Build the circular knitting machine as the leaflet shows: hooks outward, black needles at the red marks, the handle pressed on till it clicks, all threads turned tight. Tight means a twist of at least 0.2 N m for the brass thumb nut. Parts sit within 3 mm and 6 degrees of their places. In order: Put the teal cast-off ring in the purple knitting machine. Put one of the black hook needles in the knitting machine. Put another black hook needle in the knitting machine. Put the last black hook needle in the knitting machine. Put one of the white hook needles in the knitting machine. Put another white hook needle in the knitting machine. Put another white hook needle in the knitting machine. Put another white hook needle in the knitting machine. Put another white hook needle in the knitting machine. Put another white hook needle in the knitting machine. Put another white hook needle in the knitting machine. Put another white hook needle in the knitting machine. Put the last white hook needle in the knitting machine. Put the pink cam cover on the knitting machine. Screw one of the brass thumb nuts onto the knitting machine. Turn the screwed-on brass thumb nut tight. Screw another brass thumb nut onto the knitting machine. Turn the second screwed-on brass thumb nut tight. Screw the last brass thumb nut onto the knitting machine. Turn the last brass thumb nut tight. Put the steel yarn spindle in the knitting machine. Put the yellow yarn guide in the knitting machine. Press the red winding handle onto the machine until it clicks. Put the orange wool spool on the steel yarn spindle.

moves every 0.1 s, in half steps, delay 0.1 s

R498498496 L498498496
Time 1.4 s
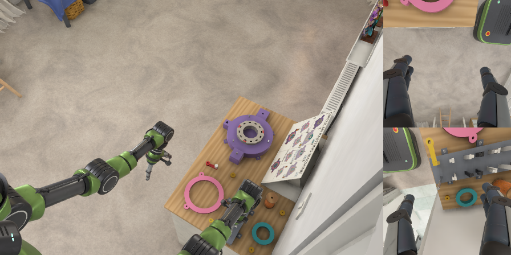C558 R544861351500600500562500579126t500425646i512574647m488574647e504775301 L457861419500600500438500421126t500575645i512426647m488426647e417775369

B501504500
B504513500
R496496500 L496498500 B508525499
B512537499
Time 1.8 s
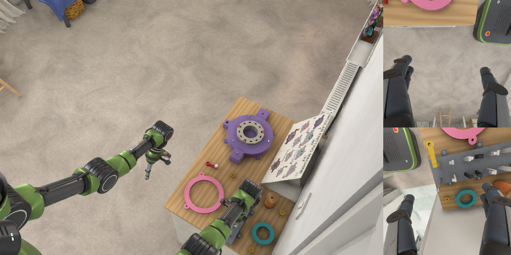C558 R542861354499600500562500579126t500425646i512574647m488574647e501774305 L455860422499600500438500421126t500575645i512426647m488426647e415774374

B515547500
B517555500
B518560499
B519562499
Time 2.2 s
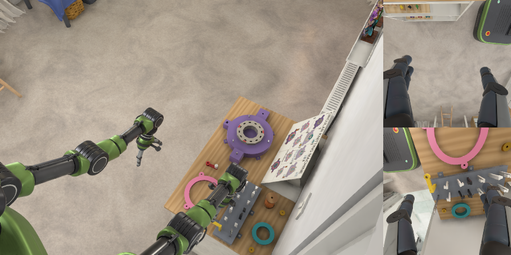C558 R529861372500600500562500579126t500425646i512574647m488574647e492774319 L443861441500600500438500421126t500575645i512426647m488426647e405774388

B518560499
B517555499
B515548499
B512540500
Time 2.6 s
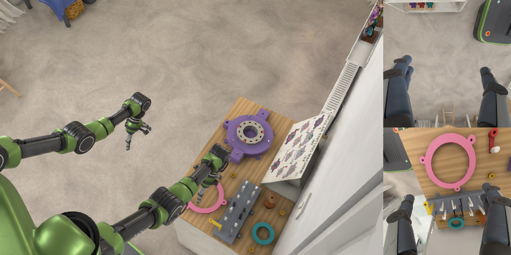C558 R513861395500600500562500578126t500425646i512574647m488574647e474775345 L427861464500600500438500422126t500575645i512426647m488426647e387775413

B509529500
B505516500
B503507500
B505509499
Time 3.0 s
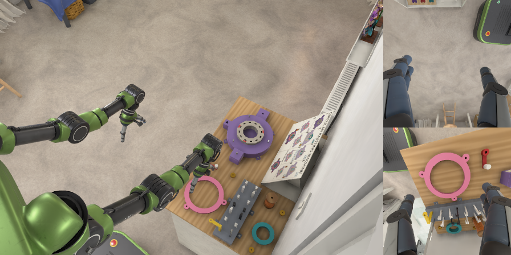C558 R508861403500600500562500578126t500425646i512574647m488574647e469775352 L422861472500600500438500422126t500575645i512426647m488426647e382775421

B512518498
B520529498
B527538498
B532545497
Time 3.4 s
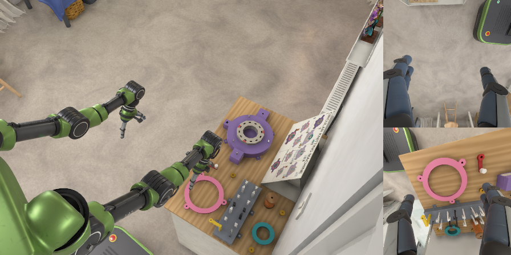C558 R507861410499600501563500578126t500425646i512574647m488574647e467774360 L420860479500600501437500422126t500575645i512426647m488426647e381774429

B535550496
B537553495
B537554495
B535552496
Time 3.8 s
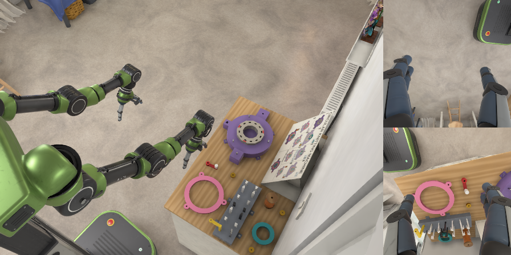C558 R499861439500600500564500577126t500425646i512574647m488574647e458775389 L413861509500600500436500423126t500575645i512426647m488426647e373774460

B533547497
B529542497
B524535497
B518526498
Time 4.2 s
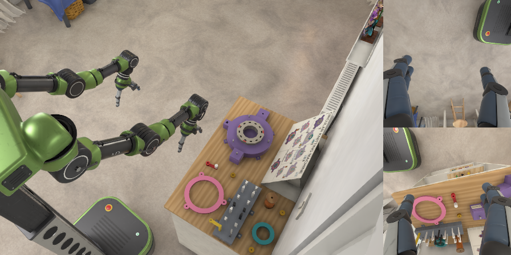C558 R493861459500600499564500577126t500425646i512574647m488574647e452775410 L408862530500600499436500423126t500575645i512426647m488426647e368775481

B511515499
B504506499
B503501499
B508501499
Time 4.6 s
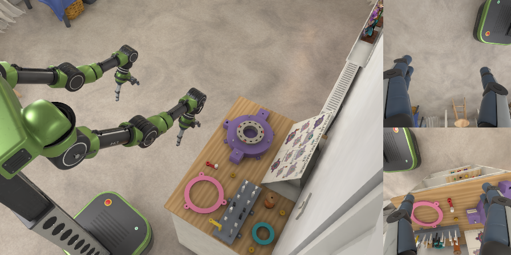C558 R492861463500600500565500576126t500425646i512574647m488574647e451775414 L408861535500600500435500424126t500575645i512426647m488426647e367775485

B514502499
B520504498
L500504510 B525506498
B531507497
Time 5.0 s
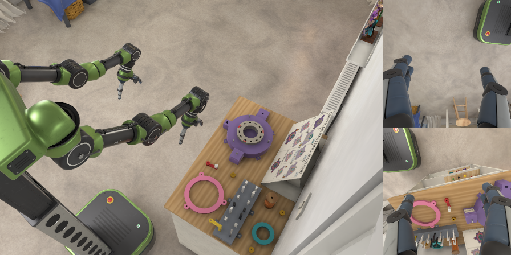C558 R497861469500600500565500576126t500425646i512574647m488574647e456774422 L413861541500600500435500424126t500575645i512426647m488426647e372774493

B535507496
B538507496
B541508496
B545509495
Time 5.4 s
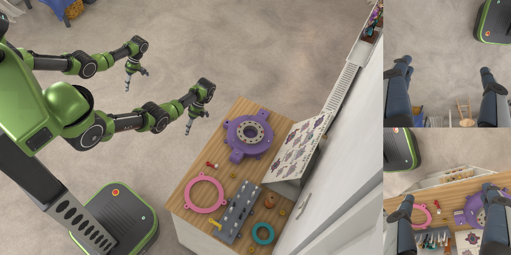C558 R504861481500600500566500575126t500425646i512574647m488574647e461774431 L421861553500600500434500425126t500575645i512426647m488426647e378774503

B548509495
B550510495
B551510495
B553511494
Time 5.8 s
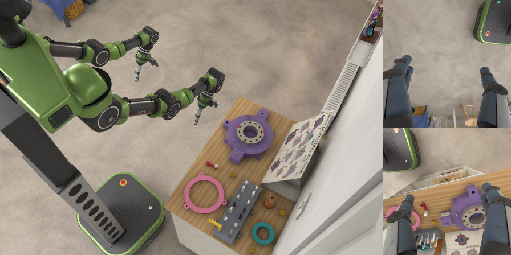C558 R518861499500600500567500574126t500425646i512574647m488574647e475774451 L436861573500600500433500426126t500575645i512426647m488426647e393774526

B553511494
B553511494
B552510495
B551510495
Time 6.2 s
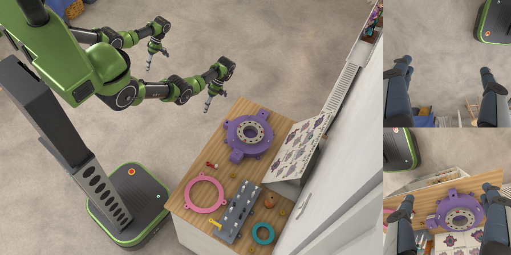C558 R531861516500600500568500573126t500425646i512574647m488574647e487775469 L450861592500600500432500427126t500575645i512426647m488426647e407774545

B549510495
B546509495
B543508495
B540508496
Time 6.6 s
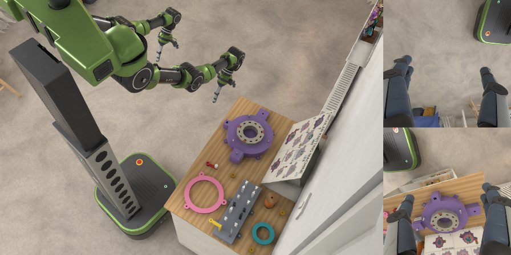C558 R543861532500600500569500572126t500425646i512574647m488574647e498775485 L463861608500600500431500428126t500575645i512426647m488426647e419775562

B536507497
B531506497
B527505497
B522505497
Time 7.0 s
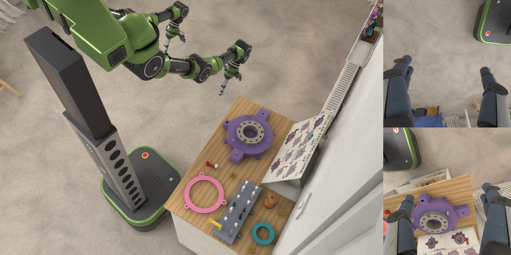C558 R551861542500600500570500571126t500425646i512574647m488574647e506775496 L472861619500600500430500429126t500575645i512426647m488426647e427775573

B517504498
B511502499
B506501500
hold
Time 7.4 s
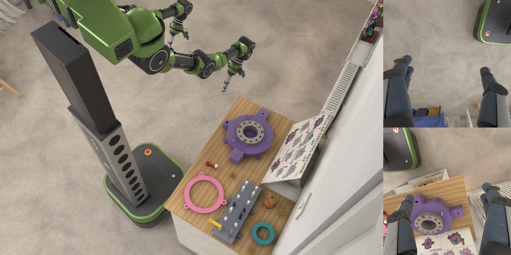C558 R554861546500600500570500571126t500425646i512574647m488574647e509775500 L476861624500600500430500429126t500575645i512426647m488426647e431775578

hold
hold
hold
hold
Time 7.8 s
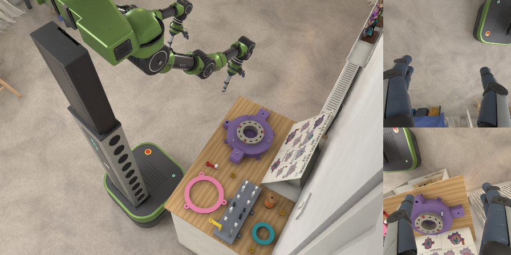C558 R554861546500600500570500571126t500425646i512574647m488574647e509775500 L475861623500600500430500429126t500575645i512426647m488426647e431774578

hold
hold
hold
hold
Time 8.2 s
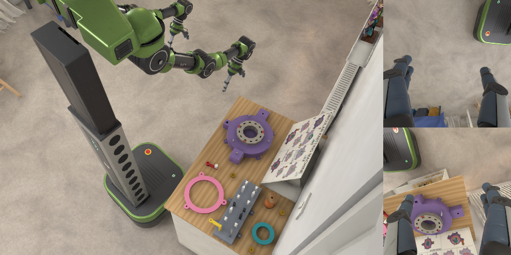C558 R554861546500600500570500571126t500425646i512574647m488574647e509774501 L476861624500600500430500429126t500575645i512426647m488426647e431774578

R510498492506500494500
R526500486512500486500
R552506467522498474500
R573508441528496464500
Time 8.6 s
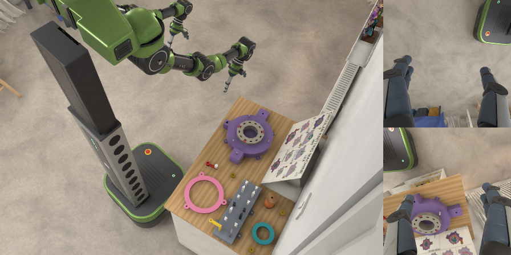C558 R557861545504600504570495571126t500425646i512574647m488574647e508776499 L476861624500600500430500429126t500575645i512426647m488426647e431774578

R581510403524492460500
R579506371516488464500
R564506347502482472500
R546504332492478480500
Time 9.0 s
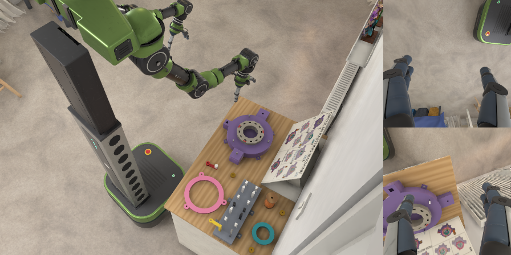C558 R572863527525595517562471573126t500425646i512574647m488574647e499790480 L476861623500600500430500429126t500575645i512426647m488426647e431774578

R528504328484474486500
R516502326478472488500
R510500324476470492500
R504500322474470496500
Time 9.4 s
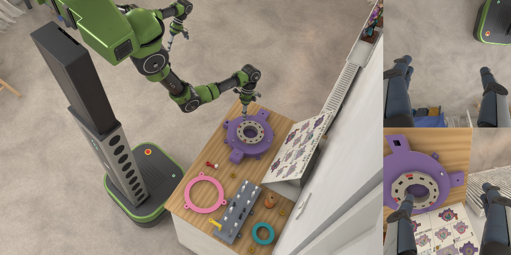C558 R575863502529595513549473583126t500425646i512574647m488574647e493795470 L476861623500600500430500429126t500575645i512426647m488426647e431774578

R504500322474470500500
R504500322474470504500
R504500324476468510500
R504500324478468516500
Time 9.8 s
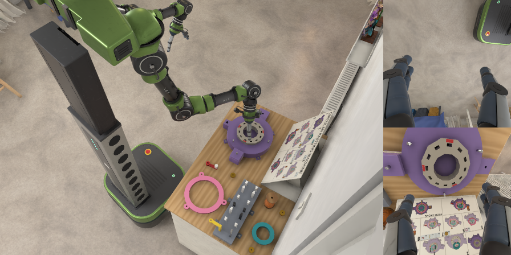C558 R576863469526596505532487594126t500425646i512574647m488574647e484799459 L476861623500600500430500429126t500575645i512426647m488426647e431774578

R506500324480468520500
R506500322484468524500
R506500322488468526500
R506500320492466524500
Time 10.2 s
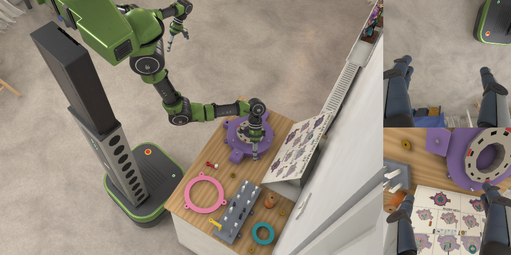C558 R577864441513599500515498599126t500425646i512574647m488574647e486799454 L476861623500600500430500429126t500575645i512426647m488426647e431774578

R506500320494466520500
R506500320498466516500
R506498322498466512500
R504500322500466508500
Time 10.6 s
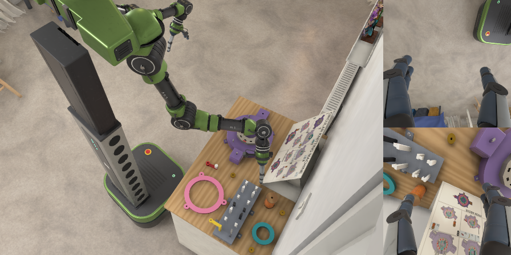C558 R577864415503600500498500600126t500425646i512574647m488574647e490798449 L476861623500600500430500429126t500575645i512426647m488426647e431774578

R504498322498466504500
R504500322498468502500
R504498322498472500500
R504498322498476500500
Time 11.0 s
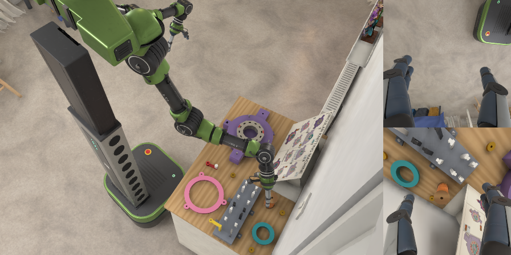C558 R578864387500600501480499598126t500425646i512574647m488574647e495795440 L476861623500600500430500429126t500575645i512426647m488426647e431774578

R504498330500482498500
R504498344500488498500
R501498376
R501496412
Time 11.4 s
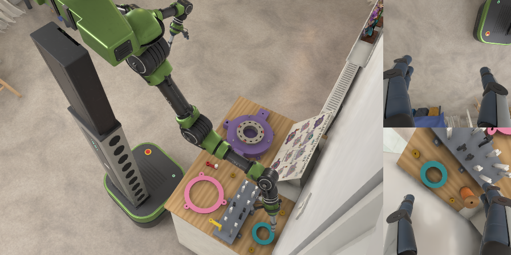C558 R579865357500600501470499595126t500425646i512574647m488574647e506785422 L476861623500600500430500429126t500575645i512426647m488426647e431774579

R498496452
hold
R498496494498500500500
hold
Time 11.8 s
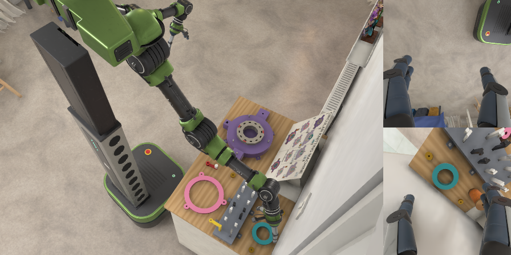C558 R579864351500600501469499595126t500425646i512574647m488574647e508782418 L476861623500600500430500429126t500575645i512426647m488426647e431774579

hold
hold
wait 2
R496496500
hold
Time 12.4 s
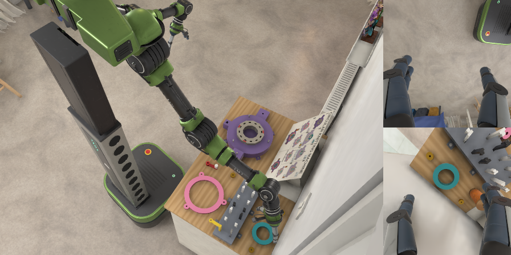C558 R579864351500600500469500595126t500425646i512574647m488574647e508782418 L476861623500600500430500429126t500575645i512426647m488426647e431774579

hold
R496498500
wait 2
R496502500 L496502500
R496510500e500514500 L496512500e502510502
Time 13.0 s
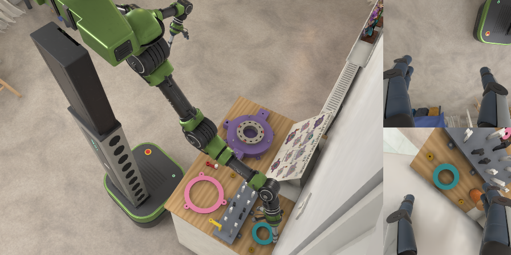C558 R579864351500600500469500595126t500425646i512574647m488574647e508782418 L476861623500600500430500429126t500575645i512426647m488426647e431774579

R496526500e500530500 L496528500e502526502
R498544500e502544500 L496546498e504540502
R498560502e506548498 L498560500e508540508
R498562500e506550496 L498562500e508542508
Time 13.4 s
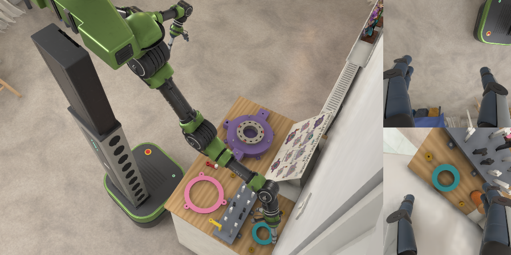C558 R578871351500600500469500595126t500425646i512574647m488574647e508788418 L476868623500600500430500429126t500575645i512426647m488426647e432779579

R498558500e504552498 L498558500e506546506
R498554500e502554500 L498554500e502552502
R496554500e502556500 L498554500e502552502
R496554500e502556500 L496556498e504552502
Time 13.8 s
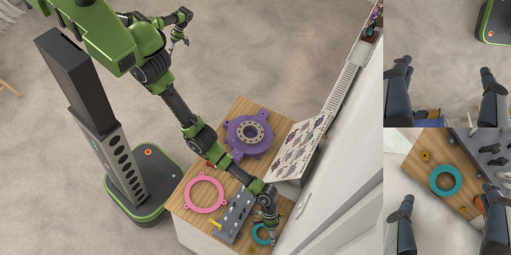C558 R579881351500600500469500595126t500425646i512574647m488574647e508797418 L476877623500600500430500429126t500575645i512426647m488426647e432787579

R496554500e502554500 L496554500e504552502
R498552500e502554500 L498552500e502552502
R498552500e502556500 L498552500e502554500
R498544500e498558502 L498546500e498560496
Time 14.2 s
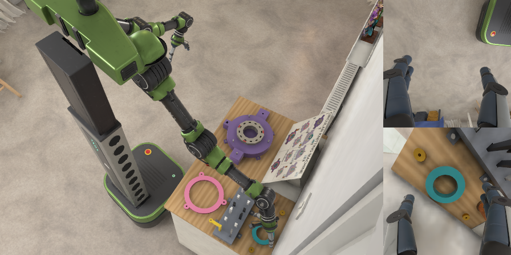C558 R579890351500600500469500595126t500425646i512574647m488574647e508806418 L476886623500600500430500429126t500575645i512426647m488426647e432796580

R498532500e496552504 L496534498e496556494
hold
L496506498
hold
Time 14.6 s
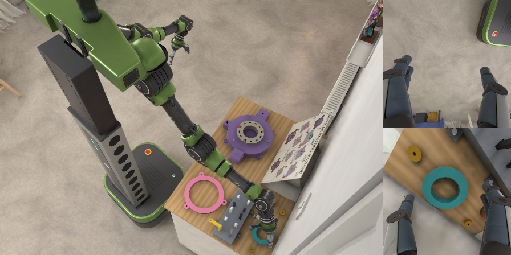C558 R579894351500600500469500595126t500425646i512574647m488574647e508813418 L476891623500600500430500429126t500575645i512426647m488426647e431804578

hold
R500514498t500507500i500494500m500494500
R502528494t500512500i500488500m500488500
R502536494t500511500
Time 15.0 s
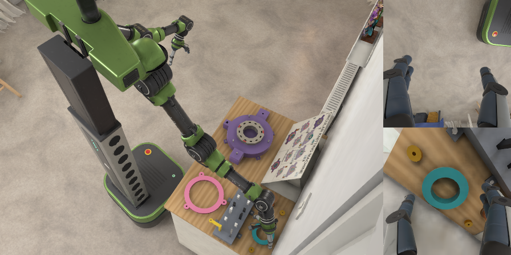C558 R579896351500600500469500595120t500431646i512568647m488568647e509811417 L476891623500600500430500429126t500575645i512426647m488426647e431804579

R500534496t500511499i500489499m500489499
Rt500511500i500490500m500490500
R498510500t500504500i500497500m500497500
Rt500509501i500493501m500493501
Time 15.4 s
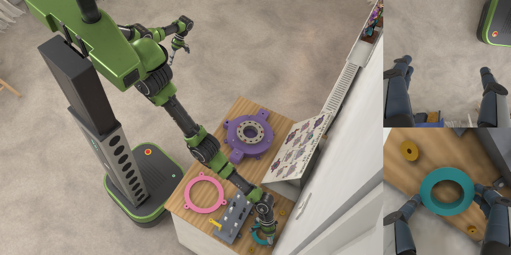C558 R579900350500600500469500595099t500442645i512558647m488558647e512808415 L476891623500600500430500429126t500575645i512426647m488426647e431804579

Rt500515501i500488501m500488501
Rt500517501i500487501m500487501
R496500500t500519501i500485501m500485501
Ri500485501m500485501
hold
R496496500 L496494500
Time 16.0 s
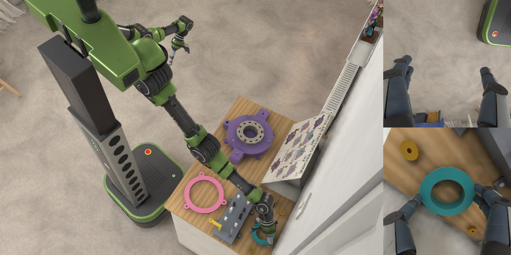C558 R579900350500600500469500595096t500444646i512557647m488557647e512808415 L476891623500600500430500429126t500575645i512426647m488426647e431804579

R496486500e500486500 L496484500e502482502
R496470500e502468500 L496470500e502466502
R498448500e500454500 L498452500e502450502
R498434500e496452504 L496436500e502446500
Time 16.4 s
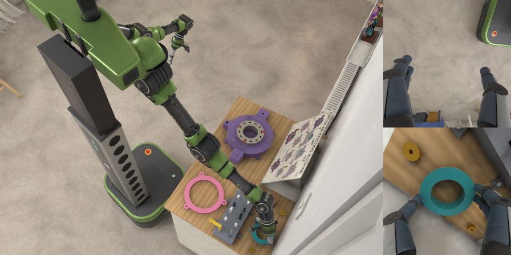C558 R579898350500600500469500595096t500444646i512557647m488557647e512807415 L476888623500600500430500429126t500575645i512426647m488426647e431802578

R498428500e494450504 L496430498e504440502
R498430500e498444502 L496432498e504436504
R498432500e500440500 L496436498e506434504
R498436500e502440500 L498436498e506434504
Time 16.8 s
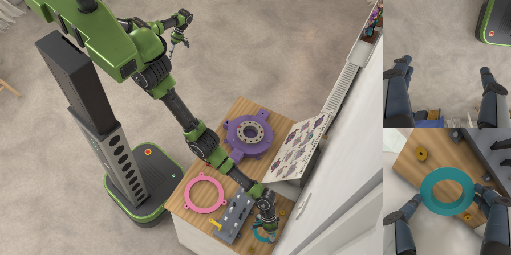C558 R579886350500600500469500595096t500444646i512557647m488557647e511796416 L476876623500600500430500429126t500575645i512426647m488426647e431791578

R498438500e502438498 L498438498e504436502
R496438500e502440500 L496438498e504436504
R496438500e502438500 L496438500e504436502
R496442500e506436496 L496444500e502438502
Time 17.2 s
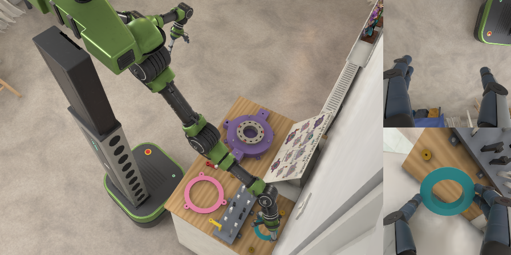C558 R579876350500600500469500595096t500444646i512557647m488557647e511786416 L476866623500600500430500429126t500575645i512426647m488426647e431781578

R498456500e510438494 L496456500e506440506
R498474500e510456494 Le506458506
hold
hold
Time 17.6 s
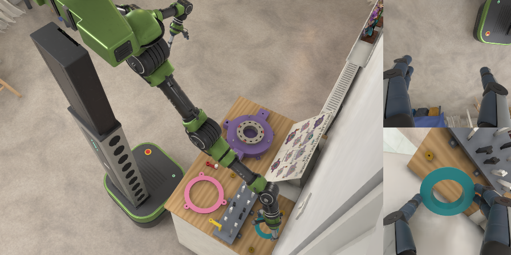C558 R579871350500600500469500595096t500444646i512557647m488557647e512778415 L476861623500600500430500429126t500575645i512426647m488426647e431774579

hold
R496496516
R494498536500502500500
R493502572500514500500
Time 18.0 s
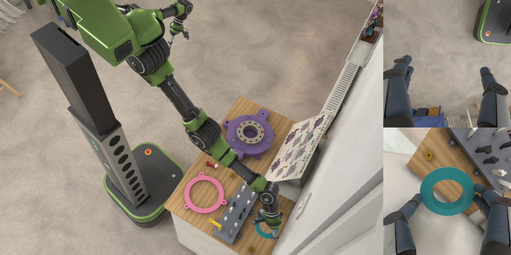C558 R579871351500600500469500595096t500444646i512557647m488557647e512778415 L476861623500600500430500429126t500575645i512426647m488426647e431774579

R493504606500528500500
R493506636500556498500
R490508654500582498500
R490508658500604496500
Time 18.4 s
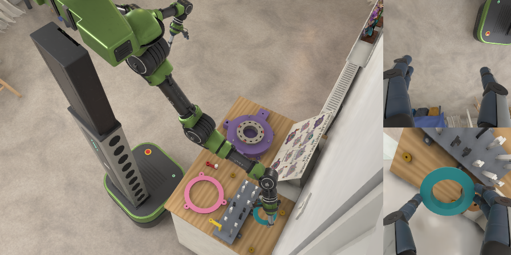C558 R579872368500600500488500599096t500444646i512557647m488557647e507786426 L476861623500600500430500429126t500575645i512426647m488426647e431774579

R490510656500618492500
R490510654500622488500
R488508652500624482500
R488508654504624480500
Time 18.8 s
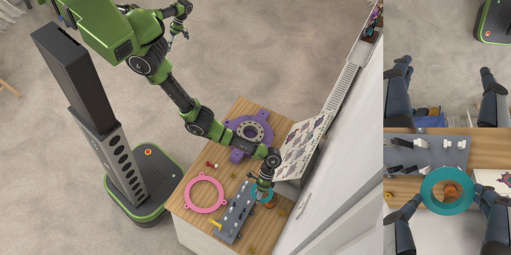C558 R578874397508600498558497582096t500444646i512557647m488557647e506790439 L476861623500600500430500429126t500575645i512426647m488426647e431774578

R486508654510624478500
R486508654518624480500
R486508654524622482500
R488508654528622488500
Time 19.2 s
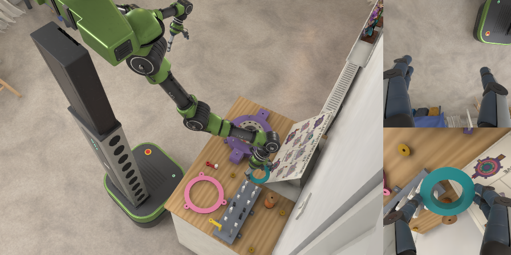C558 R578876422518598495595484525096t500444646i512557647m488557647e503792445 L476861623500600500430500429126t500575645i512426647m488426647e431774578

R488508654532622494500
R490508654532622500500
R490508656532622506500
R492508658528618516500
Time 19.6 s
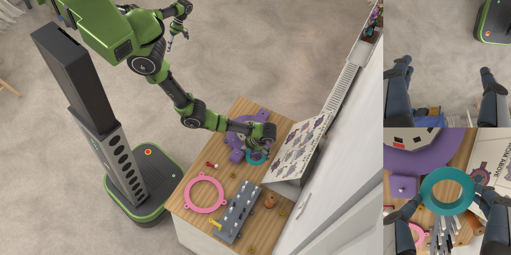C558 R577878447518598497589482457096t500444646i512557647m488557647e500794449 L476861623500600500430500429126t500575645i512426647m488426647e431774578

R492508662522610524500
R494508658516590526500
R495506646510566524500
R495504614506540516500
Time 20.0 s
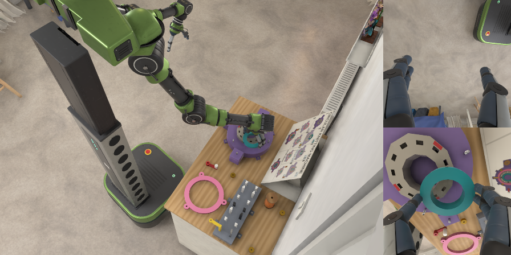C558 R576880472504600499555497416096t500444646i512557647m488557647e502793455 L476861623500600500430500429126t500575645i512426647m488426647e431774578

R495502582
R498500546502508504500
hold
hold
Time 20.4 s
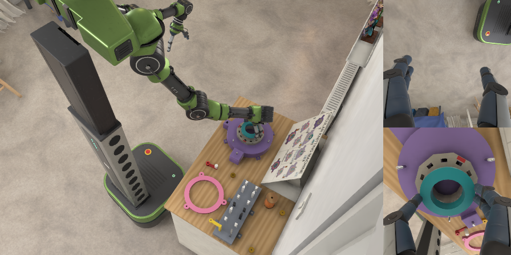C558 R575881483500600500547500412096t500444646i512557647m488557647e504792458 L476861623500600500430500429126t500575645i512426647m488426647e431774578

hold
hold
R498500500
R498504500
R498508500500502498500
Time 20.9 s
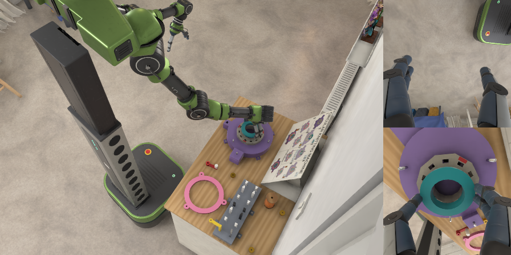C558 R576881483500600500547500412096t500444646i512557647m488557647e504792458 L476861623500600500430500429126t500575645i512426647m488426647e431774578

R498510500
R498512500
R498512500 L496498498
R498512500
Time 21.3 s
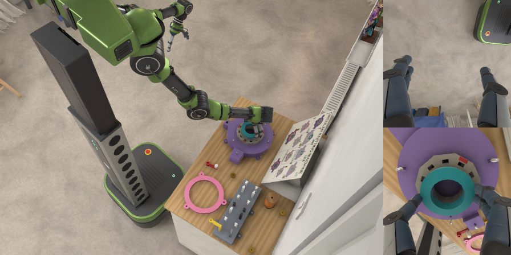C558 R576883483500600500547500412096t500444646i512557647m488557647e505792458 L476861623500600500430500429126t500575645i512426647m488426647e431774578

R496514500
R498512500
R496514500
R498496500
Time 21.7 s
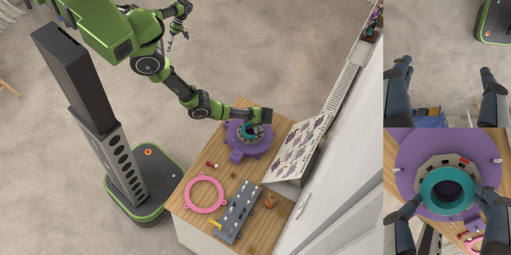C558 R576885483500600500547500412096t500444646i512557647m488557647e506791458 L476861623500600500430500429126t500575645i512426647m488426647e431774578

R498494500
hold
hold
hold
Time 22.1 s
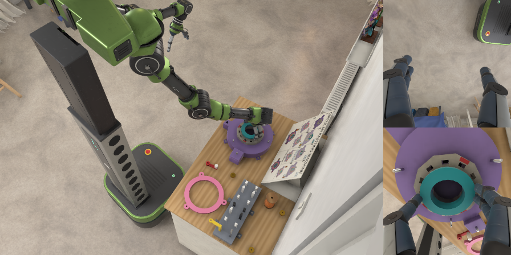C558 R576884483500600501547500412096t500444646i512557647m488557647e506791458 L476861623500600500430500429126t500575645i512426647m488426647e431774578

hold
R496492500
R496486500
R498486500
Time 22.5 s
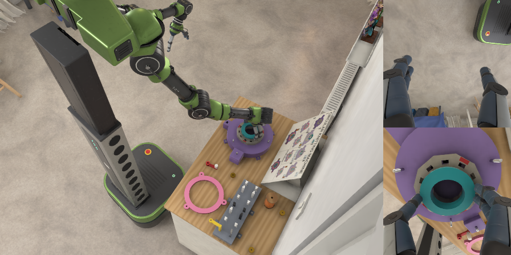C558 R576884483500600500547500412096t500444646i512557647m488557647e505792458 L476861623500600500430500429126t500575645i512426647m488426647e431774578

hold
hold
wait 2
R498500498
R496502498498500502500
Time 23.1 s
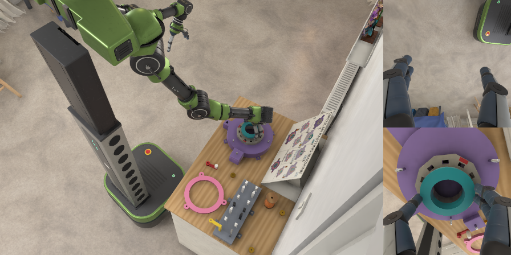C558 R576883483500600500547500412096t500444646i512557647m488557647e505792458 L476861623500600500430500429126t500575645i512426647m488426647e431774578

R496506498
R498508498
R498512500
R498512500
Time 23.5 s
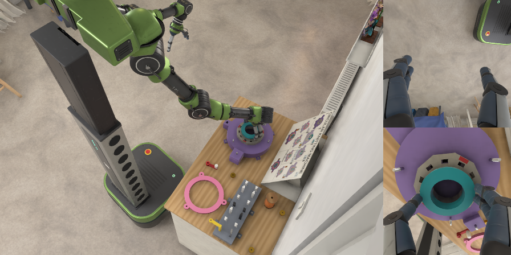C558 R576884483499600499547500412096t500444646i512557647m488557647e507791458 L476861623500600500430500429126t500575645i512426647m488426647e431774578

R498512500
R496508500
hold
hold
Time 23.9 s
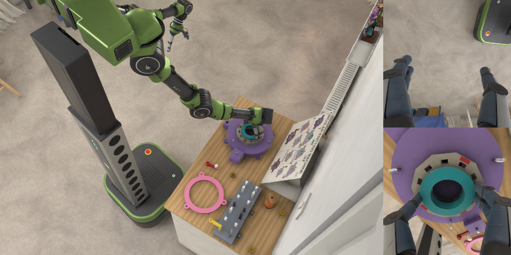C558 R576886483499600499547500412096t500444646i512557647m488557647e508790459 L476861623500600500430500429126t500575645i512426647m488426647e431774578

hold
Rt500513501i500489501m500489501
Rt500504500i500497500m500497500
R498496500t500499500i500501500m500501500
R498494500t500498500i500502500m500502500
R498492500t500497500i500503500m500503500
R498488498t500495500i500504500m500504500
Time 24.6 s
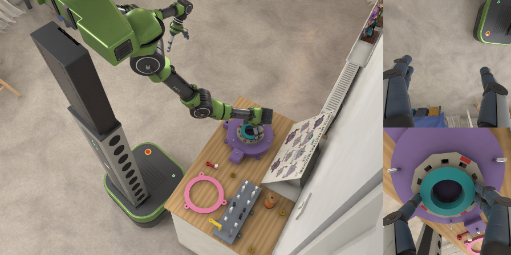C558 R576886483499600499547500412100t500441645i512559647m488559647e508790459 L476861623500600500430500429126t500575645i512426647m488426647e431774578

R498480498t500492500i500508500m500508500
R498472498i500506500m500506500
R498466500
R496464500
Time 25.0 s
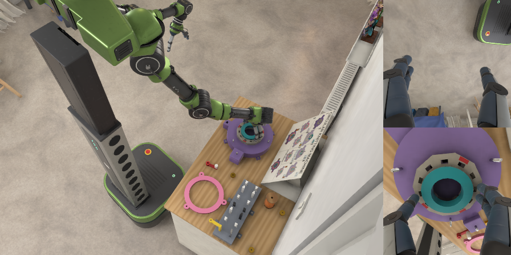C558 R576884483499600499547500412114t500434645i512565647m488565647e506791458 L476861623500600500430500429126t500575645i512426647m488426647e431774578

R496474500
R498484500
hold
hold
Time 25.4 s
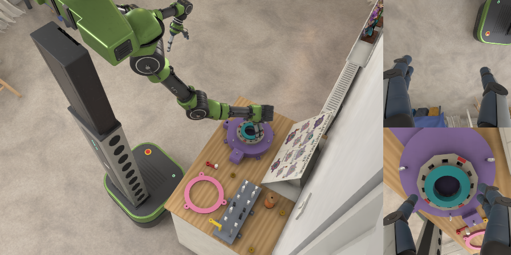C558 R576880483499600499547500412116t500433645i512566647m488566647e504792458 L476861623500600500430500429126t500575645i512426647m488426647e431774578

hold
R494496484t500509500i500492500m500492500
R490496464500504500500t500512500i500488500m500488500
R485496426500514500500t500512500i500488500m500488500
R479496390500528500500t500512500i500488500m500488500
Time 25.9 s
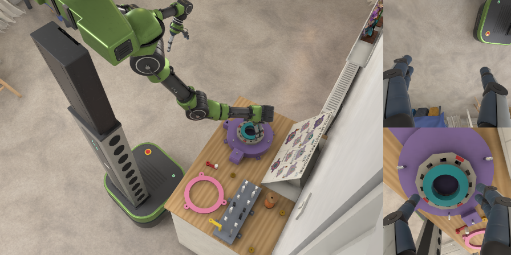C558 R575879481499600499546500411103t500440646i512560647m488560647e503793457 L476861623500600500430500429126t500575645i512426647m488426647e431774578

R473496358500552500500t500512500i500488500m500488500
R470498340500576500500t500512500i500488500m500488500
R468498332500594498500t500512500i500488500m500488500
R468498330498604498500t500512500i500488500m500488500
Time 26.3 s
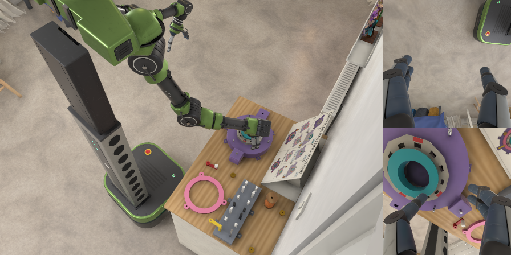C558 R571879457499600500517500401072t500455646i512544647m488544647e491797449 L476861623500600500430500429126t500575645i512426647m488426647e431774578

R468498328498608498500t500512500i500488500m500488500
R468498328498610500500t500503500i500498500m500498500
R468498328498610500500t500508498i500494499m500494499
R470498326498610500500t500501500i500499500m500499500
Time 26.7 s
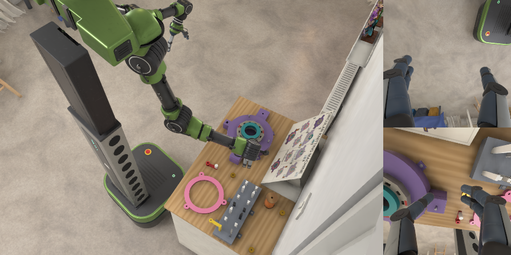C558 R567879433500600500465500406050t500466646i512534647m488534647e483799446 L476861623500600500430500429126t500575645i512426647m488426647e431774578

R470500326498612500500t500508499i500494499m500494499
R470498324498612498500t500500501i500498501m500498501
R470498326498608498500t500505500i500496500m500496500
R470498326498602498500t500498500i500500501m500500501
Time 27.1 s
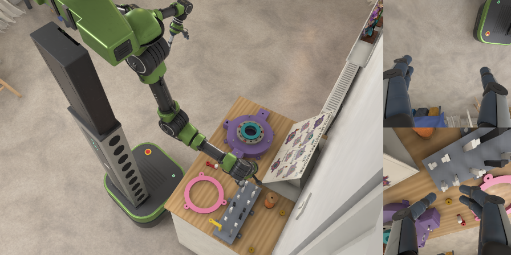C558 R561879401500600501412500452042t500471645i512530646m488530646e479800441 L476861623500600500430500429126t500575645i512426647m488426647e431774579

R472500336498582500500t500498500
R474504350498560500500i500501500m500501500
R479506382498536500500
R485506416496520500500
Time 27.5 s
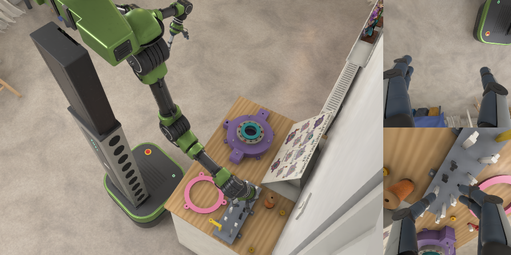C558 R557879378500600502400500491043t500469645i512530647m488530647e481798434 L476861623500600500430500429126t500575645i512426647m488426647e431774579

R490504452
hold
hold
hold
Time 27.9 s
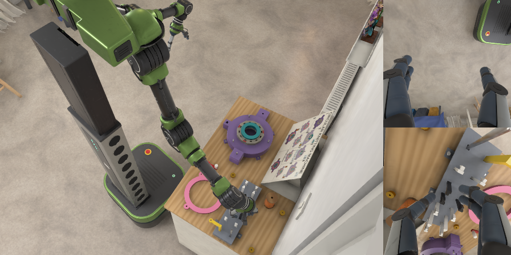C558 R555881367500600500400500500044t500469645i512530647m488530647e484796429 L476861623500600500430500429126t500575645i512426647m488426647e431774579

hold
hold
R496512496
R494522494
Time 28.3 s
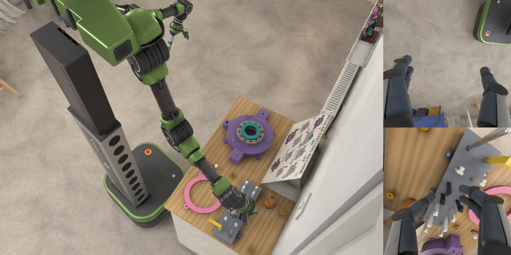C558 R555881367500600500400500500044t500469645i512530647m488530647e484796429 L476861623500600500430500429126t500575645i512426647m488426647e431774579

R494532496
R496532498
R498524500500500500500
hold
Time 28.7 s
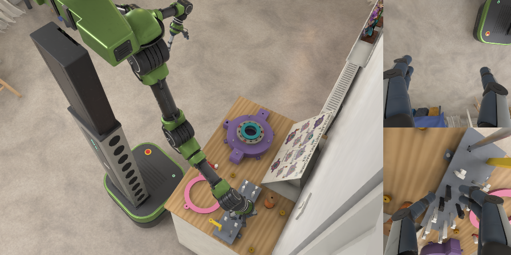C558 R554886366500600500400500500044t500469645i512530647m488530647e485795427 L476861623500600500430500429126t500575645i512426647m488426647e431774579

hold
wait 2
Rt500505500m500496500
Rt500503501m500494499
Rt500505501m500493499
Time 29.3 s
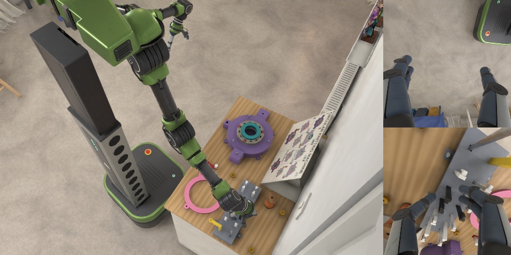C558 R554887366500600500400500500042t500471645i512530647m488529647e486795426 L476861623500600500430500429126t500575645i512426647m488426647e431774579

Rt500505500m500493498
Rt500506500m500493498
Rt500506499m500493498
Rt500506500m500494499
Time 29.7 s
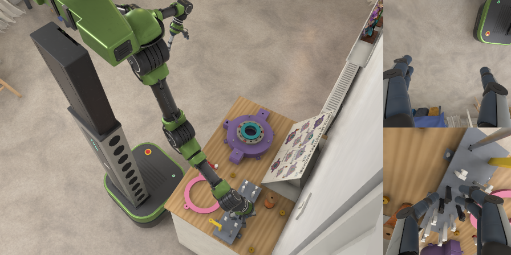C558 R554887366500600500400500500030t500478646i512530647m488520644e486795426 L476861623500600500430500429126t500575645i512426647m488426647e431774579

Rt500506499m500495499
Rt500506499m500495499
Rt500506499m500495499
Rt500506499m500495499
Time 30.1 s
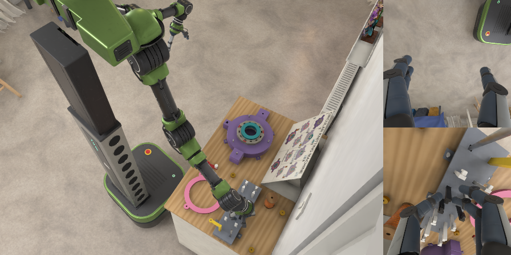C558 R554887366500600500400500500021t500484645i512530647m488514643e486795426 L476861623500600500430500429126t500575645i512426647m488426647e431774579

Rt500506499m500495499
Rt500506499m500495499
Rt500506499
R498490498t500506499
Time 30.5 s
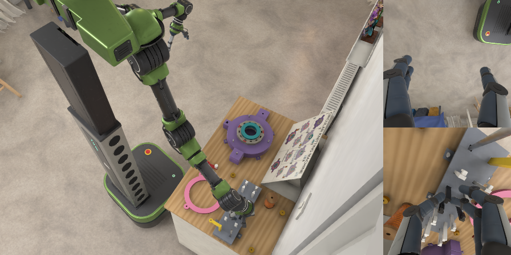C558 R554887366500600500400500500015t500489644i512530647m488512644e486795426 L476861623500600500430500429126t500575645i512426647m488426647e431774579

R498474498m500495498
R496450500
R496422504t500504498m500494498
R498398520500494500500
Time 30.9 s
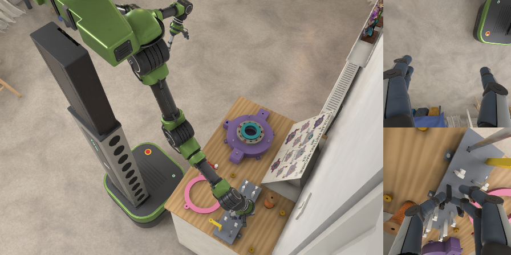C558 R554881366500600500400500500014t500490645i512530647m488512644e484796428 L476861623500600500430500429126t500575645i512426647m488426647e431774579

R500374544500484500500
R501376582502468500500
R503396620502454500500
R504430652502440500500
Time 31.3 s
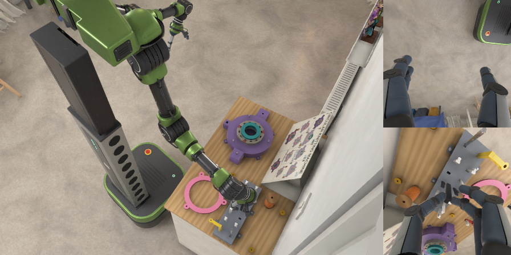C558 R555861377501600500401500486014t500490644i512530647m488513644e478799437 L476861623500600500430500429126t500575645i512426647m488426647e431774579

R504460670500432502500
R504482678500428502500
R506494680502426500500
R506498682502426500500
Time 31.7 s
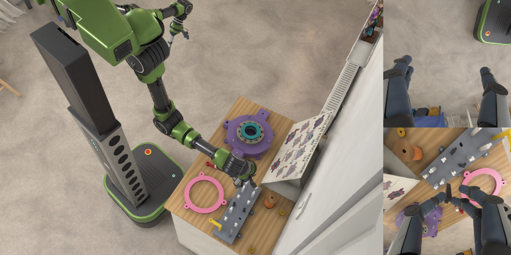C558 R557857405500600499413499450014t500490644i512530647m488513644e472801447 L476861623500600500430500429126t500575645i512426647m488426647e431774579

R506498682504426500500
R504500682502426500500
R506500682504426500500
R506500682502426500500
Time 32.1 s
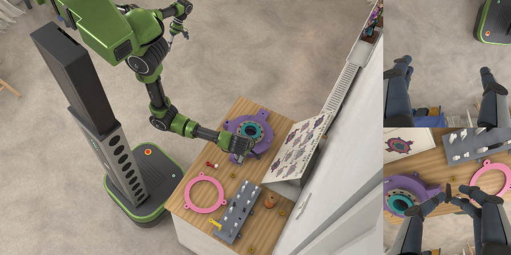C558 R559856434500600499441499419014t500490644i512530647m488513644e467802452 L476861623500600500430500429126t500575645i512426647m488426647e431774578

R506500682504426500500
R506500682502428500500
R506500682504430500500
R506504678502440500500
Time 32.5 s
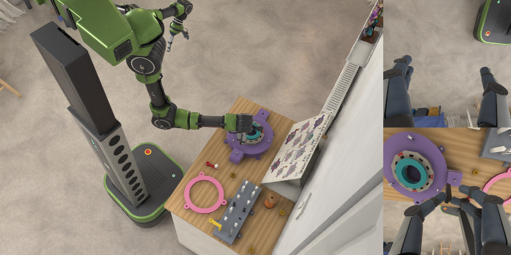C558 R560856460500600499473499404014t500490644i512530647m488513644e469802452 L476861623500600500430500429126t500575645i512426647m488426647e431774578

R504508670504454500500
R505512644502470500500
R501516608
R501516566502492500500
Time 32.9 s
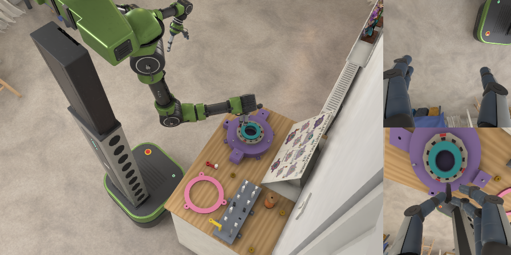C558 R562858486500600499497499400014t500490644i512530647m488513644e475801455 L476861623500600500430500429126t500575645i512426647m488426647e431774578

R500512534
hold
hold
hold
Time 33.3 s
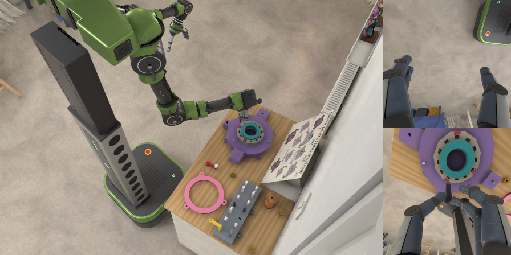C558 R562860492500600500500500400014t500490644i512530647m488513644e477801456 L476861623500600500430500429126t500575645i512426647m488426647e431774578

hold
R502506498502498502500
R506518496504496504500
R510538494504496506500
R512552494504496506500
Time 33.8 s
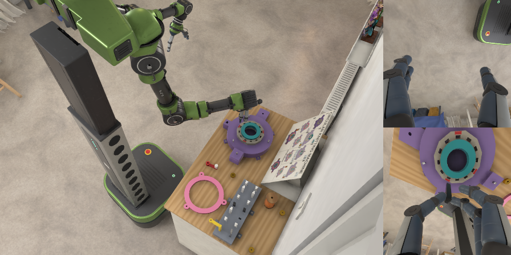C558 R563862492498600501501501400014t500490644i512530647m488513644e480800457 L476861623500600500430500429126t500575645i512426647m488426647e431774578

R508554494
R504544496
R500526498
hold
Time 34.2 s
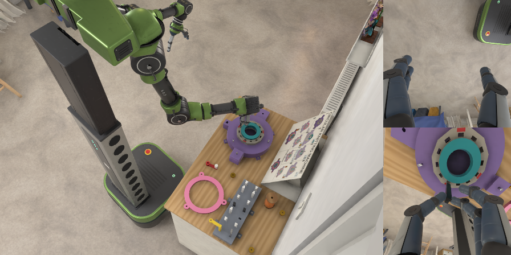C558 R564869491496600502502502400014t500490644i512530647m488513644e483800457 L476861623500600500430500429126t500575645i512426647m488426647e431774578

hold
hold
hold
R498500498
R498502498
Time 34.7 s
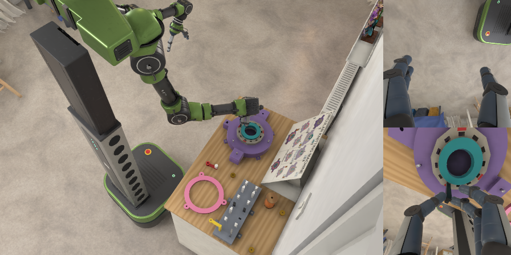C558 R564871491496600502502502400014t500490644i512530647m488513644e483800457 L476861623500600500430500429126t500575645i512426647m488426647e431774578

R498506498
R498510500
R498512500
R498514500
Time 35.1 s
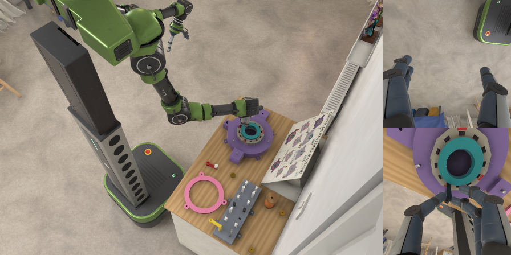C558 R564873491496600502502502400014t500490644i512530647m488513644e483799457 L476861623500600500430500429126t500575645i512426647m488426647e431774578

R498514500
R498514500
R498514498
R498512498
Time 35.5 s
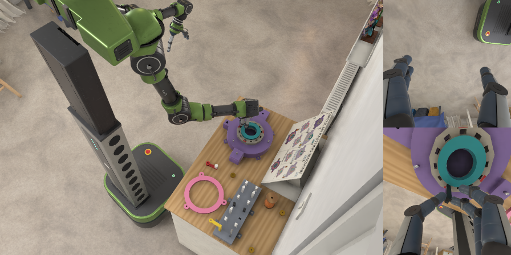C558 R564875491496600502502502400014t500490644i512530647m488513644e484799457 L476861623500600500430500429126t500575645i512426647m488426647e431774578

R498512498
R498514500
R498514500
R498514500
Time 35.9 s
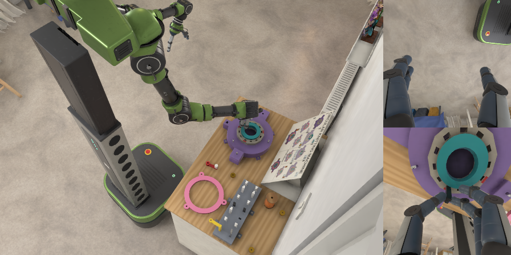C558 R564878491496600502502502400014t500490644i512530647m488513644e485799457 L476861623500600500430500429126t500575645i512426647m488426647e431774578

R498512500
R498512498
R498512498
hold
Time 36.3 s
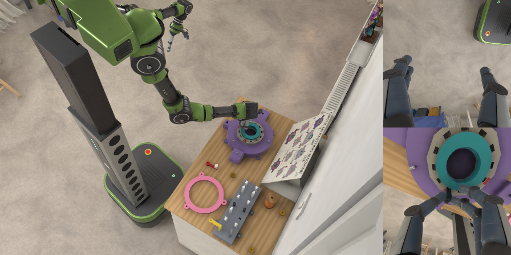C558 R564880491496600502502502400014t500490644i512530647m488513644e485799457 L476861623500600500430500429126t500575645i512426647m488426647e431774578

hold
hold
R498498500
R498496500t500502499m500497499
R498492500t500499500m500501500
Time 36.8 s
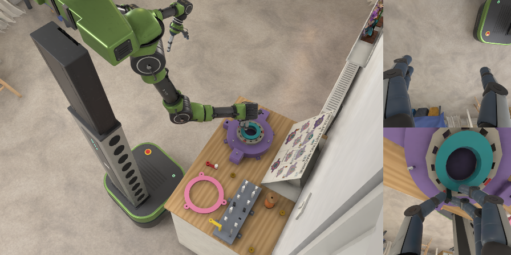C558 R564881491496600502502502400014t500490644i512530647m488513644e485799457 L476861623500600500430500429126t500575645i512426647m488426647e431774578

R498488500t500498500i500502500m500502500
R498476496t500497500i500504500m500503500
R496466488t500496500i500505500m500504500
R492464458500494498500t500484500i500510500m500511501
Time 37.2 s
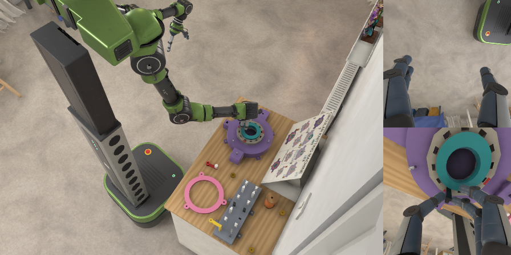C558 R564878491496600502502502400019t500487645i512532647m488515644e484799457 L476861623500600500430500429126t500575645i512426647m488426647e431774578

R485468422500486494500t500483501i500508500m500512502
R477478378500468482500i500503500m500511502
R472484346500448468500i500498500
R468492328492430456500t500497500i500495500m500504501
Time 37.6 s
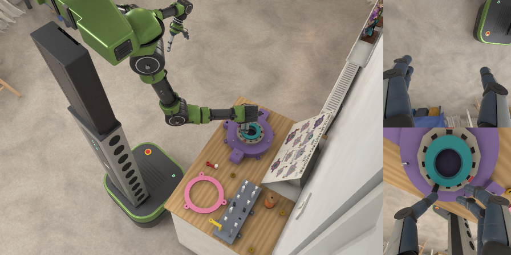C558 R563874481500600502509502400043t500472645i512540647m488526646e480800455 L476861623500600500430500429126t500575645i512426647m488426647e431774578

R466496320482418452500i500493500
R464500320470414458500i500493500
R464500320460412470500i500494500
R466500320452414484500
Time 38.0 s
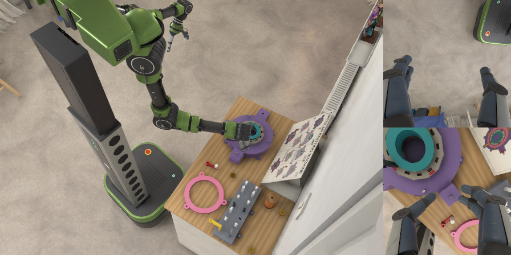C558 R558873452525597500548488413045t500469645i512533647m488529647e469802452 L476861623500600500430500429126t500575645i512426647m488426647e431774578

R470500320448414495500
R470500318448416507500
R472500318450418515500
R472504318462422528500
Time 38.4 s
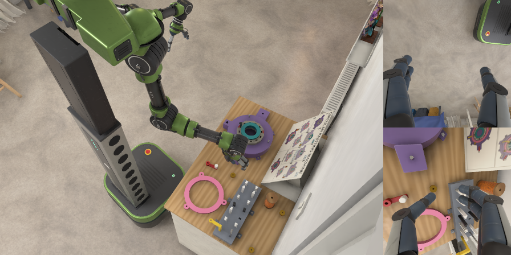C558 R553873419534593489583465457043t500469645i512530647m488529647e470801450 L476861623500600500430500429126t500575645i512426647m488426647e431774579

R476510324474428538500
R480520348494446548500
R485528378511464550500
R491530418520480544500
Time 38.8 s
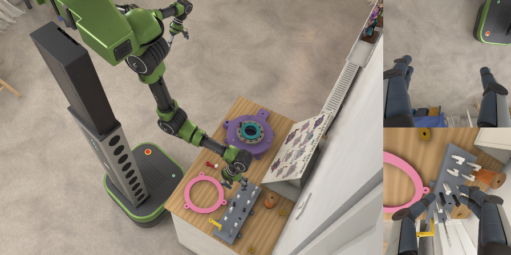C558 R548876392519597488598480495043t500469645i512530647m488529647e485798439 L476861623500600500430500429126t500575645i512426647m488426647e431774578

R497528450520490534500
R496518478514496522500
hold
hold
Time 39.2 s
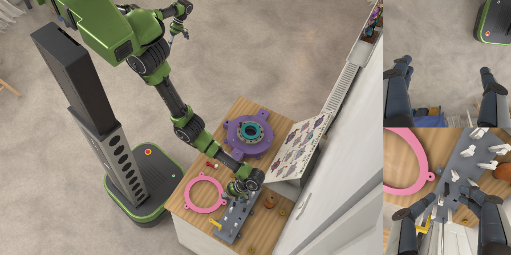C558 R547880384502600499600498500043t500469645i512530647m488529647e497792430 L476861623500600500430500429126t500575645i512426647m488426647e431774579

hold
hold
hold
R498512498
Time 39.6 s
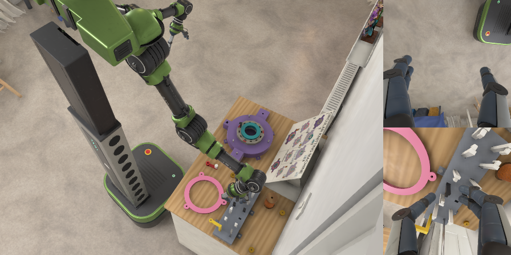C558 R547881384500600500600500500043t500469645i512530647m488529647e499791429 L476861623500600500430500429126t500575645i512426647m488426647e431774579

R496524500500502500500
R496532500
R496532502
R498522500
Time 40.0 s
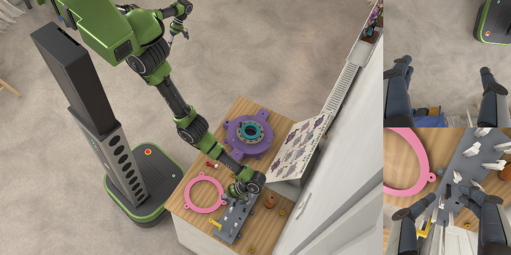C558 R547884384500600500600500499043t500469645i512530647m488529647e500790428 L476861623500600500430500429126t500575645i512426647m488426647e431774578

hold
R498502500
hold
hold
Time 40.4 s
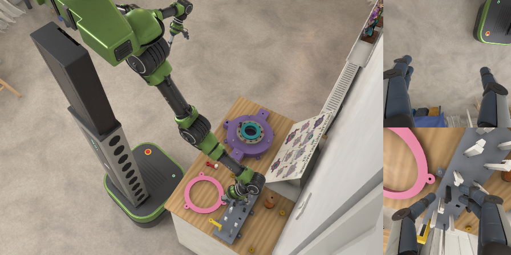C558 R547887384500600500600500499043t500469645i512530647m488529647e502789426 L476861623500600500430500429126t500575645i512426647m488426647e431774579

Rt500503502m500497501
Rt500505501m500493499
Rt500506500
Rt500508499m500493499
Rt500507499m500493498
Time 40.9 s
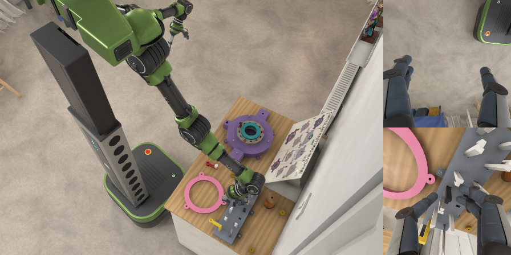C558 R547887384500600500600500499034t500475646i512530647m488523646e502789426 L476861623500600500430500429126t500575645i512426647m488426647e431774579

Rt500507499m500493498
Rt500506499m500493498
Rt500506499m500494498
Rt500506499m500495499
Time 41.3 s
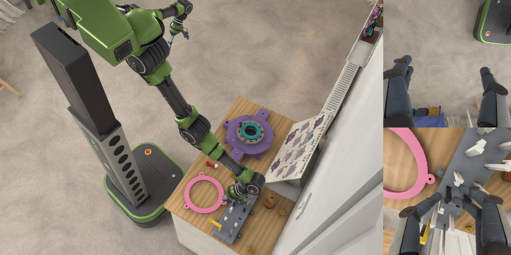C558 R547887384500600500600500499023t500483645i512530647m488515644e502789426 L476861623500600500430500429126t500575645i512426647m488426647e431774579

Rt500506499m500495499
Rt500506499m500495499
Rt500506499m500495499
Rt500506499m500495498
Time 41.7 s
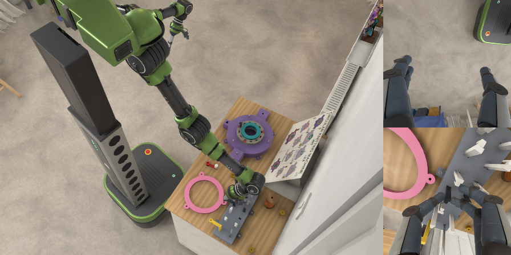C558 R547887384500600500600500499016t500488644i512530647m488512643e502789426 L476861623500600500430500429126t500575645i512426647m488426647e431774579

Rt500506498
R498490500m500494498
R498476500
R498460500496500496500t500504499
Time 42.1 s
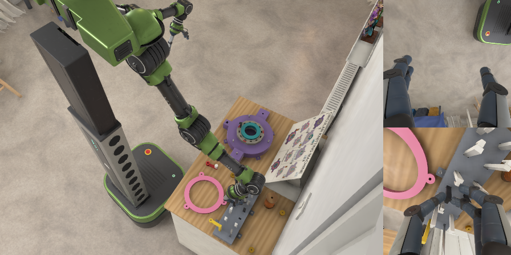C558 R547886384500600500600500499014t500490644i512530647m488512644e501789427 L476861623500600500430500429126t500575645i512426647m488426647e431774579

R496446502492500492500
R494442504484498482500
R494440508476496470500
R500432520472488466500
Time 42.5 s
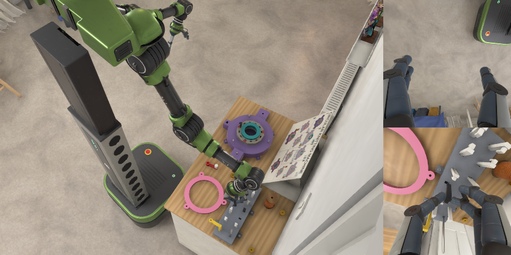C558 R547877384508599493600492500014t500490645i512530647m488512644e491795434 L476861623500600500430500429126t500575645i512426647m488426647e431774579

R508416540472478468500
R525410568476458476500
R541418602480434490500
R557438631484412502500
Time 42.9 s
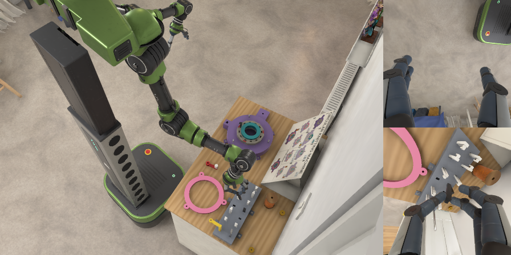C558 R551864393525595483595479522014t500490645i512530647m488512644e477800446 L476861623500600500430500429126t500575645i512426647m488426647e431774579

R565462647486398510500
R568482655488392518500
R568492657492392522500
R570496657494390528500
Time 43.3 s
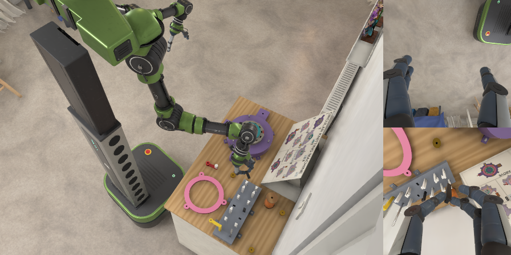C558 R562859418525596491568490572014t500490645i512530647m488512644e476801451 L476861623500600500430500429126t500575645i512426647m488426647e431774578

R572498657496390534500
R572496659496390534500
R572498659496390532500
R570498661498392526500
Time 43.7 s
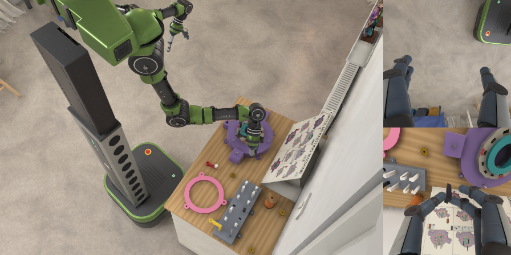C558 R575859444508600499514500599014t500490645i512530647m488512644e486799455 L476861623500600500430500429126t500575645i512426647m488426647e431774578

R570498659498394518500
R566498655500406510500
R563498645500428504500
R553500623502452500500
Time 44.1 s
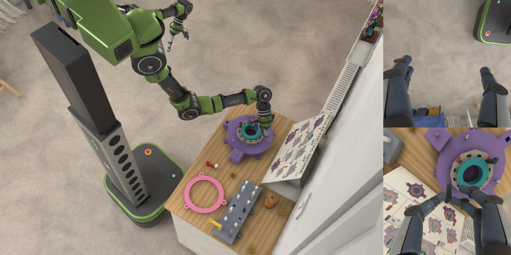C558 R586859469499600499461501592014t500490645i512530647m488512644e496795462 L476861623500600500430500429126t500575645i512426647m488426647e431774578

R539502592502474498500
R523504558
hold
R502500510
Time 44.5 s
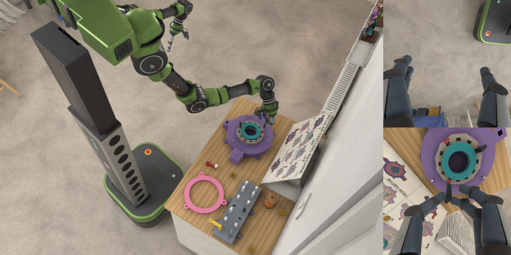C558 R592860481500600499450501587014t500490645i512530647m488512644e502792467 L476861624500600500430500429126t500575645i512426647m488426647e431774578

hold
hold
hold
R494506500500498498500
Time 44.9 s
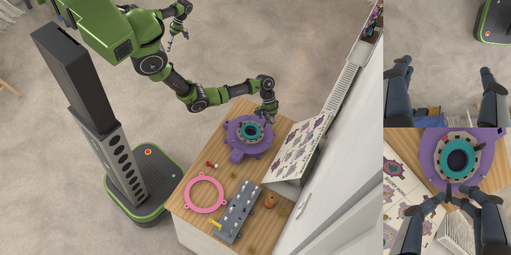C558 R592860482500600500450500587014t500490645i512530647m488512644e502792468 L476861623500600500430500429126t500575645i512426647m488426647e431774578

R488516498498498496500
R484536498496496494500
R484550498494498492500
R486552498496498494500
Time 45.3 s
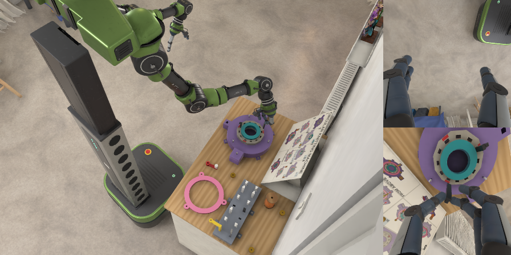C558 R590865481503600498449503586014t500490645i512530647m488512644e500793467 L476861623500600500430500429126t500575645i512426647m488426647e431774578

R492542498
R496524498
hold
hold
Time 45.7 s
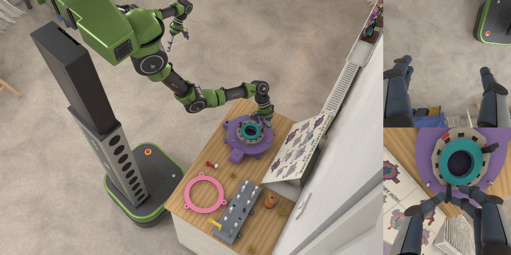C558 R590871481504600497449505586014t500490645i512530647m488512644e500793468 L476861623500600500430500429126t500575645i512426647m488426647e431774578

hold
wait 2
R498500500
R498504500
R498508500
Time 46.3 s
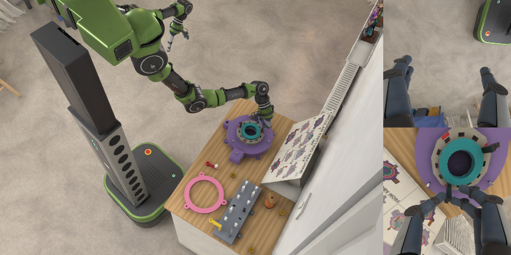C558 R590871481504600497449505586014t500490645i512530647m488512644e500793468 L476861623500600500430500429126t500575645i512426647m488426647e431774578

R498510498
R498512498
R496514498
R496514498
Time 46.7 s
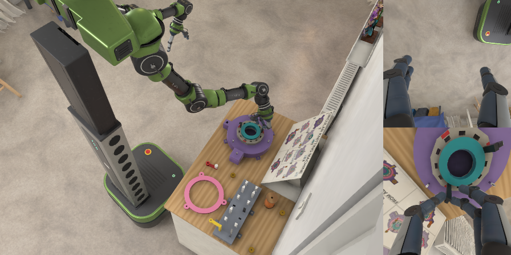C558 R590873481504600497449505586014t500490645i512530647m488512644e501793468 L476861623500600500430500429126t500575645i512426647m488426647e431774578

R498512500
R498512500
R498512500
R498512500
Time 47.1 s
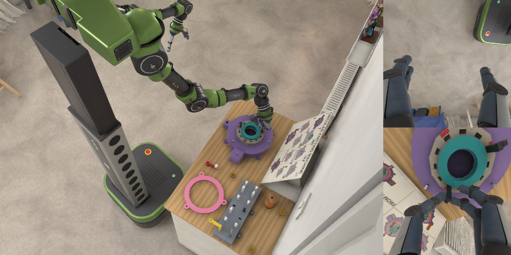C558 R590876481504600497449505586014t500490645i512530647m488512644e502792468 L476861623500600500430500429126t500575645i512426647m488426647e431774578

R498514498
R498512498
R498514498
R498512500
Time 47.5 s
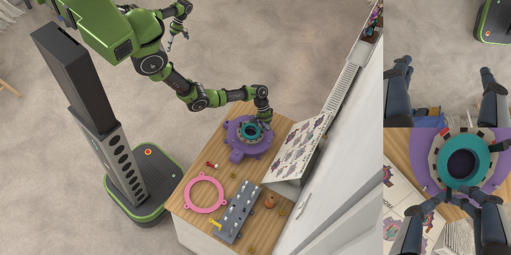C558 R590878481504600497449505586014t500490645i512530647m488512644e503792469 L476861623500600500430500429126t500575645i512426647m488426647e431774578

R498512500
R496510500
hold
hold
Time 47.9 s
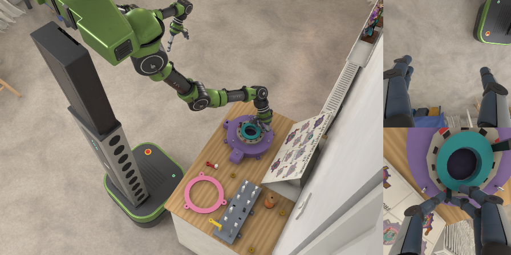C558 R590880481504600497449505586014t500490645i512530647m488512644e504791469 L476861623500600500430500429126t500575645i512426647m488426647e431774578

hold
R498496498m500494498
R498494498t500502499m500497499
R498492500t500499500m500501500
R498488500t500498500i500502500m500502500
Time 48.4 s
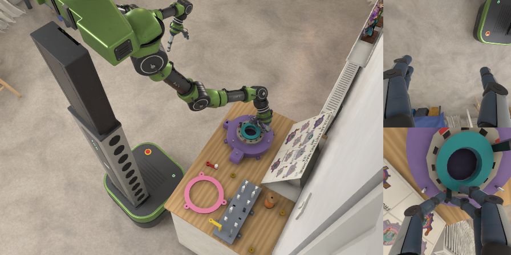C558 R590880481504600497449505586015t500489645i512530647m488512644e504791469 L476861623500600500430500429126t500575645i512426647m488426647e431774578

R498478500t500497500i500504500m500503500
R496466494t500496500i500505500m500504500
R490468474t500485500i500510500m500511501
R483476444t500483501i500508500m500513502
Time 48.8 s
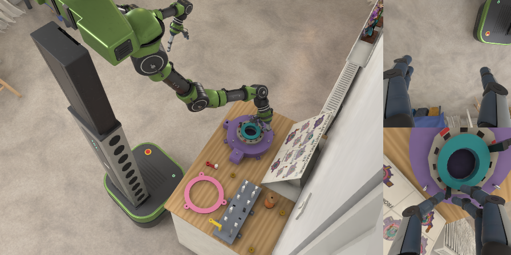C558 R590877481504600497449505586022t500486645i512534647m488516644e502792468 L476861623500600500430500429126t500575645i512426647m488426647e431774578

R471486402i500503500m500511502
R463492368500502502500i500498499m500507501
R456496344500504502500t500497500i500495500m500504501
R452498332502504502500i500493500
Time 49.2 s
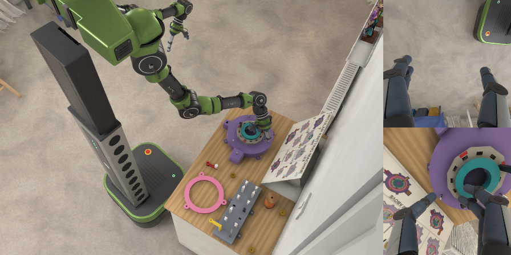C558 R585875465504600498449504586046t500470646i512538646m488528646e494796462 L476861623500600500430500429126t500575645i512426647m488426647e431774578

R450498327502506502500i500493500
R450498325
R450498325500506502500
R450498325
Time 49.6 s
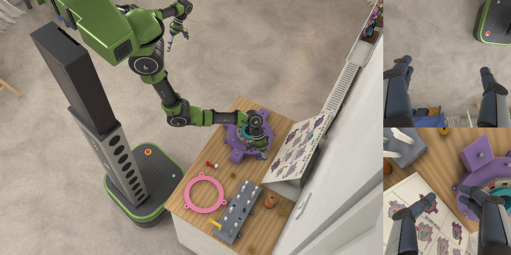C558 R577875437502600499452502587044t500469646i512531646m488530647e484799454 L476861623500600500430500429126t500575645i512426647m488426647e431774578

R452498326500506502500
R450500325500506502500
R452500326500506502500
R452502328
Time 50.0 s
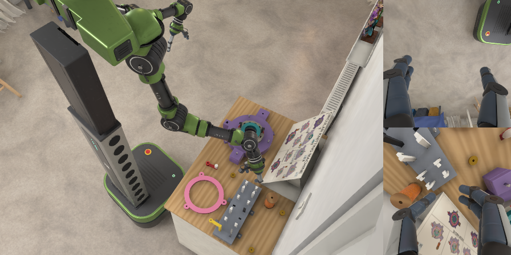C558 R568875405501600500455500589044t500469646i512530646m488530647e480800448 L476861623500600500430500429126t500575645i512426647m488426647e431774578

R454510336500504502500
R456518350
R465526386
R477530426
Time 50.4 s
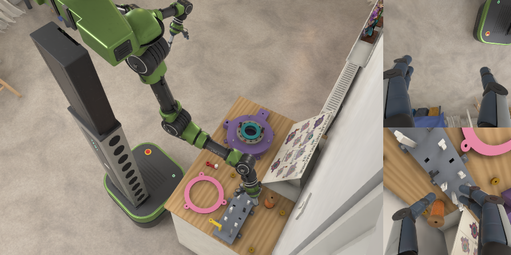C558 R561877380500600501456499590044t500469646i512530646m488530647e483799440 L476861623500600500430500429126t500575645i512426647m488426647e431774579

R486522464
R494512486
hold
hold
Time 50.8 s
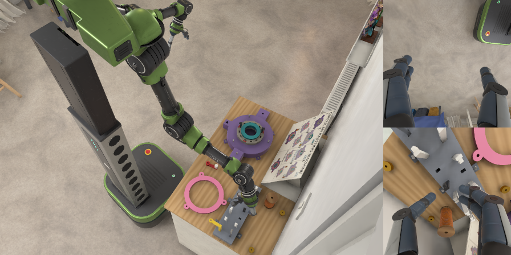C558 R560881376500600501456499590044t500469646i512530646m488530647e484798438 L476861623500600500430500429126t500575645i512426647m488426647e431774579

hold
R498510498500502500500
R500522496
R500532498
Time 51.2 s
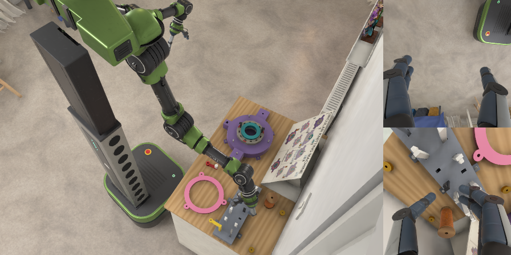C558 R560881376500600500457500590044t500469646i512530646m488530647e485798438 L476861623500600500430500429126t500575645i512426647m488426647e431774578

R500534498
R498524500
hold
hold
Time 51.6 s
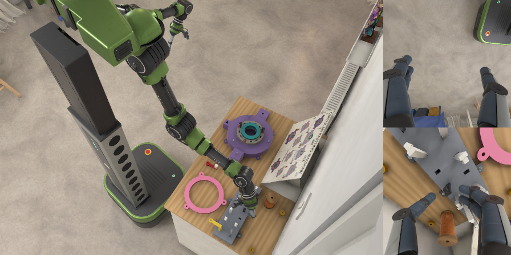C558 R560887375500600500457500590044t500469646i512530646m488530647e487797436 L476861623500600500430500429126t500575645i512426647m488426647e431774578

hold
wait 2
Rt500503502i500497501
Rt500506500i500493499
Rt500506500
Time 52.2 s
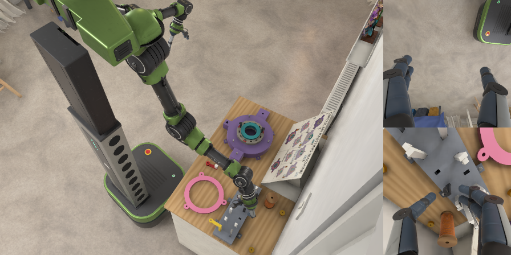C558 R560887375500600500457500590042t500470647i512529647m488530647e487797436 L476861623500600500430500429126t500575645i512426647m488426647e431774578

Rt500508499i500493499
Rt500507499i500493498
R498498500t500507499i500493498
Rt500507499i500494498
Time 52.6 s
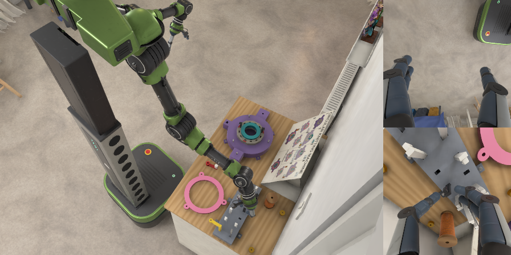C558 R560887375500600500457500590029t500479646i512521645m488530647e487797436 L476861623500600500430500429126t500575645i512426647m488426647e431774578

Rt500506499i500495499
Rt500506499i500495499
Rt500506499i500495499
Rt500506499i500495499
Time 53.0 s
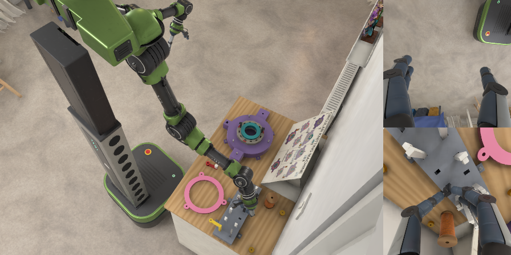C558 R560887375500600500457500590019t500486645i512515643m488530647e487797436 L476861623500600500430500429126t500575645i512426647m488426647e431774578

Rt500506499i500495499
Rt500506498
Rt500506498
R498490500i500495499
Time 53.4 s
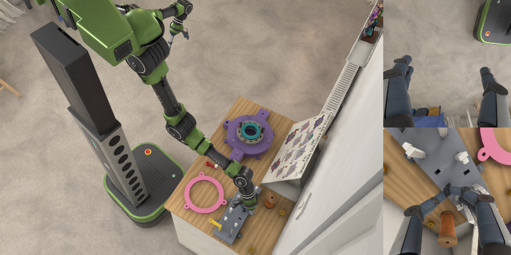C558 R560887375500600500457500590014t500491644i512513644m488530647e487797436 L476861623500600500430500429126t500575645i512426647m488426647e431774578

R498474500t500504499
R498448502
R498422502t500503499
R500396518
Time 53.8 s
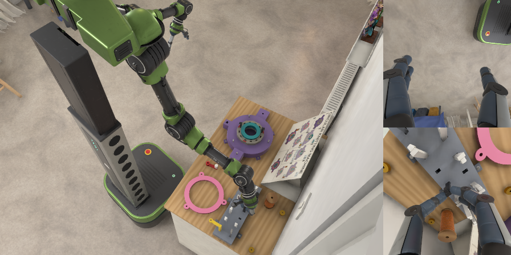C558 R560880376500600500457500590014t500491644i512514644m488530647e485798438 L476861623500600500430500429126t500575645i512426647m488426647e431774578

R500376544
R503376582500500500500
R507398620
R510430650
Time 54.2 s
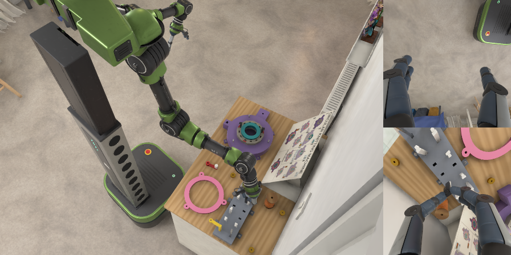C558 R561862386500600500457500590014t500491644i512514644m488530647e478800445 L476861623500600500430500429126t500575645i512426647m488426647e431774579

R512460668
R512480676
R512492678
R512498680
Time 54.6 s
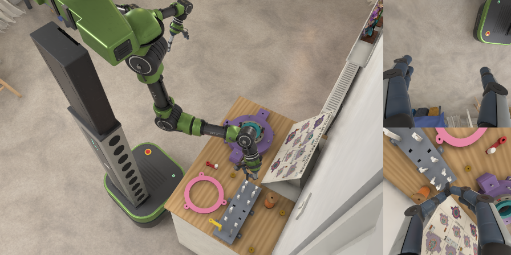C558 R564856414500600499457501590014t500491644i512514644m488530647e472801451 L476861623500600500430500429126t500575645i512426647m488426647e431774578

R512500680
R512502680
R512502680
R512504676
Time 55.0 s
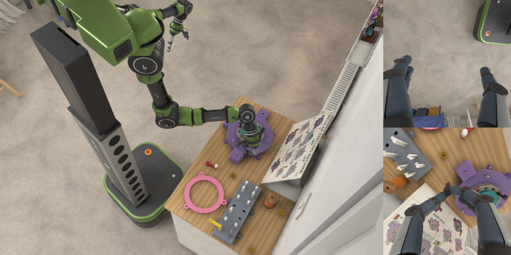C558 R566857439500600499457501590014t500491644i512514644m488530647e472801453 L476861623500600500430500429126t500575645i512426647m488426647e431774578

R512508668
R511514642
R507518606
R503518566
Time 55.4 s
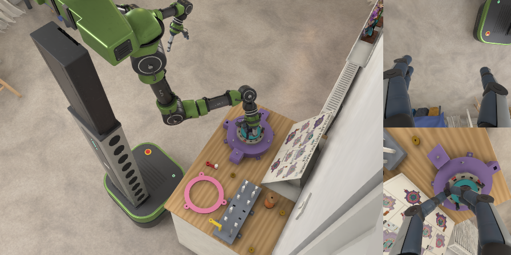C558 R569858465500600499457501590014t500491644i512514644m488530647e477801457 L476861623500600500430500429126t500575645i512426647m488426647e431774578

hold
hold
hold
hold
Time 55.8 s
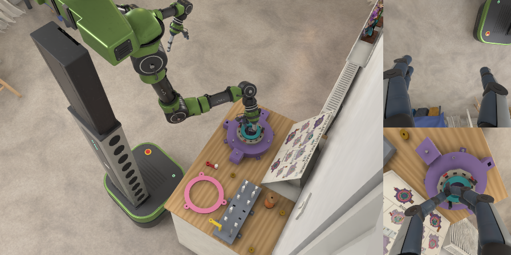C558 R569860471500600500457500590014t500491644i512514644m488530647e480800459 L476861623500600500430500429126t500575645i512426647m488426647e431774578

hold
R498508498500500504500
R498518494498502508500
R498538492498502510500
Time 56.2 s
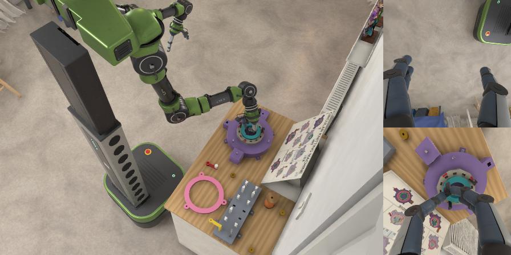C558 R569861471498600500457499590014t500491644i512514644m488530647e481800459 L476861623500600500430500429126t500575645i512426647m488426647e431774578

R498552492498502510500
R498552494498502506500
R498542496
R498526498
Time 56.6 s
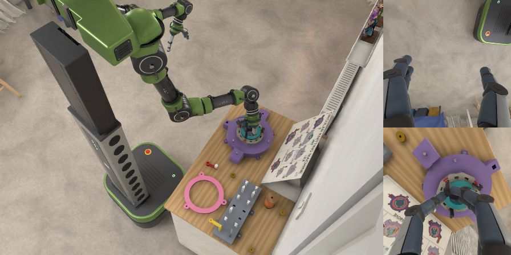C558 R569870470494600499459499591014t500491644i512514644m488530647e484799460 L476861623500600500430500429126t500575645i512426647m488426647e431774578

hold
hold
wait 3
R498500500
R498502500
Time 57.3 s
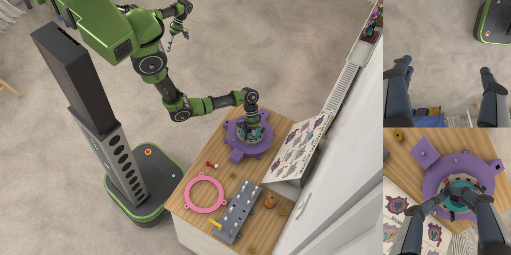C558 R569871470494600498459499591014t500491644i512514644m488530647e484799460 L476861623500600500430500429126t500575645i512426647m488426647e431774578

R498506500
R498510498
R498512498
R498514498
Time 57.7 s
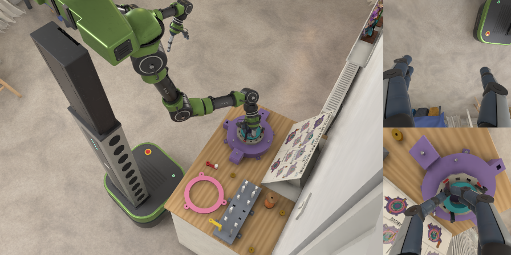C558 R569873470494600498459499591014t500491644i512514644m488530647e485799460 L476861623500600500430500429126t500575645i512426647m488426647e431774578

R498514500
R498514500
R498514500
R498514498
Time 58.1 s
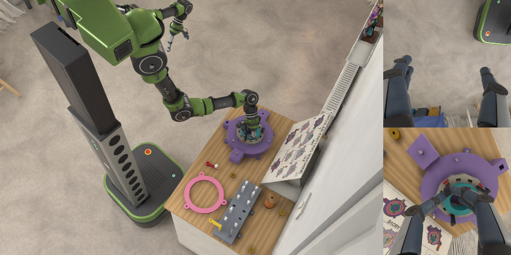C558 R569875470494600498459499591014t500491644i512514644m488530647e485799461 L476861623500600500430500429126t500575645i512426647m488426647e431774578

R498512498
R496514498
R498514500
R498514500
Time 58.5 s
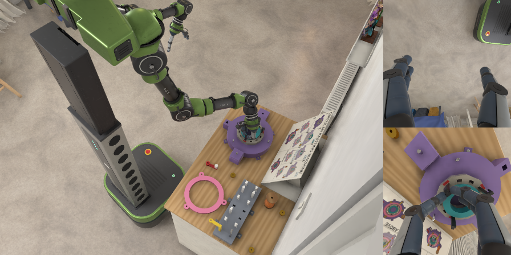C558 R569878470494600499459499591014t500491644i512514644m488530647e486799461 L476861623500600500430500429126t500575645i512426647m488426647e431774578

R498512500
R498512500
R498510500
hold
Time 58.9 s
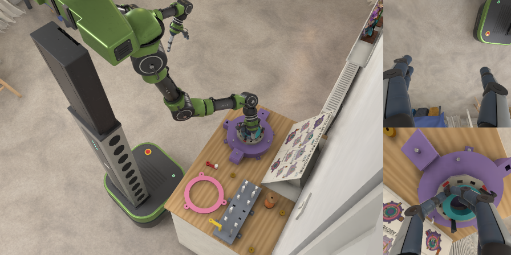C558 R569880470494600499459499591014t500491644i512514644m488530647e487798461 L476861623500600500430500429126t500575645i512426647m488426647e431774578

hold
R498498498
hold
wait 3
R498496500t500501499i500498499
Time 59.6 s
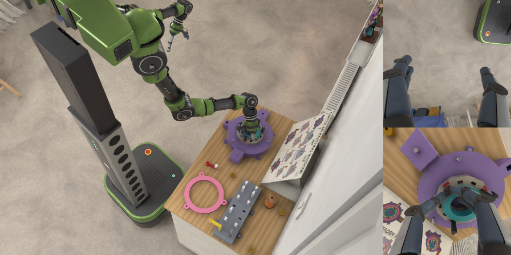C558 R569881470494600499459499591014t500491644i512514644m488530647e487798461 L476861623500600500430500429126t500575645i512426647m488426647e431774578

R498492500t500499500i500501500
R498488500t500498500i500502500m500502500
R498478498t500497500i500503500m500504500
R498468492t500496500i500504500m500505500
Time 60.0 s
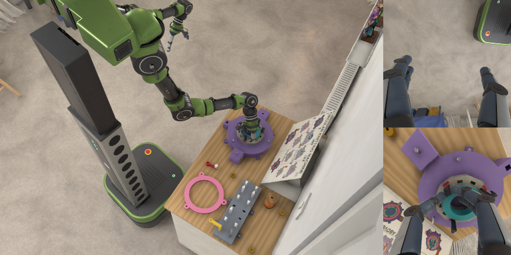C558 R569879470494600498459499591017t500489644i512515644m488531647e486798461 L476861623500600500430500429126t500575645i512426647m488426647e431774578

R496460468t500484501i500511501m500510500
R495462438t500482501i500512502m500508500
R491470396500498498500m500504500
R491478366500498496500i500506501m500498500
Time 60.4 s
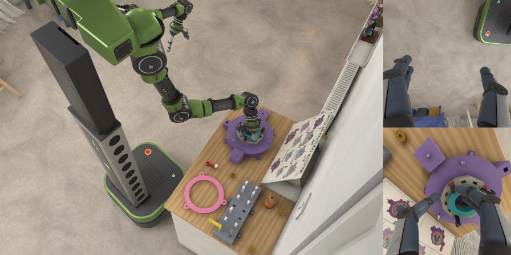C558 R569874464494600499459499591041t500474645i512525646m488539647e484799459 L476861623500600500430500429126t500575645i512426647m488426647e431774578

R490488344500498494500t500497500m500495500
R490492334500498494500i500502500m500493500
R490500330500498494500m500493500
R488508332500498494500
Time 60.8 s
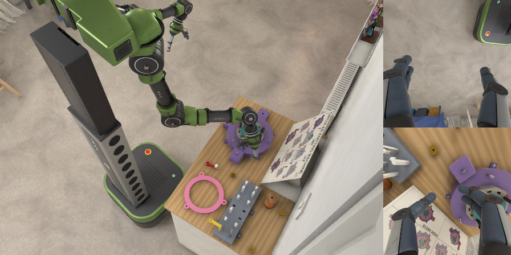C558 R567872436497600500457499590045t500469645i512529646m488533647e476801453 L476861623500600500430500429126t500575645i512426647m488426647e431774578

R490522344500498494500
R489536364500498494500
R491542402
R495540442
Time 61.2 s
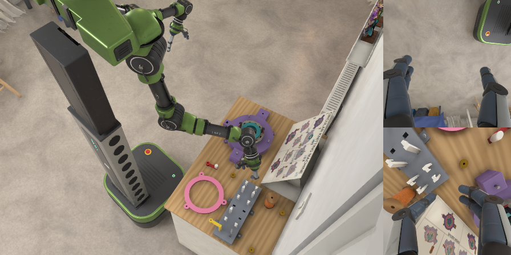C558 R566876415499600501456499590044t500469645i512530646m488531647e476801450 L476861623500600500430500429126t500575645i512426647m488426647e431774578

R496528474
hold
hold
hold
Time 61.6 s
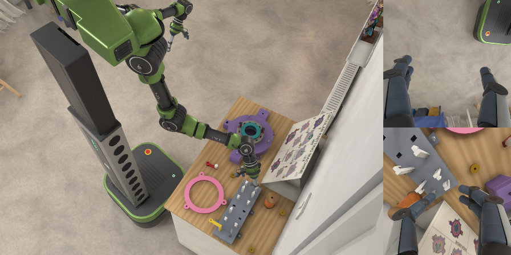C558 R566881410500600500456500590044t500469645i512530646m488530647e478800449 L476861623500600500430500429126t500575645i512426647m488426647e431774578

hold
R498512498
R498524498500502500500
R498534498
R498534498
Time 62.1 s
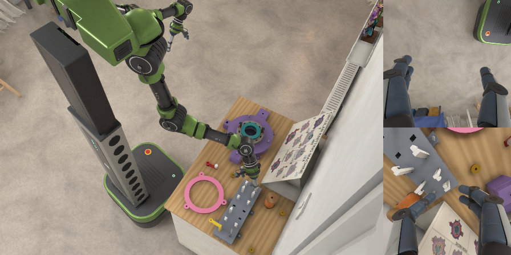C558 R565883410500600500457500590044t500469645i512530646m488530647e479800448 L476861623500600500430500429126t500575645i512426647m488426647e431774578

R500524498
hold
R498502500
hold
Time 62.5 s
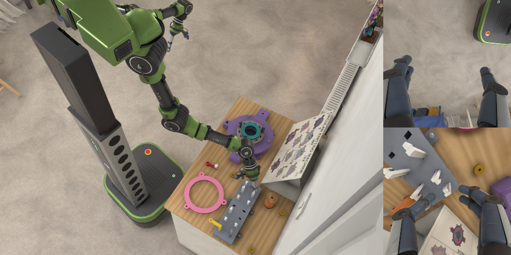C558 R566887409500600500457500590044t500469645i512530646m488530647e481800448 L476861623500600500430500429126t500575645i512426647m488426647e431774578

hold
Rt500503502i500497501
Rt500505501i500493499
Rt500506500
Rt500508499i500493499
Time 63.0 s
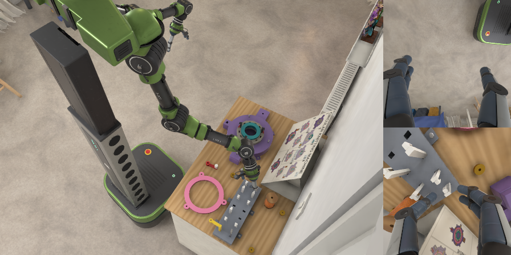C558 R566887409500600500457500590039t500472647i512526646m488530647e481800448 L476861623500600500430500429126t500575645i512426647m488426647e431774578

Rt500507499i500493498
Rt500507499i500494498
Rt500507499i500494498
Rt500506499i500495499
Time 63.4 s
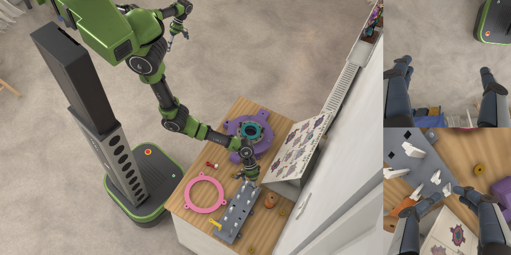C558 R566887409500600500457500590026t500481645i512518644m488530647e481800448 L476861623500600500430500429126t500575645i512426647m488426647e431774578

Rt500506499i500495499
Rt500506499i500496499
Rt500506499i500496499
Rt500506499i500496500
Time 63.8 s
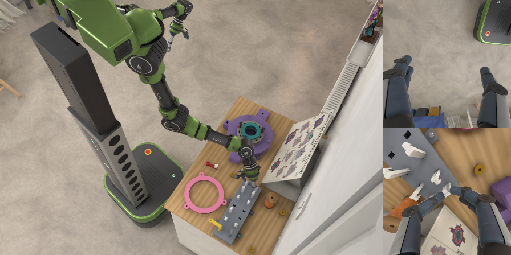C558 R566887409500600500457500590017t500488644i512513643m488530647e481800448 L476861623500600500430500429126t500575645i512426647m488426647e431774578

Rt500506499
Rt500506498i500496499
R498490500
R498478500i500495498
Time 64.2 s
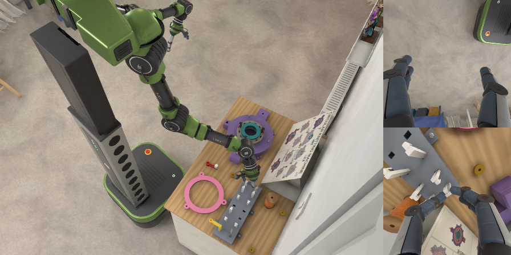C558 R566887409500600500457500590014t500491644i512514644m488530647e481800448 L476861623500600500430500429126t500575645i512426647m488426647e431774578

R498458500t500503499
R498440500
R500436514
R504446540500496500500
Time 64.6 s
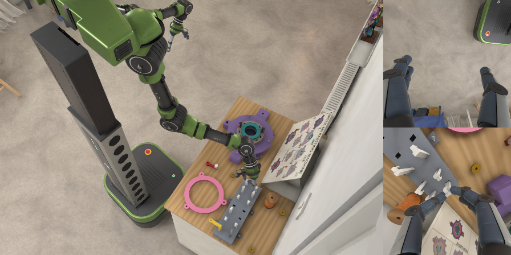C558 R566880409500600500457500590014t500491644i512514644m488530647e479800449 L476861623500600500430500429126t500575645i512426647m488426647e431774578

R509458578500488500500
R515462612500474500500
R521460636500464500500
R522456650500456500500
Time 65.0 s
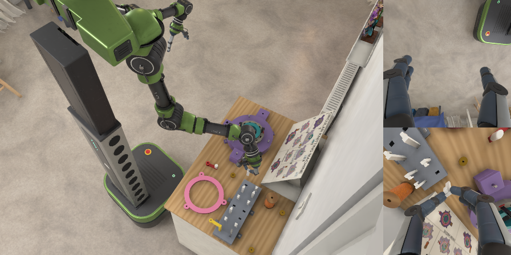C558 R568873422500600499449500586014t500491644i512514644m488530647e475801451 L476861623500600500430500429126t500575645i512426647m488426647e431774578

R522456656502452500500
R522456658502450500500
R522458652502452500500
R523458644502458500500
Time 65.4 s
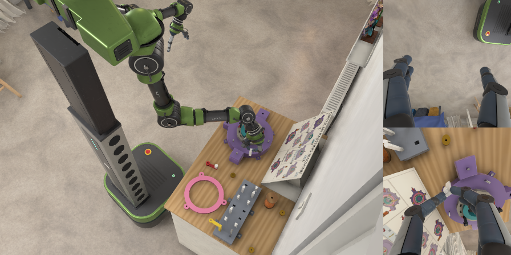C558 R573865451500600499426501568014t500491644i512514644m488530647e474801454 L476861623500600500430500429126t500575645i512426647m488426647e431774578

R519464620502470500500
R513474590502482500500
R507484556
R504490528502496500500
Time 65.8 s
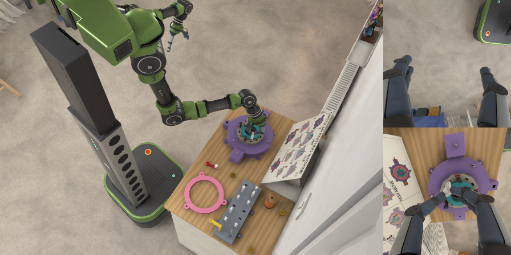C558 R576861467500600499418500557014t500491644i512514644m488530647e477801457 L476861623500600500430500429126t500575645i512426647m488426647e431774578

R500494510
hold
hold
hold
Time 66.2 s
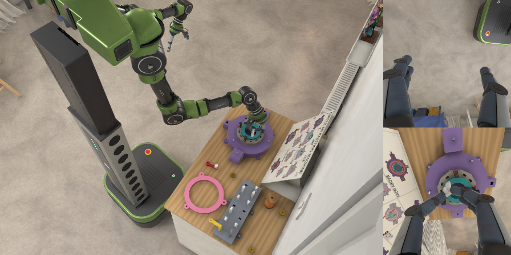C558 R576860469500600500417500556014t500491644i512514644m488530647e478801457 L476861623500600500430500429126t500575645i512426647m488426647e431774578

R498508498498502502500
R498520498496502502500
R500538498494504504500
R500552498494504504500
R500550500
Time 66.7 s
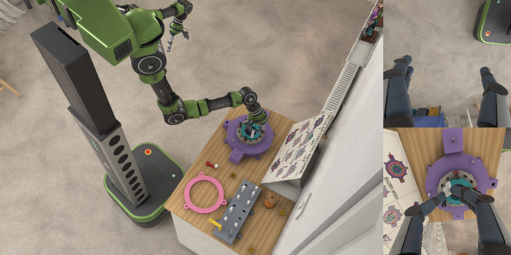C558 R576863469499600498418500557014t500491644i512514644m488530647e479800458 L476861623500600500430500429126t500575645i512426647m488426647e431774578

R498540498
R498524500
hold
hold
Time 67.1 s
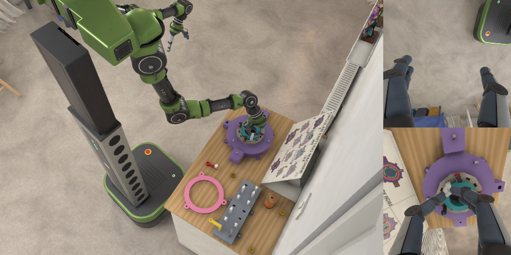C558 R576871469497600496419500558014t500491644i512514644m488530647e481800458 L476861623500600500430500429126t500575645i512426647m488426647e431774578

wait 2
R498500498
hold
R498504498
R498508498
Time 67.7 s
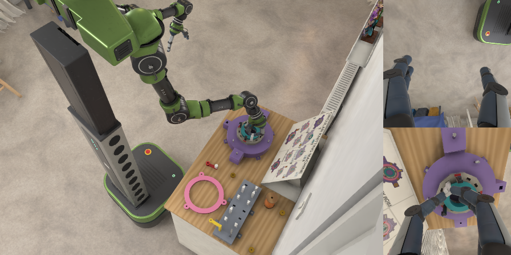C558 R576871469497600496419500558014t500491644i512514644m488530647e481800458 L476861623500600500430500429126t500575645i512426647m488426647e431774578

R498512498
R498512498
R498512500
R498512500
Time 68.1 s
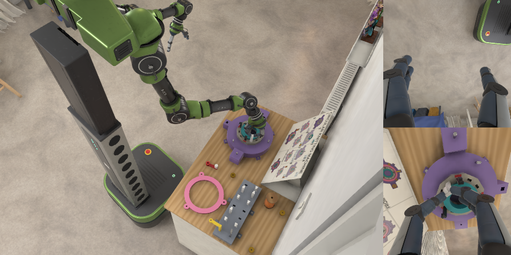C558 R576873468497600496419500558014t500491644i512514644m488530647e482800458 L476861623500600500430500429126t500575645i512426647m488426647e431774578

R498514500
R498514500
R498514500
R498514500
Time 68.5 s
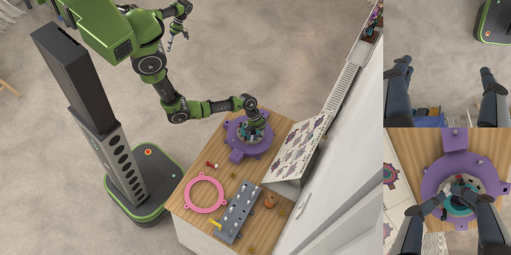C558 R576876468497600496419500558014t500491644i512514644m488530647e482800459 L476861623500600500430500429126t500575645i512426647m488426647e431774578

R498512498
R498512498
R498514498
R498514500
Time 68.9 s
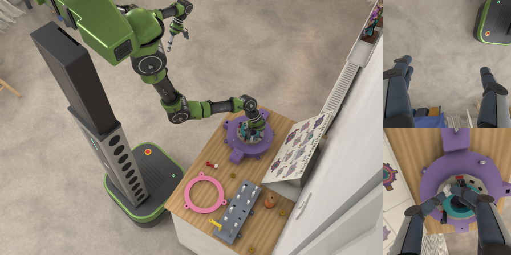C558 R576878468497600496419500558014t500491644i512514644m488530647e483799459 L476861623500600500430500429126t500575645i512426647m488426647e431774578

hold
hold
hold
hold
Rt500502499i500497499
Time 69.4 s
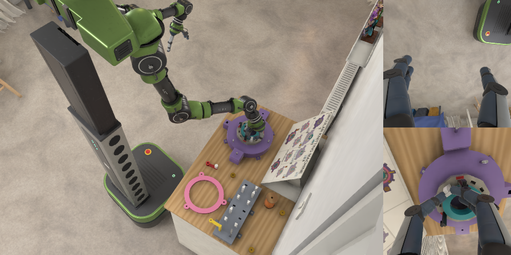C558 R576880469497600496419500558014t500491644i512514644m488530647e483799459 L476861623500600500430500429126t500575645i512426647m488426647e431774578

R498496498t500501500i500499500
R498494498t500499500i500501500m500502500
R498488498t500497500i500503500m500503500
R498478496t500496500i500504500m500505500
R496468488t500489500i500508501m500507500
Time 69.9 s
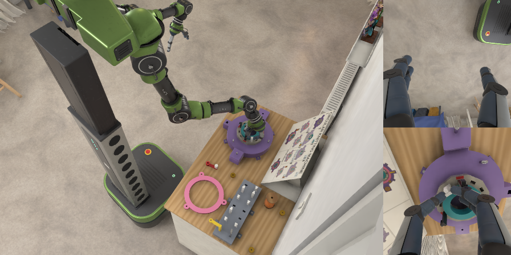C558 R577879468497600496419500558017t500489645i512515644m488532647e483799459 L476861623500600500430500429126t500575645i512426647m488426647e431774578

R492466460500502500500t500482501i500512502m500509500
R489472424500506500500t500484501m500504500
R485482380500516498500i500508502m500499500
R480488348500524498500t500495500i500504501m500496500
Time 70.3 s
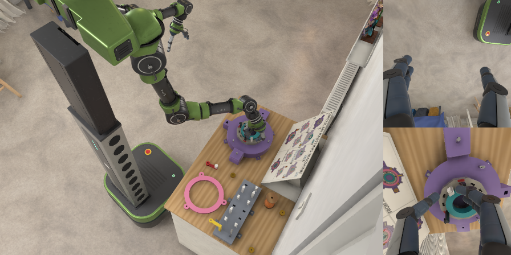C558 R576874463497600496419500559041t500474645i512525646m488539647e480800457 L476861623500600500430500429126t500575645i512426647m488426647e431774578

R478494328502532496500m500494500
R476496320502534498500i500501500m500493500
R476498318500536496500i500501500m500494500
R476498316500538498500
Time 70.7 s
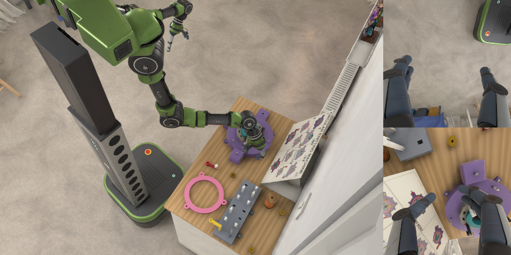C558 R572873437498600498429500571045t500469645i512529647m488534647e476801453 L476861623500600500430500429126t500575645i512426647m488426647e431774578

R476500316500538498500
R478504318500538498500
R478514326500532498500
R480524342500526498500
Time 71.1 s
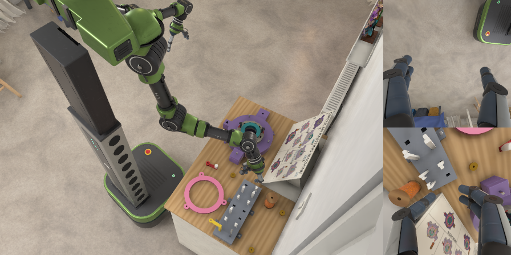C558 R568874404499600500448500585044t500469645i512530647m488530647e480800446 L476861623500600500430500429126t500575645i512426647m488426647e431774578

R483534382500518498500
R489538424
R494528464
R496514486
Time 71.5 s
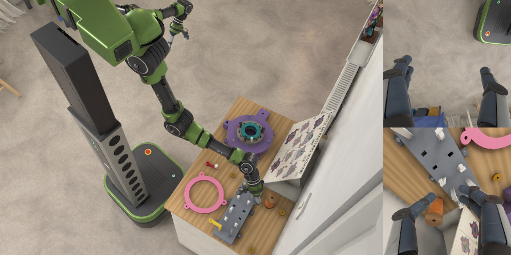C558 R566880385500600501457499590044t500469645i512530647m488530647e486798440 L476861623500600500430500429126t500575645i512426647m488426647e431774579

hold
hold
hold
R498512500
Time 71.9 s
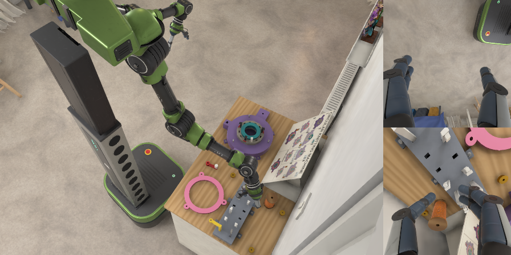C558 R566881385500600500457500590044t500469645i512530647m488530647e486798440 L476861623500600500430500429126t500575645i512426647m488426647e431774579

R498524500
R498532500
R498532500
R498522500
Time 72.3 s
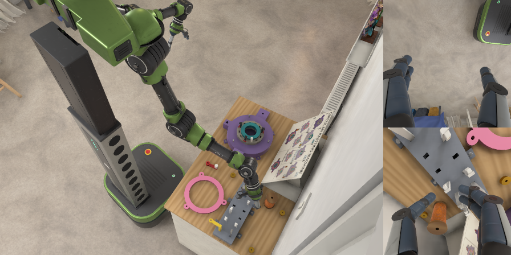C558 R566885385500600500457500590044t500469645i512530647m488530647e488797439 L476861623500600500430500429126t500575645i512426647m488426647e431774578

hold
hold
hold
hold
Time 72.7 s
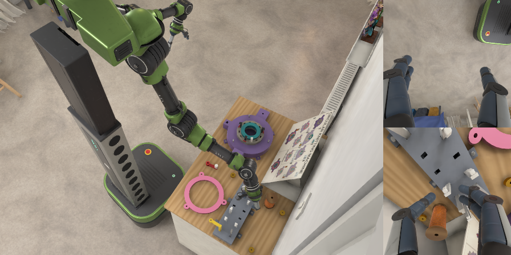C558 R566887384500600500457500590044t500469645i512530647m488530647e488797439 L476861623500600500430500429126t500575645i512426647m488426647e431774578

Rt500503502i500497501
Rt500505501i500493499
Rt500506500
Rt500508499i500493499
Rt500507499i500493498
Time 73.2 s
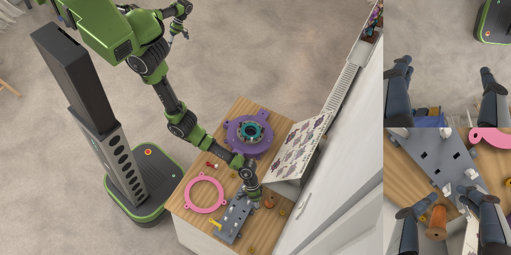C558 R566887385500600500457500590035t500475646i512523646m488530647e488797439 L476861623500600500430500429126t500575645i512426647m488426647e431774578

Rt500507499i500493498
Rt500506499i500493498
Rt500506499i500494498
Rt500506499i500495499
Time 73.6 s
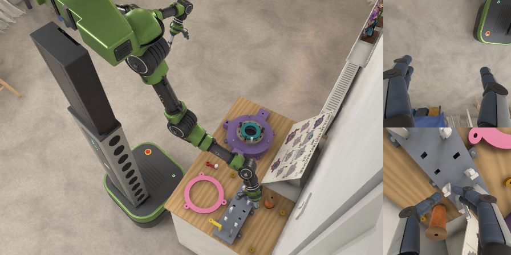C558 R566887385500600500457500590023t500483645i512515644m488530647e488797439 L476861623500600500430500429126t500575645i512426647m488426647e431774578

Rt500506499i500495499
Rt500506499i500495499
Rt500506499i500495499
Rt500506499i500495499
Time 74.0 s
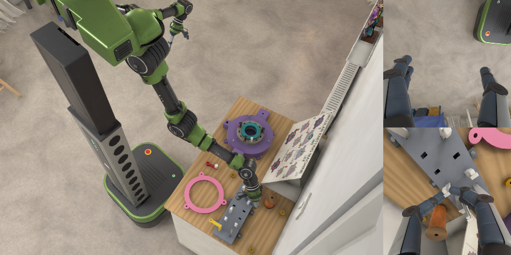C558 R566887385500600500457500590016t500488644i512512643m488530647e488797439 L476861623500600500430500429126t500575645i512426647m488426647e431774578

Rt500506498i500495498
R498490500i500494498
R498474500
R498450500t500504499
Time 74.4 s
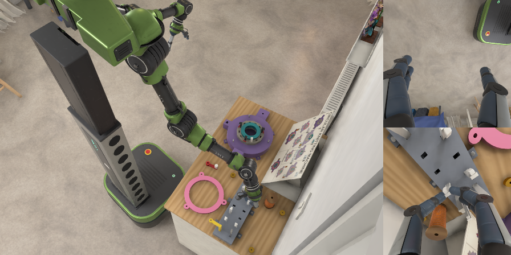C558 R566886385500600500457500590014t500490644i512512644m488530647e488797439 L476861623500600500430500429126t500575645i512426647m488426647e431774578

R498426504500502500500
R500404522498512498500
R499392554498532498500
R503398592498558490500
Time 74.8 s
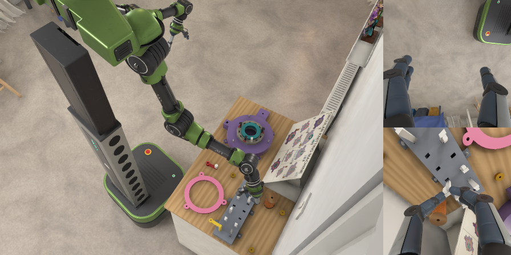C558 R566872388501600499462501593014t500490645i512512644m488530647e483799443 L476861623500600500430500429126t500575645i512426647m488426647e431774578

R503422626498584478500
R505450646500604466500
R504474652504612454500
R502488650513616448500
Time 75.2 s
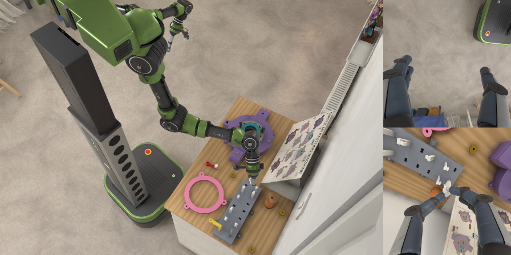C558 R568862409516599495513503599014t500490645i512512644m488530647e477801450 L476861623500600500430500429126t500575645i512426647m488426647e431774579

R502496650525614446500
R502498650539614450500
R504500652552612461500
R506500654562610473500
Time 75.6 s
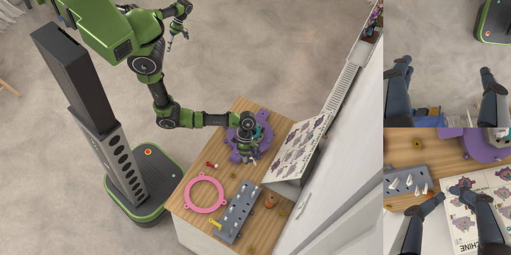C558 R570861434541591493567476570014t500490645i512512644m488530647e473801453 L476861623500600500430500429126t500575645i512426647m488426647e431774578

R506502656570608485500
R506502658574608495500
R508500658578608503500
R508500662572606515500
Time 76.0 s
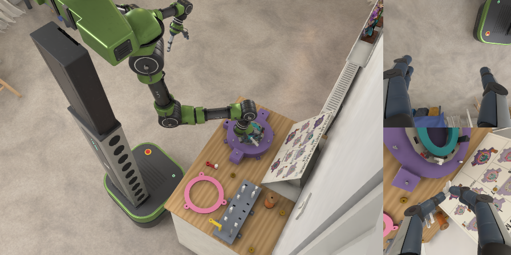C558 R572862457546589500587454515014t500490645i512512644m488530647e474801454 L476861623500600500430500429126t500575645i512426647m488426647e431774578

R510498664564602531500
R512498658544586548500
R513500644519564566500
R511500616501540570500
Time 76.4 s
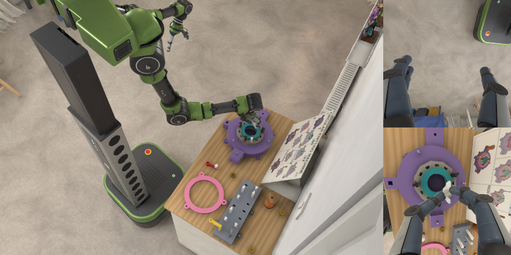C558 R574862485529596506584478451014t500490645i512512644m488530647e488798458 L476861623500600500430500429126t500575645i512426647m488426647e431774578

R509500584491522560500
R503498552492510542500
hold
R496496510498500510500
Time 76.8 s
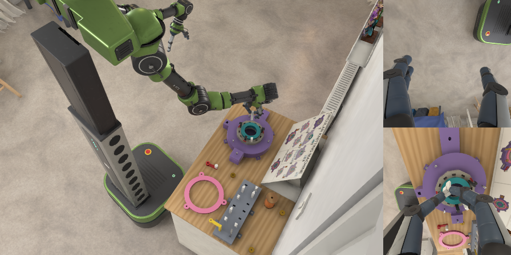C558 R575863496503600500583498444014t500490645i512512644m488530647e504792464 L476861624500600500430500429126t500575645i512426647m488426647e431774578

hold
hold
hold
R500506500502502500500
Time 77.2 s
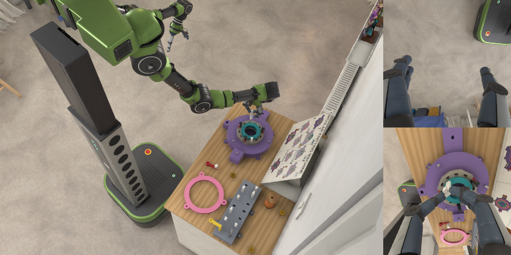C558 R575862497500600500583500444014t500490645i512512644m488530647e507790465 L476861623500600500430500429126t500575645i512426647m488426647e431774578

R498514500504504500500
R498530498506504502500
R496540498506504502500
R496540498
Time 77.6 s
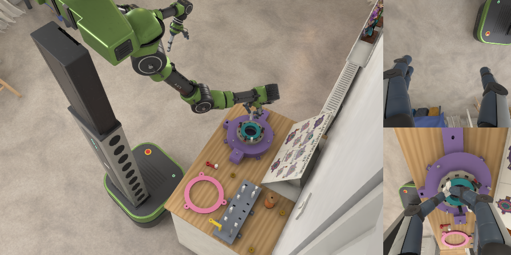C558 R575867497499600502582502442014t500490645i512512644m488530647e508789465 L476861623500600500430500429126t500575645i512426647m488426647e431774578

R498532500504502500500
R498518500
hold
hold
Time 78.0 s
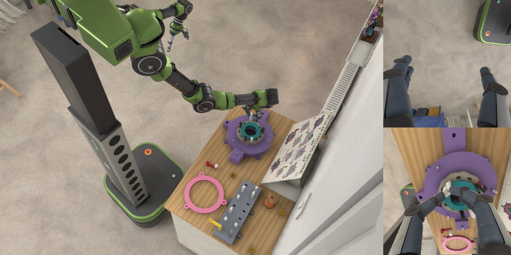C558 R575871497499600504581503442014t500490645i512512644m488530647e510788465 L476861623500600500430500429126t500575645i512426647m488426647e431774578

hold
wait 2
R498500500
R498504500
R498508500
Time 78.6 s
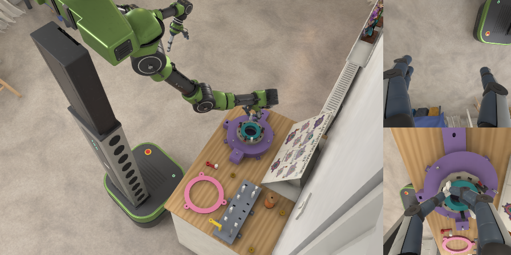C558 R575871497499600504581503442014t500490645i512512644m488530647e510788465 L476861623500600500430500429126t500575645i512426647m488426647e431774578

R498510498
R498512498
R498512498
R498512500
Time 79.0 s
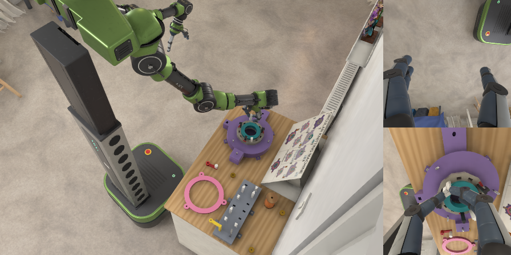C558 R575873497499600504581503442014t500490645i512512644m488530647e511788465 L476861623500600500430500429126t500575645i512426647m488426647e431774578

R498512500
R498512500
R498514500
R498514500
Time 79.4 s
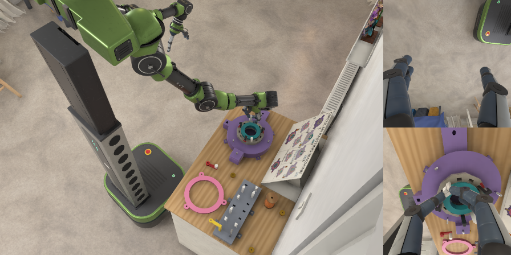C558 R575876497499600504581503442014t500490645i512512644m488530647e513787465 L476861623500600500430500429126t500575645i512426647m488426647e431774578

R496514500
R496512498
R496512498
R498512498
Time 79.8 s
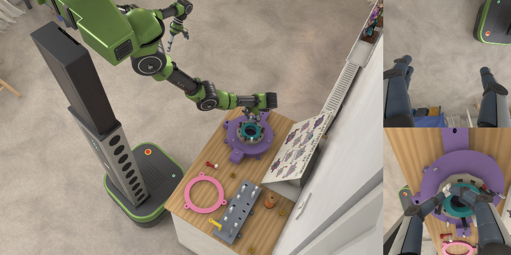C558 R575878497499600504581503442014t500490645i512512644m488530647e514786466 L476861623500600500430500429126t500575645i512426647m488426647e431774578

R498512500
R498508500
hold
hold
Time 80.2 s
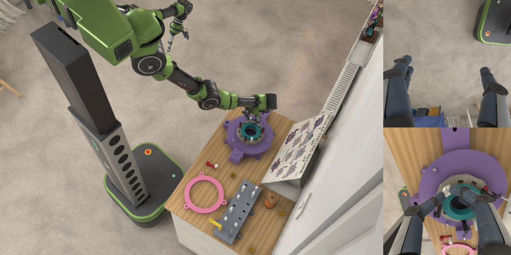C558 R575881497499600504581503442014t500490645i512512644m488530647e516785466 L476861623500600500430500429126t500575645i512426647m488426647e431774578

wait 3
Rt500503499i500496499
R496496498t500501500i500499500
R496492498t500499500i500501500m500501500
R496488498t500497500i500502500m500503500
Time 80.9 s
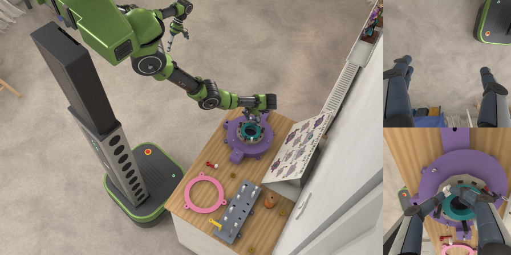C558 R575881497499600504581503442015t500489645i512513644m488530647e516785466 L476861623500600500430500429126t500575645i512426647m488426647e431774578

R496478498500500498500t500496500i500503500m500505500
R494468492500500496500t500493500i500506500m500506500
R486468466502500490500t500483500i500513501m500509500
R477474432504498482500t500484500i500513502m500505500
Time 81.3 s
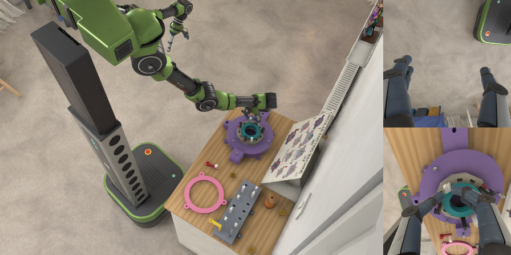C558 R575877495501600504581502442029t500481645i512519645m488536647e510788464 L476861623500600500430500429126t500575645i512426647m488426647e431774578

R463484392506494470500i500510502m500501500
R453490362504488460500i500506501m500496500
R446494343500482456500m500494500
R444496335492478458500m500493499
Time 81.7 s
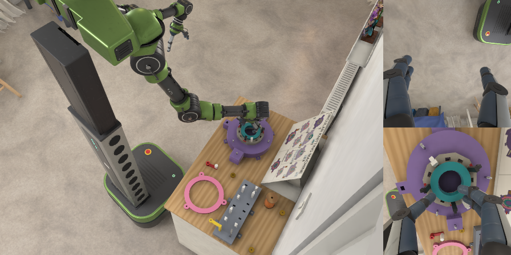C558 R569875476519598507583488446046t500469645i512529646m488536647e488798455 L476861623500600500430500429126t500575645i512426647m488426647e431774578

R444496333484476468500m500494499
R446498331476476480500m500496500
R448498331472476490500
R450500329470476496500
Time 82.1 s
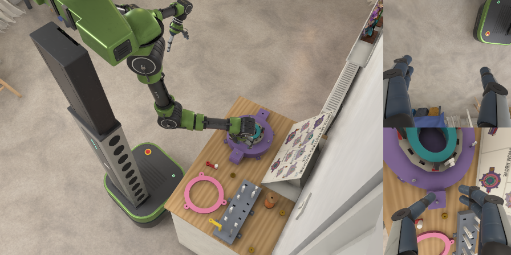C558 R560874448533594502587471459044t500469645i512530646m488531647e473801452 L476861623500600500430500429126t500575645i512426647m488426647e431774579

R450500329468476502500
R448500329468476506500
R448500329468478508500
R448498329470478512500
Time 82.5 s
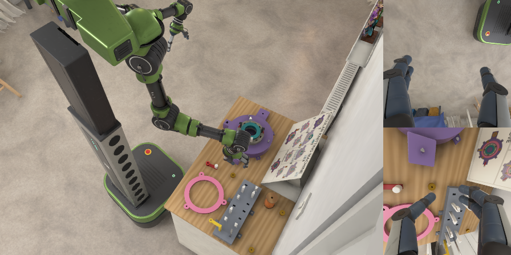C558 R553874424533594492591466475044t500469645i512530646m488530647e470801451 L476861623500600500430500429126t500575645i512426647m488426647e431774578

R450498329474476516500
R450498327480476520500
R452502328490476530500
R452506328504478538500
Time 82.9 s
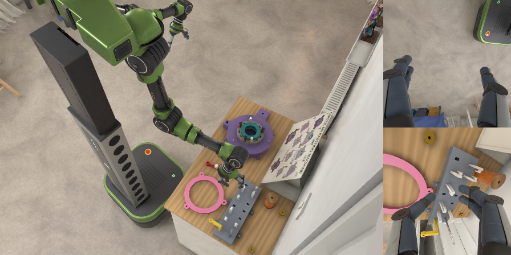C558 R545874397526595484596472491044t500469645i512530646m488530647e473801448 L476861623500600500430500429126t500575645i512426647m488426647e431774579

R458514340514482540500
R463520360522488538500
R471526398522492530500
R481528434518496522500
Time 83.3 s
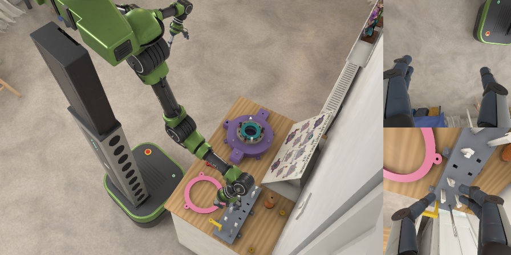C558 R537878370505600495600495499044t500469645i512530646m488530647e491794428 L476861623500600500430500429126t500575645i512426647m488426647e431774579

R486520468
hold
hold
hold
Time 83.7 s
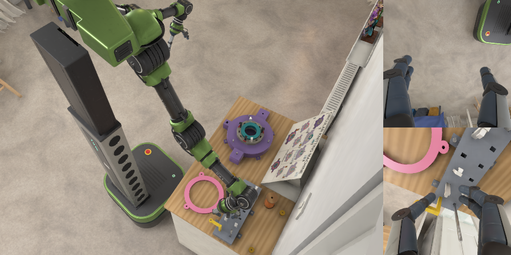C558 R536881366500600500600500500044t500469645i512530646m488530647e496790421 L476861623500600500430500429126t500575645i512426647m488426647e431774579

hold
hold
R498512498500502500500
R498524498500504500500
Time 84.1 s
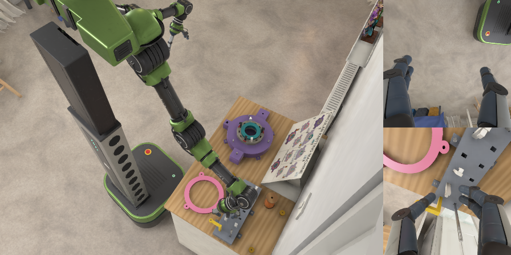C558 R536881366500600500600500500044t500469645i512530646m488530647e496789421 L476861623500600500430500429126t500575645i512426647m488426647e431774579

R498532500
R498532500500504500500
R498524500
hold
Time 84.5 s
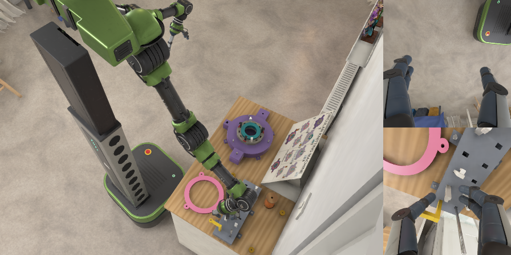C558 R536886366500600500600500498044t500469645i512530646m488530647e500786417 L476861623500600500430500429126t500575645i512426647m488426647e431774579

hold
hold
R496498500
hold
Rt500503501m500497501
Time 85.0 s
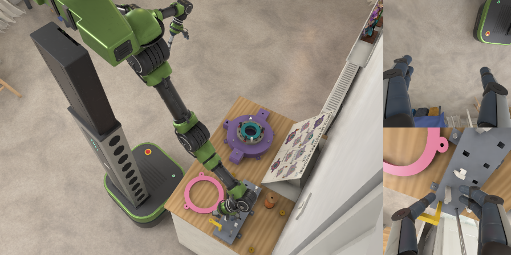C558 R536887366500600500600500497044t500469645i512530646m488530647e500786417 L476861623500600500430500429126t500575645i512426647m488426647e431774579

Rt500504501m500493499
R498498500t500505501
Rt500506500m500493499
Rt500506499m500493498
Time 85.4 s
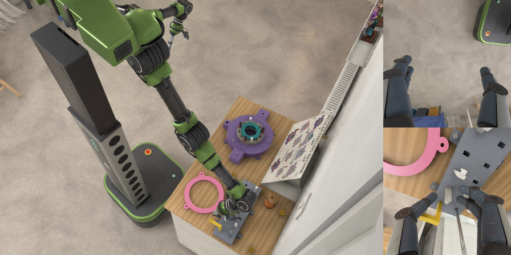C558 R536887366500600500600500497035t500474646i512530646m488524646e500786417 L476861623500600500430500429126t500575645i512426647m488426647e431774579

Rt500507499m500493498
Rt500506499m500493498
Rt500506499m500494498
Rt500506500m500495499
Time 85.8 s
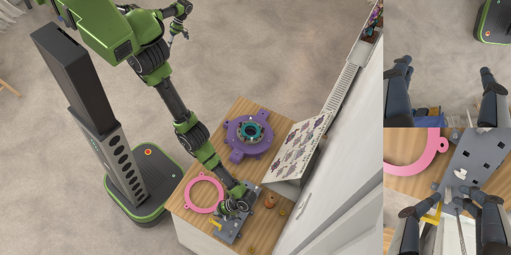C558 R536887366500600500600500498024t500482645i512530646m488516644e500786417 L476861623500600500430500429126t500575645i512426647m488426647e431774579

Rt500506500m500495499
Rt500506499m500495499
Rt500507498m500495499
Rt500507498m500495499
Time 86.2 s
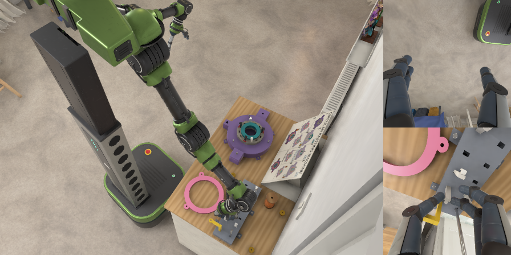C558 R536887366500600500600500498016t500488645i512530646m488512643e500786417 L476861623500600500430500429126t500575645i512426647m488426647e431774579

Rt500507498
R498496500t500507497
R498482500t500507497m500494498
R498464500500500498500
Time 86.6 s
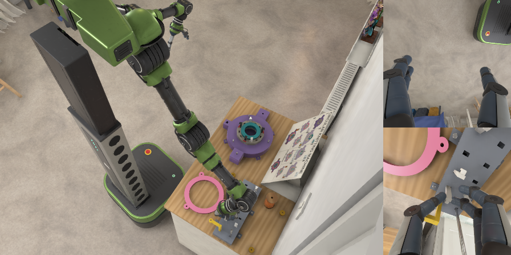C558 R536886366500600500600500498014t500490644i512530646m488513644e500786417 L476861623500600500430500429126t500575645i512426647m488426647e431774579

R496448502494500494500
R496436504488498490500t500505498
R498428512480496482500
R504422526474492478500
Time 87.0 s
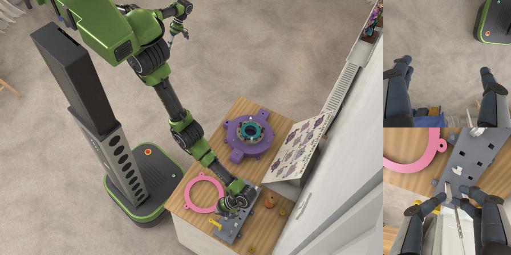C558 R536877366505600494600495499014t500491644i512530646m488513644e492793426 L476861623500600500430500429126t500575645i512426647m488426647e431774579

R515418556474482478500
R533416588478468482500
R549430620486450490500
R563450645490436496500
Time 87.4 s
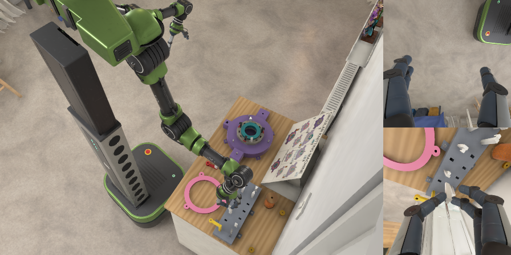C558 R540866375516597484598486511014t500491644i512530646m488513644e482798437 L476861623500600500430500429126t500575645i512426647m488426647e431774579

R568472659494426502500
R572488665496422506500
R572494665498420508500
R574498665500418510500
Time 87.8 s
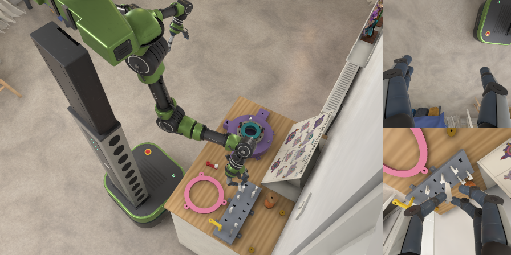C558 R552861400520597487586489549014t500491644i512530646m488513644e476801448 L476861623500600500430500429126t500575645i512426647m488426647e431774579

R574496665500418514500
R574498665502418516500
R576496667502420520500
R576498667502420522500
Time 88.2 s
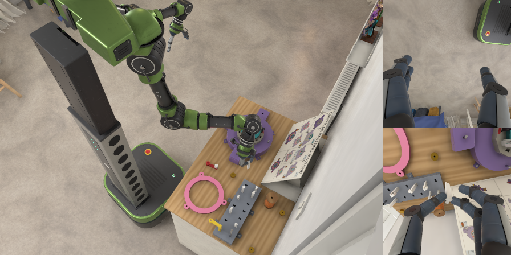C558 R566861431515599496552496585014t500491644i512530646m488513644e481800452 L476861623500600500430500429126t500575645i512426647m488426647e431774578

R576496667500422522500
R576496667500426522500
R572496661500440516500
R565496649502454512500
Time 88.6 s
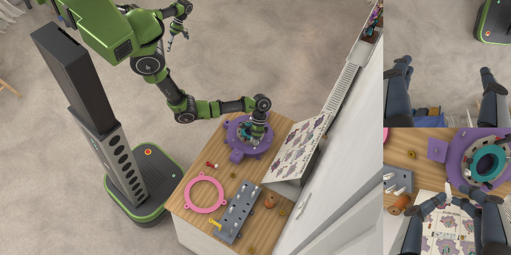C558 R577861454504600499517500599014t500491644i512530646m488513644e491797457 L476861623500600500430500429126t500575645i512426647m488426647e431774578

R549496616502472506500
R533494582
R518496546
hold
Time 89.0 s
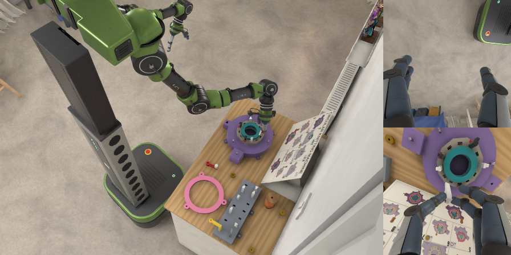C558 R586860474500600499501501600014t500491644i512530646m488513644e504791466 L476861624500600500430500429126t500575645i512426647m488426647e431774578

hold
hold
hold
hold
R498506498502498494500
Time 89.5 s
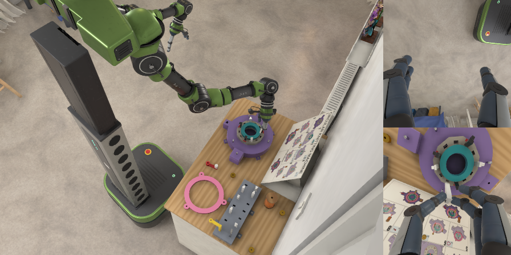C558 R587860474500600500501500600014t500491644i512530646m488513644e505791466 L476861623500600500430500429126t500575645i512426647m488426647e431774578

R498516498506498490500
R496536496506496488500
R496550496508498488500
R498552496506498490500
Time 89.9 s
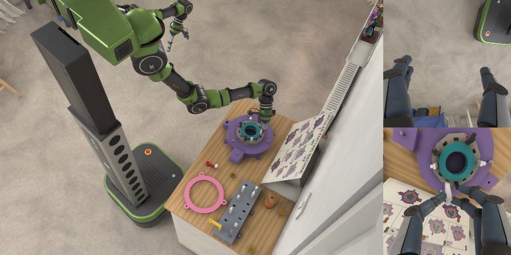C558 R587864474505600502499498600014t500491644i512530646m488513644e502792465 L476861623500600500430500429126t500575645i512426647m488426647e431774578

R498542498
R498526498
hold
hold
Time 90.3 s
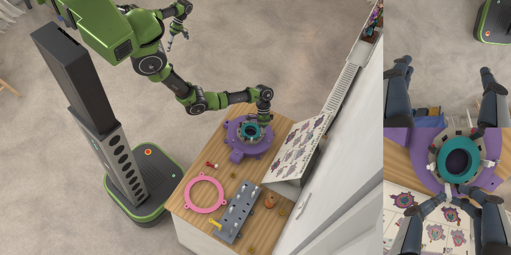C558 R587871474508600505499495600014t500491644i512530646m488513644e502793465 L476861623500600500430500429126t500575645i512426647m488426647e431774578

hold
hold
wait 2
R498500500
R498502500
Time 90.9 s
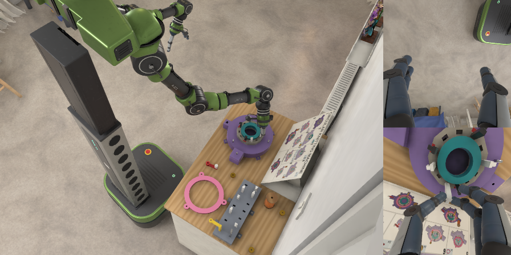C558 R587871474508600505499495600014t500491644i512530646m488513644e501793465 L476861623500600500430500429126t500575645i512426647m488426647e431774578

R498506500
R496510500
R496512500
R498512500
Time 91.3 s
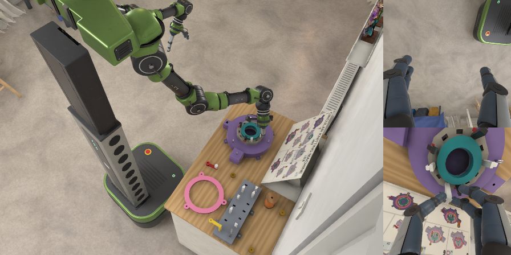C558 R587872474508600505499496600014t500491644i512530646m488513644e502793465 L476861623500600500430500429126t500575645i512426647m488426647e431774578

R498514498
R498514498
R498512498
R498512500
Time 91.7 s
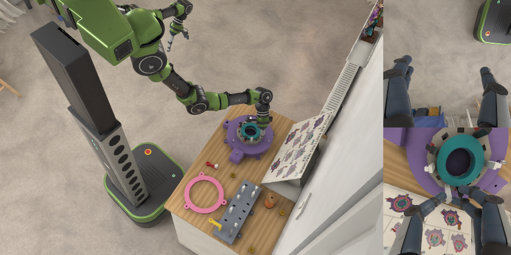C558 R587875474508600505499496600014t500491644i512530646m488513644e503792465 L476861623500600500430500429126t500575645i512426647m488426647e431774578

R498512500
R498512500
R498512500
R498512500
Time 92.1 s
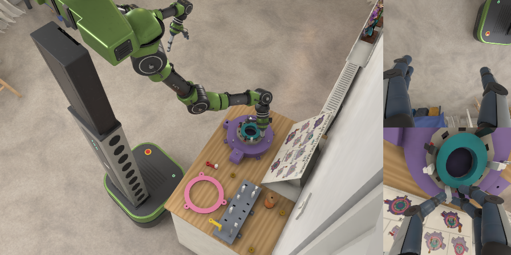C558 R587878474508600505499496600014t500491644i512530646m488513644e504792465 L476861623500600500430500429126t500575645i512426647m488426647e431774578

R496514500
R496512500
R496508498
hold
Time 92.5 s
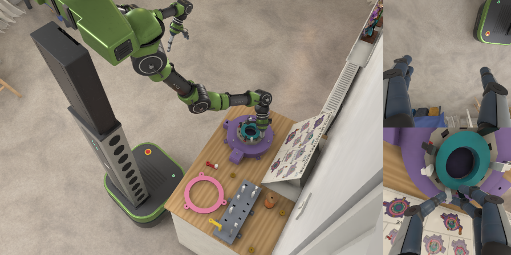C558 R587880474508600505499496600014t500491644i512530646m488513644e505791466 L476861623500600500430500429126t500575645i512426647m488426647e431774578

hold
R498498500
hold
hold
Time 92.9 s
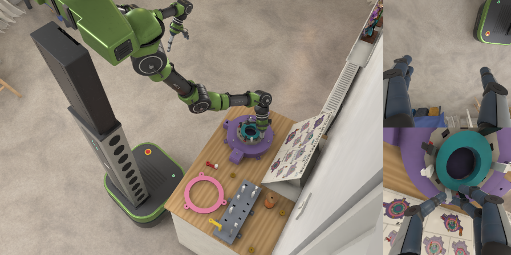C558 R587880474508600505499496600014t500491644i512530646m488513644e505791466 L476861623500600500430500429126t500575645i512426647m488426647e431774578

Rt500502499m500497499
R498496500t500499500m500501500
R498494500t500498500i500502500m500502500
R498490500t500497500i500504500m500503500
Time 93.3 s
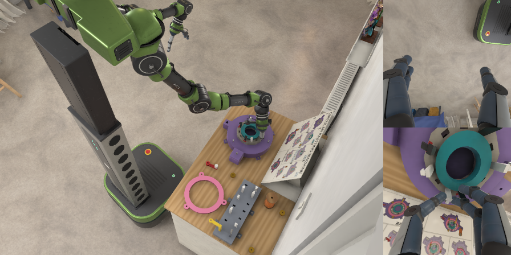C558 R587880474508600505499496600015t500489644i512530646m488514644e505791466 L476861623500600500430500429126t500575645i512426647m488426647e431774578

R498482498t500496500i500505500m500504500
R498472498t500486501i500509500m500510501
R494468486498500500500t500483501m500512501
R492472466498498500500t500485501i500504500m500511502
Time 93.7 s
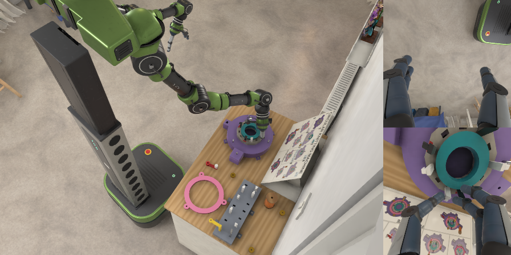C558 R587878474508600505499495600025t500484644i512535646m488518645e504791466 L476861623500600500430500429126t500575645i512426647m488426647e431774578

R489482430498494502500i500499500
R485490394498486502500i500495500m500504501
R481496364496478504500i500493500
R480496346496472504500t500499500i500493500
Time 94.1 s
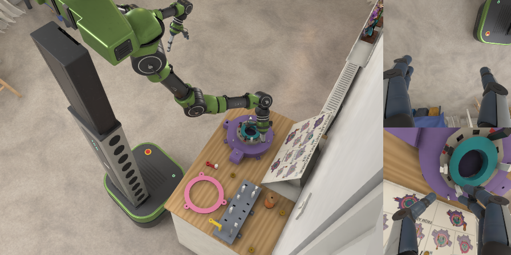C558 R585875462507600504494497600046t500470645i512536646m488529646e497795460 L476861623500600500430500429126t500575645i512426647m488426647e431774578

R478498338494468504500
R478498334494466504500
R476500334494464504500
R476502334494464504500
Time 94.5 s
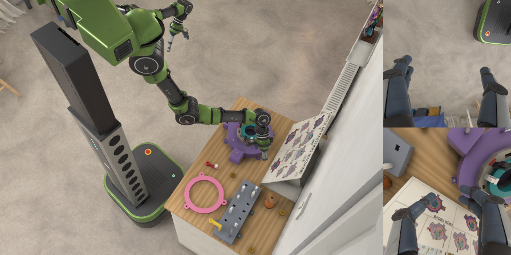C558 R582875436504600503476498597044t500469645i512531646m488529646e491797452 L476861623500600500430500429126t500575645i512426647m488426647e431774578

R478508340494468504500
R479516352494474504500
R483524382496482502500
R489528420
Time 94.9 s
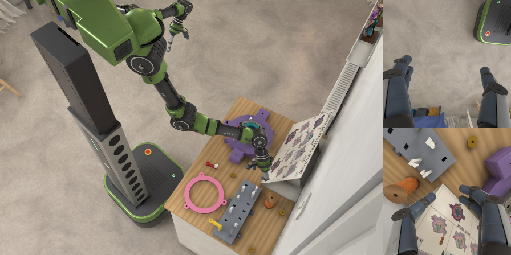C558 R578877410500600501460499592044t500469645i512531646m488529646e490797446 L476861623500600500430500429126t500575645i512426647m488426647e431774578

R492524456498494500500
hold
R496506494
hold
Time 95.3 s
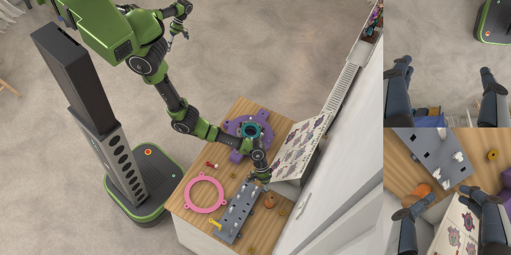C558 R577880403500600500456500590044t500469645i512531646m488529646e491797444 L476861623500600500430500429126t500575645i512426647m488426647e431774578

hold
R496500500
R496510498
R496522498
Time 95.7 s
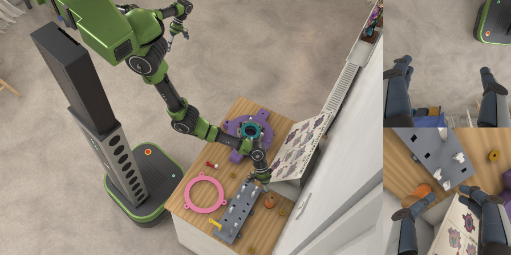C558 R577881402500600500456500590044t500469645i512531646m488529646e492797444 L476861623500600500430500429126t500575645i512426647m488426647e431774578

R498530498
R498532500
R498522500
R496512500
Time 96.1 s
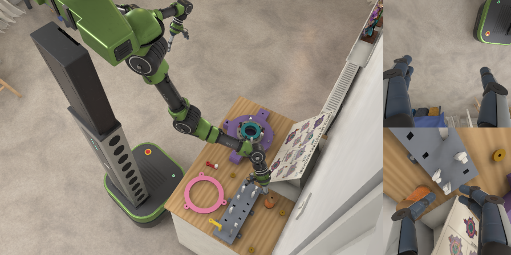C558 R577886402500600500456500590044t500469645i512531646m488529646e494796443 L476861623500600500430500429126t500575645i512426647m488426647e431774578

hold
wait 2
Rt500503501i500497501
Rt500505501i500493499
hold
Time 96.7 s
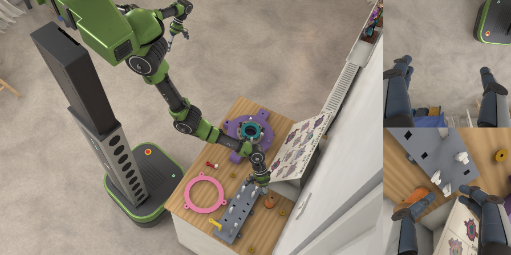C558 R577887402500600500456500590043t500469645i512530646m488529646e494796443 L476861623500600500430500429126t500575645i512426647m488426647e431774578

Rt500506500i500493499
Rt500507499i500493498
Rt500507499i500494498
Rt500507499i500494498
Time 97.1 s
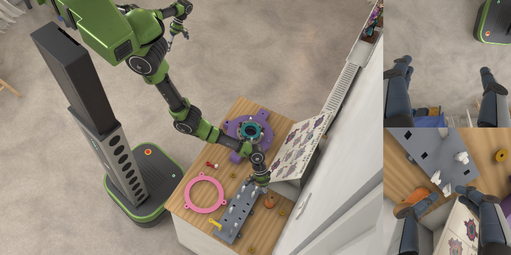C558 R577887402500600500456500590031t500478646i512521645m488529646e494796443 L476861623500600500430500429126t500575645i512426647m488426647e431774578

Rt500506499i500495499
Rt500506499i500496499
Rt500506499i500496499
Rt500506499i500496499
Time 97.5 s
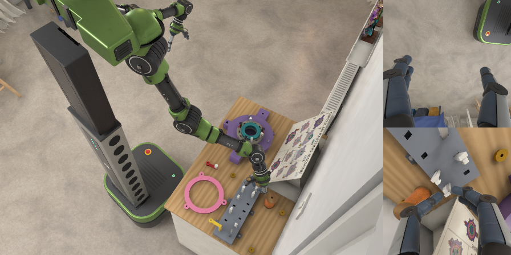C558 R577887402500600500456500590021t500485645i512516643m488529646e494796443 L476861623500600500430500429126t500575645i512426647m488426647e431774578

Rt500506499i500496500
Rt500506499i500496500
Rt500506499
R498488500t500506498i500495499
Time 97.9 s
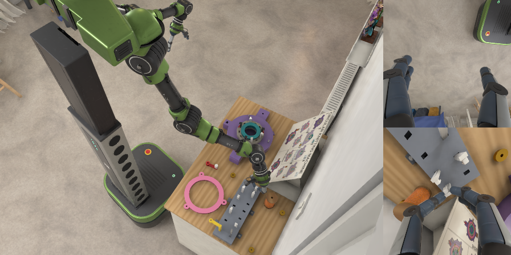C558 R577887402500600500456500590015t500490644i512514644m488529646e494796443 L476861623500600500430500429126t500575645i512426647m488426647e431774578

R498474500
R498454502i500494498
R498438506t500504499
R500434524500496500500
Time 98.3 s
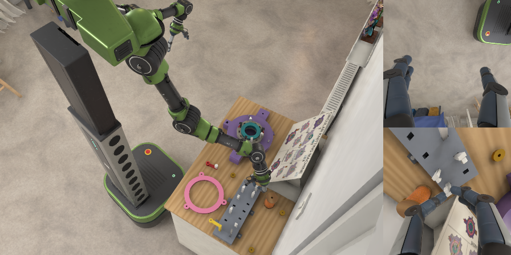C558 R577883402500600500456500590013t500492644i512514644m488529646e491797444 L476861623500600500430500429126t500575645i512426647m488426647e431774578

R501446556500490500500
R503458596500472500500
R507462632500448500500
R508460656500426500500
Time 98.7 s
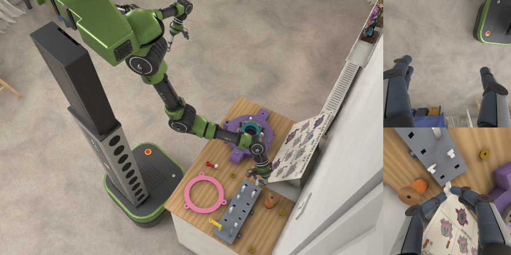C558 R578874412500600500449500586013t500492644i512514644m488529646e486799448 L476861623500600500430500429126t500575645i512426647m488426647e431774578

R510458670502412500500
R510458674502406500500
R510458674502404500500
R510458670502410500500
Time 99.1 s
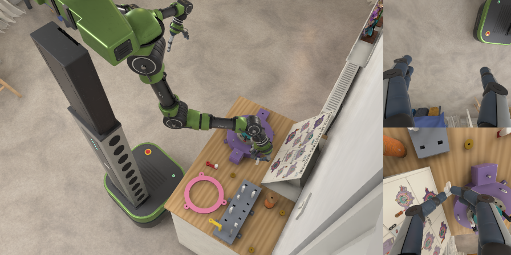C558 R580868440500600499415500552013t500492644i512514644m488529646e479800453 L476861623500600500430500429126t500575645i512426647m488426647e431774578

R510460662502424498500
R509466638502444498500
R505474604502464500500
R503482566502480500500
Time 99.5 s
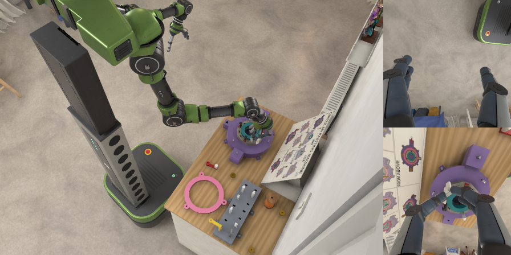C558 R582862465500600499401500514013t500492644i512514644m488529646e479800456 L476861623500600500430500429126t500575645i512426647m488426647e431774578

R502490534
R500494512502496500500
hold
R498498500
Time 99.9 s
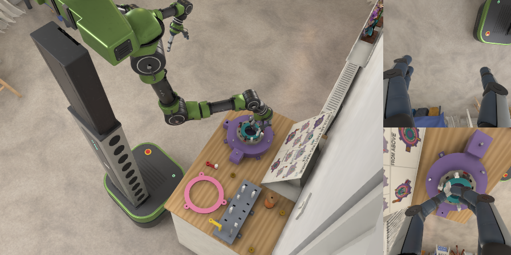C558 R583860471500600499400500508013t500492644i512514644m488529646e480800457 L476861623500600500430500429126t500575645i512426647m488426647e431774578

hold
R498500500
R500508500498502500500
R502518498496502502500
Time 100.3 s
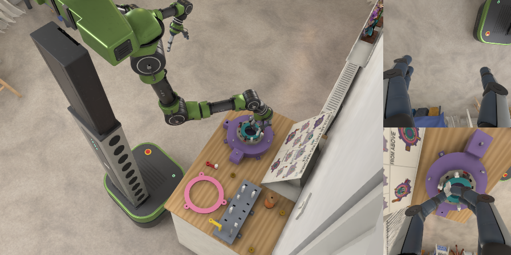C558 R583860471500600500400500508013t500492644i512514644m488529646e480800457 L476861623500600500430500429126t500575645i512426647m488426647e431774578

R502536498494502502500
R502552500492502502500
R500552500
R500542500
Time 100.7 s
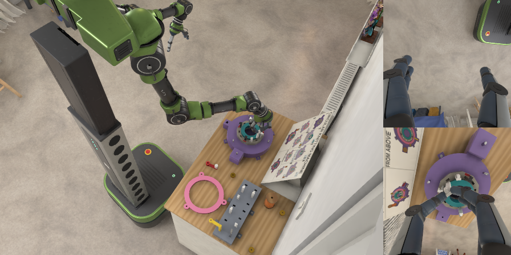C558 R584868471499600496400499509013t500492644i512514644m488529646e483800457 L476861623500600500430500429126t500575645i512426647m488426647e431774578

R498524498
hold
hold
hold
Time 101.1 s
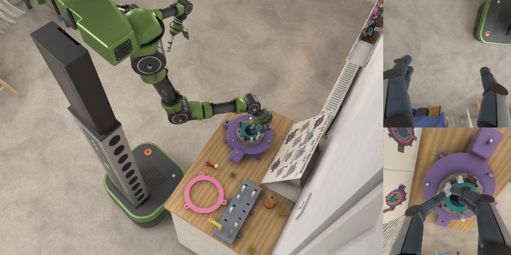C558 R584871471499600495400499509013t500492644i512514644m488529646e483799458 L476861623500600500430500429126t500575645i512426647m488426647e431774578

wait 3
R498500500
R498504500
R498508500
R498510500
R498512498
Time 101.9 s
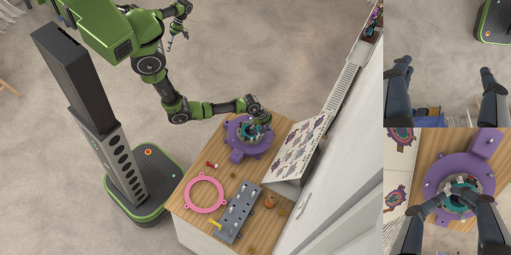C558 R584872471499600495400499509013t500492644i512514644m488529646e483799458 L476861623500600500430500429126t500575645i512426647m488426647e431774578

R498512498
R498514498
R498514500
R498514500
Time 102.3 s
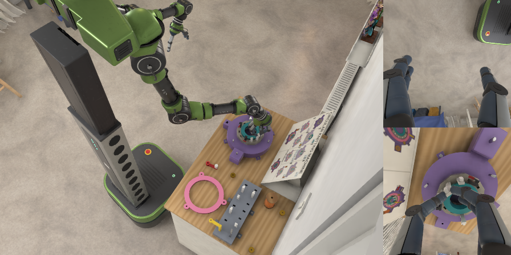C558 R584874471499600495400499509013t500492644i512514644m488529646e484799458 L476861623500600500430500429126t500575645i512426647m488426647e431774578

R498512500
R498512500
R498514498500502500500
R498514500
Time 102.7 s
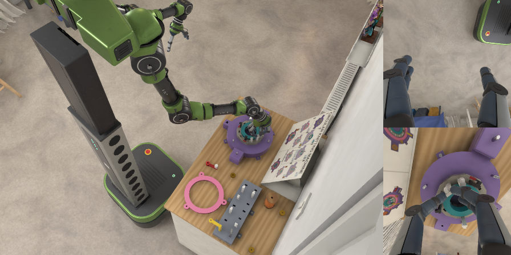C558 R584877471499600495400499509013t500492644i512514644m488529646e485799458 L476861623500600500430500429126t500575645i512426647m488426647e431774578

R498512500
R498512500
R498508498
hold
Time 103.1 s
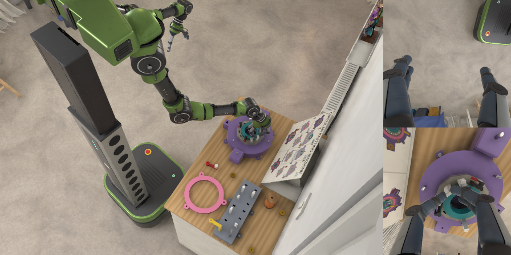C558 R584879471498600495401499510013t500492644i512514644m488529646e485799458 L476861623500600500430500429126t500575645i512426647m488426647e431774578

hold
hold
Rt500503499i500495498
R498496500t500501499i500498499
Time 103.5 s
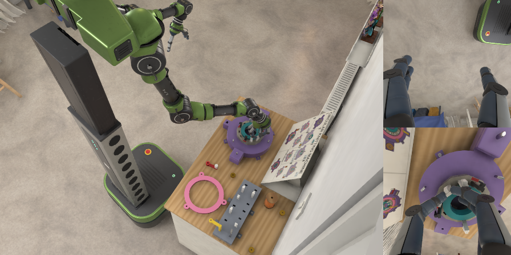C558 R584880471499600495401499510013t500492644i512514644m488529646e486799458 L476861623500600500430500429126t500575645i512426647m488426647e431774578

R498492500t500499500i500501500
R498488500t500498500i500502500m500502500
R496478496t500497500i500503500m500504500
R494468488500502500500t500496500i500504500m500505500
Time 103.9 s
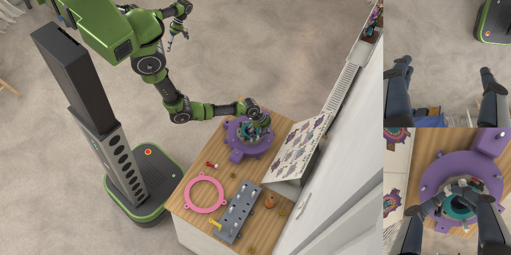C558 R584878471499600495401499510017t500489645i512516644m488531646e485799458 L476861623500600500430500429126t500575645i512426647m488426647e431774578

R484466462500508500500t500481500i500513501m500512500
R473472428500516500500t500481501i500511502m500508500
R457482388500532498500i500509502m500504500
R447488357502546496500i500505501m500498500
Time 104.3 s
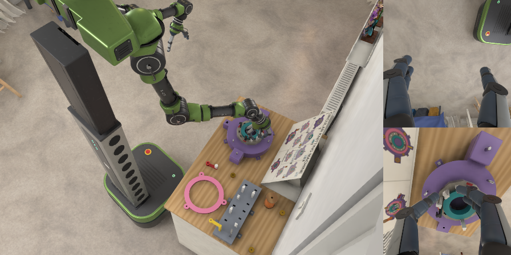C558 R581874464498600495401499516042t500473645i512526646m488539646e482800456 L476861623500600500430500429126t500575645i512426647m488426647e431774578

R440494337502560496500m500495500
R436496331502568496500m500493500
R436498327502574498500m500492500
R436500327502576498500
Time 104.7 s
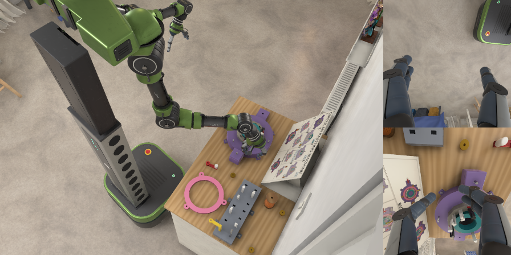C558 R570873435499600498414500551045t500470645i512530646m488533647e471801453 L476861623500600500430500429126t500575645i512426647m488426647e431774578

R436502327502578498500
R436506327500576498500
R438516335500566500500
R443526351500554500500
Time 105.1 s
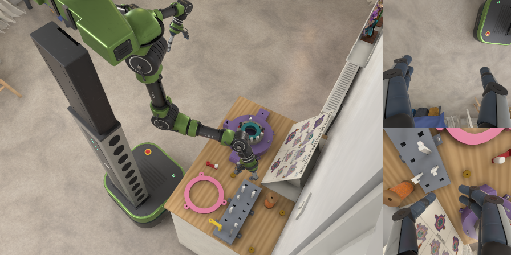C558 R561874410500600500439500579043t500469645i512530646m488530647e469802451 L476861623500600500430500429126t500575645i512426647m488426647e431774578

R459534390500536500500
R473538430
R486528466
hold
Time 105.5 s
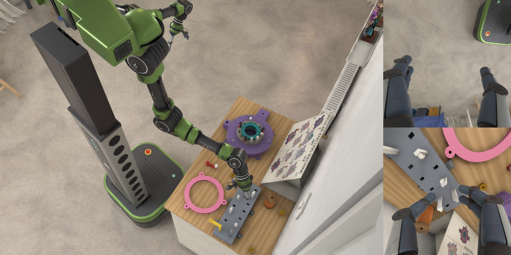C558 R554880393500600501456499590043t500469645i512530646m488530647e473801448 L476861623500600500430500429126t500575645i512426647m488426647e431774579

hold
hold
hold
R498512496500502500500
R498524494
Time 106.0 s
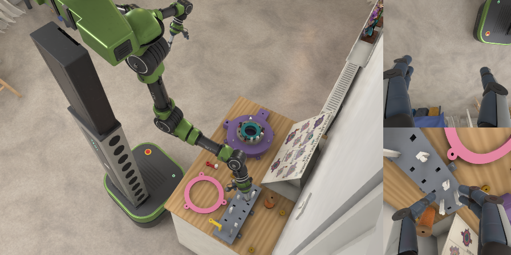C558 R554881392500600500456500590043t500469645i512530646m488530647e474801447 L476861623500600500430500429126t500575645i512426647m488426647e431774578

R498534494
R498534496
R498524498
hold
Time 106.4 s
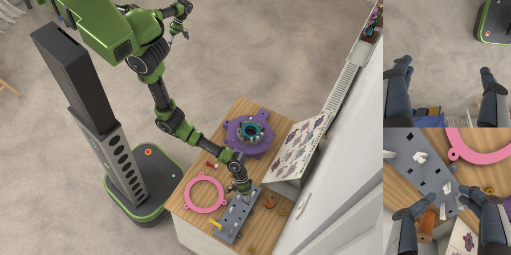C558 R554886391500600500457500590043t500469645i512530646m488530647e476801446 L476861623500600500430500429126t500575645i512426647m488426647e431774578

hold
hold
hold
Rt500503502i500497501
Rt500505500i500493498
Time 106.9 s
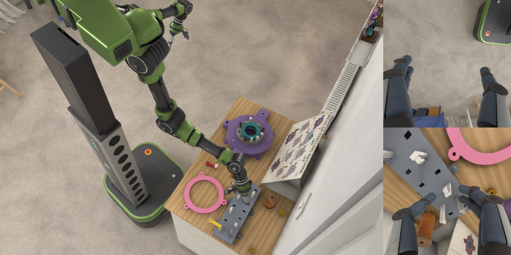C558 R554887391500600500457500590043t500469646i512530646m488530647e476801446 L476861623500600500430500429126t500575645i512426647m488426647e431774578

Rt500506500i500493499
Rt500507499i500493498
Rt500506500i500494499
Rt500506499i500494498
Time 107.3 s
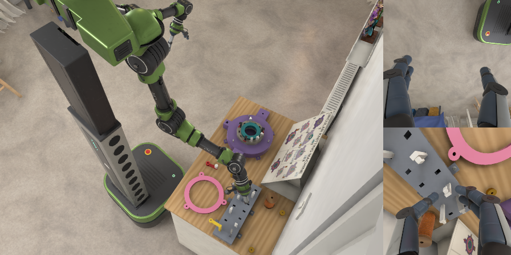C558 R554887391500600500457500590031t500477646i512521645m488530647e476801446 L476861623500600500430500429126t500575645i512426647m488426647e431774578

Rt500506499i500494499
Rt500507499i500495499
Rt500506499i500495499
Rt500506499i500495499
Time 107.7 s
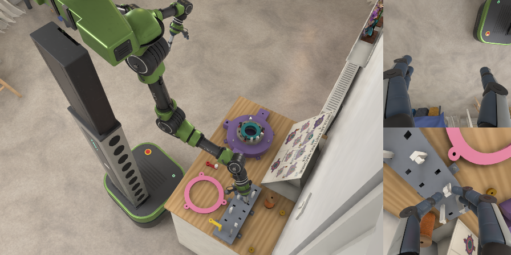C558 R554887391500600500457500590021t500485645i512515644m488530647e476801446 L476861623500600500430500429126t500575645i512426647m488426647e431774578

Rt500506499i500495499
Rt500506499i500496499
Rt500506499i500496499
Rt500506498i500495499
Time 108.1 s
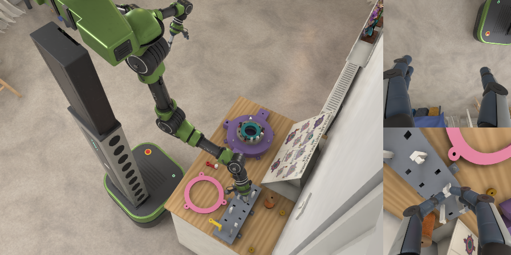C558 R554887391500600500457500590015t500489644i512513643m488530647e476801446 L476861623500600500430500429126t500575645i512426647m488426647e431774578

R498490500
R498474500
R496448502t500504499
R496422504
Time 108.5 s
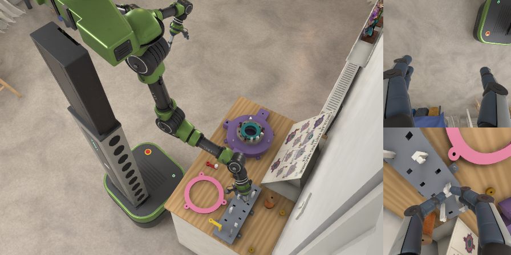C558 R554884392500600500457500590014t500491644i512513644m488530647e475801447 L476861623500600500430500429126t500575645i512426647m488426647e431774578

R500400520500504500500
R501386550500510500500
R507392590500518500500
R511416628500526500500
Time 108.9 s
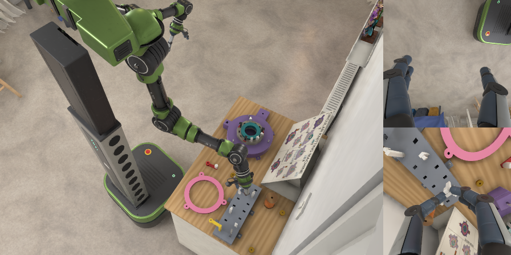C558 R555867398501600500461500592014t500491644i512513644m488530647e470801450 L476861623500600500430500429126t500575645i512426647m488426647e431774578

R514446656500532500500
R514472672500536502500
R516486678500536502500
R516496680502536500500
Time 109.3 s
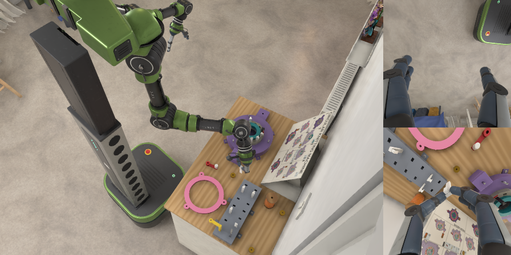C558 R558860424500600499479501598014t500491644i512513644m488530647e468802453 L476861623500600500430500429126t500575645i512426647m488426647e431774579

R516498680502536500500
R514500680502536500500
R516500676502534500500
R514500668502528500500
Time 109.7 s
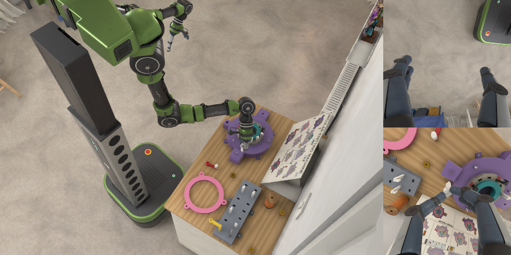C558 R561860454501600499498501600014t500491644i512513644m488530647e476801456 L476861623500600500430500429126t500575645i512426647m488426647e431774578

R513500644502520502500
R509500610502512502500
R503500570
hold
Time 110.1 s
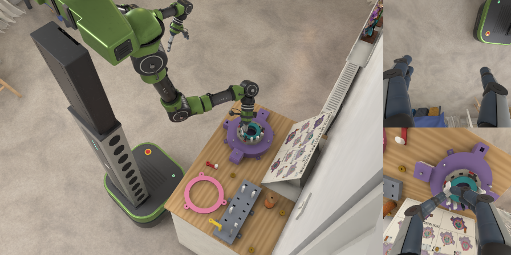C558 R564860472500600499507501600014t500491644i512513644m488530647e482799460 L476861624500600500430500429126t500575645i512426647m488426647e431774578

R498500514
R500498504
hold
hold
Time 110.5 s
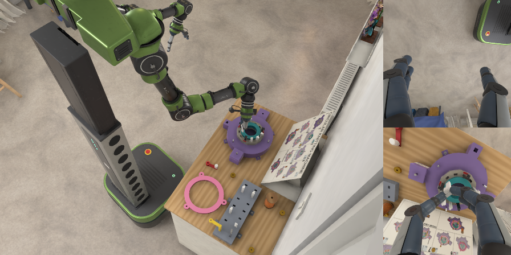C558 R564860475500600500508500600014t500491644i512513644m488530647e484799462 L476861623500600500430500429126t500575645i512426647m488426647e431774578

hold
hold
R498508496500502502500
R496520496500504504500
R498538494502504506500
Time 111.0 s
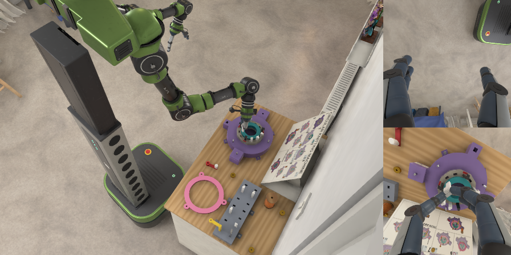C558 R564861475499600500508500600014t500491644i512513644m488530647e485799462 L476861623500600500430500429126t500575645i512426647m488426647e431774578

R498552496502504506500
R498552496
R498542498
R498524498500500502500
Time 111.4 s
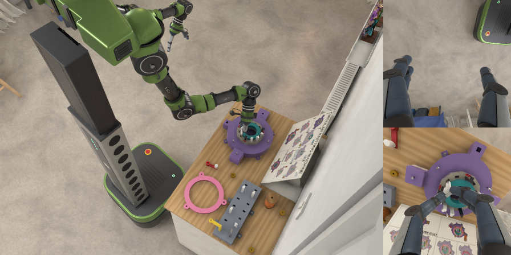C558 R564869475496600501510500599014t500491644i512513644m488530647e488798462 L476861623500600500430500429126t500575645i512426647m488426647e431774578

hold
hold
hold
hold
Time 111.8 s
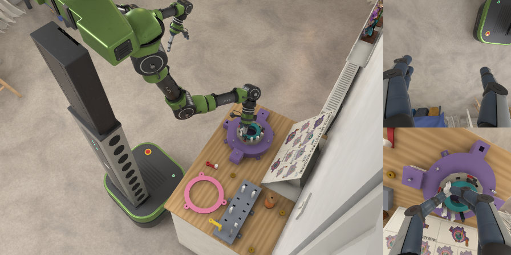C558 R564871475495600501510500600014t500491644i512513644m488530647e488798463 L476861623500600500430500429126t500575645i512426647m488426647e431774578

R496500500
hold
R496504500
R498508498
R498512498
R498512498
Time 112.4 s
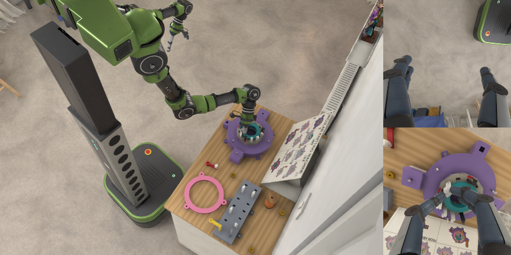C558 R563872475495600501510500600014t500491644i512513644m488530647e488798463 L476861623500600500430500429126t500575645i512426647m488426647e431774578

R498514500
R498512500
R498514500
R498512500
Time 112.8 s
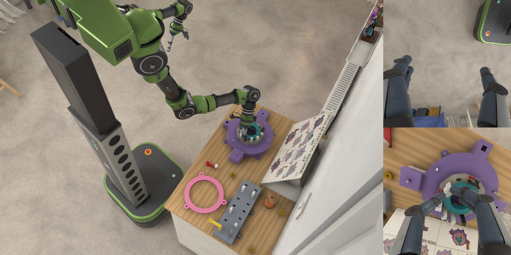C558 R563875475495600501510500600014t500491644i512513644m488530647e489798463 L476861623500600500430500429126t500575645i512426647m488426647e431774578

R498514500
R498512500
R498514498
R498512498
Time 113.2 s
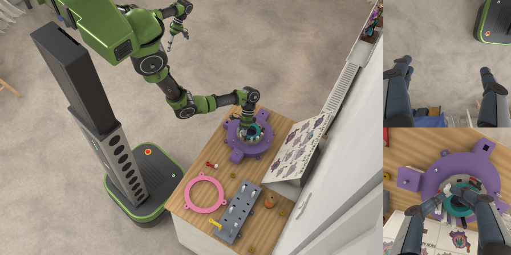C558 R563877475495600501510500600014t500491644i512513644m488530647e489797463 L476861623500600500430500429126t500575645i512426647m488426647e431774578

R498514498
R498514500
R498514500
R498510500
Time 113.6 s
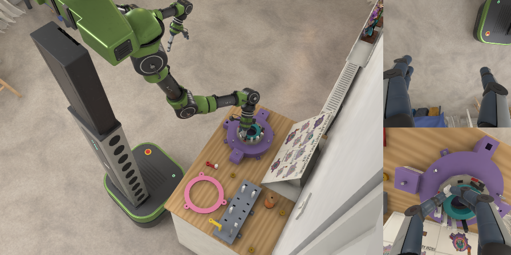C558 R563879475495600501510500599014t500491644i512513644m488530647e490797463 L476861623500600500430500429126t500575645i512426647m488426647e431774578

hold
hold
hold
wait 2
R498500498
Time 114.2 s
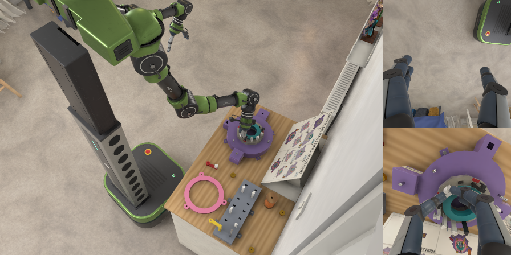C558 R563881475495600501510500600014t500491644i512513644m488530647e491797464 L476861623500600500430500429126t500575645i512426647m488426647e431774578

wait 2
R498498498t500502499i500496499
R498496498t500501500i500499500
R498494498t500499500i500501500m500501500
R498490500t500497500i500502500m500503500
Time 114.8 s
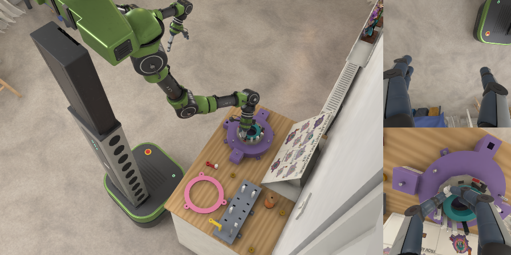C558 R563881475495600501510500600015t500490645i512514644m488530647e491797463 L476861623500600500430500429126t500575645i512426647m488426647e431774578

R498478498t500496500i500504500m500504500
R498468492t500492500i500506500m500506500
R494466468500498500500t500482500i500512501m500510500
R493468436t500483501i500511502m500506500
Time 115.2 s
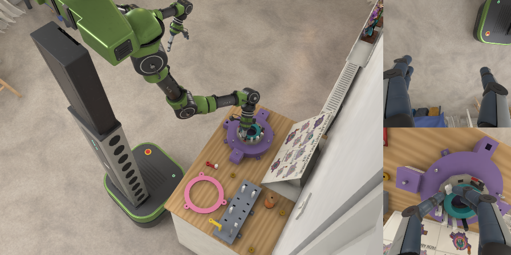C558 R563877474495600501510500600025t500484645i512518644m488534647e490797463 L476861623500600500430500429126t500575645i512426647m488426647e431774578

R485476396500492498500i500509502m500502500
R481484364500488498500i500505501m500497500
R480492344500482498500m500494500
R480494334500478498500m500493500
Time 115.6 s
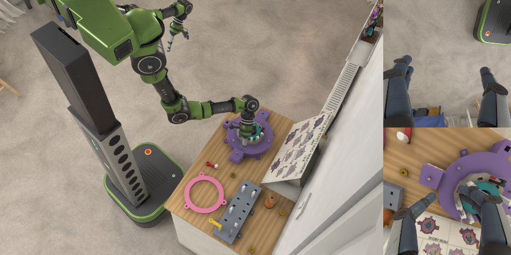C558 R561874454496600501504499600046t500470646i512529646m488537647e480800456 L476861623500600500430500429126t500575645i512426647m488426647e431774578

R478498332498474498500i500501500m500493500
R478498330498472496500
R478498330498472496500
R478498330498472496500m500499500
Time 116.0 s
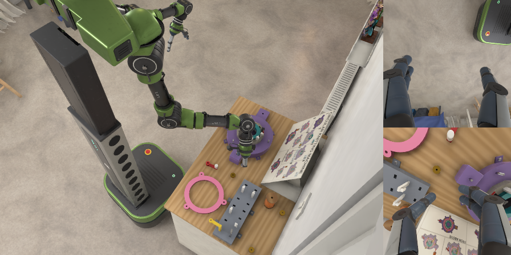C558 R558874430497600501491498600044t500469646i512530646m488531647e474801453 L476861623500600500430500429126t500575645i512426647m488426647e431774578

R478498330498472496500
R478500328498472496500
R478500328498472496500
R480498328498472496500
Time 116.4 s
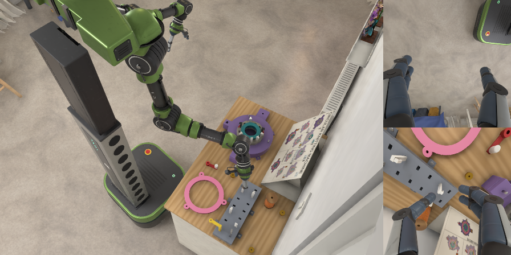C558 R554874403498600501476498597043t500469646i512530646m488530647e472801450 L476861623500600500430500429126t500575645i512426647m488426647e431774578

R480500330498472496500
R480504330496474496500
R480516340496480496500
R481526356498486498500
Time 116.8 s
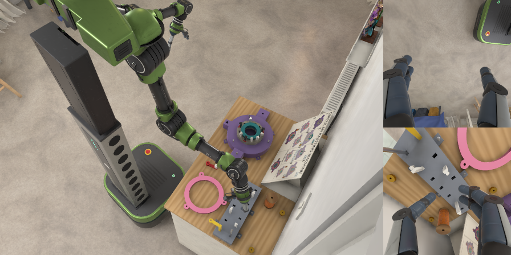C558 R551875372500600501460499592043t500469646i512530646m488530647e478800441 L476861623500600500430500429126t500575645i512426647m488426647e431774579

R487534396498492498500
R491534436
R494524470
hold
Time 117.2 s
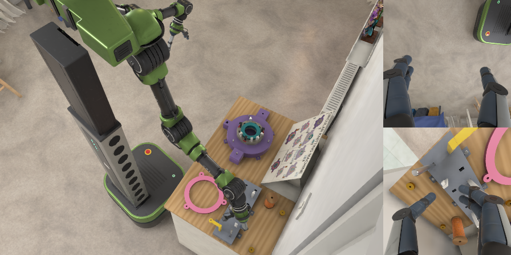C558 R549880358500600500457500590043t500469646i512530646m488530647e483797432 L476861623500600500430500429126t500575645i512426647m488426647e431774579

hold
R498500500
hold
hold
R498512500
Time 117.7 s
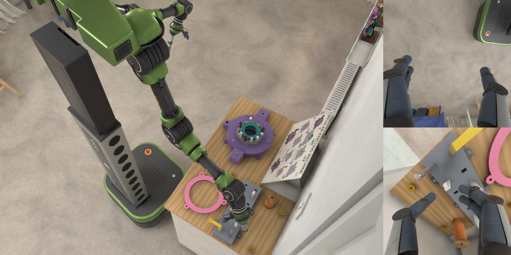C558 R549881358500600500457500590043t500469646i512530646m488530647e484797432 L476861623500600500430500429126t500575645i512426647m488426647e431774579

R498522500
R498532500
R498532500
R498524500
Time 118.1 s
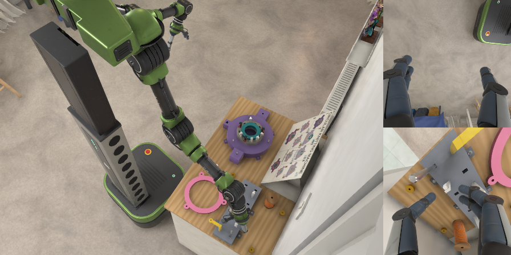C558 R549885358500600500457500590043t500469646i512530646m488530647e485796430 L476861623500600500430500429126t500575645i512426647m488426647e431774579

hold
hold
hold
hold
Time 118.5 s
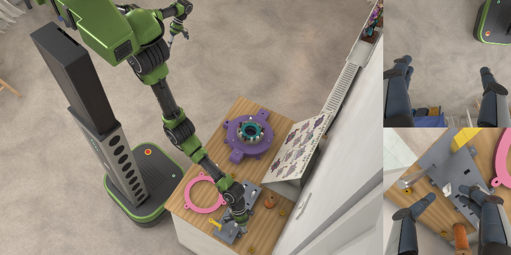C558 R549887358500600500457500590043t500469646i512530646m488530647e486796430 L476861623500600500430500429126t500575645i512426647m488426647e431774579

hold
hold
hold
R496498500
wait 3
Rt500506500i500496501
Rt500505501i500495500
Rt500506500i500493499
Rt500506500i500493499
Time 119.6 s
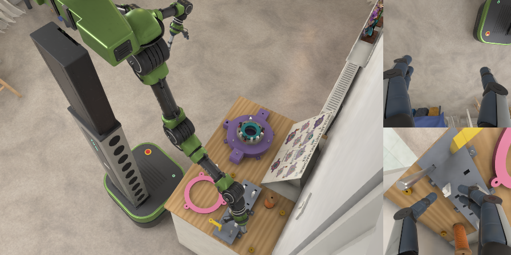C558 R549887358500600500457500590038t500474646i512526647m488530647e486796430 L476861623500600500430500429126t500575645i512426647m488426647e431774579

Rt500507499i500493498
Rt500507499i500493498
Rt500507499i500493498
Rt500506499i500494498
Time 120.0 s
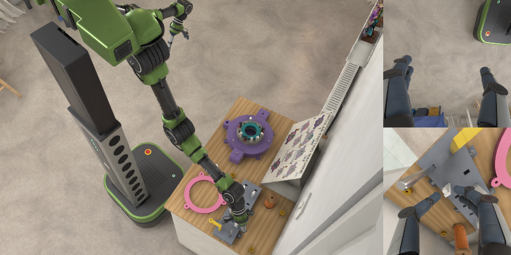C558 R549887358500600500457500590026t500481645i512518645m488530647e486796430 L476861623500600500430500429126t500575645i512426647m488426647e431774579

Rt500506499i500495499
Rt500506499i500495499
Rt500506499i500495499
Rt500506499i500495499
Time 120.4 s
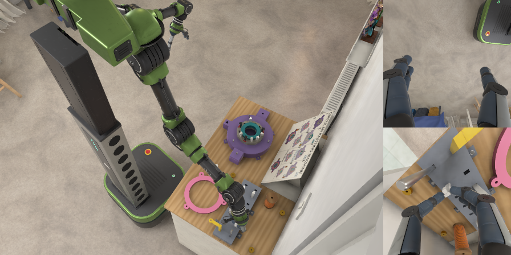C558 R549887358500600500457500590017t500488644i512513643m488530647e486796430 L476861623500600500430500429126t500575645i512426647m488426647e431774579

Rt500506498i500495498
hold
R498490500
R498474500
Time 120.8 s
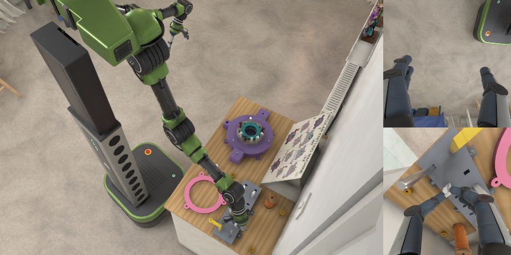C558 R549887358500600500457500590014t500490644i512513644m488530647e486796430 L476861623500600500430500429126t500575645i512426647m488426647e431774579

R498450502t500504499
R498426504500502500500
R502406522500510500500
R507392550500524498500
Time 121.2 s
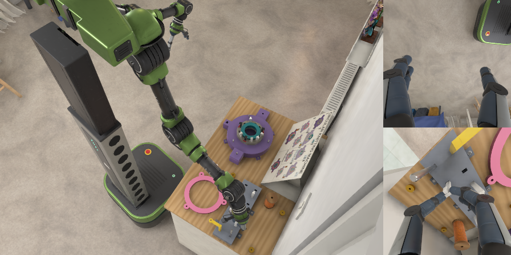C558 R549881358500600500457500590014t500490644i512513643m488530647e483797432 L476861623500600500430500429126t500575645i512426647m488426647e431774579

R517398588498544494500
R523418620494568488500
R527446640492588480500
R529470646492602468500
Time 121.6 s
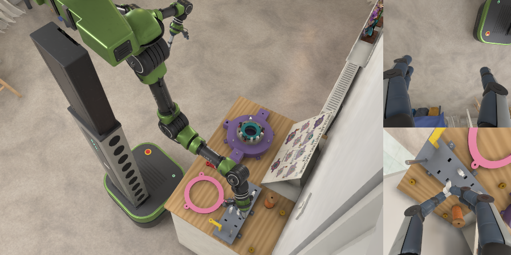C558 R552865370503600498476502597014t500490644i512513643m488530647e478800441 L476861623500600500430500429126t500575645i512426647m488426647e431774579

R529486646496610456500
R529494646503612446500
R527498648513612442500
R526498650527612444500
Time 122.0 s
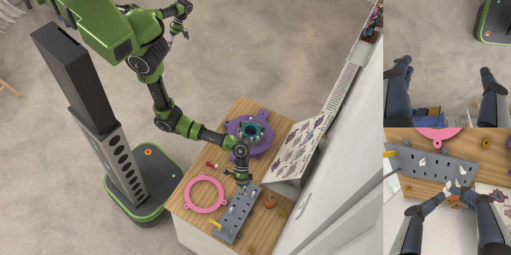C558 R558861397524596487542501591014t500490644i512513644m488530647e471801451 L476861623500600500430500429126t500575645i512426647m488426647e431774578

R528500652543610450500
R530500654554608457500
R530500654564606467500
R530500656572604475500
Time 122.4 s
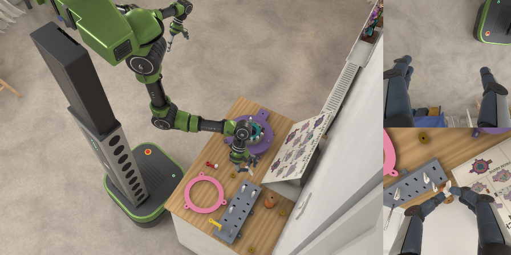C558 R564861421544589486582467547014t500490644i512513644m488530647e469802452 L476861623500600500430500429126t500575645i512426647m488426647e431774578

R532498656576602485500
R532498656580602491500
R534498656580604501500
R534498656576604513500
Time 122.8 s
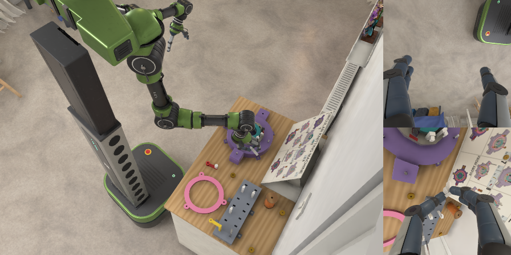C558 R570861444548588494587452488014t500490644i512513644m488530647e472801453 L476861623500600500430500429126t500575645i512426647m488426647e431774578

R536496658566602531500
R540496662552598549500
R540496660533584562500
R538496652515566566500
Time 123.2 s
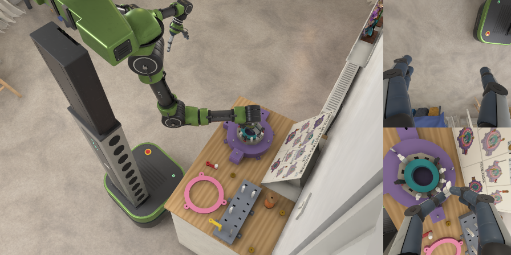C558 R576861469536593502565476428014t500490644i512513644m488530647e481800454 L476861623500600500430500429126t500575645i512426647m488426647e431774578

R531494630503542556500
R521494598498524540500
R509494564498512524500
hold
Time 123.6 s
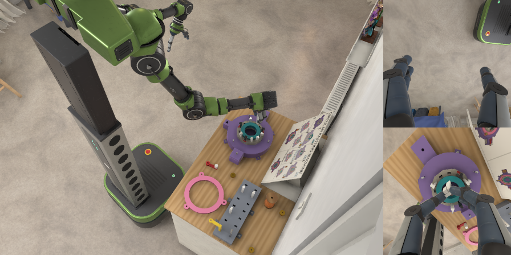C558 R582861492503600500544499410014t500490644i512513644m488530647e504792461 L476861623500600500430500429126t500575645i512426647m488426647e431774578

R498496512500502504500
hold
hold
R500498500
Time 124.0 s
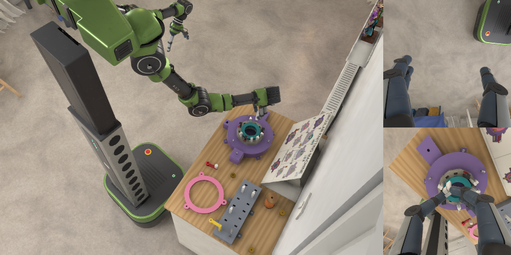C558 R582860495500600500543500410014t500490644i512513644m488530647e505791462 L476861623500600500430500429126t500575645i512426647m488426647e431774578

R500500500
R498508500502500500500
R498518500506502498500
R498536500
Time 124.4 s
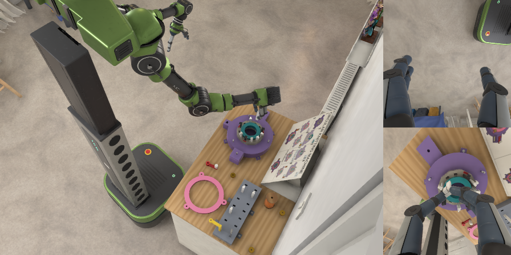C558 R582861495500600500543500410014t500490644i512513644m488530647e506791462 L476861623500600500430500429126t500575645i512426647m488426647e431774578

R498550500506504498500
R498552502
R498542500504502500500
R498524500
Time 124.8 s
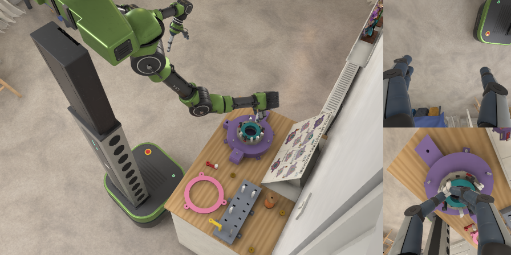C558 R582868495501600503541503409014t500490644i512513644m488530647e507791462 L476861623500600500430500429126t500575645i512426647m488426647e431774578

hold
hold
hold
hold
R498500500
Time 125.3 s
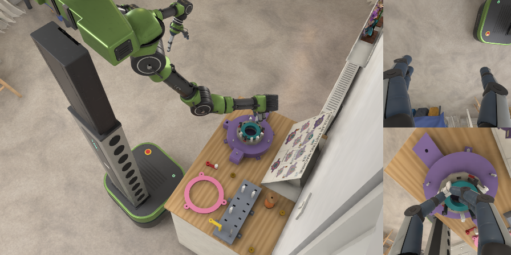C558 R582871495501600504541504409014t500490644i512513644m488530647e508790462 L476861623500600500430500429126t500575645i512426647m488426647e431774578

R498502500
R498506500
R496508500
R496512500
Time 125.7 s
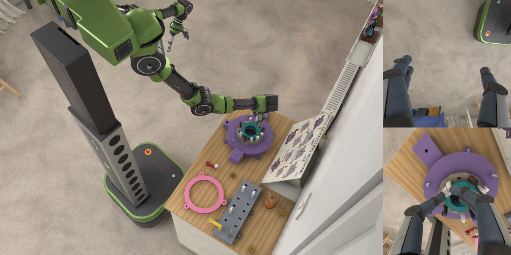C558 R582872495501600504541504409014t500490644i512513644m488530647e508790462 L476861623500600500430500429126t500575645i512426647m488426647e431774578

R496512500
R498512500
R498512498
R498512498
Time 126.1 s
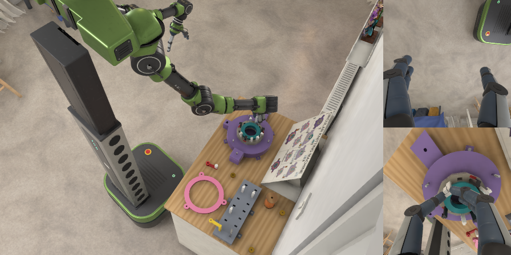C558 R582875495500600504541504409014t500490644i512513644m488530647e509789462 L476861623500600500430500429126t500575645i512426647m488426647e431774578

R498512498
R498512500
R498512500
R496514500
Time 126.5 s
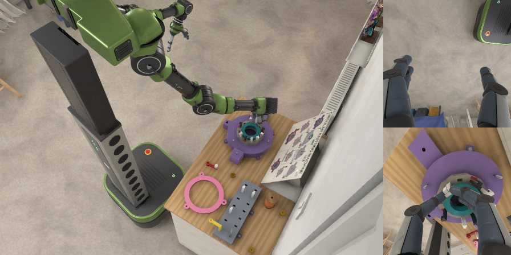C558 R582877495500600504541504409014t500490644i512513644m488530647e510789462 L476861623500600500430500429126t500575645i512426647m488426647e431774578

R496514500
R496514500
R498512500
R498510500
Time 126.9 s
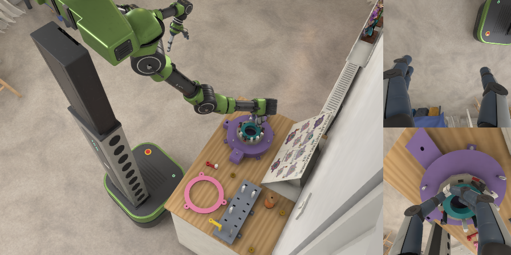C558 R582879495500600504541504409014t500490644i512513644m488530647e512788462 L476861623500600500430500429126t500575645i512426647m488426647e431774578

R498506500
hold
hold
hold
R498496500t500503499i500497499
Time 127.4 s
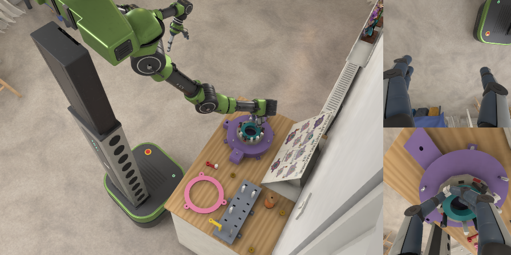C558 R582881495500600504541504409014t500490644i512513643m488530647e513787463 L476861623500600500430500429126t500575645i512426647m488426647e431774578

R498494500t500501500i500499500
R498492500t500499500i500501500m500501500
R496488498t500497500i500502500m500503500
R496478498t500496500i500503500m500505500
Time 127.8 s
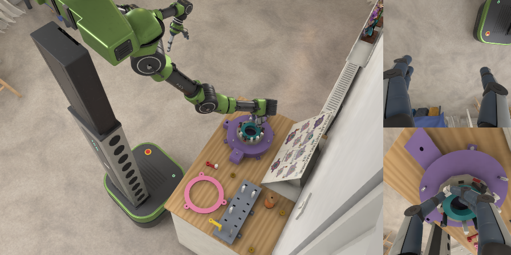C558 R582880495501600504541504409017t500489645i512514644m488531647e512787462 L476861623500600500430500429126t500575645i512426647m488426647e431774578

R496468492t500492500i500506500m500506500
R494464468500506500500t500482501i500512502m500509500
R491468436500514500500i500512502m500505500
R487478396498534502500m500501500
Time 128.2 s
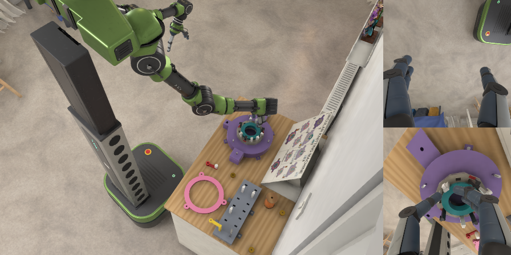C558 R582875491501600504539504408040t500474646i512524645m488539647e508790460 L476861623500600500430500429126t500575645i512426647m488426647e431774578

R483484366498556502500t500495500i500505501m500496500
R482490346498580502500i500503501m500494500
R480494336498598504500m500493500
R480496334498608504500m500494500
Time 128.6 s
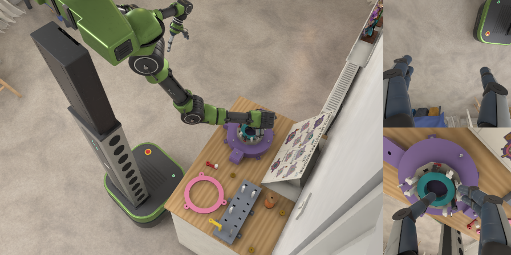C558 R580874471501600503508503400045t500469646i512529646m488535647e499795454 L476861623500600500430500429126t500575645i512426647m488426647e431774578

R480498332498614504500
R482498332496614502500
R482498332496616502500
R482498330496616500500
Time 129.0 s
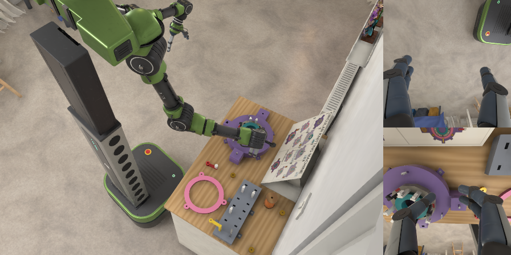C558 R576873441500600502441502419043t500469646i512529647m488530647e484799447 L476861623500600500430500429126t500575645i512426647m488426647e431774578

R480498330496616500500
R480502330496612500500
R482506332496606500500
R484516344496588500500
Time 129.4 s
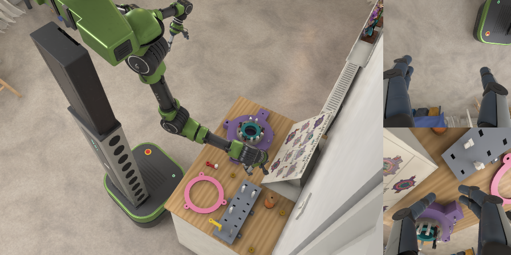C558 R573874413500600502404501471043t500469646i512529647m488530647e480800445 L476861623500600500430500429126t500575645i512426647m488426647e431774578

R485526362496564500500
R489534400496538500500
R493536436496520500500
R496526468
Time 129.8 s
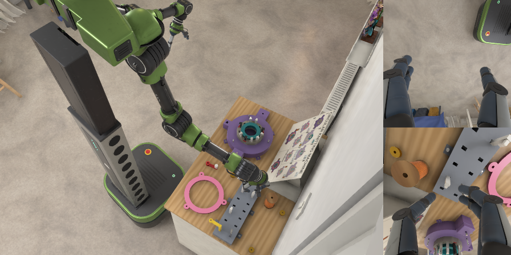C558 R571879395500600501400500499043t500469646i512529647m488530647e484798440 L476861623500600500430500429126t500575645i512426647m488426647e431774579

hold
hold
hold
hold
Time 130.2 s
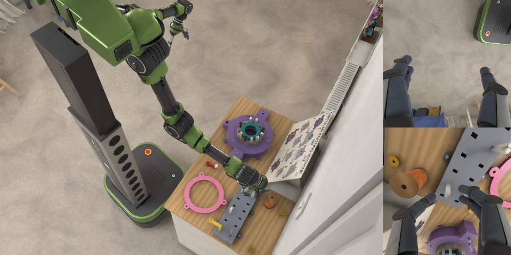C558 R571881393500600500400500501043t500469646i512529647m488530647e485798439 L476861623500600500430500429126t500575645i512426647m488426647e431774579

R498510500
R498522498
R498532498
R498534498500502500500
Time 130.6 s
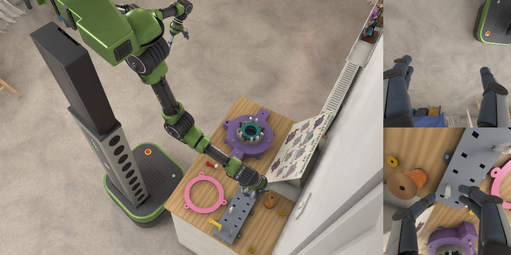C558 R571883393500600500400500501043t500469646i512529647m488530647e485798438 L476861623500600500430500429126t500575645i512426647m488426647e431774578

R498524500
R498512500
R498502500500500500500
hold
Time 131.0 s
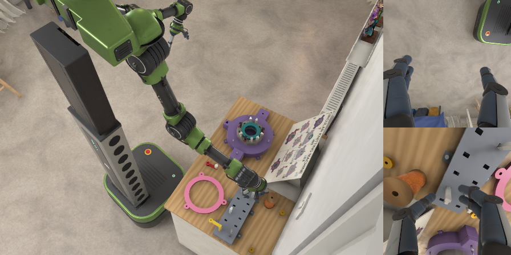C558 R571887393500600500400500501043t500469646i512529647m488530647e487797437 L476861623500600500430500429126t500575645i512426647m488426647e431774578

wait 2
Rt500503502m500497501
Rt500506500m500493499
Rt500506500
Rt500508499m500493499
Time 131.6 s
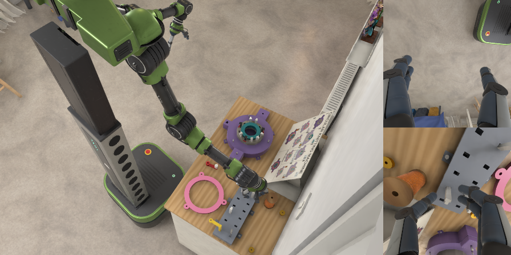C558 R571887393500600500400500501036t500474646i512529647m488525646e487797437 L476861623500600500430500429126t500575645i512426647m488426647e431774578

Rt500507499m500493498
Rt500507499m500493498
Rt500507499m500493498
Rt500506499m500494498
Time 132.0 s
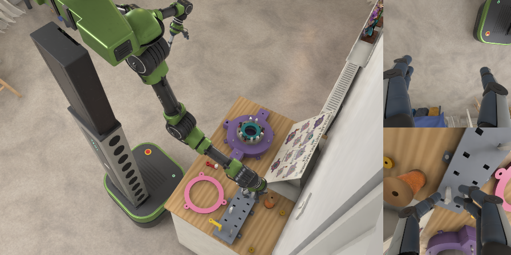C558 R571887393500600500400500501026t500481645i512529647m488519645e487797437 L476861623500600500430500429126t500575645i512426647m488426647e431774578

Rt500506499m500495499
Rt500506499m500495499
Rt500506499m500495499
Rt500506499m500495499
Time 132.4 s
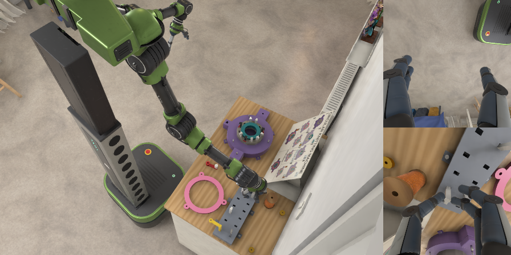C558 R571887393500600500400500501016t500488644i512529647m488513643e487797437 L476861623500600500430500429126t500575645i512426647m488426647e431774578

Rt500506498m500495498
hold
R496490500m500494498
R496472500t500504499
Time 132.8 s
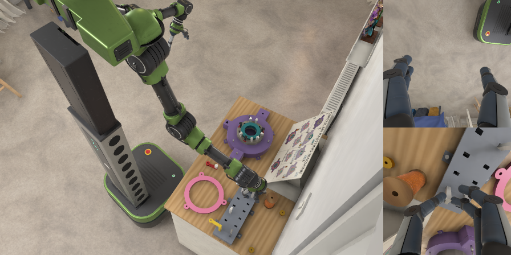C558 R571887393500600500400500501014t500490644i512529647m488513644e487797437 L476861623500600500430500429126t500575645i512426647m488426647e431774578

R498446502
R498418504500498500500
R498394524500492500500
R495378558500480500500
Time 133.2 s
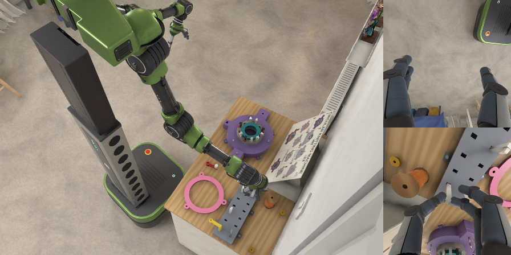C558 R571876394500600500400500500014t500490645i512529647m488513644e483799440 L476861623500600500430500429126t500575645i512426647m488426647e431774579

R495384598500468500500
R493410636500454500500
R492442664502446500500
R492470678502440502500
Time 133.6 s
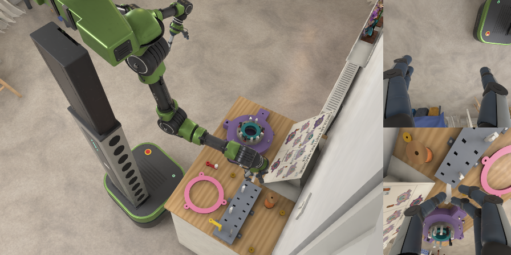C558 R571861409500600499402500482014t500490645i512529647m488513644e478800445 L476861623500600500430500429126t500575645i512426647m488426647e431774579

R492488684502438502500
R492496686502438500500
R492500688502438500500
R492500688502438500500
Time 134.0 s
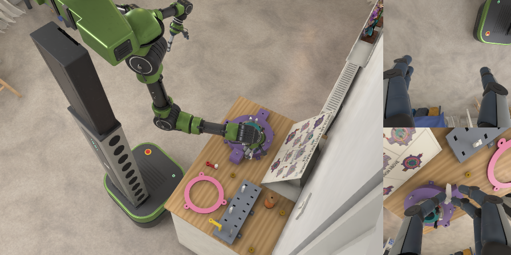C558 R571858439500600499413499450014t500490645i512529647m488513644e472801451 L476861623500600500430500429126t500575645i512426647m488426647e431774578

R494500688502438500500
R494500688502438500500
R494502684504446500500
R494504676504456500500
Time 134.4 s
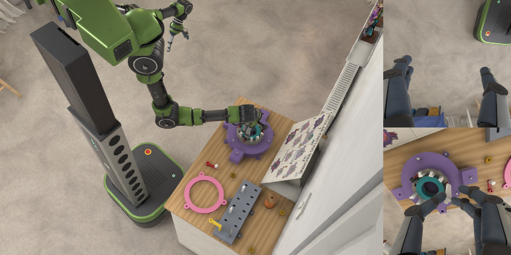C558 R570858469500600499435499424014t500490645i512529647m488513644e472801453 L476861623500600500430500429126t500575645i512426647m488426647e431774578

R492506652504470500500
R495508616502482500500
R495510574
hold
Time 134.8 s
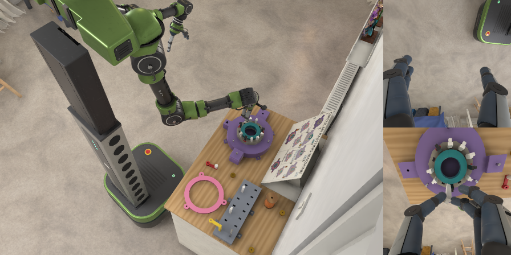C558 R570860494500600499449499414014t500490645i512529647m488513644e477801457 L476861623500600500430500429126t500575645i512426647m488426647e431774578

R498502514
hold
hold
hold
R498508500504498500500
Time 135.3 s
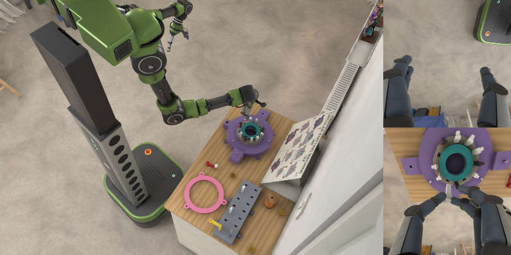C558 R570860496500600500449500414014t500490645i512529647m488513644e477801457 L476861623500600500430500429126t500575645i512426647m488426647e431774578

R500520500506496500500
R500538498508496502500
R500552498508496502500
R500552498
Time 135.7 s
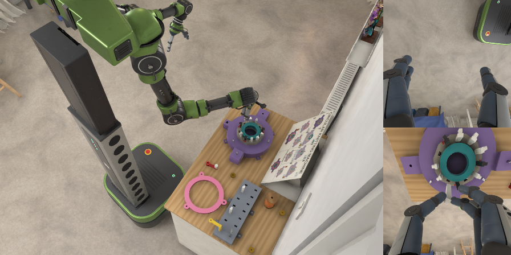C558 R570864496499600503451502413014t500490645i512529647m488513644e478800457 L476861623500600500430500429126t500575645i512426647m488426647e431774578

R498542500
R498524500
hold
hold
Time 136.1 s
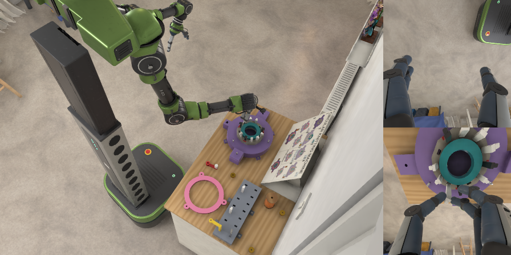C558 R570871496499600504451503413014t500490645i512529647m488513644e479800457 L476861623500600500430500429126t500575645i512426647m488426647e431774578

hold
hold
R500500498
R500502498500500498500
R500504498
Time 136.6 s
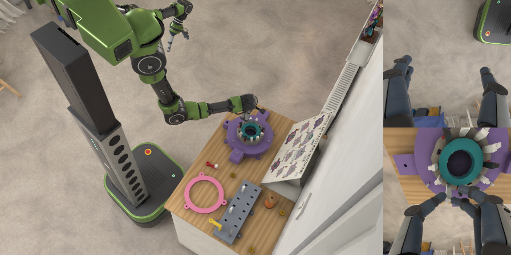C558 R570871496499600504451503413014t500490645i512529647m488513644e479800457 L476861623500600500430500429126t500575645i512426647m488426647e431774578

R498508498
R498512498
R498514498
R498514500
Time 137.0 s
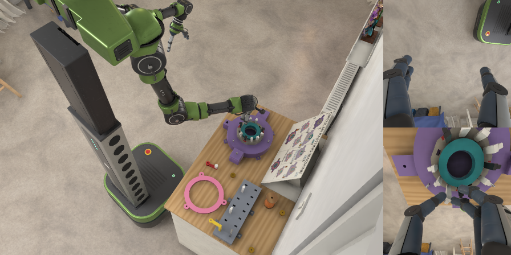C558 R570873495500600504451504413014t500490645i512529647m488513644e479800457 L476861623500600500430500429126t500575645i512426647m488426647e431774578

R498514500
R498512500
R498514498
R498514498
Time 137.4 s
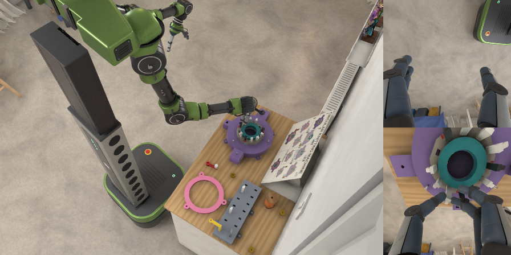C558 R570875496500600504452504413014t500490645i512529647m488513644e480800457 L476861623500600500430500429126t500575645i512426647m488426647e431774578

R498514498
R498514500
R498514500
R498512500
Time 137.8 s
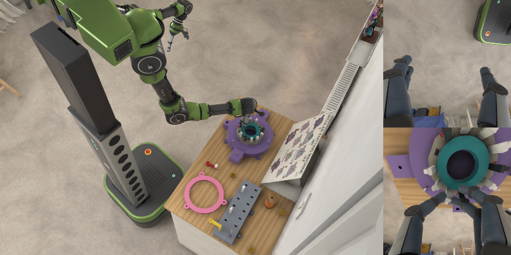C558 R570878495500600504452504413014t500490645i512529647m488513644e481800458 L476861623500600500430500429126t500575645i512426647m488426647e431774578

R498508500
hold
hold
hold
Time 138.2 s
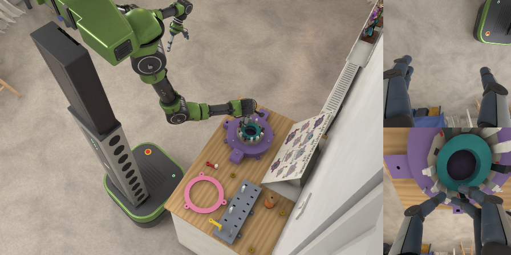C558 R570880496500600504451504413014t500490645i512529647m488513644e481800458 L476861623500600500430500429126t500575645i512426647m488426647e431774578

Rt500502499m500496499
R498496498t500501500m500499500
R498494498t500499500i500501500m500501500
R498488498t500497500i500503500m500503500
R498478496t500496500i500505500m500504500
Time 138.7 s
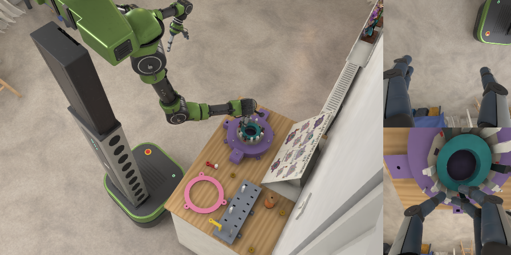C558 R570879495500600504452504413016t500489645i512530647m488514644e481800458 L476861623500600500430500429126t500575645i512426647m488426647e431774578

R496468490t500491500i500507500m500507500
R488468464500502500500t500482501i500509500m500512502
R483474430500506500500i500505500m500511502
R473482388500514502500i500501500m500509502
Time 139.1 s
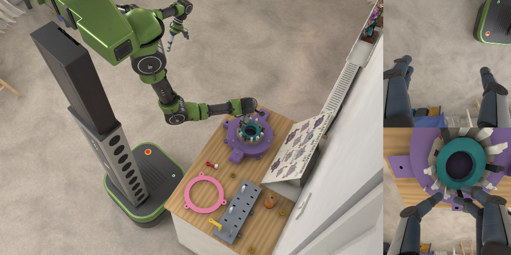C558 R570875492500600505451504413036t500477645i512537647m488522645e477801456 L476861623500600500430500429126t500575645i512426647m488426647e431774578

R467488356498524502500i500496500m500505501
R464494338498536502500i500494500
R462498330496546502500t500499500i500493500m500502500
R462498326496550502500
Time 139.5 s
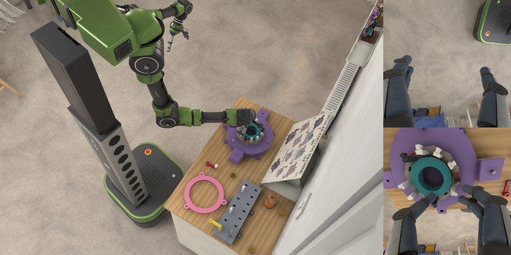C558 R565873470500600505439503421045t500470646i512534647m488529646e468802453 L476861623500600500430500429126t500575645i512426647m488426647e431774578

R460500326496554502500
R460500324496554502500
R460500324496554502500i500499500
R460500324496554502500
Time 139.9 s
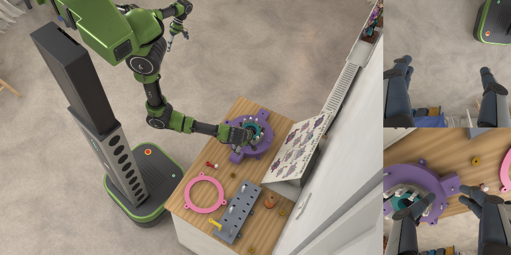C558 R559873445500600504421502439044t500469646i512531647m488530646e463802453 L476861623500600500430500429126t500575645i512426647m488426647e431774578

R460498324494554502500
R460498324494554500500
R462500324494554500500
R460502324496552500500
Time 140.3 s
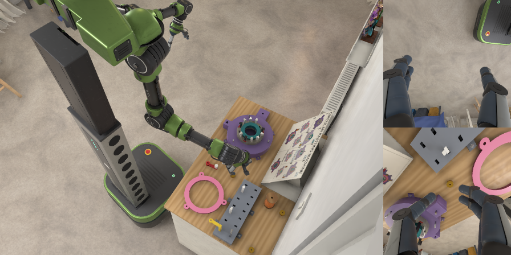C558 R553873417500600503406501466044t500469646i512530647m488530646e463802453 L476861623500600500430500429126t500575645i512426647m488426647e431774579

R462506324496550502500
R464516332496540502500
R468528348496530502500
R475536388
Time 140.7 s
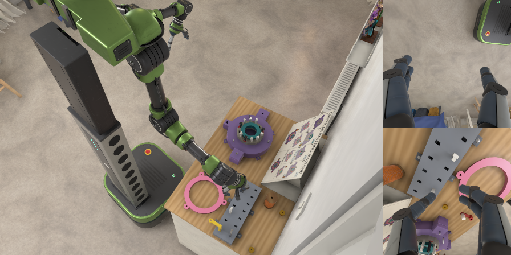C558 R545875386500600501400500495044t500469646i512530647m488530646e471801444 L476861623500600500430500429126t500575645i512426647m488426647e431774579

R483538428498510500500
R490526466498504500500
hold
hold
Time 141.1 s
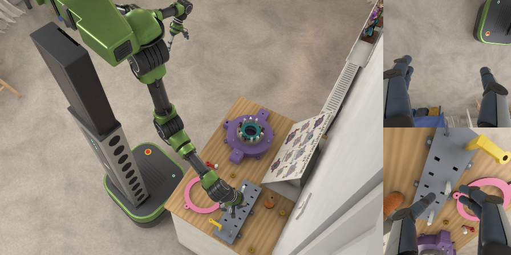C558 R543880374500600501400500501044t500469646i512530647m488530646e474800439 L476861623500600500430500429126t500575645i512426647m488426647e431774579

hold
R498500500
hold
R498506498
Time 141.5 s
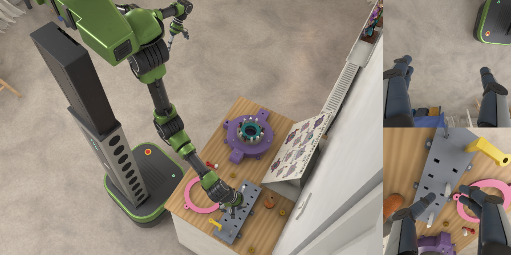C558 R543881374500600500400500501044t500469646i512530647m488530646e474800439 L476861623500600500430500429126t500575645i512426647m488426647e431774579

R498516498
R498528500
R498534500
R498530500
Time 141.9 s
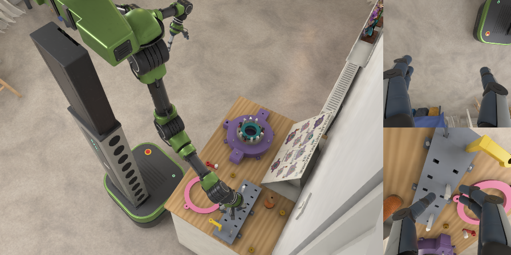C558 R543885374500600500400500501044t500469646i512530647m488530646e475800438 L476861623500600500430500429126t500575645i512426647m488426647e431774579

hold
hold
hold
hold
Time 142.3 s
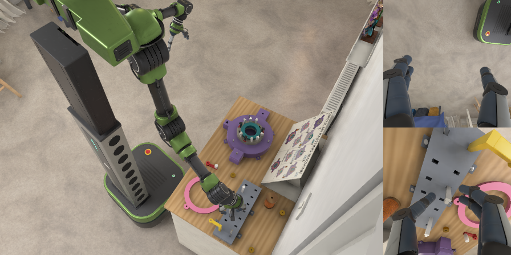C558 R543887373500600500400500501044t500469646i512530647m488530646e476799437 L476861623500600500430500429126t500575645i512426647m488426647e431774579

Rt500506500m500496501
Rt500505501m500495500
Rt500506500m500493499
Rt500506500m500493499
Rt500507499m500493498
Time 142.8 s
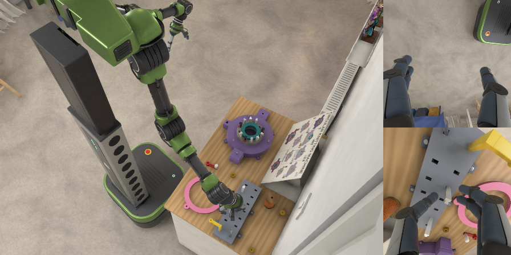C558 R543887373500600500400500501034t500475646i512530647m488524646e476799437 L476861623500600500430500429126t500575645i512426647m488426647e431774579

Rt500507499m500493498
Rt500507499m500493498
Rt500506499m500494498
Rt500506499m500495499
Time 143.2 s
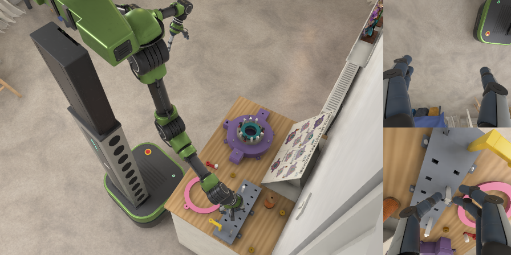C558 R543887374500600500400500501024t500483645i512530647m488517644e476799437 L476861623500600500430500429126t500575645i512426647m488426647e431774579

Rt500506499m500495499
Rt500506499m500495499
Rt500506499m500495499
Rt500506499m500495499
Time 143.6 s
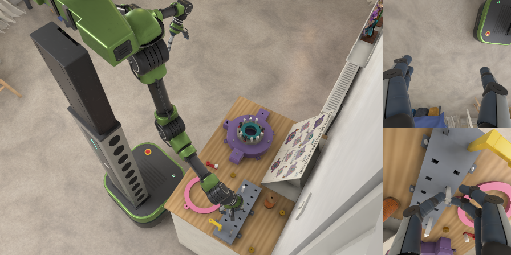C558 R543887373500600500400500501016t500489644i512530647m488513643e476799437 L476861623500600500430500429126t500575645i512426647m488426647e431774579

hold
R498490500t500505498
R498474500t500504498m500494498
R498450500
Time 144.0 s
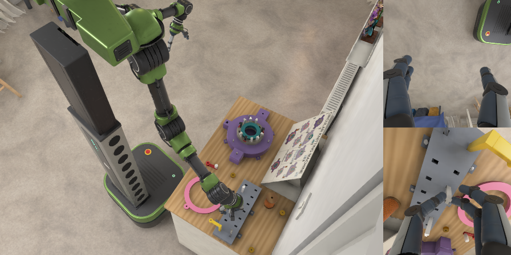C558 R543886373500600500400500501014t500491644i512530647m488513644e475800437 L476861623500600500430500429126t500575645i512426647m488426647e431774579

R498424502
R502398520500490500500
R506380548500472500500
R511382588500448500500
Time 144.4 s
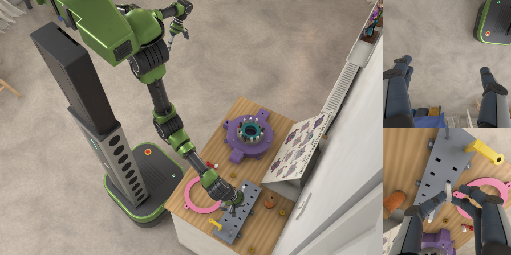C558 R543874375500600500400500498014t500491644i512530647m488513644e473800440 L476861623500600500430500429126t500575645i512426647m488426647e431774579

R515404624500426500500
R520436652502408500500
R524466668502396500500
R524484676502392500500
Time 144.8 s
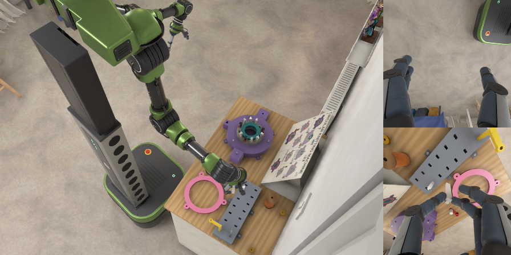C558 R546859395500600499409500459014t500491644i512530647m488513644e469801447 L476861623500600500430500429126t500575645i512426647m488426647e431774579

R526494678502390500500
R524498678502390500500
R526500678502388498500
R526500680502388496500
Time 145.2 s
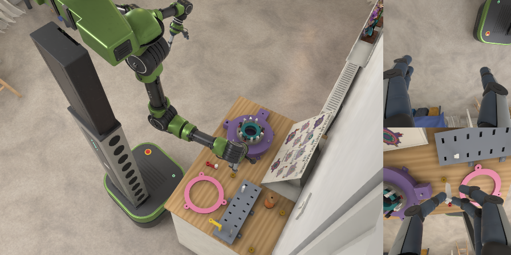C558 R552858427500600498456499410014t500491644i512530647m488513644e467802451 L476861623500600500430500429126t500575645i512426647m488426647e431774578

R526500680502388494500
R526500680502392494500
R524500680502394494500
R524502676502408498500
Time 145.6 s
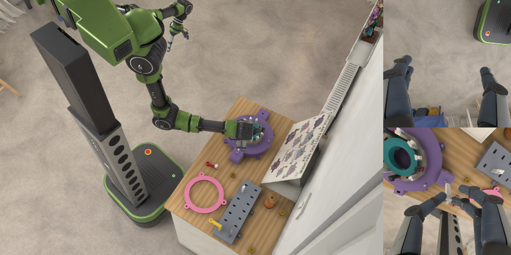C558 R557858456504600499516498401014t500491644i512530647m488513644e472801452 L476861623500600500430500429126t500575645i512426647m488426647e431774578

R524504668502428502500
R521506642502452506500
R515510608500472508500
R507510568
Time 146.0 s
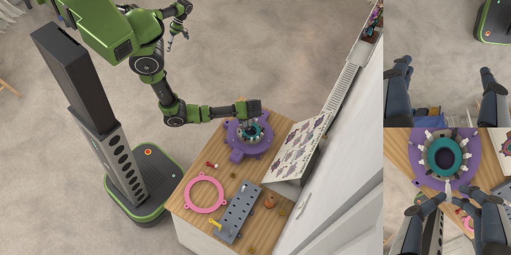C558 R561859478502600500546498411014t500491644i512530647m488513644e480800454 L476861623500600500430500429126t500575645i512426647m488426647e431774578

hold
R500500514502498502500
hold
R498498500
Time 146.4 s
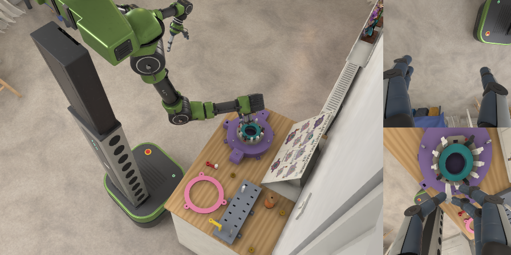C558 R562860484500600500549500413014t500491644i512530647m488513644e485799456 L476861623500600500430500429126t500575645i512426647m488426647e431774578

hold
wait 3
R500498498
hold
hold
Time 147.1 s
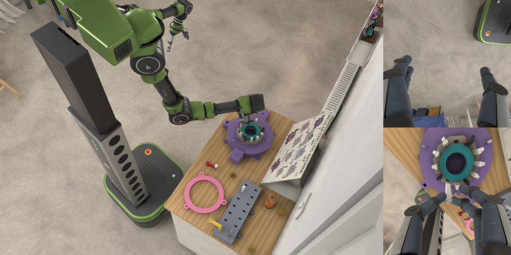C558 R562860484500600500549500413014t500491644i512530647m488513644e485799456 L476861623500600500430500429126t500575645i512426647m488426647e431774578

hold
R498508500498498502500
R498520502496498504500
R498538502494496506500
R498552502492496506500
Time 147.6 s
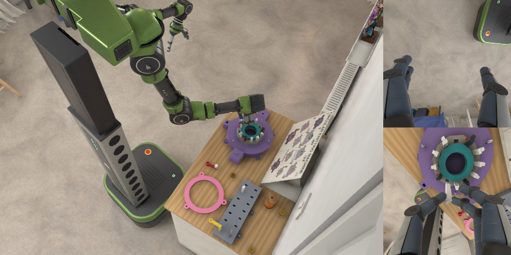C558 R562862484498600499550500413014t500491644i512530647m488513644e487799457 L476861623500600500430500429126t500575645i512426647m488426647e431774578

R496552500
R498542500
R496524500
R498510500500500500500
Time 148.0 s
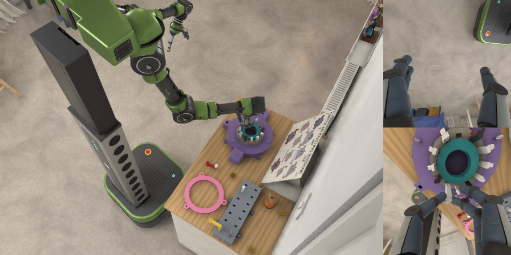C558 R562870484496600495551498414014t500491644i512530647m488513644e489798458 L476861623500600500430500429126t500575645i512426647m488426647e431774578

hold
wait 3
R496500500
R496502500
R496506500
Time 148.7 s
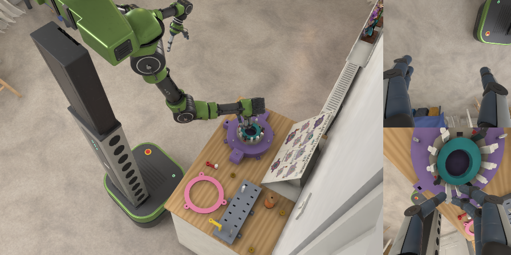C558 R562871484496600495551498414014t500491644i512530647m488513644e490798458 L476861623500600500430500429126t500575645i512426647m488426647e431774578

R496508500
R498510500
R498512500
R498514500
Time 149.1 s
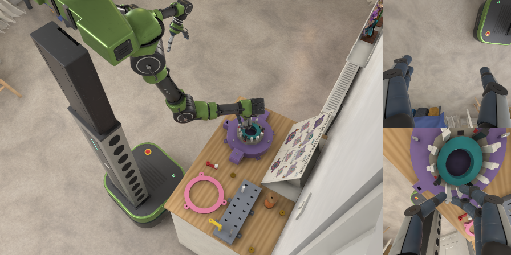C558 R562873485496600495551498414014t500491644i512530647m488513644e490798458 L476861623500600500430500429126t500575645i512426647m488426647e431774578

R498514498
R498514498
R498514498
R498512500
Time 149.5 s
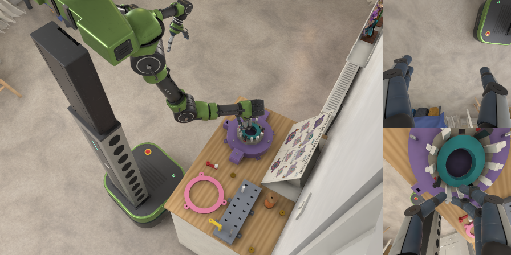C558 R562876485496600495552498414014t500491644i512530647m488513644e490798458 L476861623500600500430500429126t500575645i512426647m488426647e431774578

R498512500
R498512500
R498514500
R498514500
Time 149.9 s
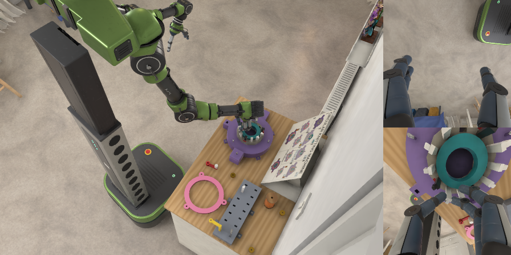C558 R562878485496600495551498414014t500491644i512530647m488513644e491797458 L476861623500600500430500429126t500575645i512426647m488426647e431774578

R498512498
hold
hold
hold
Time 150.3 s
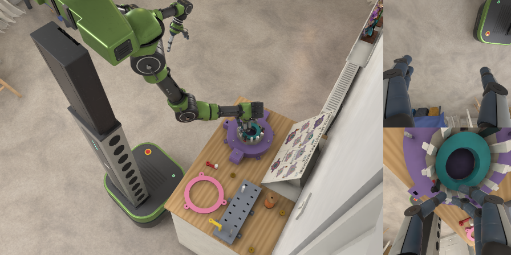C558 R562880485496600495551498414014t500491644i512530647m488513644e492797458 L476861623500600500430500429126t500575645i512426647m488426647e431774578

R496498500
hold
hold
Rt500503499m500495498
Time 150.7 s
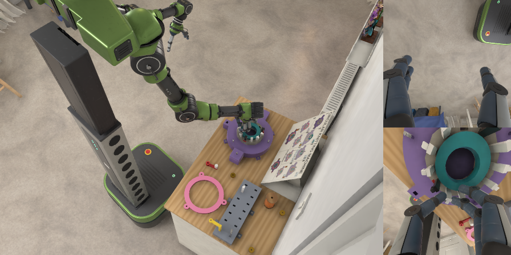C558 R562880485496600495551498414014t500491644i512530647m488513644e492797458 L476861623500600500430500429126t500575645i512426647m488426647e431774578

R498496500t500501499m500498499
R498492500t500499500i500501500m500501500
R498488500t500498500i500502500m500502500
R498478498t500497500i500504500m500503500
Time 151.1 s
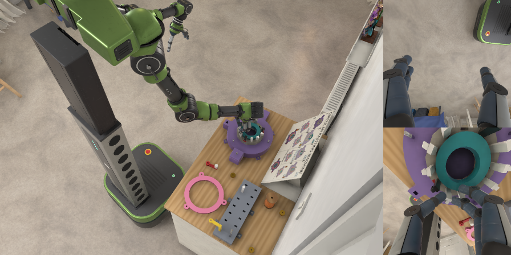C558 R562879485496600495551498414016t500489644i512530647m488514644e491797458 L476861623500600500430500429126t500575645i512426647m488426647e431774578

R498470492t500496500i500505500m500504500
R498468466t500482501i500510500m500512502
R497472434502500498500t500483501i500507500m500512502
R493480394502502492500t500486501i500502500m500510502
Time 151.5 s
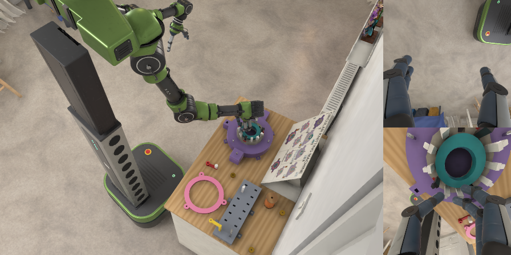C558 R562875482496600496551498414033t500480645i512537647m488521645e489798457 L476861623500600500430500429126t500575645i512426647m488426647e431774578

R491488362504504484500t500493500i500497500m500506501
R490492342502504478500i500494500
R488496332500506476500i500493500
R488498330496506476500i500493500
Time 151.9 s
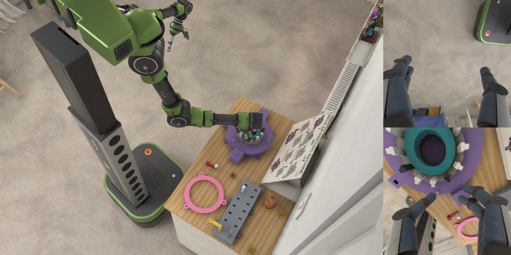C558 R561873460505600498550496413046t500469645i512536647m488529647e481800451 L476861623500600500430500429126t500575645i512426647m488426647e431774578

R490500330494506478500m500501500
R492500330492506484500
R492502330492506488500
R492508332492506494500
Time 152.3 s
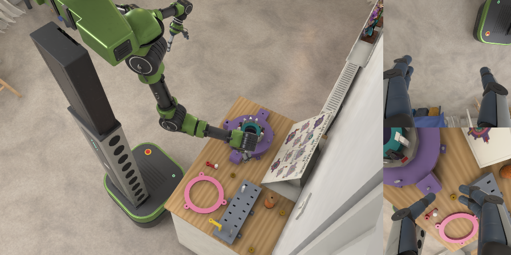C558 R559873433516599496546489412044t500469645i512530647m488530647e479800447 L476861623500600500430500429126t500575645i512426647m488426647e431774579

R494514336494506498500
R493526362498504510500
R497532394506504522500
R499532436510502528500
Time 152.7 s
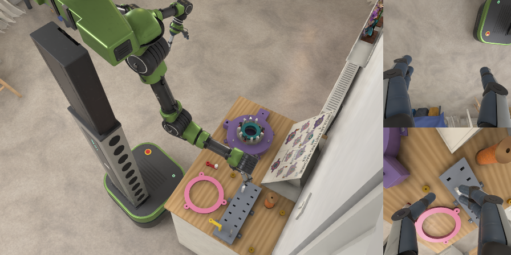C558 R558876410517598493543487411044t500469645i512530647m488530647e484798441 L476861623500600500430500429126t500575645i512426647m488426647e431774578

R500526466512500528500
R500514486508500520500
hold
hold
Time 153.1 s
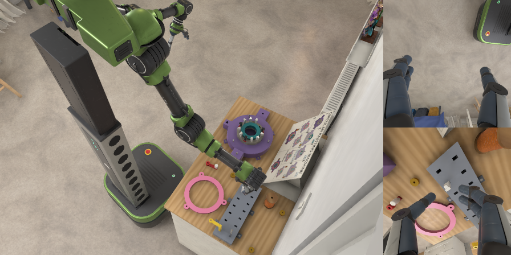C558 R558881401502600499544499410044t500469645i512530647m488530647e498792430 L476861623500600500430500429126t500575645i512426647m488426647e431774579

hold
R496498500
hold
hold
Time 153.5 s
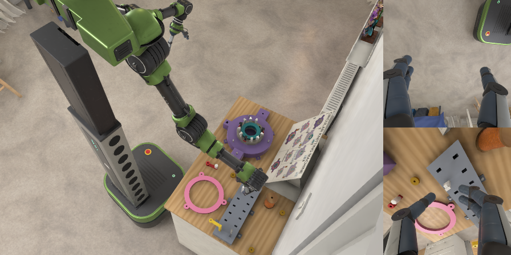C558 R558881401500600500544500410044t500469645i512530647m488530647e499791429 L476861623500600500430500429126t500575645i512426647m488426647e431774578

R498510498
R498522498502502500500
R496532498
R496532500
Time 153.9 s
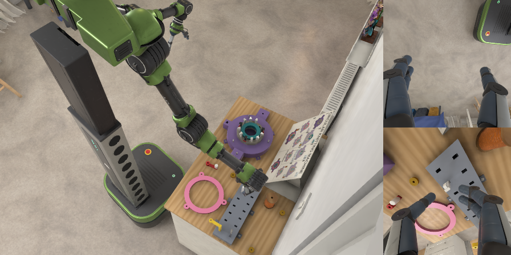C558 R558883401500600500543500410044t500469645i512530647m488530647e501790428 L476861623500600500430500429126t500575645i512426647m488426647e431774578

R496524500
hold
hold
hold
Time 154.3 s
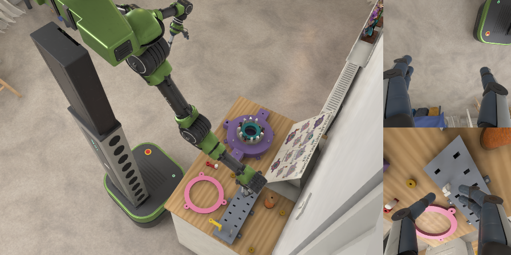C558 R558887401500600501543500410044t500469645i512530647m488530647e503789427 L476861623500600500430500429126t500575645i512426647m488426647e431774579

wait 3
Rt500503502i500497501
Rt500505501i500493499
Rt500505500
Rt500507499i500493498
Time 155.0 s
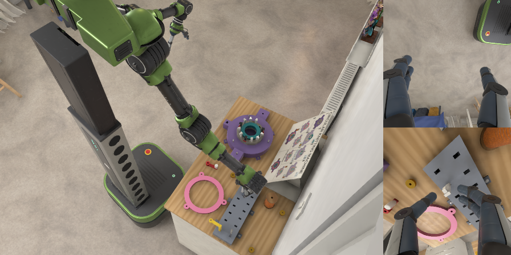C558 R558887401500600501543500410038t500473646i512525646m488530647e503789427 L476861623500600500430500429126t500575645i512426647m488426647e431774578

Rt500507499i500493498
Rt500506499i500493498
Rt500506499i500494498
Rt500506499i500494498
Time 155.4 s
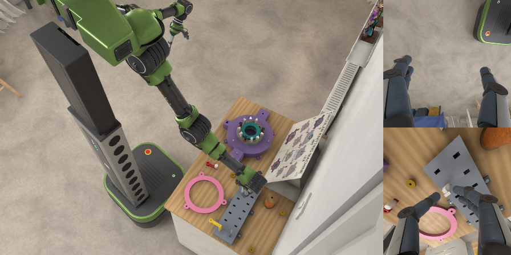C558 R558887401500600501543500410028t500479645i512518645m488530647e503789427 L476861623500600500430500429126t500575645i512426647m488426647e431774578

Rt500506500i500495499
Rt500505499i500495499
Rt500506499i500496499
Rt500506499i500496499
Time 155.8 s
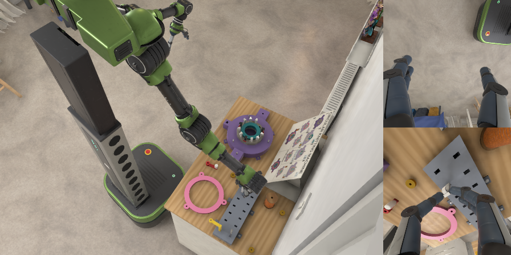C558 R558887401500600501543500410018t500486644i512512643m488530647e503789427 L476861623500600500430500429126t500575645i512426647m488426647e431774578

Rt500506499i500496499
Rt500506499
R498488500t500506498
R498474500i500495499
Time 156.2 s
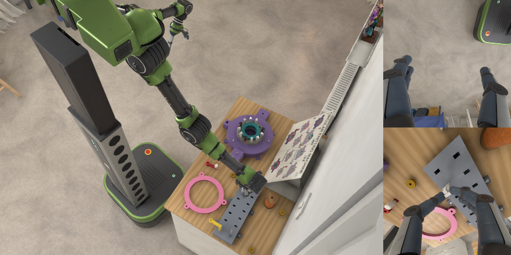C558 R558887401500600501543500410014t500490644i512512643m488530647e503789427 L476861623500600500430500429126t500575645i512426647m488426647e431774578

R498458500498500496500
R498448500494500490500t500504499i500494498
R494444504488500478500
R494444506480500464500
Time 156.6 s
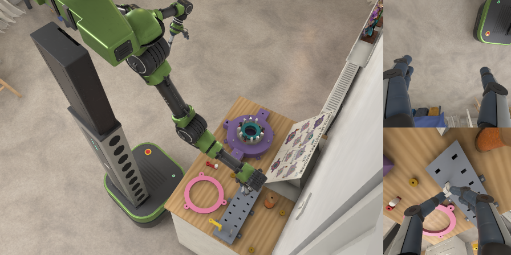C558 R558880401505600498543496410014t500490644i512513644m488530647e495793431 L476861623500600500430500429126t500575645i512426647m488426647e431774579

R496434518478502458500
R502414536482506460500
R515404568494512468500
R529410604506520478500
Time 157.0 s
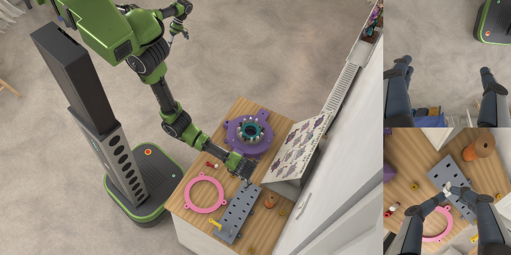C558 R559869404524596488539479410014t500490645i512513644m488530647e482799440 L476861623500600500430500429126t500575645i512426647m488426647e431774579

R541432634516524488500
R548458654522526498500
R552480665526528508500
R554490667526528520500
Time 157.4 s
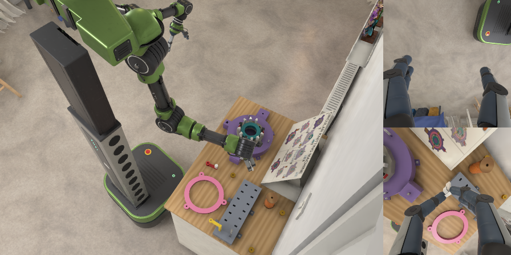C558 R566859426528596491525484405014t500490645i512513644m488530647e475801448 L476861623500600500430500429126t500575645i512426647m488426647e431774579

R554496669522530530500
R556496671516530536500
R556498671512532534500
R554498673508530528500
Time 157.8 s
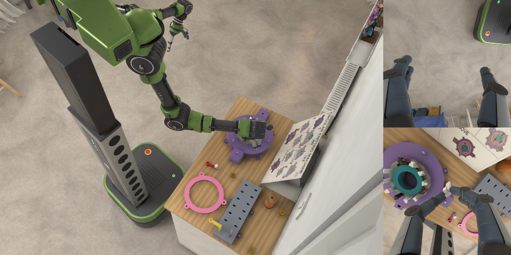C558 R576858456509600498508498400014t500490645i512513644m488530647e487799450 L476861623500600500430500429126t500575645i512426647m488426647e431774578

R552500669504528518500
R548500660502522510500
R539504636502516504500
R529506602
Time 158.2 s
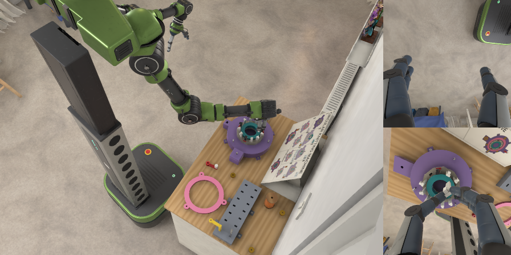C558 R585859482500600499495499400014t500490645i512513644m488530647e498795457 L476861623500600500430500429126t500575645i512426647m488426647e431774578

R517508564
hold
hold
hold
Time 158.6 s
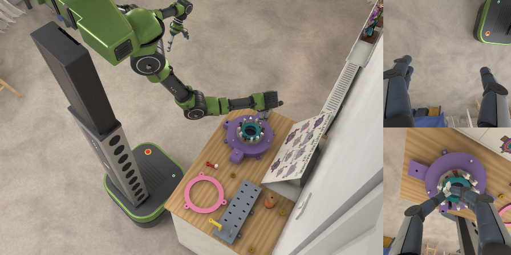C558 R587860490500600499493499400014t500490645i512513644m488530647e501794459 L476861623500600500430500429126t500575645i512426647m488426647e431774578

hold
R498508502502502496500
R498518502502504494500
R498538502502504492500
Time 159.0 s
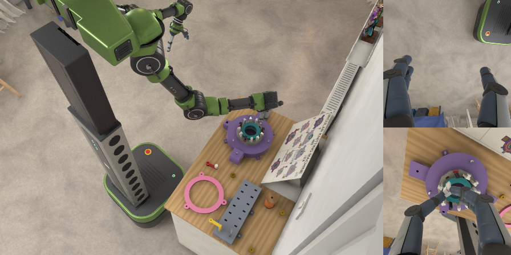C558 R588862490501600500492500400014t500490645i512513644m488530647e500794459 L476861623500600500430500429126t500575645i512426647m488426647e431774578

R498552502502504490500
R496552502
R496542500
R498524500
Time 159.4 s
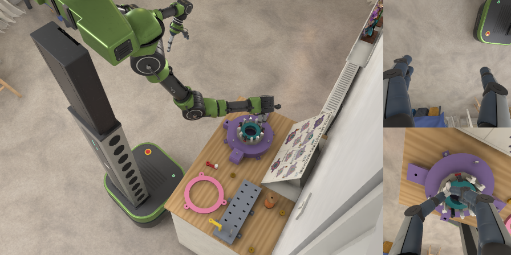C558 R588870491505600501490502400014t500490645i512513644m488530647e499794459 L476861623500600500430500429126t500575645i512426647m488426647e431774578

hold
R498502500
hold
hold
hold
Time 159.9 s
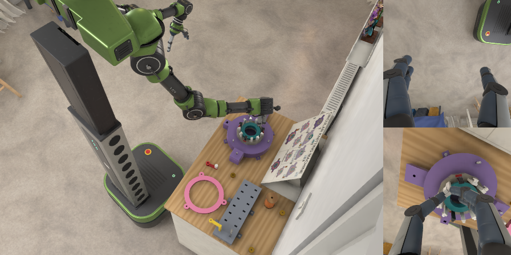C558 R588871491506600501490502400014t500490645i512513644m488530647e500794459 L476861623500600500430500429126t500575645i512426647m488426647e431774578

hold
R498500498
hold
R496504498
R496508498
R496512498
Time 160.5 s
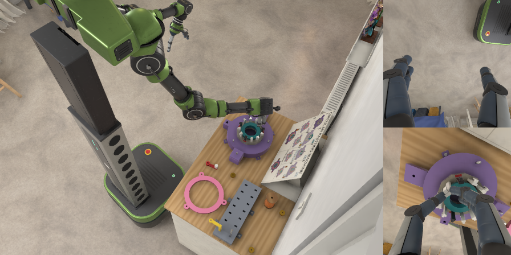C558 R587872490506600501490502400014t500490645i512513644m488530647e500794459 L476861623500600500430500429126t500575645i512426647m488426647e431774578

R498512500
R498512500
R498514500
R498514500
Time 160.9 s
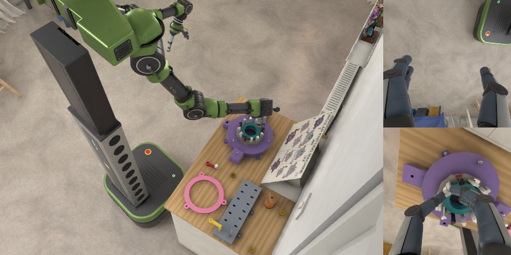C558 R587875490505600501490502400014t500490645i512513644m488530647e501794459 L476861623500600500430500429126t500575645i512426647m488426647e431774578

R498512500
R496512498
R496512498
R498512498
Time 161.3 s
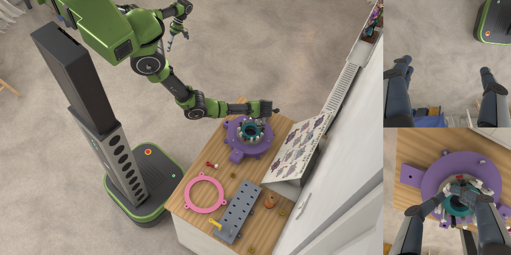C558 R587877490505600501490502400014t500490645i512513644m488530647e501793459 L476861623500600500430500429126t500575645i512426647m488426647e431774578

R498514500
R498512500
hold
hold
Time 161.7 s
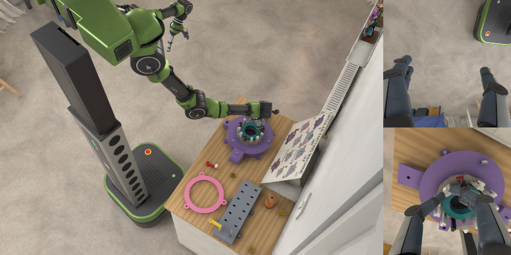C558 R587879490505600501490502400014t500490645i512513644m488530647e502793459 L476861623500600500430500429126t500575645i512426647m488426647e431774578

hold
R498496500
Rt500502499i500498499
R498492500t500499500i500501500
R498488500t500498500i500502500m500502500
R496478498t500497500i500503500m500504500
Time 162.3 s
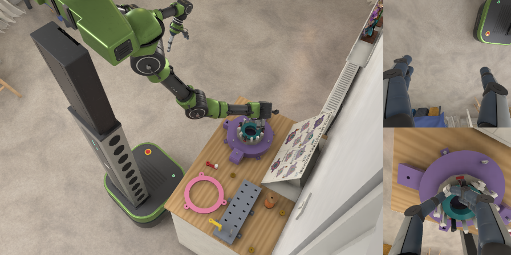C558 R587879490506600501490502400015t500490645i512514644m488530647e502793459 L476861623500600500430500429126t500575645i512426647m488426647e431774578

R492470492500498500500t500496500i500504500m500505500
R474468472500494498500t500484500i500511501m500510500
R455474448498484496500t500476501i500520502m500517500
R427484417498460488500t500478501m500513500
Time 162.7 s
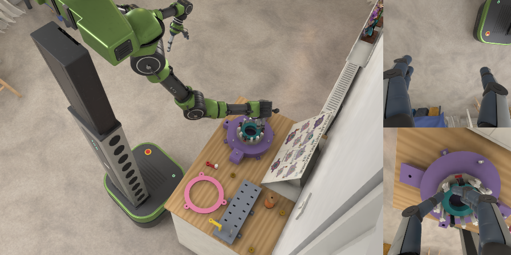C558 R586875488506600501492502400031t500480645i512521645m488537647e497795458 L476861623500600500430500429126t500575645i512426647m488426647e431774578

R409490397496434480500t500486500i500513501m500506500
R401496387490410468500m500499500
R399498387482394462500m500495500
R399500389472386462500m500493500
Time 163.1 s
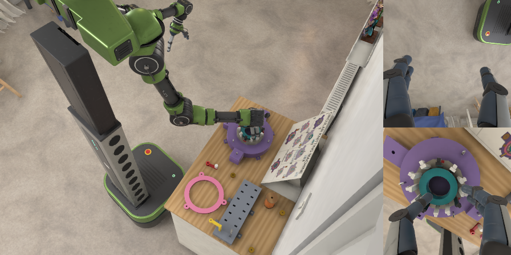C558 R572873472519598502529497404062t500462645i512536646m488546647e480800453 L476861623500600500430500429126t500575645i512426647m488426647e431774578

R399500389462382468500m500493500
R399500389454382480500
R401500387448382489500m500497500
R401498387444384499500
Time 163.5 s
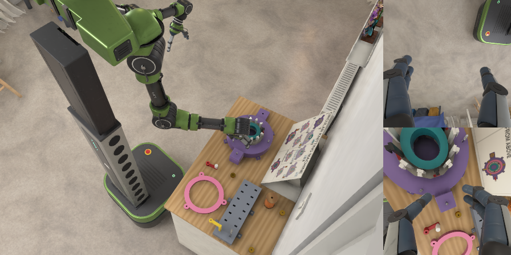C558 R558873456535594501573474437059t500462645i512537646m488539647e467802453 L476861623500600500430500429126t500575645i512426647m488426647e431774578

R401500387442384505500
R403504387442384515500
R405514387444384523500
R411534391456386536500
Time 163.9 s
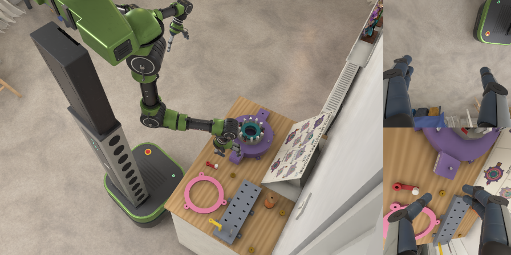C558 R541874436535594495593466513058t500462645i512537646m488538647e453801455 L476861623500600500430500429126t500575645i512426647m488426647e431774578

R419556399470390548500
R435582417487406554500
R455598438499428550500
R472592460506454538500
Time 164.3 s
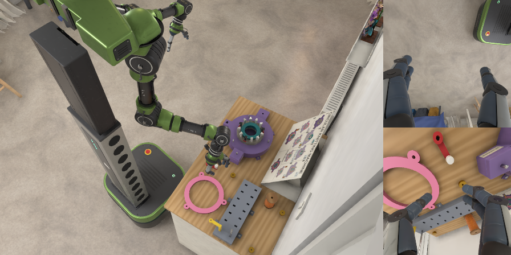C558 R528883421514599496574493567058t500462645i512537646m488538647e455801456 L476861623500600500430500429126t500575645i512426647m488426647e431774579

R486572478506476524500
R494542490
R496520498
hold
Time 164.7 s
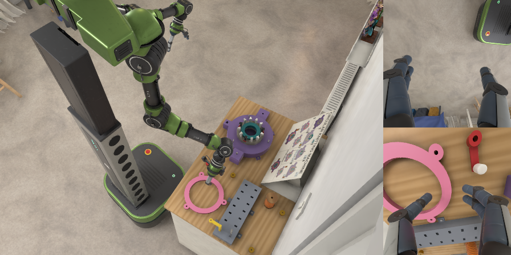C558 R525894417500600500564500577058t500462645i512537646m488538647e461802454 L476861623500600500430500429126t500575645i512426647m488426647e431774578

R498500500
hold
hold
R500518498t500508500i500492501m500491500
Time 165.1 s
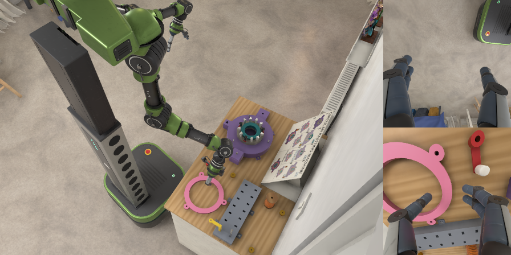C558 R525895417500600500564500577058t500462645i512537646m488538647e462802454 L476861623500600500430500429126t500575645i512426647m488426647e431774578

R500534496t500512500i500488501m500488500
R500542496t500512500i500488500m500488500
R498538498t500512500i500488500m500487500
R498526500t500512500i500487500m500487500
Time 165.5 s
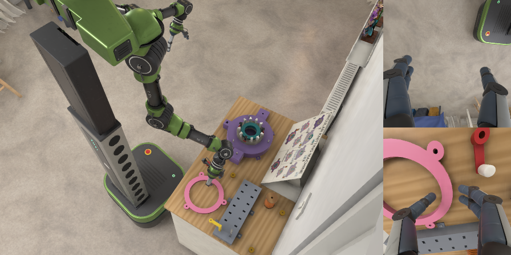C558 R525900417500600500564500577037t500473645i512526647m488527647e465802453 L476861623500600500430500429126t500575645i512426647m488426647e431774578

Rt500503499i500497499m500497499
Rt500513495i500489496m500489496
Rt500502499i500498499m500497499
Rt500514496i500489497m500489497
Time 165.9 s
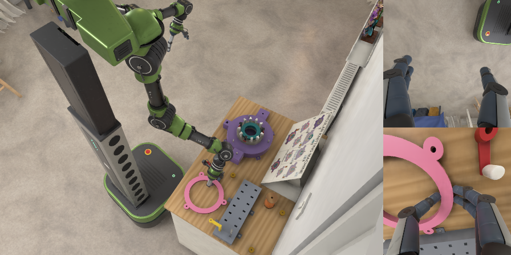C558 R525903417500600500564500577018t500482644i512517645m488517645e466802452 L476861623500600500430500429126t500575645i512426647m488426647e431774578

Rt500523490i500481493m500482493
Rt500529485i500476490m500477490
Rm500477490
R498490498500498500500
R498476500
R500450504500490500500t500527486
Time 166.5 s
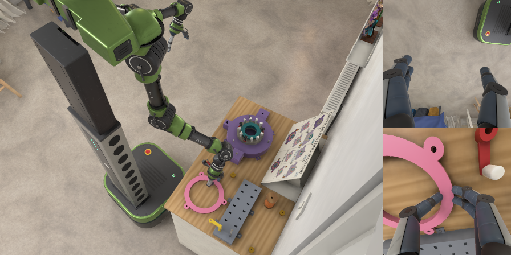C558 R525902417500600500563500577016t500484644i512516646m488516646e466802452 L476861623500600500430500429126t500575645i512426647m488426647e431774578

R502420512500478500500
R510392530500454500500
R519376554498426500500
R531382584498402500500
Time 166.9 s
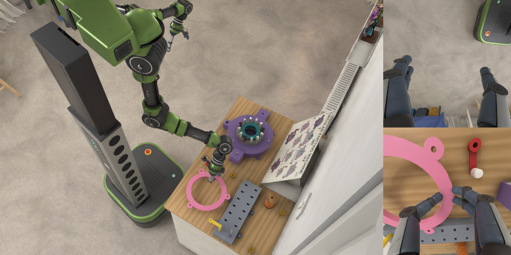C558 R527887421500600500545500589016t500484644i512516646m488516646e455801455 L476861623500600500430500429126t500575645i512426647m488426647e431774578

R541404610498388500500
R549432630500382500500
R557458645500378500500
R558476651500376500500
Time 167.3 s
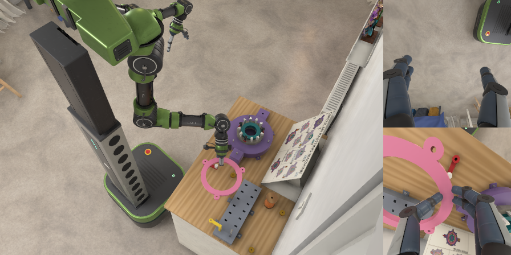C558 R533874438500600500491500600016t500484644i512516646m488516646e448801454 L476861623500600500430500429126t500575645i512426647m488426647e431774579

R560484655502376500500
R560488657502378500500
R560488657502380498500
R556490651502394498500
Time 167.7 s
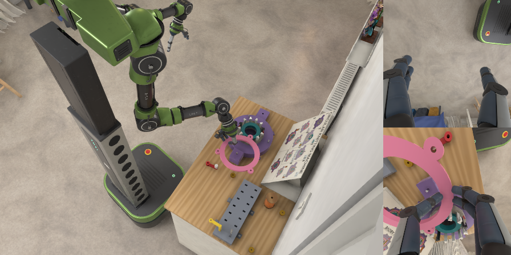C558 R544872462499600499430500571016t500484644i512516646m488516646e450801450 L476861623500600500430500429126t500575645i512426647m488426647e431774578

R553490639502418498500
R545492616502446498500
R533494586502470498500
R521494556
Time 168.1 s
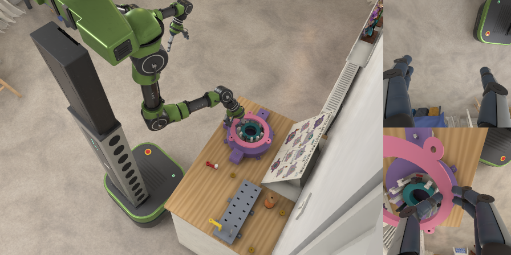C558 R553870485500600499405500532016t500484644i512516646m488516646e460802452 L476861623500600500430500429126t500575645i512426647m488426647e431774578

hold
hold
R500498502
hold
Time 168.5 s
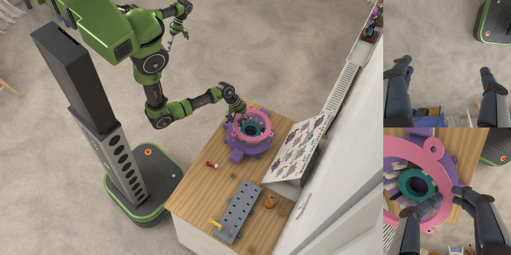C558 R554870489500600499405500530016t500483644i512516646m488516646e462802453 L476861623500600500430500429126t500575645i512426647m488426647e431774578

hold
R500508500500500496500
R498518500
R498532500498500494500
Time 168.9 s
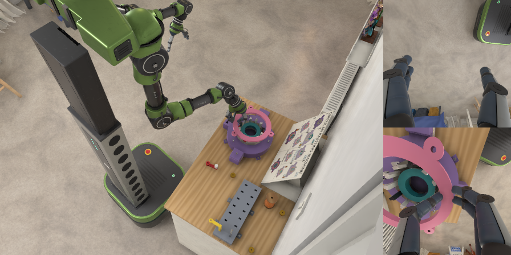C558 R555871489501600500405501530016t500483644i512516646m488516646e463802453 L476861623500600500430500429126t500575645i512426647m488426647e431774578

R498540500
R498544500
R498546500
R498542500
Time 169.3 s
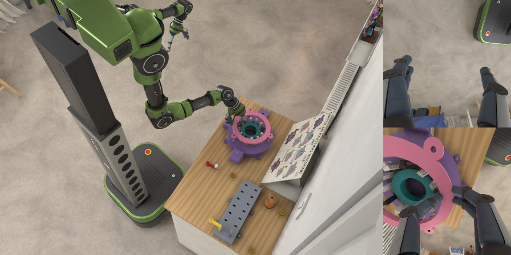C558 R555879489502600499405502530016t500483644i512516646m488516646e464802454 L476861623500600500430500429126t500575645i512426647m488426647e431774578

R498536500500500498500
R498522500
hold
hold
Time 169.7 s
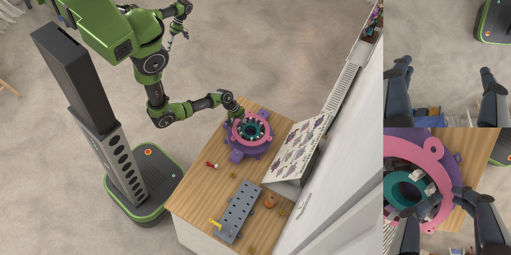C558 R555884489502600499405503530016t500483644i512516646m488516646e465802454 L476861623500600500430500429126t500575645i512426647m488426647e431774578

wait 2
R498498498
R500500498
R500504496
R500508498
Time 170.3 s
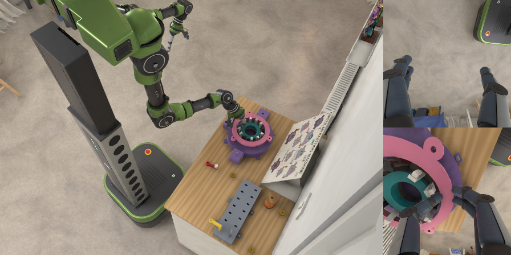C558 R555884489503600499405503530016t500484644i512516646m488516646e465802454 L476861623500600500430500429126t500575645i512426647m488426647e431774578

R498510498
R498512500
R498512500
R498510500
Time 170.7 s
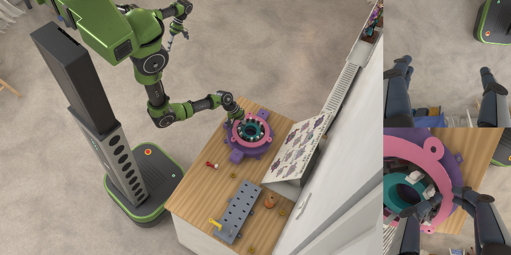C558 R555886489502600499405503530016t500484644i512516646m488516646e466802455 L476861623500600500430500429126t500575645i512426647m488426647e431774578

hold
hold
hold
R498498498500500496500t500524488i500479491m500480492
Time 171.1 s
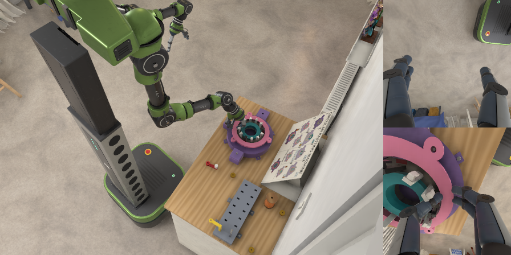C558 R555887489503600499405503530016t500483644i512516646m488516646e466802455 L476861623500600500430500429126t500575645i512426647m488426647e431774578

R498498498498500494500t500519492i500483494m500484494
R498498500496500490500t500515494i500486495m500487496
R498500500496500486500t500513495i500488496m500489496
R496500500494500480500t500511496i500490497m500491497
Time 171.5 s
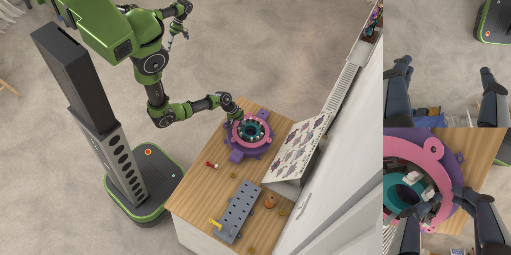C558 R555887489506600498405506530016t500483645i512516646m488516646e465802455 L476861623500600500430500429126t500575645i512426647m488426647e431774578

R496502500492500474500t500510496i500491497m500492498
R496504500492500472500t500510497i500492498m500494499
R496504500492500470500t500507498m500493498
R498504500492500474500i500493498
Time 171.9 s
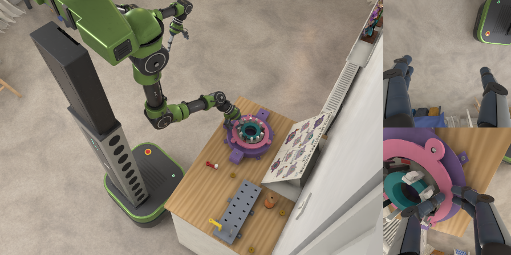C558 R554888489521597493407522530011t500488643i512516646m488516646e462802453 L475861623500600500430500429126t500575645i512426647m488426647e431774578

R500504500494500478500t500503499
R500502500496500486500
R502500498
hold
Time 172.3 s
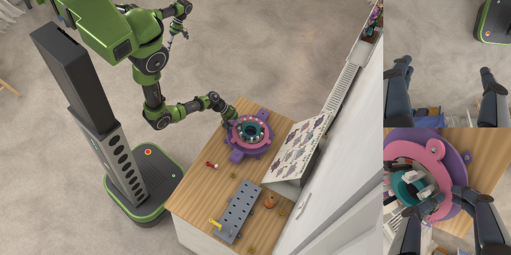C558 R554888490530595490410532529010t500488643i512515646m488515646e461802452 L475861624500600500430500429126t500575645i512426647m488426647e431774578

Rm500495499
Ri500494499
hold
Rt500501499i500497499m500497499
Rt500499500i500500499m500499500
R504498498t500498500i500501500m500501500
Rt500496501i500502500m500503500
R502496498t500495501i500503500m500503500
R500494498t500490501i500507499m500507499
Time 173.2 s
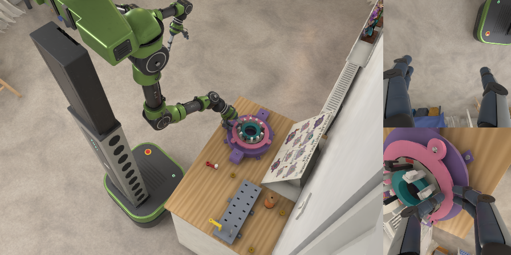C558 R555888490531595490410532529016t500486643i512519647m488519647e461802452 L476861623500600500430500429126t500575645i512426647m488426647e431774578

Rt500482501i500517499m500517499
R498496498t500480502i500518500m500518500
R498494498t500484501i500513500m500513500
R498492498t500489501i500506501
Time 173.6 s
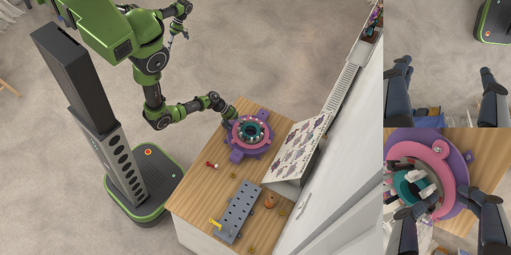C558 R555887489531595490410532529044t500471645i512532646m488532646e461802452 L476861623500600500430500429126t500575645i512426647m488426647e431774578

R500484498t500489500m500501500
R502472498t500489500
R504456500t500489501
R504438500t500489501i500499500
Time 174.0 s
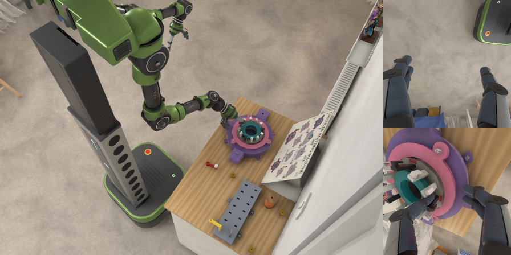C558 R554885489531595490410532529056t500464645i512538647m488537646e459802450 L475861624500600500430500429126t500575645i512426647m488426647e431774578

R502440488
R498456468500502502500
R495478436504508504500t500501500
R491494402508520506500t500505500
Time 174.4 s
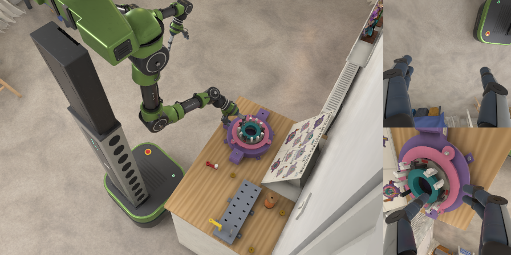C558 R555876487530595490410532529065t500455646i512537647m488537646e455801448 L476861623500600500430500429126t500575645i512426647m488426647e431774578

R489506370514534510500t500507500
R490512350518548514500
R490514338520558518500
R488516332518562520500
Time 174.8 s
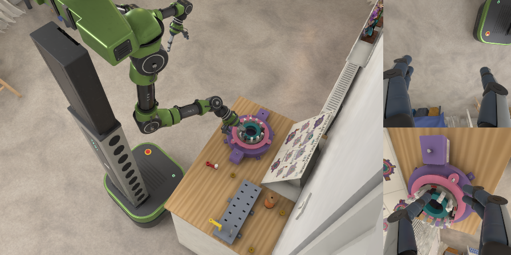C558 R553877466522597493416523549059t500461646i512537647m488537646e449801448 L476861623500600500430500429126t500575645i512426647m488426647e431774578

R490524332516564522500
R490536336514564524500
R490556350512560522500
R491576376508550518500
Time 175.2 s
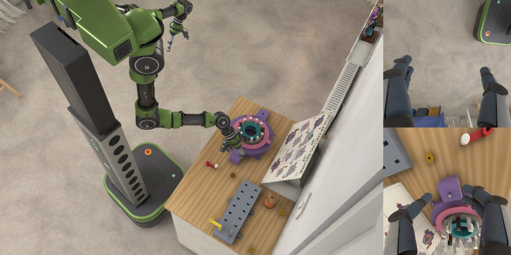C558 R551882440508600498436507577058t500462646i512537647m488537646e454801454 L476861624500600500430500429126t500575645i512426647m488426647e431774579

R493582412504536514500
R495572448502522508500
R496550474
hold
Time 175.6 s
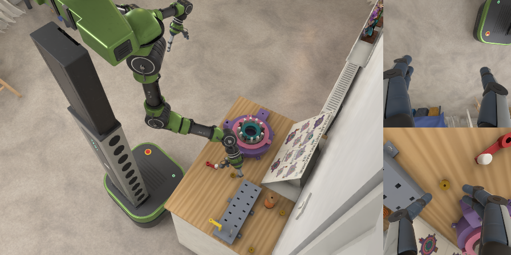C558 R549894426501600501452500588058t500462646i512537647m488537646e464802453 L476861623500600500430500429126t500575645i512426647m488426647e431774578

R498510496498502500500
hold
hold
hold
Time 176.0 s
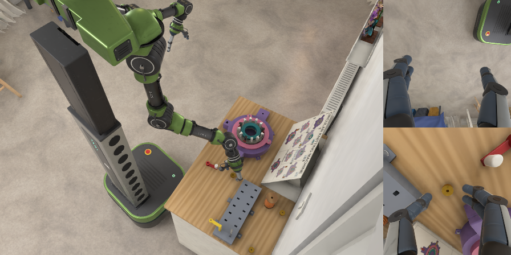C558 R549897425500600500454500589058t500462646i512537647m488537646e465802453 L476861623500600500430500429126t500575645i512426647m488426647e431774578

R500512500t500504500i500496500m500496501
R500526500t500512500i500488500m500488501
R500534500t500512500i500488500m500488500
R498532500t500512500i500487500m500487500
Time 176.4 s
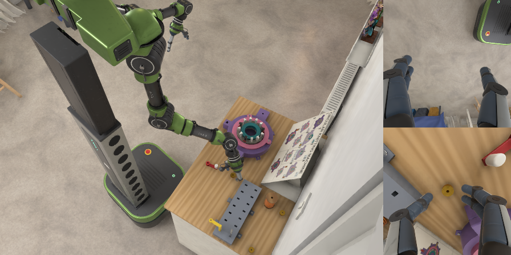C558 R550898425501600500454500589051t500465646i512534647m488533647e466802453 L476861623500600500430500429126t500575645i512426647m488426647e431774578

R498522500t500513500i500487500m500487500
Rt500503499i500497499m500497499
Rt500509497i500493498m500493498
Rt500502500i500498500m500498500
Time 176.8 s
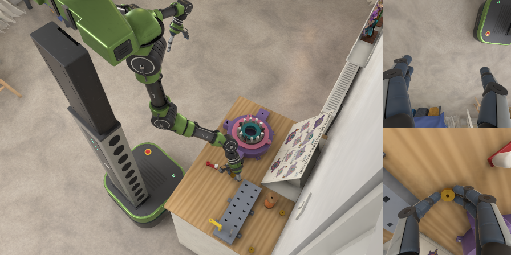C558 R550903425500600500454500589023t500480646i512520647m488519647e468802452 L476861623500600500430500429126t500575645i512426647m488426647e431774578

Rt500507498i500494499m500494499
Rt500511496i500491497m500490497
Rt500516494i500488496m500487496
hold
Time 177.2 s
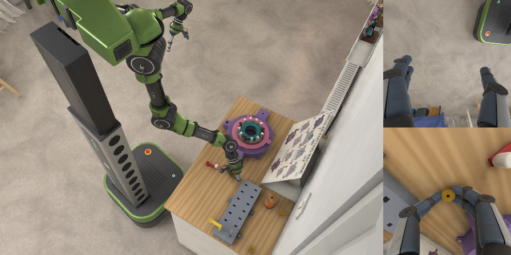C558 R549903425500600500454500589017t500483644i512517646m488517646e468802452 L476861623500600500430500429126t500575645i512426647m488426647e431774578

R498490500t500513495m500489496
R498476500500498500500i500488496
R498448508500492500500
R500414522500480500500
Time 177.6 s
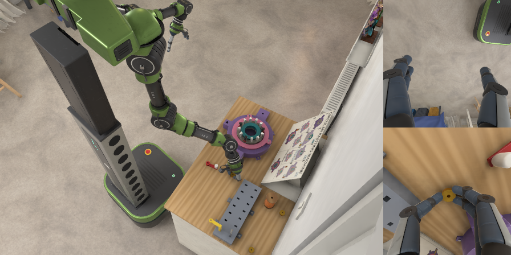C558 R550902425500600500453500588016t500484644i512517646m488517646e468802453 L476861623500600500430500429126t500575645i512426647m488426647e431774578

R499396552500468500500
R501396590500454500500
R503420624500446500500
R504450650502440500500
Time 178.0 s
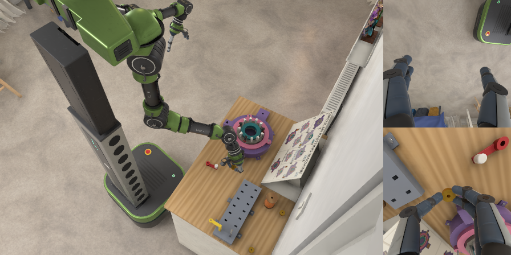C558 R550887432500600499441501581016t500484644i512517646m488517646e458802454 L476861623500600500430500429126t500575645i512426647m488426647e431774578

R504478658502444502500
R504496656502450502500
R503506632502462500500
R501512598502476500500
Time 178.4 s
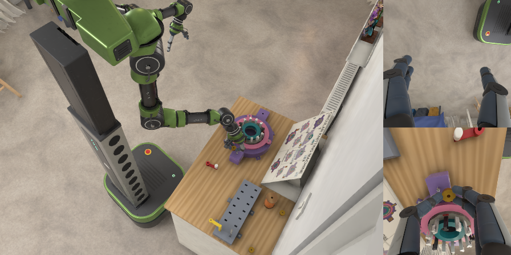C558 R552881459500600499417501556016t500484644i512517646m488517646e456801452 L476861623500600500430500429126t500575645i512426647m488426647e431774579

R501510560502488500500
R500508530
hold
R498500504
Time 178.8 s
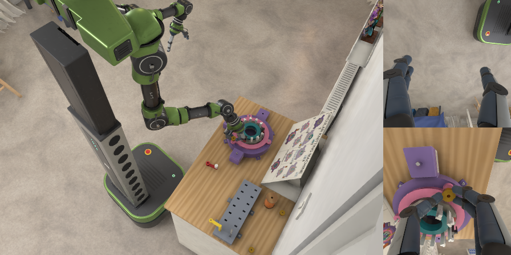C558 R552883469500600499413500549016t500484644i512517646m488517646e458802452 L476861623500600500430500429126t500575645i512426647m488426647e431774578

hold
hold
R498500500502500500500
R500502500504500502500
R502506500504500504500
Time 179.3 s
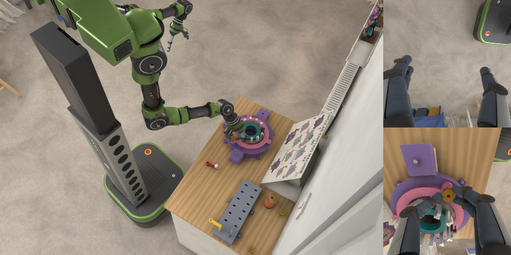C558 R552883470500600500413500549016t500484644i512517646m488517646e458802452 L476861623500600500430500429126t500575645i512426647m488426647e431774578

R502508498
R500512498
R500512500
R500514500
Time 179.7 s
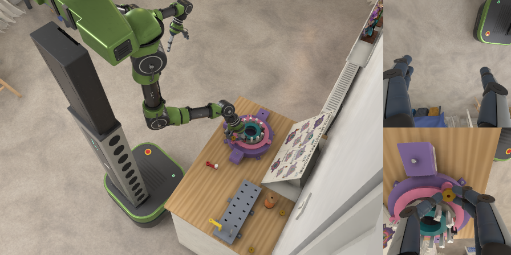C558 R552885470498600502413498549016t500484644i512517646m488517646e460802452 L476861623500600500430500429126t500575645i512426647m488426647e431774578

R498514500
R498514500
R498512500
R498510498500510500500
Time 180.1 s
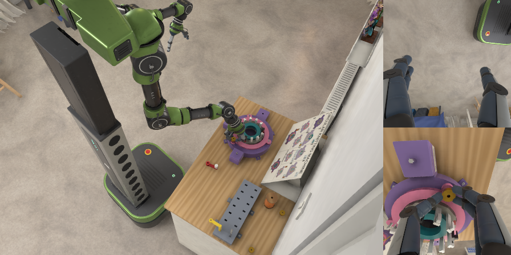C558 R552887470498600502413498549016t500484644i512517646m488517646e461802453 L476861623500600500430500429126t500575645i512426647m488426647e431774578

R498506498500526500500
R498498500500498500500
hold
hold
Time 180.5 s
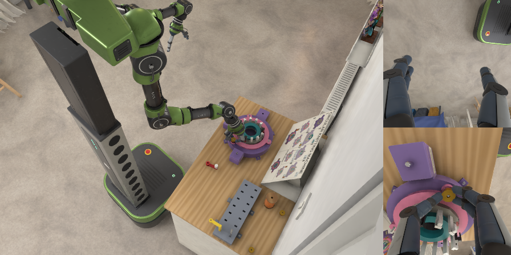C558 R552888470498600502415497553016t500483644i512517646m488516646e461802453 L476861623500600500430500429126t500575645i512426647m488426647e431774578

hold
hold
hold
R498498500500516500500
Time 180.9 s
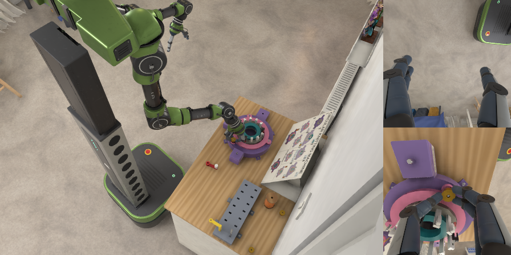C558 R552888470498600502413497549016t500483644i512517646m488516646e461802453 L476861623500600500430500429126t500575645i512426647m488426647e431774578

R498498498500532500500
R498498498500544500500
R498498498500546500500
R498498500500534498500
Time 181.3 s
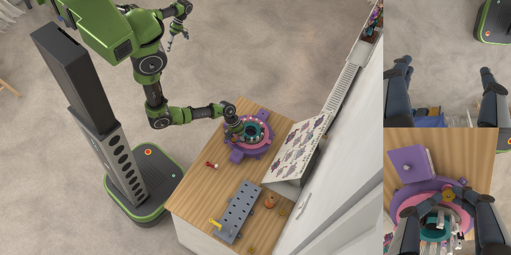C558 R552888470498600502425497566016t500483644i512517646m488516646e463802453 L476861623500600500430500429126t500575645i512426647m488426647e431774578

hold
R498498500500508500500
hold
hold
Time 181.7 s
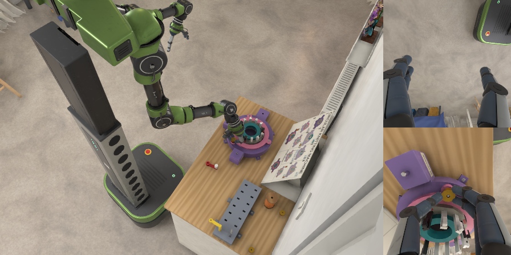C558 R552888470499600502430497572016t500483644i512517646m488516646e464802454 L476861623500600500430500429126t500575645i512426647m488426647e431774578

hold
Rt500506498i500494498m500495498
R498496500500506500500t500499500i500499500m500499500
R498496500500532500500t500499500i500502500m500502500
R498498500498558498500t500498500i500503500m500503500
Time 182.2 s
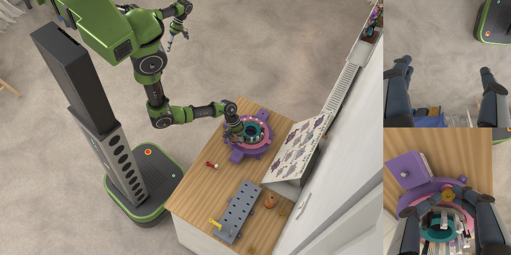C558 R552888470498600502432497573018t500482644i512517646m488516646e464802454 L476861623500600500430500429126t500575645i512426647m488426647e431774578

R492498508496554498500t500497500i500504500m500504500
R484498516494534498500t500492500i500509500m500509500
R466498516t500489500i500510500m500510500
R448500511t500490500i500507500
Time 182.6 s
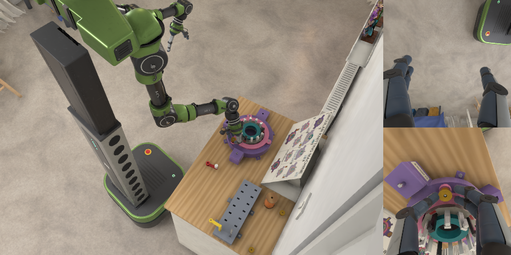C558 R551887472500600500453500588036t500472645i512525646m488524646e467802455 L476861623500600500430500429126t500575645i512426647m488426647e431774578

R446500519t500493500i500504500
R456500534
R486498548
R511498550t500502500
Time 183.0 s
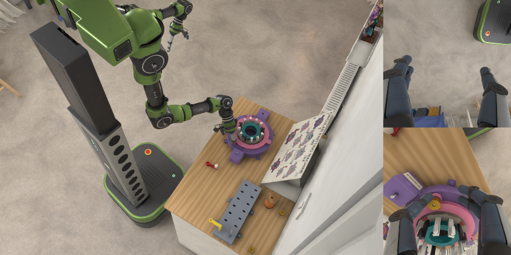C558 R544888475500600500454500589049t500463645i512529646m488528646e463802454 L475861623500600500430500429126t500575645i512426647m488426647e431774578

R540498540t500505500
R562498529t500508500
R574496507t500509500
R576496491t500509500
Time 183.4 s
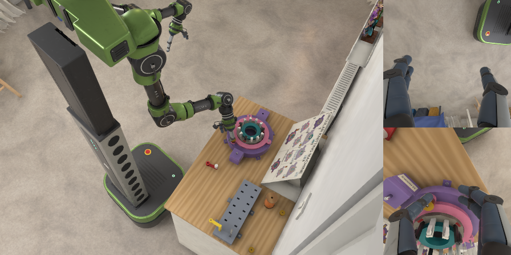C558 R543888477497600497458502591046t500465645i512529646m488528646e468802456 L475860623500600500430500429126t500575645i512426647m488426647e432774579

R562498479
R544498474m500501501
R518498482t500493502
R496496494t500487503
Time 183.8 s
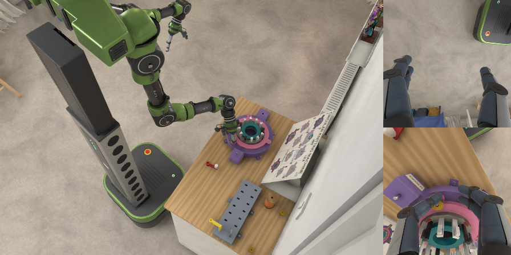C558 R546888472498600498457501590032t500480644i512529646m488529647e467802455 L475861624500600500430500429126t500575645i512426647m488426647e431773579

R484496518t500487503
R474498536t500493501
R488498548
R509498552t500502500
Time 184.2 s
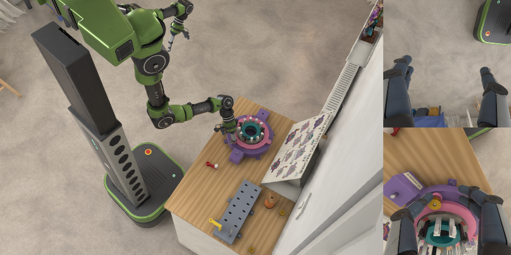C558 R544888476500600499455501589051t500461647i512529646m488529647e464802454 L476861623500600500430500429126t500575645i512426647m488426647e432774579

R540498544t500506500
R562498531t500510499
R574498509t500512499
R576496491t500511498
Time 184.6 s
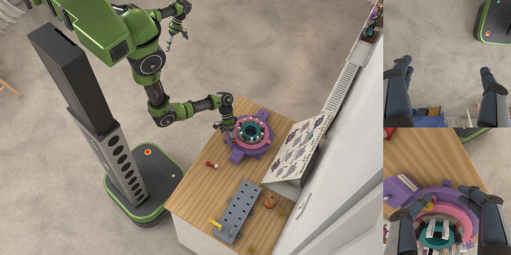C558 R544888477497600497458502591046t500466646i512529646m488529647e469801457 L474860623500600500430500429126t500575645i512426647m488426647e431773579

R562496481t500508499
R544496474
R520496482t500495501
R498496496t500490502
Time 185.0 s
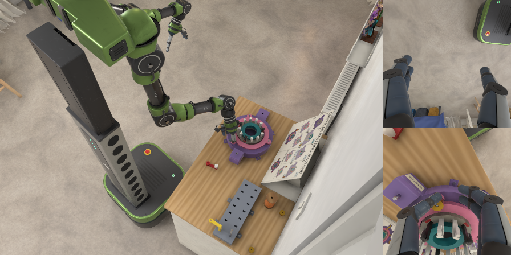C558 R546888473498600498457501590032t500481643i512529646m488529647e468802456 L474861623500600500430500429126t500575645i512426647m488426647e431773579

R482496518t500491502
R472498536t500497501
R485496550
R507498554
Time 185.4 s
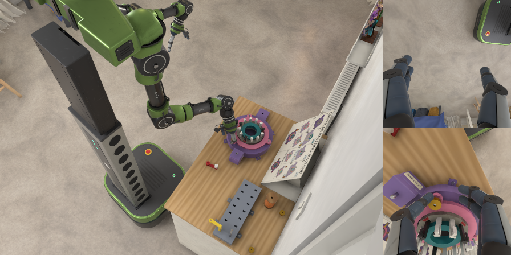C558 R544888476499600499455501589049t500463646i512529646m488529647e464802454 L476861623500600500430500429126t500575645i512426647m488426647e432774579

R540498544t500506499
R564498529t500507499
R576498507t500507499
R560502473
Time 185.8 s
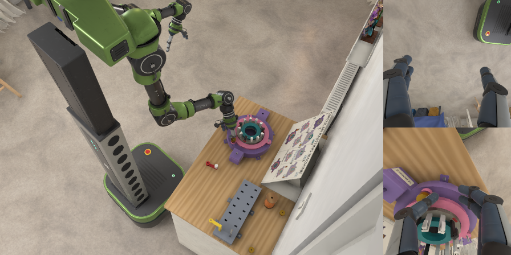C558 R550887481500600499455501589037t500475645i512529646m488529647e471801458 L474861624500600500430500429126t500575645i512426647m488426647e431773579

R519504448t500495501
R487500442t500494501
R454496454t500495500
R438496475t500496500
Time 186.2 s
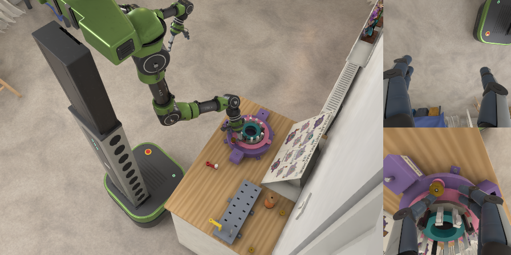C558 R553888475500600500454500589042t500470646i512529646m488529647e471801457 L476861624500600500430500429126t500575645i512426647m488426647e431774578

R440498505
R458498534t500502500
R488500548t500502500
R515500550t500503500
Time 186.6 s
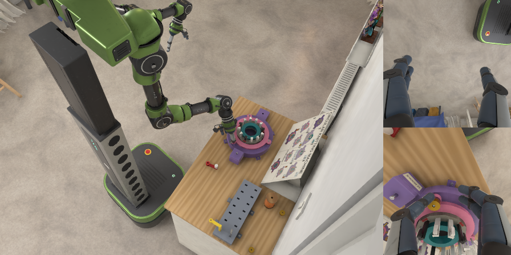C558 R543888475500600500454500589045t500467646i512529646m488529647e464802454 L475861623500600500430500429126t500575645i512426647m488426647e431774578

R542500538
R562498525t500503500
R560500495t500497501
R544502466t500494501
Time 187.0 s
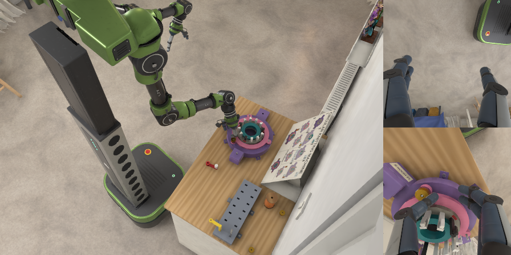C558 R549888481500600500454500589037t500475644i512529646m488529647e469801457 L475861624500600500430500429126t500575645i512426647m488426647e431774579

R515500448t500493502
R487500442t500493502
R458498454t500494501
R440500473t500496500
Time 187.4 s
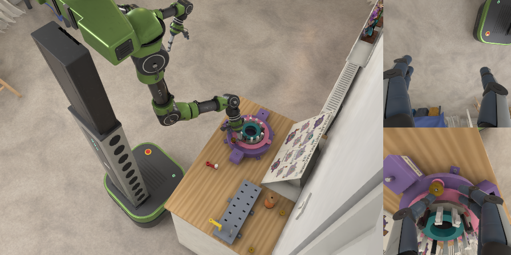C558 R552888475500600500453500588044t500468646i512529646m488529647e471801457 L476861624500600500430500429126t500575645i512426647m488426647e431774578

R442500503
R456500530t500502499
R486498548t500503500
R513498550
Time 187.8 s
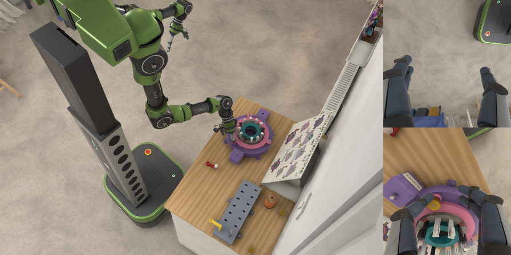C558 R543888476500600499454500589047t500465646i512529646m488529647e464802454 L475861623500600500430500429126t500575645i512426647m488426647e431774578

R542498540t500505500
R564498525t500505499
R568498497
R546502466t500495501
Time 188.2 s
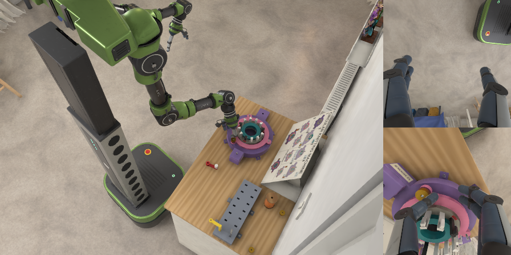C558 R550888481500600500454500589037t500475644i512529646m488529647e471801458 L475861624500600500430500429126t500575645i512426647m488426647e431774579

R515500448t500494501
R489498440t500494501
R485496446
R490498456t500497500
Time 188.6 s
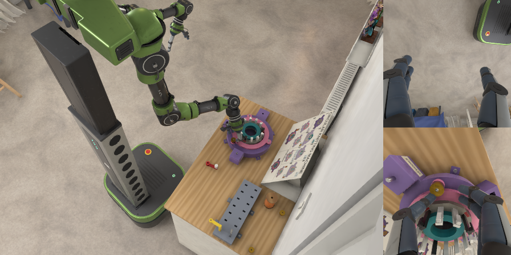C558 R552888474500600500453500588043t500469646i512529646m488529647e471801457 L476861623500600500430500429126t500575645i512426647m488426647e431774578

R502498476t500499500
Rt500501500
R504500496t500502500
hold
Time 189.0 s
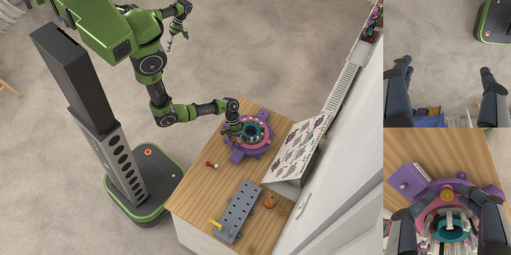C558 R552888470500600500454500589044t500468646i512529646m488529647e469802456 L476861623500600500430500429126t500575645i512426647m488426647e431774578

hold
Rt500501500
hold
R496498502
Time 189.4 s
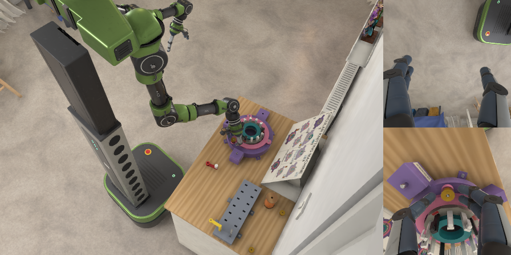C558 R552888470500600500454500589043t500470646i512529646m488529647e468802456 L476861623500600500430500429126t500575645i512426647m488426647e431774578

R492500510
R484500518
R468500516
R454500512
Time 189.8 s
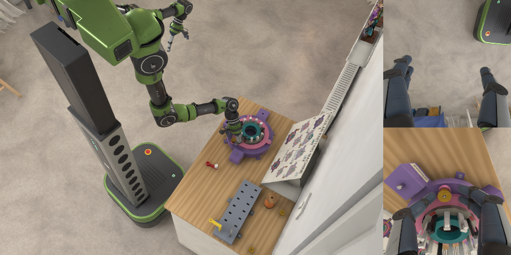C558 R550888472500600500454500589042t500470646i512529646m488529647e467802455 L476861624500600500430500429126t500575645i512426647m488426647e431774578

R450500519
R458500532
R484498546t500505499
R511498552
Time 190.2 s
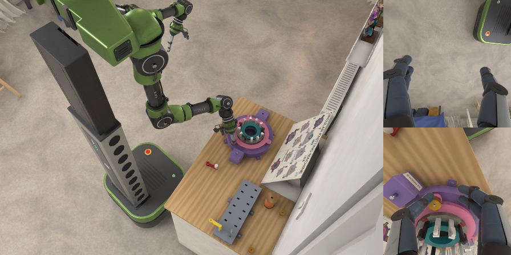C558 R543888476500600499454500589046t500466646i512529646m488529647e464802454 L476861623500600500430500429126t500575645i512426647m488426647e431774578

R540498542t500506499
R560498527
R558500495
R542502466t500496501
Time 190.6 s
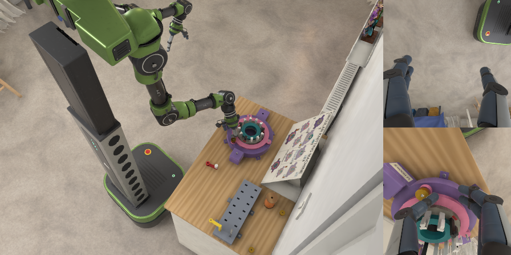C558 R550888481500600500454500589037t500476644i512529646m488529647e471801458 L475861624500600500430500429126t500575645i512426647m488426647e431774579

R515500450t500495501
R485498444t500493502
R458498456t500493502
R438500471t500495501
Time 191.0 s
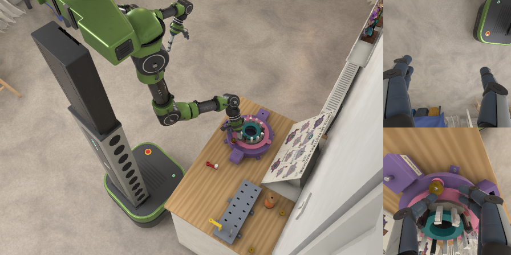C558 R551888474500600500453500588045t500467646i512529646m488529647e468802456 L476861623500600500430500429126t500575645i512426647m488426647e431774578

R442500503
R458500530t500503499
R486500548t500503499
R513500550t500504499
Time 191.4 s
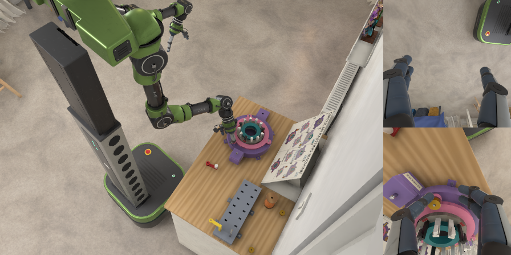C558 R544888475500600500454500589047t500465646i512529646m488529647e464802454 L475861623500600500430500429126t500575645i512426647m488426647e431774578

R540498540t500506499
R562496525
R562498497
R544502466
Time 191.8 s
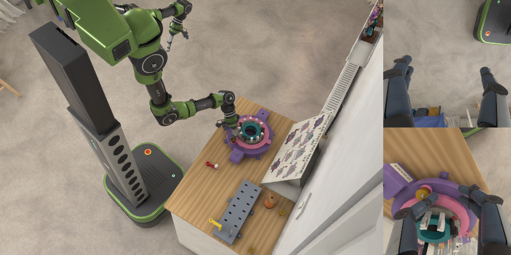C558 R550888481500600500454500589037t500475644i512529646m488529647e471801458 L475861624500600500430500429126t500575645i512426647m488426647e431774579

R515500450t500495501
R491498442t500494502
R485498446t500493502
R490498454t500495501
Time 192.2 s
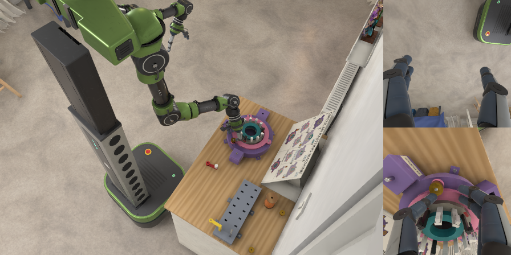C558 R553888475500600500453500588042t500470646i512529646m488529647e471801457 L476861624500600500430500429126t500575645i512426647m488426647e431774578

R500498472
Rt500501500
Rt500502499
hold
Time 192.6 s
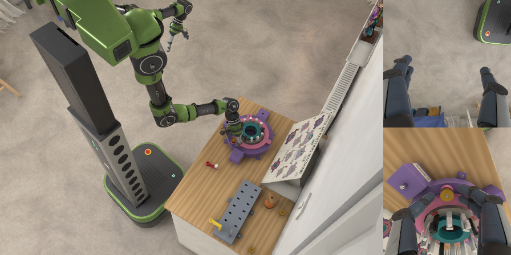C558 R552888470500600500454500589044t500468646i512529646m488529647e469802456 L476861623500600500430500429126t500575645i512426647m488426647e431774578

hold
Rt500501500
R502500506
R512500522
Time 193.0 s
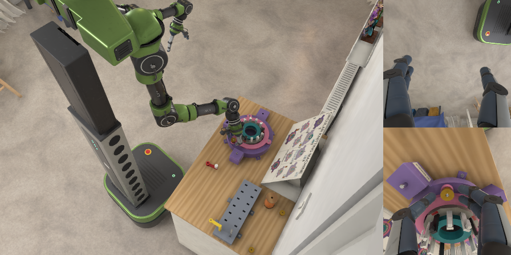C558 R552888470500600500454500589042t500470645i512529646m488529647e469802456 L476861623500600500430500429126t500575645i512426647m488426647e431774578

R514500534
R502500538
R492500526
R484500504
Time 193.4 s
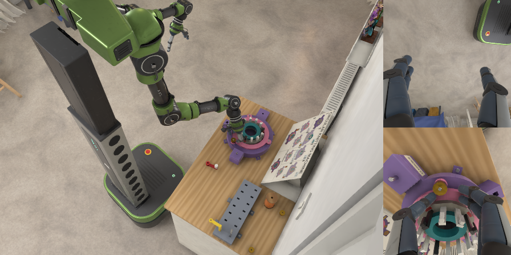C558 R553888476500600500454500589042t500470646i512529646m488529647e472801457 L476861624500600500430500429126t500575645i512426647m488426647e431774578

R482498486
R480498478
R474498480
R470500484
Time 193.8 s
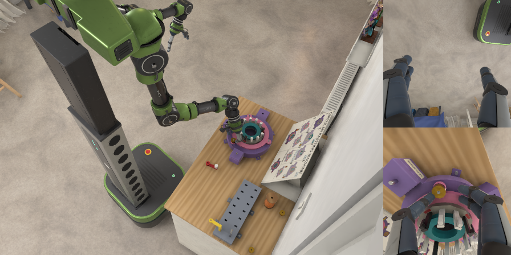C558 R552888474500600500453500588044t500468646i512529646m488529647e470801456 L476861623500600500430500429126t500575645i512426647m488426647e431774578

R468500492t500503499
R468500498t500505499
R474500496
R488500484t500506499
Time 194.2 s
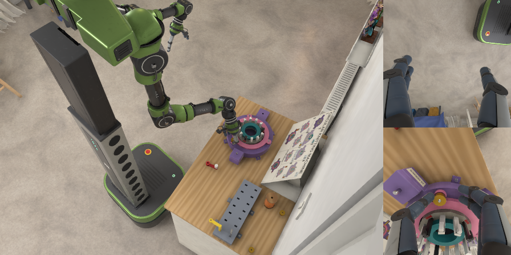C558 R547888472500600500454500589045t500467646i512529646m488529647e465802454 L476861623500600500430500429126t500575645i512426647m488426647e431774578

R510498480t500506499
R534498484
R540496492t500500501
R530498496t500498501
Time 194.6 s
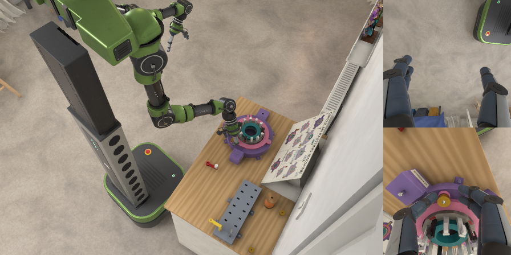C558 R549888470500600500454500589039t500473645i512529646m488529647e465802454 L476861623500600500430500429126t500575645i512426647m488426647e431774578

hold
R504498498t500498500
hold
hold
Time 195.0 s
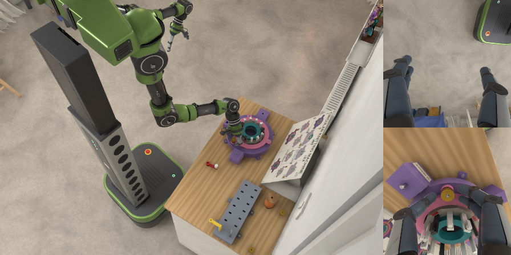C558 R552888470500600500454500589042t500470646i512529646m488529647e469802456 L476861623500600500430500429126t500575645i512426647m488426647e431774578

R498498500500464500500t500505500i500496500m500495500
R498500500500426500500t500512500i500489500m500487500
R498500498500398500500t500512500i500489500
R498498498500394498500t500508500i500489500m500489500
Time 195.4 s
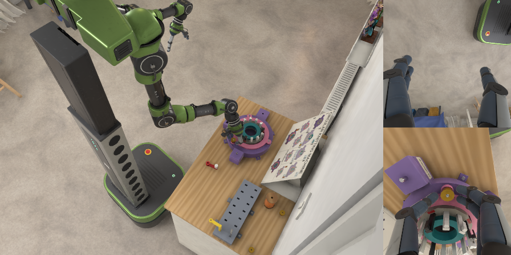C558 R552888470499600500429499570025t500479646i512521646m488520647e464802454 L476861623500600500430500429126t500575645i512426647m488426647e431774578

R498496498500424498500t500505500i500495500
R498496500500462496500t500501499i500499500m500499499
R500496500500492498500t500513495i500494497m500491496
R500498500500510498500t500523489i500486494m500483492
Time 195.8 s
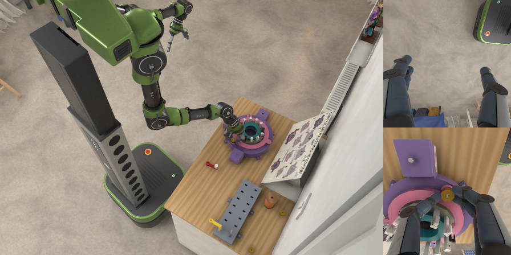C558 R552888470500600500410500545019t500481646i512517646m488517647e459802452 L476861623500600500430500429126t500575645i512426647m488426647e431774578

R500498500500532500500t500527486i500481492m500479491
R498496500500552500500t500525488i500483493
R498496500500566500500t500527486i500481492m500478490
R498496500500572498500t500528485i500479491m500477490
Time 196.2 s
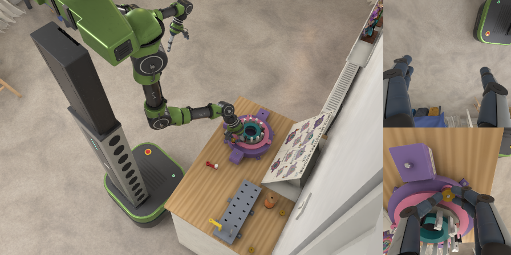C558 R552888470499600500423500564015t500484644i512515645m488516646e463802453 L476861623500600500430500429126t500575645i512426647m488426647e431774578

R498496500500574498500
R498494500500576498500
R498494500500576500500
R498496500500576500500
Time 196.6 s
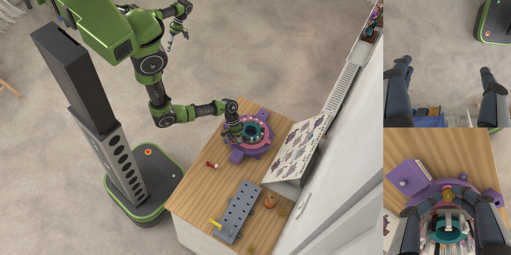C558 R552888470500600500455500589014t500484644i512515645m488515646e469802456 L476861623500600500430500429126t500575645i512426647m488426647e431774578

R498494500500576500500
R498494500498576500500
R498494500498576500500
R498494500498570500500
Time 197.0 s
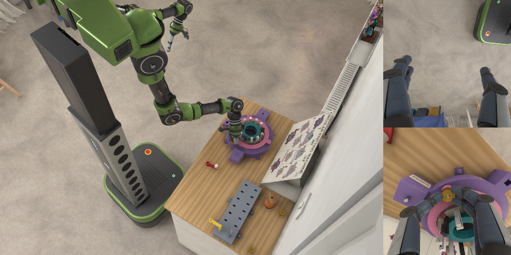C558 R552888470500600500490500600014t500484644i512515645m488515646e474801458 L476861623500600500430500429126t500575645i512426647m488426647e431774578

R498494500500552500500
hold
hold
Rt500523489i500484493m500481492
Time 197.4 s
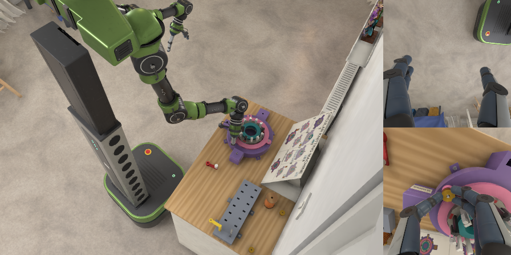C558 R552888470500600500517500598014t500484644i512515645m488515646e479800459 L476861623500600500430500429126t500575645i512426647m488426647e431774578

Rt500521490i500486494m500483493
Rt500524489i500483493m500481492
Rt500527486i500481492m500478490
Rt500522490i500484494m500482493
R500494502t500508497i500495498m500494498
R502492502t500499500i500501500m500501500
R502494504t500498500i500502500m500502500
R502496502500494500500t500497500i500503500m500503500
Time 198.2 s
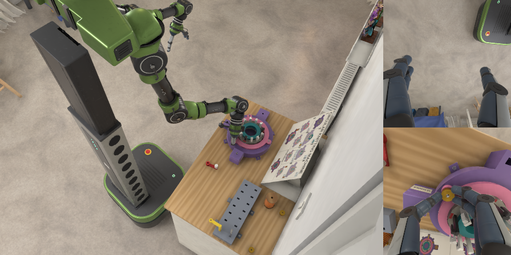C558 R552888470500600500518500598018t500481645i512517646m488517646e479800459 L476861623500600500430500429126t500575645i512426647m488426647e431774578

R500498502500464500500t500497500i500504500m500505500
R498500500500428500500t500496500i500506500m500506500
R496500498500400500500t500496500m500505500
R496498498500388500500t500496500i500503501
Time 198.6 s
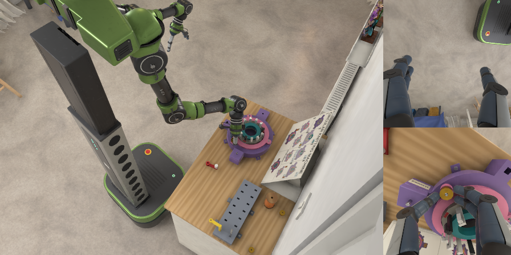C558 R553888470500600500495500600028t500476645i512521646m488521646e477800459 L476861623500600500430500429126t500575645i512426647m488426647e431774578

R496498498500384498500t500499500
R496498498500384498500i500501501
R496500498500384498500
R498498498500388498500
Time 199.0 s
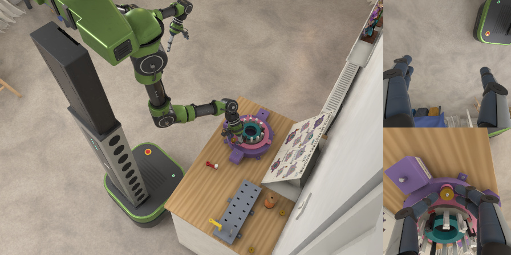C558 R552888470499600500429499571032t500475645i512524647m488524646e464802454 L476861623500600500430500429126t500575645i512426647m488426647e431774578

R500498498500420496500
R500498498500456496500
hold
hold
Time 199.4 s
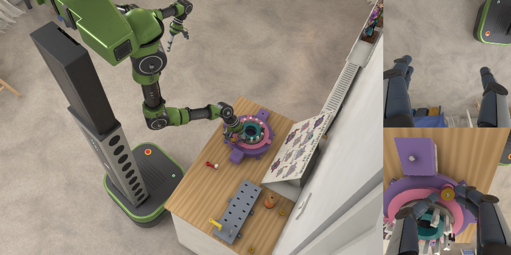C558 R552888470500600500410500543032t500475645i512524647m488524646e459802452 L476861623500600500430500429126t500575645i512426647m488426647e431774578

R498498498500498500500
hold
hold
hold
R498500500500504500500t500508500i500494500m500495500
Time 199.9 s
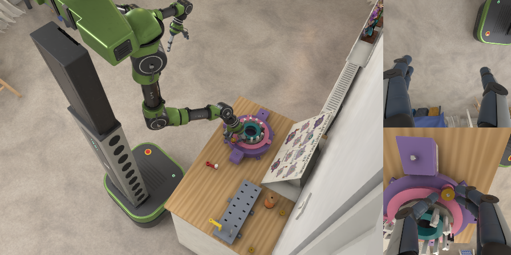C558 R552888470500600500409500541032t500475645i512524647m488524646e459802452 L476861623500600500430500429126t500575645i512426647m488426647e431774578

R498500500500508500500t500510500
R498500500500510500500t500505500
R498500498500516500500t500504500i500494500m500495500
R498500498500532500500t500499500i500499500m500495500
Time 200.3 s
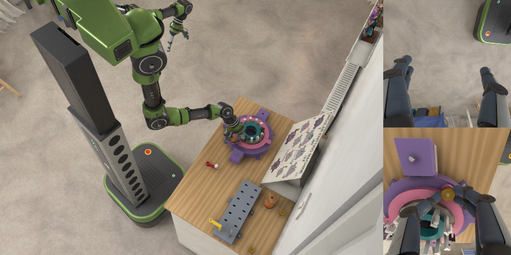C558 R552888470500600500411500545021t500481646i512519647m488519646e459802452 L476861623500600500430500429126t500575645i512426647m488426647e431774578

R498500498500552500500t500507498i500495498m500496499
R498500498500566500500t500519492i500486494m500489495
R498498498500572500500t500526487i500481492m500484493
R498498498500572500500t500521491i500485495m500488495
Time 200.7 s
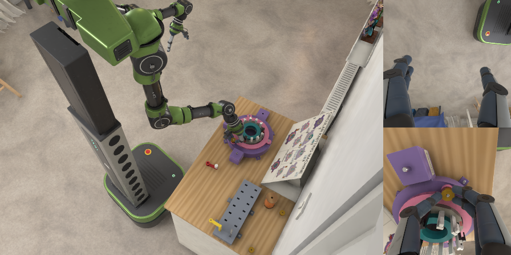C558 R552888470500600500430500572016t500483645i512517646m488515646e464802454 L476861623500600500430500429126t500575645i512426647m488426647e431774578

R496498498500574500500t500523489i500483493m500486494
R496496498500574500500t500522490
R496496498498574500500t500523489i500481492m500485494
R496496498498574500500t500526486i500479491m500482492
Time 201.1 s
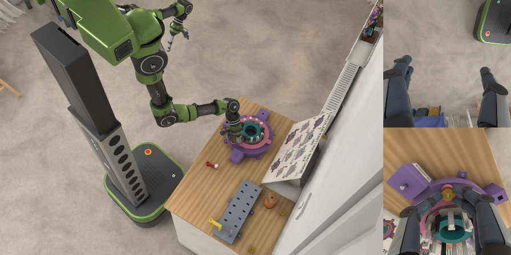C558 R552888470500600500465500594016t500483645i512517646m488515646e470801456 L476861623500600500430500429126t500575645i512426647m488426647e431774578

R496496498498574500500t500529484i500477489m500480491
R496496500500574500500
R496496500500570502500
R496496500500552502500i500477490
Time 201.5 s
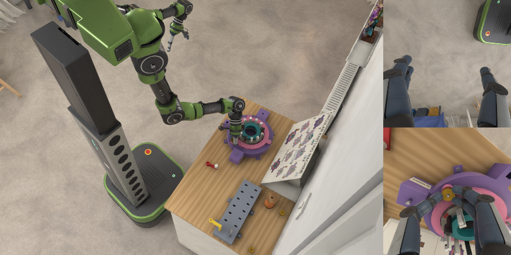C558 R552888470500600500505500600016t500484644i512517646m488515646e477801459 L476861623500600500430500429126t500575645i512426647m488426647e431774578

hold
hold
hold
hold
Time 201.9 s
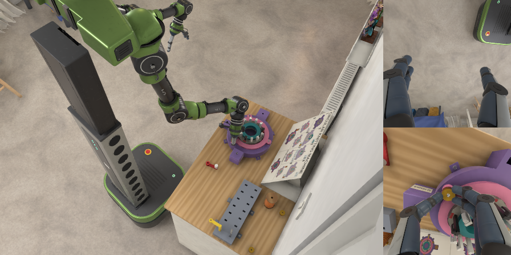C558 R552888469500600500518500598016t500484644i512517646m488516646e479800459 L476861623500600500430500429126t500575645i512426647m488426647e431774578

R498496502t500522490i500482493m500484494
R498494504t500508497i500494498m500495498
R498496504t500499500i500501500m500501500
R498496504500494498500t500498500i500502500m500502500
R498498504500464500500t500498500i500503500m500503500
R498498502500428500500t500497500i500504500m500504500
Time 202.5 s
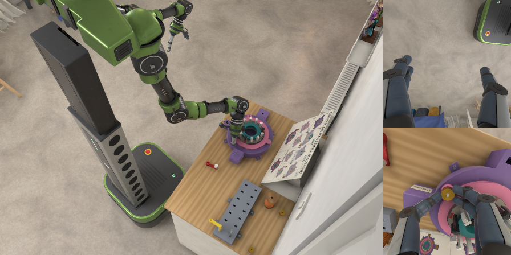C558 R552888470500600500516500599021t500480645i512519646m488517646e479800459 L476861623500600500430500429126t500575645i512426647m488426647e431774578

R498498500500400500500t500496500i500505500m500505500
R498498500500388498500t500496500m500505500
R498498498500384498500
R498498498500382498500m500502501
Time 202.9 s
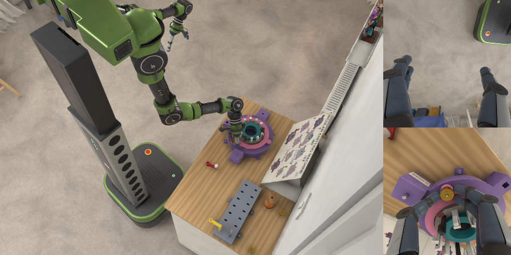C558 R552888470499600500464500593030t500476645i512523646m488522646e469801456 L476861623500600500430500429126t500575645i512426647m488426647e431774578

R500498498500382498500
R500498498500388498500
R500498498500420498500
R500498498500454498500
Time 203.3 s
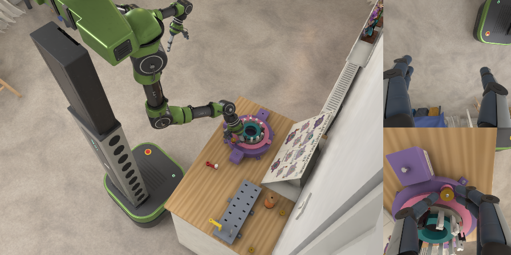C558 R552888470499600500415499553032t500475645i512524646m488524647e460802453 L476861623500600500430500429126t500575645i512426647m488426647e431774578

hold
hold
hold
hold
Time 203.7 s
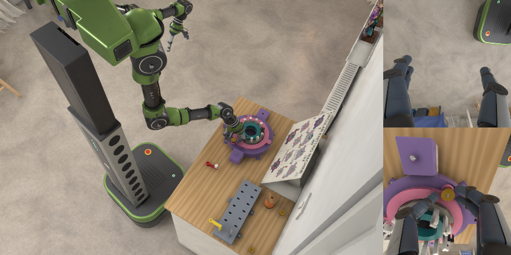C558 R552888470500600499409500541032t500475645i512524646m488524647e459802452 L476861623500600500430500429126t500575645i512426647m488426647e431774578

R498498500502504498500t500508500i500495500m500494500
R498498500502508498500t500510500
R498498500500512500500t500504500
R498500498500516500500t500504500i500495500m500494500
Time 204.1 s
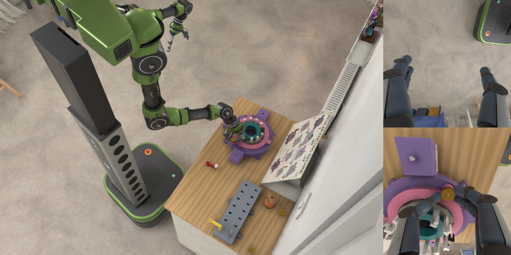C558 R552888470500600500410500544021t500481646i512520646m488519647e459802452 L476861623500600500430500429126t500575645i512426647m488426647e431774578

R498500498500532500500t500499500i500495500
R498500498500550500500t500501500i500501500m500499500
R498498498500564500500t500512495i500493497m500492496
R498498498500572500500t500523490i500485494m500484493
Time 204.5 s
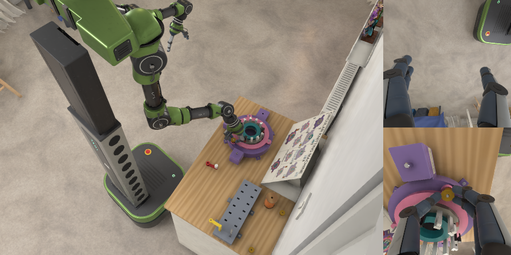C558 R552888470500600500423500564019t500481645i512518646m488516647e462802453 L476861623500600500430500429126t500575645i512426647m488426647e431774578

R498498498500574500500t500525488i500482493m500482492
R498498498500574500500t500527486i500480492m500480491
R496498498500574500500t500529484i500479491m500478490
R494498498498576502500i500478490m500480491
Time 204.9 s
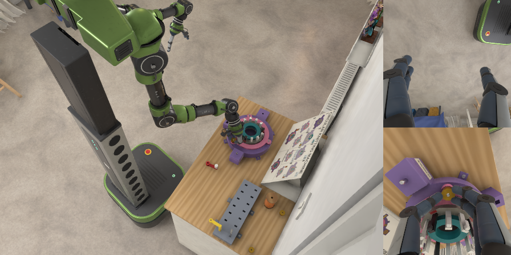C558 R553888470501600501450500587015t500483644i512517646m488514645e467802455 L476861623500600500430500429126t500575645i512426647m488426647e431774578

R494496500500576502500
R496496500500576500500
R498496500500574500500i500481492m500478490
R500496500500570500500
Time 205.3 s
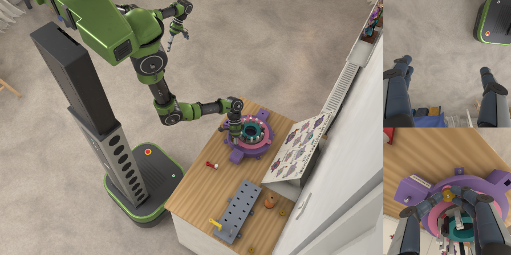C558 R552888469500600500490500600014t500484644i512514645m488516646e473801457 L476861623500600500430500429126t500575645i512426647m488426647e431774578

R500496500500552502500t500527486m500476489
hold
R502498500500514500500
hold
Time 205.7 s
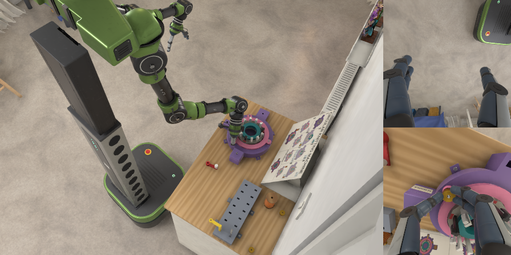C558 R551888469500600500517500599014t500484644i512514645m488517646e479800459 L476861623500600500430500429126t500575645i512426647m488426647e431774578

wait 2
R502496502t500514494i500491496m500486495
Rt500499500i500499500m500499500
R502494502t500499500i500502500m500501500
R502490500t500498500i500503500m500502500
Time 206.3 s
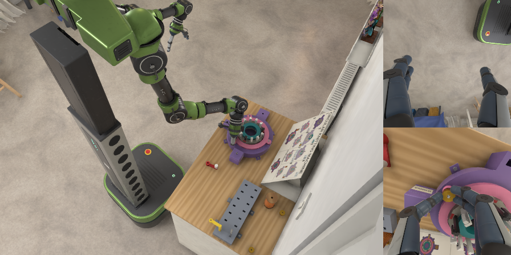C558 R551888470500600500518500598017t500483644i512515646m488518647e479800459 L476861623500600500430500429126t500575645i512426647m488426647e431774578

R504478500t500497500i500504500m500503500
R502462498t500492500i500510500m500508500
R500444494t500482501i500519500m500516500
R498432482m500515500
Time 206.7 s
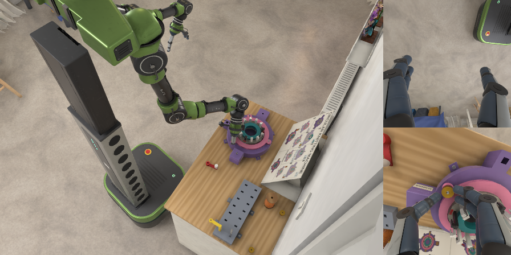C558 R552884470500600500518500598028t500477644i512522646m488523647e478800459 L476861623500600500430500429126t500575645i512426647m488426647e431774578

R502436452500498500500t500488501
R507448418500496500500i500505500
R511458380500494500500
R511462354500490500500m500501500
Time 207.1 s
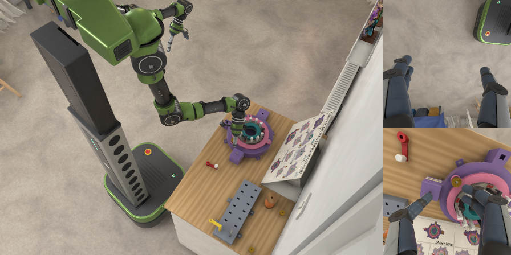C558 R553874459500600501517499599056t500463645i512536646m488536647e473801456 L476861623500600500430500429126t500575645i512426647m488426647e431774578

R514462338498486500500
R514462330498482500500
R514462328498478500500
R514462328498478500500
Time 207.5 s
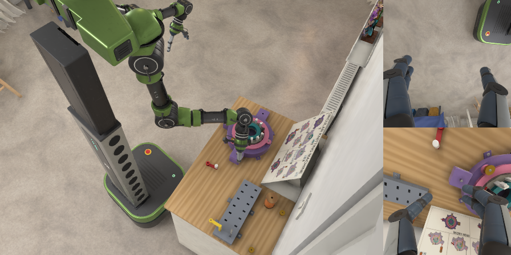C558 R555868432500600501508499600057t500462645i512536646m488536647e471801453 L476861623500600500430500429126t500575645i512426647m488426647e431774578

R516462328498478498500
R516462328496478498500
R516462326496478498500
R516462326498478500500
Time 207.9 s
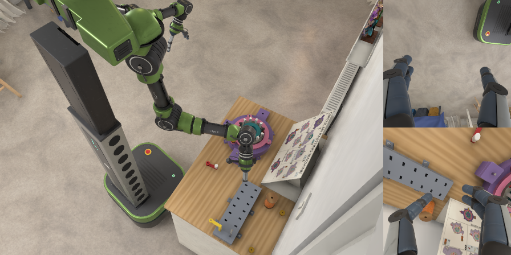C558 R558862404500600501496499600057t500462645i512536646m488536647e475801449 L476861623500600500430500429126t500575645i512426647m488426647e431774578

R514462326498478500500
R516462328498478500500
R516462328498478498500
R516462328498478498500
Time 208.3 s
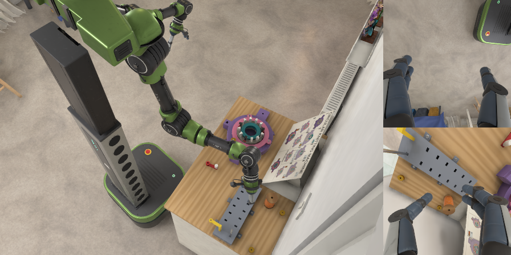C558 R560857380499600501485499599057t500462645i512536646m488536647e482799443 L476861623500600500430500429126t500575645i512426647m488426647e431774578

R514462328498480498500
R514460330498482498500
R514462338498484498500
R512464350
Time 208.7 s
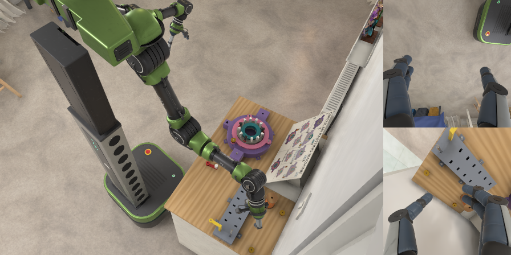C558 R563850349500600501473499596057t500462645i512536646m488536647e494791424 L476861623500600500430500429126t500575645i512426647m488426647e431774579

R507472382498494500500
R505478418
R500486456
hold
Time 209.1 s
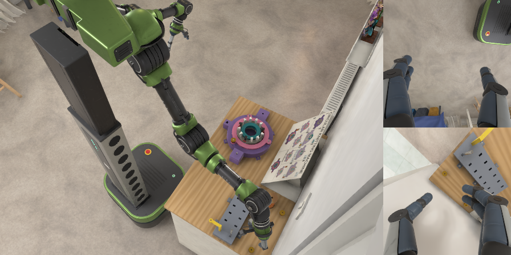C558 R564847333500600501470499595057t500462645i512536646m488536647e500785414 L476861623500600500430500429126t500575645i512426647m488426647e431774579

hold
R498498498
hold
hold
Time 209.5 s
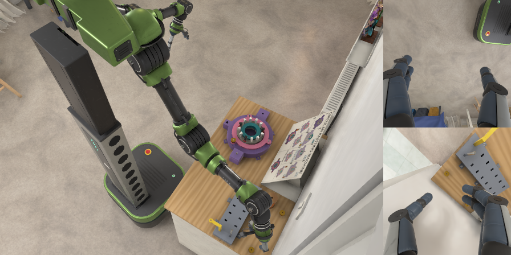C558 R564847332500600500470500595057t500462645i512536646m488536647e500783412 L476861623500600500430500429126t500575645i512426647m488426647e431774579

hold
R496500500 L496502498
R496508500e500512502 L496510500e502508502
R496520500e500524502 L496520500e502520502
R496534500e500538502 L498534500e502536502
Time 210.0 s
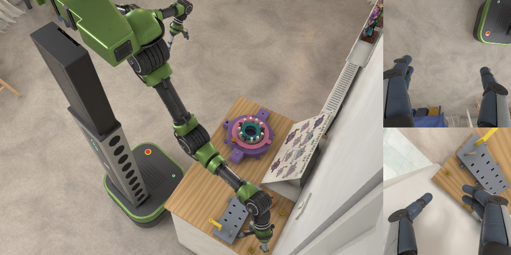C558 R564848332500600500470500595057t500462645i512536646m488536647e500785412 L476862623500600500430500429126t500575645i512426647m488426647e431775579

R498546500e500548500 L498546500e502544502
R498558500e500554500 L498560500e506546504
R498566500e502556500 L498568500e508546508
R498566500e500558500 L496566500e508548506
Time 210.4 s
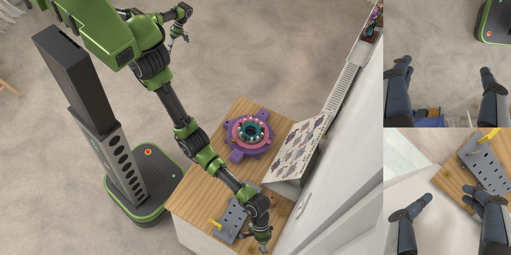C558 R564856332500600500470500595057t500462645i512536646m488536647e501793412 L476870623500600500430500429126t500575645i512426647m488426647e432783579

R498562500e500558500 L496562500e504552504
R498556500e500558502 L498556500e502554502
R496554500e500558502 L498556500e502554500
R496554500e500558502 L498554500e502554500
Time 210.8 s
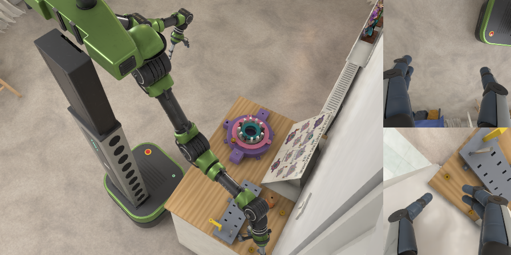C558 R564866332500600500470500595057t500462645i512536646m488536647e501802412 L476881623500600500430500429126t500575645i512426647m488426647e432792580

R496556500e500558500 L498556500e502554502
R498556500e500558500 L496556500e502556500
R498556500e500558500 L496556500e502556500
R498554500e500558500 L496554498e500558500
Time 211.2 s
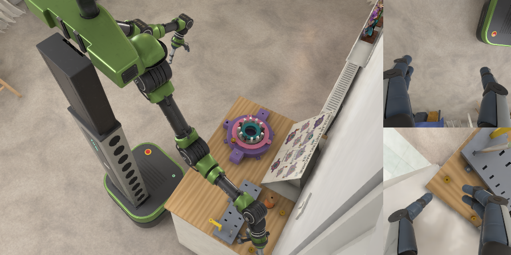C558 R564876332500600500470500595057t500462645i512536646m488536647e501812412 L476890623500600500430500429126t500575645i512426647m488426647e432801580

R498554500e500556500 L498556498e502554500
R498554500e500556500 L498556498e502552502
R498554500e500556500 L498554500e502552502
R498552500e500556502 L498552500e502554500
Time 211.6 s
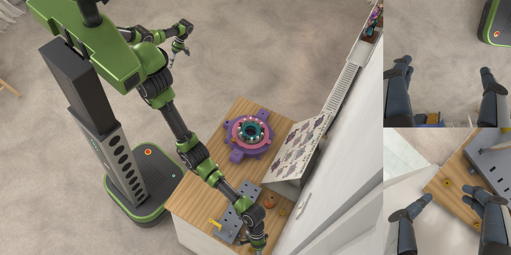C558 R564885332500600500470500595057t500462645i512536646m488536647e501821412 L476899623500600500430500429126t500575645i512426647m488426647e432810580

R498554500e500556502 L496554500e500554500
R498550500e500556502 L496550500e500556498
R496542500e498556502 L496542500e496562494
R498528500e498544502 L498528500e496550494
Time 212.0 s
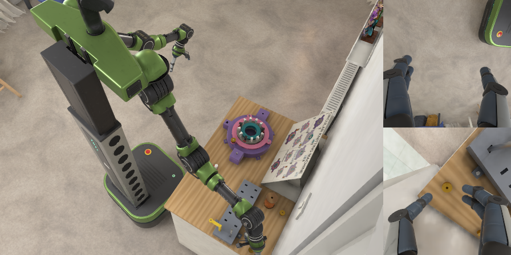C558 R564894332500600500470500595057t500462645i512536646m488536647e501830412 L476908623500600500430500429126t500575645i512426647m488426647e432820579

hold
hold
hold
hold
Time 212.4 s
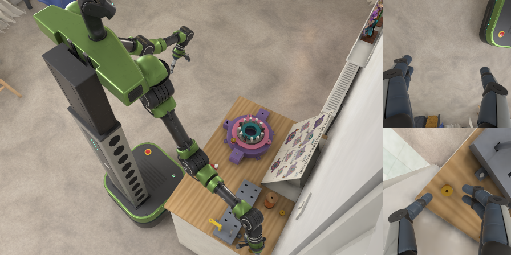C558 R564896332500600500470500595057t500462645i512536646m488536647e500833412 L476911623500600500430500429126t500575645i512426647m488426647e431824579

R498514500t500505500i500495500m500495500
R500528498t500512500i500488500m500488500
R500536498t500512500m500488500
R500532498500498498500t500512500i500488500m500488500
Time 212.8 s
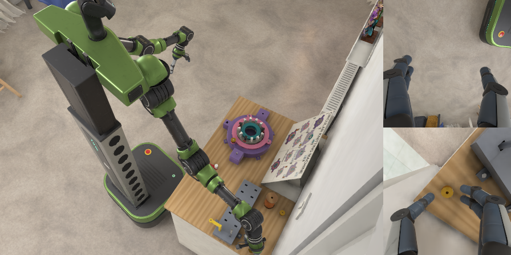C558 R564900332499600500470500595040t500471646i512528646m488528647e501833411 L476911623500600500430500429126t500575645i512426647m488426647e431824579

R500520500t500512500i500488500m500487500
Rt500502500i500499500m500498500
Rt500507498i500495499m500494498
Rt500504500i500495500m500496500
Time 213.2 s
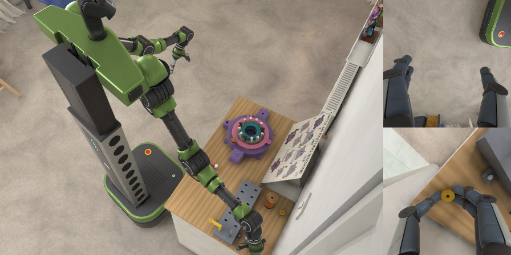C558 R564903332500600500469500595024t500479645i512521646m488520647e501833411 L476911623500600500430500429126t500575645i512426647m488426647e431824579

Rt500507498i500495499m500494499
Rt500511496i500492497m500491497
Rt500515493i500489495m500488495
Rt500514494i500489496
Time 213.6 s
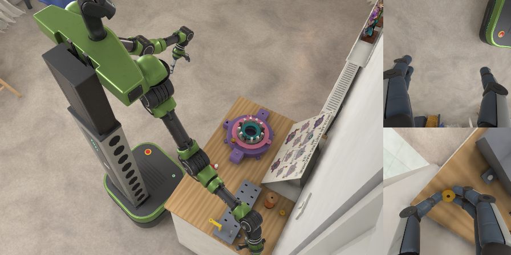C558 R564903332500600500469500595017t500483644i512518646m488517646e501833411 L476911623500600500430500429126t500575645i512426647m488426647e431824579

R498490500i500489497m500488496
R498472500
R498440500500498500500
R498400504500496500500
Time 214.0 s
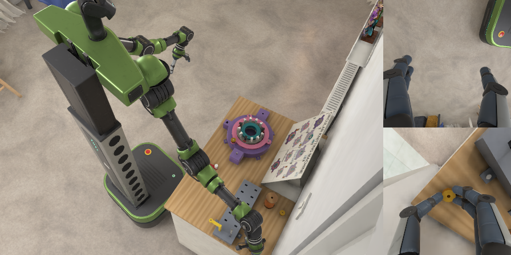C558 R565899332500600500469500595016t500484644i512518646m488516646e501833412 L476911623500600500430500429126t500575645i512426647m488426647e431824579

R498368520500490500500
R500350546500484500500
R501358582500474500500
R505384620500466500500
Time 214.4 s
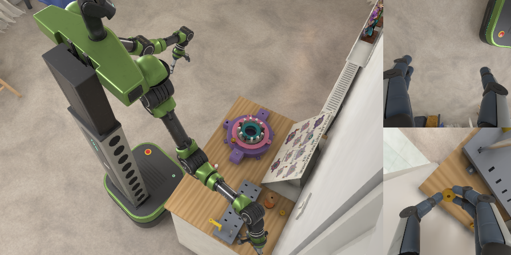C558 R565877337501600499462501593016t500484644i512518646m488516646e499836416 L476911623500600500430500429126t500575645i512426647m488426647e431824579

R506420652502462502500
R506454670502460502500
R506478678502462502500
R506492682502462502500
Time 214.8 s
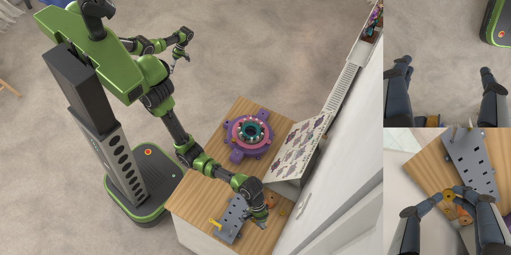C558 R567867363500600499443501582016t500484644i512518646m488516646e494843428 L476911623500600500430500429126t500575645i512426647m488426647e431824579

R506498684502464500500
R508500684502462500500
R508500684502462500500
R508500684502460500500
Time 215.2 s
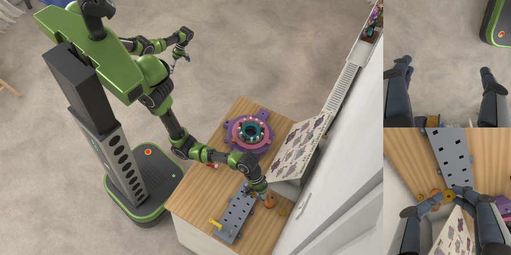C558 R569867389500600499429501571016t500484644i512518646m488516646e488847438 L476911623500600500430500429126t500575645i512426647m488426647e431824578

R506500684502458500500
R508500684502456500500
R508500684502454500500
R508500684502454500500
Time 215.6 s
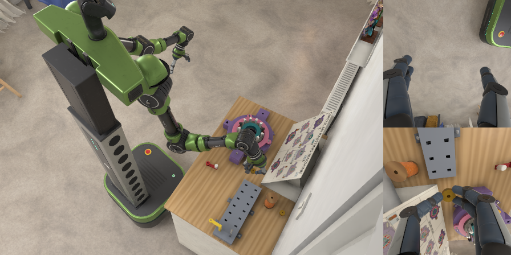C558 R571867418500600499415501552016t500484644i512518646m488516646e482850448 L476911623500600500430500429126t500575645i512426647m488426647e431824578

R506500684502452500500
R508500684502452500500t500512496i500488496
R508500684502452500500
R508500684502452502500
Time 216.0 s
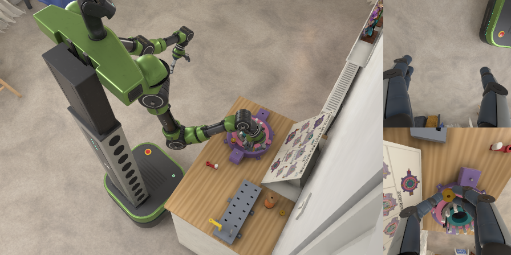C558 R573867448501600499404501528016t500484644i512518646m488516646e479850453 L476911623500600500430500429126t500575645i512426647m488426647e431824578

R508500684502454502500
R508500684502454500500
R508506684502456500500
R508516682502458500500
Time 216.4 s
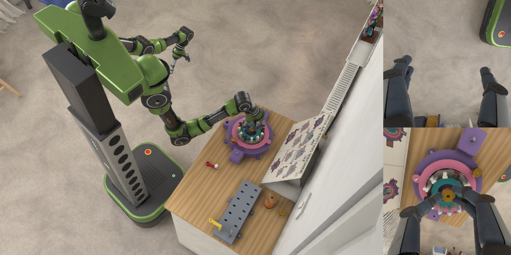C558 R575867481500600499400500500016t500483644i512517646m488516646e483849459 L476911623500600500430500429126t500575645i512426647m488426647e431824578

R506538668502462500500
R505566644504468500500
R503580606504478500500
R501576566502486500500
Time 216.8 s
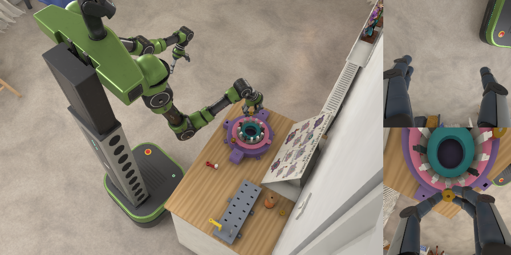C558 R577874504500600499402500482016t500483644i512517646m488516646e486848465 L476911623500600500430500429126t500575645i512426647m488426647e431824578

R500556532
R498534512
hold
hold
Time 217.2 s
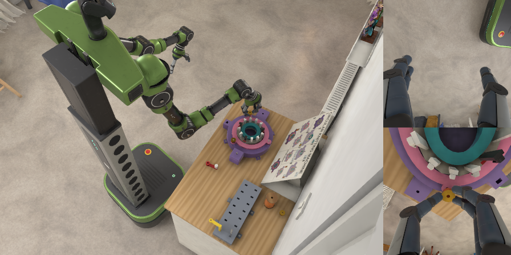C558 R577883510500600499402499478016t500483644i512517646m488516646e486848466 L476911623500600500430500429126t500575645i512426647m488426647e431824578

R498500500502500498500
hold
hold
hold
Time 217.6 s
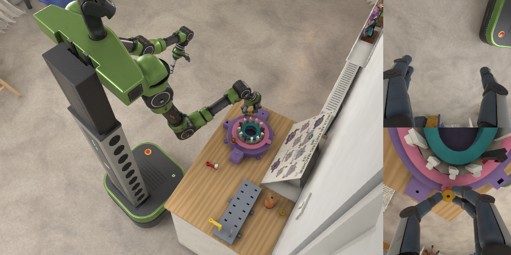C558 R577883510500600500402500478016t500483644i512517646m488516646e486848466 L476911623500600500430500429126t500575645i512426647m488426647e431824578

R500500500500500502500
R500502500
R500506500
R500510500500500502500
R498512498
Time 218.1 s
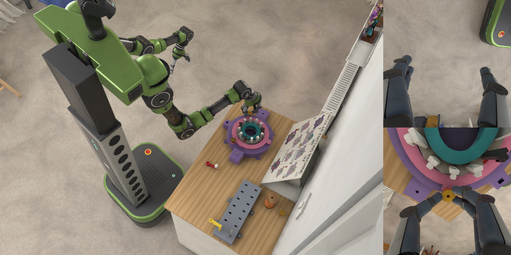C558 R577884510499600500402499478016t500483644i512517646m488516646e486848466 L476911623500600500430500429126t500575645i512426647m488426647e431824578

R498512498
R498512498
R498514500
R498514500
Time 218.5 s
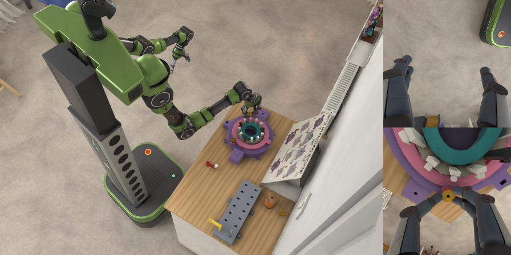C558 R577886510499600500402499478016t500483644i512517646m488516646e486848466 L476911623500600500430500429126t500575645i512426647m488426647e431824578

R498510500500506500500
R500504498500514500500
R498502498500520500500
R498502498500524500500
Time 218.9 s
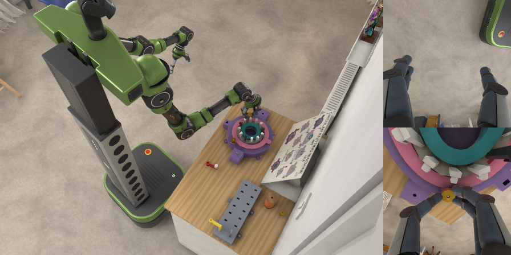C558 R577888510499600500402499481016t500483644i512517646m488516646e486848466 L476911623500600500430500429126t500575645i512426647m488426647e431824578

R498502500500526500500
R498502500500526500500
R498502498500526500500
R498502498500528500500
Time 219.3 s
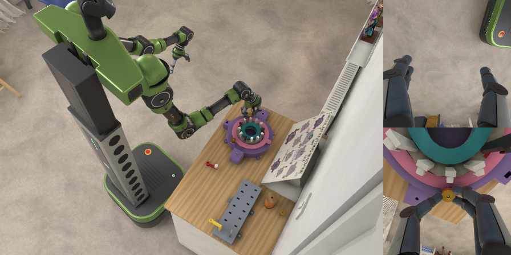C558 R577888510499600500400499494016t500483644i512517646m488516646e486848467 L476911623500600500430500429126t500575645i512426647m488426647e431824578

R498502498500522500500
hold
hold
hold
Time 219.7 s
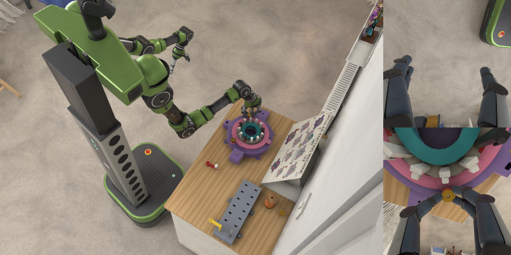C558 R577888510499600501400499507016t500483644i512517646m488516646e487848467 L476911623500600500430500429126t500575645i512426647m488426647e431824578

hold
R496502500t500509497i500492497m500491497
R494502500t500503499i500498499m500497499
R490502500500498498500t500499500i500501500m500501500
R488502500500496498500t500498500i500502500m500503500
R484502500498494498500t500497500i500504500m500504500
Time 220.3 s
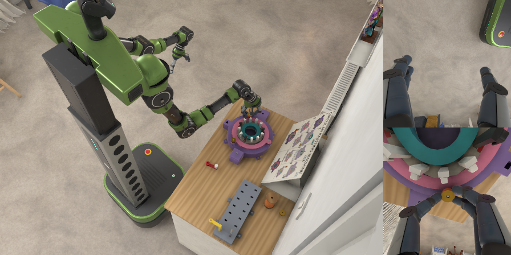C558 R577888510499600501400499507018t500482645i512517646m488516646e487848467 L476911623500600500430500429126t500575645i512426647m488426647e431824578

R480502496t500497500i500505500m500506500
R472500482t500491500i500510501m500510501
R464500466500498500500t500491500m500509501
R454502466t500493499m500507500
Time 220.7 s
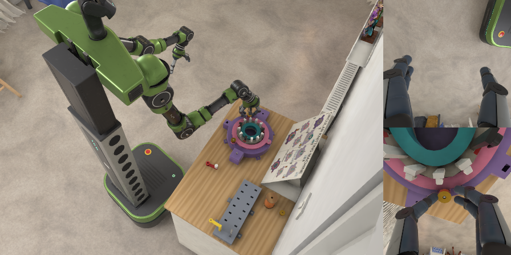C558 R575888509500600500400500505032t500473646i512522646m488522646e484848466 L476911623500600500430500429126t500575645i512426647m488426647e431824578

R446500481i500503500
R450498511
R460498538t500502500m500501500
R483500556t500505500
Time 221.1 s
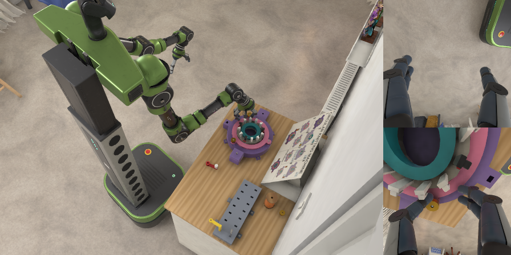C558 R567888505500600499400500505049t500463645i512529647m488529646e477850462 L476911623500600500430500429126t500575645i512426647m488426647e431824578

R505500566t500507500
R529498564t500508500
R545500556t500506500
R550500539t500503501
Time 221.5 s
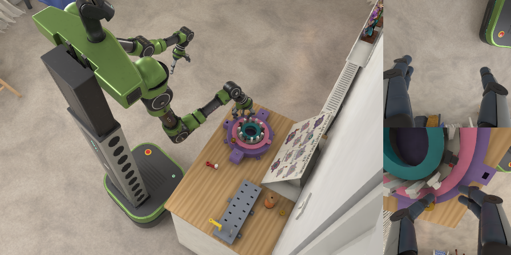C558 R567888506500600497401500511040t500471645i512529647m488529646e480849465 L476910621500600501429500429126t500575645i512426647m488426647e432823578

R496502510498500500500t500497501i500501500m500501500 B500500500
Rt500491503
R482502512498498500500t500487503
Rt500490502
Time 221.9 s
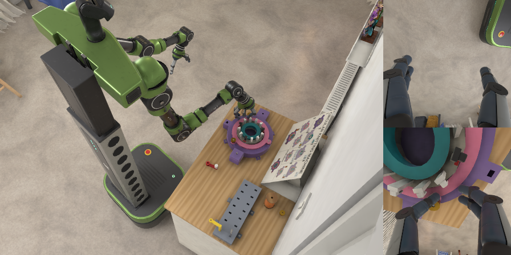C558 R568888506501600495401501514037t500475645i512529647m488529646e480850464 L476911623500600500430500429126t500575645i512426647m488426647e432824579

Rt500490502
R500502510t500490501
R500502508t500490501 L500500500
R500500506t500490501
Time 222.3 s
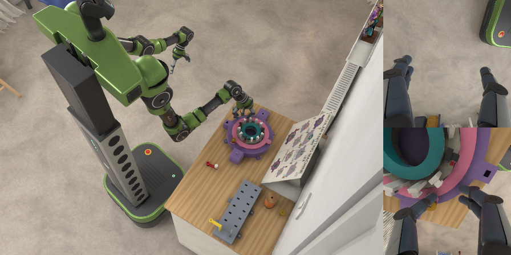C558 R567888506501600496401501513041t500472645i512530647m488530646e479850464 L476911623500600500430500429126t500575645i512426647m488426647e432824578

Rt500490501
R500498502
Rt500491501
R500498500
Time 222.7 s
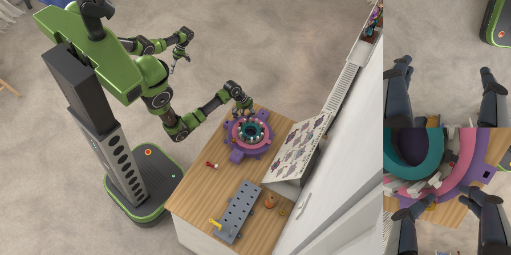C558 R567888506501600496401501513044t500468645i512530647m488530646e479850463 L476911623500600500429500429126t500575645i512426647m488426647e432824578

R500496500t500494501
R498496498
Rt500497501
Rt500498500i500499500m500499500
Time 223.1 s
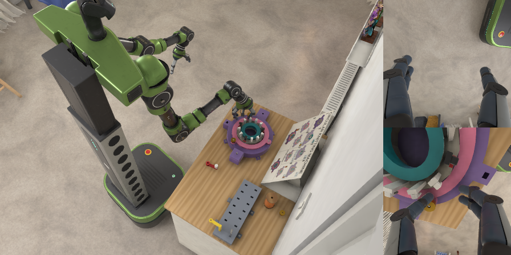C558 R566888506500600496401501512049t500464646i512530647m488530646e478850463 L476911623500600500429500429126t500575645i512426647m488426647e432824578

R498496496t500502499i500498500
R496492488t500513497i500492499m500492499
R494480486t500523493i500484496m500484496
R496468488t500530489i500479493m500479493
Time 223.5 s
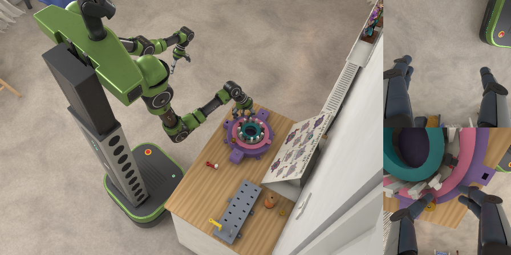C558 R566887505500600497401501511039t500470645i512526646m488526646e478850462 L476911623500600500429500429126t500575645i512426647m488426647e432824578

R496468494t500496502i500506501m500506501
R498478498t500486505
hold
hold
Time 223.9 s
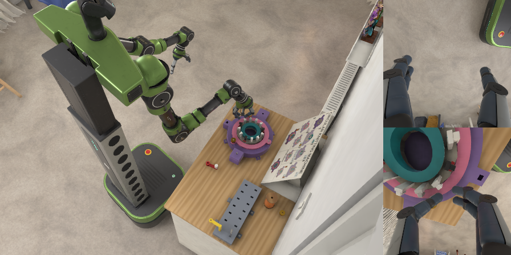C558 R566883504500600497401501511027t500478644i512522645m488522645e478850462 L476911623500600500429500429126t500575645i512426647m488426647e432824578

hold
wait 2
R506498502
R542500520504492500500
R578502539508484502500
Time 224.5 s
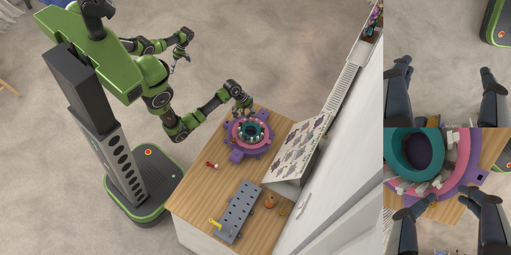C558 R566883504500600496401501511041t500470645i512529647m488529646e479850463 L476911623500600500429500429126t500575645i512426647m488426647e432824578

R574508537
R546514522
R516524508502496500500
R502526502502498498500
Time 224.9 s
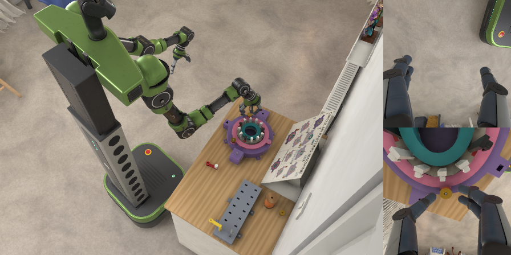C558 R577885509499600499400499504041t500470646i512529647m488529646e487847467 L477911623500600500429500429126t500575645i512426647m488426647e432824578

R498520500
hold
hold
hold
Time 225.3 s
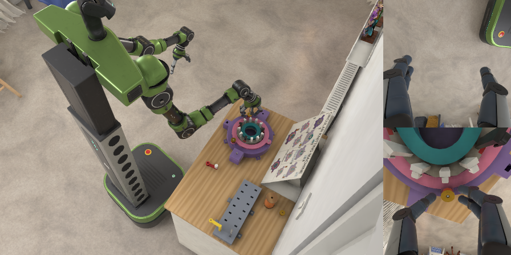C558 R577888510500600500400500504041t500470646i512529647m488529646e486848467 L476911623500600500429500429126t500575645i512426647m488426647e432824578

hold
hold
R488496498
R478496494
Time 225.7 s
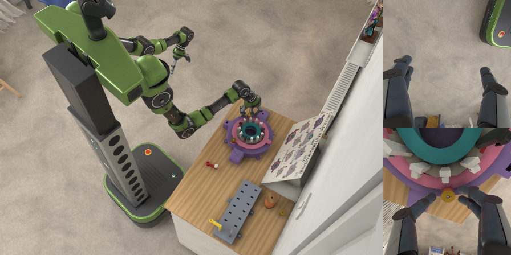C558 R577888510500600500400500504041t500470646i512529647m488529646e486848467 L476911623500600500429500429126t500575645i512426647m488426647e432824578

R468498480
R462498464
R454498466
R446500481
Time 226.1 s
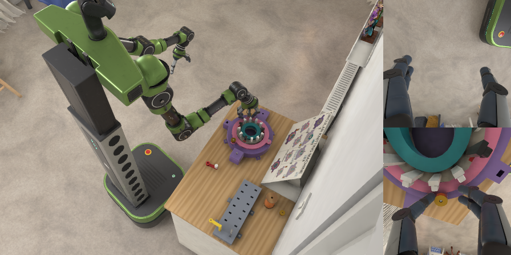C558 R573888506500600500400500504044t500468646i512529647m488529646e483849464 L477911623500600500429500429126t500575645i512426647m488426647e432824578

R448498511
R460498538t500503499
R483498556t500504499
R509498566
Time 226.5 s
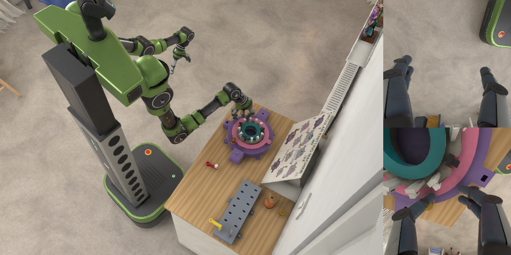C558 R565888508500600500400500505038t500473644i512529647m488529646e477850462 L476911622500600500429500429126t500575645i512426647m488426647e432824578

R535500550t500498501
R552502523t500495501
R552500489t500494502
R540500458t500493502
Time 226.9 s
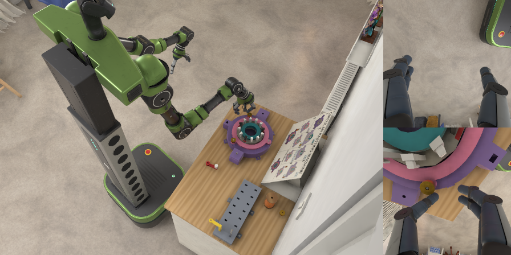C558 R571888515500600500400500504038t500474645i512529647m488529646e483848467 L476911623500600500429500429126t500575645i512426647m488426647e432824578

R515498442t500493501
R489500436t500496501
R464498454
R450498477t500502500
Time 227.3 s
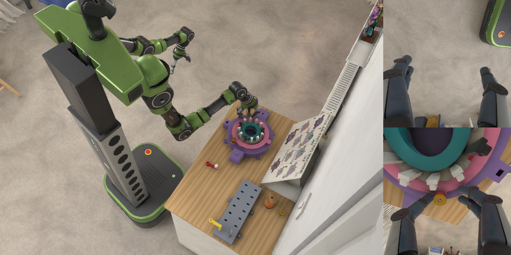C558 R572888507500600500400500504046t500466646i512529647m488529646e482849465 L477911623500600500429500429126t500575645i512426647m488426647e432824578

R450498511t500503499
R462500538t500503499
R483500556t500505499
R509498566
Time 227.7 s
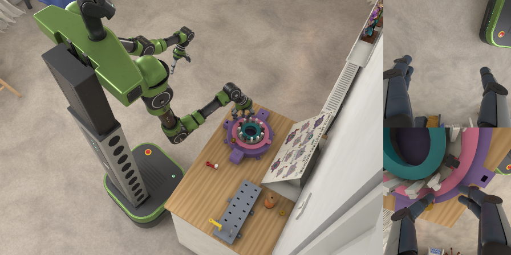C558 R565888508500600500400500505039t500473645i512529647m488529646e477850462 L477910622500600500429500429126t500575645i512426647m488426647e432824578

R535500552
R552502525t500495501
R552500489t500494501
R542498458t500493501
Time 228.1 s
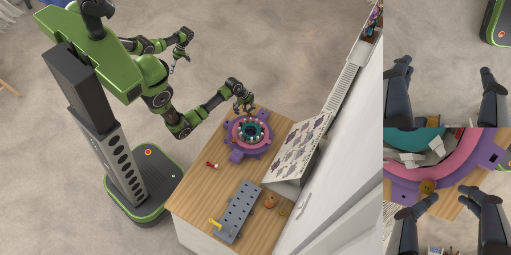C558 R571888515500600500400500504039t500473645i512529647m488529646e483848467 L476911623500600500429500429126t500575645i512426647m488426647e432824578

R515498440t500494501
R491498436
R464498454
R450498479t500502500
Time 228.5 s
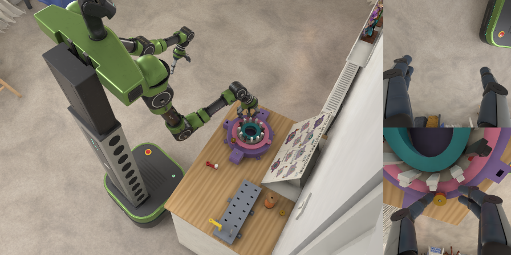C558 R572888506500600500400500504046t500466646i512529647m488529646e482849464 L477911623500600500429500429126t500575645i512426647m488426647e431824578

R450500513t500503500
R462500538t500503500
R483500556t500505499
R507498566
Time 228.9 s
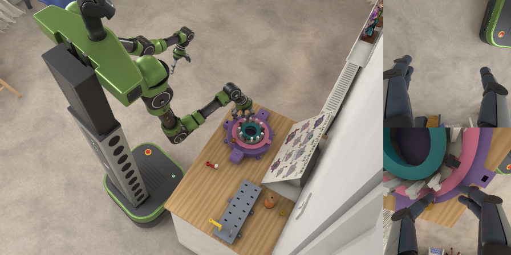C558 R565888506500600499400500505043t500469646i512529647m488529646e477850461 L477911622500600500429500429126t500575645i512426647m488426647e432824578

R535500554t500499500
R552500525t500495501
R552500489t500494502
R540498458t500493502
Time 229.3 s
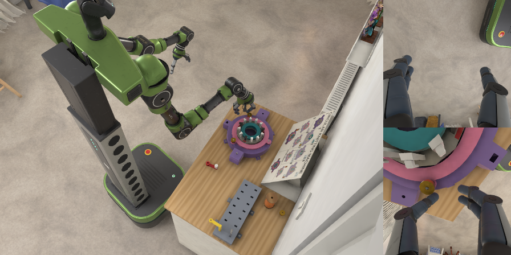C558 R570888515500600500400500504038t500474645i512529647m488529646e482849466 L476911623500600500429500429126t500575645i512426647m488426647e432824578

R515498442t500495501
R489498436t500497500
R464498454
R450498477
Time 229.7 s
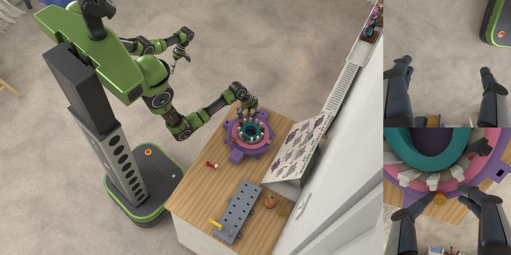C558 R571888506500600500400500504045t500466646i512529647m488529646e480850463 L477911623500600500429500429126t500575645i512426647m488426647e432824578

R450498513t500502500
R462500540t500503500
R483500556t500504499
R507500566t500504499
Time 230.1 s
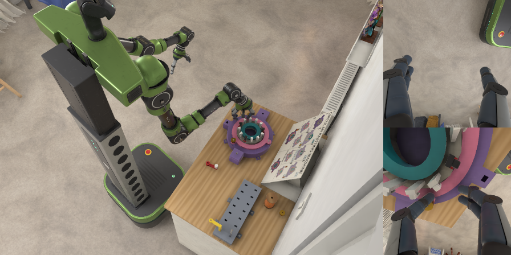C558 R565888506500600499400500505042t500469646i512529647m488529646e477850461 L477911622500600500429500429126t500575645i512426647m488426647e432824578

R535500552
R552500525t500495501
R552500489t500494502
R540498458t500493502
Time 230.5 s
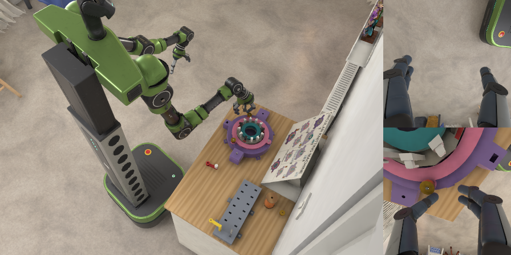C558 R570888515500600500400500504038t500474644i512529647m488529646e482849466 L476911623500600500429500429126t500575645i512426647m488426647e432824578

R515498440t500495501
R491496436
R464498454
R450498479t500502500
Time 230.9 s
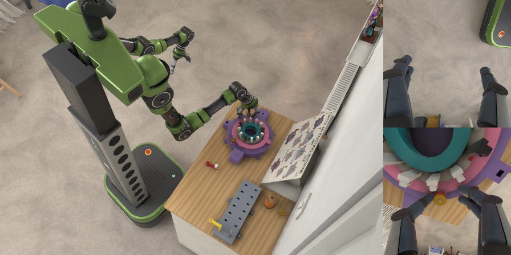C558 R572888506500600500400500504045t500466646i512529647m488529646e482849464 L477911623500600500429500429126t500575645i512426647m488426647e431824578

R450500513t500503500
R462500538
R483500556t500504499
R507498566t500503499
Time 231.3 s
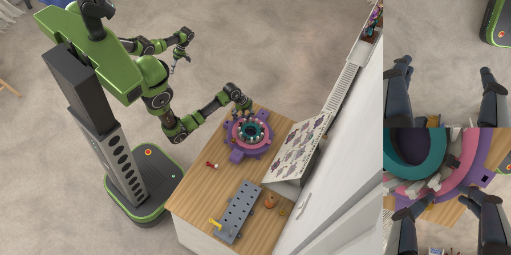C558 R565888507500600500400500505042t500470646i512529647m488529646e477850461 L477911622500600500429500429126t500575645i512426647m488426647e432824578

R535498552t500498500
R552500525t500495501
R552500489t500494501
R544498462t500493501
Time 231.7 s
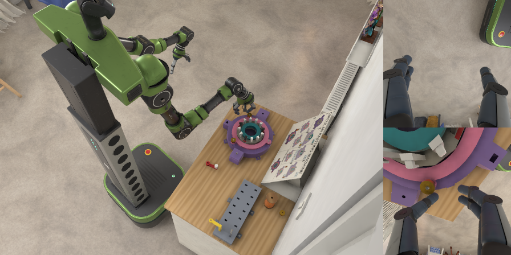C558 R571888515500600500400500504039t500473645i512529647m488529646e483848467 L476911623500600500429500429126t500575645i512426647m488426647e432824578

R536498460t500495501
R532496472t500497501
R522496488
Rt500502500
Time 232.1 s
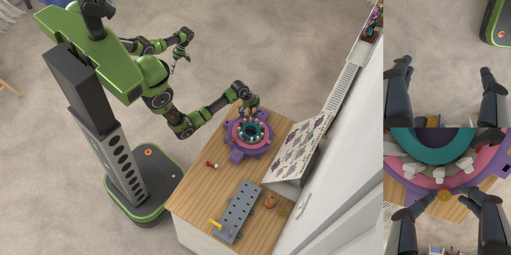C558 R576888510500600500400500504044t500467646i512529647m488529646e485848466 L476911622500600500429500429126t500575645i512426647m488426647e431824578

hold
hold
hold
hold
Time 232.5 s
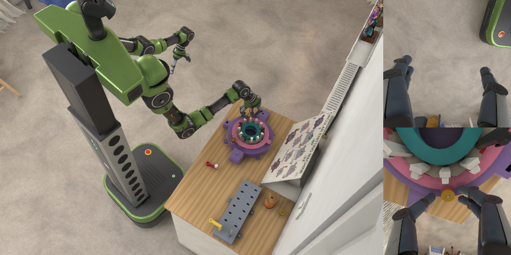C558 R577888510500600500400500504042t500469646i512529647m488529646e486848467 L477911623500600500429500429126t500575645i512426647m488426647e432824578

R484500478
R472500462
R460500460
R456498474
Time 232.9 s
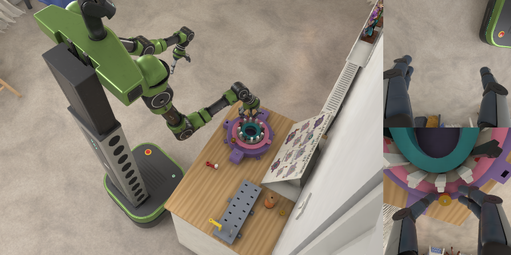C558 R575888506500600500400500504042t500469646i512529647m488529646e484849465 L477911623500600500429500429126t500575645i512426647m488426647e432824578

R452498494
R450500509
R458498528
R468500540
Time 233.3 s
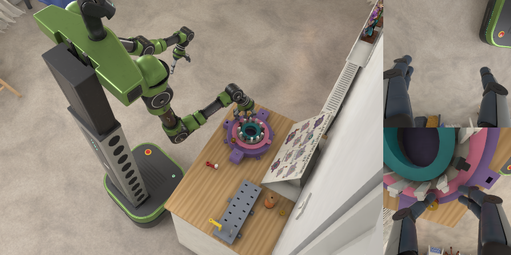C558 R566888506500600500400500504043t500469646i512529647m488529646e477850461 L476911623500600500429500429126t500575645i512426647m488426647e432824578

R487498552
R507498556
R530498548t500497500
R544500532t500495500
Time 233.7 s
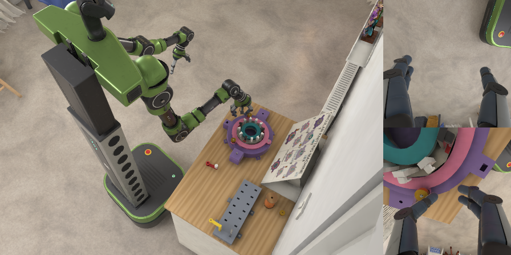C558 R566888513500600500400500504038t500474645i512529647m488529646e479850465 L476911623500600500429500429126t500575645i512426647m488426647e432824578

R548500514
R548498498t500495501
R542498474t500499501
R538496458t500501500
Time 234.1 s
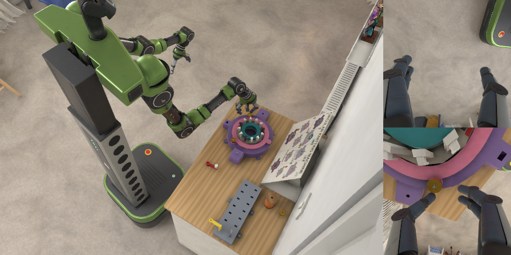C558 R574888514499600500400499504043t500468646i512529647m488529646e485848468 L477911623500600500429500429126t500575645i512426647m488426647e432824578

R524498462
Rt500501500
R504498490
hold
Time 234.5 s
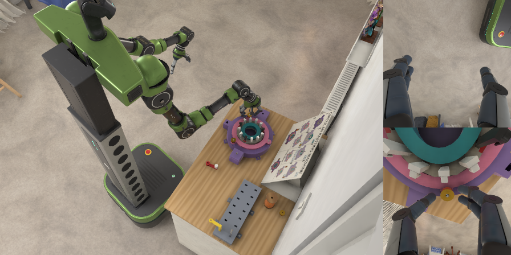C558 R577888510499600500400499504042t500470645i512529647m488529646e486848467 L476911623500600500429500429126t500575645i512426647m488426647e432824578

hold
R498498500
R498498500500482500500t500509500i500492500m500492500
R498498500500448500500t500512500i500488500m500488500
R498498500500438498500t500512500i500488500m500488500
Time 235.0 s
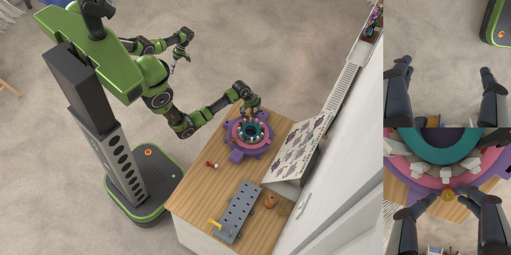C558 R577888510499600500400499494030t500476646i512523647m488524647e486848466 L476911623500600500429500429126t500575645i512426647m488426647e432824578

Rt500504499i500497499m500498499
R500496500500484498500t500513495i500490497m500490497
R500496500500502500500t500523489i500483493m500483493
R500496500500520500500t500530484i500477490m500477490
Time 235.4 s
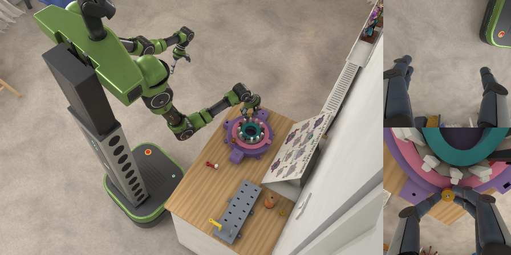C558 R577888510500600500403500477017t500483644i512516646m488517646e485848465 L477911623500600500429500429126t500575645i512426647m488426647e432824578

R498496500502538500500
R498496500500552498500m500478491
R498496500500560498500t500526486
R498494500500564498500
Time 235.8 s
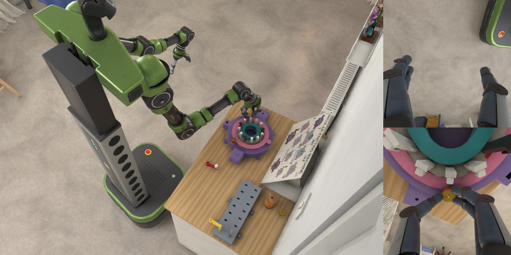C558 R577889510500600500400500501015t500484644i512516645m488516645e486848466 L477911623500600500429500429126t500575645i512426647m488426647e432824578

R498494500500564500500
R498494500500564500500
R498494500500564500500
R498496500500566498500
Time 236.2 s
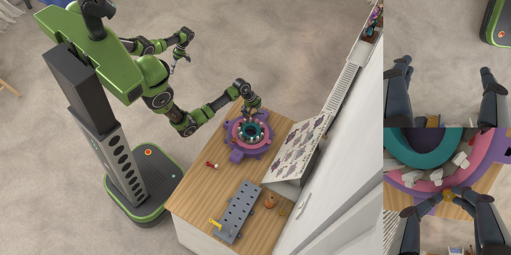C558 R577888509499600500405499532015t500484644i512516645m488516645e488847469 L477911623500600500429500429126t500575645i512426647m488426647e432824578

R498494500500566498500
R498494500500554498500
R498494500500534500500
hold
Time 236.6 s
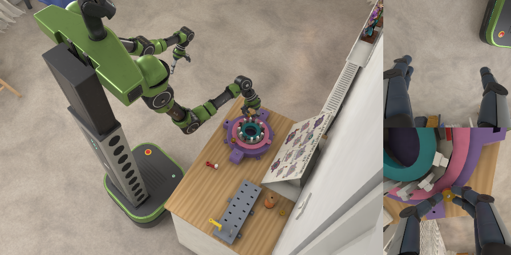C558 R577888509500600500421500561015t500484644i512516645m488516645e491845472 L477911623500600500429500429126t500575645i512426647m488426647e432824578

R498494500498506500500
hold
hold
R498494504t500520490i500483493m500483493
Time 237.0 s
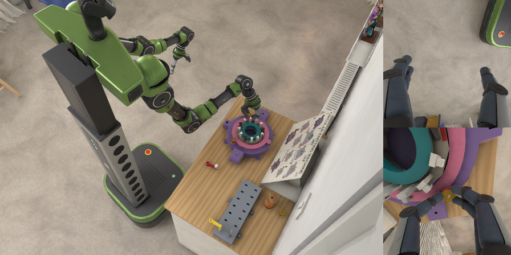C558 R577888509500600500424500565015t500484644i512516645m488516645e492845473 L477911623500600500429500429126t500575645i512426647m488426647e432824578

R498492504t500507497i500494498m500494498
Rt500499500i500501500m500501500
R498494504502494498500t500498500i500502500m500502500
R498496504502464498500t500498500i500504500m500503500
R498498502500430500500t500498500i500503500m500504500
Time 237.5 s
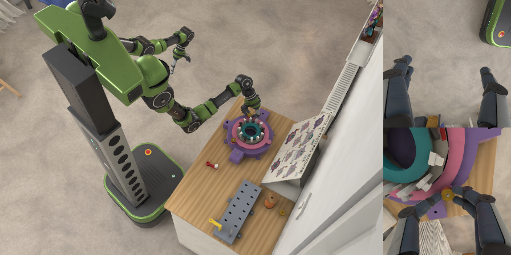C558 R577888510500600500421500561021t500480644i512518646m488518646e492845473 L476911623500600500429500429126t500575645i512426647m488426647e432824578

R498500500500402500500i500503500
R498500498500390500500t500499499
R498498496500386498500i500501500
R500498498502392498500t500499500i500501500m500501500
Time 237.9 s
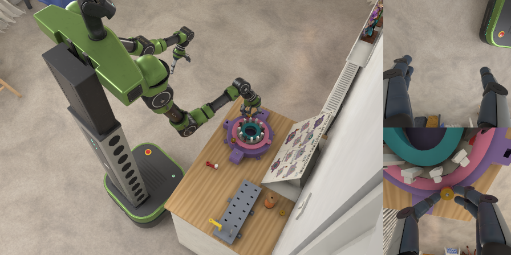C558 R577888510499600500400499507025t500479644i512521646m488521646e487847467 L476911623500600500429500429126t500575645i512426647m488426647e432824578

R500498498502422498500t500498501i500502500m500502500
R500498498502456498500t500498501
Rt500498501i500502501m500502501
Rt500498501
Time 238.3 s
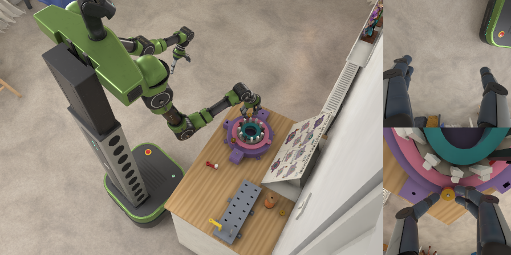C558 R577888510500600500403500474029t500477645i512522646m488523646e485848465 L476911623500600500429500429126t500575645i512426647m488426647e432824578

hold
hold
R498498498500504500500t500505500i500495500m500495500
R498498498500508500500
R498498500500512500500t500505500i500494500m500495500
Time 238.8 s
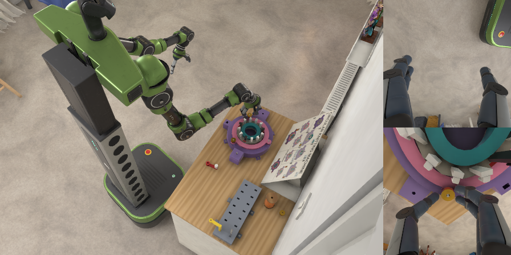C558 R577888510500600500403500474025t500479645i512521647m488521647e485848465 L476911623500600500429500429126t500575645i512426647m488426647e432824578

R498498500500516500500t500505500i500494500m500495500
R498498500500528500500t500502500i500498500m500498500
R498498498500544500500t500510496i500492497m500492497
R498498498500556500500t500520491i500485494m500485494
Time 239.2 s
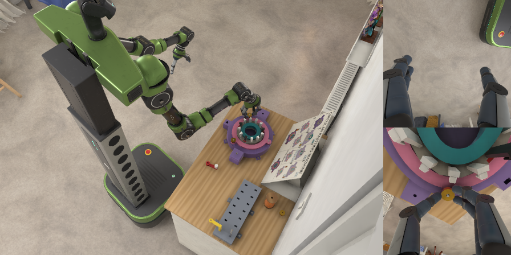C558 R577888510500600500401500485020t500481646i512518647m488518647e485848465 L476911623500600500429500429126t500575645i512426647m488426647e432824578

R500498498500562500500t500525487i500480491m500481492
R498498498500564500500t500526486i500479490m500481491
R498496498498564498500t500527486i500478490m500480491
R498496500498564498500t500526486
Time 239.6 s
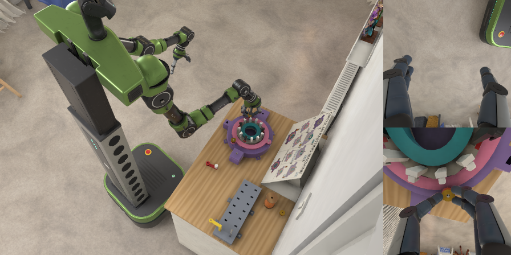C558 R577888510500600501402499519015t500484644i512516646m488515645e487847467 L477911623500600500429500429126t500575645i512426647m488426647e432824578

R498496500498564498500
R498496500500564500500t500524487i500480491m500482492
R498496498500562500500t500525487
R498496500500544500500t500526486i500478490m500480491
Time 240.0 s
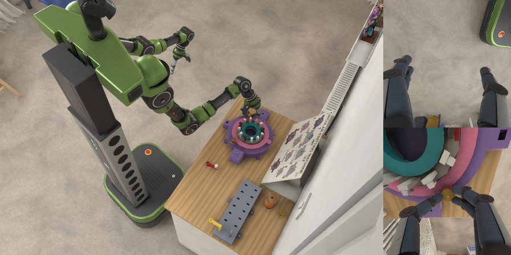C558 R577888509500600500417500556014t500484644i512516646m488515645e491845472 L477911623500600500429500429126t500575645i512426647m488426647e432824578

hold
hold
hold
R498496500
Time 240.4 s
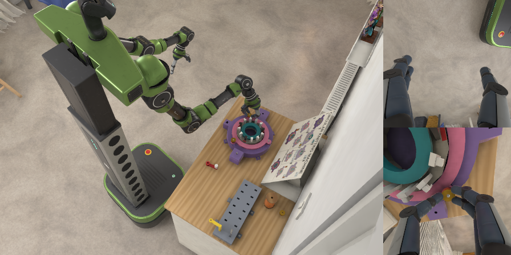C558 R577888509500600500424500565014t500484644i512516646m488515645e492845473 L477911623500600500429500429126t500575645i512426647m488426647e432824578

hold
Rt500514494i500489495m500490496
R498494500t500499500i500499500m500499500
R498494500500482500500t500499500i500501500m500501500
R498494500500446500500t500498500i500502500m500502500
R498496500500412500500t500498500i500503500m500504500
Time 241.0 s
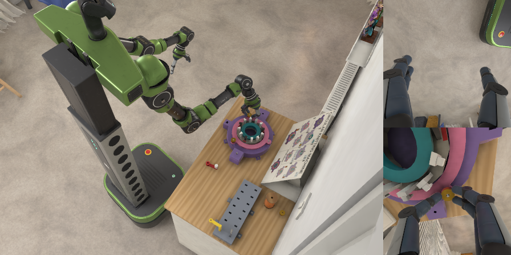C558 R577888510500600500421500561019t500481644i512517646m488517646e492845473 L476911623500600500429500429126t500575645i512426647m488426647e432824578

R498498498500392500500t500492500i500509500m500509500
R494498504500406498500t500489500i500510500m500512500
R490500518502440498500t500490501m500509501
R482502524502472498500t500495501
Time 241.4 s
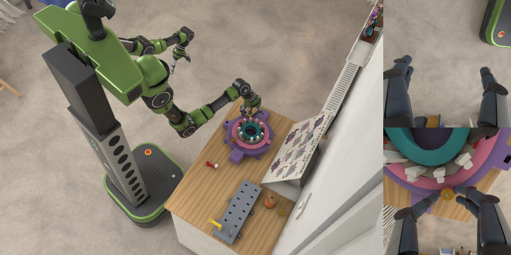C558 R577888510499600499401500512036t500473645i512526646m488526646e488847468 L476911623500600500429500429126t500575645i512426647m488426647e432824578

R474502520
R476500506
R486498490
R496498478
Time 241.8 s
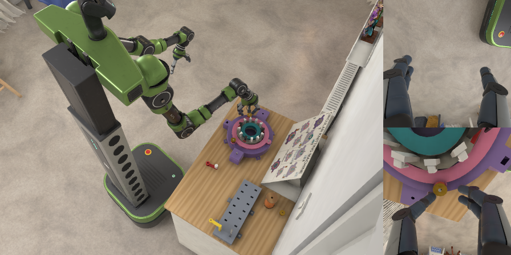C558 R573888513500600500400500504042t500469645i512529646m488529647e484848467 L476911623500600500429500429126t500575645i512426647m488426647e432824578

R502498472
R498500468
R490500468t500503500
R494500474
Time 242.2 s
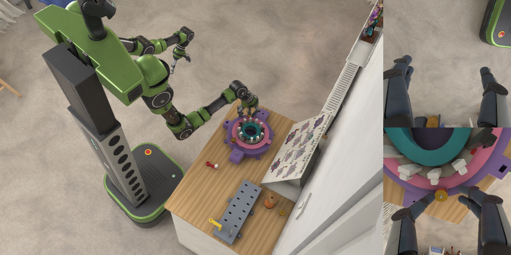C558 R574888508500600500400500504044t500468646i512529646m488529647e483849465 L477911623500600500429500429126t500575645i512426647m488426647e432824578

R506498484
R518498500t500504499
R524496518
R520498524t500500499
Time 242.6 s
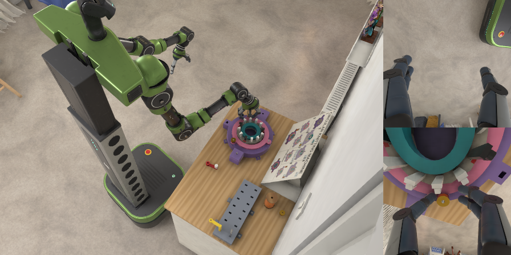C558 R575888507500600500400500504041t500471645i512529646m488529647e483849465 L476911623500600500429500429126t500575645i512426647m488426647e432824578

R512498518t500499500
hold
hold
hold
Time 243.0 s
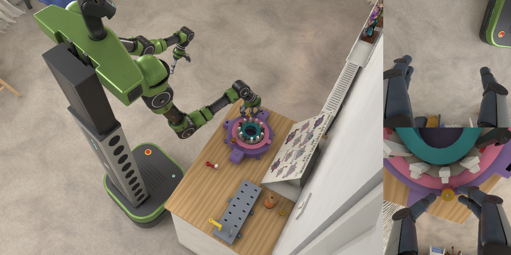C558 R577888510500600500400500504041t500470645i512529646m488529647e486848467 L477911623500600500429500429126t500575645i512426647m488426647e432824578

R498498500500464500500t500504500i500496500m500496500
R498498500500436500500t500511500i500488500m500488500
R500498498500440498500t500511500m500488500
R500498498500468498500i500492500m500492500
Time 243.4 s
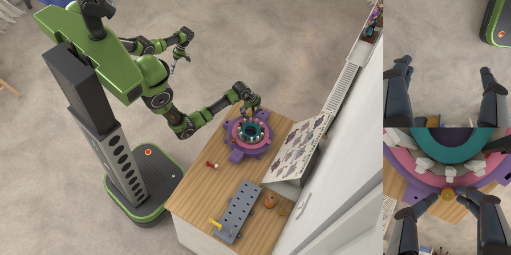C558 R577888510500600500402500480025t500478645i512521647m488521647e485848465 L476911623500600500429500429126t500575645i512426647m488426647e432824578

R498498500500494498500t500508498i500494498m500493498
R498496500500510500500t500517493i500487495m500487495
R498498500500528500500t500527486i500479491m500478491
R498496500502546500500t500528484i500478490m500478490
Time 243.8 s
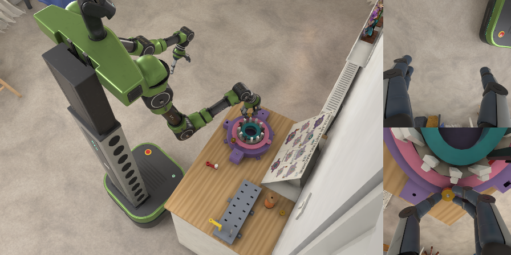C558 R577888510500600500402500481017t500482644i512517646m488517646e485848465 L477911623500600500429500429126t500575645i512426647m488426647e432824578

R498496498500558500500t500528485i500478490m500477490
R498496498500564498500
R498496498500564498500t500527486
R498494500500564498500i500479491
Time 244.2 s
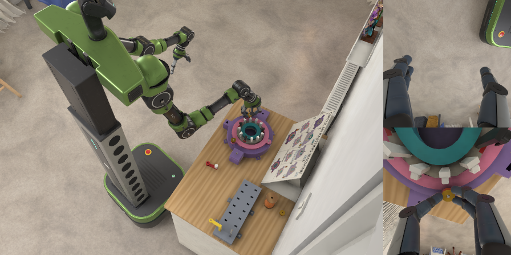C558 R577888510500600500401500510015t500483644i512515645m488516646e486848467 L477911623500600500429500429126t500575645i512426647m488426647e432824578

R498496500500564500500
R498496500500566500500
R498496500500566500500
R498496500500562500500
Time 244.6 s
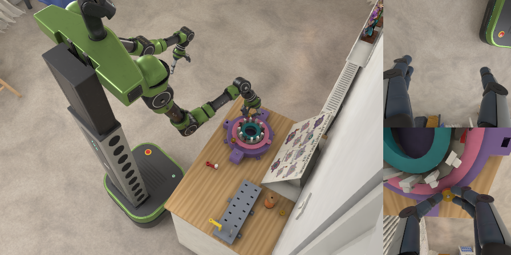C558 R577888509500600500410500544015t500484644i512515645m488516646e489846470 L477911623500600500429500429126t500575645i512426647m488426647e432824578

R498496500500546500500
hold
hold
hold
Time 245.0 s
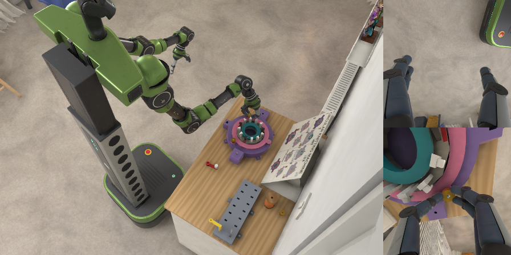C558 R577888509500600500423500564014t500484643i512515645m488516646e492845472 L477911623500600500429500429126t500575645i512426647m488426647e432824578

hold
R498494504t500520491i500485494m500482492
R498494506t500507497i500495498m500494498
Rt500499500i500501500m500501500
R498496506500494500500t500498500i500502500m500502500
R498498504500464500500t500498500i500503500m500503500
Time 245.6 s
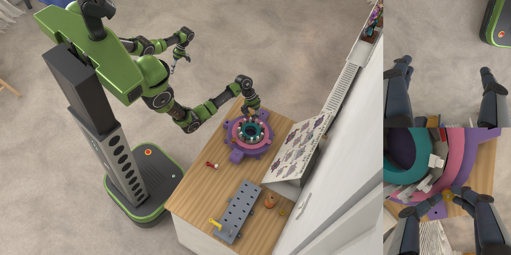C558 R577888509500600500424500565017t500482644i512515646m488517646e492845473 L477911623500600500429500429126t500575645i512426647m488426647e432824578

R498498502500428500500t500498500i500503500m500504500
R498498500500402500500i500503500
R498498498500390498500
R498498498500386498500t500500499
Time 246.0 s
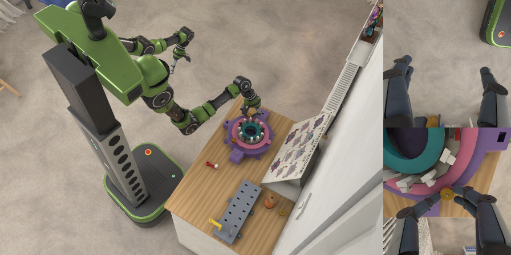C558 R577888510499600500408499539024t500479644i512519646m488521646e489846470 L477911623500600500429500429126t500575645i512426647m488426647e432824578

R500498498502392498500
R500498498502422498500i500501500m500501500
R500498498502456498500t500500501m500502500
R500498498t500498501i500502500
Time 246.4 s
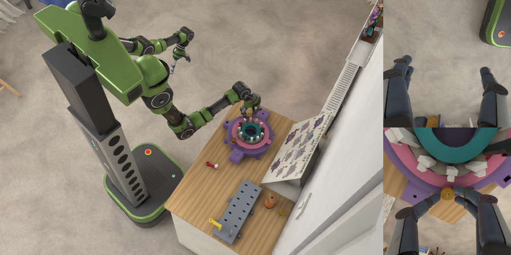C558 R577888510500600500403500477025t500479643i512520646m488522646e485848465 L476911623500600500429500429126t500575645i512426647m488426647e432824578

Rt500497501i500503500
Rt500497501
Rt500498501i500502501
R498498498500502500500t500506501i500497501m500496500
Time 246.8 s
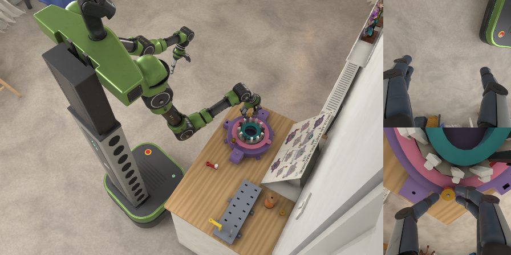C558 R577888510500600500404500473030t500476645i512523646m488523646e485848465 L476911623500600500429500429126t500575645i512426647m488426647e432824578

R498498498500506500500t500509501i500491501
R498500500500510500500t500504500i500495500m500496500
R498498500500512500500t500502500i500494500m500496500
R498500500500522500500t500499499i500499499m500496500
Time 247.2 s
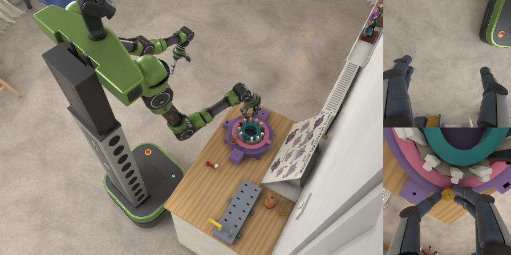C558 R577888510500600500403500476021t500481646i512518647m488520646e485848465 L477911623500600500429500429126t500575645i512426647m488426647e432824578

R498498498500536500500m500496500
R498498498500552500500t500507498i500495498m500497499
R500498498500560500500t500519493i500486495m500489496
R500498500500564500500t500523490i500482493m500484493
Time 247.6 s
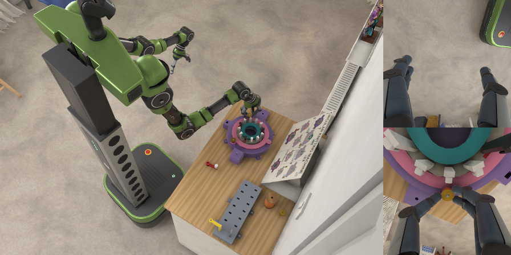C558 R577888510500600500400500501017t500483645i512516646m488517646e486848466 L476911623500600500429500429126t500575645i512426647m488426647e432824578

R498498500500564500500t500522490i500481493m500484493
R498498500500564498500t500523488i500479491m500482492
R498498500500564498500t500526486i500477490m500480491
R498498500500564500500t500527485i500476489m500479490
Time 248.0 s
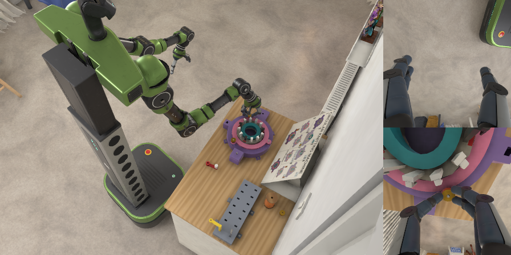C558 R577888509500600500407500536015t500484644i512516646m488516646e489847469 L477911623500600500429500429126t500575645i512426647m488426647e432824578

R498498500500566500500
R498498500500556500500
hold
R498498502500518500500
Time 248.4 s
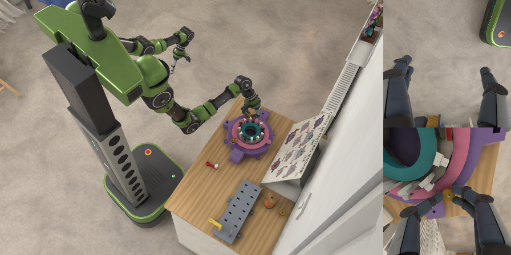C558 R577888509500600500422500562014t500485644i512516646m488516646e492845472 L477911623500600500429500429126t500575645i512426647m488426647e432824578

R498498502
R498498502500504500500
hold
Rt500520490i500482492m500483493
R498496502t500507497i500493498m500494498
Rt500499500i500501500m500501500
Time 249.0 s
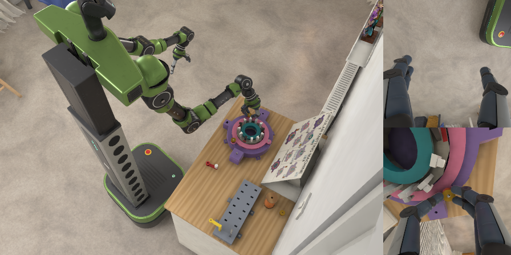C558 R577888509500600500423500564016t500483644i512516646m488517646e492845473 L476911623500600500429500429126t500575645i512426647m488426647e432824578

R498494502t500498500i500502500m500502500
R498490502t500498500i500504500m500503500
R498476502t500497500i500504500m500504500
R498460496t500487501i500514500m500512501
R500430476500502500500t500478501i500521500m500520501
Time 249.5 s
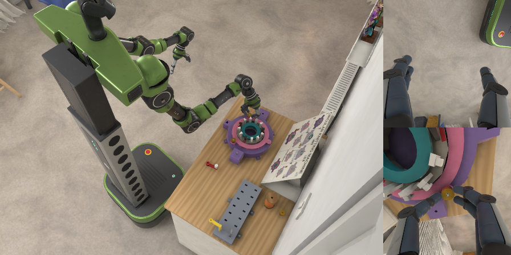C558 R577886510500600500424500565023t500480644i512520646m488521646e493845473 L476911623500600500429500429126t500575645i512426647m488426647e432824578

R501408448500506500500t500473501i500526500m500526500
R503408406500514498500t500475501i500524500m500524500
R503424368500522498500t500484500
R504452340500530496500m500509500
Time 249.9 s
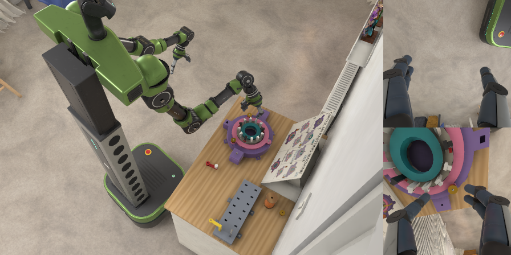C558 R578873500501600500427501568079t500451646i512548647m488547647e493845470 L476911623500600500429500429126t500575645i512426647m488426647e432824578

R504474326498536496500
R504488322498542494500
R504496320498544494500
R506498320500546492500
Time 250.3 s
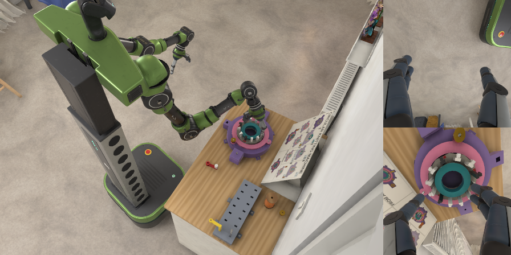C558 R578868472504600500442502582089t500446645i512553647m488553647e490847461 L476911623500600500429500429126t500575645i512426647m488426647e432824578

R506500320500546492500
R504498320500546492500
R504500320500544492500
R504500320500544492500
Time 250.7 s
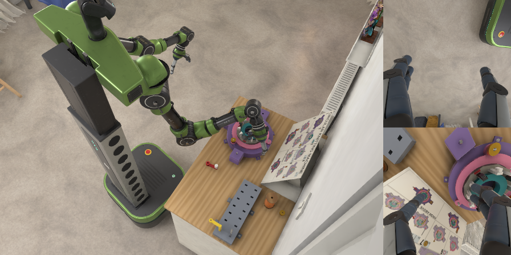C558 R579868443508600499465503594089t500446645i512553647m488553647e490848454 L476911623500600500429500429126t500575645i512426647m488426647e432824578

R506500320502544492500
R508498320502546492500
R514498322502546492500
R526498324502546492500
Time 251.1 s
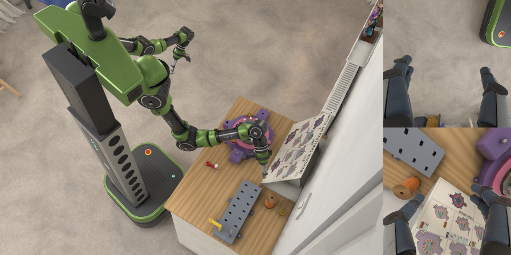C558 R580868414512599499490502599089t500446645i512553647m488553647e494846446 L477911623500600500429500429126t500575645i512426647m488426647e432824578

R542498326502544492500
R564498337504544492500
R584504349504540492500
R593524371504534494500
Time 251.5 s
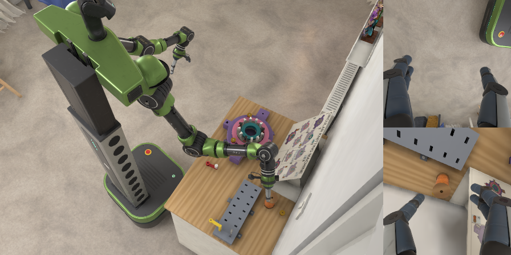C558 R586868389515599498512500599089t500446645i512553647m488553647e503841437 L477911623500600500429500429126t500575645i512426647m488426647e432824578

R589552395502528494500
R569584429500520496500
R544604458500512496500
R522604480
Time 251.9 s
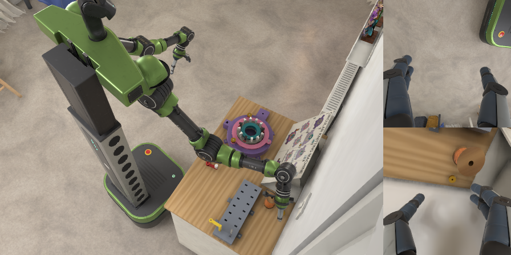C558 R600876370517599498529497596089t500446645i512553647m488553647e518829426 L477911623500600500429500429126t500575645i512426647m488426647e432824578

R508592494
R502574500
R498558502
R498536502
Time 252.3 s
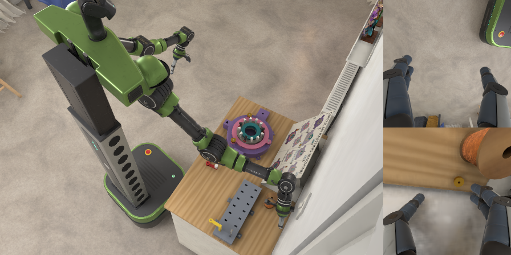C558 R603893367517598497531497595089t500446645i512553647m488553647e522825423 L477911623500600500429500429126t500575645i512426647m488426647e432824578

hold
hold
hold
hold
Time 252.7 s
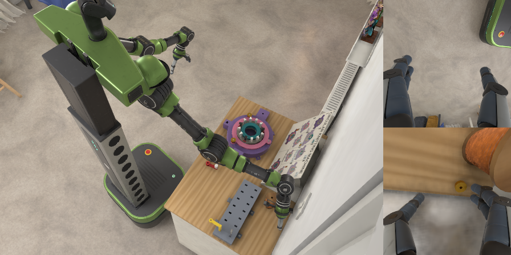C558 R603896367518598497531497595089t500446645i512553647m488553647e522824423 L477911623500600500429500429126t500575645i512426647m488426647e432824578

hold
hold
hold
R498496502
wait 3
R498510500
R498522500
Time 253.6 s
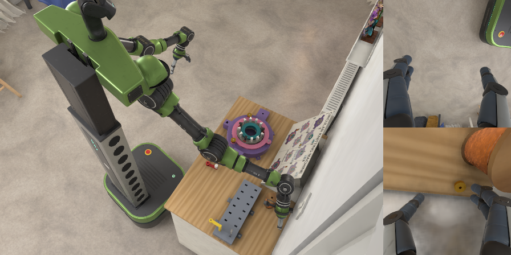C558 R603896368518598497531497595089t500446645i512553647m488553647e522825423 L477911623500600500429500429126t500575645i512426647m488426647e432824578

R498532500
R498532500
R496524500
hold
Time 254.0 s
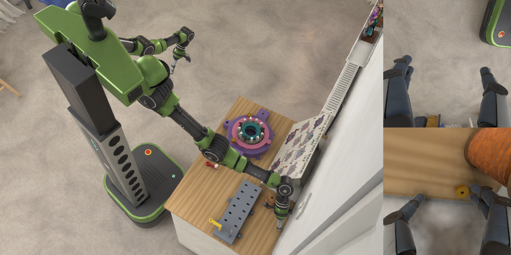C558 R603902368518598497531497595089t500446645i512553647m488553647e524823423 L477911623500600500429500429126t500575645i512426647m488426647e432824578

hold
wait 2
Rt500508500i500492500m500493500
Rt500512500i500489500m500489500
R496498498t500512500i500489500m500489500
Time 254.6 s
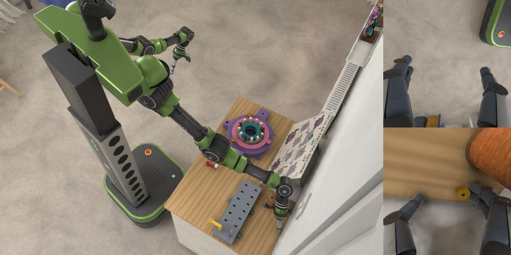C558 R603903368518598497531497595084t500449645i512550647m488550647e524822422 L477911623500600500429500429126t500575645i512426647m488426647e432824578

R494498496t500512500i500488500m500489500
Rt500512500i500488500m500489500
R494498496500500502500t500512500i500488500m500488500
Rt500512500i500488500m500488500
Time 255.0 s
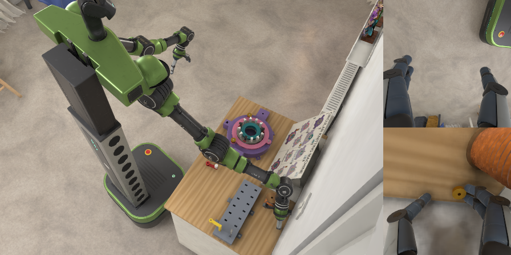C558 R603902367518598497531497595060t500462646i512539647m488539647e524823422 L477911623500600500429500429126t500575645i512426647m488426647e432824578

R494498496t500512500i500488500m500487500
Rt500512500i500488500m500487500
R494498496t500511500i500487500m500487500
R494498498t500505500i500488500m500494500
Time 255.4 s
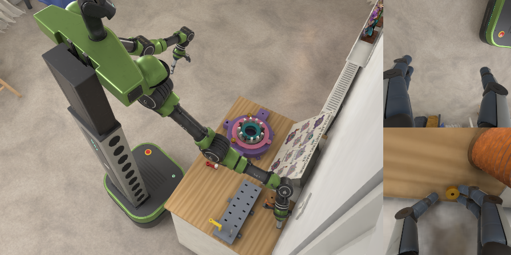C558 R602902367517599497531497595033t500476646i512527647m488525647e524822422 L477911623500600500429500429126t500575645i512426647m488426647e432824578

R494500496t500504500i500494500m500494500
R494500498500500502500
R494500496t500507498i500495498m500494498
R494500498t500512495i500490496m500491496
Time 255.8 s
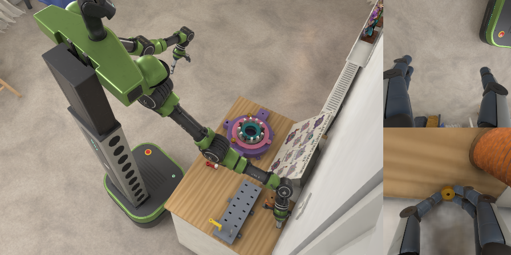C558 R602902366516599497531497595020t500482646i512520647m488517648e524822421 L476911623500600500429500429126t500575645i512426647m488426647e432824578

Rt500516493i500487495m500488495
Rt500514494
Rt500514494i500486495
Rt500511496i500487496m500494498
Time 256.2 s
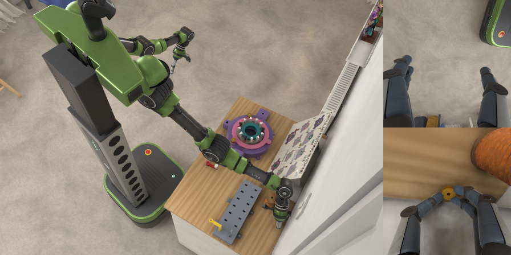C558 R602902366516599497531498595014t500485644i512520646m488513645e524822421 L477911623500600500429500429126t500575645i512426647m488426647e432824578

Rt500510497i500488497m500495499
Rt500509497i500489497m500496499
hold
hold
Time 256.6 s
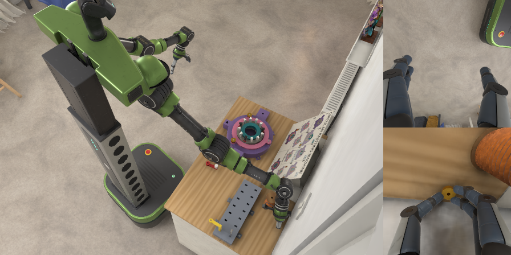C558 R602902366516599497531498595015t500484645i512520647m488513646e524822421 L477911623500600500429500429126t500575645i512426647m488426647e432824578

R496482500498502498500
R496462502496504494500t500511496i500488496m500494498
R494432504492510486500t500509496i500489496m500495498
R490410510490518476500
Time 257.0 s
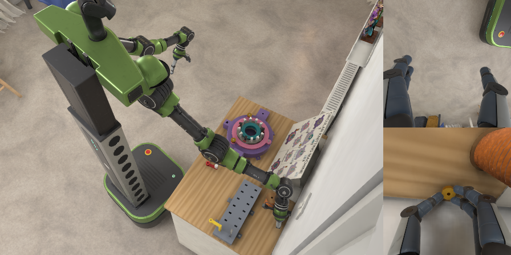C558 R601901366516599496532498595015t500485645i512520647m488513646e523824422 L477911623500600500429500429126t500575645i512426647m488426647e432824578

R480398518486532464500t500510496i500488496
R470396526487542450500t500512496i500487496m500494498
R456406540489554438500t500513495i500485495m500492497
R441422553495564428500t500514495
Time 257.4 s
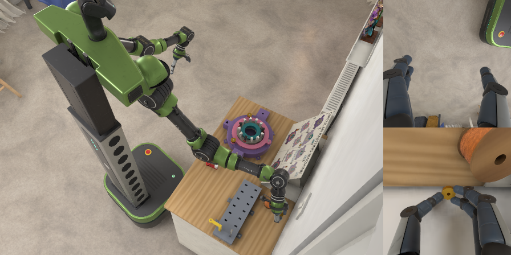C558 R599884369536592484548497588014t500485644i512520647m488513646e507838431 L476911623500600500429500429126t500575645i512426647m488426647e432824578

R429446571507570424500
R421468585521572424500
R425484599539572432500
R435494611553572441500
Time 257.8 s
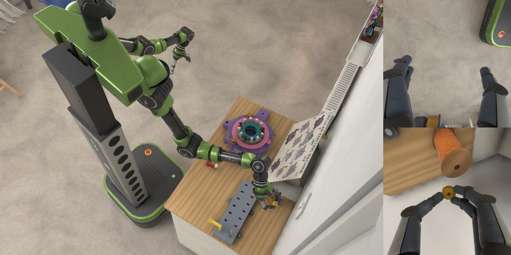C558 R589875380561573468571468563014t500485644i512520647m488513646e487848443 L476911623500600500429500429126t500575645i512426647m488426647e432824578

R455498620567568449500
R473500626576564457500
R491498628584562463500
R503498628588560469500
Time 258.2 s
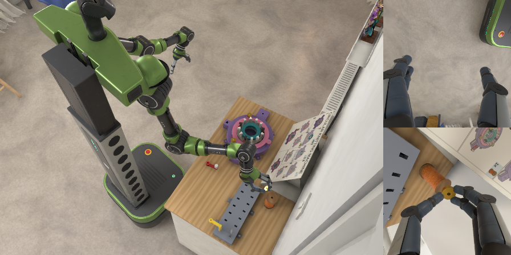C558 R583874397568565466573435523014t500485644i512520647m488513646e479850447 L476911623500600500429500429126t500575645i512426647m488426647e432824578

R513498628590558475500
R521500626592558481500
R525500626594558487500
R527498626594560493500
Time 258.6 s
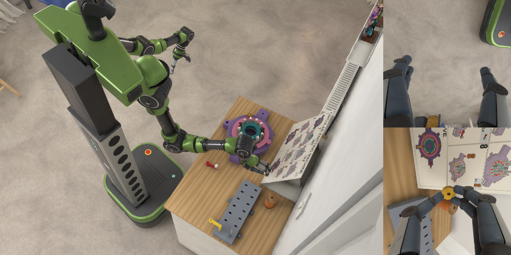C558 R585874418570567475559426466014t500485644i512520647m488513646e477851448 L477911623500600500429500429126t500575645i512426647m488426647e432824578

R529498624592562501500
R529498624588564511500t500512495m500493498
R529498618578564531500
R531498614567562551500
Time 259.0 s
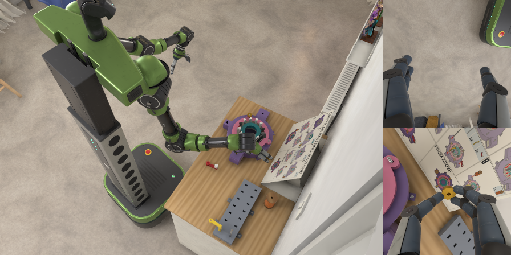C558 R590874438565575487536455418014t500485644i512520647m488513646e479850449 L477911623500600500429500429126t500575645i512426647m488426647e432824578

R531502608549556573500
R533508606535548584500
R531518598517538590500
R525526586505528586500
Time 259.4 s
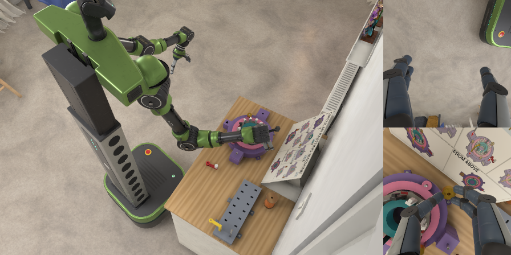C558 R595876457533594497513492401014t500485644i512520647m488513646e496846449 L476911623500600500429500429126t500575645i512426647m488426647e432824578

R517530562499518570500
R508530538497510550500t500511496m500494498
R502520518498504528500
hold
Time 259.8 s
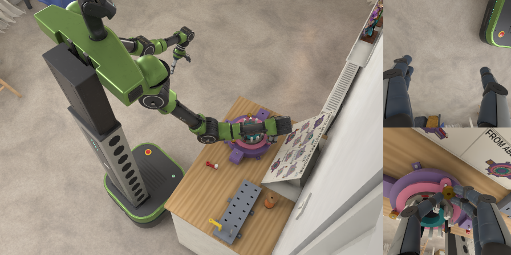C558 R598881468490599498502498400014t500485645i512520647m488513646e517834452 L477911623500600500429500429126t500575645i512426647m488426647e432824578

Rt500509496i500487495m500496498
Rt500507498i500489496m500498499
hold
Rt500508497i500488496m500497499
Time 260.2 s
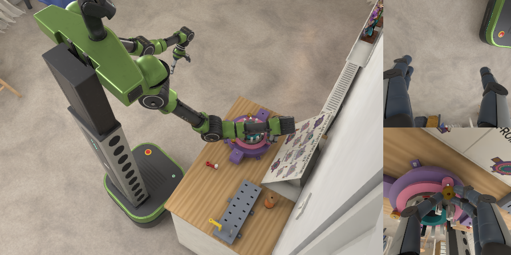C558 R598883469484599497502498400015t500484645i512520647m488514646e520832453 L476911623500600500429500429126t500575645i512426647m488426647e432824578

R498500500502500496500t500509497m500496499
R496502500504500492500
R494504500504500490500
R496506500
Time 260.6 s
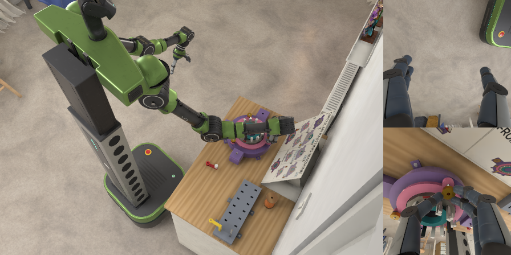C558 R598883469487599499502499400015t500484645i512520647m488513646e518834452 L477911623500600500429500429126t500575645i512426647m488426647e432824578

R496510500
R498512500
R498514500
R496514500
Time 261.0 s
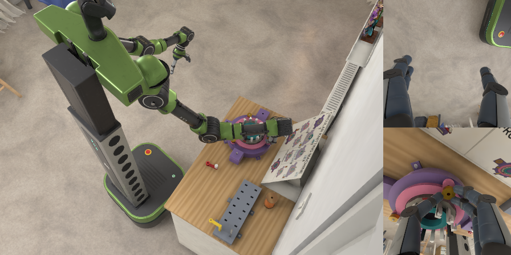C558 R598885469489599499502499400015t500484645i512520647m488513646e518834452 L477911623500600500429500429126t500575645i512426647m488426647e432824578

R498512500
R496510500500504500500
R498508502502518500500
R498502502502534500500
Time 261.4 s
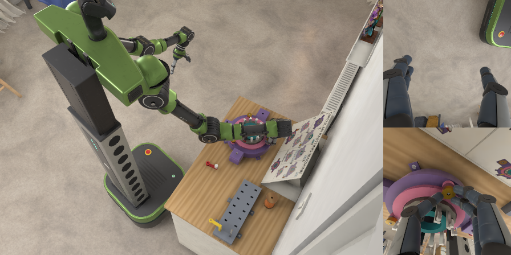C558 R598887469489599499501499400015t500484645i512520647m488513646e517834452 L477911623500600500429500429126t500575645i512426647m488426647e432824578

R498502502500544500500t500510496i500487495
R498498500500492500500t500511495i500486495m500495498
R498498500500476500500
hold
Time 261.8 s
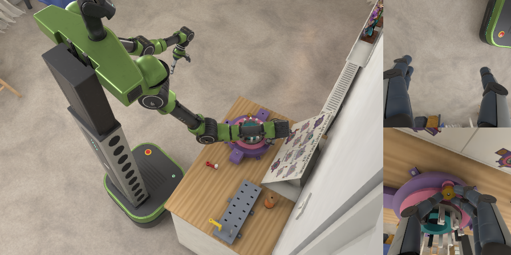C558 R598887469489599500490499400015t500485645i512520646m488513646e516835452 L476911623500600500429500429126t500575645i512426647m488426647e432824578

Rt500510496
hold
hold
R498498500500516500500t500513495i500484494m500494498
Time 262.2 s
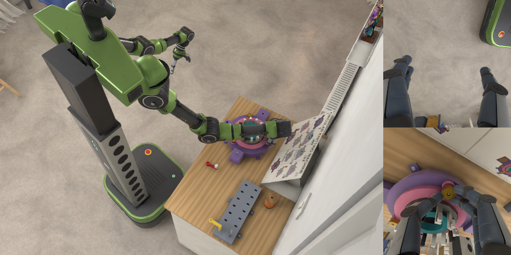C558 R598887469489599500498499400015t500485645i512520646m488513646e517835452 L477911623500600500429500429126t500575645i512426647m488426647e432824578

R500498500500532500500
R500498500500544498500
R500498500500546498500t500514494
R500498500500534498500
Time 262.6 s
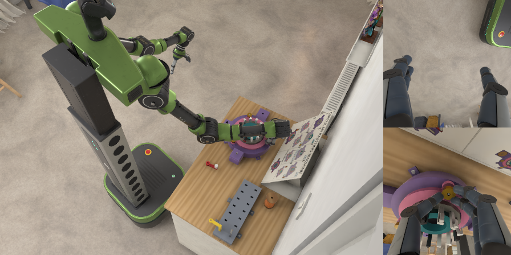C558 R598887469488599501485499401014t500485645i512519646m488513646e515836452 L477911623500600500429500429126t500575645i512426647m488426647e432824578

R500498500502520500500
hold
hold
hold
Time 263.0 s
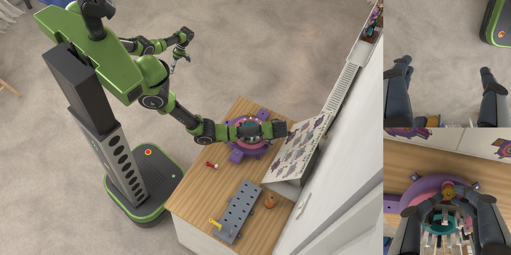C558 R598887469489599503470500405014t500485644i512519646m488513646e512838452 L476911623500600500429500429126t500575645i512426647m488426647e432824578

R498496500t500510496i500488496m500495498
R498496500500504498500t500504499i500496499m500498500
R498496500500528498500t500499500i500501500m500501500
R498496498498552498500t500498500i500502500m500502500
R494500488494548488500t500497500i500503500m500503500
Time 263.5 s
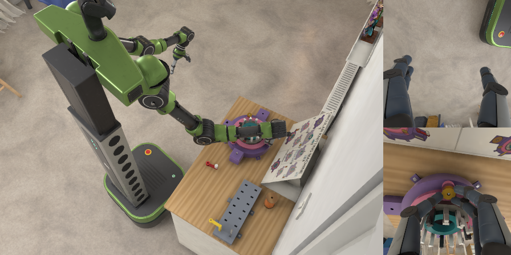C558 R598887469490599504462500407017t500483645i512521646m488514647e511838452 L477911623500600500429500429126t500575645i512426647m488426647e432824578

R494502476490530480500t500496500i500504500m500504500
R502502460490512480500t500488500i500510500m500514500
R511500448t500489499i500507500
R505500440t500491499i500504500
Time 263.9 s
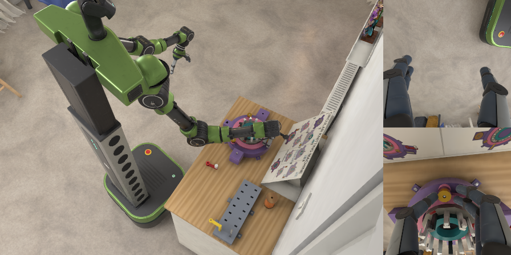C558 R599887465500600501446500416040t500469646i512529646m488525646e504842451 L476911623500600500429500429126t500575645i512426647m488426647e432824578

R487502444
R462500464
R444498485t500502500
R442498515
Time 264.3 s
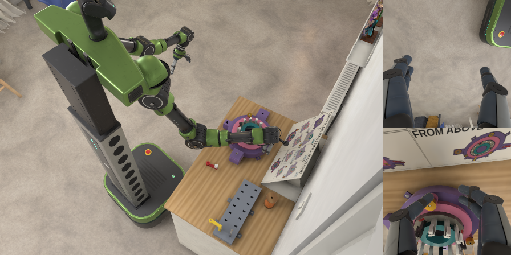C558 R596888457501600500445500416050t500462645i512529646m488529646e500844449 L477911622500600500429500429126t500575645i512426647m488426647e432824578

R444498541t500506500
R457500564t500507500
R493498564
R532500544t500494502
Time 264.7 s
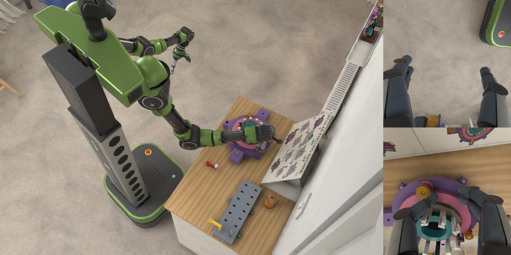C558 R590887464501600500446500416038t500475644i512529646m488529646e495846452 L476911623500600500429500429126t500575645i512426647m488426647e431824578

R556502519
R558502487t500494501
R544500460
R517496448
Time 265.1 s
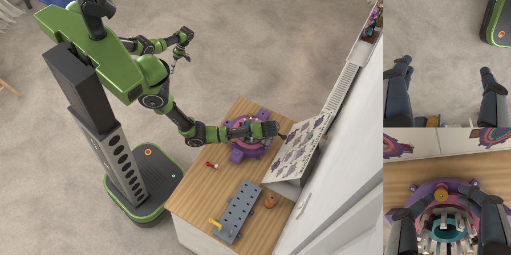C558 R598888465500600500446500416044t500468646i512529646m488529646e501844452 L477911623500600500429500429126t500575645i512426647m488426647e432824578

R489494450t500501500
R462496466t500502500
R446498487t500504499
R442500515t500505499
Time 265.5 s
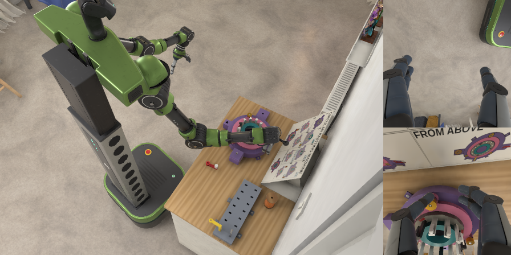C558 R596887457501600500445500416047t500465646i512529646m488529646e500844449 L477911622500600500429500429126t500575645i512426647m488426647e432824578

R444502541t500506499
R467498558
R499500558t500496501
R534502542t500494501
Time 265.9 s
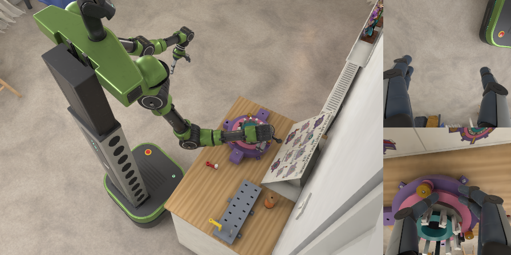C558 R590887464500600500446500416036t500476644i512529646m488529646e495846452 L476911623500600500429500429126t500575645i512426647m488426647e432824578

R552502519t500493502
R556500487t500492502
R548498460t500495501
R519498446
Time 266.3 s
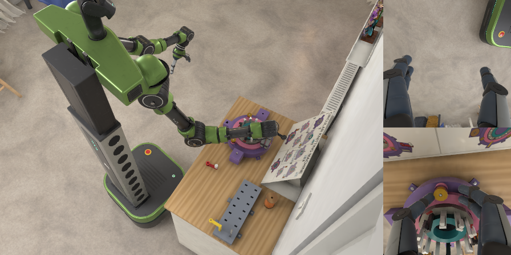C558 R597888465500600500447500415045t500467646i512529646m488529646e501844452 L476911623500600500429500429126t500575645i512426647m488426647e432824578

R491496448
R462496466t500502500
R446496487t500503500
R442498515
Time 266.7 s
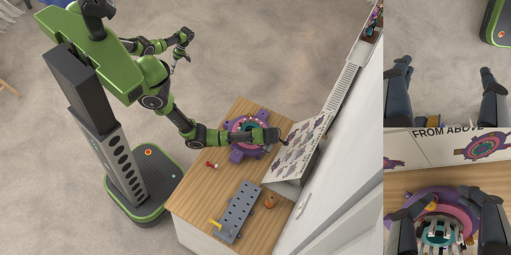C558 R596888456501600500446500416046t500466646i512529646m488529646e500844449 L477911622500600500429500429126t500575645i512426647m488426647e432824578

R444500543t500504499
R471500560t500499500
R503500558t500496500
R534500540t500494501
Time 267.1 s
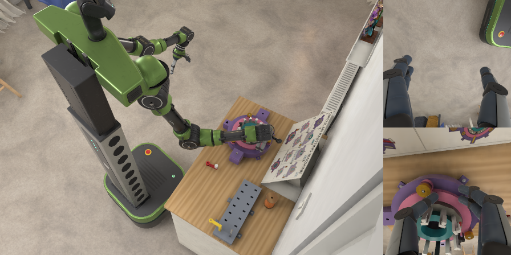C558 R590888462500600500446500416037t500475645i512529646m488529646e495846451 L476911623500600500429500429126t500575645i512426647m488426647e432824578

R554500517t500493501
R556498487t500493501
R546498460
R519498448
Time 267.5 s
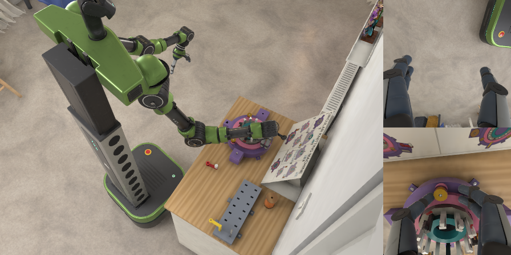C558 R598888464500600500447500415046t500466646i512529646m488529646e503843451 L477911623500600500429500429126t500575645i512426647m488426647e432824578

R491496450t500501500
R462496466t500502500
R446496487t500503500
R442498515t500505499
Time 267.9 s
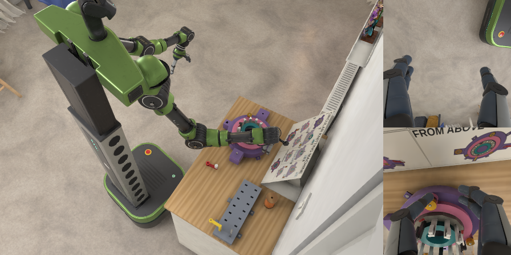C558 R597888457501600500446500416047t500465646i512529646m488529646e502843449 L477911622500600500429500429126t500575645i512426647m488426647e432824578

R444500543t500506499
R469498560
R503500558
R534500540t500495501
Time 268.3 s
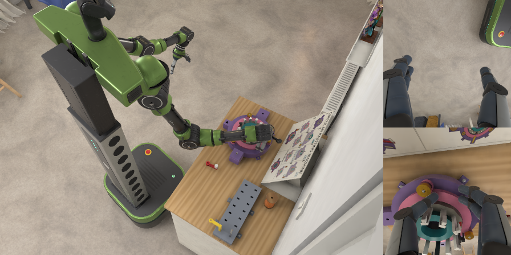C558 R590888463500600500446500416037t500475644i512529646m488529646e495846451 L476911623500600500429500429126t500575645i512426647m488426647e432824578

R554500517t500494502
R556500487t500493502
R548498460t500495501
R519498448t500499500
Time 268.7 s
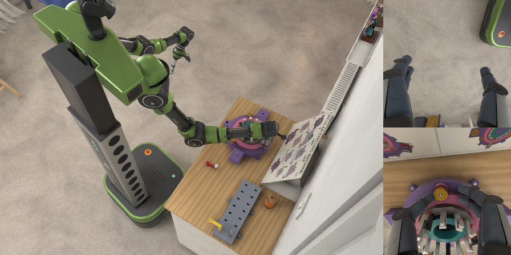C558 R598888464500600500447500415046t500466646i512529646m488529646e503843451 L477911623500600500429500429126t500575645i512426647m488426647e432824578

R491496448t500502500
R462496466
R446496487t500503499
R442498515t500505499
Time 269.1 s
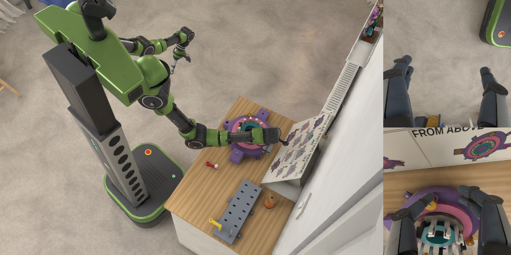C558 R596888456501600500445500416046t500466646i512529646m488529646e500844449 L477911622500600500429500429126t500575645i512426647m488426647e432824578

R446500543
R471498558t500499500
R503498558t500496501
R534500540t500495501
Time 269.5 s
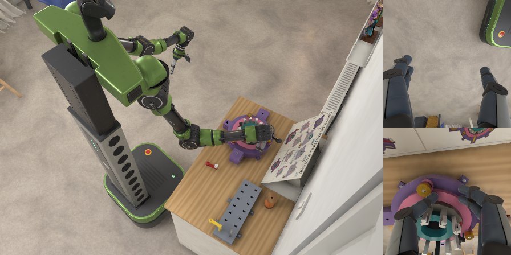C558 R590888464500600500446500416037t500475645i512529646m488529646e495846452 L476911623500600500429500429126t500575645i512426647m488426647e432824578

R554500523t500494501
R550498515t500494501
R538496514t500496501
R518496514t500499500
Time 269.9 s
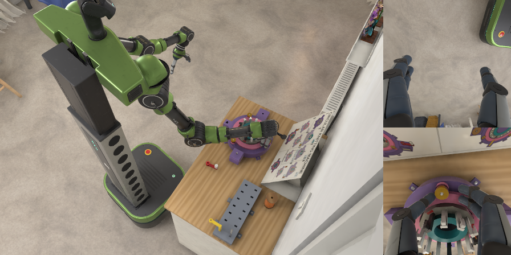C558 R597888467500600500447500415043t500469646i512529646m488529646e501844452 L477911623500600500429500429126t500575645i512426647m488426647e432824578

Rt500501500
hold
Rt500502500
R498498502
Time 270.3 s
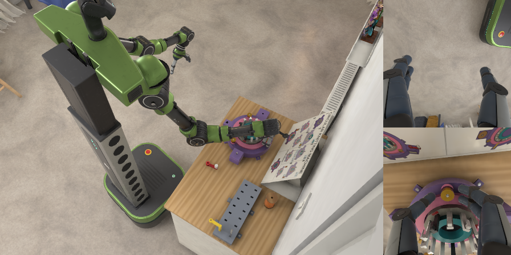C558 R599888468500600500446500416043t500469646i512529646m488529646e503843453 L477911623500600500429500429126t500575645i512426647m488426647e432824578

hold
R494500496
R490500486
R494500472
R506498458
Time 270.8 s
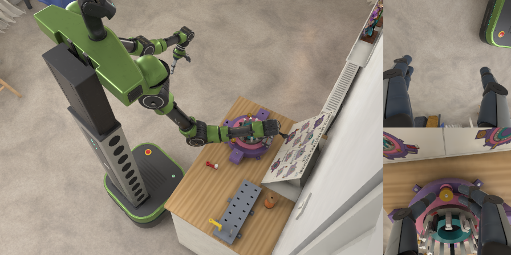C558 R598888467500600500446500416042t500470646i512529646m488529646e502843452 L477911623500600500429500429126t500575645i512426647m488426647e432824578

R511498450
R499498446
R474500454t500502499
R450498471t500503499
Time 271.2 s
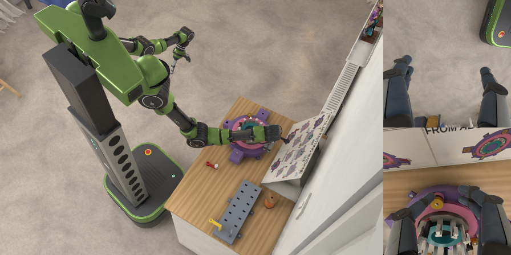C558 R598888459500600500446500416045t500467646i512529646m488529646e503843450 L477911623500600500429500429126t500575645i512426647m488426647e432824578

R440498499t500504499
R440498527t500504499
R457498552
R489500558
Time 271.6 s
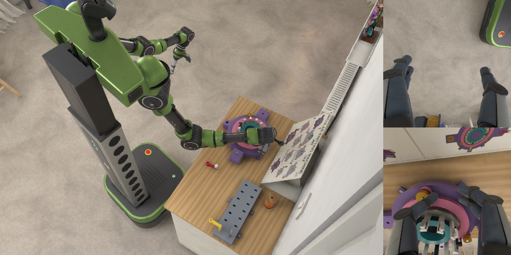C558 R590888460500600500446500416038t500475644i512529646m488529646e495846451 L476911622500600500429500429126t500575645i512426647m488426647e432824578

R519500550t500496501
R546500528t500494501
R552500517t500492502
R548498514t500489503
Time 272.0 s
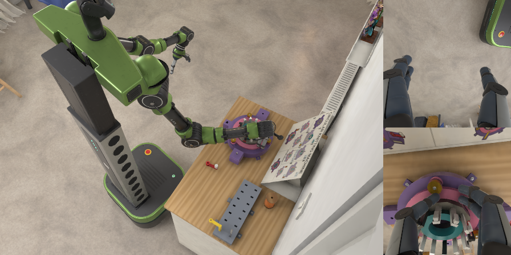C558 R593888467499600500447500415033t500479643i512529646m488529646e499844452 L476911623500600500429500429126t500575645i512426647m488426647e432824578

R542498512t500486503
R518502512t500495501
Rt500501500
hold
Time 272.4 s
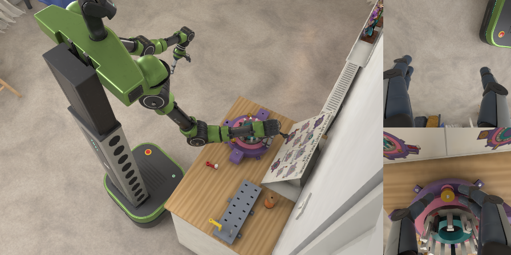C558 R599889468500600500447500415046t500466646i512529646m488529646e503843453 L477911623500600500429500429126t500575645i512426647m488426647e432824578

Rt500503499
hold
R502500496
R512500476
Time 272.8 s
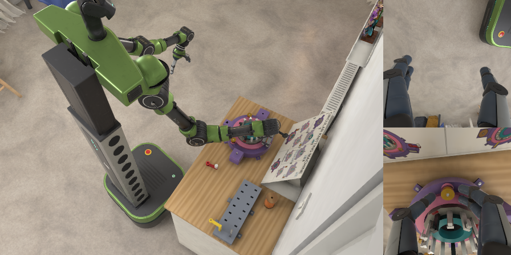C558 R598888469500600500446500416043t500469645i512529646m488529646e503843453 L476911623500600500429500429126t500575645i512426647m488426647e432824578

R518500456
R511498448
R496498452
R478498460
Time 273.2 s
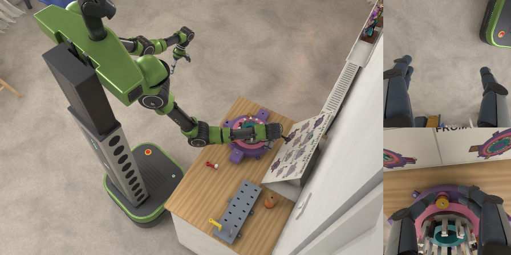C558 R601888462500600500446500416042t500470645i512529646m488529646e505842451 L477911623500600500429500429126t500575645i512426647m488426647e432824578

R464498466
R454498478
R448498493
R446500515
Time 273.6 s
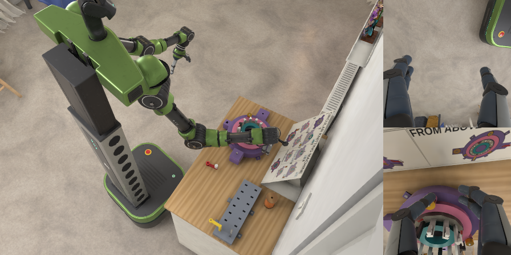C558 R596888457501600500446501416043t500469645i512529646m488529646e500844449 L477911622500600500429500429126t500575645i512426647m488426647e432824578

R448502537t500502500
R457502556t500502501
R467502568
R477502572t500497501
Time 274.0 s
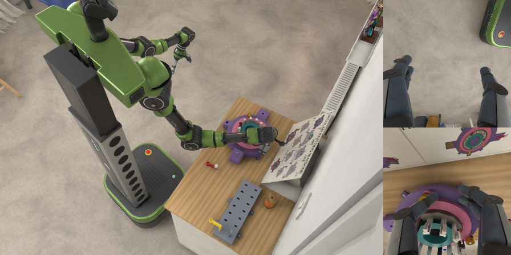C558 R591888461501600500444500417032t500480644i512529646m488529646e495846451 L477911622500600500429500429126t500575645i512426647m488426647e432824578

R511500554t500489503
R542502530t500493501
R556502513t500498500
R546498502
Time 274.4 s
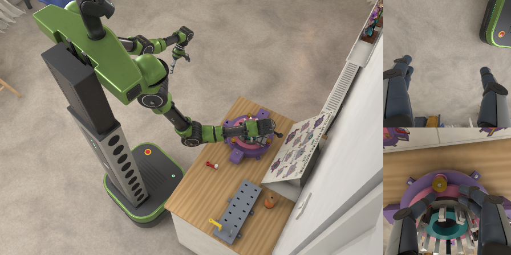C558 R593888469500600500446500416043t500469646i512529646m488529646e497845453 L476911623500600500430500429126t500575645i512426647m488426647e431824578

hold
hold
hold
hold
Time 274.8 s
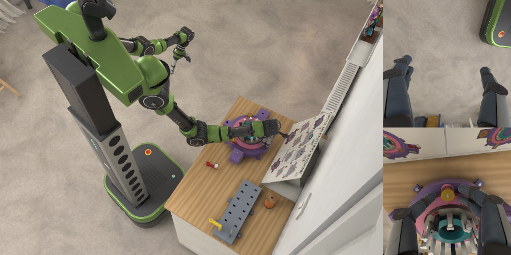C558 R598888469500600500446500416042t500470646i512529646m488529646e503843453 L477911622500600500429500429126t500575645i512426647m488426647e432824578

hold
hold
hold
R498500498
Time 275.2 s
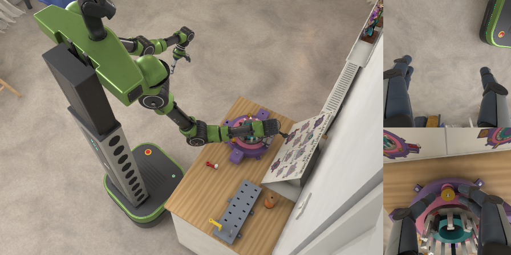C558 R598888469500600500446500416042t500470646i512529646m488529646e503843453 L477911623500600500429500429126t500575645i512426647m488426647e432824578

hold
hold
hold
R480498500
R464498500
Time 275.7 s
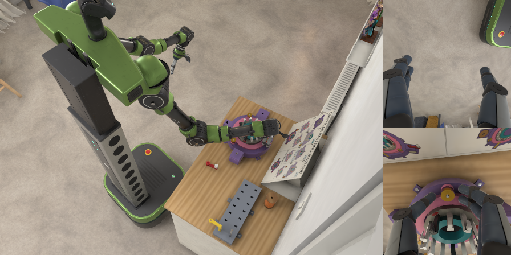C558 R598888468500600500446500416042t500470646i512529646m488529646e502843453 L477911623500600500429500429126t500575645i512426647m488426647e432824578

R458498488
R466498480
R488498480
R508498490
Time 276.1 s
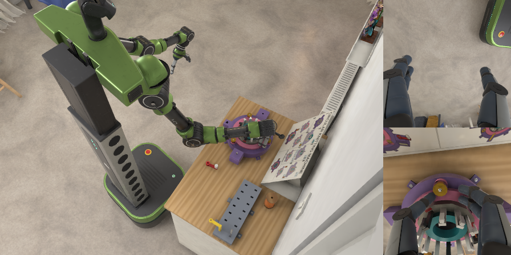C558 R593888467500600500446500416043t500469646i512529646m488529646e498845452 L477911623500600500429500429126t500575645i512426647m488426647e432824578

R520498494
R526498492t500502499
R526498486
R524498478t500503499
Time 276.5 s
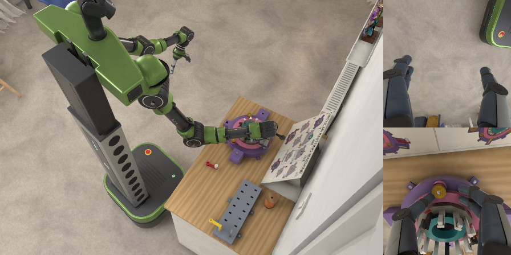C558 R596888466500600500447500415045t500467646i512529646m488529646e501844452 L476911623500600500429500429126t500575645i512426647m488426647e432824578

R516498474t500504499
R512496474t500505499
R512496490t500506499
R512498510t500506499
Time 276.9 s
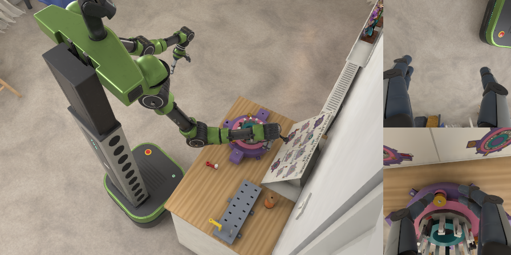C558 R599888462500600500446500416044t500468645i512529646m488529646e504842451 L477911623500600500429500429126t500575645i512426647m488426647e432824578

R502498532t500505500
R490496542t500502500
R484496536t500498501
hold
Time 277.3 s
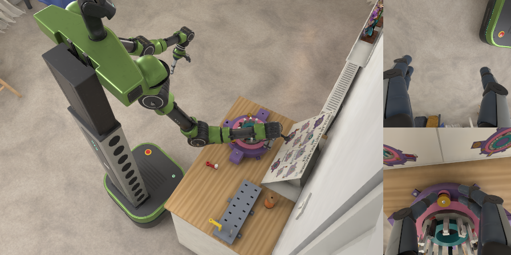C558 R599888467500600500446500416039t500473645i512529646m488529646e504842453 L477911623500600500429500429126t500575645i512426647m488426647e432824578

hold
hold
Rt500499500
hold
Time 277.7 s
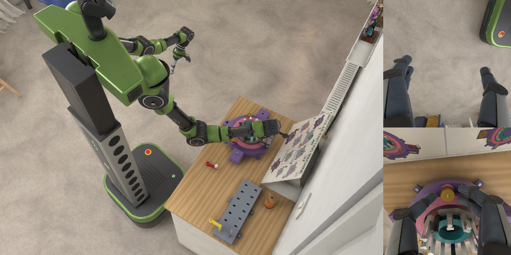C558 R599888468500600500446500416041t500471646i512529646m488529646e503843453 L477911623500600500429500429126t500575645i512426647m488426647e432824578

hold
hold
hold
R498498502
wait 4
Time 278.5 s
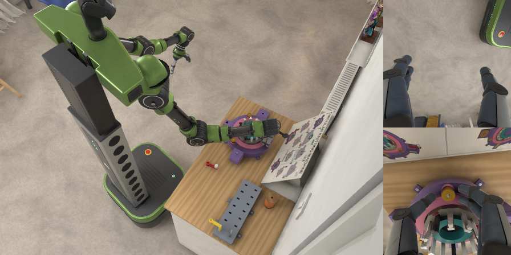C558 R599888469500600500446500416042t500470646i512529646m488529646e503843453 L477911623500600500429500429126t500575645i512426647m488426647e432824578

R496496498500464500500t500509500i500492500m500492500
R496496498500426500500t500512500i500488500m500489500
R498496498500398500500t500512500i500488500m500488500
R500496500500394500500t500503499i500498500m500498500
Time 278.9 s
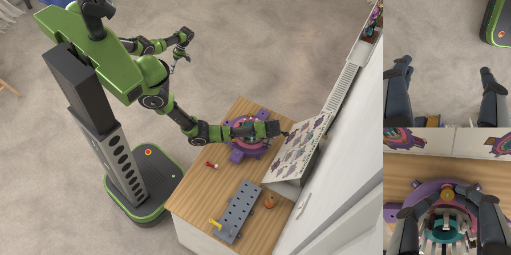C558 R598888468500600499467499406026t500478646i512522647m488522646e505842453 L476911623500600500429500429126t500575645i512426647m488426647e432824578

R498496502502424500500t500512495i500492497m500492497
R496496500502462500500t500522490i500485494m500485494
R496496500500492500500t500529484i500478490m500478490
R496494498500510500500t500526486m500480492
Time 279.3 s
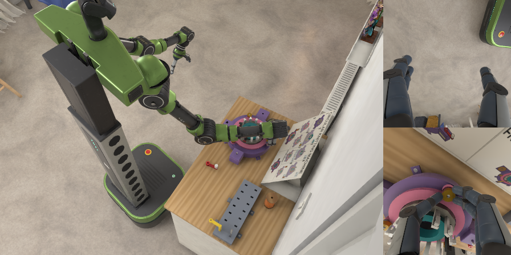C558 R598889469500600500506500400015t500484644i512517645m488516645e513838452 L477911623500600500429500429126t500575645i512426647m488426647e432824578

R496494498500532500500t500526486i500478491m500479491
R498494498500552500500
R498494498500568500500i500479491
R496494498500574500500
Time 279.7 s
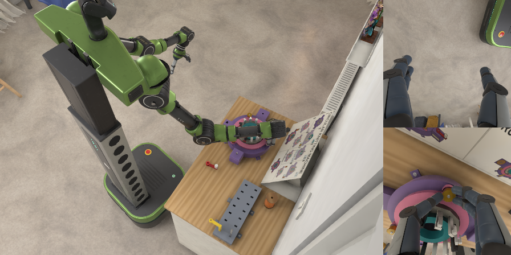C558 R599889469500600499490499401016t500484643i512517645m488517645e511839452 L477911623500600500429500429126t500575645i512426647m488426647e431824578

R498494498500578498500
R494496500502578500500
R492496502502578500500i500483492m500476489
R492496502500578500500
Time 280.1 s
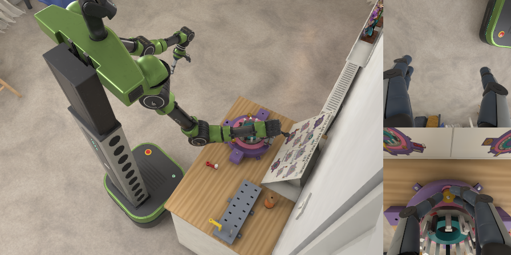C558 R599888468500600500446500416014t500484643i512513645m488518646e503843453 L477911623500600500429500429126t500575645i512426647m488426647e432824578

R494496502500578498500
R492500502500578498500
R494504502500576500500t500521489i500484492m500480491
R492504504500574500500
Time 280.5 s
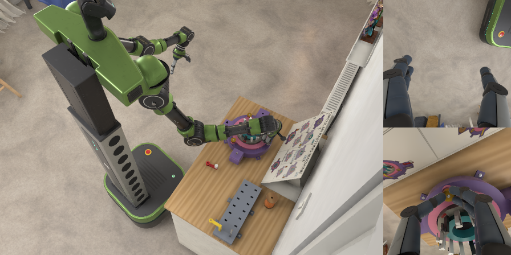C558 R600887468501600500419500441008t500489641i512512645m488517645e500844454 L477911622500600500429500429126t500575645i512426647m488426647e432824578

R492504504500554500500
R492506506500532500500
hold
hold
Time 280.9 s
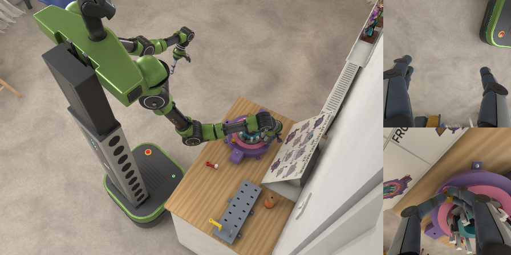C558 R600887467501600499406501465006t500490641i512509644m488517645e497845455 L477911622500600500429500429126t500575645i512426647m488426647e432824578

R492506508
hold
R492506508502504502500t500517491i500490494m500481493
R490504510t500505498i500499498m500491497
R488504510t500491503i500511502m500502501
R488506510t500485505i500515503m500507502
R490506510502484500500t500483505i500518503m500508502
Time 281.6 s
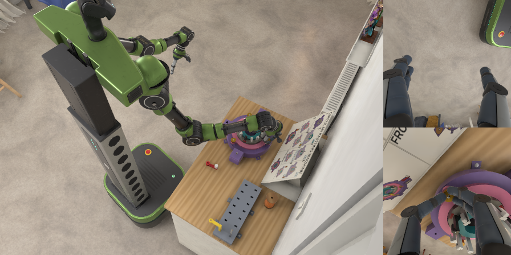C558 R599887467500600499406500466006t500489641i512509644m488517645e497845455 L477911622500600500429500429126t500575645i512426647m488426647e432824578

R490506510502452502500t500484504i500519503m500508502
R496502504500422500500t500495501i500513502m500504501
R498496498500404500500t500501500i500502500m500501500
R500498498502396500500i500497500m500499500
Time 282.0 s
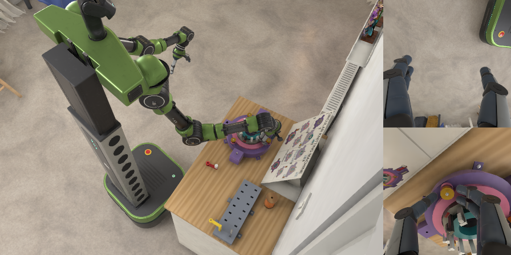C558 R598888469500600499415499447037t500472646i512527647m488525647e498845455 L476911623500600500430500429126t500575645i512426647m488426647e432824578

R500496498502394500500
R500496500502410500500
R500496500502442498500
hold
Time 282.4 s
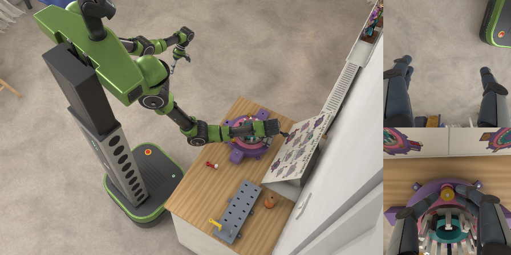C558 R598888468500600499462499408032t500475646i512524647m488524647e506841453 L477911623500600500429500429126t500575645i512426647m488426647e432824578

hold
hold
hold
R498498500500504500500t500505500i500496500m500496500
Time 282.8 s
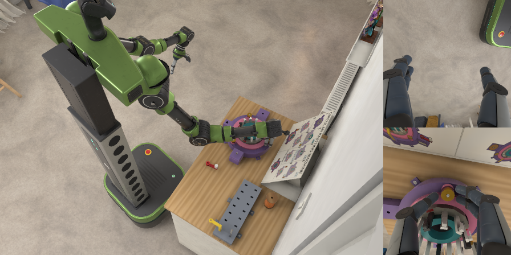C558 R598888469501600500469500405032t500475646i512524647m488524647e506841452 L477911623500600500429500429126t500575645i512426647m488426647e432824578

R498498502500508500500t500506500i500495500m500495500
R498498502500512500500t500506500i500495500m500495500
R496498500500516500500t500506500i500495500m500495500
R496498500500528500500i500495500m500495500
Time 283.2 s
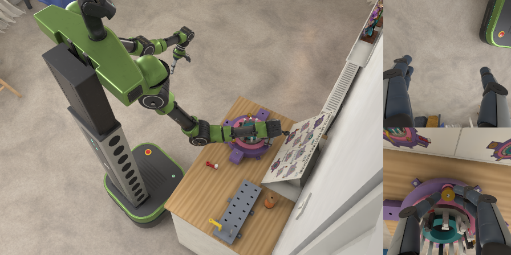C558 R599888469500600500465500406022t500481646i512520647m488520647e506841452 L477911623500600500429500429126t500575645i512426647m488426647e432824578

R498498500500542500500t500506498i500497499m500496499
R498498500500554500500t500517492i500489495m500488495
R498498500500560500500t500526486i500481492m500481492
R498498498500562500500t500524488i500482493m500483493
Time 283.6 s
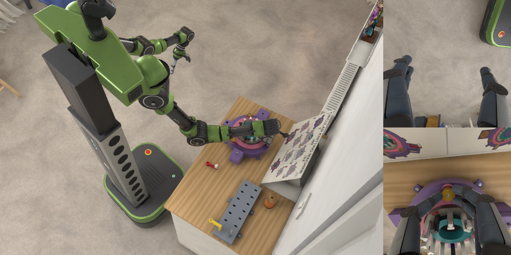C558 R599888469500600500440500420015t500484645i512517646m488516646e502843453 L477911623500600500429500429126t500575645i512426647m488426647e432824578

R498496498500562498500t500524487i500481492m500482492
R496496500500562498500t500526486i500480491m500480491
R494496500500560498500m500479491
R494496500500546500500t500527485i500480491m500477490
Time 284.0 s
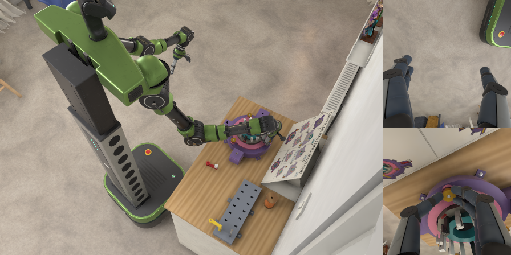C558 R599888468500600500420500440015t500484644i512515646m488518646e500844454 L477911623500600500429500429126t500575645i512426647m488426647e432824578

hold
Ri500485493m500475489
R492496506
hold
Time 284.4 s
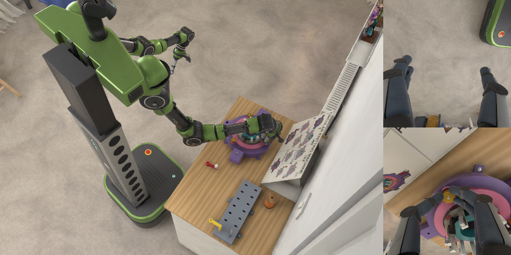C558 R599888468500600500411500454013t500485644i512512645m488518646e498845455 L477911622500600500429500429126t500575645i512426647m488426647e432824578

hold
R492494506t500514494i500493497m500487495
Rt500499500i500499500m500499500
R492492506t500498500i500501500m500501500
R492490506t500498500i500502500m500502500
R494484506t500498500i500503500m500504500
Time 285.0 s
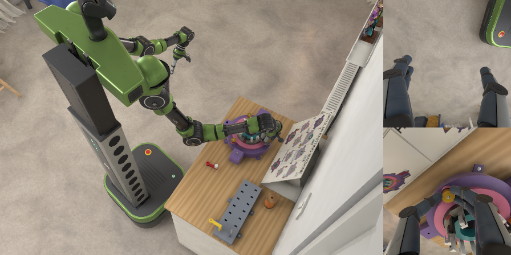C558 R599888468500600500411500454019t500481645i512516646m488520646e498845455 L477911623500600500429500429126t500575645i512426647m488426647e432824578

R494478506t500495500i500507500m500506500
R496474502t500493500i500508500m500504500
R498472500
Rt500497501
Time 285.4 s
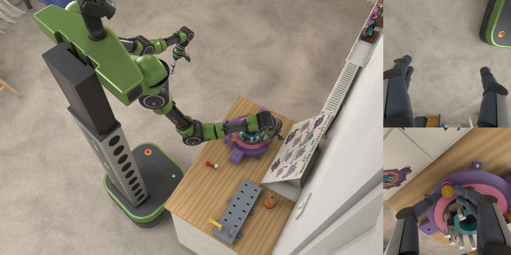C558 R599884469500600500411500454031t500475645i512523646m488525646e498845455 L476911623500600500429500429126t500575645i512426647m488426647e432824578

R498488498
hold
hold
R498496500
Ri500500501
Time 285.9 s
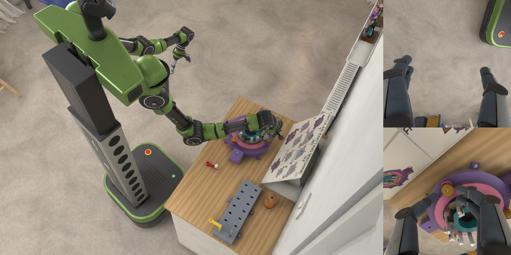C558 R599883469500600500411500454033t500474646i512525646m488525646e498845455 L477911623500600500429500429126t500575645i512426647m488426647e432824578

R498494500 L498494498
R498484500e502486500 L498484498e504482504
R498468500e502468500 L498468498e504464504
R498450500e502452500 L496450500e504448504
R498436500e504444500 L496436500e502442502
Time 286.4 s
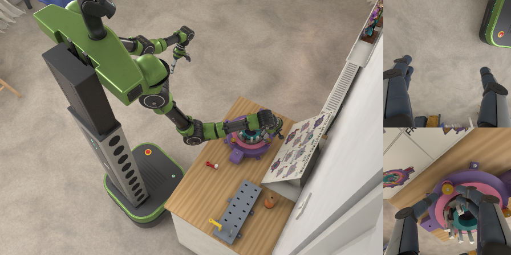C558 R599881469500600500411500454033t500474646i512525647m488525646e499843455 L477909623500600500429500429126t500575645i512426647m488426647e432823578

R498430500e504442500 L496430498e504436504
R498430500e504440500 L496432498e506434506
R498434500e502440500 L498434498e506432506
R498438500e502440500 L496436498e506432506
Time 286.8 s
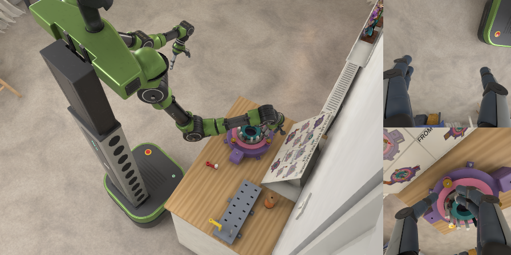C558 R599869469500600500411500454033t500474646i512525647m488525646e499831455 L477897623500600500429500429126t500575645i512426647m488426647e431811578

R498440500e502440500 L496438498e504436504
R498438498e502440500 L496436498e504434504
R496438498e502440500 L496438498e504434504
R496444498e500440500 L496444498e504436504
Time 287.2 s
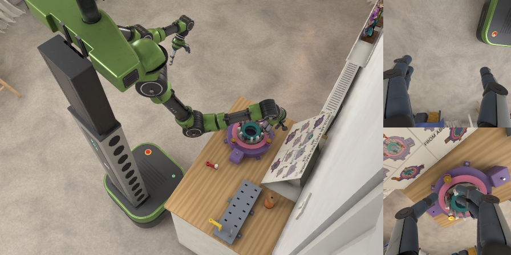C558 R599859469500600500411500454033t500474646i512525647m488525646e499821455 L477887623500600500429500429126t500575645i512426647m488426647e431801578

R496458500e500448500 L496456498e506440506
R498476500 Le506458506
hold
hold
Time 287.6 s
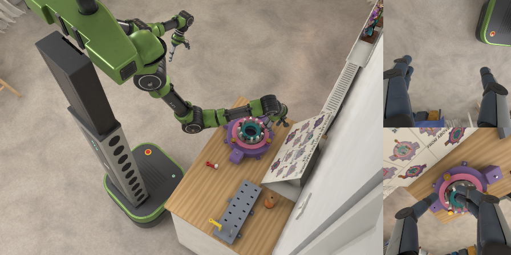C558 R599853468500600500411500454033t500474646i512525647m488525646e498815455 L476881623500600500429500429126t500575645i512426647m488426647e432794578

hold
R492496486t500496500i500504500m500504500
R482498466500498498500t500488500i500512500m500512500
R469502432500490494500t500483500i500517500m500517500
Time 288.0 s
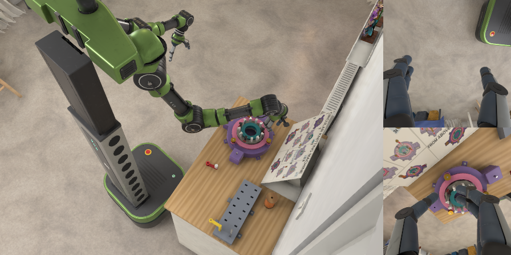C558 R598853468500600500411500454036t500473646i512526647m488526647e498815454 L477881623500600500429500429126t500575645i512426647m488426647e432794578

R455506400498482490500
R441508369496468478500
R433512351494458466500
R428512343491454450500
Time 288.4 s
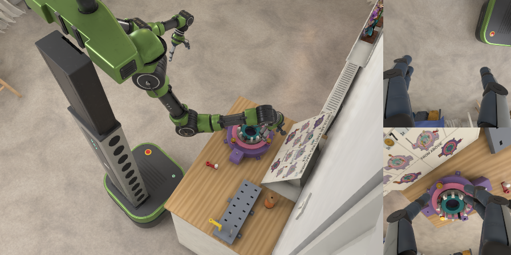C558 R593854454505600499416504446066t500458646i512541647m488541647e491818451 L477881623500600500429500429126t500575645i512426647m488426647e432794578

R426512341485458438500
R426514343479468428500
R426514343471480424500
R426514343463496422500
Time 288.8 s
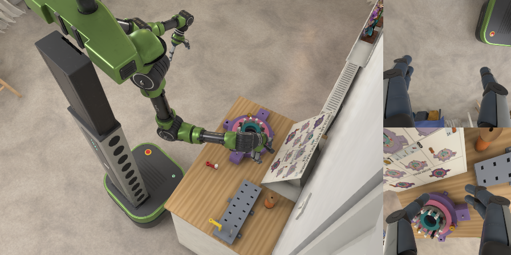C558 R580857426541591496438525426068t500457646i512542647m488542646e466822451 L477881622500600500429500429126t500575645i512426647m488426647e432794578

R428516343455510424500
R428518345447526427500
R430520345439540435500
R432520345431554447500
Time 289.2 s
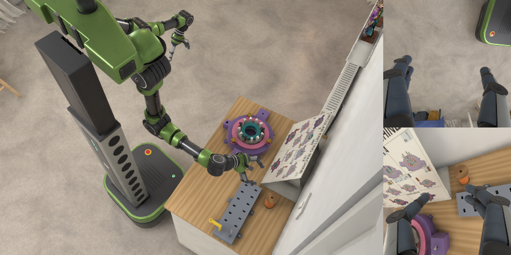C558 R570859400574562474446531421068t500457646i512542647m488542646e455821460 L476881623500600500429500429126t500575645i512426647m488426647e432794578

R432520343426564461500
R432522345426570477500
R434522345432570489500
R437524353446560501500
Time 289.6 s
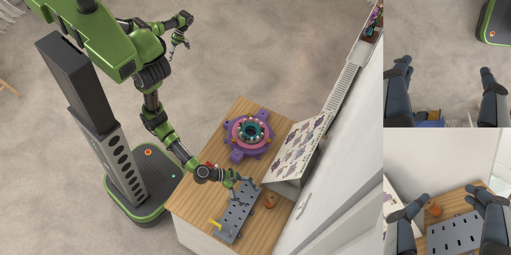C558 R558861374568527431427515434068t500457646i512542647m488542646e455821462 L476881623500600500429500429126t500575645i512426647m488426647e432794578

R443524365462546506500
R457520394478530506500
R471516426488516504500
R482510458
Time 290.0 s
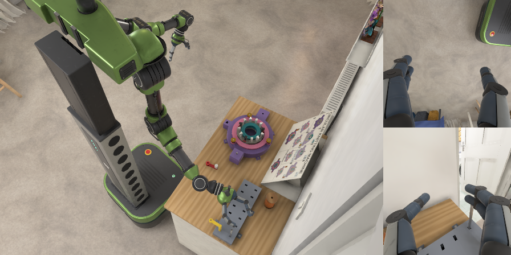C558 R550864355549511413413502451068t500457646i512542647m488542646e460822457 L477881623500600500429500429126t500575645i512426647m488426647e432794578

hold
hold
hold
hold
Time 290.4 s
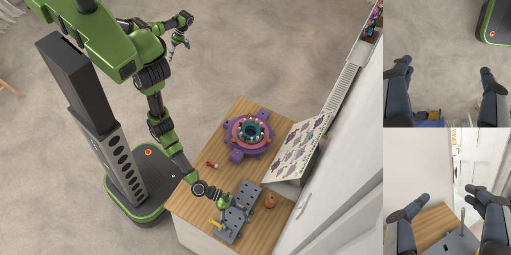C558 R548865349546510412411500454068t500457646i512542647m488542646e462822454 L477881623500600500429500429126t500575645i512426647m488426647e432794578

hold
R500498498
R500500498
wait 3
Rt500509500
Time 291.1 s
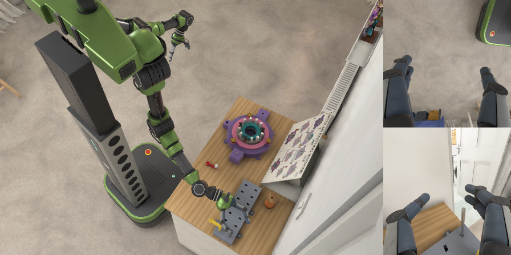C558 R548865349546510412411500454068t500457646i512542647m488542646e462822454 L477881623500600500429500429126t500575645i512426647m488426647e432794578

Rt500520501
Rt500523499
Rt500529492
Rt500528489
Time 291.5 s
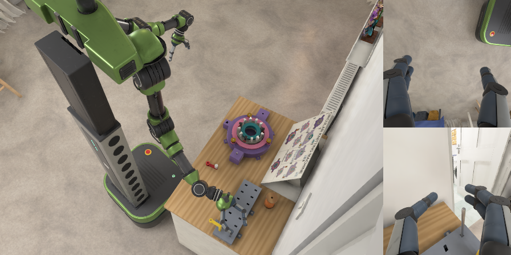C558 R548865349546510412411500454044t500480645i512542647m488542646e462822454 L477881623500600500429500429126t500575645i512426647m488426647e432794578

Rt500525489
Rt500520491
Rt500518492
Rt500514493
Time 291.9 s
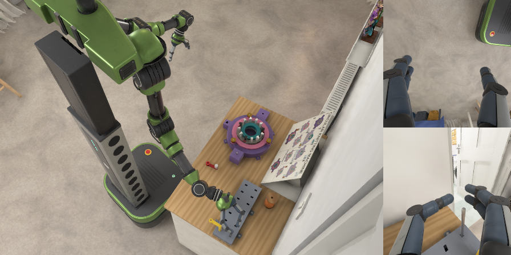C558 R548865349546510412411500454016t500508632i512542647m488542646e462822454 L477881623500600500429500429126t500575645i512426647m488426647e432794578

hold
hold
Rt500502499
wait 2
R498508498
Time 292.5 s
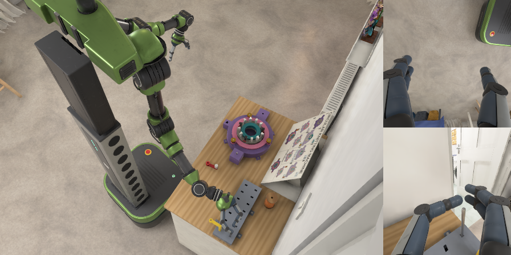C558 R548865349546510412411500454007t500517628i512542647m488542646e462822454 L477881623500600500429500429126t500575645i512426647m488426647e432794578

R498522498
R498540498
R498552498
R498554500
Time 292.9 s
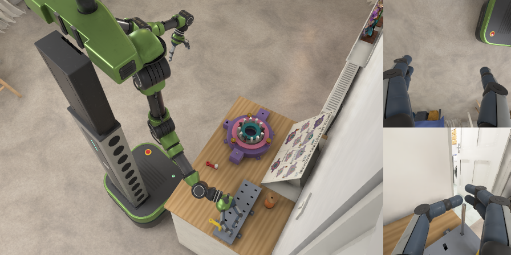C558 R548870349546510412411500454007t500518628i512542647m488542646e464822451 L476881623500600500429500429126t500575645i512426647m488426647e432794578

R498544500
R496528500
hold
hold
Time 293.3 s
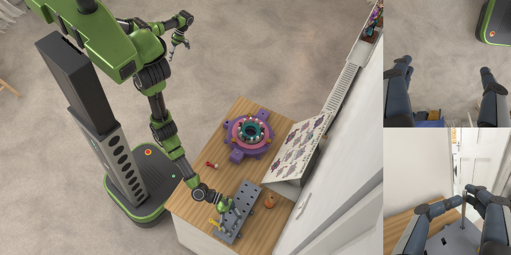C558 R548876349546510412411500454007t500518628i512542647m488542646e466822448 L477881623500600500429500429126t500575645i512426647m488426647e432794578

hold
hold
Ri500489500m500490500
Ri500493502m500494502
Ri500493502
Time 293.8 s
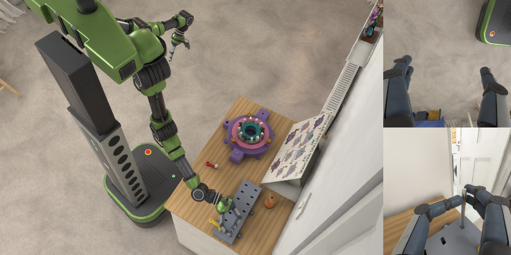C558 R548876349546510412411500454003t500518628i512538647m488538647e466822448 L477881623500600500429500429126t500575645i512426647m488426647e432794578

Ri500493502m500494502
Ri500491501m500492501
Ri500490500m500491501
Ri500490499m500491500
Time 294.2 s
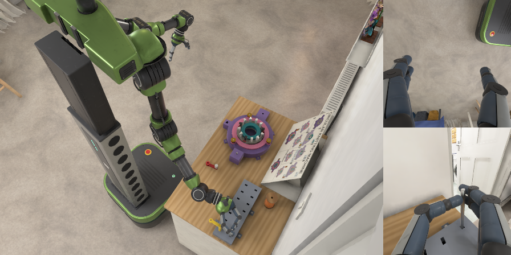C558 R548876349546510412411500454000t500517628i512528649m488531649e466822448 L477881623500600500429500429126t500575645i512426647m488426647e432794578

Ri500489499m500491500
Ri500488498m500490499
Rt500502498i500488497
Rt500503498i500487497
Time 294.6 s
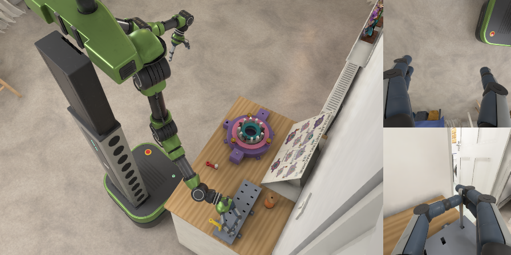C558 R548876349546510412411500454000t500516628i512524649m488527650e466822448 L477881623500600500429500429126t500575645i512426647m488426647e432794578

Rt500505497i500488497
Rt500505497
hold
R500490500
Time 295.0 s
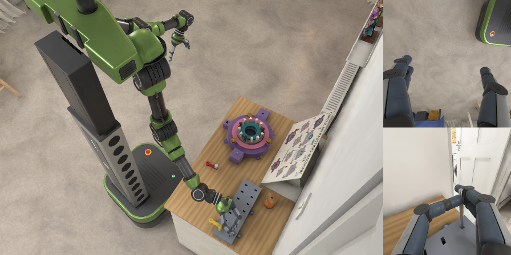C558 R548876349546510412411500454000t500517627i512523649m488527650e466822448 L477881623500600500429500429126t500575645i512426647m488426647e432794578

R500476500
R500452500
R498426502
R504400516500498500500
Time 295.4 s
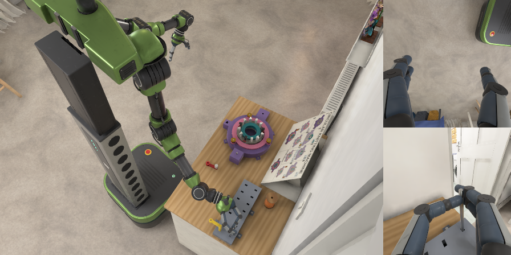C558 R548871349546510412411500454000t500517627i512523649m488527650e464822451 L477881623500600500429500429126t500575645i512426647m488426647e432794578

R514378540500494500500
R527380572500490500500
R541398608500484498500
R551430635498478498500
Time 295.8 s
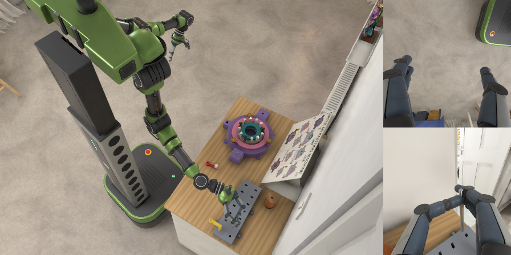C558 R552852359550511414414500450000t500517627i512523649m488527650e456821461 L476881623500600500429500429126t500575645i512426647m488426647e432794578

R559460649498472498500
R560482655498466498500
R562492657498464498500
R562498659500462498500
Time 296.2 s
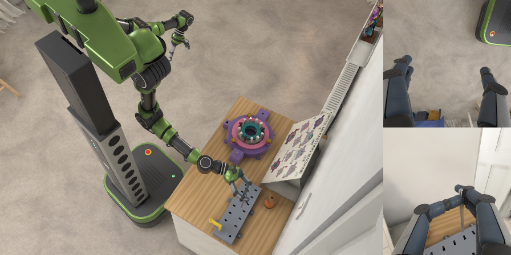C558 R563847384564510423423500436000t500517627i512523649m488527650e447820465 L476881623500600500429500429126t500575645i512426647m488426647e432794578

R562498661500462498500
R558500663500460498500
R554500665500460498500
R548502664500460500500
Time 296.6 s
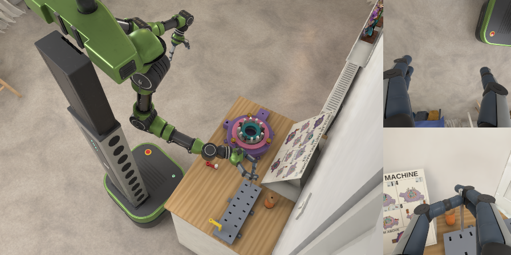C558 R574847411578509438438501422000t500517627i512523649m488527650e441819461 L476881623500600500429500429126t500575645i512426647m488426647e432794578

R544502666500460500500
R540500668500460500500
R536500668500460500500
R532500670500460500500
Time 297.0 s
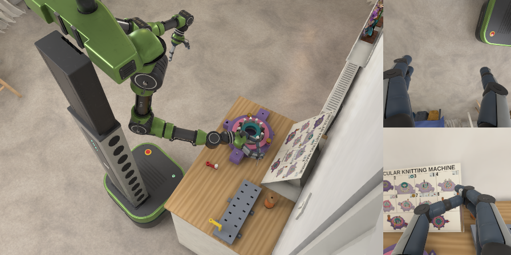C558 R581847438589509456456501410000t500517627i512523649m488527650e441819455 L476881623500600500429500429126t500575645i512426647m488426647e432794578

R530502670500460500500
R530502670500460500500
R528502670500460500500
R528500670500460500500
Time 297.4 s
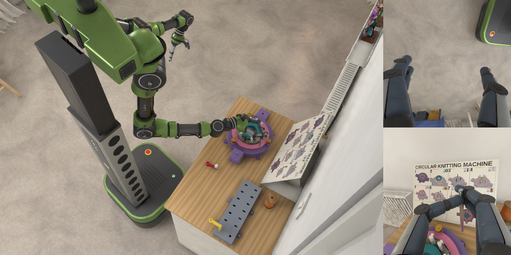C558 R587847466597509476476500403000t500517627i512523649m488527650e446820450 L476881623500600500429500429126t500575645i512426647m488426647e432794578

R528500672500460502500
R530500672500460502500
R530504670500462502500
R530516668500466502500
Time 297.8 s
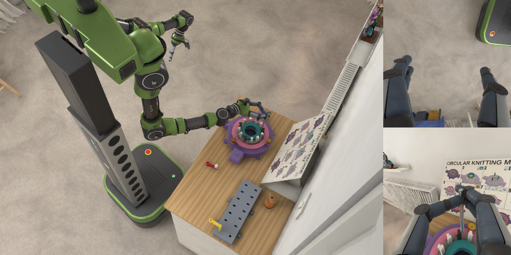C558 R592847491599510494494500400000t500518627i512523649m488527650e454821450 L476881623500600500429500429126t500575645i512426647m488426647e432794578

R528534664500470502500
R525558646500476500500
R519584616500482500500
R513592578
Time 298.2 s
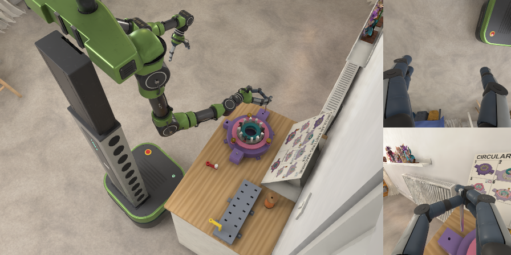C558 R597853517599510510510500400000t500518627i512523649m488527650e468822455 L477881623500600500429500429126t500575645i512426647m488426647e432794578

R508580540
R502554516
R500530504
hold
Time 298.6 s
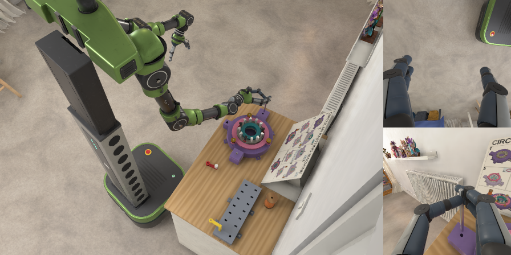C558 R598866525599510513513500401000t500518627i512523649m488527650e478820462 L477881623500600500429500429126t500575645i512426647m488426647e432794578

R498502500500498502500
hold
hold
hold
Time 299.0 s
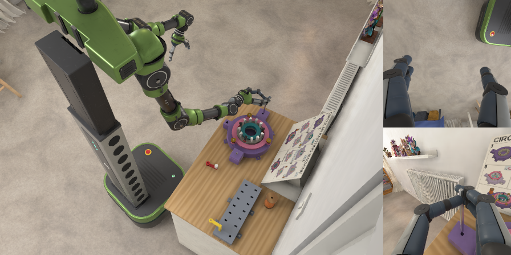C558 R598867525599511513513500401000t500518627i512523649m488527650e479820462 L476881623500600500429500429126t500575645i512426647m488426647e432794578

hold
R498500498
R498502496502500500500
R498508496504500502500
R498510494506500502500
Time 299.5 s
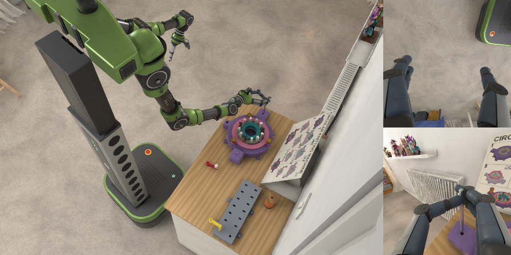C558 R598867525598511514514501401000t500518627i512523649m488527650e479820462 L477881623500600500429500429126t500575645i512426647m488426647e432794578

R498512494506500502500
R498512494
R498512496
R498512498
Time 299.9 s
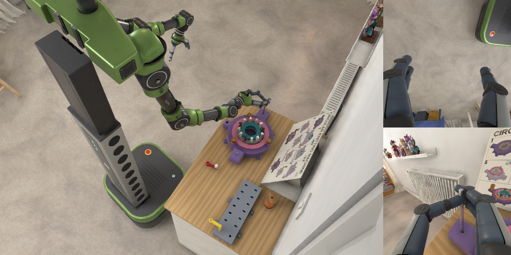C558 R598870524598511514513504401000t500518627i512523649m488527650e481820463 L477881623500600500429500429126t500575645i512426647m488426647e432794578

R496512500
R496514500
R498514500
R498514498
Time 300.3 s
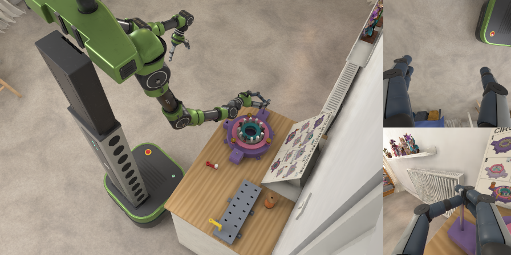C558 R598872524598511514514504401000t500518627i512523649m488527650e482819464 L477881623500600500429500429126t500575645i512426647m488426647e432794578

R500512498
R498512498
R498512498
R498512498
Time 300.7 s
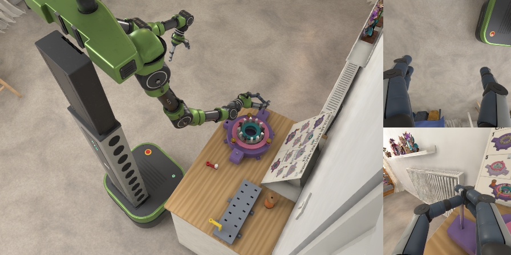C558 R598875524598511514513504401000t500518627i512523649m488527650e484819464 L477881623500600500429500429126t500575645i512426647m488426647e432794578

R498508500
hold
hold
hold
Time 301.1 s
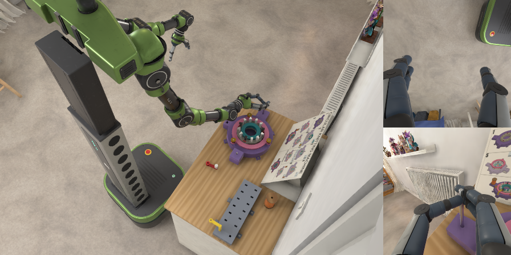C558 R598876524598511514514504401000t500518627i512523649m488527650e485818465 L477881623500600500429500429126t500575645i512426647m488426647e432794578

Rt500500501i500492498m500495499
R498496498t500500501i500498500m500498500
R498494498t500499500i500501500m500501500
R498492498t500498501i500502500m500502500
R498488498t500497500i500502499m500503499
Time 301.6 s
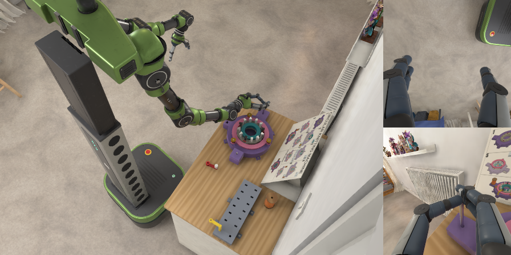C558 R598876524598511514514504401000t500517628i512525650m488529650e485818465 L477881623500600500429500429126t500575645i512426647m488426647e432794578

R498484498t500493503i500503499m500503499
R498472498t500469513i500508497m500508497
R498460498t500453516i500514497m500511497
R498440498t500462513i500508498m500506498
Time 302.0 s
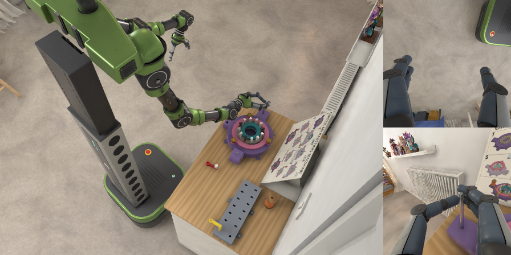C558 R598874524598511514514504401005t500508632i512528649m488532649e483819464 L477881623500600500429500429126t500575645i512426647m488426647e432794578

R494428492t500475506i500502499m500500499
R482434464498500496500m500496500
R471450430494500492500t500494501m500496500
R455470390482500480500
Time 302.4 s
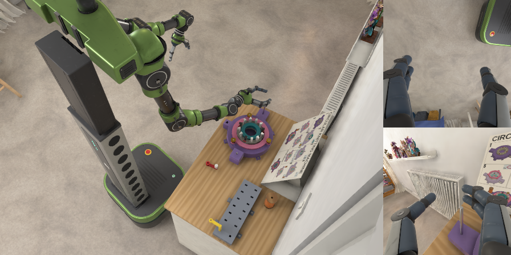C558 R597863522598511514514503401051t500468645i512535646m488536647e473821458 L477881623500600500429500429126t500575645i512426647m488426647e432794578

R443484361470498466500i500499500
R438494347453496450500
R438500343439496437500
R439502351427496431500
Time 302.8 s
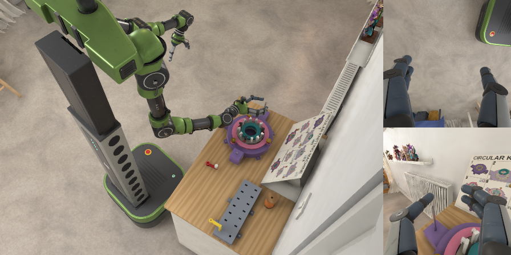C558 R588860500599495515514482403052t500466645i512534646m488535647e459822452 L476881623500600500429500429126t500575645i512426647m488426647e432794578

R441504357421496429500
R443504363415494431500
R445502363411492435500
R447502361407492441500
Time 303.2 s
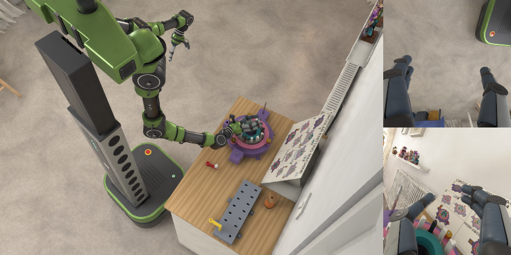C558 R579860480592470525504443418052t500466645i512534646m488535647e455821453 L476881623500600500429500429126t500575645i512426647m488426647e432794578

R445500359405492449500
R445498357400492455500
R445496357398492461500
R445496355394490469500
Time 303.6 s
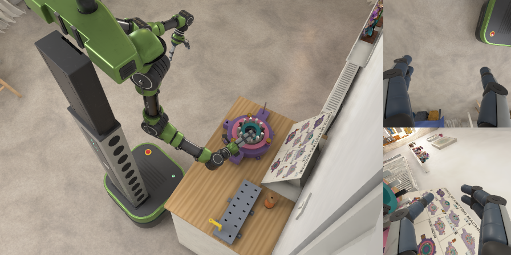C558 R569860455578465552482408465052t500465645i512534646m488535647e456821457 L476881623500600500429500429126t500575645i512426647m488426647e432794578

R445494355392490477500
R443492353392488485500
R443490353392488495500
R443490353392488505500
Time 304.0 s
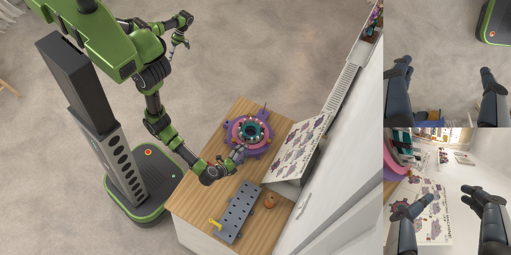C558 R560860433571494570471407521052t500465645i512534646m488535647e459822457 L476881623500600500429500429126t500575645i512426647m488426647e432794578

R443488353392488515500
R441488353394488525500
R441488353396490535500
R443488353400492547500
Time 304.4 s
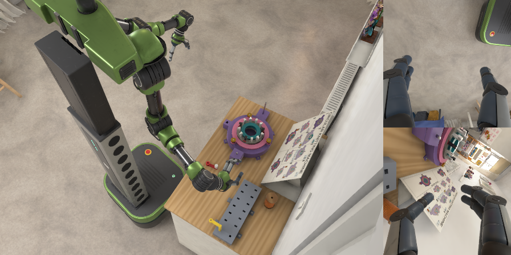C558 R551860412566535566475428564052t500465645i512534646m488535647e460822457 L476881623500600500429500429126t500575645i512426647m488426647e432794578

R445488351405494557500
R445488351411496567500
R446492349419500573500
R446504345433504571500
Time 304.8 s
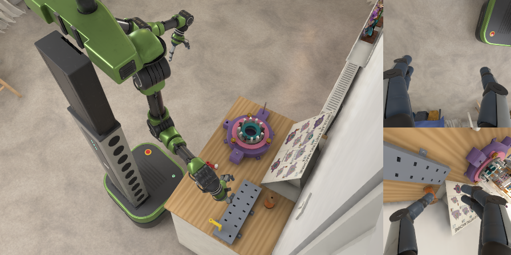C558 R541860388545581537488465593052t500465645i512534646m488535647e463822452 L476881623500600500429500429126t500575645i512426647m488426647e432794578

R446520347445506567500
R453550364461506554500
R461574390474504540500
R475578428484502524500
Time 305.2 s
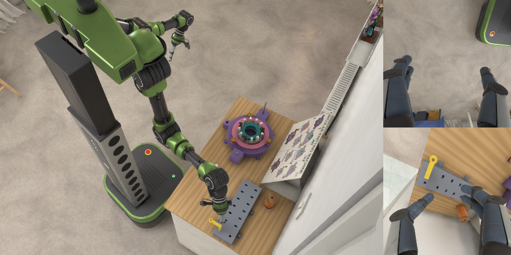C558 R530864363511599507498493600052t500465645i512534646m488535647e470821443 L477881623500600500429500429126t500575645i512426647m488426647e432794578

R486566462
R496542484
hold
hold
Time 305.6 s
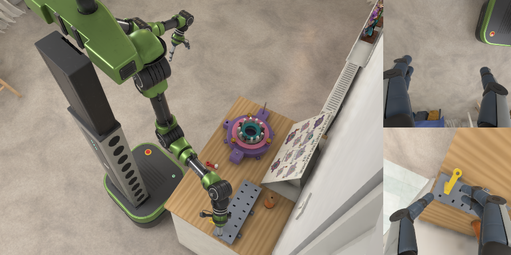C558 R527876354500600500500500600052t500465645i512534646m488535647e473820439 L477881622500600500429500429126t500575645i512426647m488426647e432794578

hold
hold
hold
R498512500500502500500
R498526500
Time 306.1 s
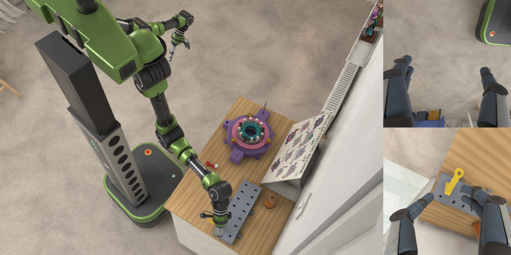C558 R527876354500600500500500600052t500465645i512534646m488535647e473820439 L477881623500600500429500429126t500575645i512426647m488426647e432794578

R498538500
R498538500
R498528500
hold
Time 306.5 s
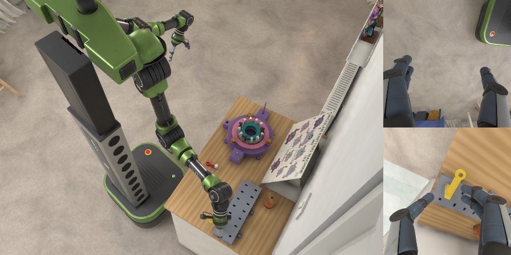C558 R527882354500600500501500600052t500465645i512534646m488535647e474820439 L477881623500600500429500429126t500575645i512426647m488426647e432794578

hold
hold
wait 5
Rt500505501m500495500
Rt500506501m500492499
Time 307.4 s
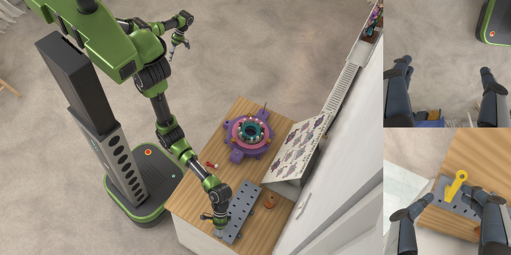C558 R527883354500600500501500600052t500465645i512534646m488535647e474820439 L477881623500600500429500429126t500575645i512426647m488426647e432794578

Rt500506501m500492499
Rt500507500m500492498
Rt500508499m500492498
Rt500508499m500492498
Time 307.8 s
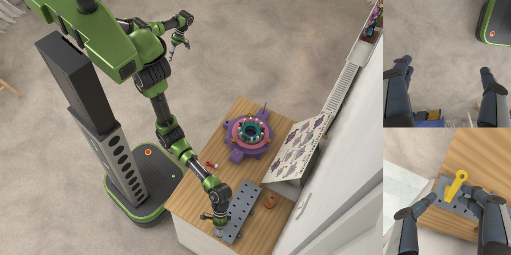C558 R527883354500600500501500600040t500473646i512534646m488526646e474820439 L477881623500600500429500429126t500575645i512426647m488426647e432794578

Rt500508499m500493499
Rt500507499m500494499
Rt500507499m500494499
Rt500507499m500494499
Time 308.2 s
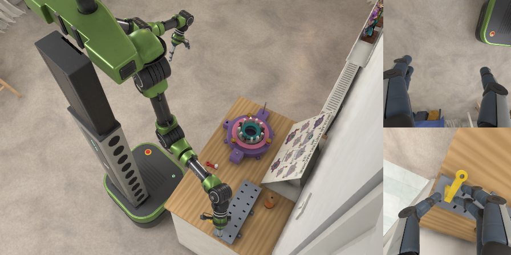C558 R527883354500600500501500600028t500481645i512534646m488518644e474820439 L477881623500600500429500429126t500575645i512426647m488426647e432794578

Rt500507499m500494499
Rt500507499m500494499
Rt500507499m500494499
Rt500507498m500494498
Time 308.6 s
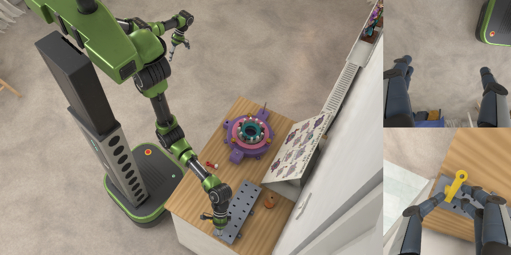C558 R527883354500600500501500600017t500489644i512534646m488513644e474820439 L477881623500600500429500429126t500575645i512426647m488426647e432794578

R496490500t500507498
R496474500
R496450502
R498424504498502498500
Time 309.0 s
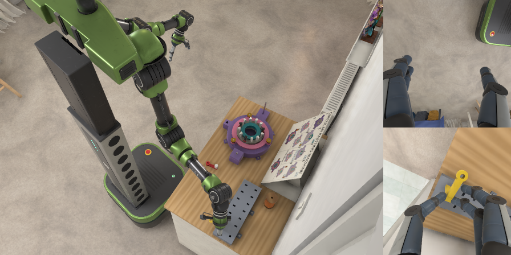C558 R527881354500600500501500600016t500491644i512534646m488513644e473820439 L477881622500600500429500429126t500575645i512426647m488426647e432794578

R502404524494510494500t500505498m500493497
R509390556486522488500
R515398594476540474500
R521422626470560458500
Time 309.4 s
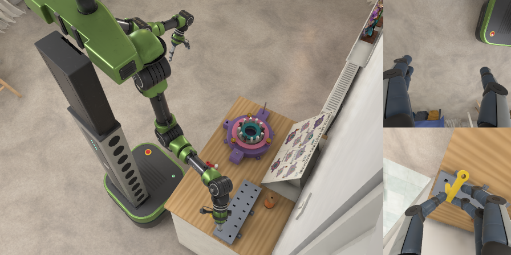C558 R528866359504600495508505600015t500491644i512534646m488513644e470821445 L477881622500600500429500429126t500575645i512426647m488426647e432794578

R521452640471574442500
R523474642477582428500
R523490642493586422500
R523496646513588418500
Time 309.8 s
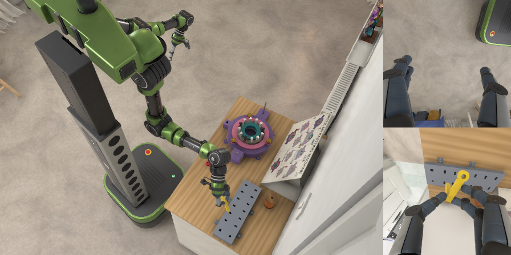C558 R533858378525594475543512589015t500491644i512534646m488513644e457822457 L477881623500600500429500429126t500575645i512426647m488426647e432794578

R526500650535588420500
R526502654557586427500
R528502656575584435500
R530502658589582445500
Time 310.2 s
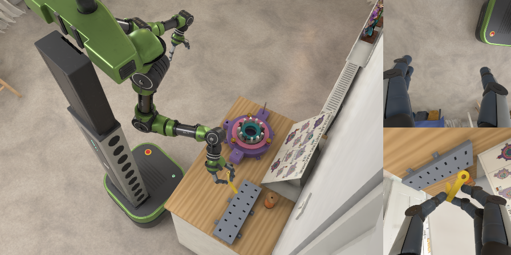C558 R539857405552579468580468551015t500491644i512534646m488513644e442819459 L476881623500600500429500429126t500575645i512426647m488426647e432794578

R530502658596578455500
R528500658602576465500
R524500658606574475500
R520500660610574485500
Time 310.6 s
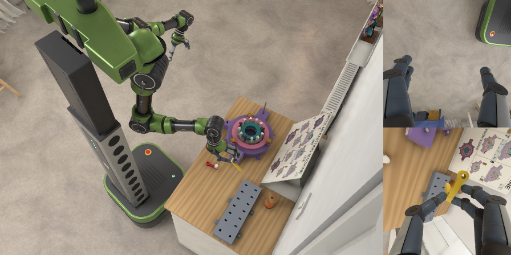C558 R544857428562576480577437497015t500491644i512534646m488513644e441819458 L476881623500600500429500429126t500575645i512426647m488426647e432794578

R516500660610576497500
R510500660608578509500
R506498658598580527500
R502498656584582547500
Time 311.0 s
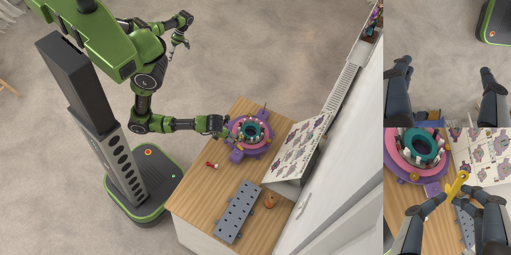C558 R548857457561579501554459427015t500491644i512534646m488513644e439819456 L476881623500600500429500429126t500575645i512426647m488426647e432794578

R498498654563580565500
R496502654541576578500
R494510652519564580500
R495522648501552574500
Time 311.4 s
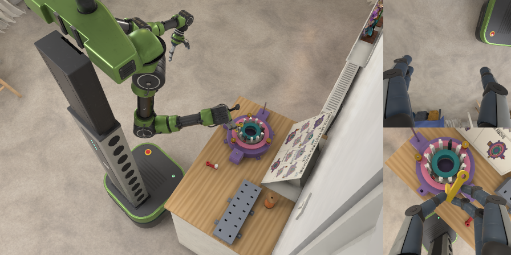C558 R548858482533594507520501402015t500491644i512534646m488513644e452821451 L476881623500600500429500429126t500575645i512426647m488426647e432794578

R493534624493536558500
R493540586492520538500
R494534548494510522500
R496522520
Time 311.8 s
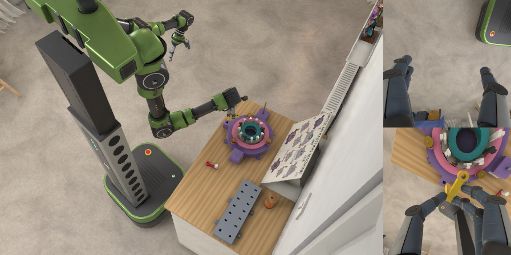C558 R547864500503600501500501400015t500491644i512534646m488513644e465822454 L477881623500600500429500429126t500575645i512426647m488426647e432794578

hold
hold
hold
hold
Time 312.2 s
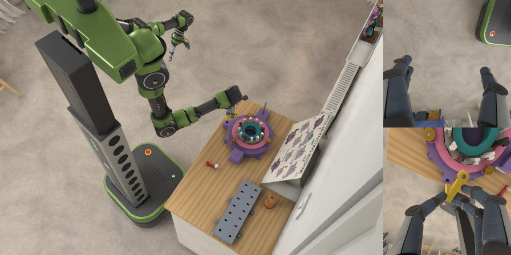C558 R547866502500600500499500400015t500491644i512534646m488513644e466822454 L476881623500600500429500429126t500575645i512426647m488426647e432794578

R498498500
R498500500
R498510502496498496500
R496522504494494492500
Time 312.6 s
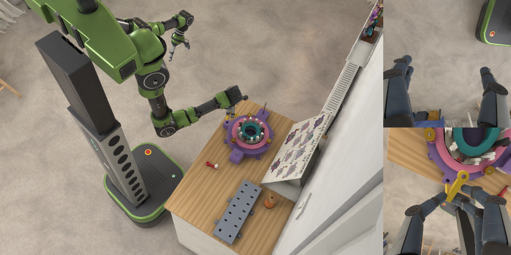C558 R547866502500600500499500400015t500491644i512534646m488513644e466822454 L477881623500600500429500429126t500575645i512426647m488426647e432794578

R496534504494494492500
R496538502
R498528500
hold
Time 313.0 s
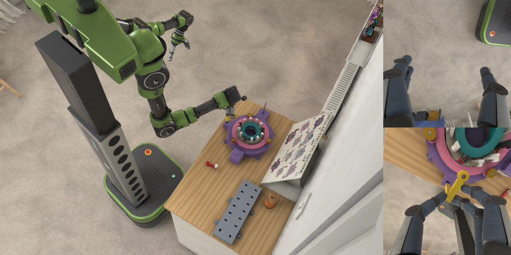C558 R547871503504600497502497400015t500491644i512534646m488513644e465822454 L476881623500600500429500429126t500575645i512426647m488426647e432794578

hold
hold
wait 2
R500500498
R500504498
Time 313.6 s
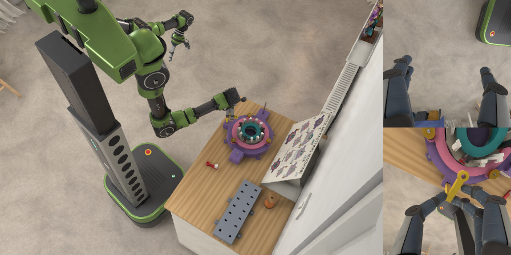C558 R547872503504600497502497400015t500491644i512534646m488513644e465822454 L476881623500600500429500429126t500575645i512426647m488426647e432794578

R500508498
R498510500
R498512500
R498512500
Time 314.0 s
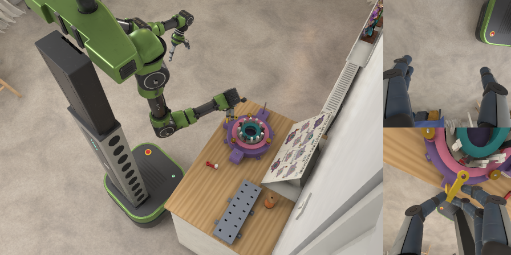C558 R547874503504600497502497400015t500491644i512534646m488513644e465822454 L477881623500600500429500429126t500575645i512426647m488426647e432794578

R498514498
R498514498
R498514498
R498514498
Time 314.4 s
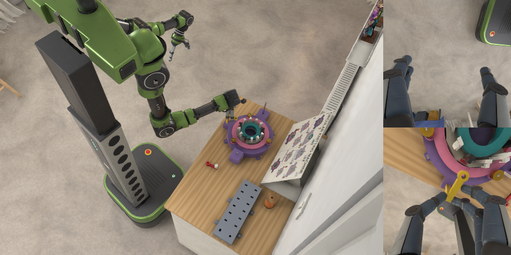C558 R547877503504600497502497400015t500491644i512534646m488513644e465822454 L476881623500600500429500429126t500575645i512426647m488426647e432794578

R498514498
R498514498
hold
hold
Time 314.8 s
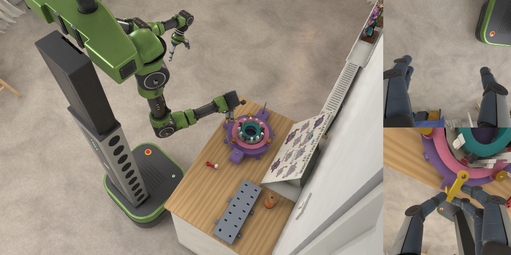C558 R547879503504600497502497400015t500491644i512534646m488513644e465822454 L476881623500600500429500429126t500575645i512426647m488426647e432794578

hold
R500500500
hold
hold
R498498500500506500500t500503499m500495498
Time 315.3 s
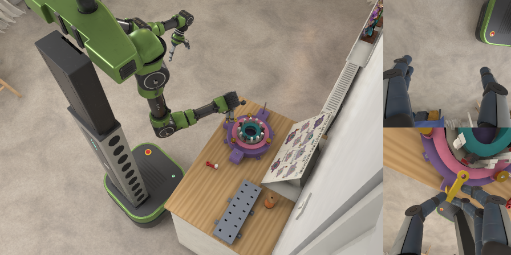C558 R547879503504600497502497400015t500491644i512534646m488513644e465822454 L476881623500600500429500429126t500575645i512426647m488426647e432794578

R498496498500510500500t500501500m500499500
R498494498500510500500t500499500i500501500m500501500
Rt500498500i500503500m500502500
Rt500496500i500504500m500503500
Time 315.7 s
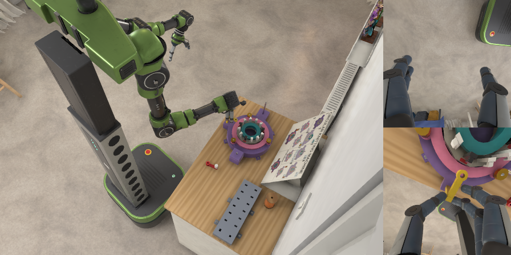C558 R547879503504600497498497400017t500490645i512534646m488515644e464822453 L476881623500600500429500429126t500575645i512426647m488426647e432794578

R498496500t500492500i500506500m500506500
R498494500t500477500i500513500m500516501
R498490500t500477500i500512500m500517502
R498478498t500482500i500507500m500514502
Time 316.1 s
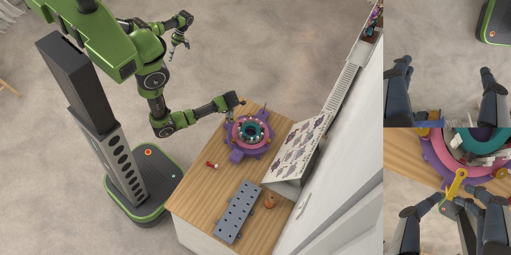C558 R547878503503600497497497400048t500472645i512546647m488527645e464822453 L476881623500600500429500429126t500575645i512426647m488426647e432794578

R498468492i500500499
R498466468500502500500i500496500
R499472436500504500500i500494500m500502500
R497482394500510500500i500493500
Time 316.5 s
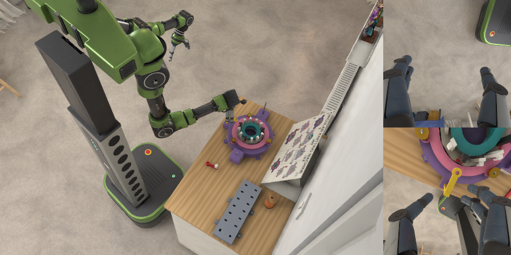C558 R547874500504600497497497400059t500464645i512545646m488534646e464822453 L477881623500600500429500429126t500575645i512426647m488426647e432794578

R497488360500518500500i500493500
R496492338502526502500i500493500
R490496330502530502500
R478498328502532502500
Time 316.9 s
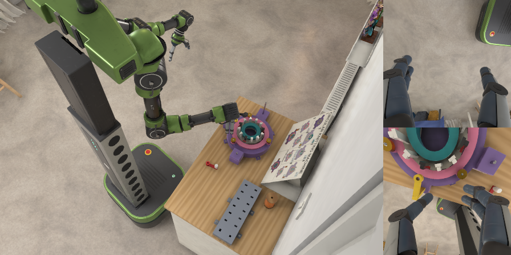C558 R546872475503600498484499401055t500464645i512537646m488535646e456822452 L476881623500600500429500429126t500575645i512426647m488426647e432794578

R460500334502534502500
R427500353500534502500
R397504381500532502500
R379522419500530502500
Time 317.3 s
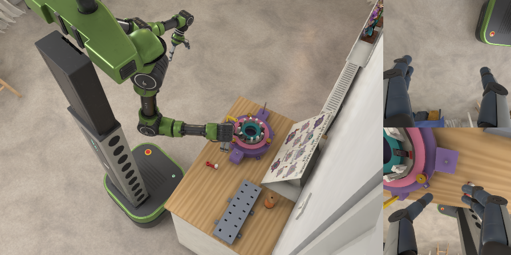C558 R537872450502600500466500406055t500464645i512536646m488535646e447820457 L477881623500600500429500429126t500575645i512426647m488426647e432794578

R377548449500530502500
R398584471500526502500
R428608483498520502500
R460602492498512502500
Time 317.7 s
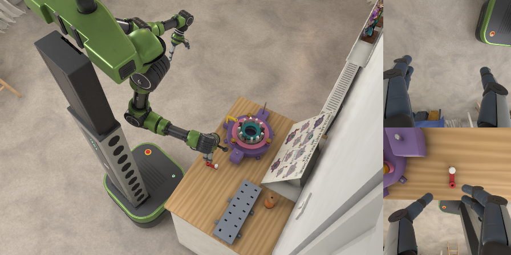C558 R521881444501600501454501411055t500464645i512536646m488535646e436817466 L476881623500600500429500429126t500575645i512426647m488426647e432794578

R480578496
R492546496
hold
hold
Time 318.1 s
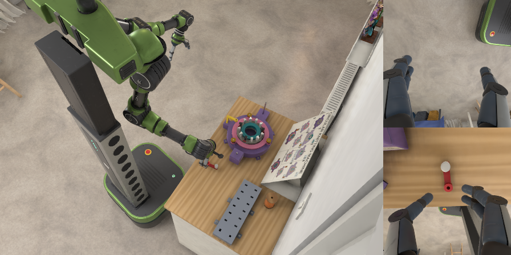C558 R517893443500600500450500413055t500464645i512536646m488535646e435816468 L477881623500600500429500429126t500575645i512426647m488426647e432794578

hold
R498500500
hold
hold
hold
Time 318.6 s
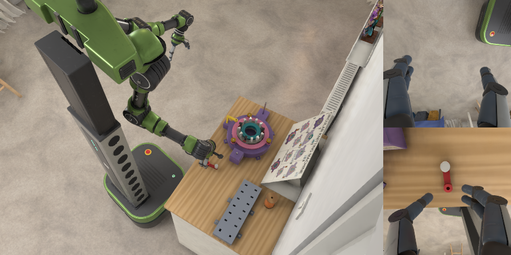C558 R517894443500600500450500413055t500464645i512536646m488535646e435816468 L476881623500600500429500429126t500575645i512426647m488426647e432794578

R500500498
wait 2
R500520498500502500500t500508500i500492500m500492500
R498540496t500512500i500488500m500488500
R498550496500504500500t500512500i500488500m500488500
R498546496t500511500i500488500m500488500
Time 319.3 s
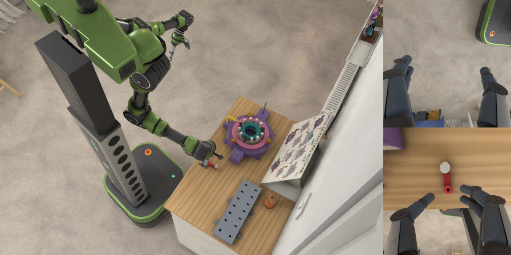C558 R517897443500600500450500414039t500472645i512528647m488528646e436817467 L476881623500600500429500429126t500575645i512426647m488426647e432794578

R500530498t500511500i500488500m500488500
Rt500506500i500495500m500495500
Rt500508497i500494498m500494498
Rt500502500i500497500m500497500
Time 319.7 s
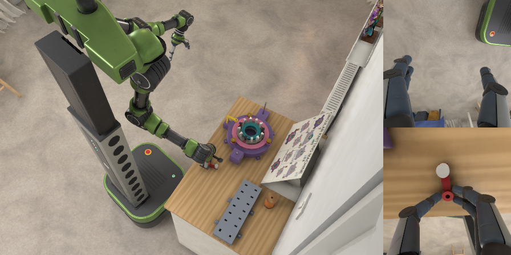C558 R517902443500600500449500414018t500482645i512518647m488517647e437817467 L476881623500600500429500429126t500575645i512426647m488426647e432794578

Rt500506498i500495498m500495498
Rt500516493i500487495m500486495
R498500498t500526486i500480491m500478490
Rt500527485i500479491m500477490
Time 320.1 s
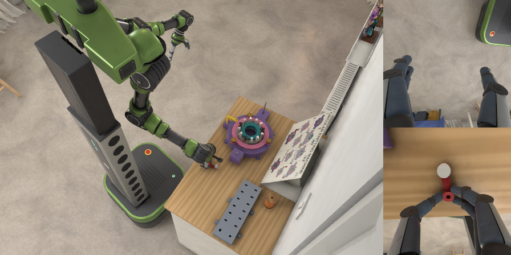C558 R517902443500600500449500414013t500485644i512514645m488516646e437817467 L476881623500600500429500429126t500575645i512426647m488426647e432794578

R498490498500498498500t500524487m500476489
R500474498500496496500t500518491i500484493m500480491
R504446498498486486500t500515494i500487495m500483493
R514416496492468472500
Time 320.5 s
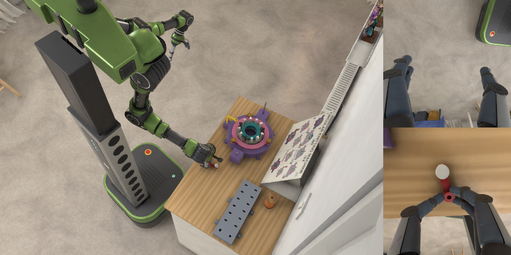C558 R517901443501600500449500414010t500487643i512513645m488516646e437817467 L476881623500600500429500429126t500575645i512426647m488426647e432794578

R528402496486444460500
R542402494476422452500t500518492i500486494m500482493
R556418493468406452500t500520490i500484493m500480491
R566438491460398458500t500523488i500481492m500477490
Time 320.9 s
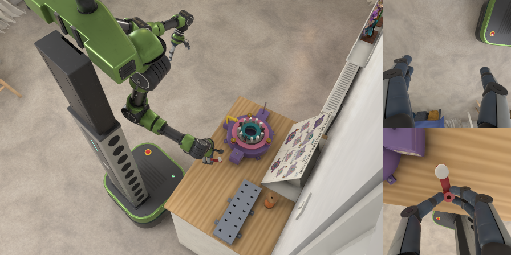C558 R523885442524597495480500402010t500487643i512513645m488515646e433815470 L476881623500600500429500429126t500575645i512426647m488426647e432794578

R574456489454394468500t500524487i500480491m500476489
R580470489450394475500
R586480487446394485500
R590488489444394493500
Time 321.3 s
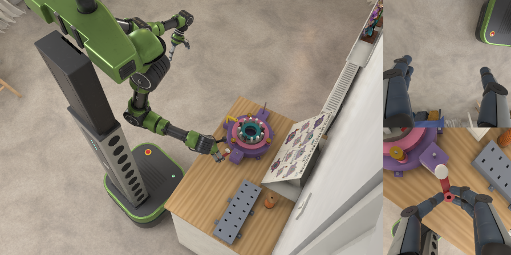C558 R535878440546588492535473411010t500487643i512513645m488515646e439818463 L476881623500600500429500429126t500575645i512426647m488426647e432794578

R592492489440394501500
R592496489438396505500
R592496489438396507500
R590498489438396509500
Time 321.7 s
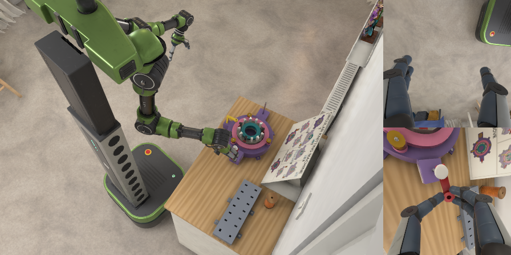C558 R551877438551586491576450459010t500487643i512513645m488515646e453821455 L477881623500600500429500429126t500575645i512426647m488426647e432794578

R590496489438396511500
R590496487438396511500
R590496487440396513500
R590498487442394515500
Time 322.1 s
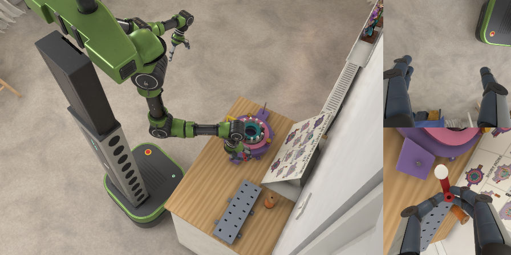C558 R566877436551586492584453526010t500487643i512513645m488515646e468822452 L477881623500600500429500429126t500575645i512426647m488426647e432794578

R590498489444394519500
R590496491446394523500
R584496497450398525500
R570496505458404528500
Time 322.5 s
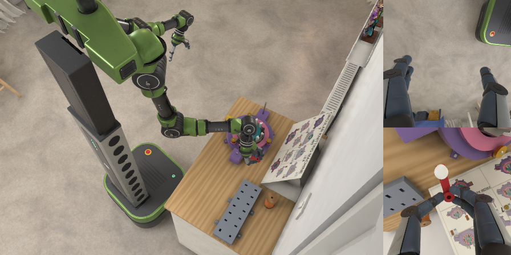C558 R581877434545589494555478581010t500487643i512513645m488515646e481820453 L477881623500600500429500429126t500575645i512426647m488426647e432794578

R538496514466408530500
R494496524472408532500
R456498530476404536500
R434496531478396538500
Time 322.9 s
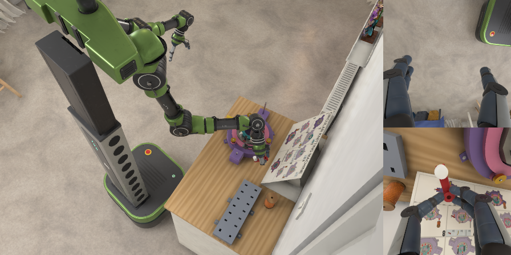C558 R586877437531595497507501600010t500487643i512513645m488515646e483820453 L477881623500600500429500429126t500575645i512426647m488426647e432794578

R420498533482390540500t500523488i500480490m500476488
R410498535486386538500
R398504537492394532500
R386510541496406524500
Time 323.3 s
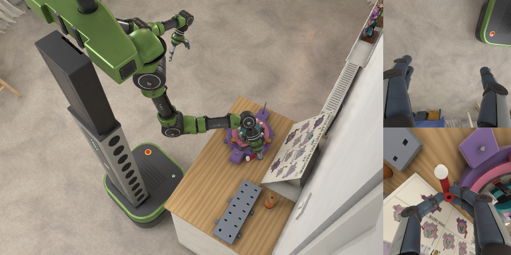C558 R573877443509600500447505585010t500487643i512513645m488515646e470821453 L476881623500600500429500429126t500575645i512426647m488426647e432794578

R392516539498428516500
R416522531500454508500
R448522519500478504500
R474516508
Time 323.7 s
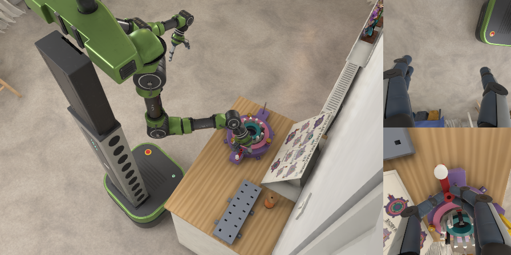C558 R557880449500600500419500558010t500487643i512513645m488515646e456822452 L476881623500600500429500429126t500575645i512426647m488426647e432794578

hold
hold
hold
hold
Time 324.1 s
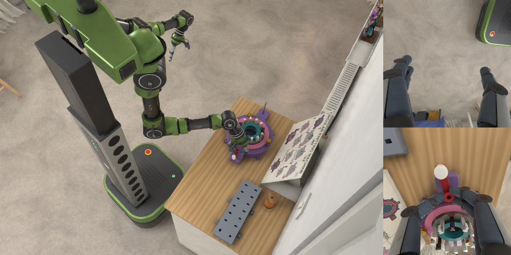C558 R555881450500600500418500557010t500487643i512513645m488515646e455821452 L477881623500600500429500429126t500575645i512426647m488426647e432794578

hold
hold
R498502498502502502500
R500506498502510506500
R500510496504516512500
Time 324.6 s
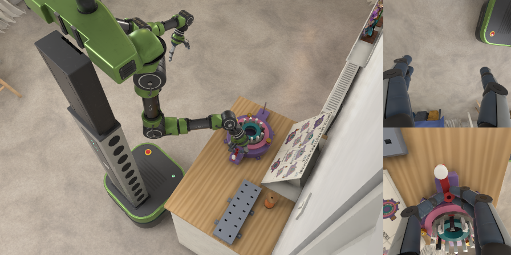C558 R555882450499600501418499557010t500487643i512513645m488515646e455821452 L476881623500600500429500429126t500575645i512426647m488426647e432794578

R500512494506520514500
R502512494506520516500
R500512496
R500512498502508506500
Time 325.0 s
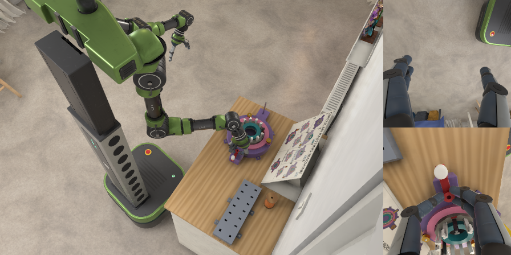C558 R555884449492600504425491565010t500487643i512513645m488515646e461822453 L477881623500600500429500429126t500575645i512426647m488426647e432794578

R498514498t500522489
R498514498
R498514498
R498514498
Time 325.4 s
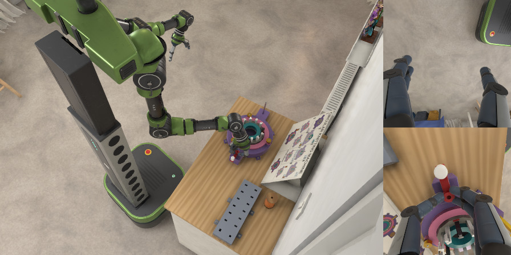C558 R555886449490599505426489567010t500487643i512513645m488515646e462822453 L476881623500600500429500429126t500575645i512426647m488426647e432794578

R498514498
R498514498
R498516500
R498520500
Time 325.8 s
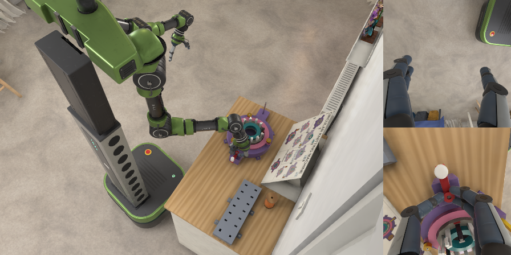C558 R555888449490599505426490567009t500487643i512513645m488515645e462822453 L476881623500600500429500429126t500575645i512426647m488426647e432794578

R498524498
R498528498t500524487m500479491
R496528498
R496526498
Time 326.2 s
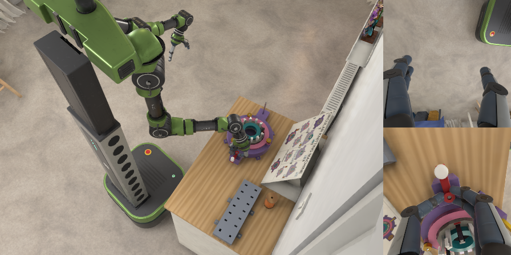C558 R556888449491599505426490567009t500488642i512514645m488515645e463822453 L476881623500600500429500429126t500575645i512426647m488426647e432794578

R502502498500500500500
hold
hold
hold
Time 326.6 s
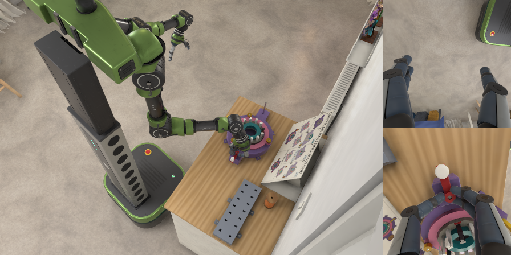C558 R556888449490599505427490567009t500489642i512514645m488516645e463822453 L476881623500600500429500429126t500575645i512426647m488426647e432794578

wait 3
R502500498
R502496498
R502492498
R502486498
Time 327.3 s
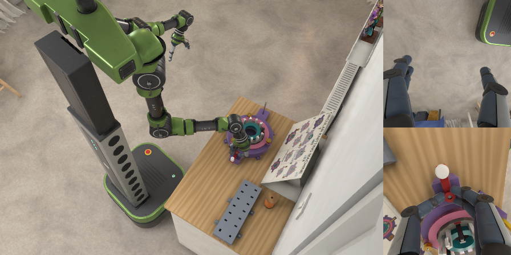C558 R556888449490599505427490567009t500489642i512514645m488516646e462822453 L476881623500600500429500429126t500575645i512426647m488426647e432794578

hold
hold
Rm500476489
hold
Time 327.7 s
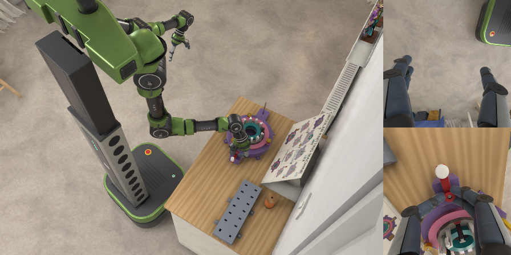C558 R556888449490599505427490567010t500488642i512514645m488516646e462822453 L477881623500600500429500429126t500575645i512426647m488426647e432794578

R502488498
hold
R502490498t500515493i500486495m500484494
R502496498t500504499i500497499m500496499
R502500498t500499500i500501500m500501500
Rt500498500i500502500m500502500
Rt500497499i500503499m500503499
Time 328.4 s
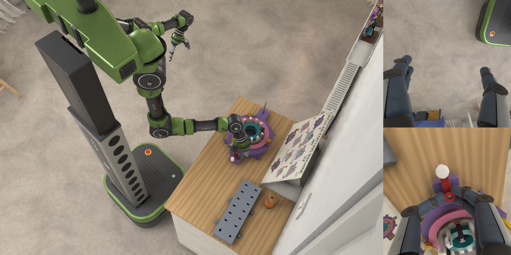C558 R556888449491599505426490567014t500486643i512517646m488519647e462822453 L476881623500600500429500429126t500575645i512426647m488426647e432794578

R500496500t500494500i500505499m500504499
R500490500t500484502i500515500m500514500
R498476500t500475503i500527500m500525500
R500464496t500470502i500529500m500527500
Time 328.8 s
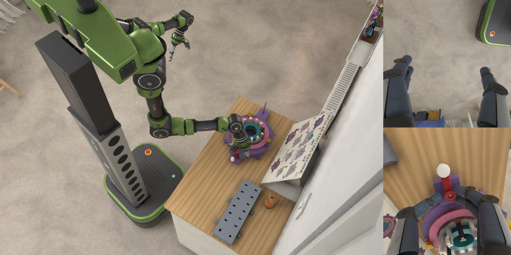C558 R556887449491599505427490567032t500477644i512525646m488527646e462822453 L477881623500600500429500429126t500575645i512426647m488426647e432794578

R504456486t500474501i500524500m500522500
R516458468t500483500i500513500
R535468438500500498500
R553480409498500498500
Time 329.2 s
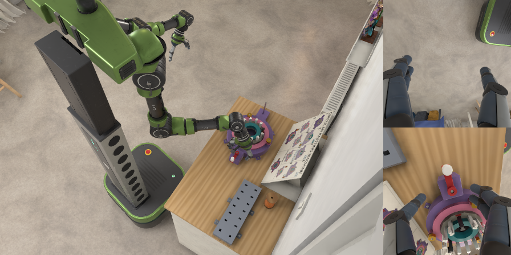C558 R558880446491599505426490567087t500448646i512552646m488552647e463822453 L476881623500600500429500429126t500575645i512426647m488426647e432794578

R569490381498500496500
R579494363496500492500
R583496355496500490500
R583496353494500490500
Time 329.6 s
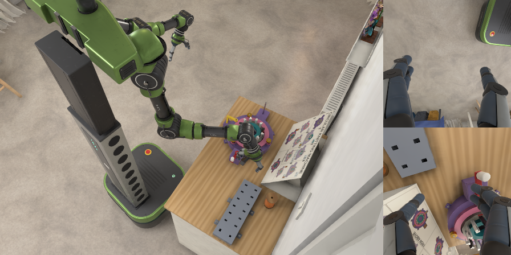C558 R569879427493600504426492567089t500446646i512552646m488552647e473821451 L477881623500600500429500429126t500575645i512426647m488426647e432794578

R584494351494500490500
R581494353494502490500
R579496361494502492500
R569496377
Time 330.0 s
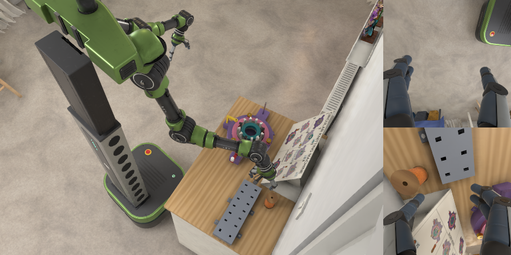C558 R584879400499600501426498568089t500446646i512552646m488553647e491817442 L477881623500600500429500429126t500575645i512426647m488426647e432794578

R553496407496500496500
R535496436498500496500
R518496466
hold
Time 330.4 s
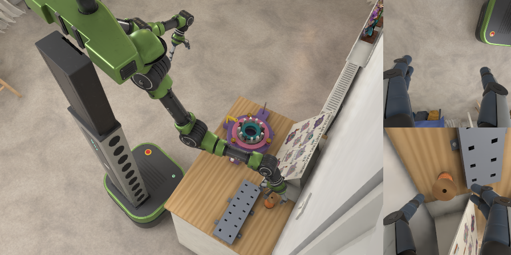C558 R592878388500600500426500568089t500446646i512552646m488553647e500813436 L477881622500600500429500429126t500575645i512426647m488426647e432794578

hold
hold
hold
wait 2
R496496502
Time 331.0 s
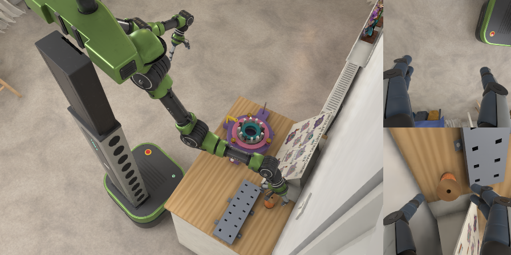C558 R592878386501600500426501568089t500446646i512552646m488553647e501812435 L477881623500600500429500429126t500575645i512426647m488426647e432794578

hold
hold
hold
R496522502t500501500i500498500m500498500
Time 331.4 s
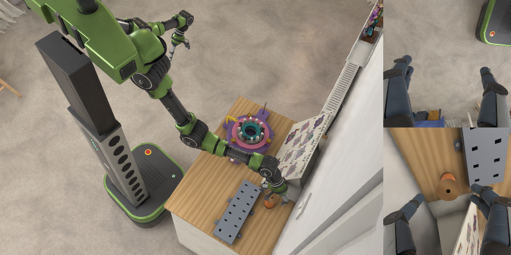C558 R592878387501600500426501568089t500446646i512552646m488553647e501812435 L477881623500600500429500429126t500575645i512426647m488426647e432794578

R496544502t500510500i500489500m500490500
R496558502t500512500i500487500m500488500
R498552500t500512500i500487500m500488500
R498536500t500512500i500488500m500488500
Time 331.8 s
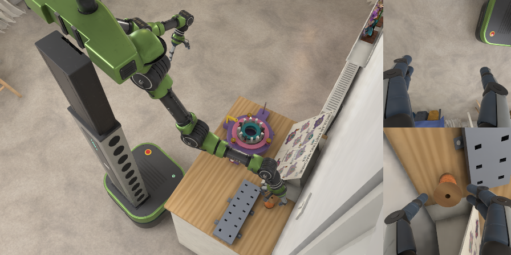C558 R592885387500600500426500568071t500455646i512543646m488544647e501811435 L477881623500600500429500429126t500575645i512426647m488426647e432794578

Rt500512500i500488500m500488500
Rt500512500i500488500m500488500
Rt500512500i500489500m500488500
Rt500504499i500497500m500497500
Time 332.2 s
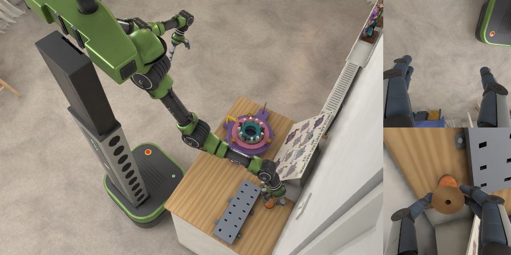C558 R592888387501600500426501568041t500470646i512528646m488529647e503811434 L477881623500600500429500429126t500575645i512426647m488426647e432794578

Rt500501500i500498500m500497500
Rt500505498i500497499m500497499
Rt500511497i500492498m500492498
R496488500t500517495i500488497m500488497
R496470502t500517495i500487497m500487497
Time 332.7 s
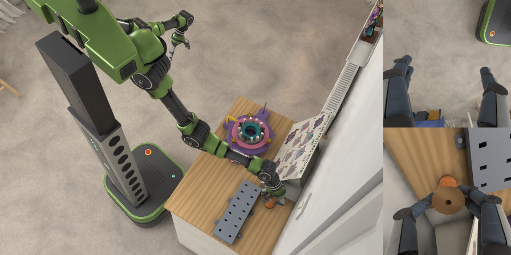C558 R592888387501600500426501568037t500473645i512527646m488527646e502811434 L477881623500600500429500429126t500575645i512426647m488426647e432794578

R492438506
R484400518
R466380538i500487497
R443384567t500515496
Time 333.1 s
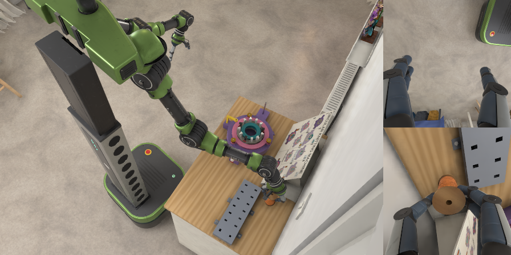C558 R590875389501600500426501568036t500474645i512527646m488527647e498814437 L477881623500600500429500429126t500575645i512426647m488426647e432794578

R425412601
R417446631
R428470655
R452480670
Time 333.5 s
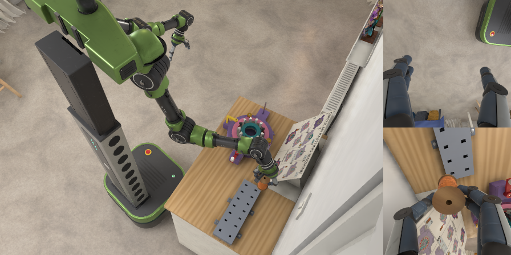C558 R579864408501600499426501568036t500474645i512527646m488527647e483819446 L476881623500600500429500429126t500575645i512426647m488426647e432794578

R480480678
R504478680
R522478682
R532476682
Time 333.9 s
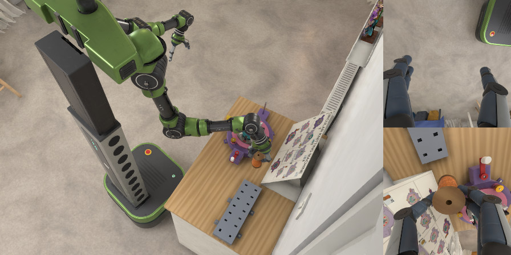C558 R578861434501600499426501568036t500474645i512527646m488527647e479820451 L477881623500600500429500429126t500575645i512426647m488426647e432794578

R538474680
R538474680
R540472680
R540472680
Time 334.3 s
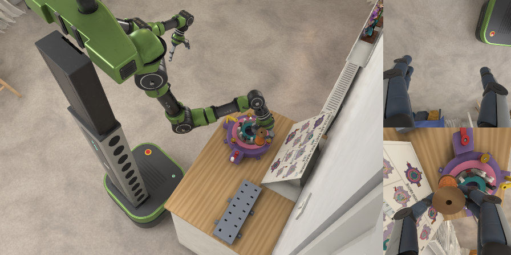C558 R585857467501600499427501568036t500474645i512527646m488527647e489818459 L477881623500600500429500429126t500575645i512426647m488426647e432794578

R540472678
R538472678
R538472674
R536472668
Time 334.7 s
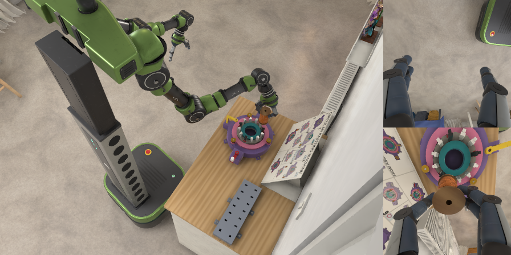C558 R592854492501600499427501568036t500474645i512527646m488527647e499813468 L477881623500600500429500429126t500575645i512426647m488426647e432794578

R531476644
R521480608
R511486568
hold
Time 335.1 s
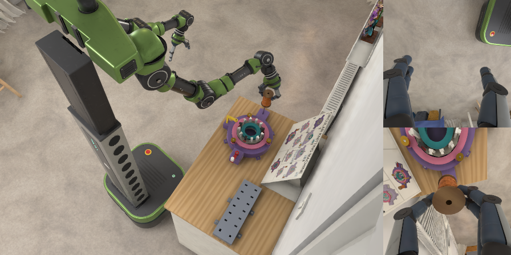C558 R597851515500600499426501568036t500474645i512527646m488527647e510804481 L477881623500600500429500429126t500575645i512426647m488426647e431794578

hold
R500496502
hold
hold
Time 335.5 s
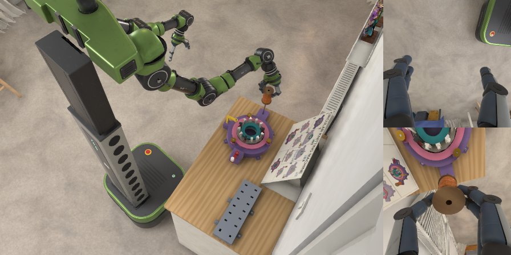C558 R598850518501600500426501568036t500474645i512527646m488527647e511802483 L477881623500600500429500429126t500575645i512426647m488426647e431794578

hold
R498502498
R498506498502500502500
R500512498
R500512498502500504500
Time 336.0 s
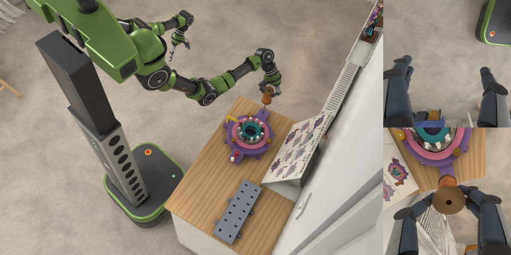C558 R598851518500600500426500568036t500474645i512527646m488527647e511802483 L477881623500600500429500429126t500575645i512426647m488426647e431794578

R500512498
R500512498
R498514498t500514496i500486496m500486496
R498514498
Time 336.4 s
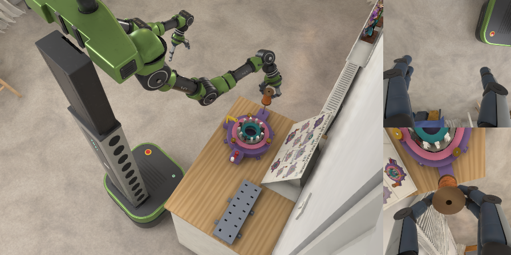C558 R599853517499600501426498568036t500474645i512527646m488527647e512802483 L477881623500600500429500429126t500575645i512426647m488426647e431794578

R498512498
R498510498
hold
hold
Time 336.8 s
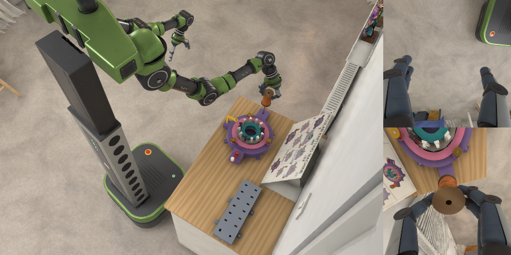C558 R599856517498600501426498568036t500474645i512527646m488526646e512802483 L477881623500600500429500429126t500575645i512426647m488426647e431794578

hold
hold
R496508500
R496520500
R498542500
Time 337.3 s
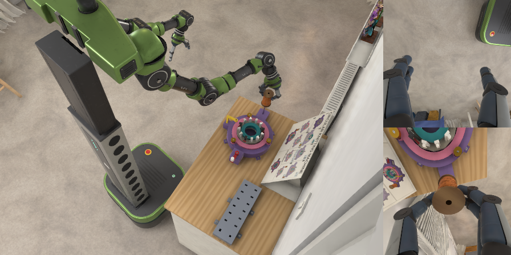C558 R599857517499600501426498568036t500474645i512527646m488526646e512802483 L477881623500600500429500429126t500575645i512426647m488426647e431794578

R498558498
R498572498500498500500
R498576498
R498578498
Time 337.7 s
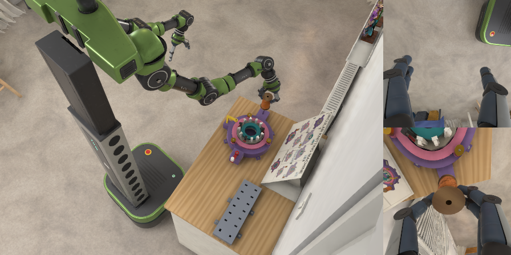C558 R599865517498600501426498568036t500474645i512527646m488526646e513801483 L477881623500600500429500429126t500575645i512426647m488426647e431794578

R498574498
R496560498
R496544498
R496524500
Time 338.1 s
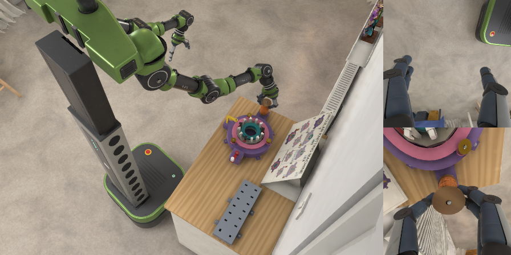C558 R599879517498600500426498567036t500474645i512527646m488526646e515799485 L477881623500600500429500429126t500575645i512426647m488426647e431794578

hold
hold
hold
hold
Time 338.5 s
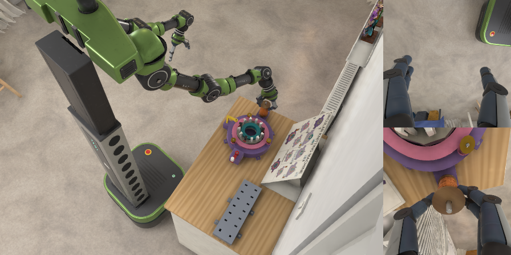C558 R599881517498600501426498567036t500474645i512527646m488526646e516798485 L477881623500600500429500429126t500575645i512426647m488426647e431794578

hold
hold
R498498496
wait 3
Rt500507498i500493498m500493498
R496496498t500499500i500499500m500499500
R496494498t500499500i500502500m500502500
Rt500498500i500503500m500503500
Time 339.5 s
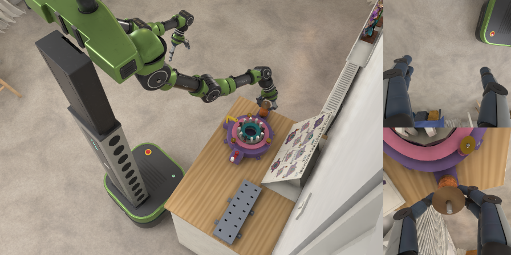C558 R599881517498600501426498567037t500473645i512527646m488527646e516798485 L477881623500600500429500429126t500575645i512426647m488426647e431794578

R498492500t500497500i500504500m500504500
Rt500492500i500508500m500508500
R498492500t500484500i500515500m500515500
R498490500t500477500i500522500m500522500
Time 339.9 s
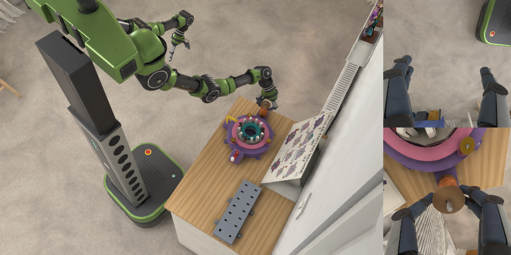C558 R599880517498600501426498567045t500469645i512531646m488531647e515799485 L477881623500600500429500429126t500575645i512426647m488426647e431794578

R498488498
R498486498t500489500
R496474498
R496458498
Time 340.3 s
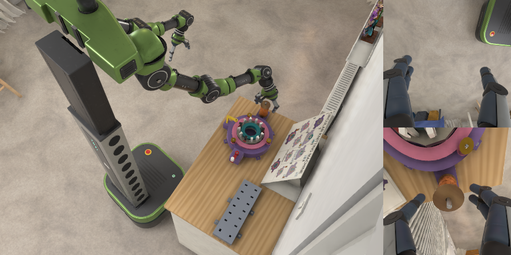C558 R599879517498600501426498567088t500447645i512552647m488552647e515799485 L477881623500600500429500429126t500575645i512426647m488426647e431794578

R496438498
R494426498
R478424490
R454432478
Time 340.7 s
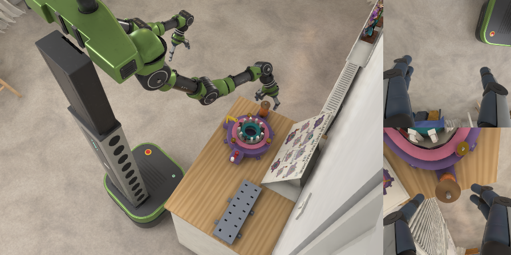C558 R598869517499600501426499567090t500446645i512553646m488553647e512802483 L477881623500600500429500429126t500575645i512426647m488426647e431794578

R420434461
R395432449
R379428441
R377430441
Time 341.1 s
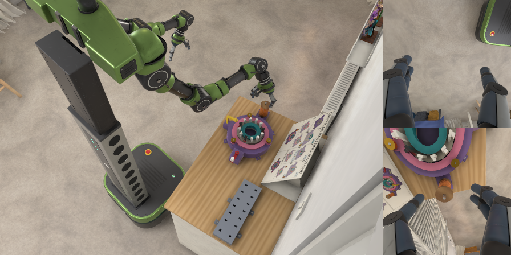C558 R589860512499600501426499567090t500446645i512553646m488553647e502809478 L477881623500600500429500429126t500575645i512426647m488426647e431794578

R398442451
R426458463
R458478480
R478490490
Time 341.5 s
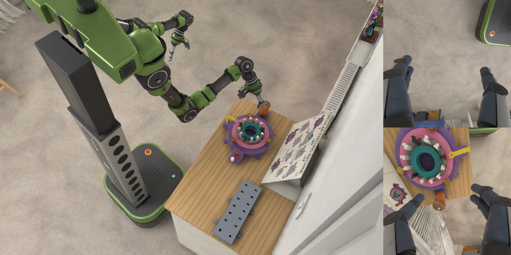C558 R571849504499600501426499567090t500446645i512553646m488553647e488817469 L476881623500600500429500429126t500575645i512426647m488426647e432794578

hold
hold
R498498498
hold
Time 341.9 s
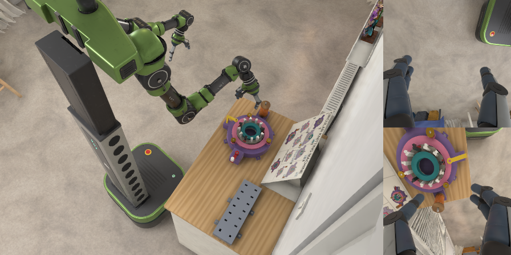C558 R569848503499600501426498567090t500446645i512553646m488553647e487817469 L477881623500600500429500429126t500575645i512426647m488426647e432794578

hold
hold
hold
hold
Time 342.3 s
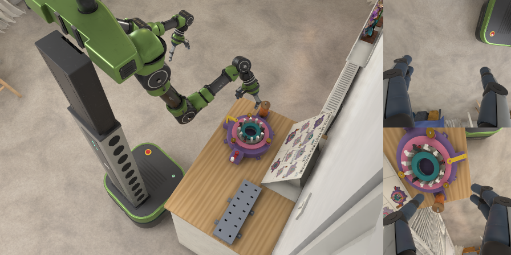C558 R569848503498600501426498567090t500446645i512553646m488553647e487817469 L476881623500600500429500429126t500575645i512426647m488426647e432794578

hold
hold
hold
hold
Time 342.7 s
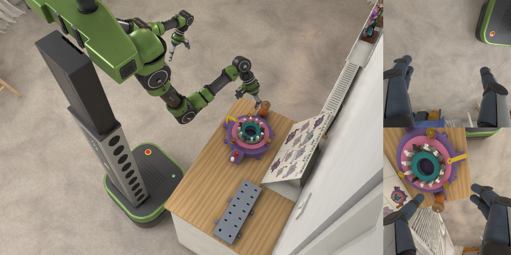C558 R569848503498600501426498567090t500446645i512553646m488553647e487817469 L477881623500600500429500429126t500575645i512426647m488426647e432794578

done
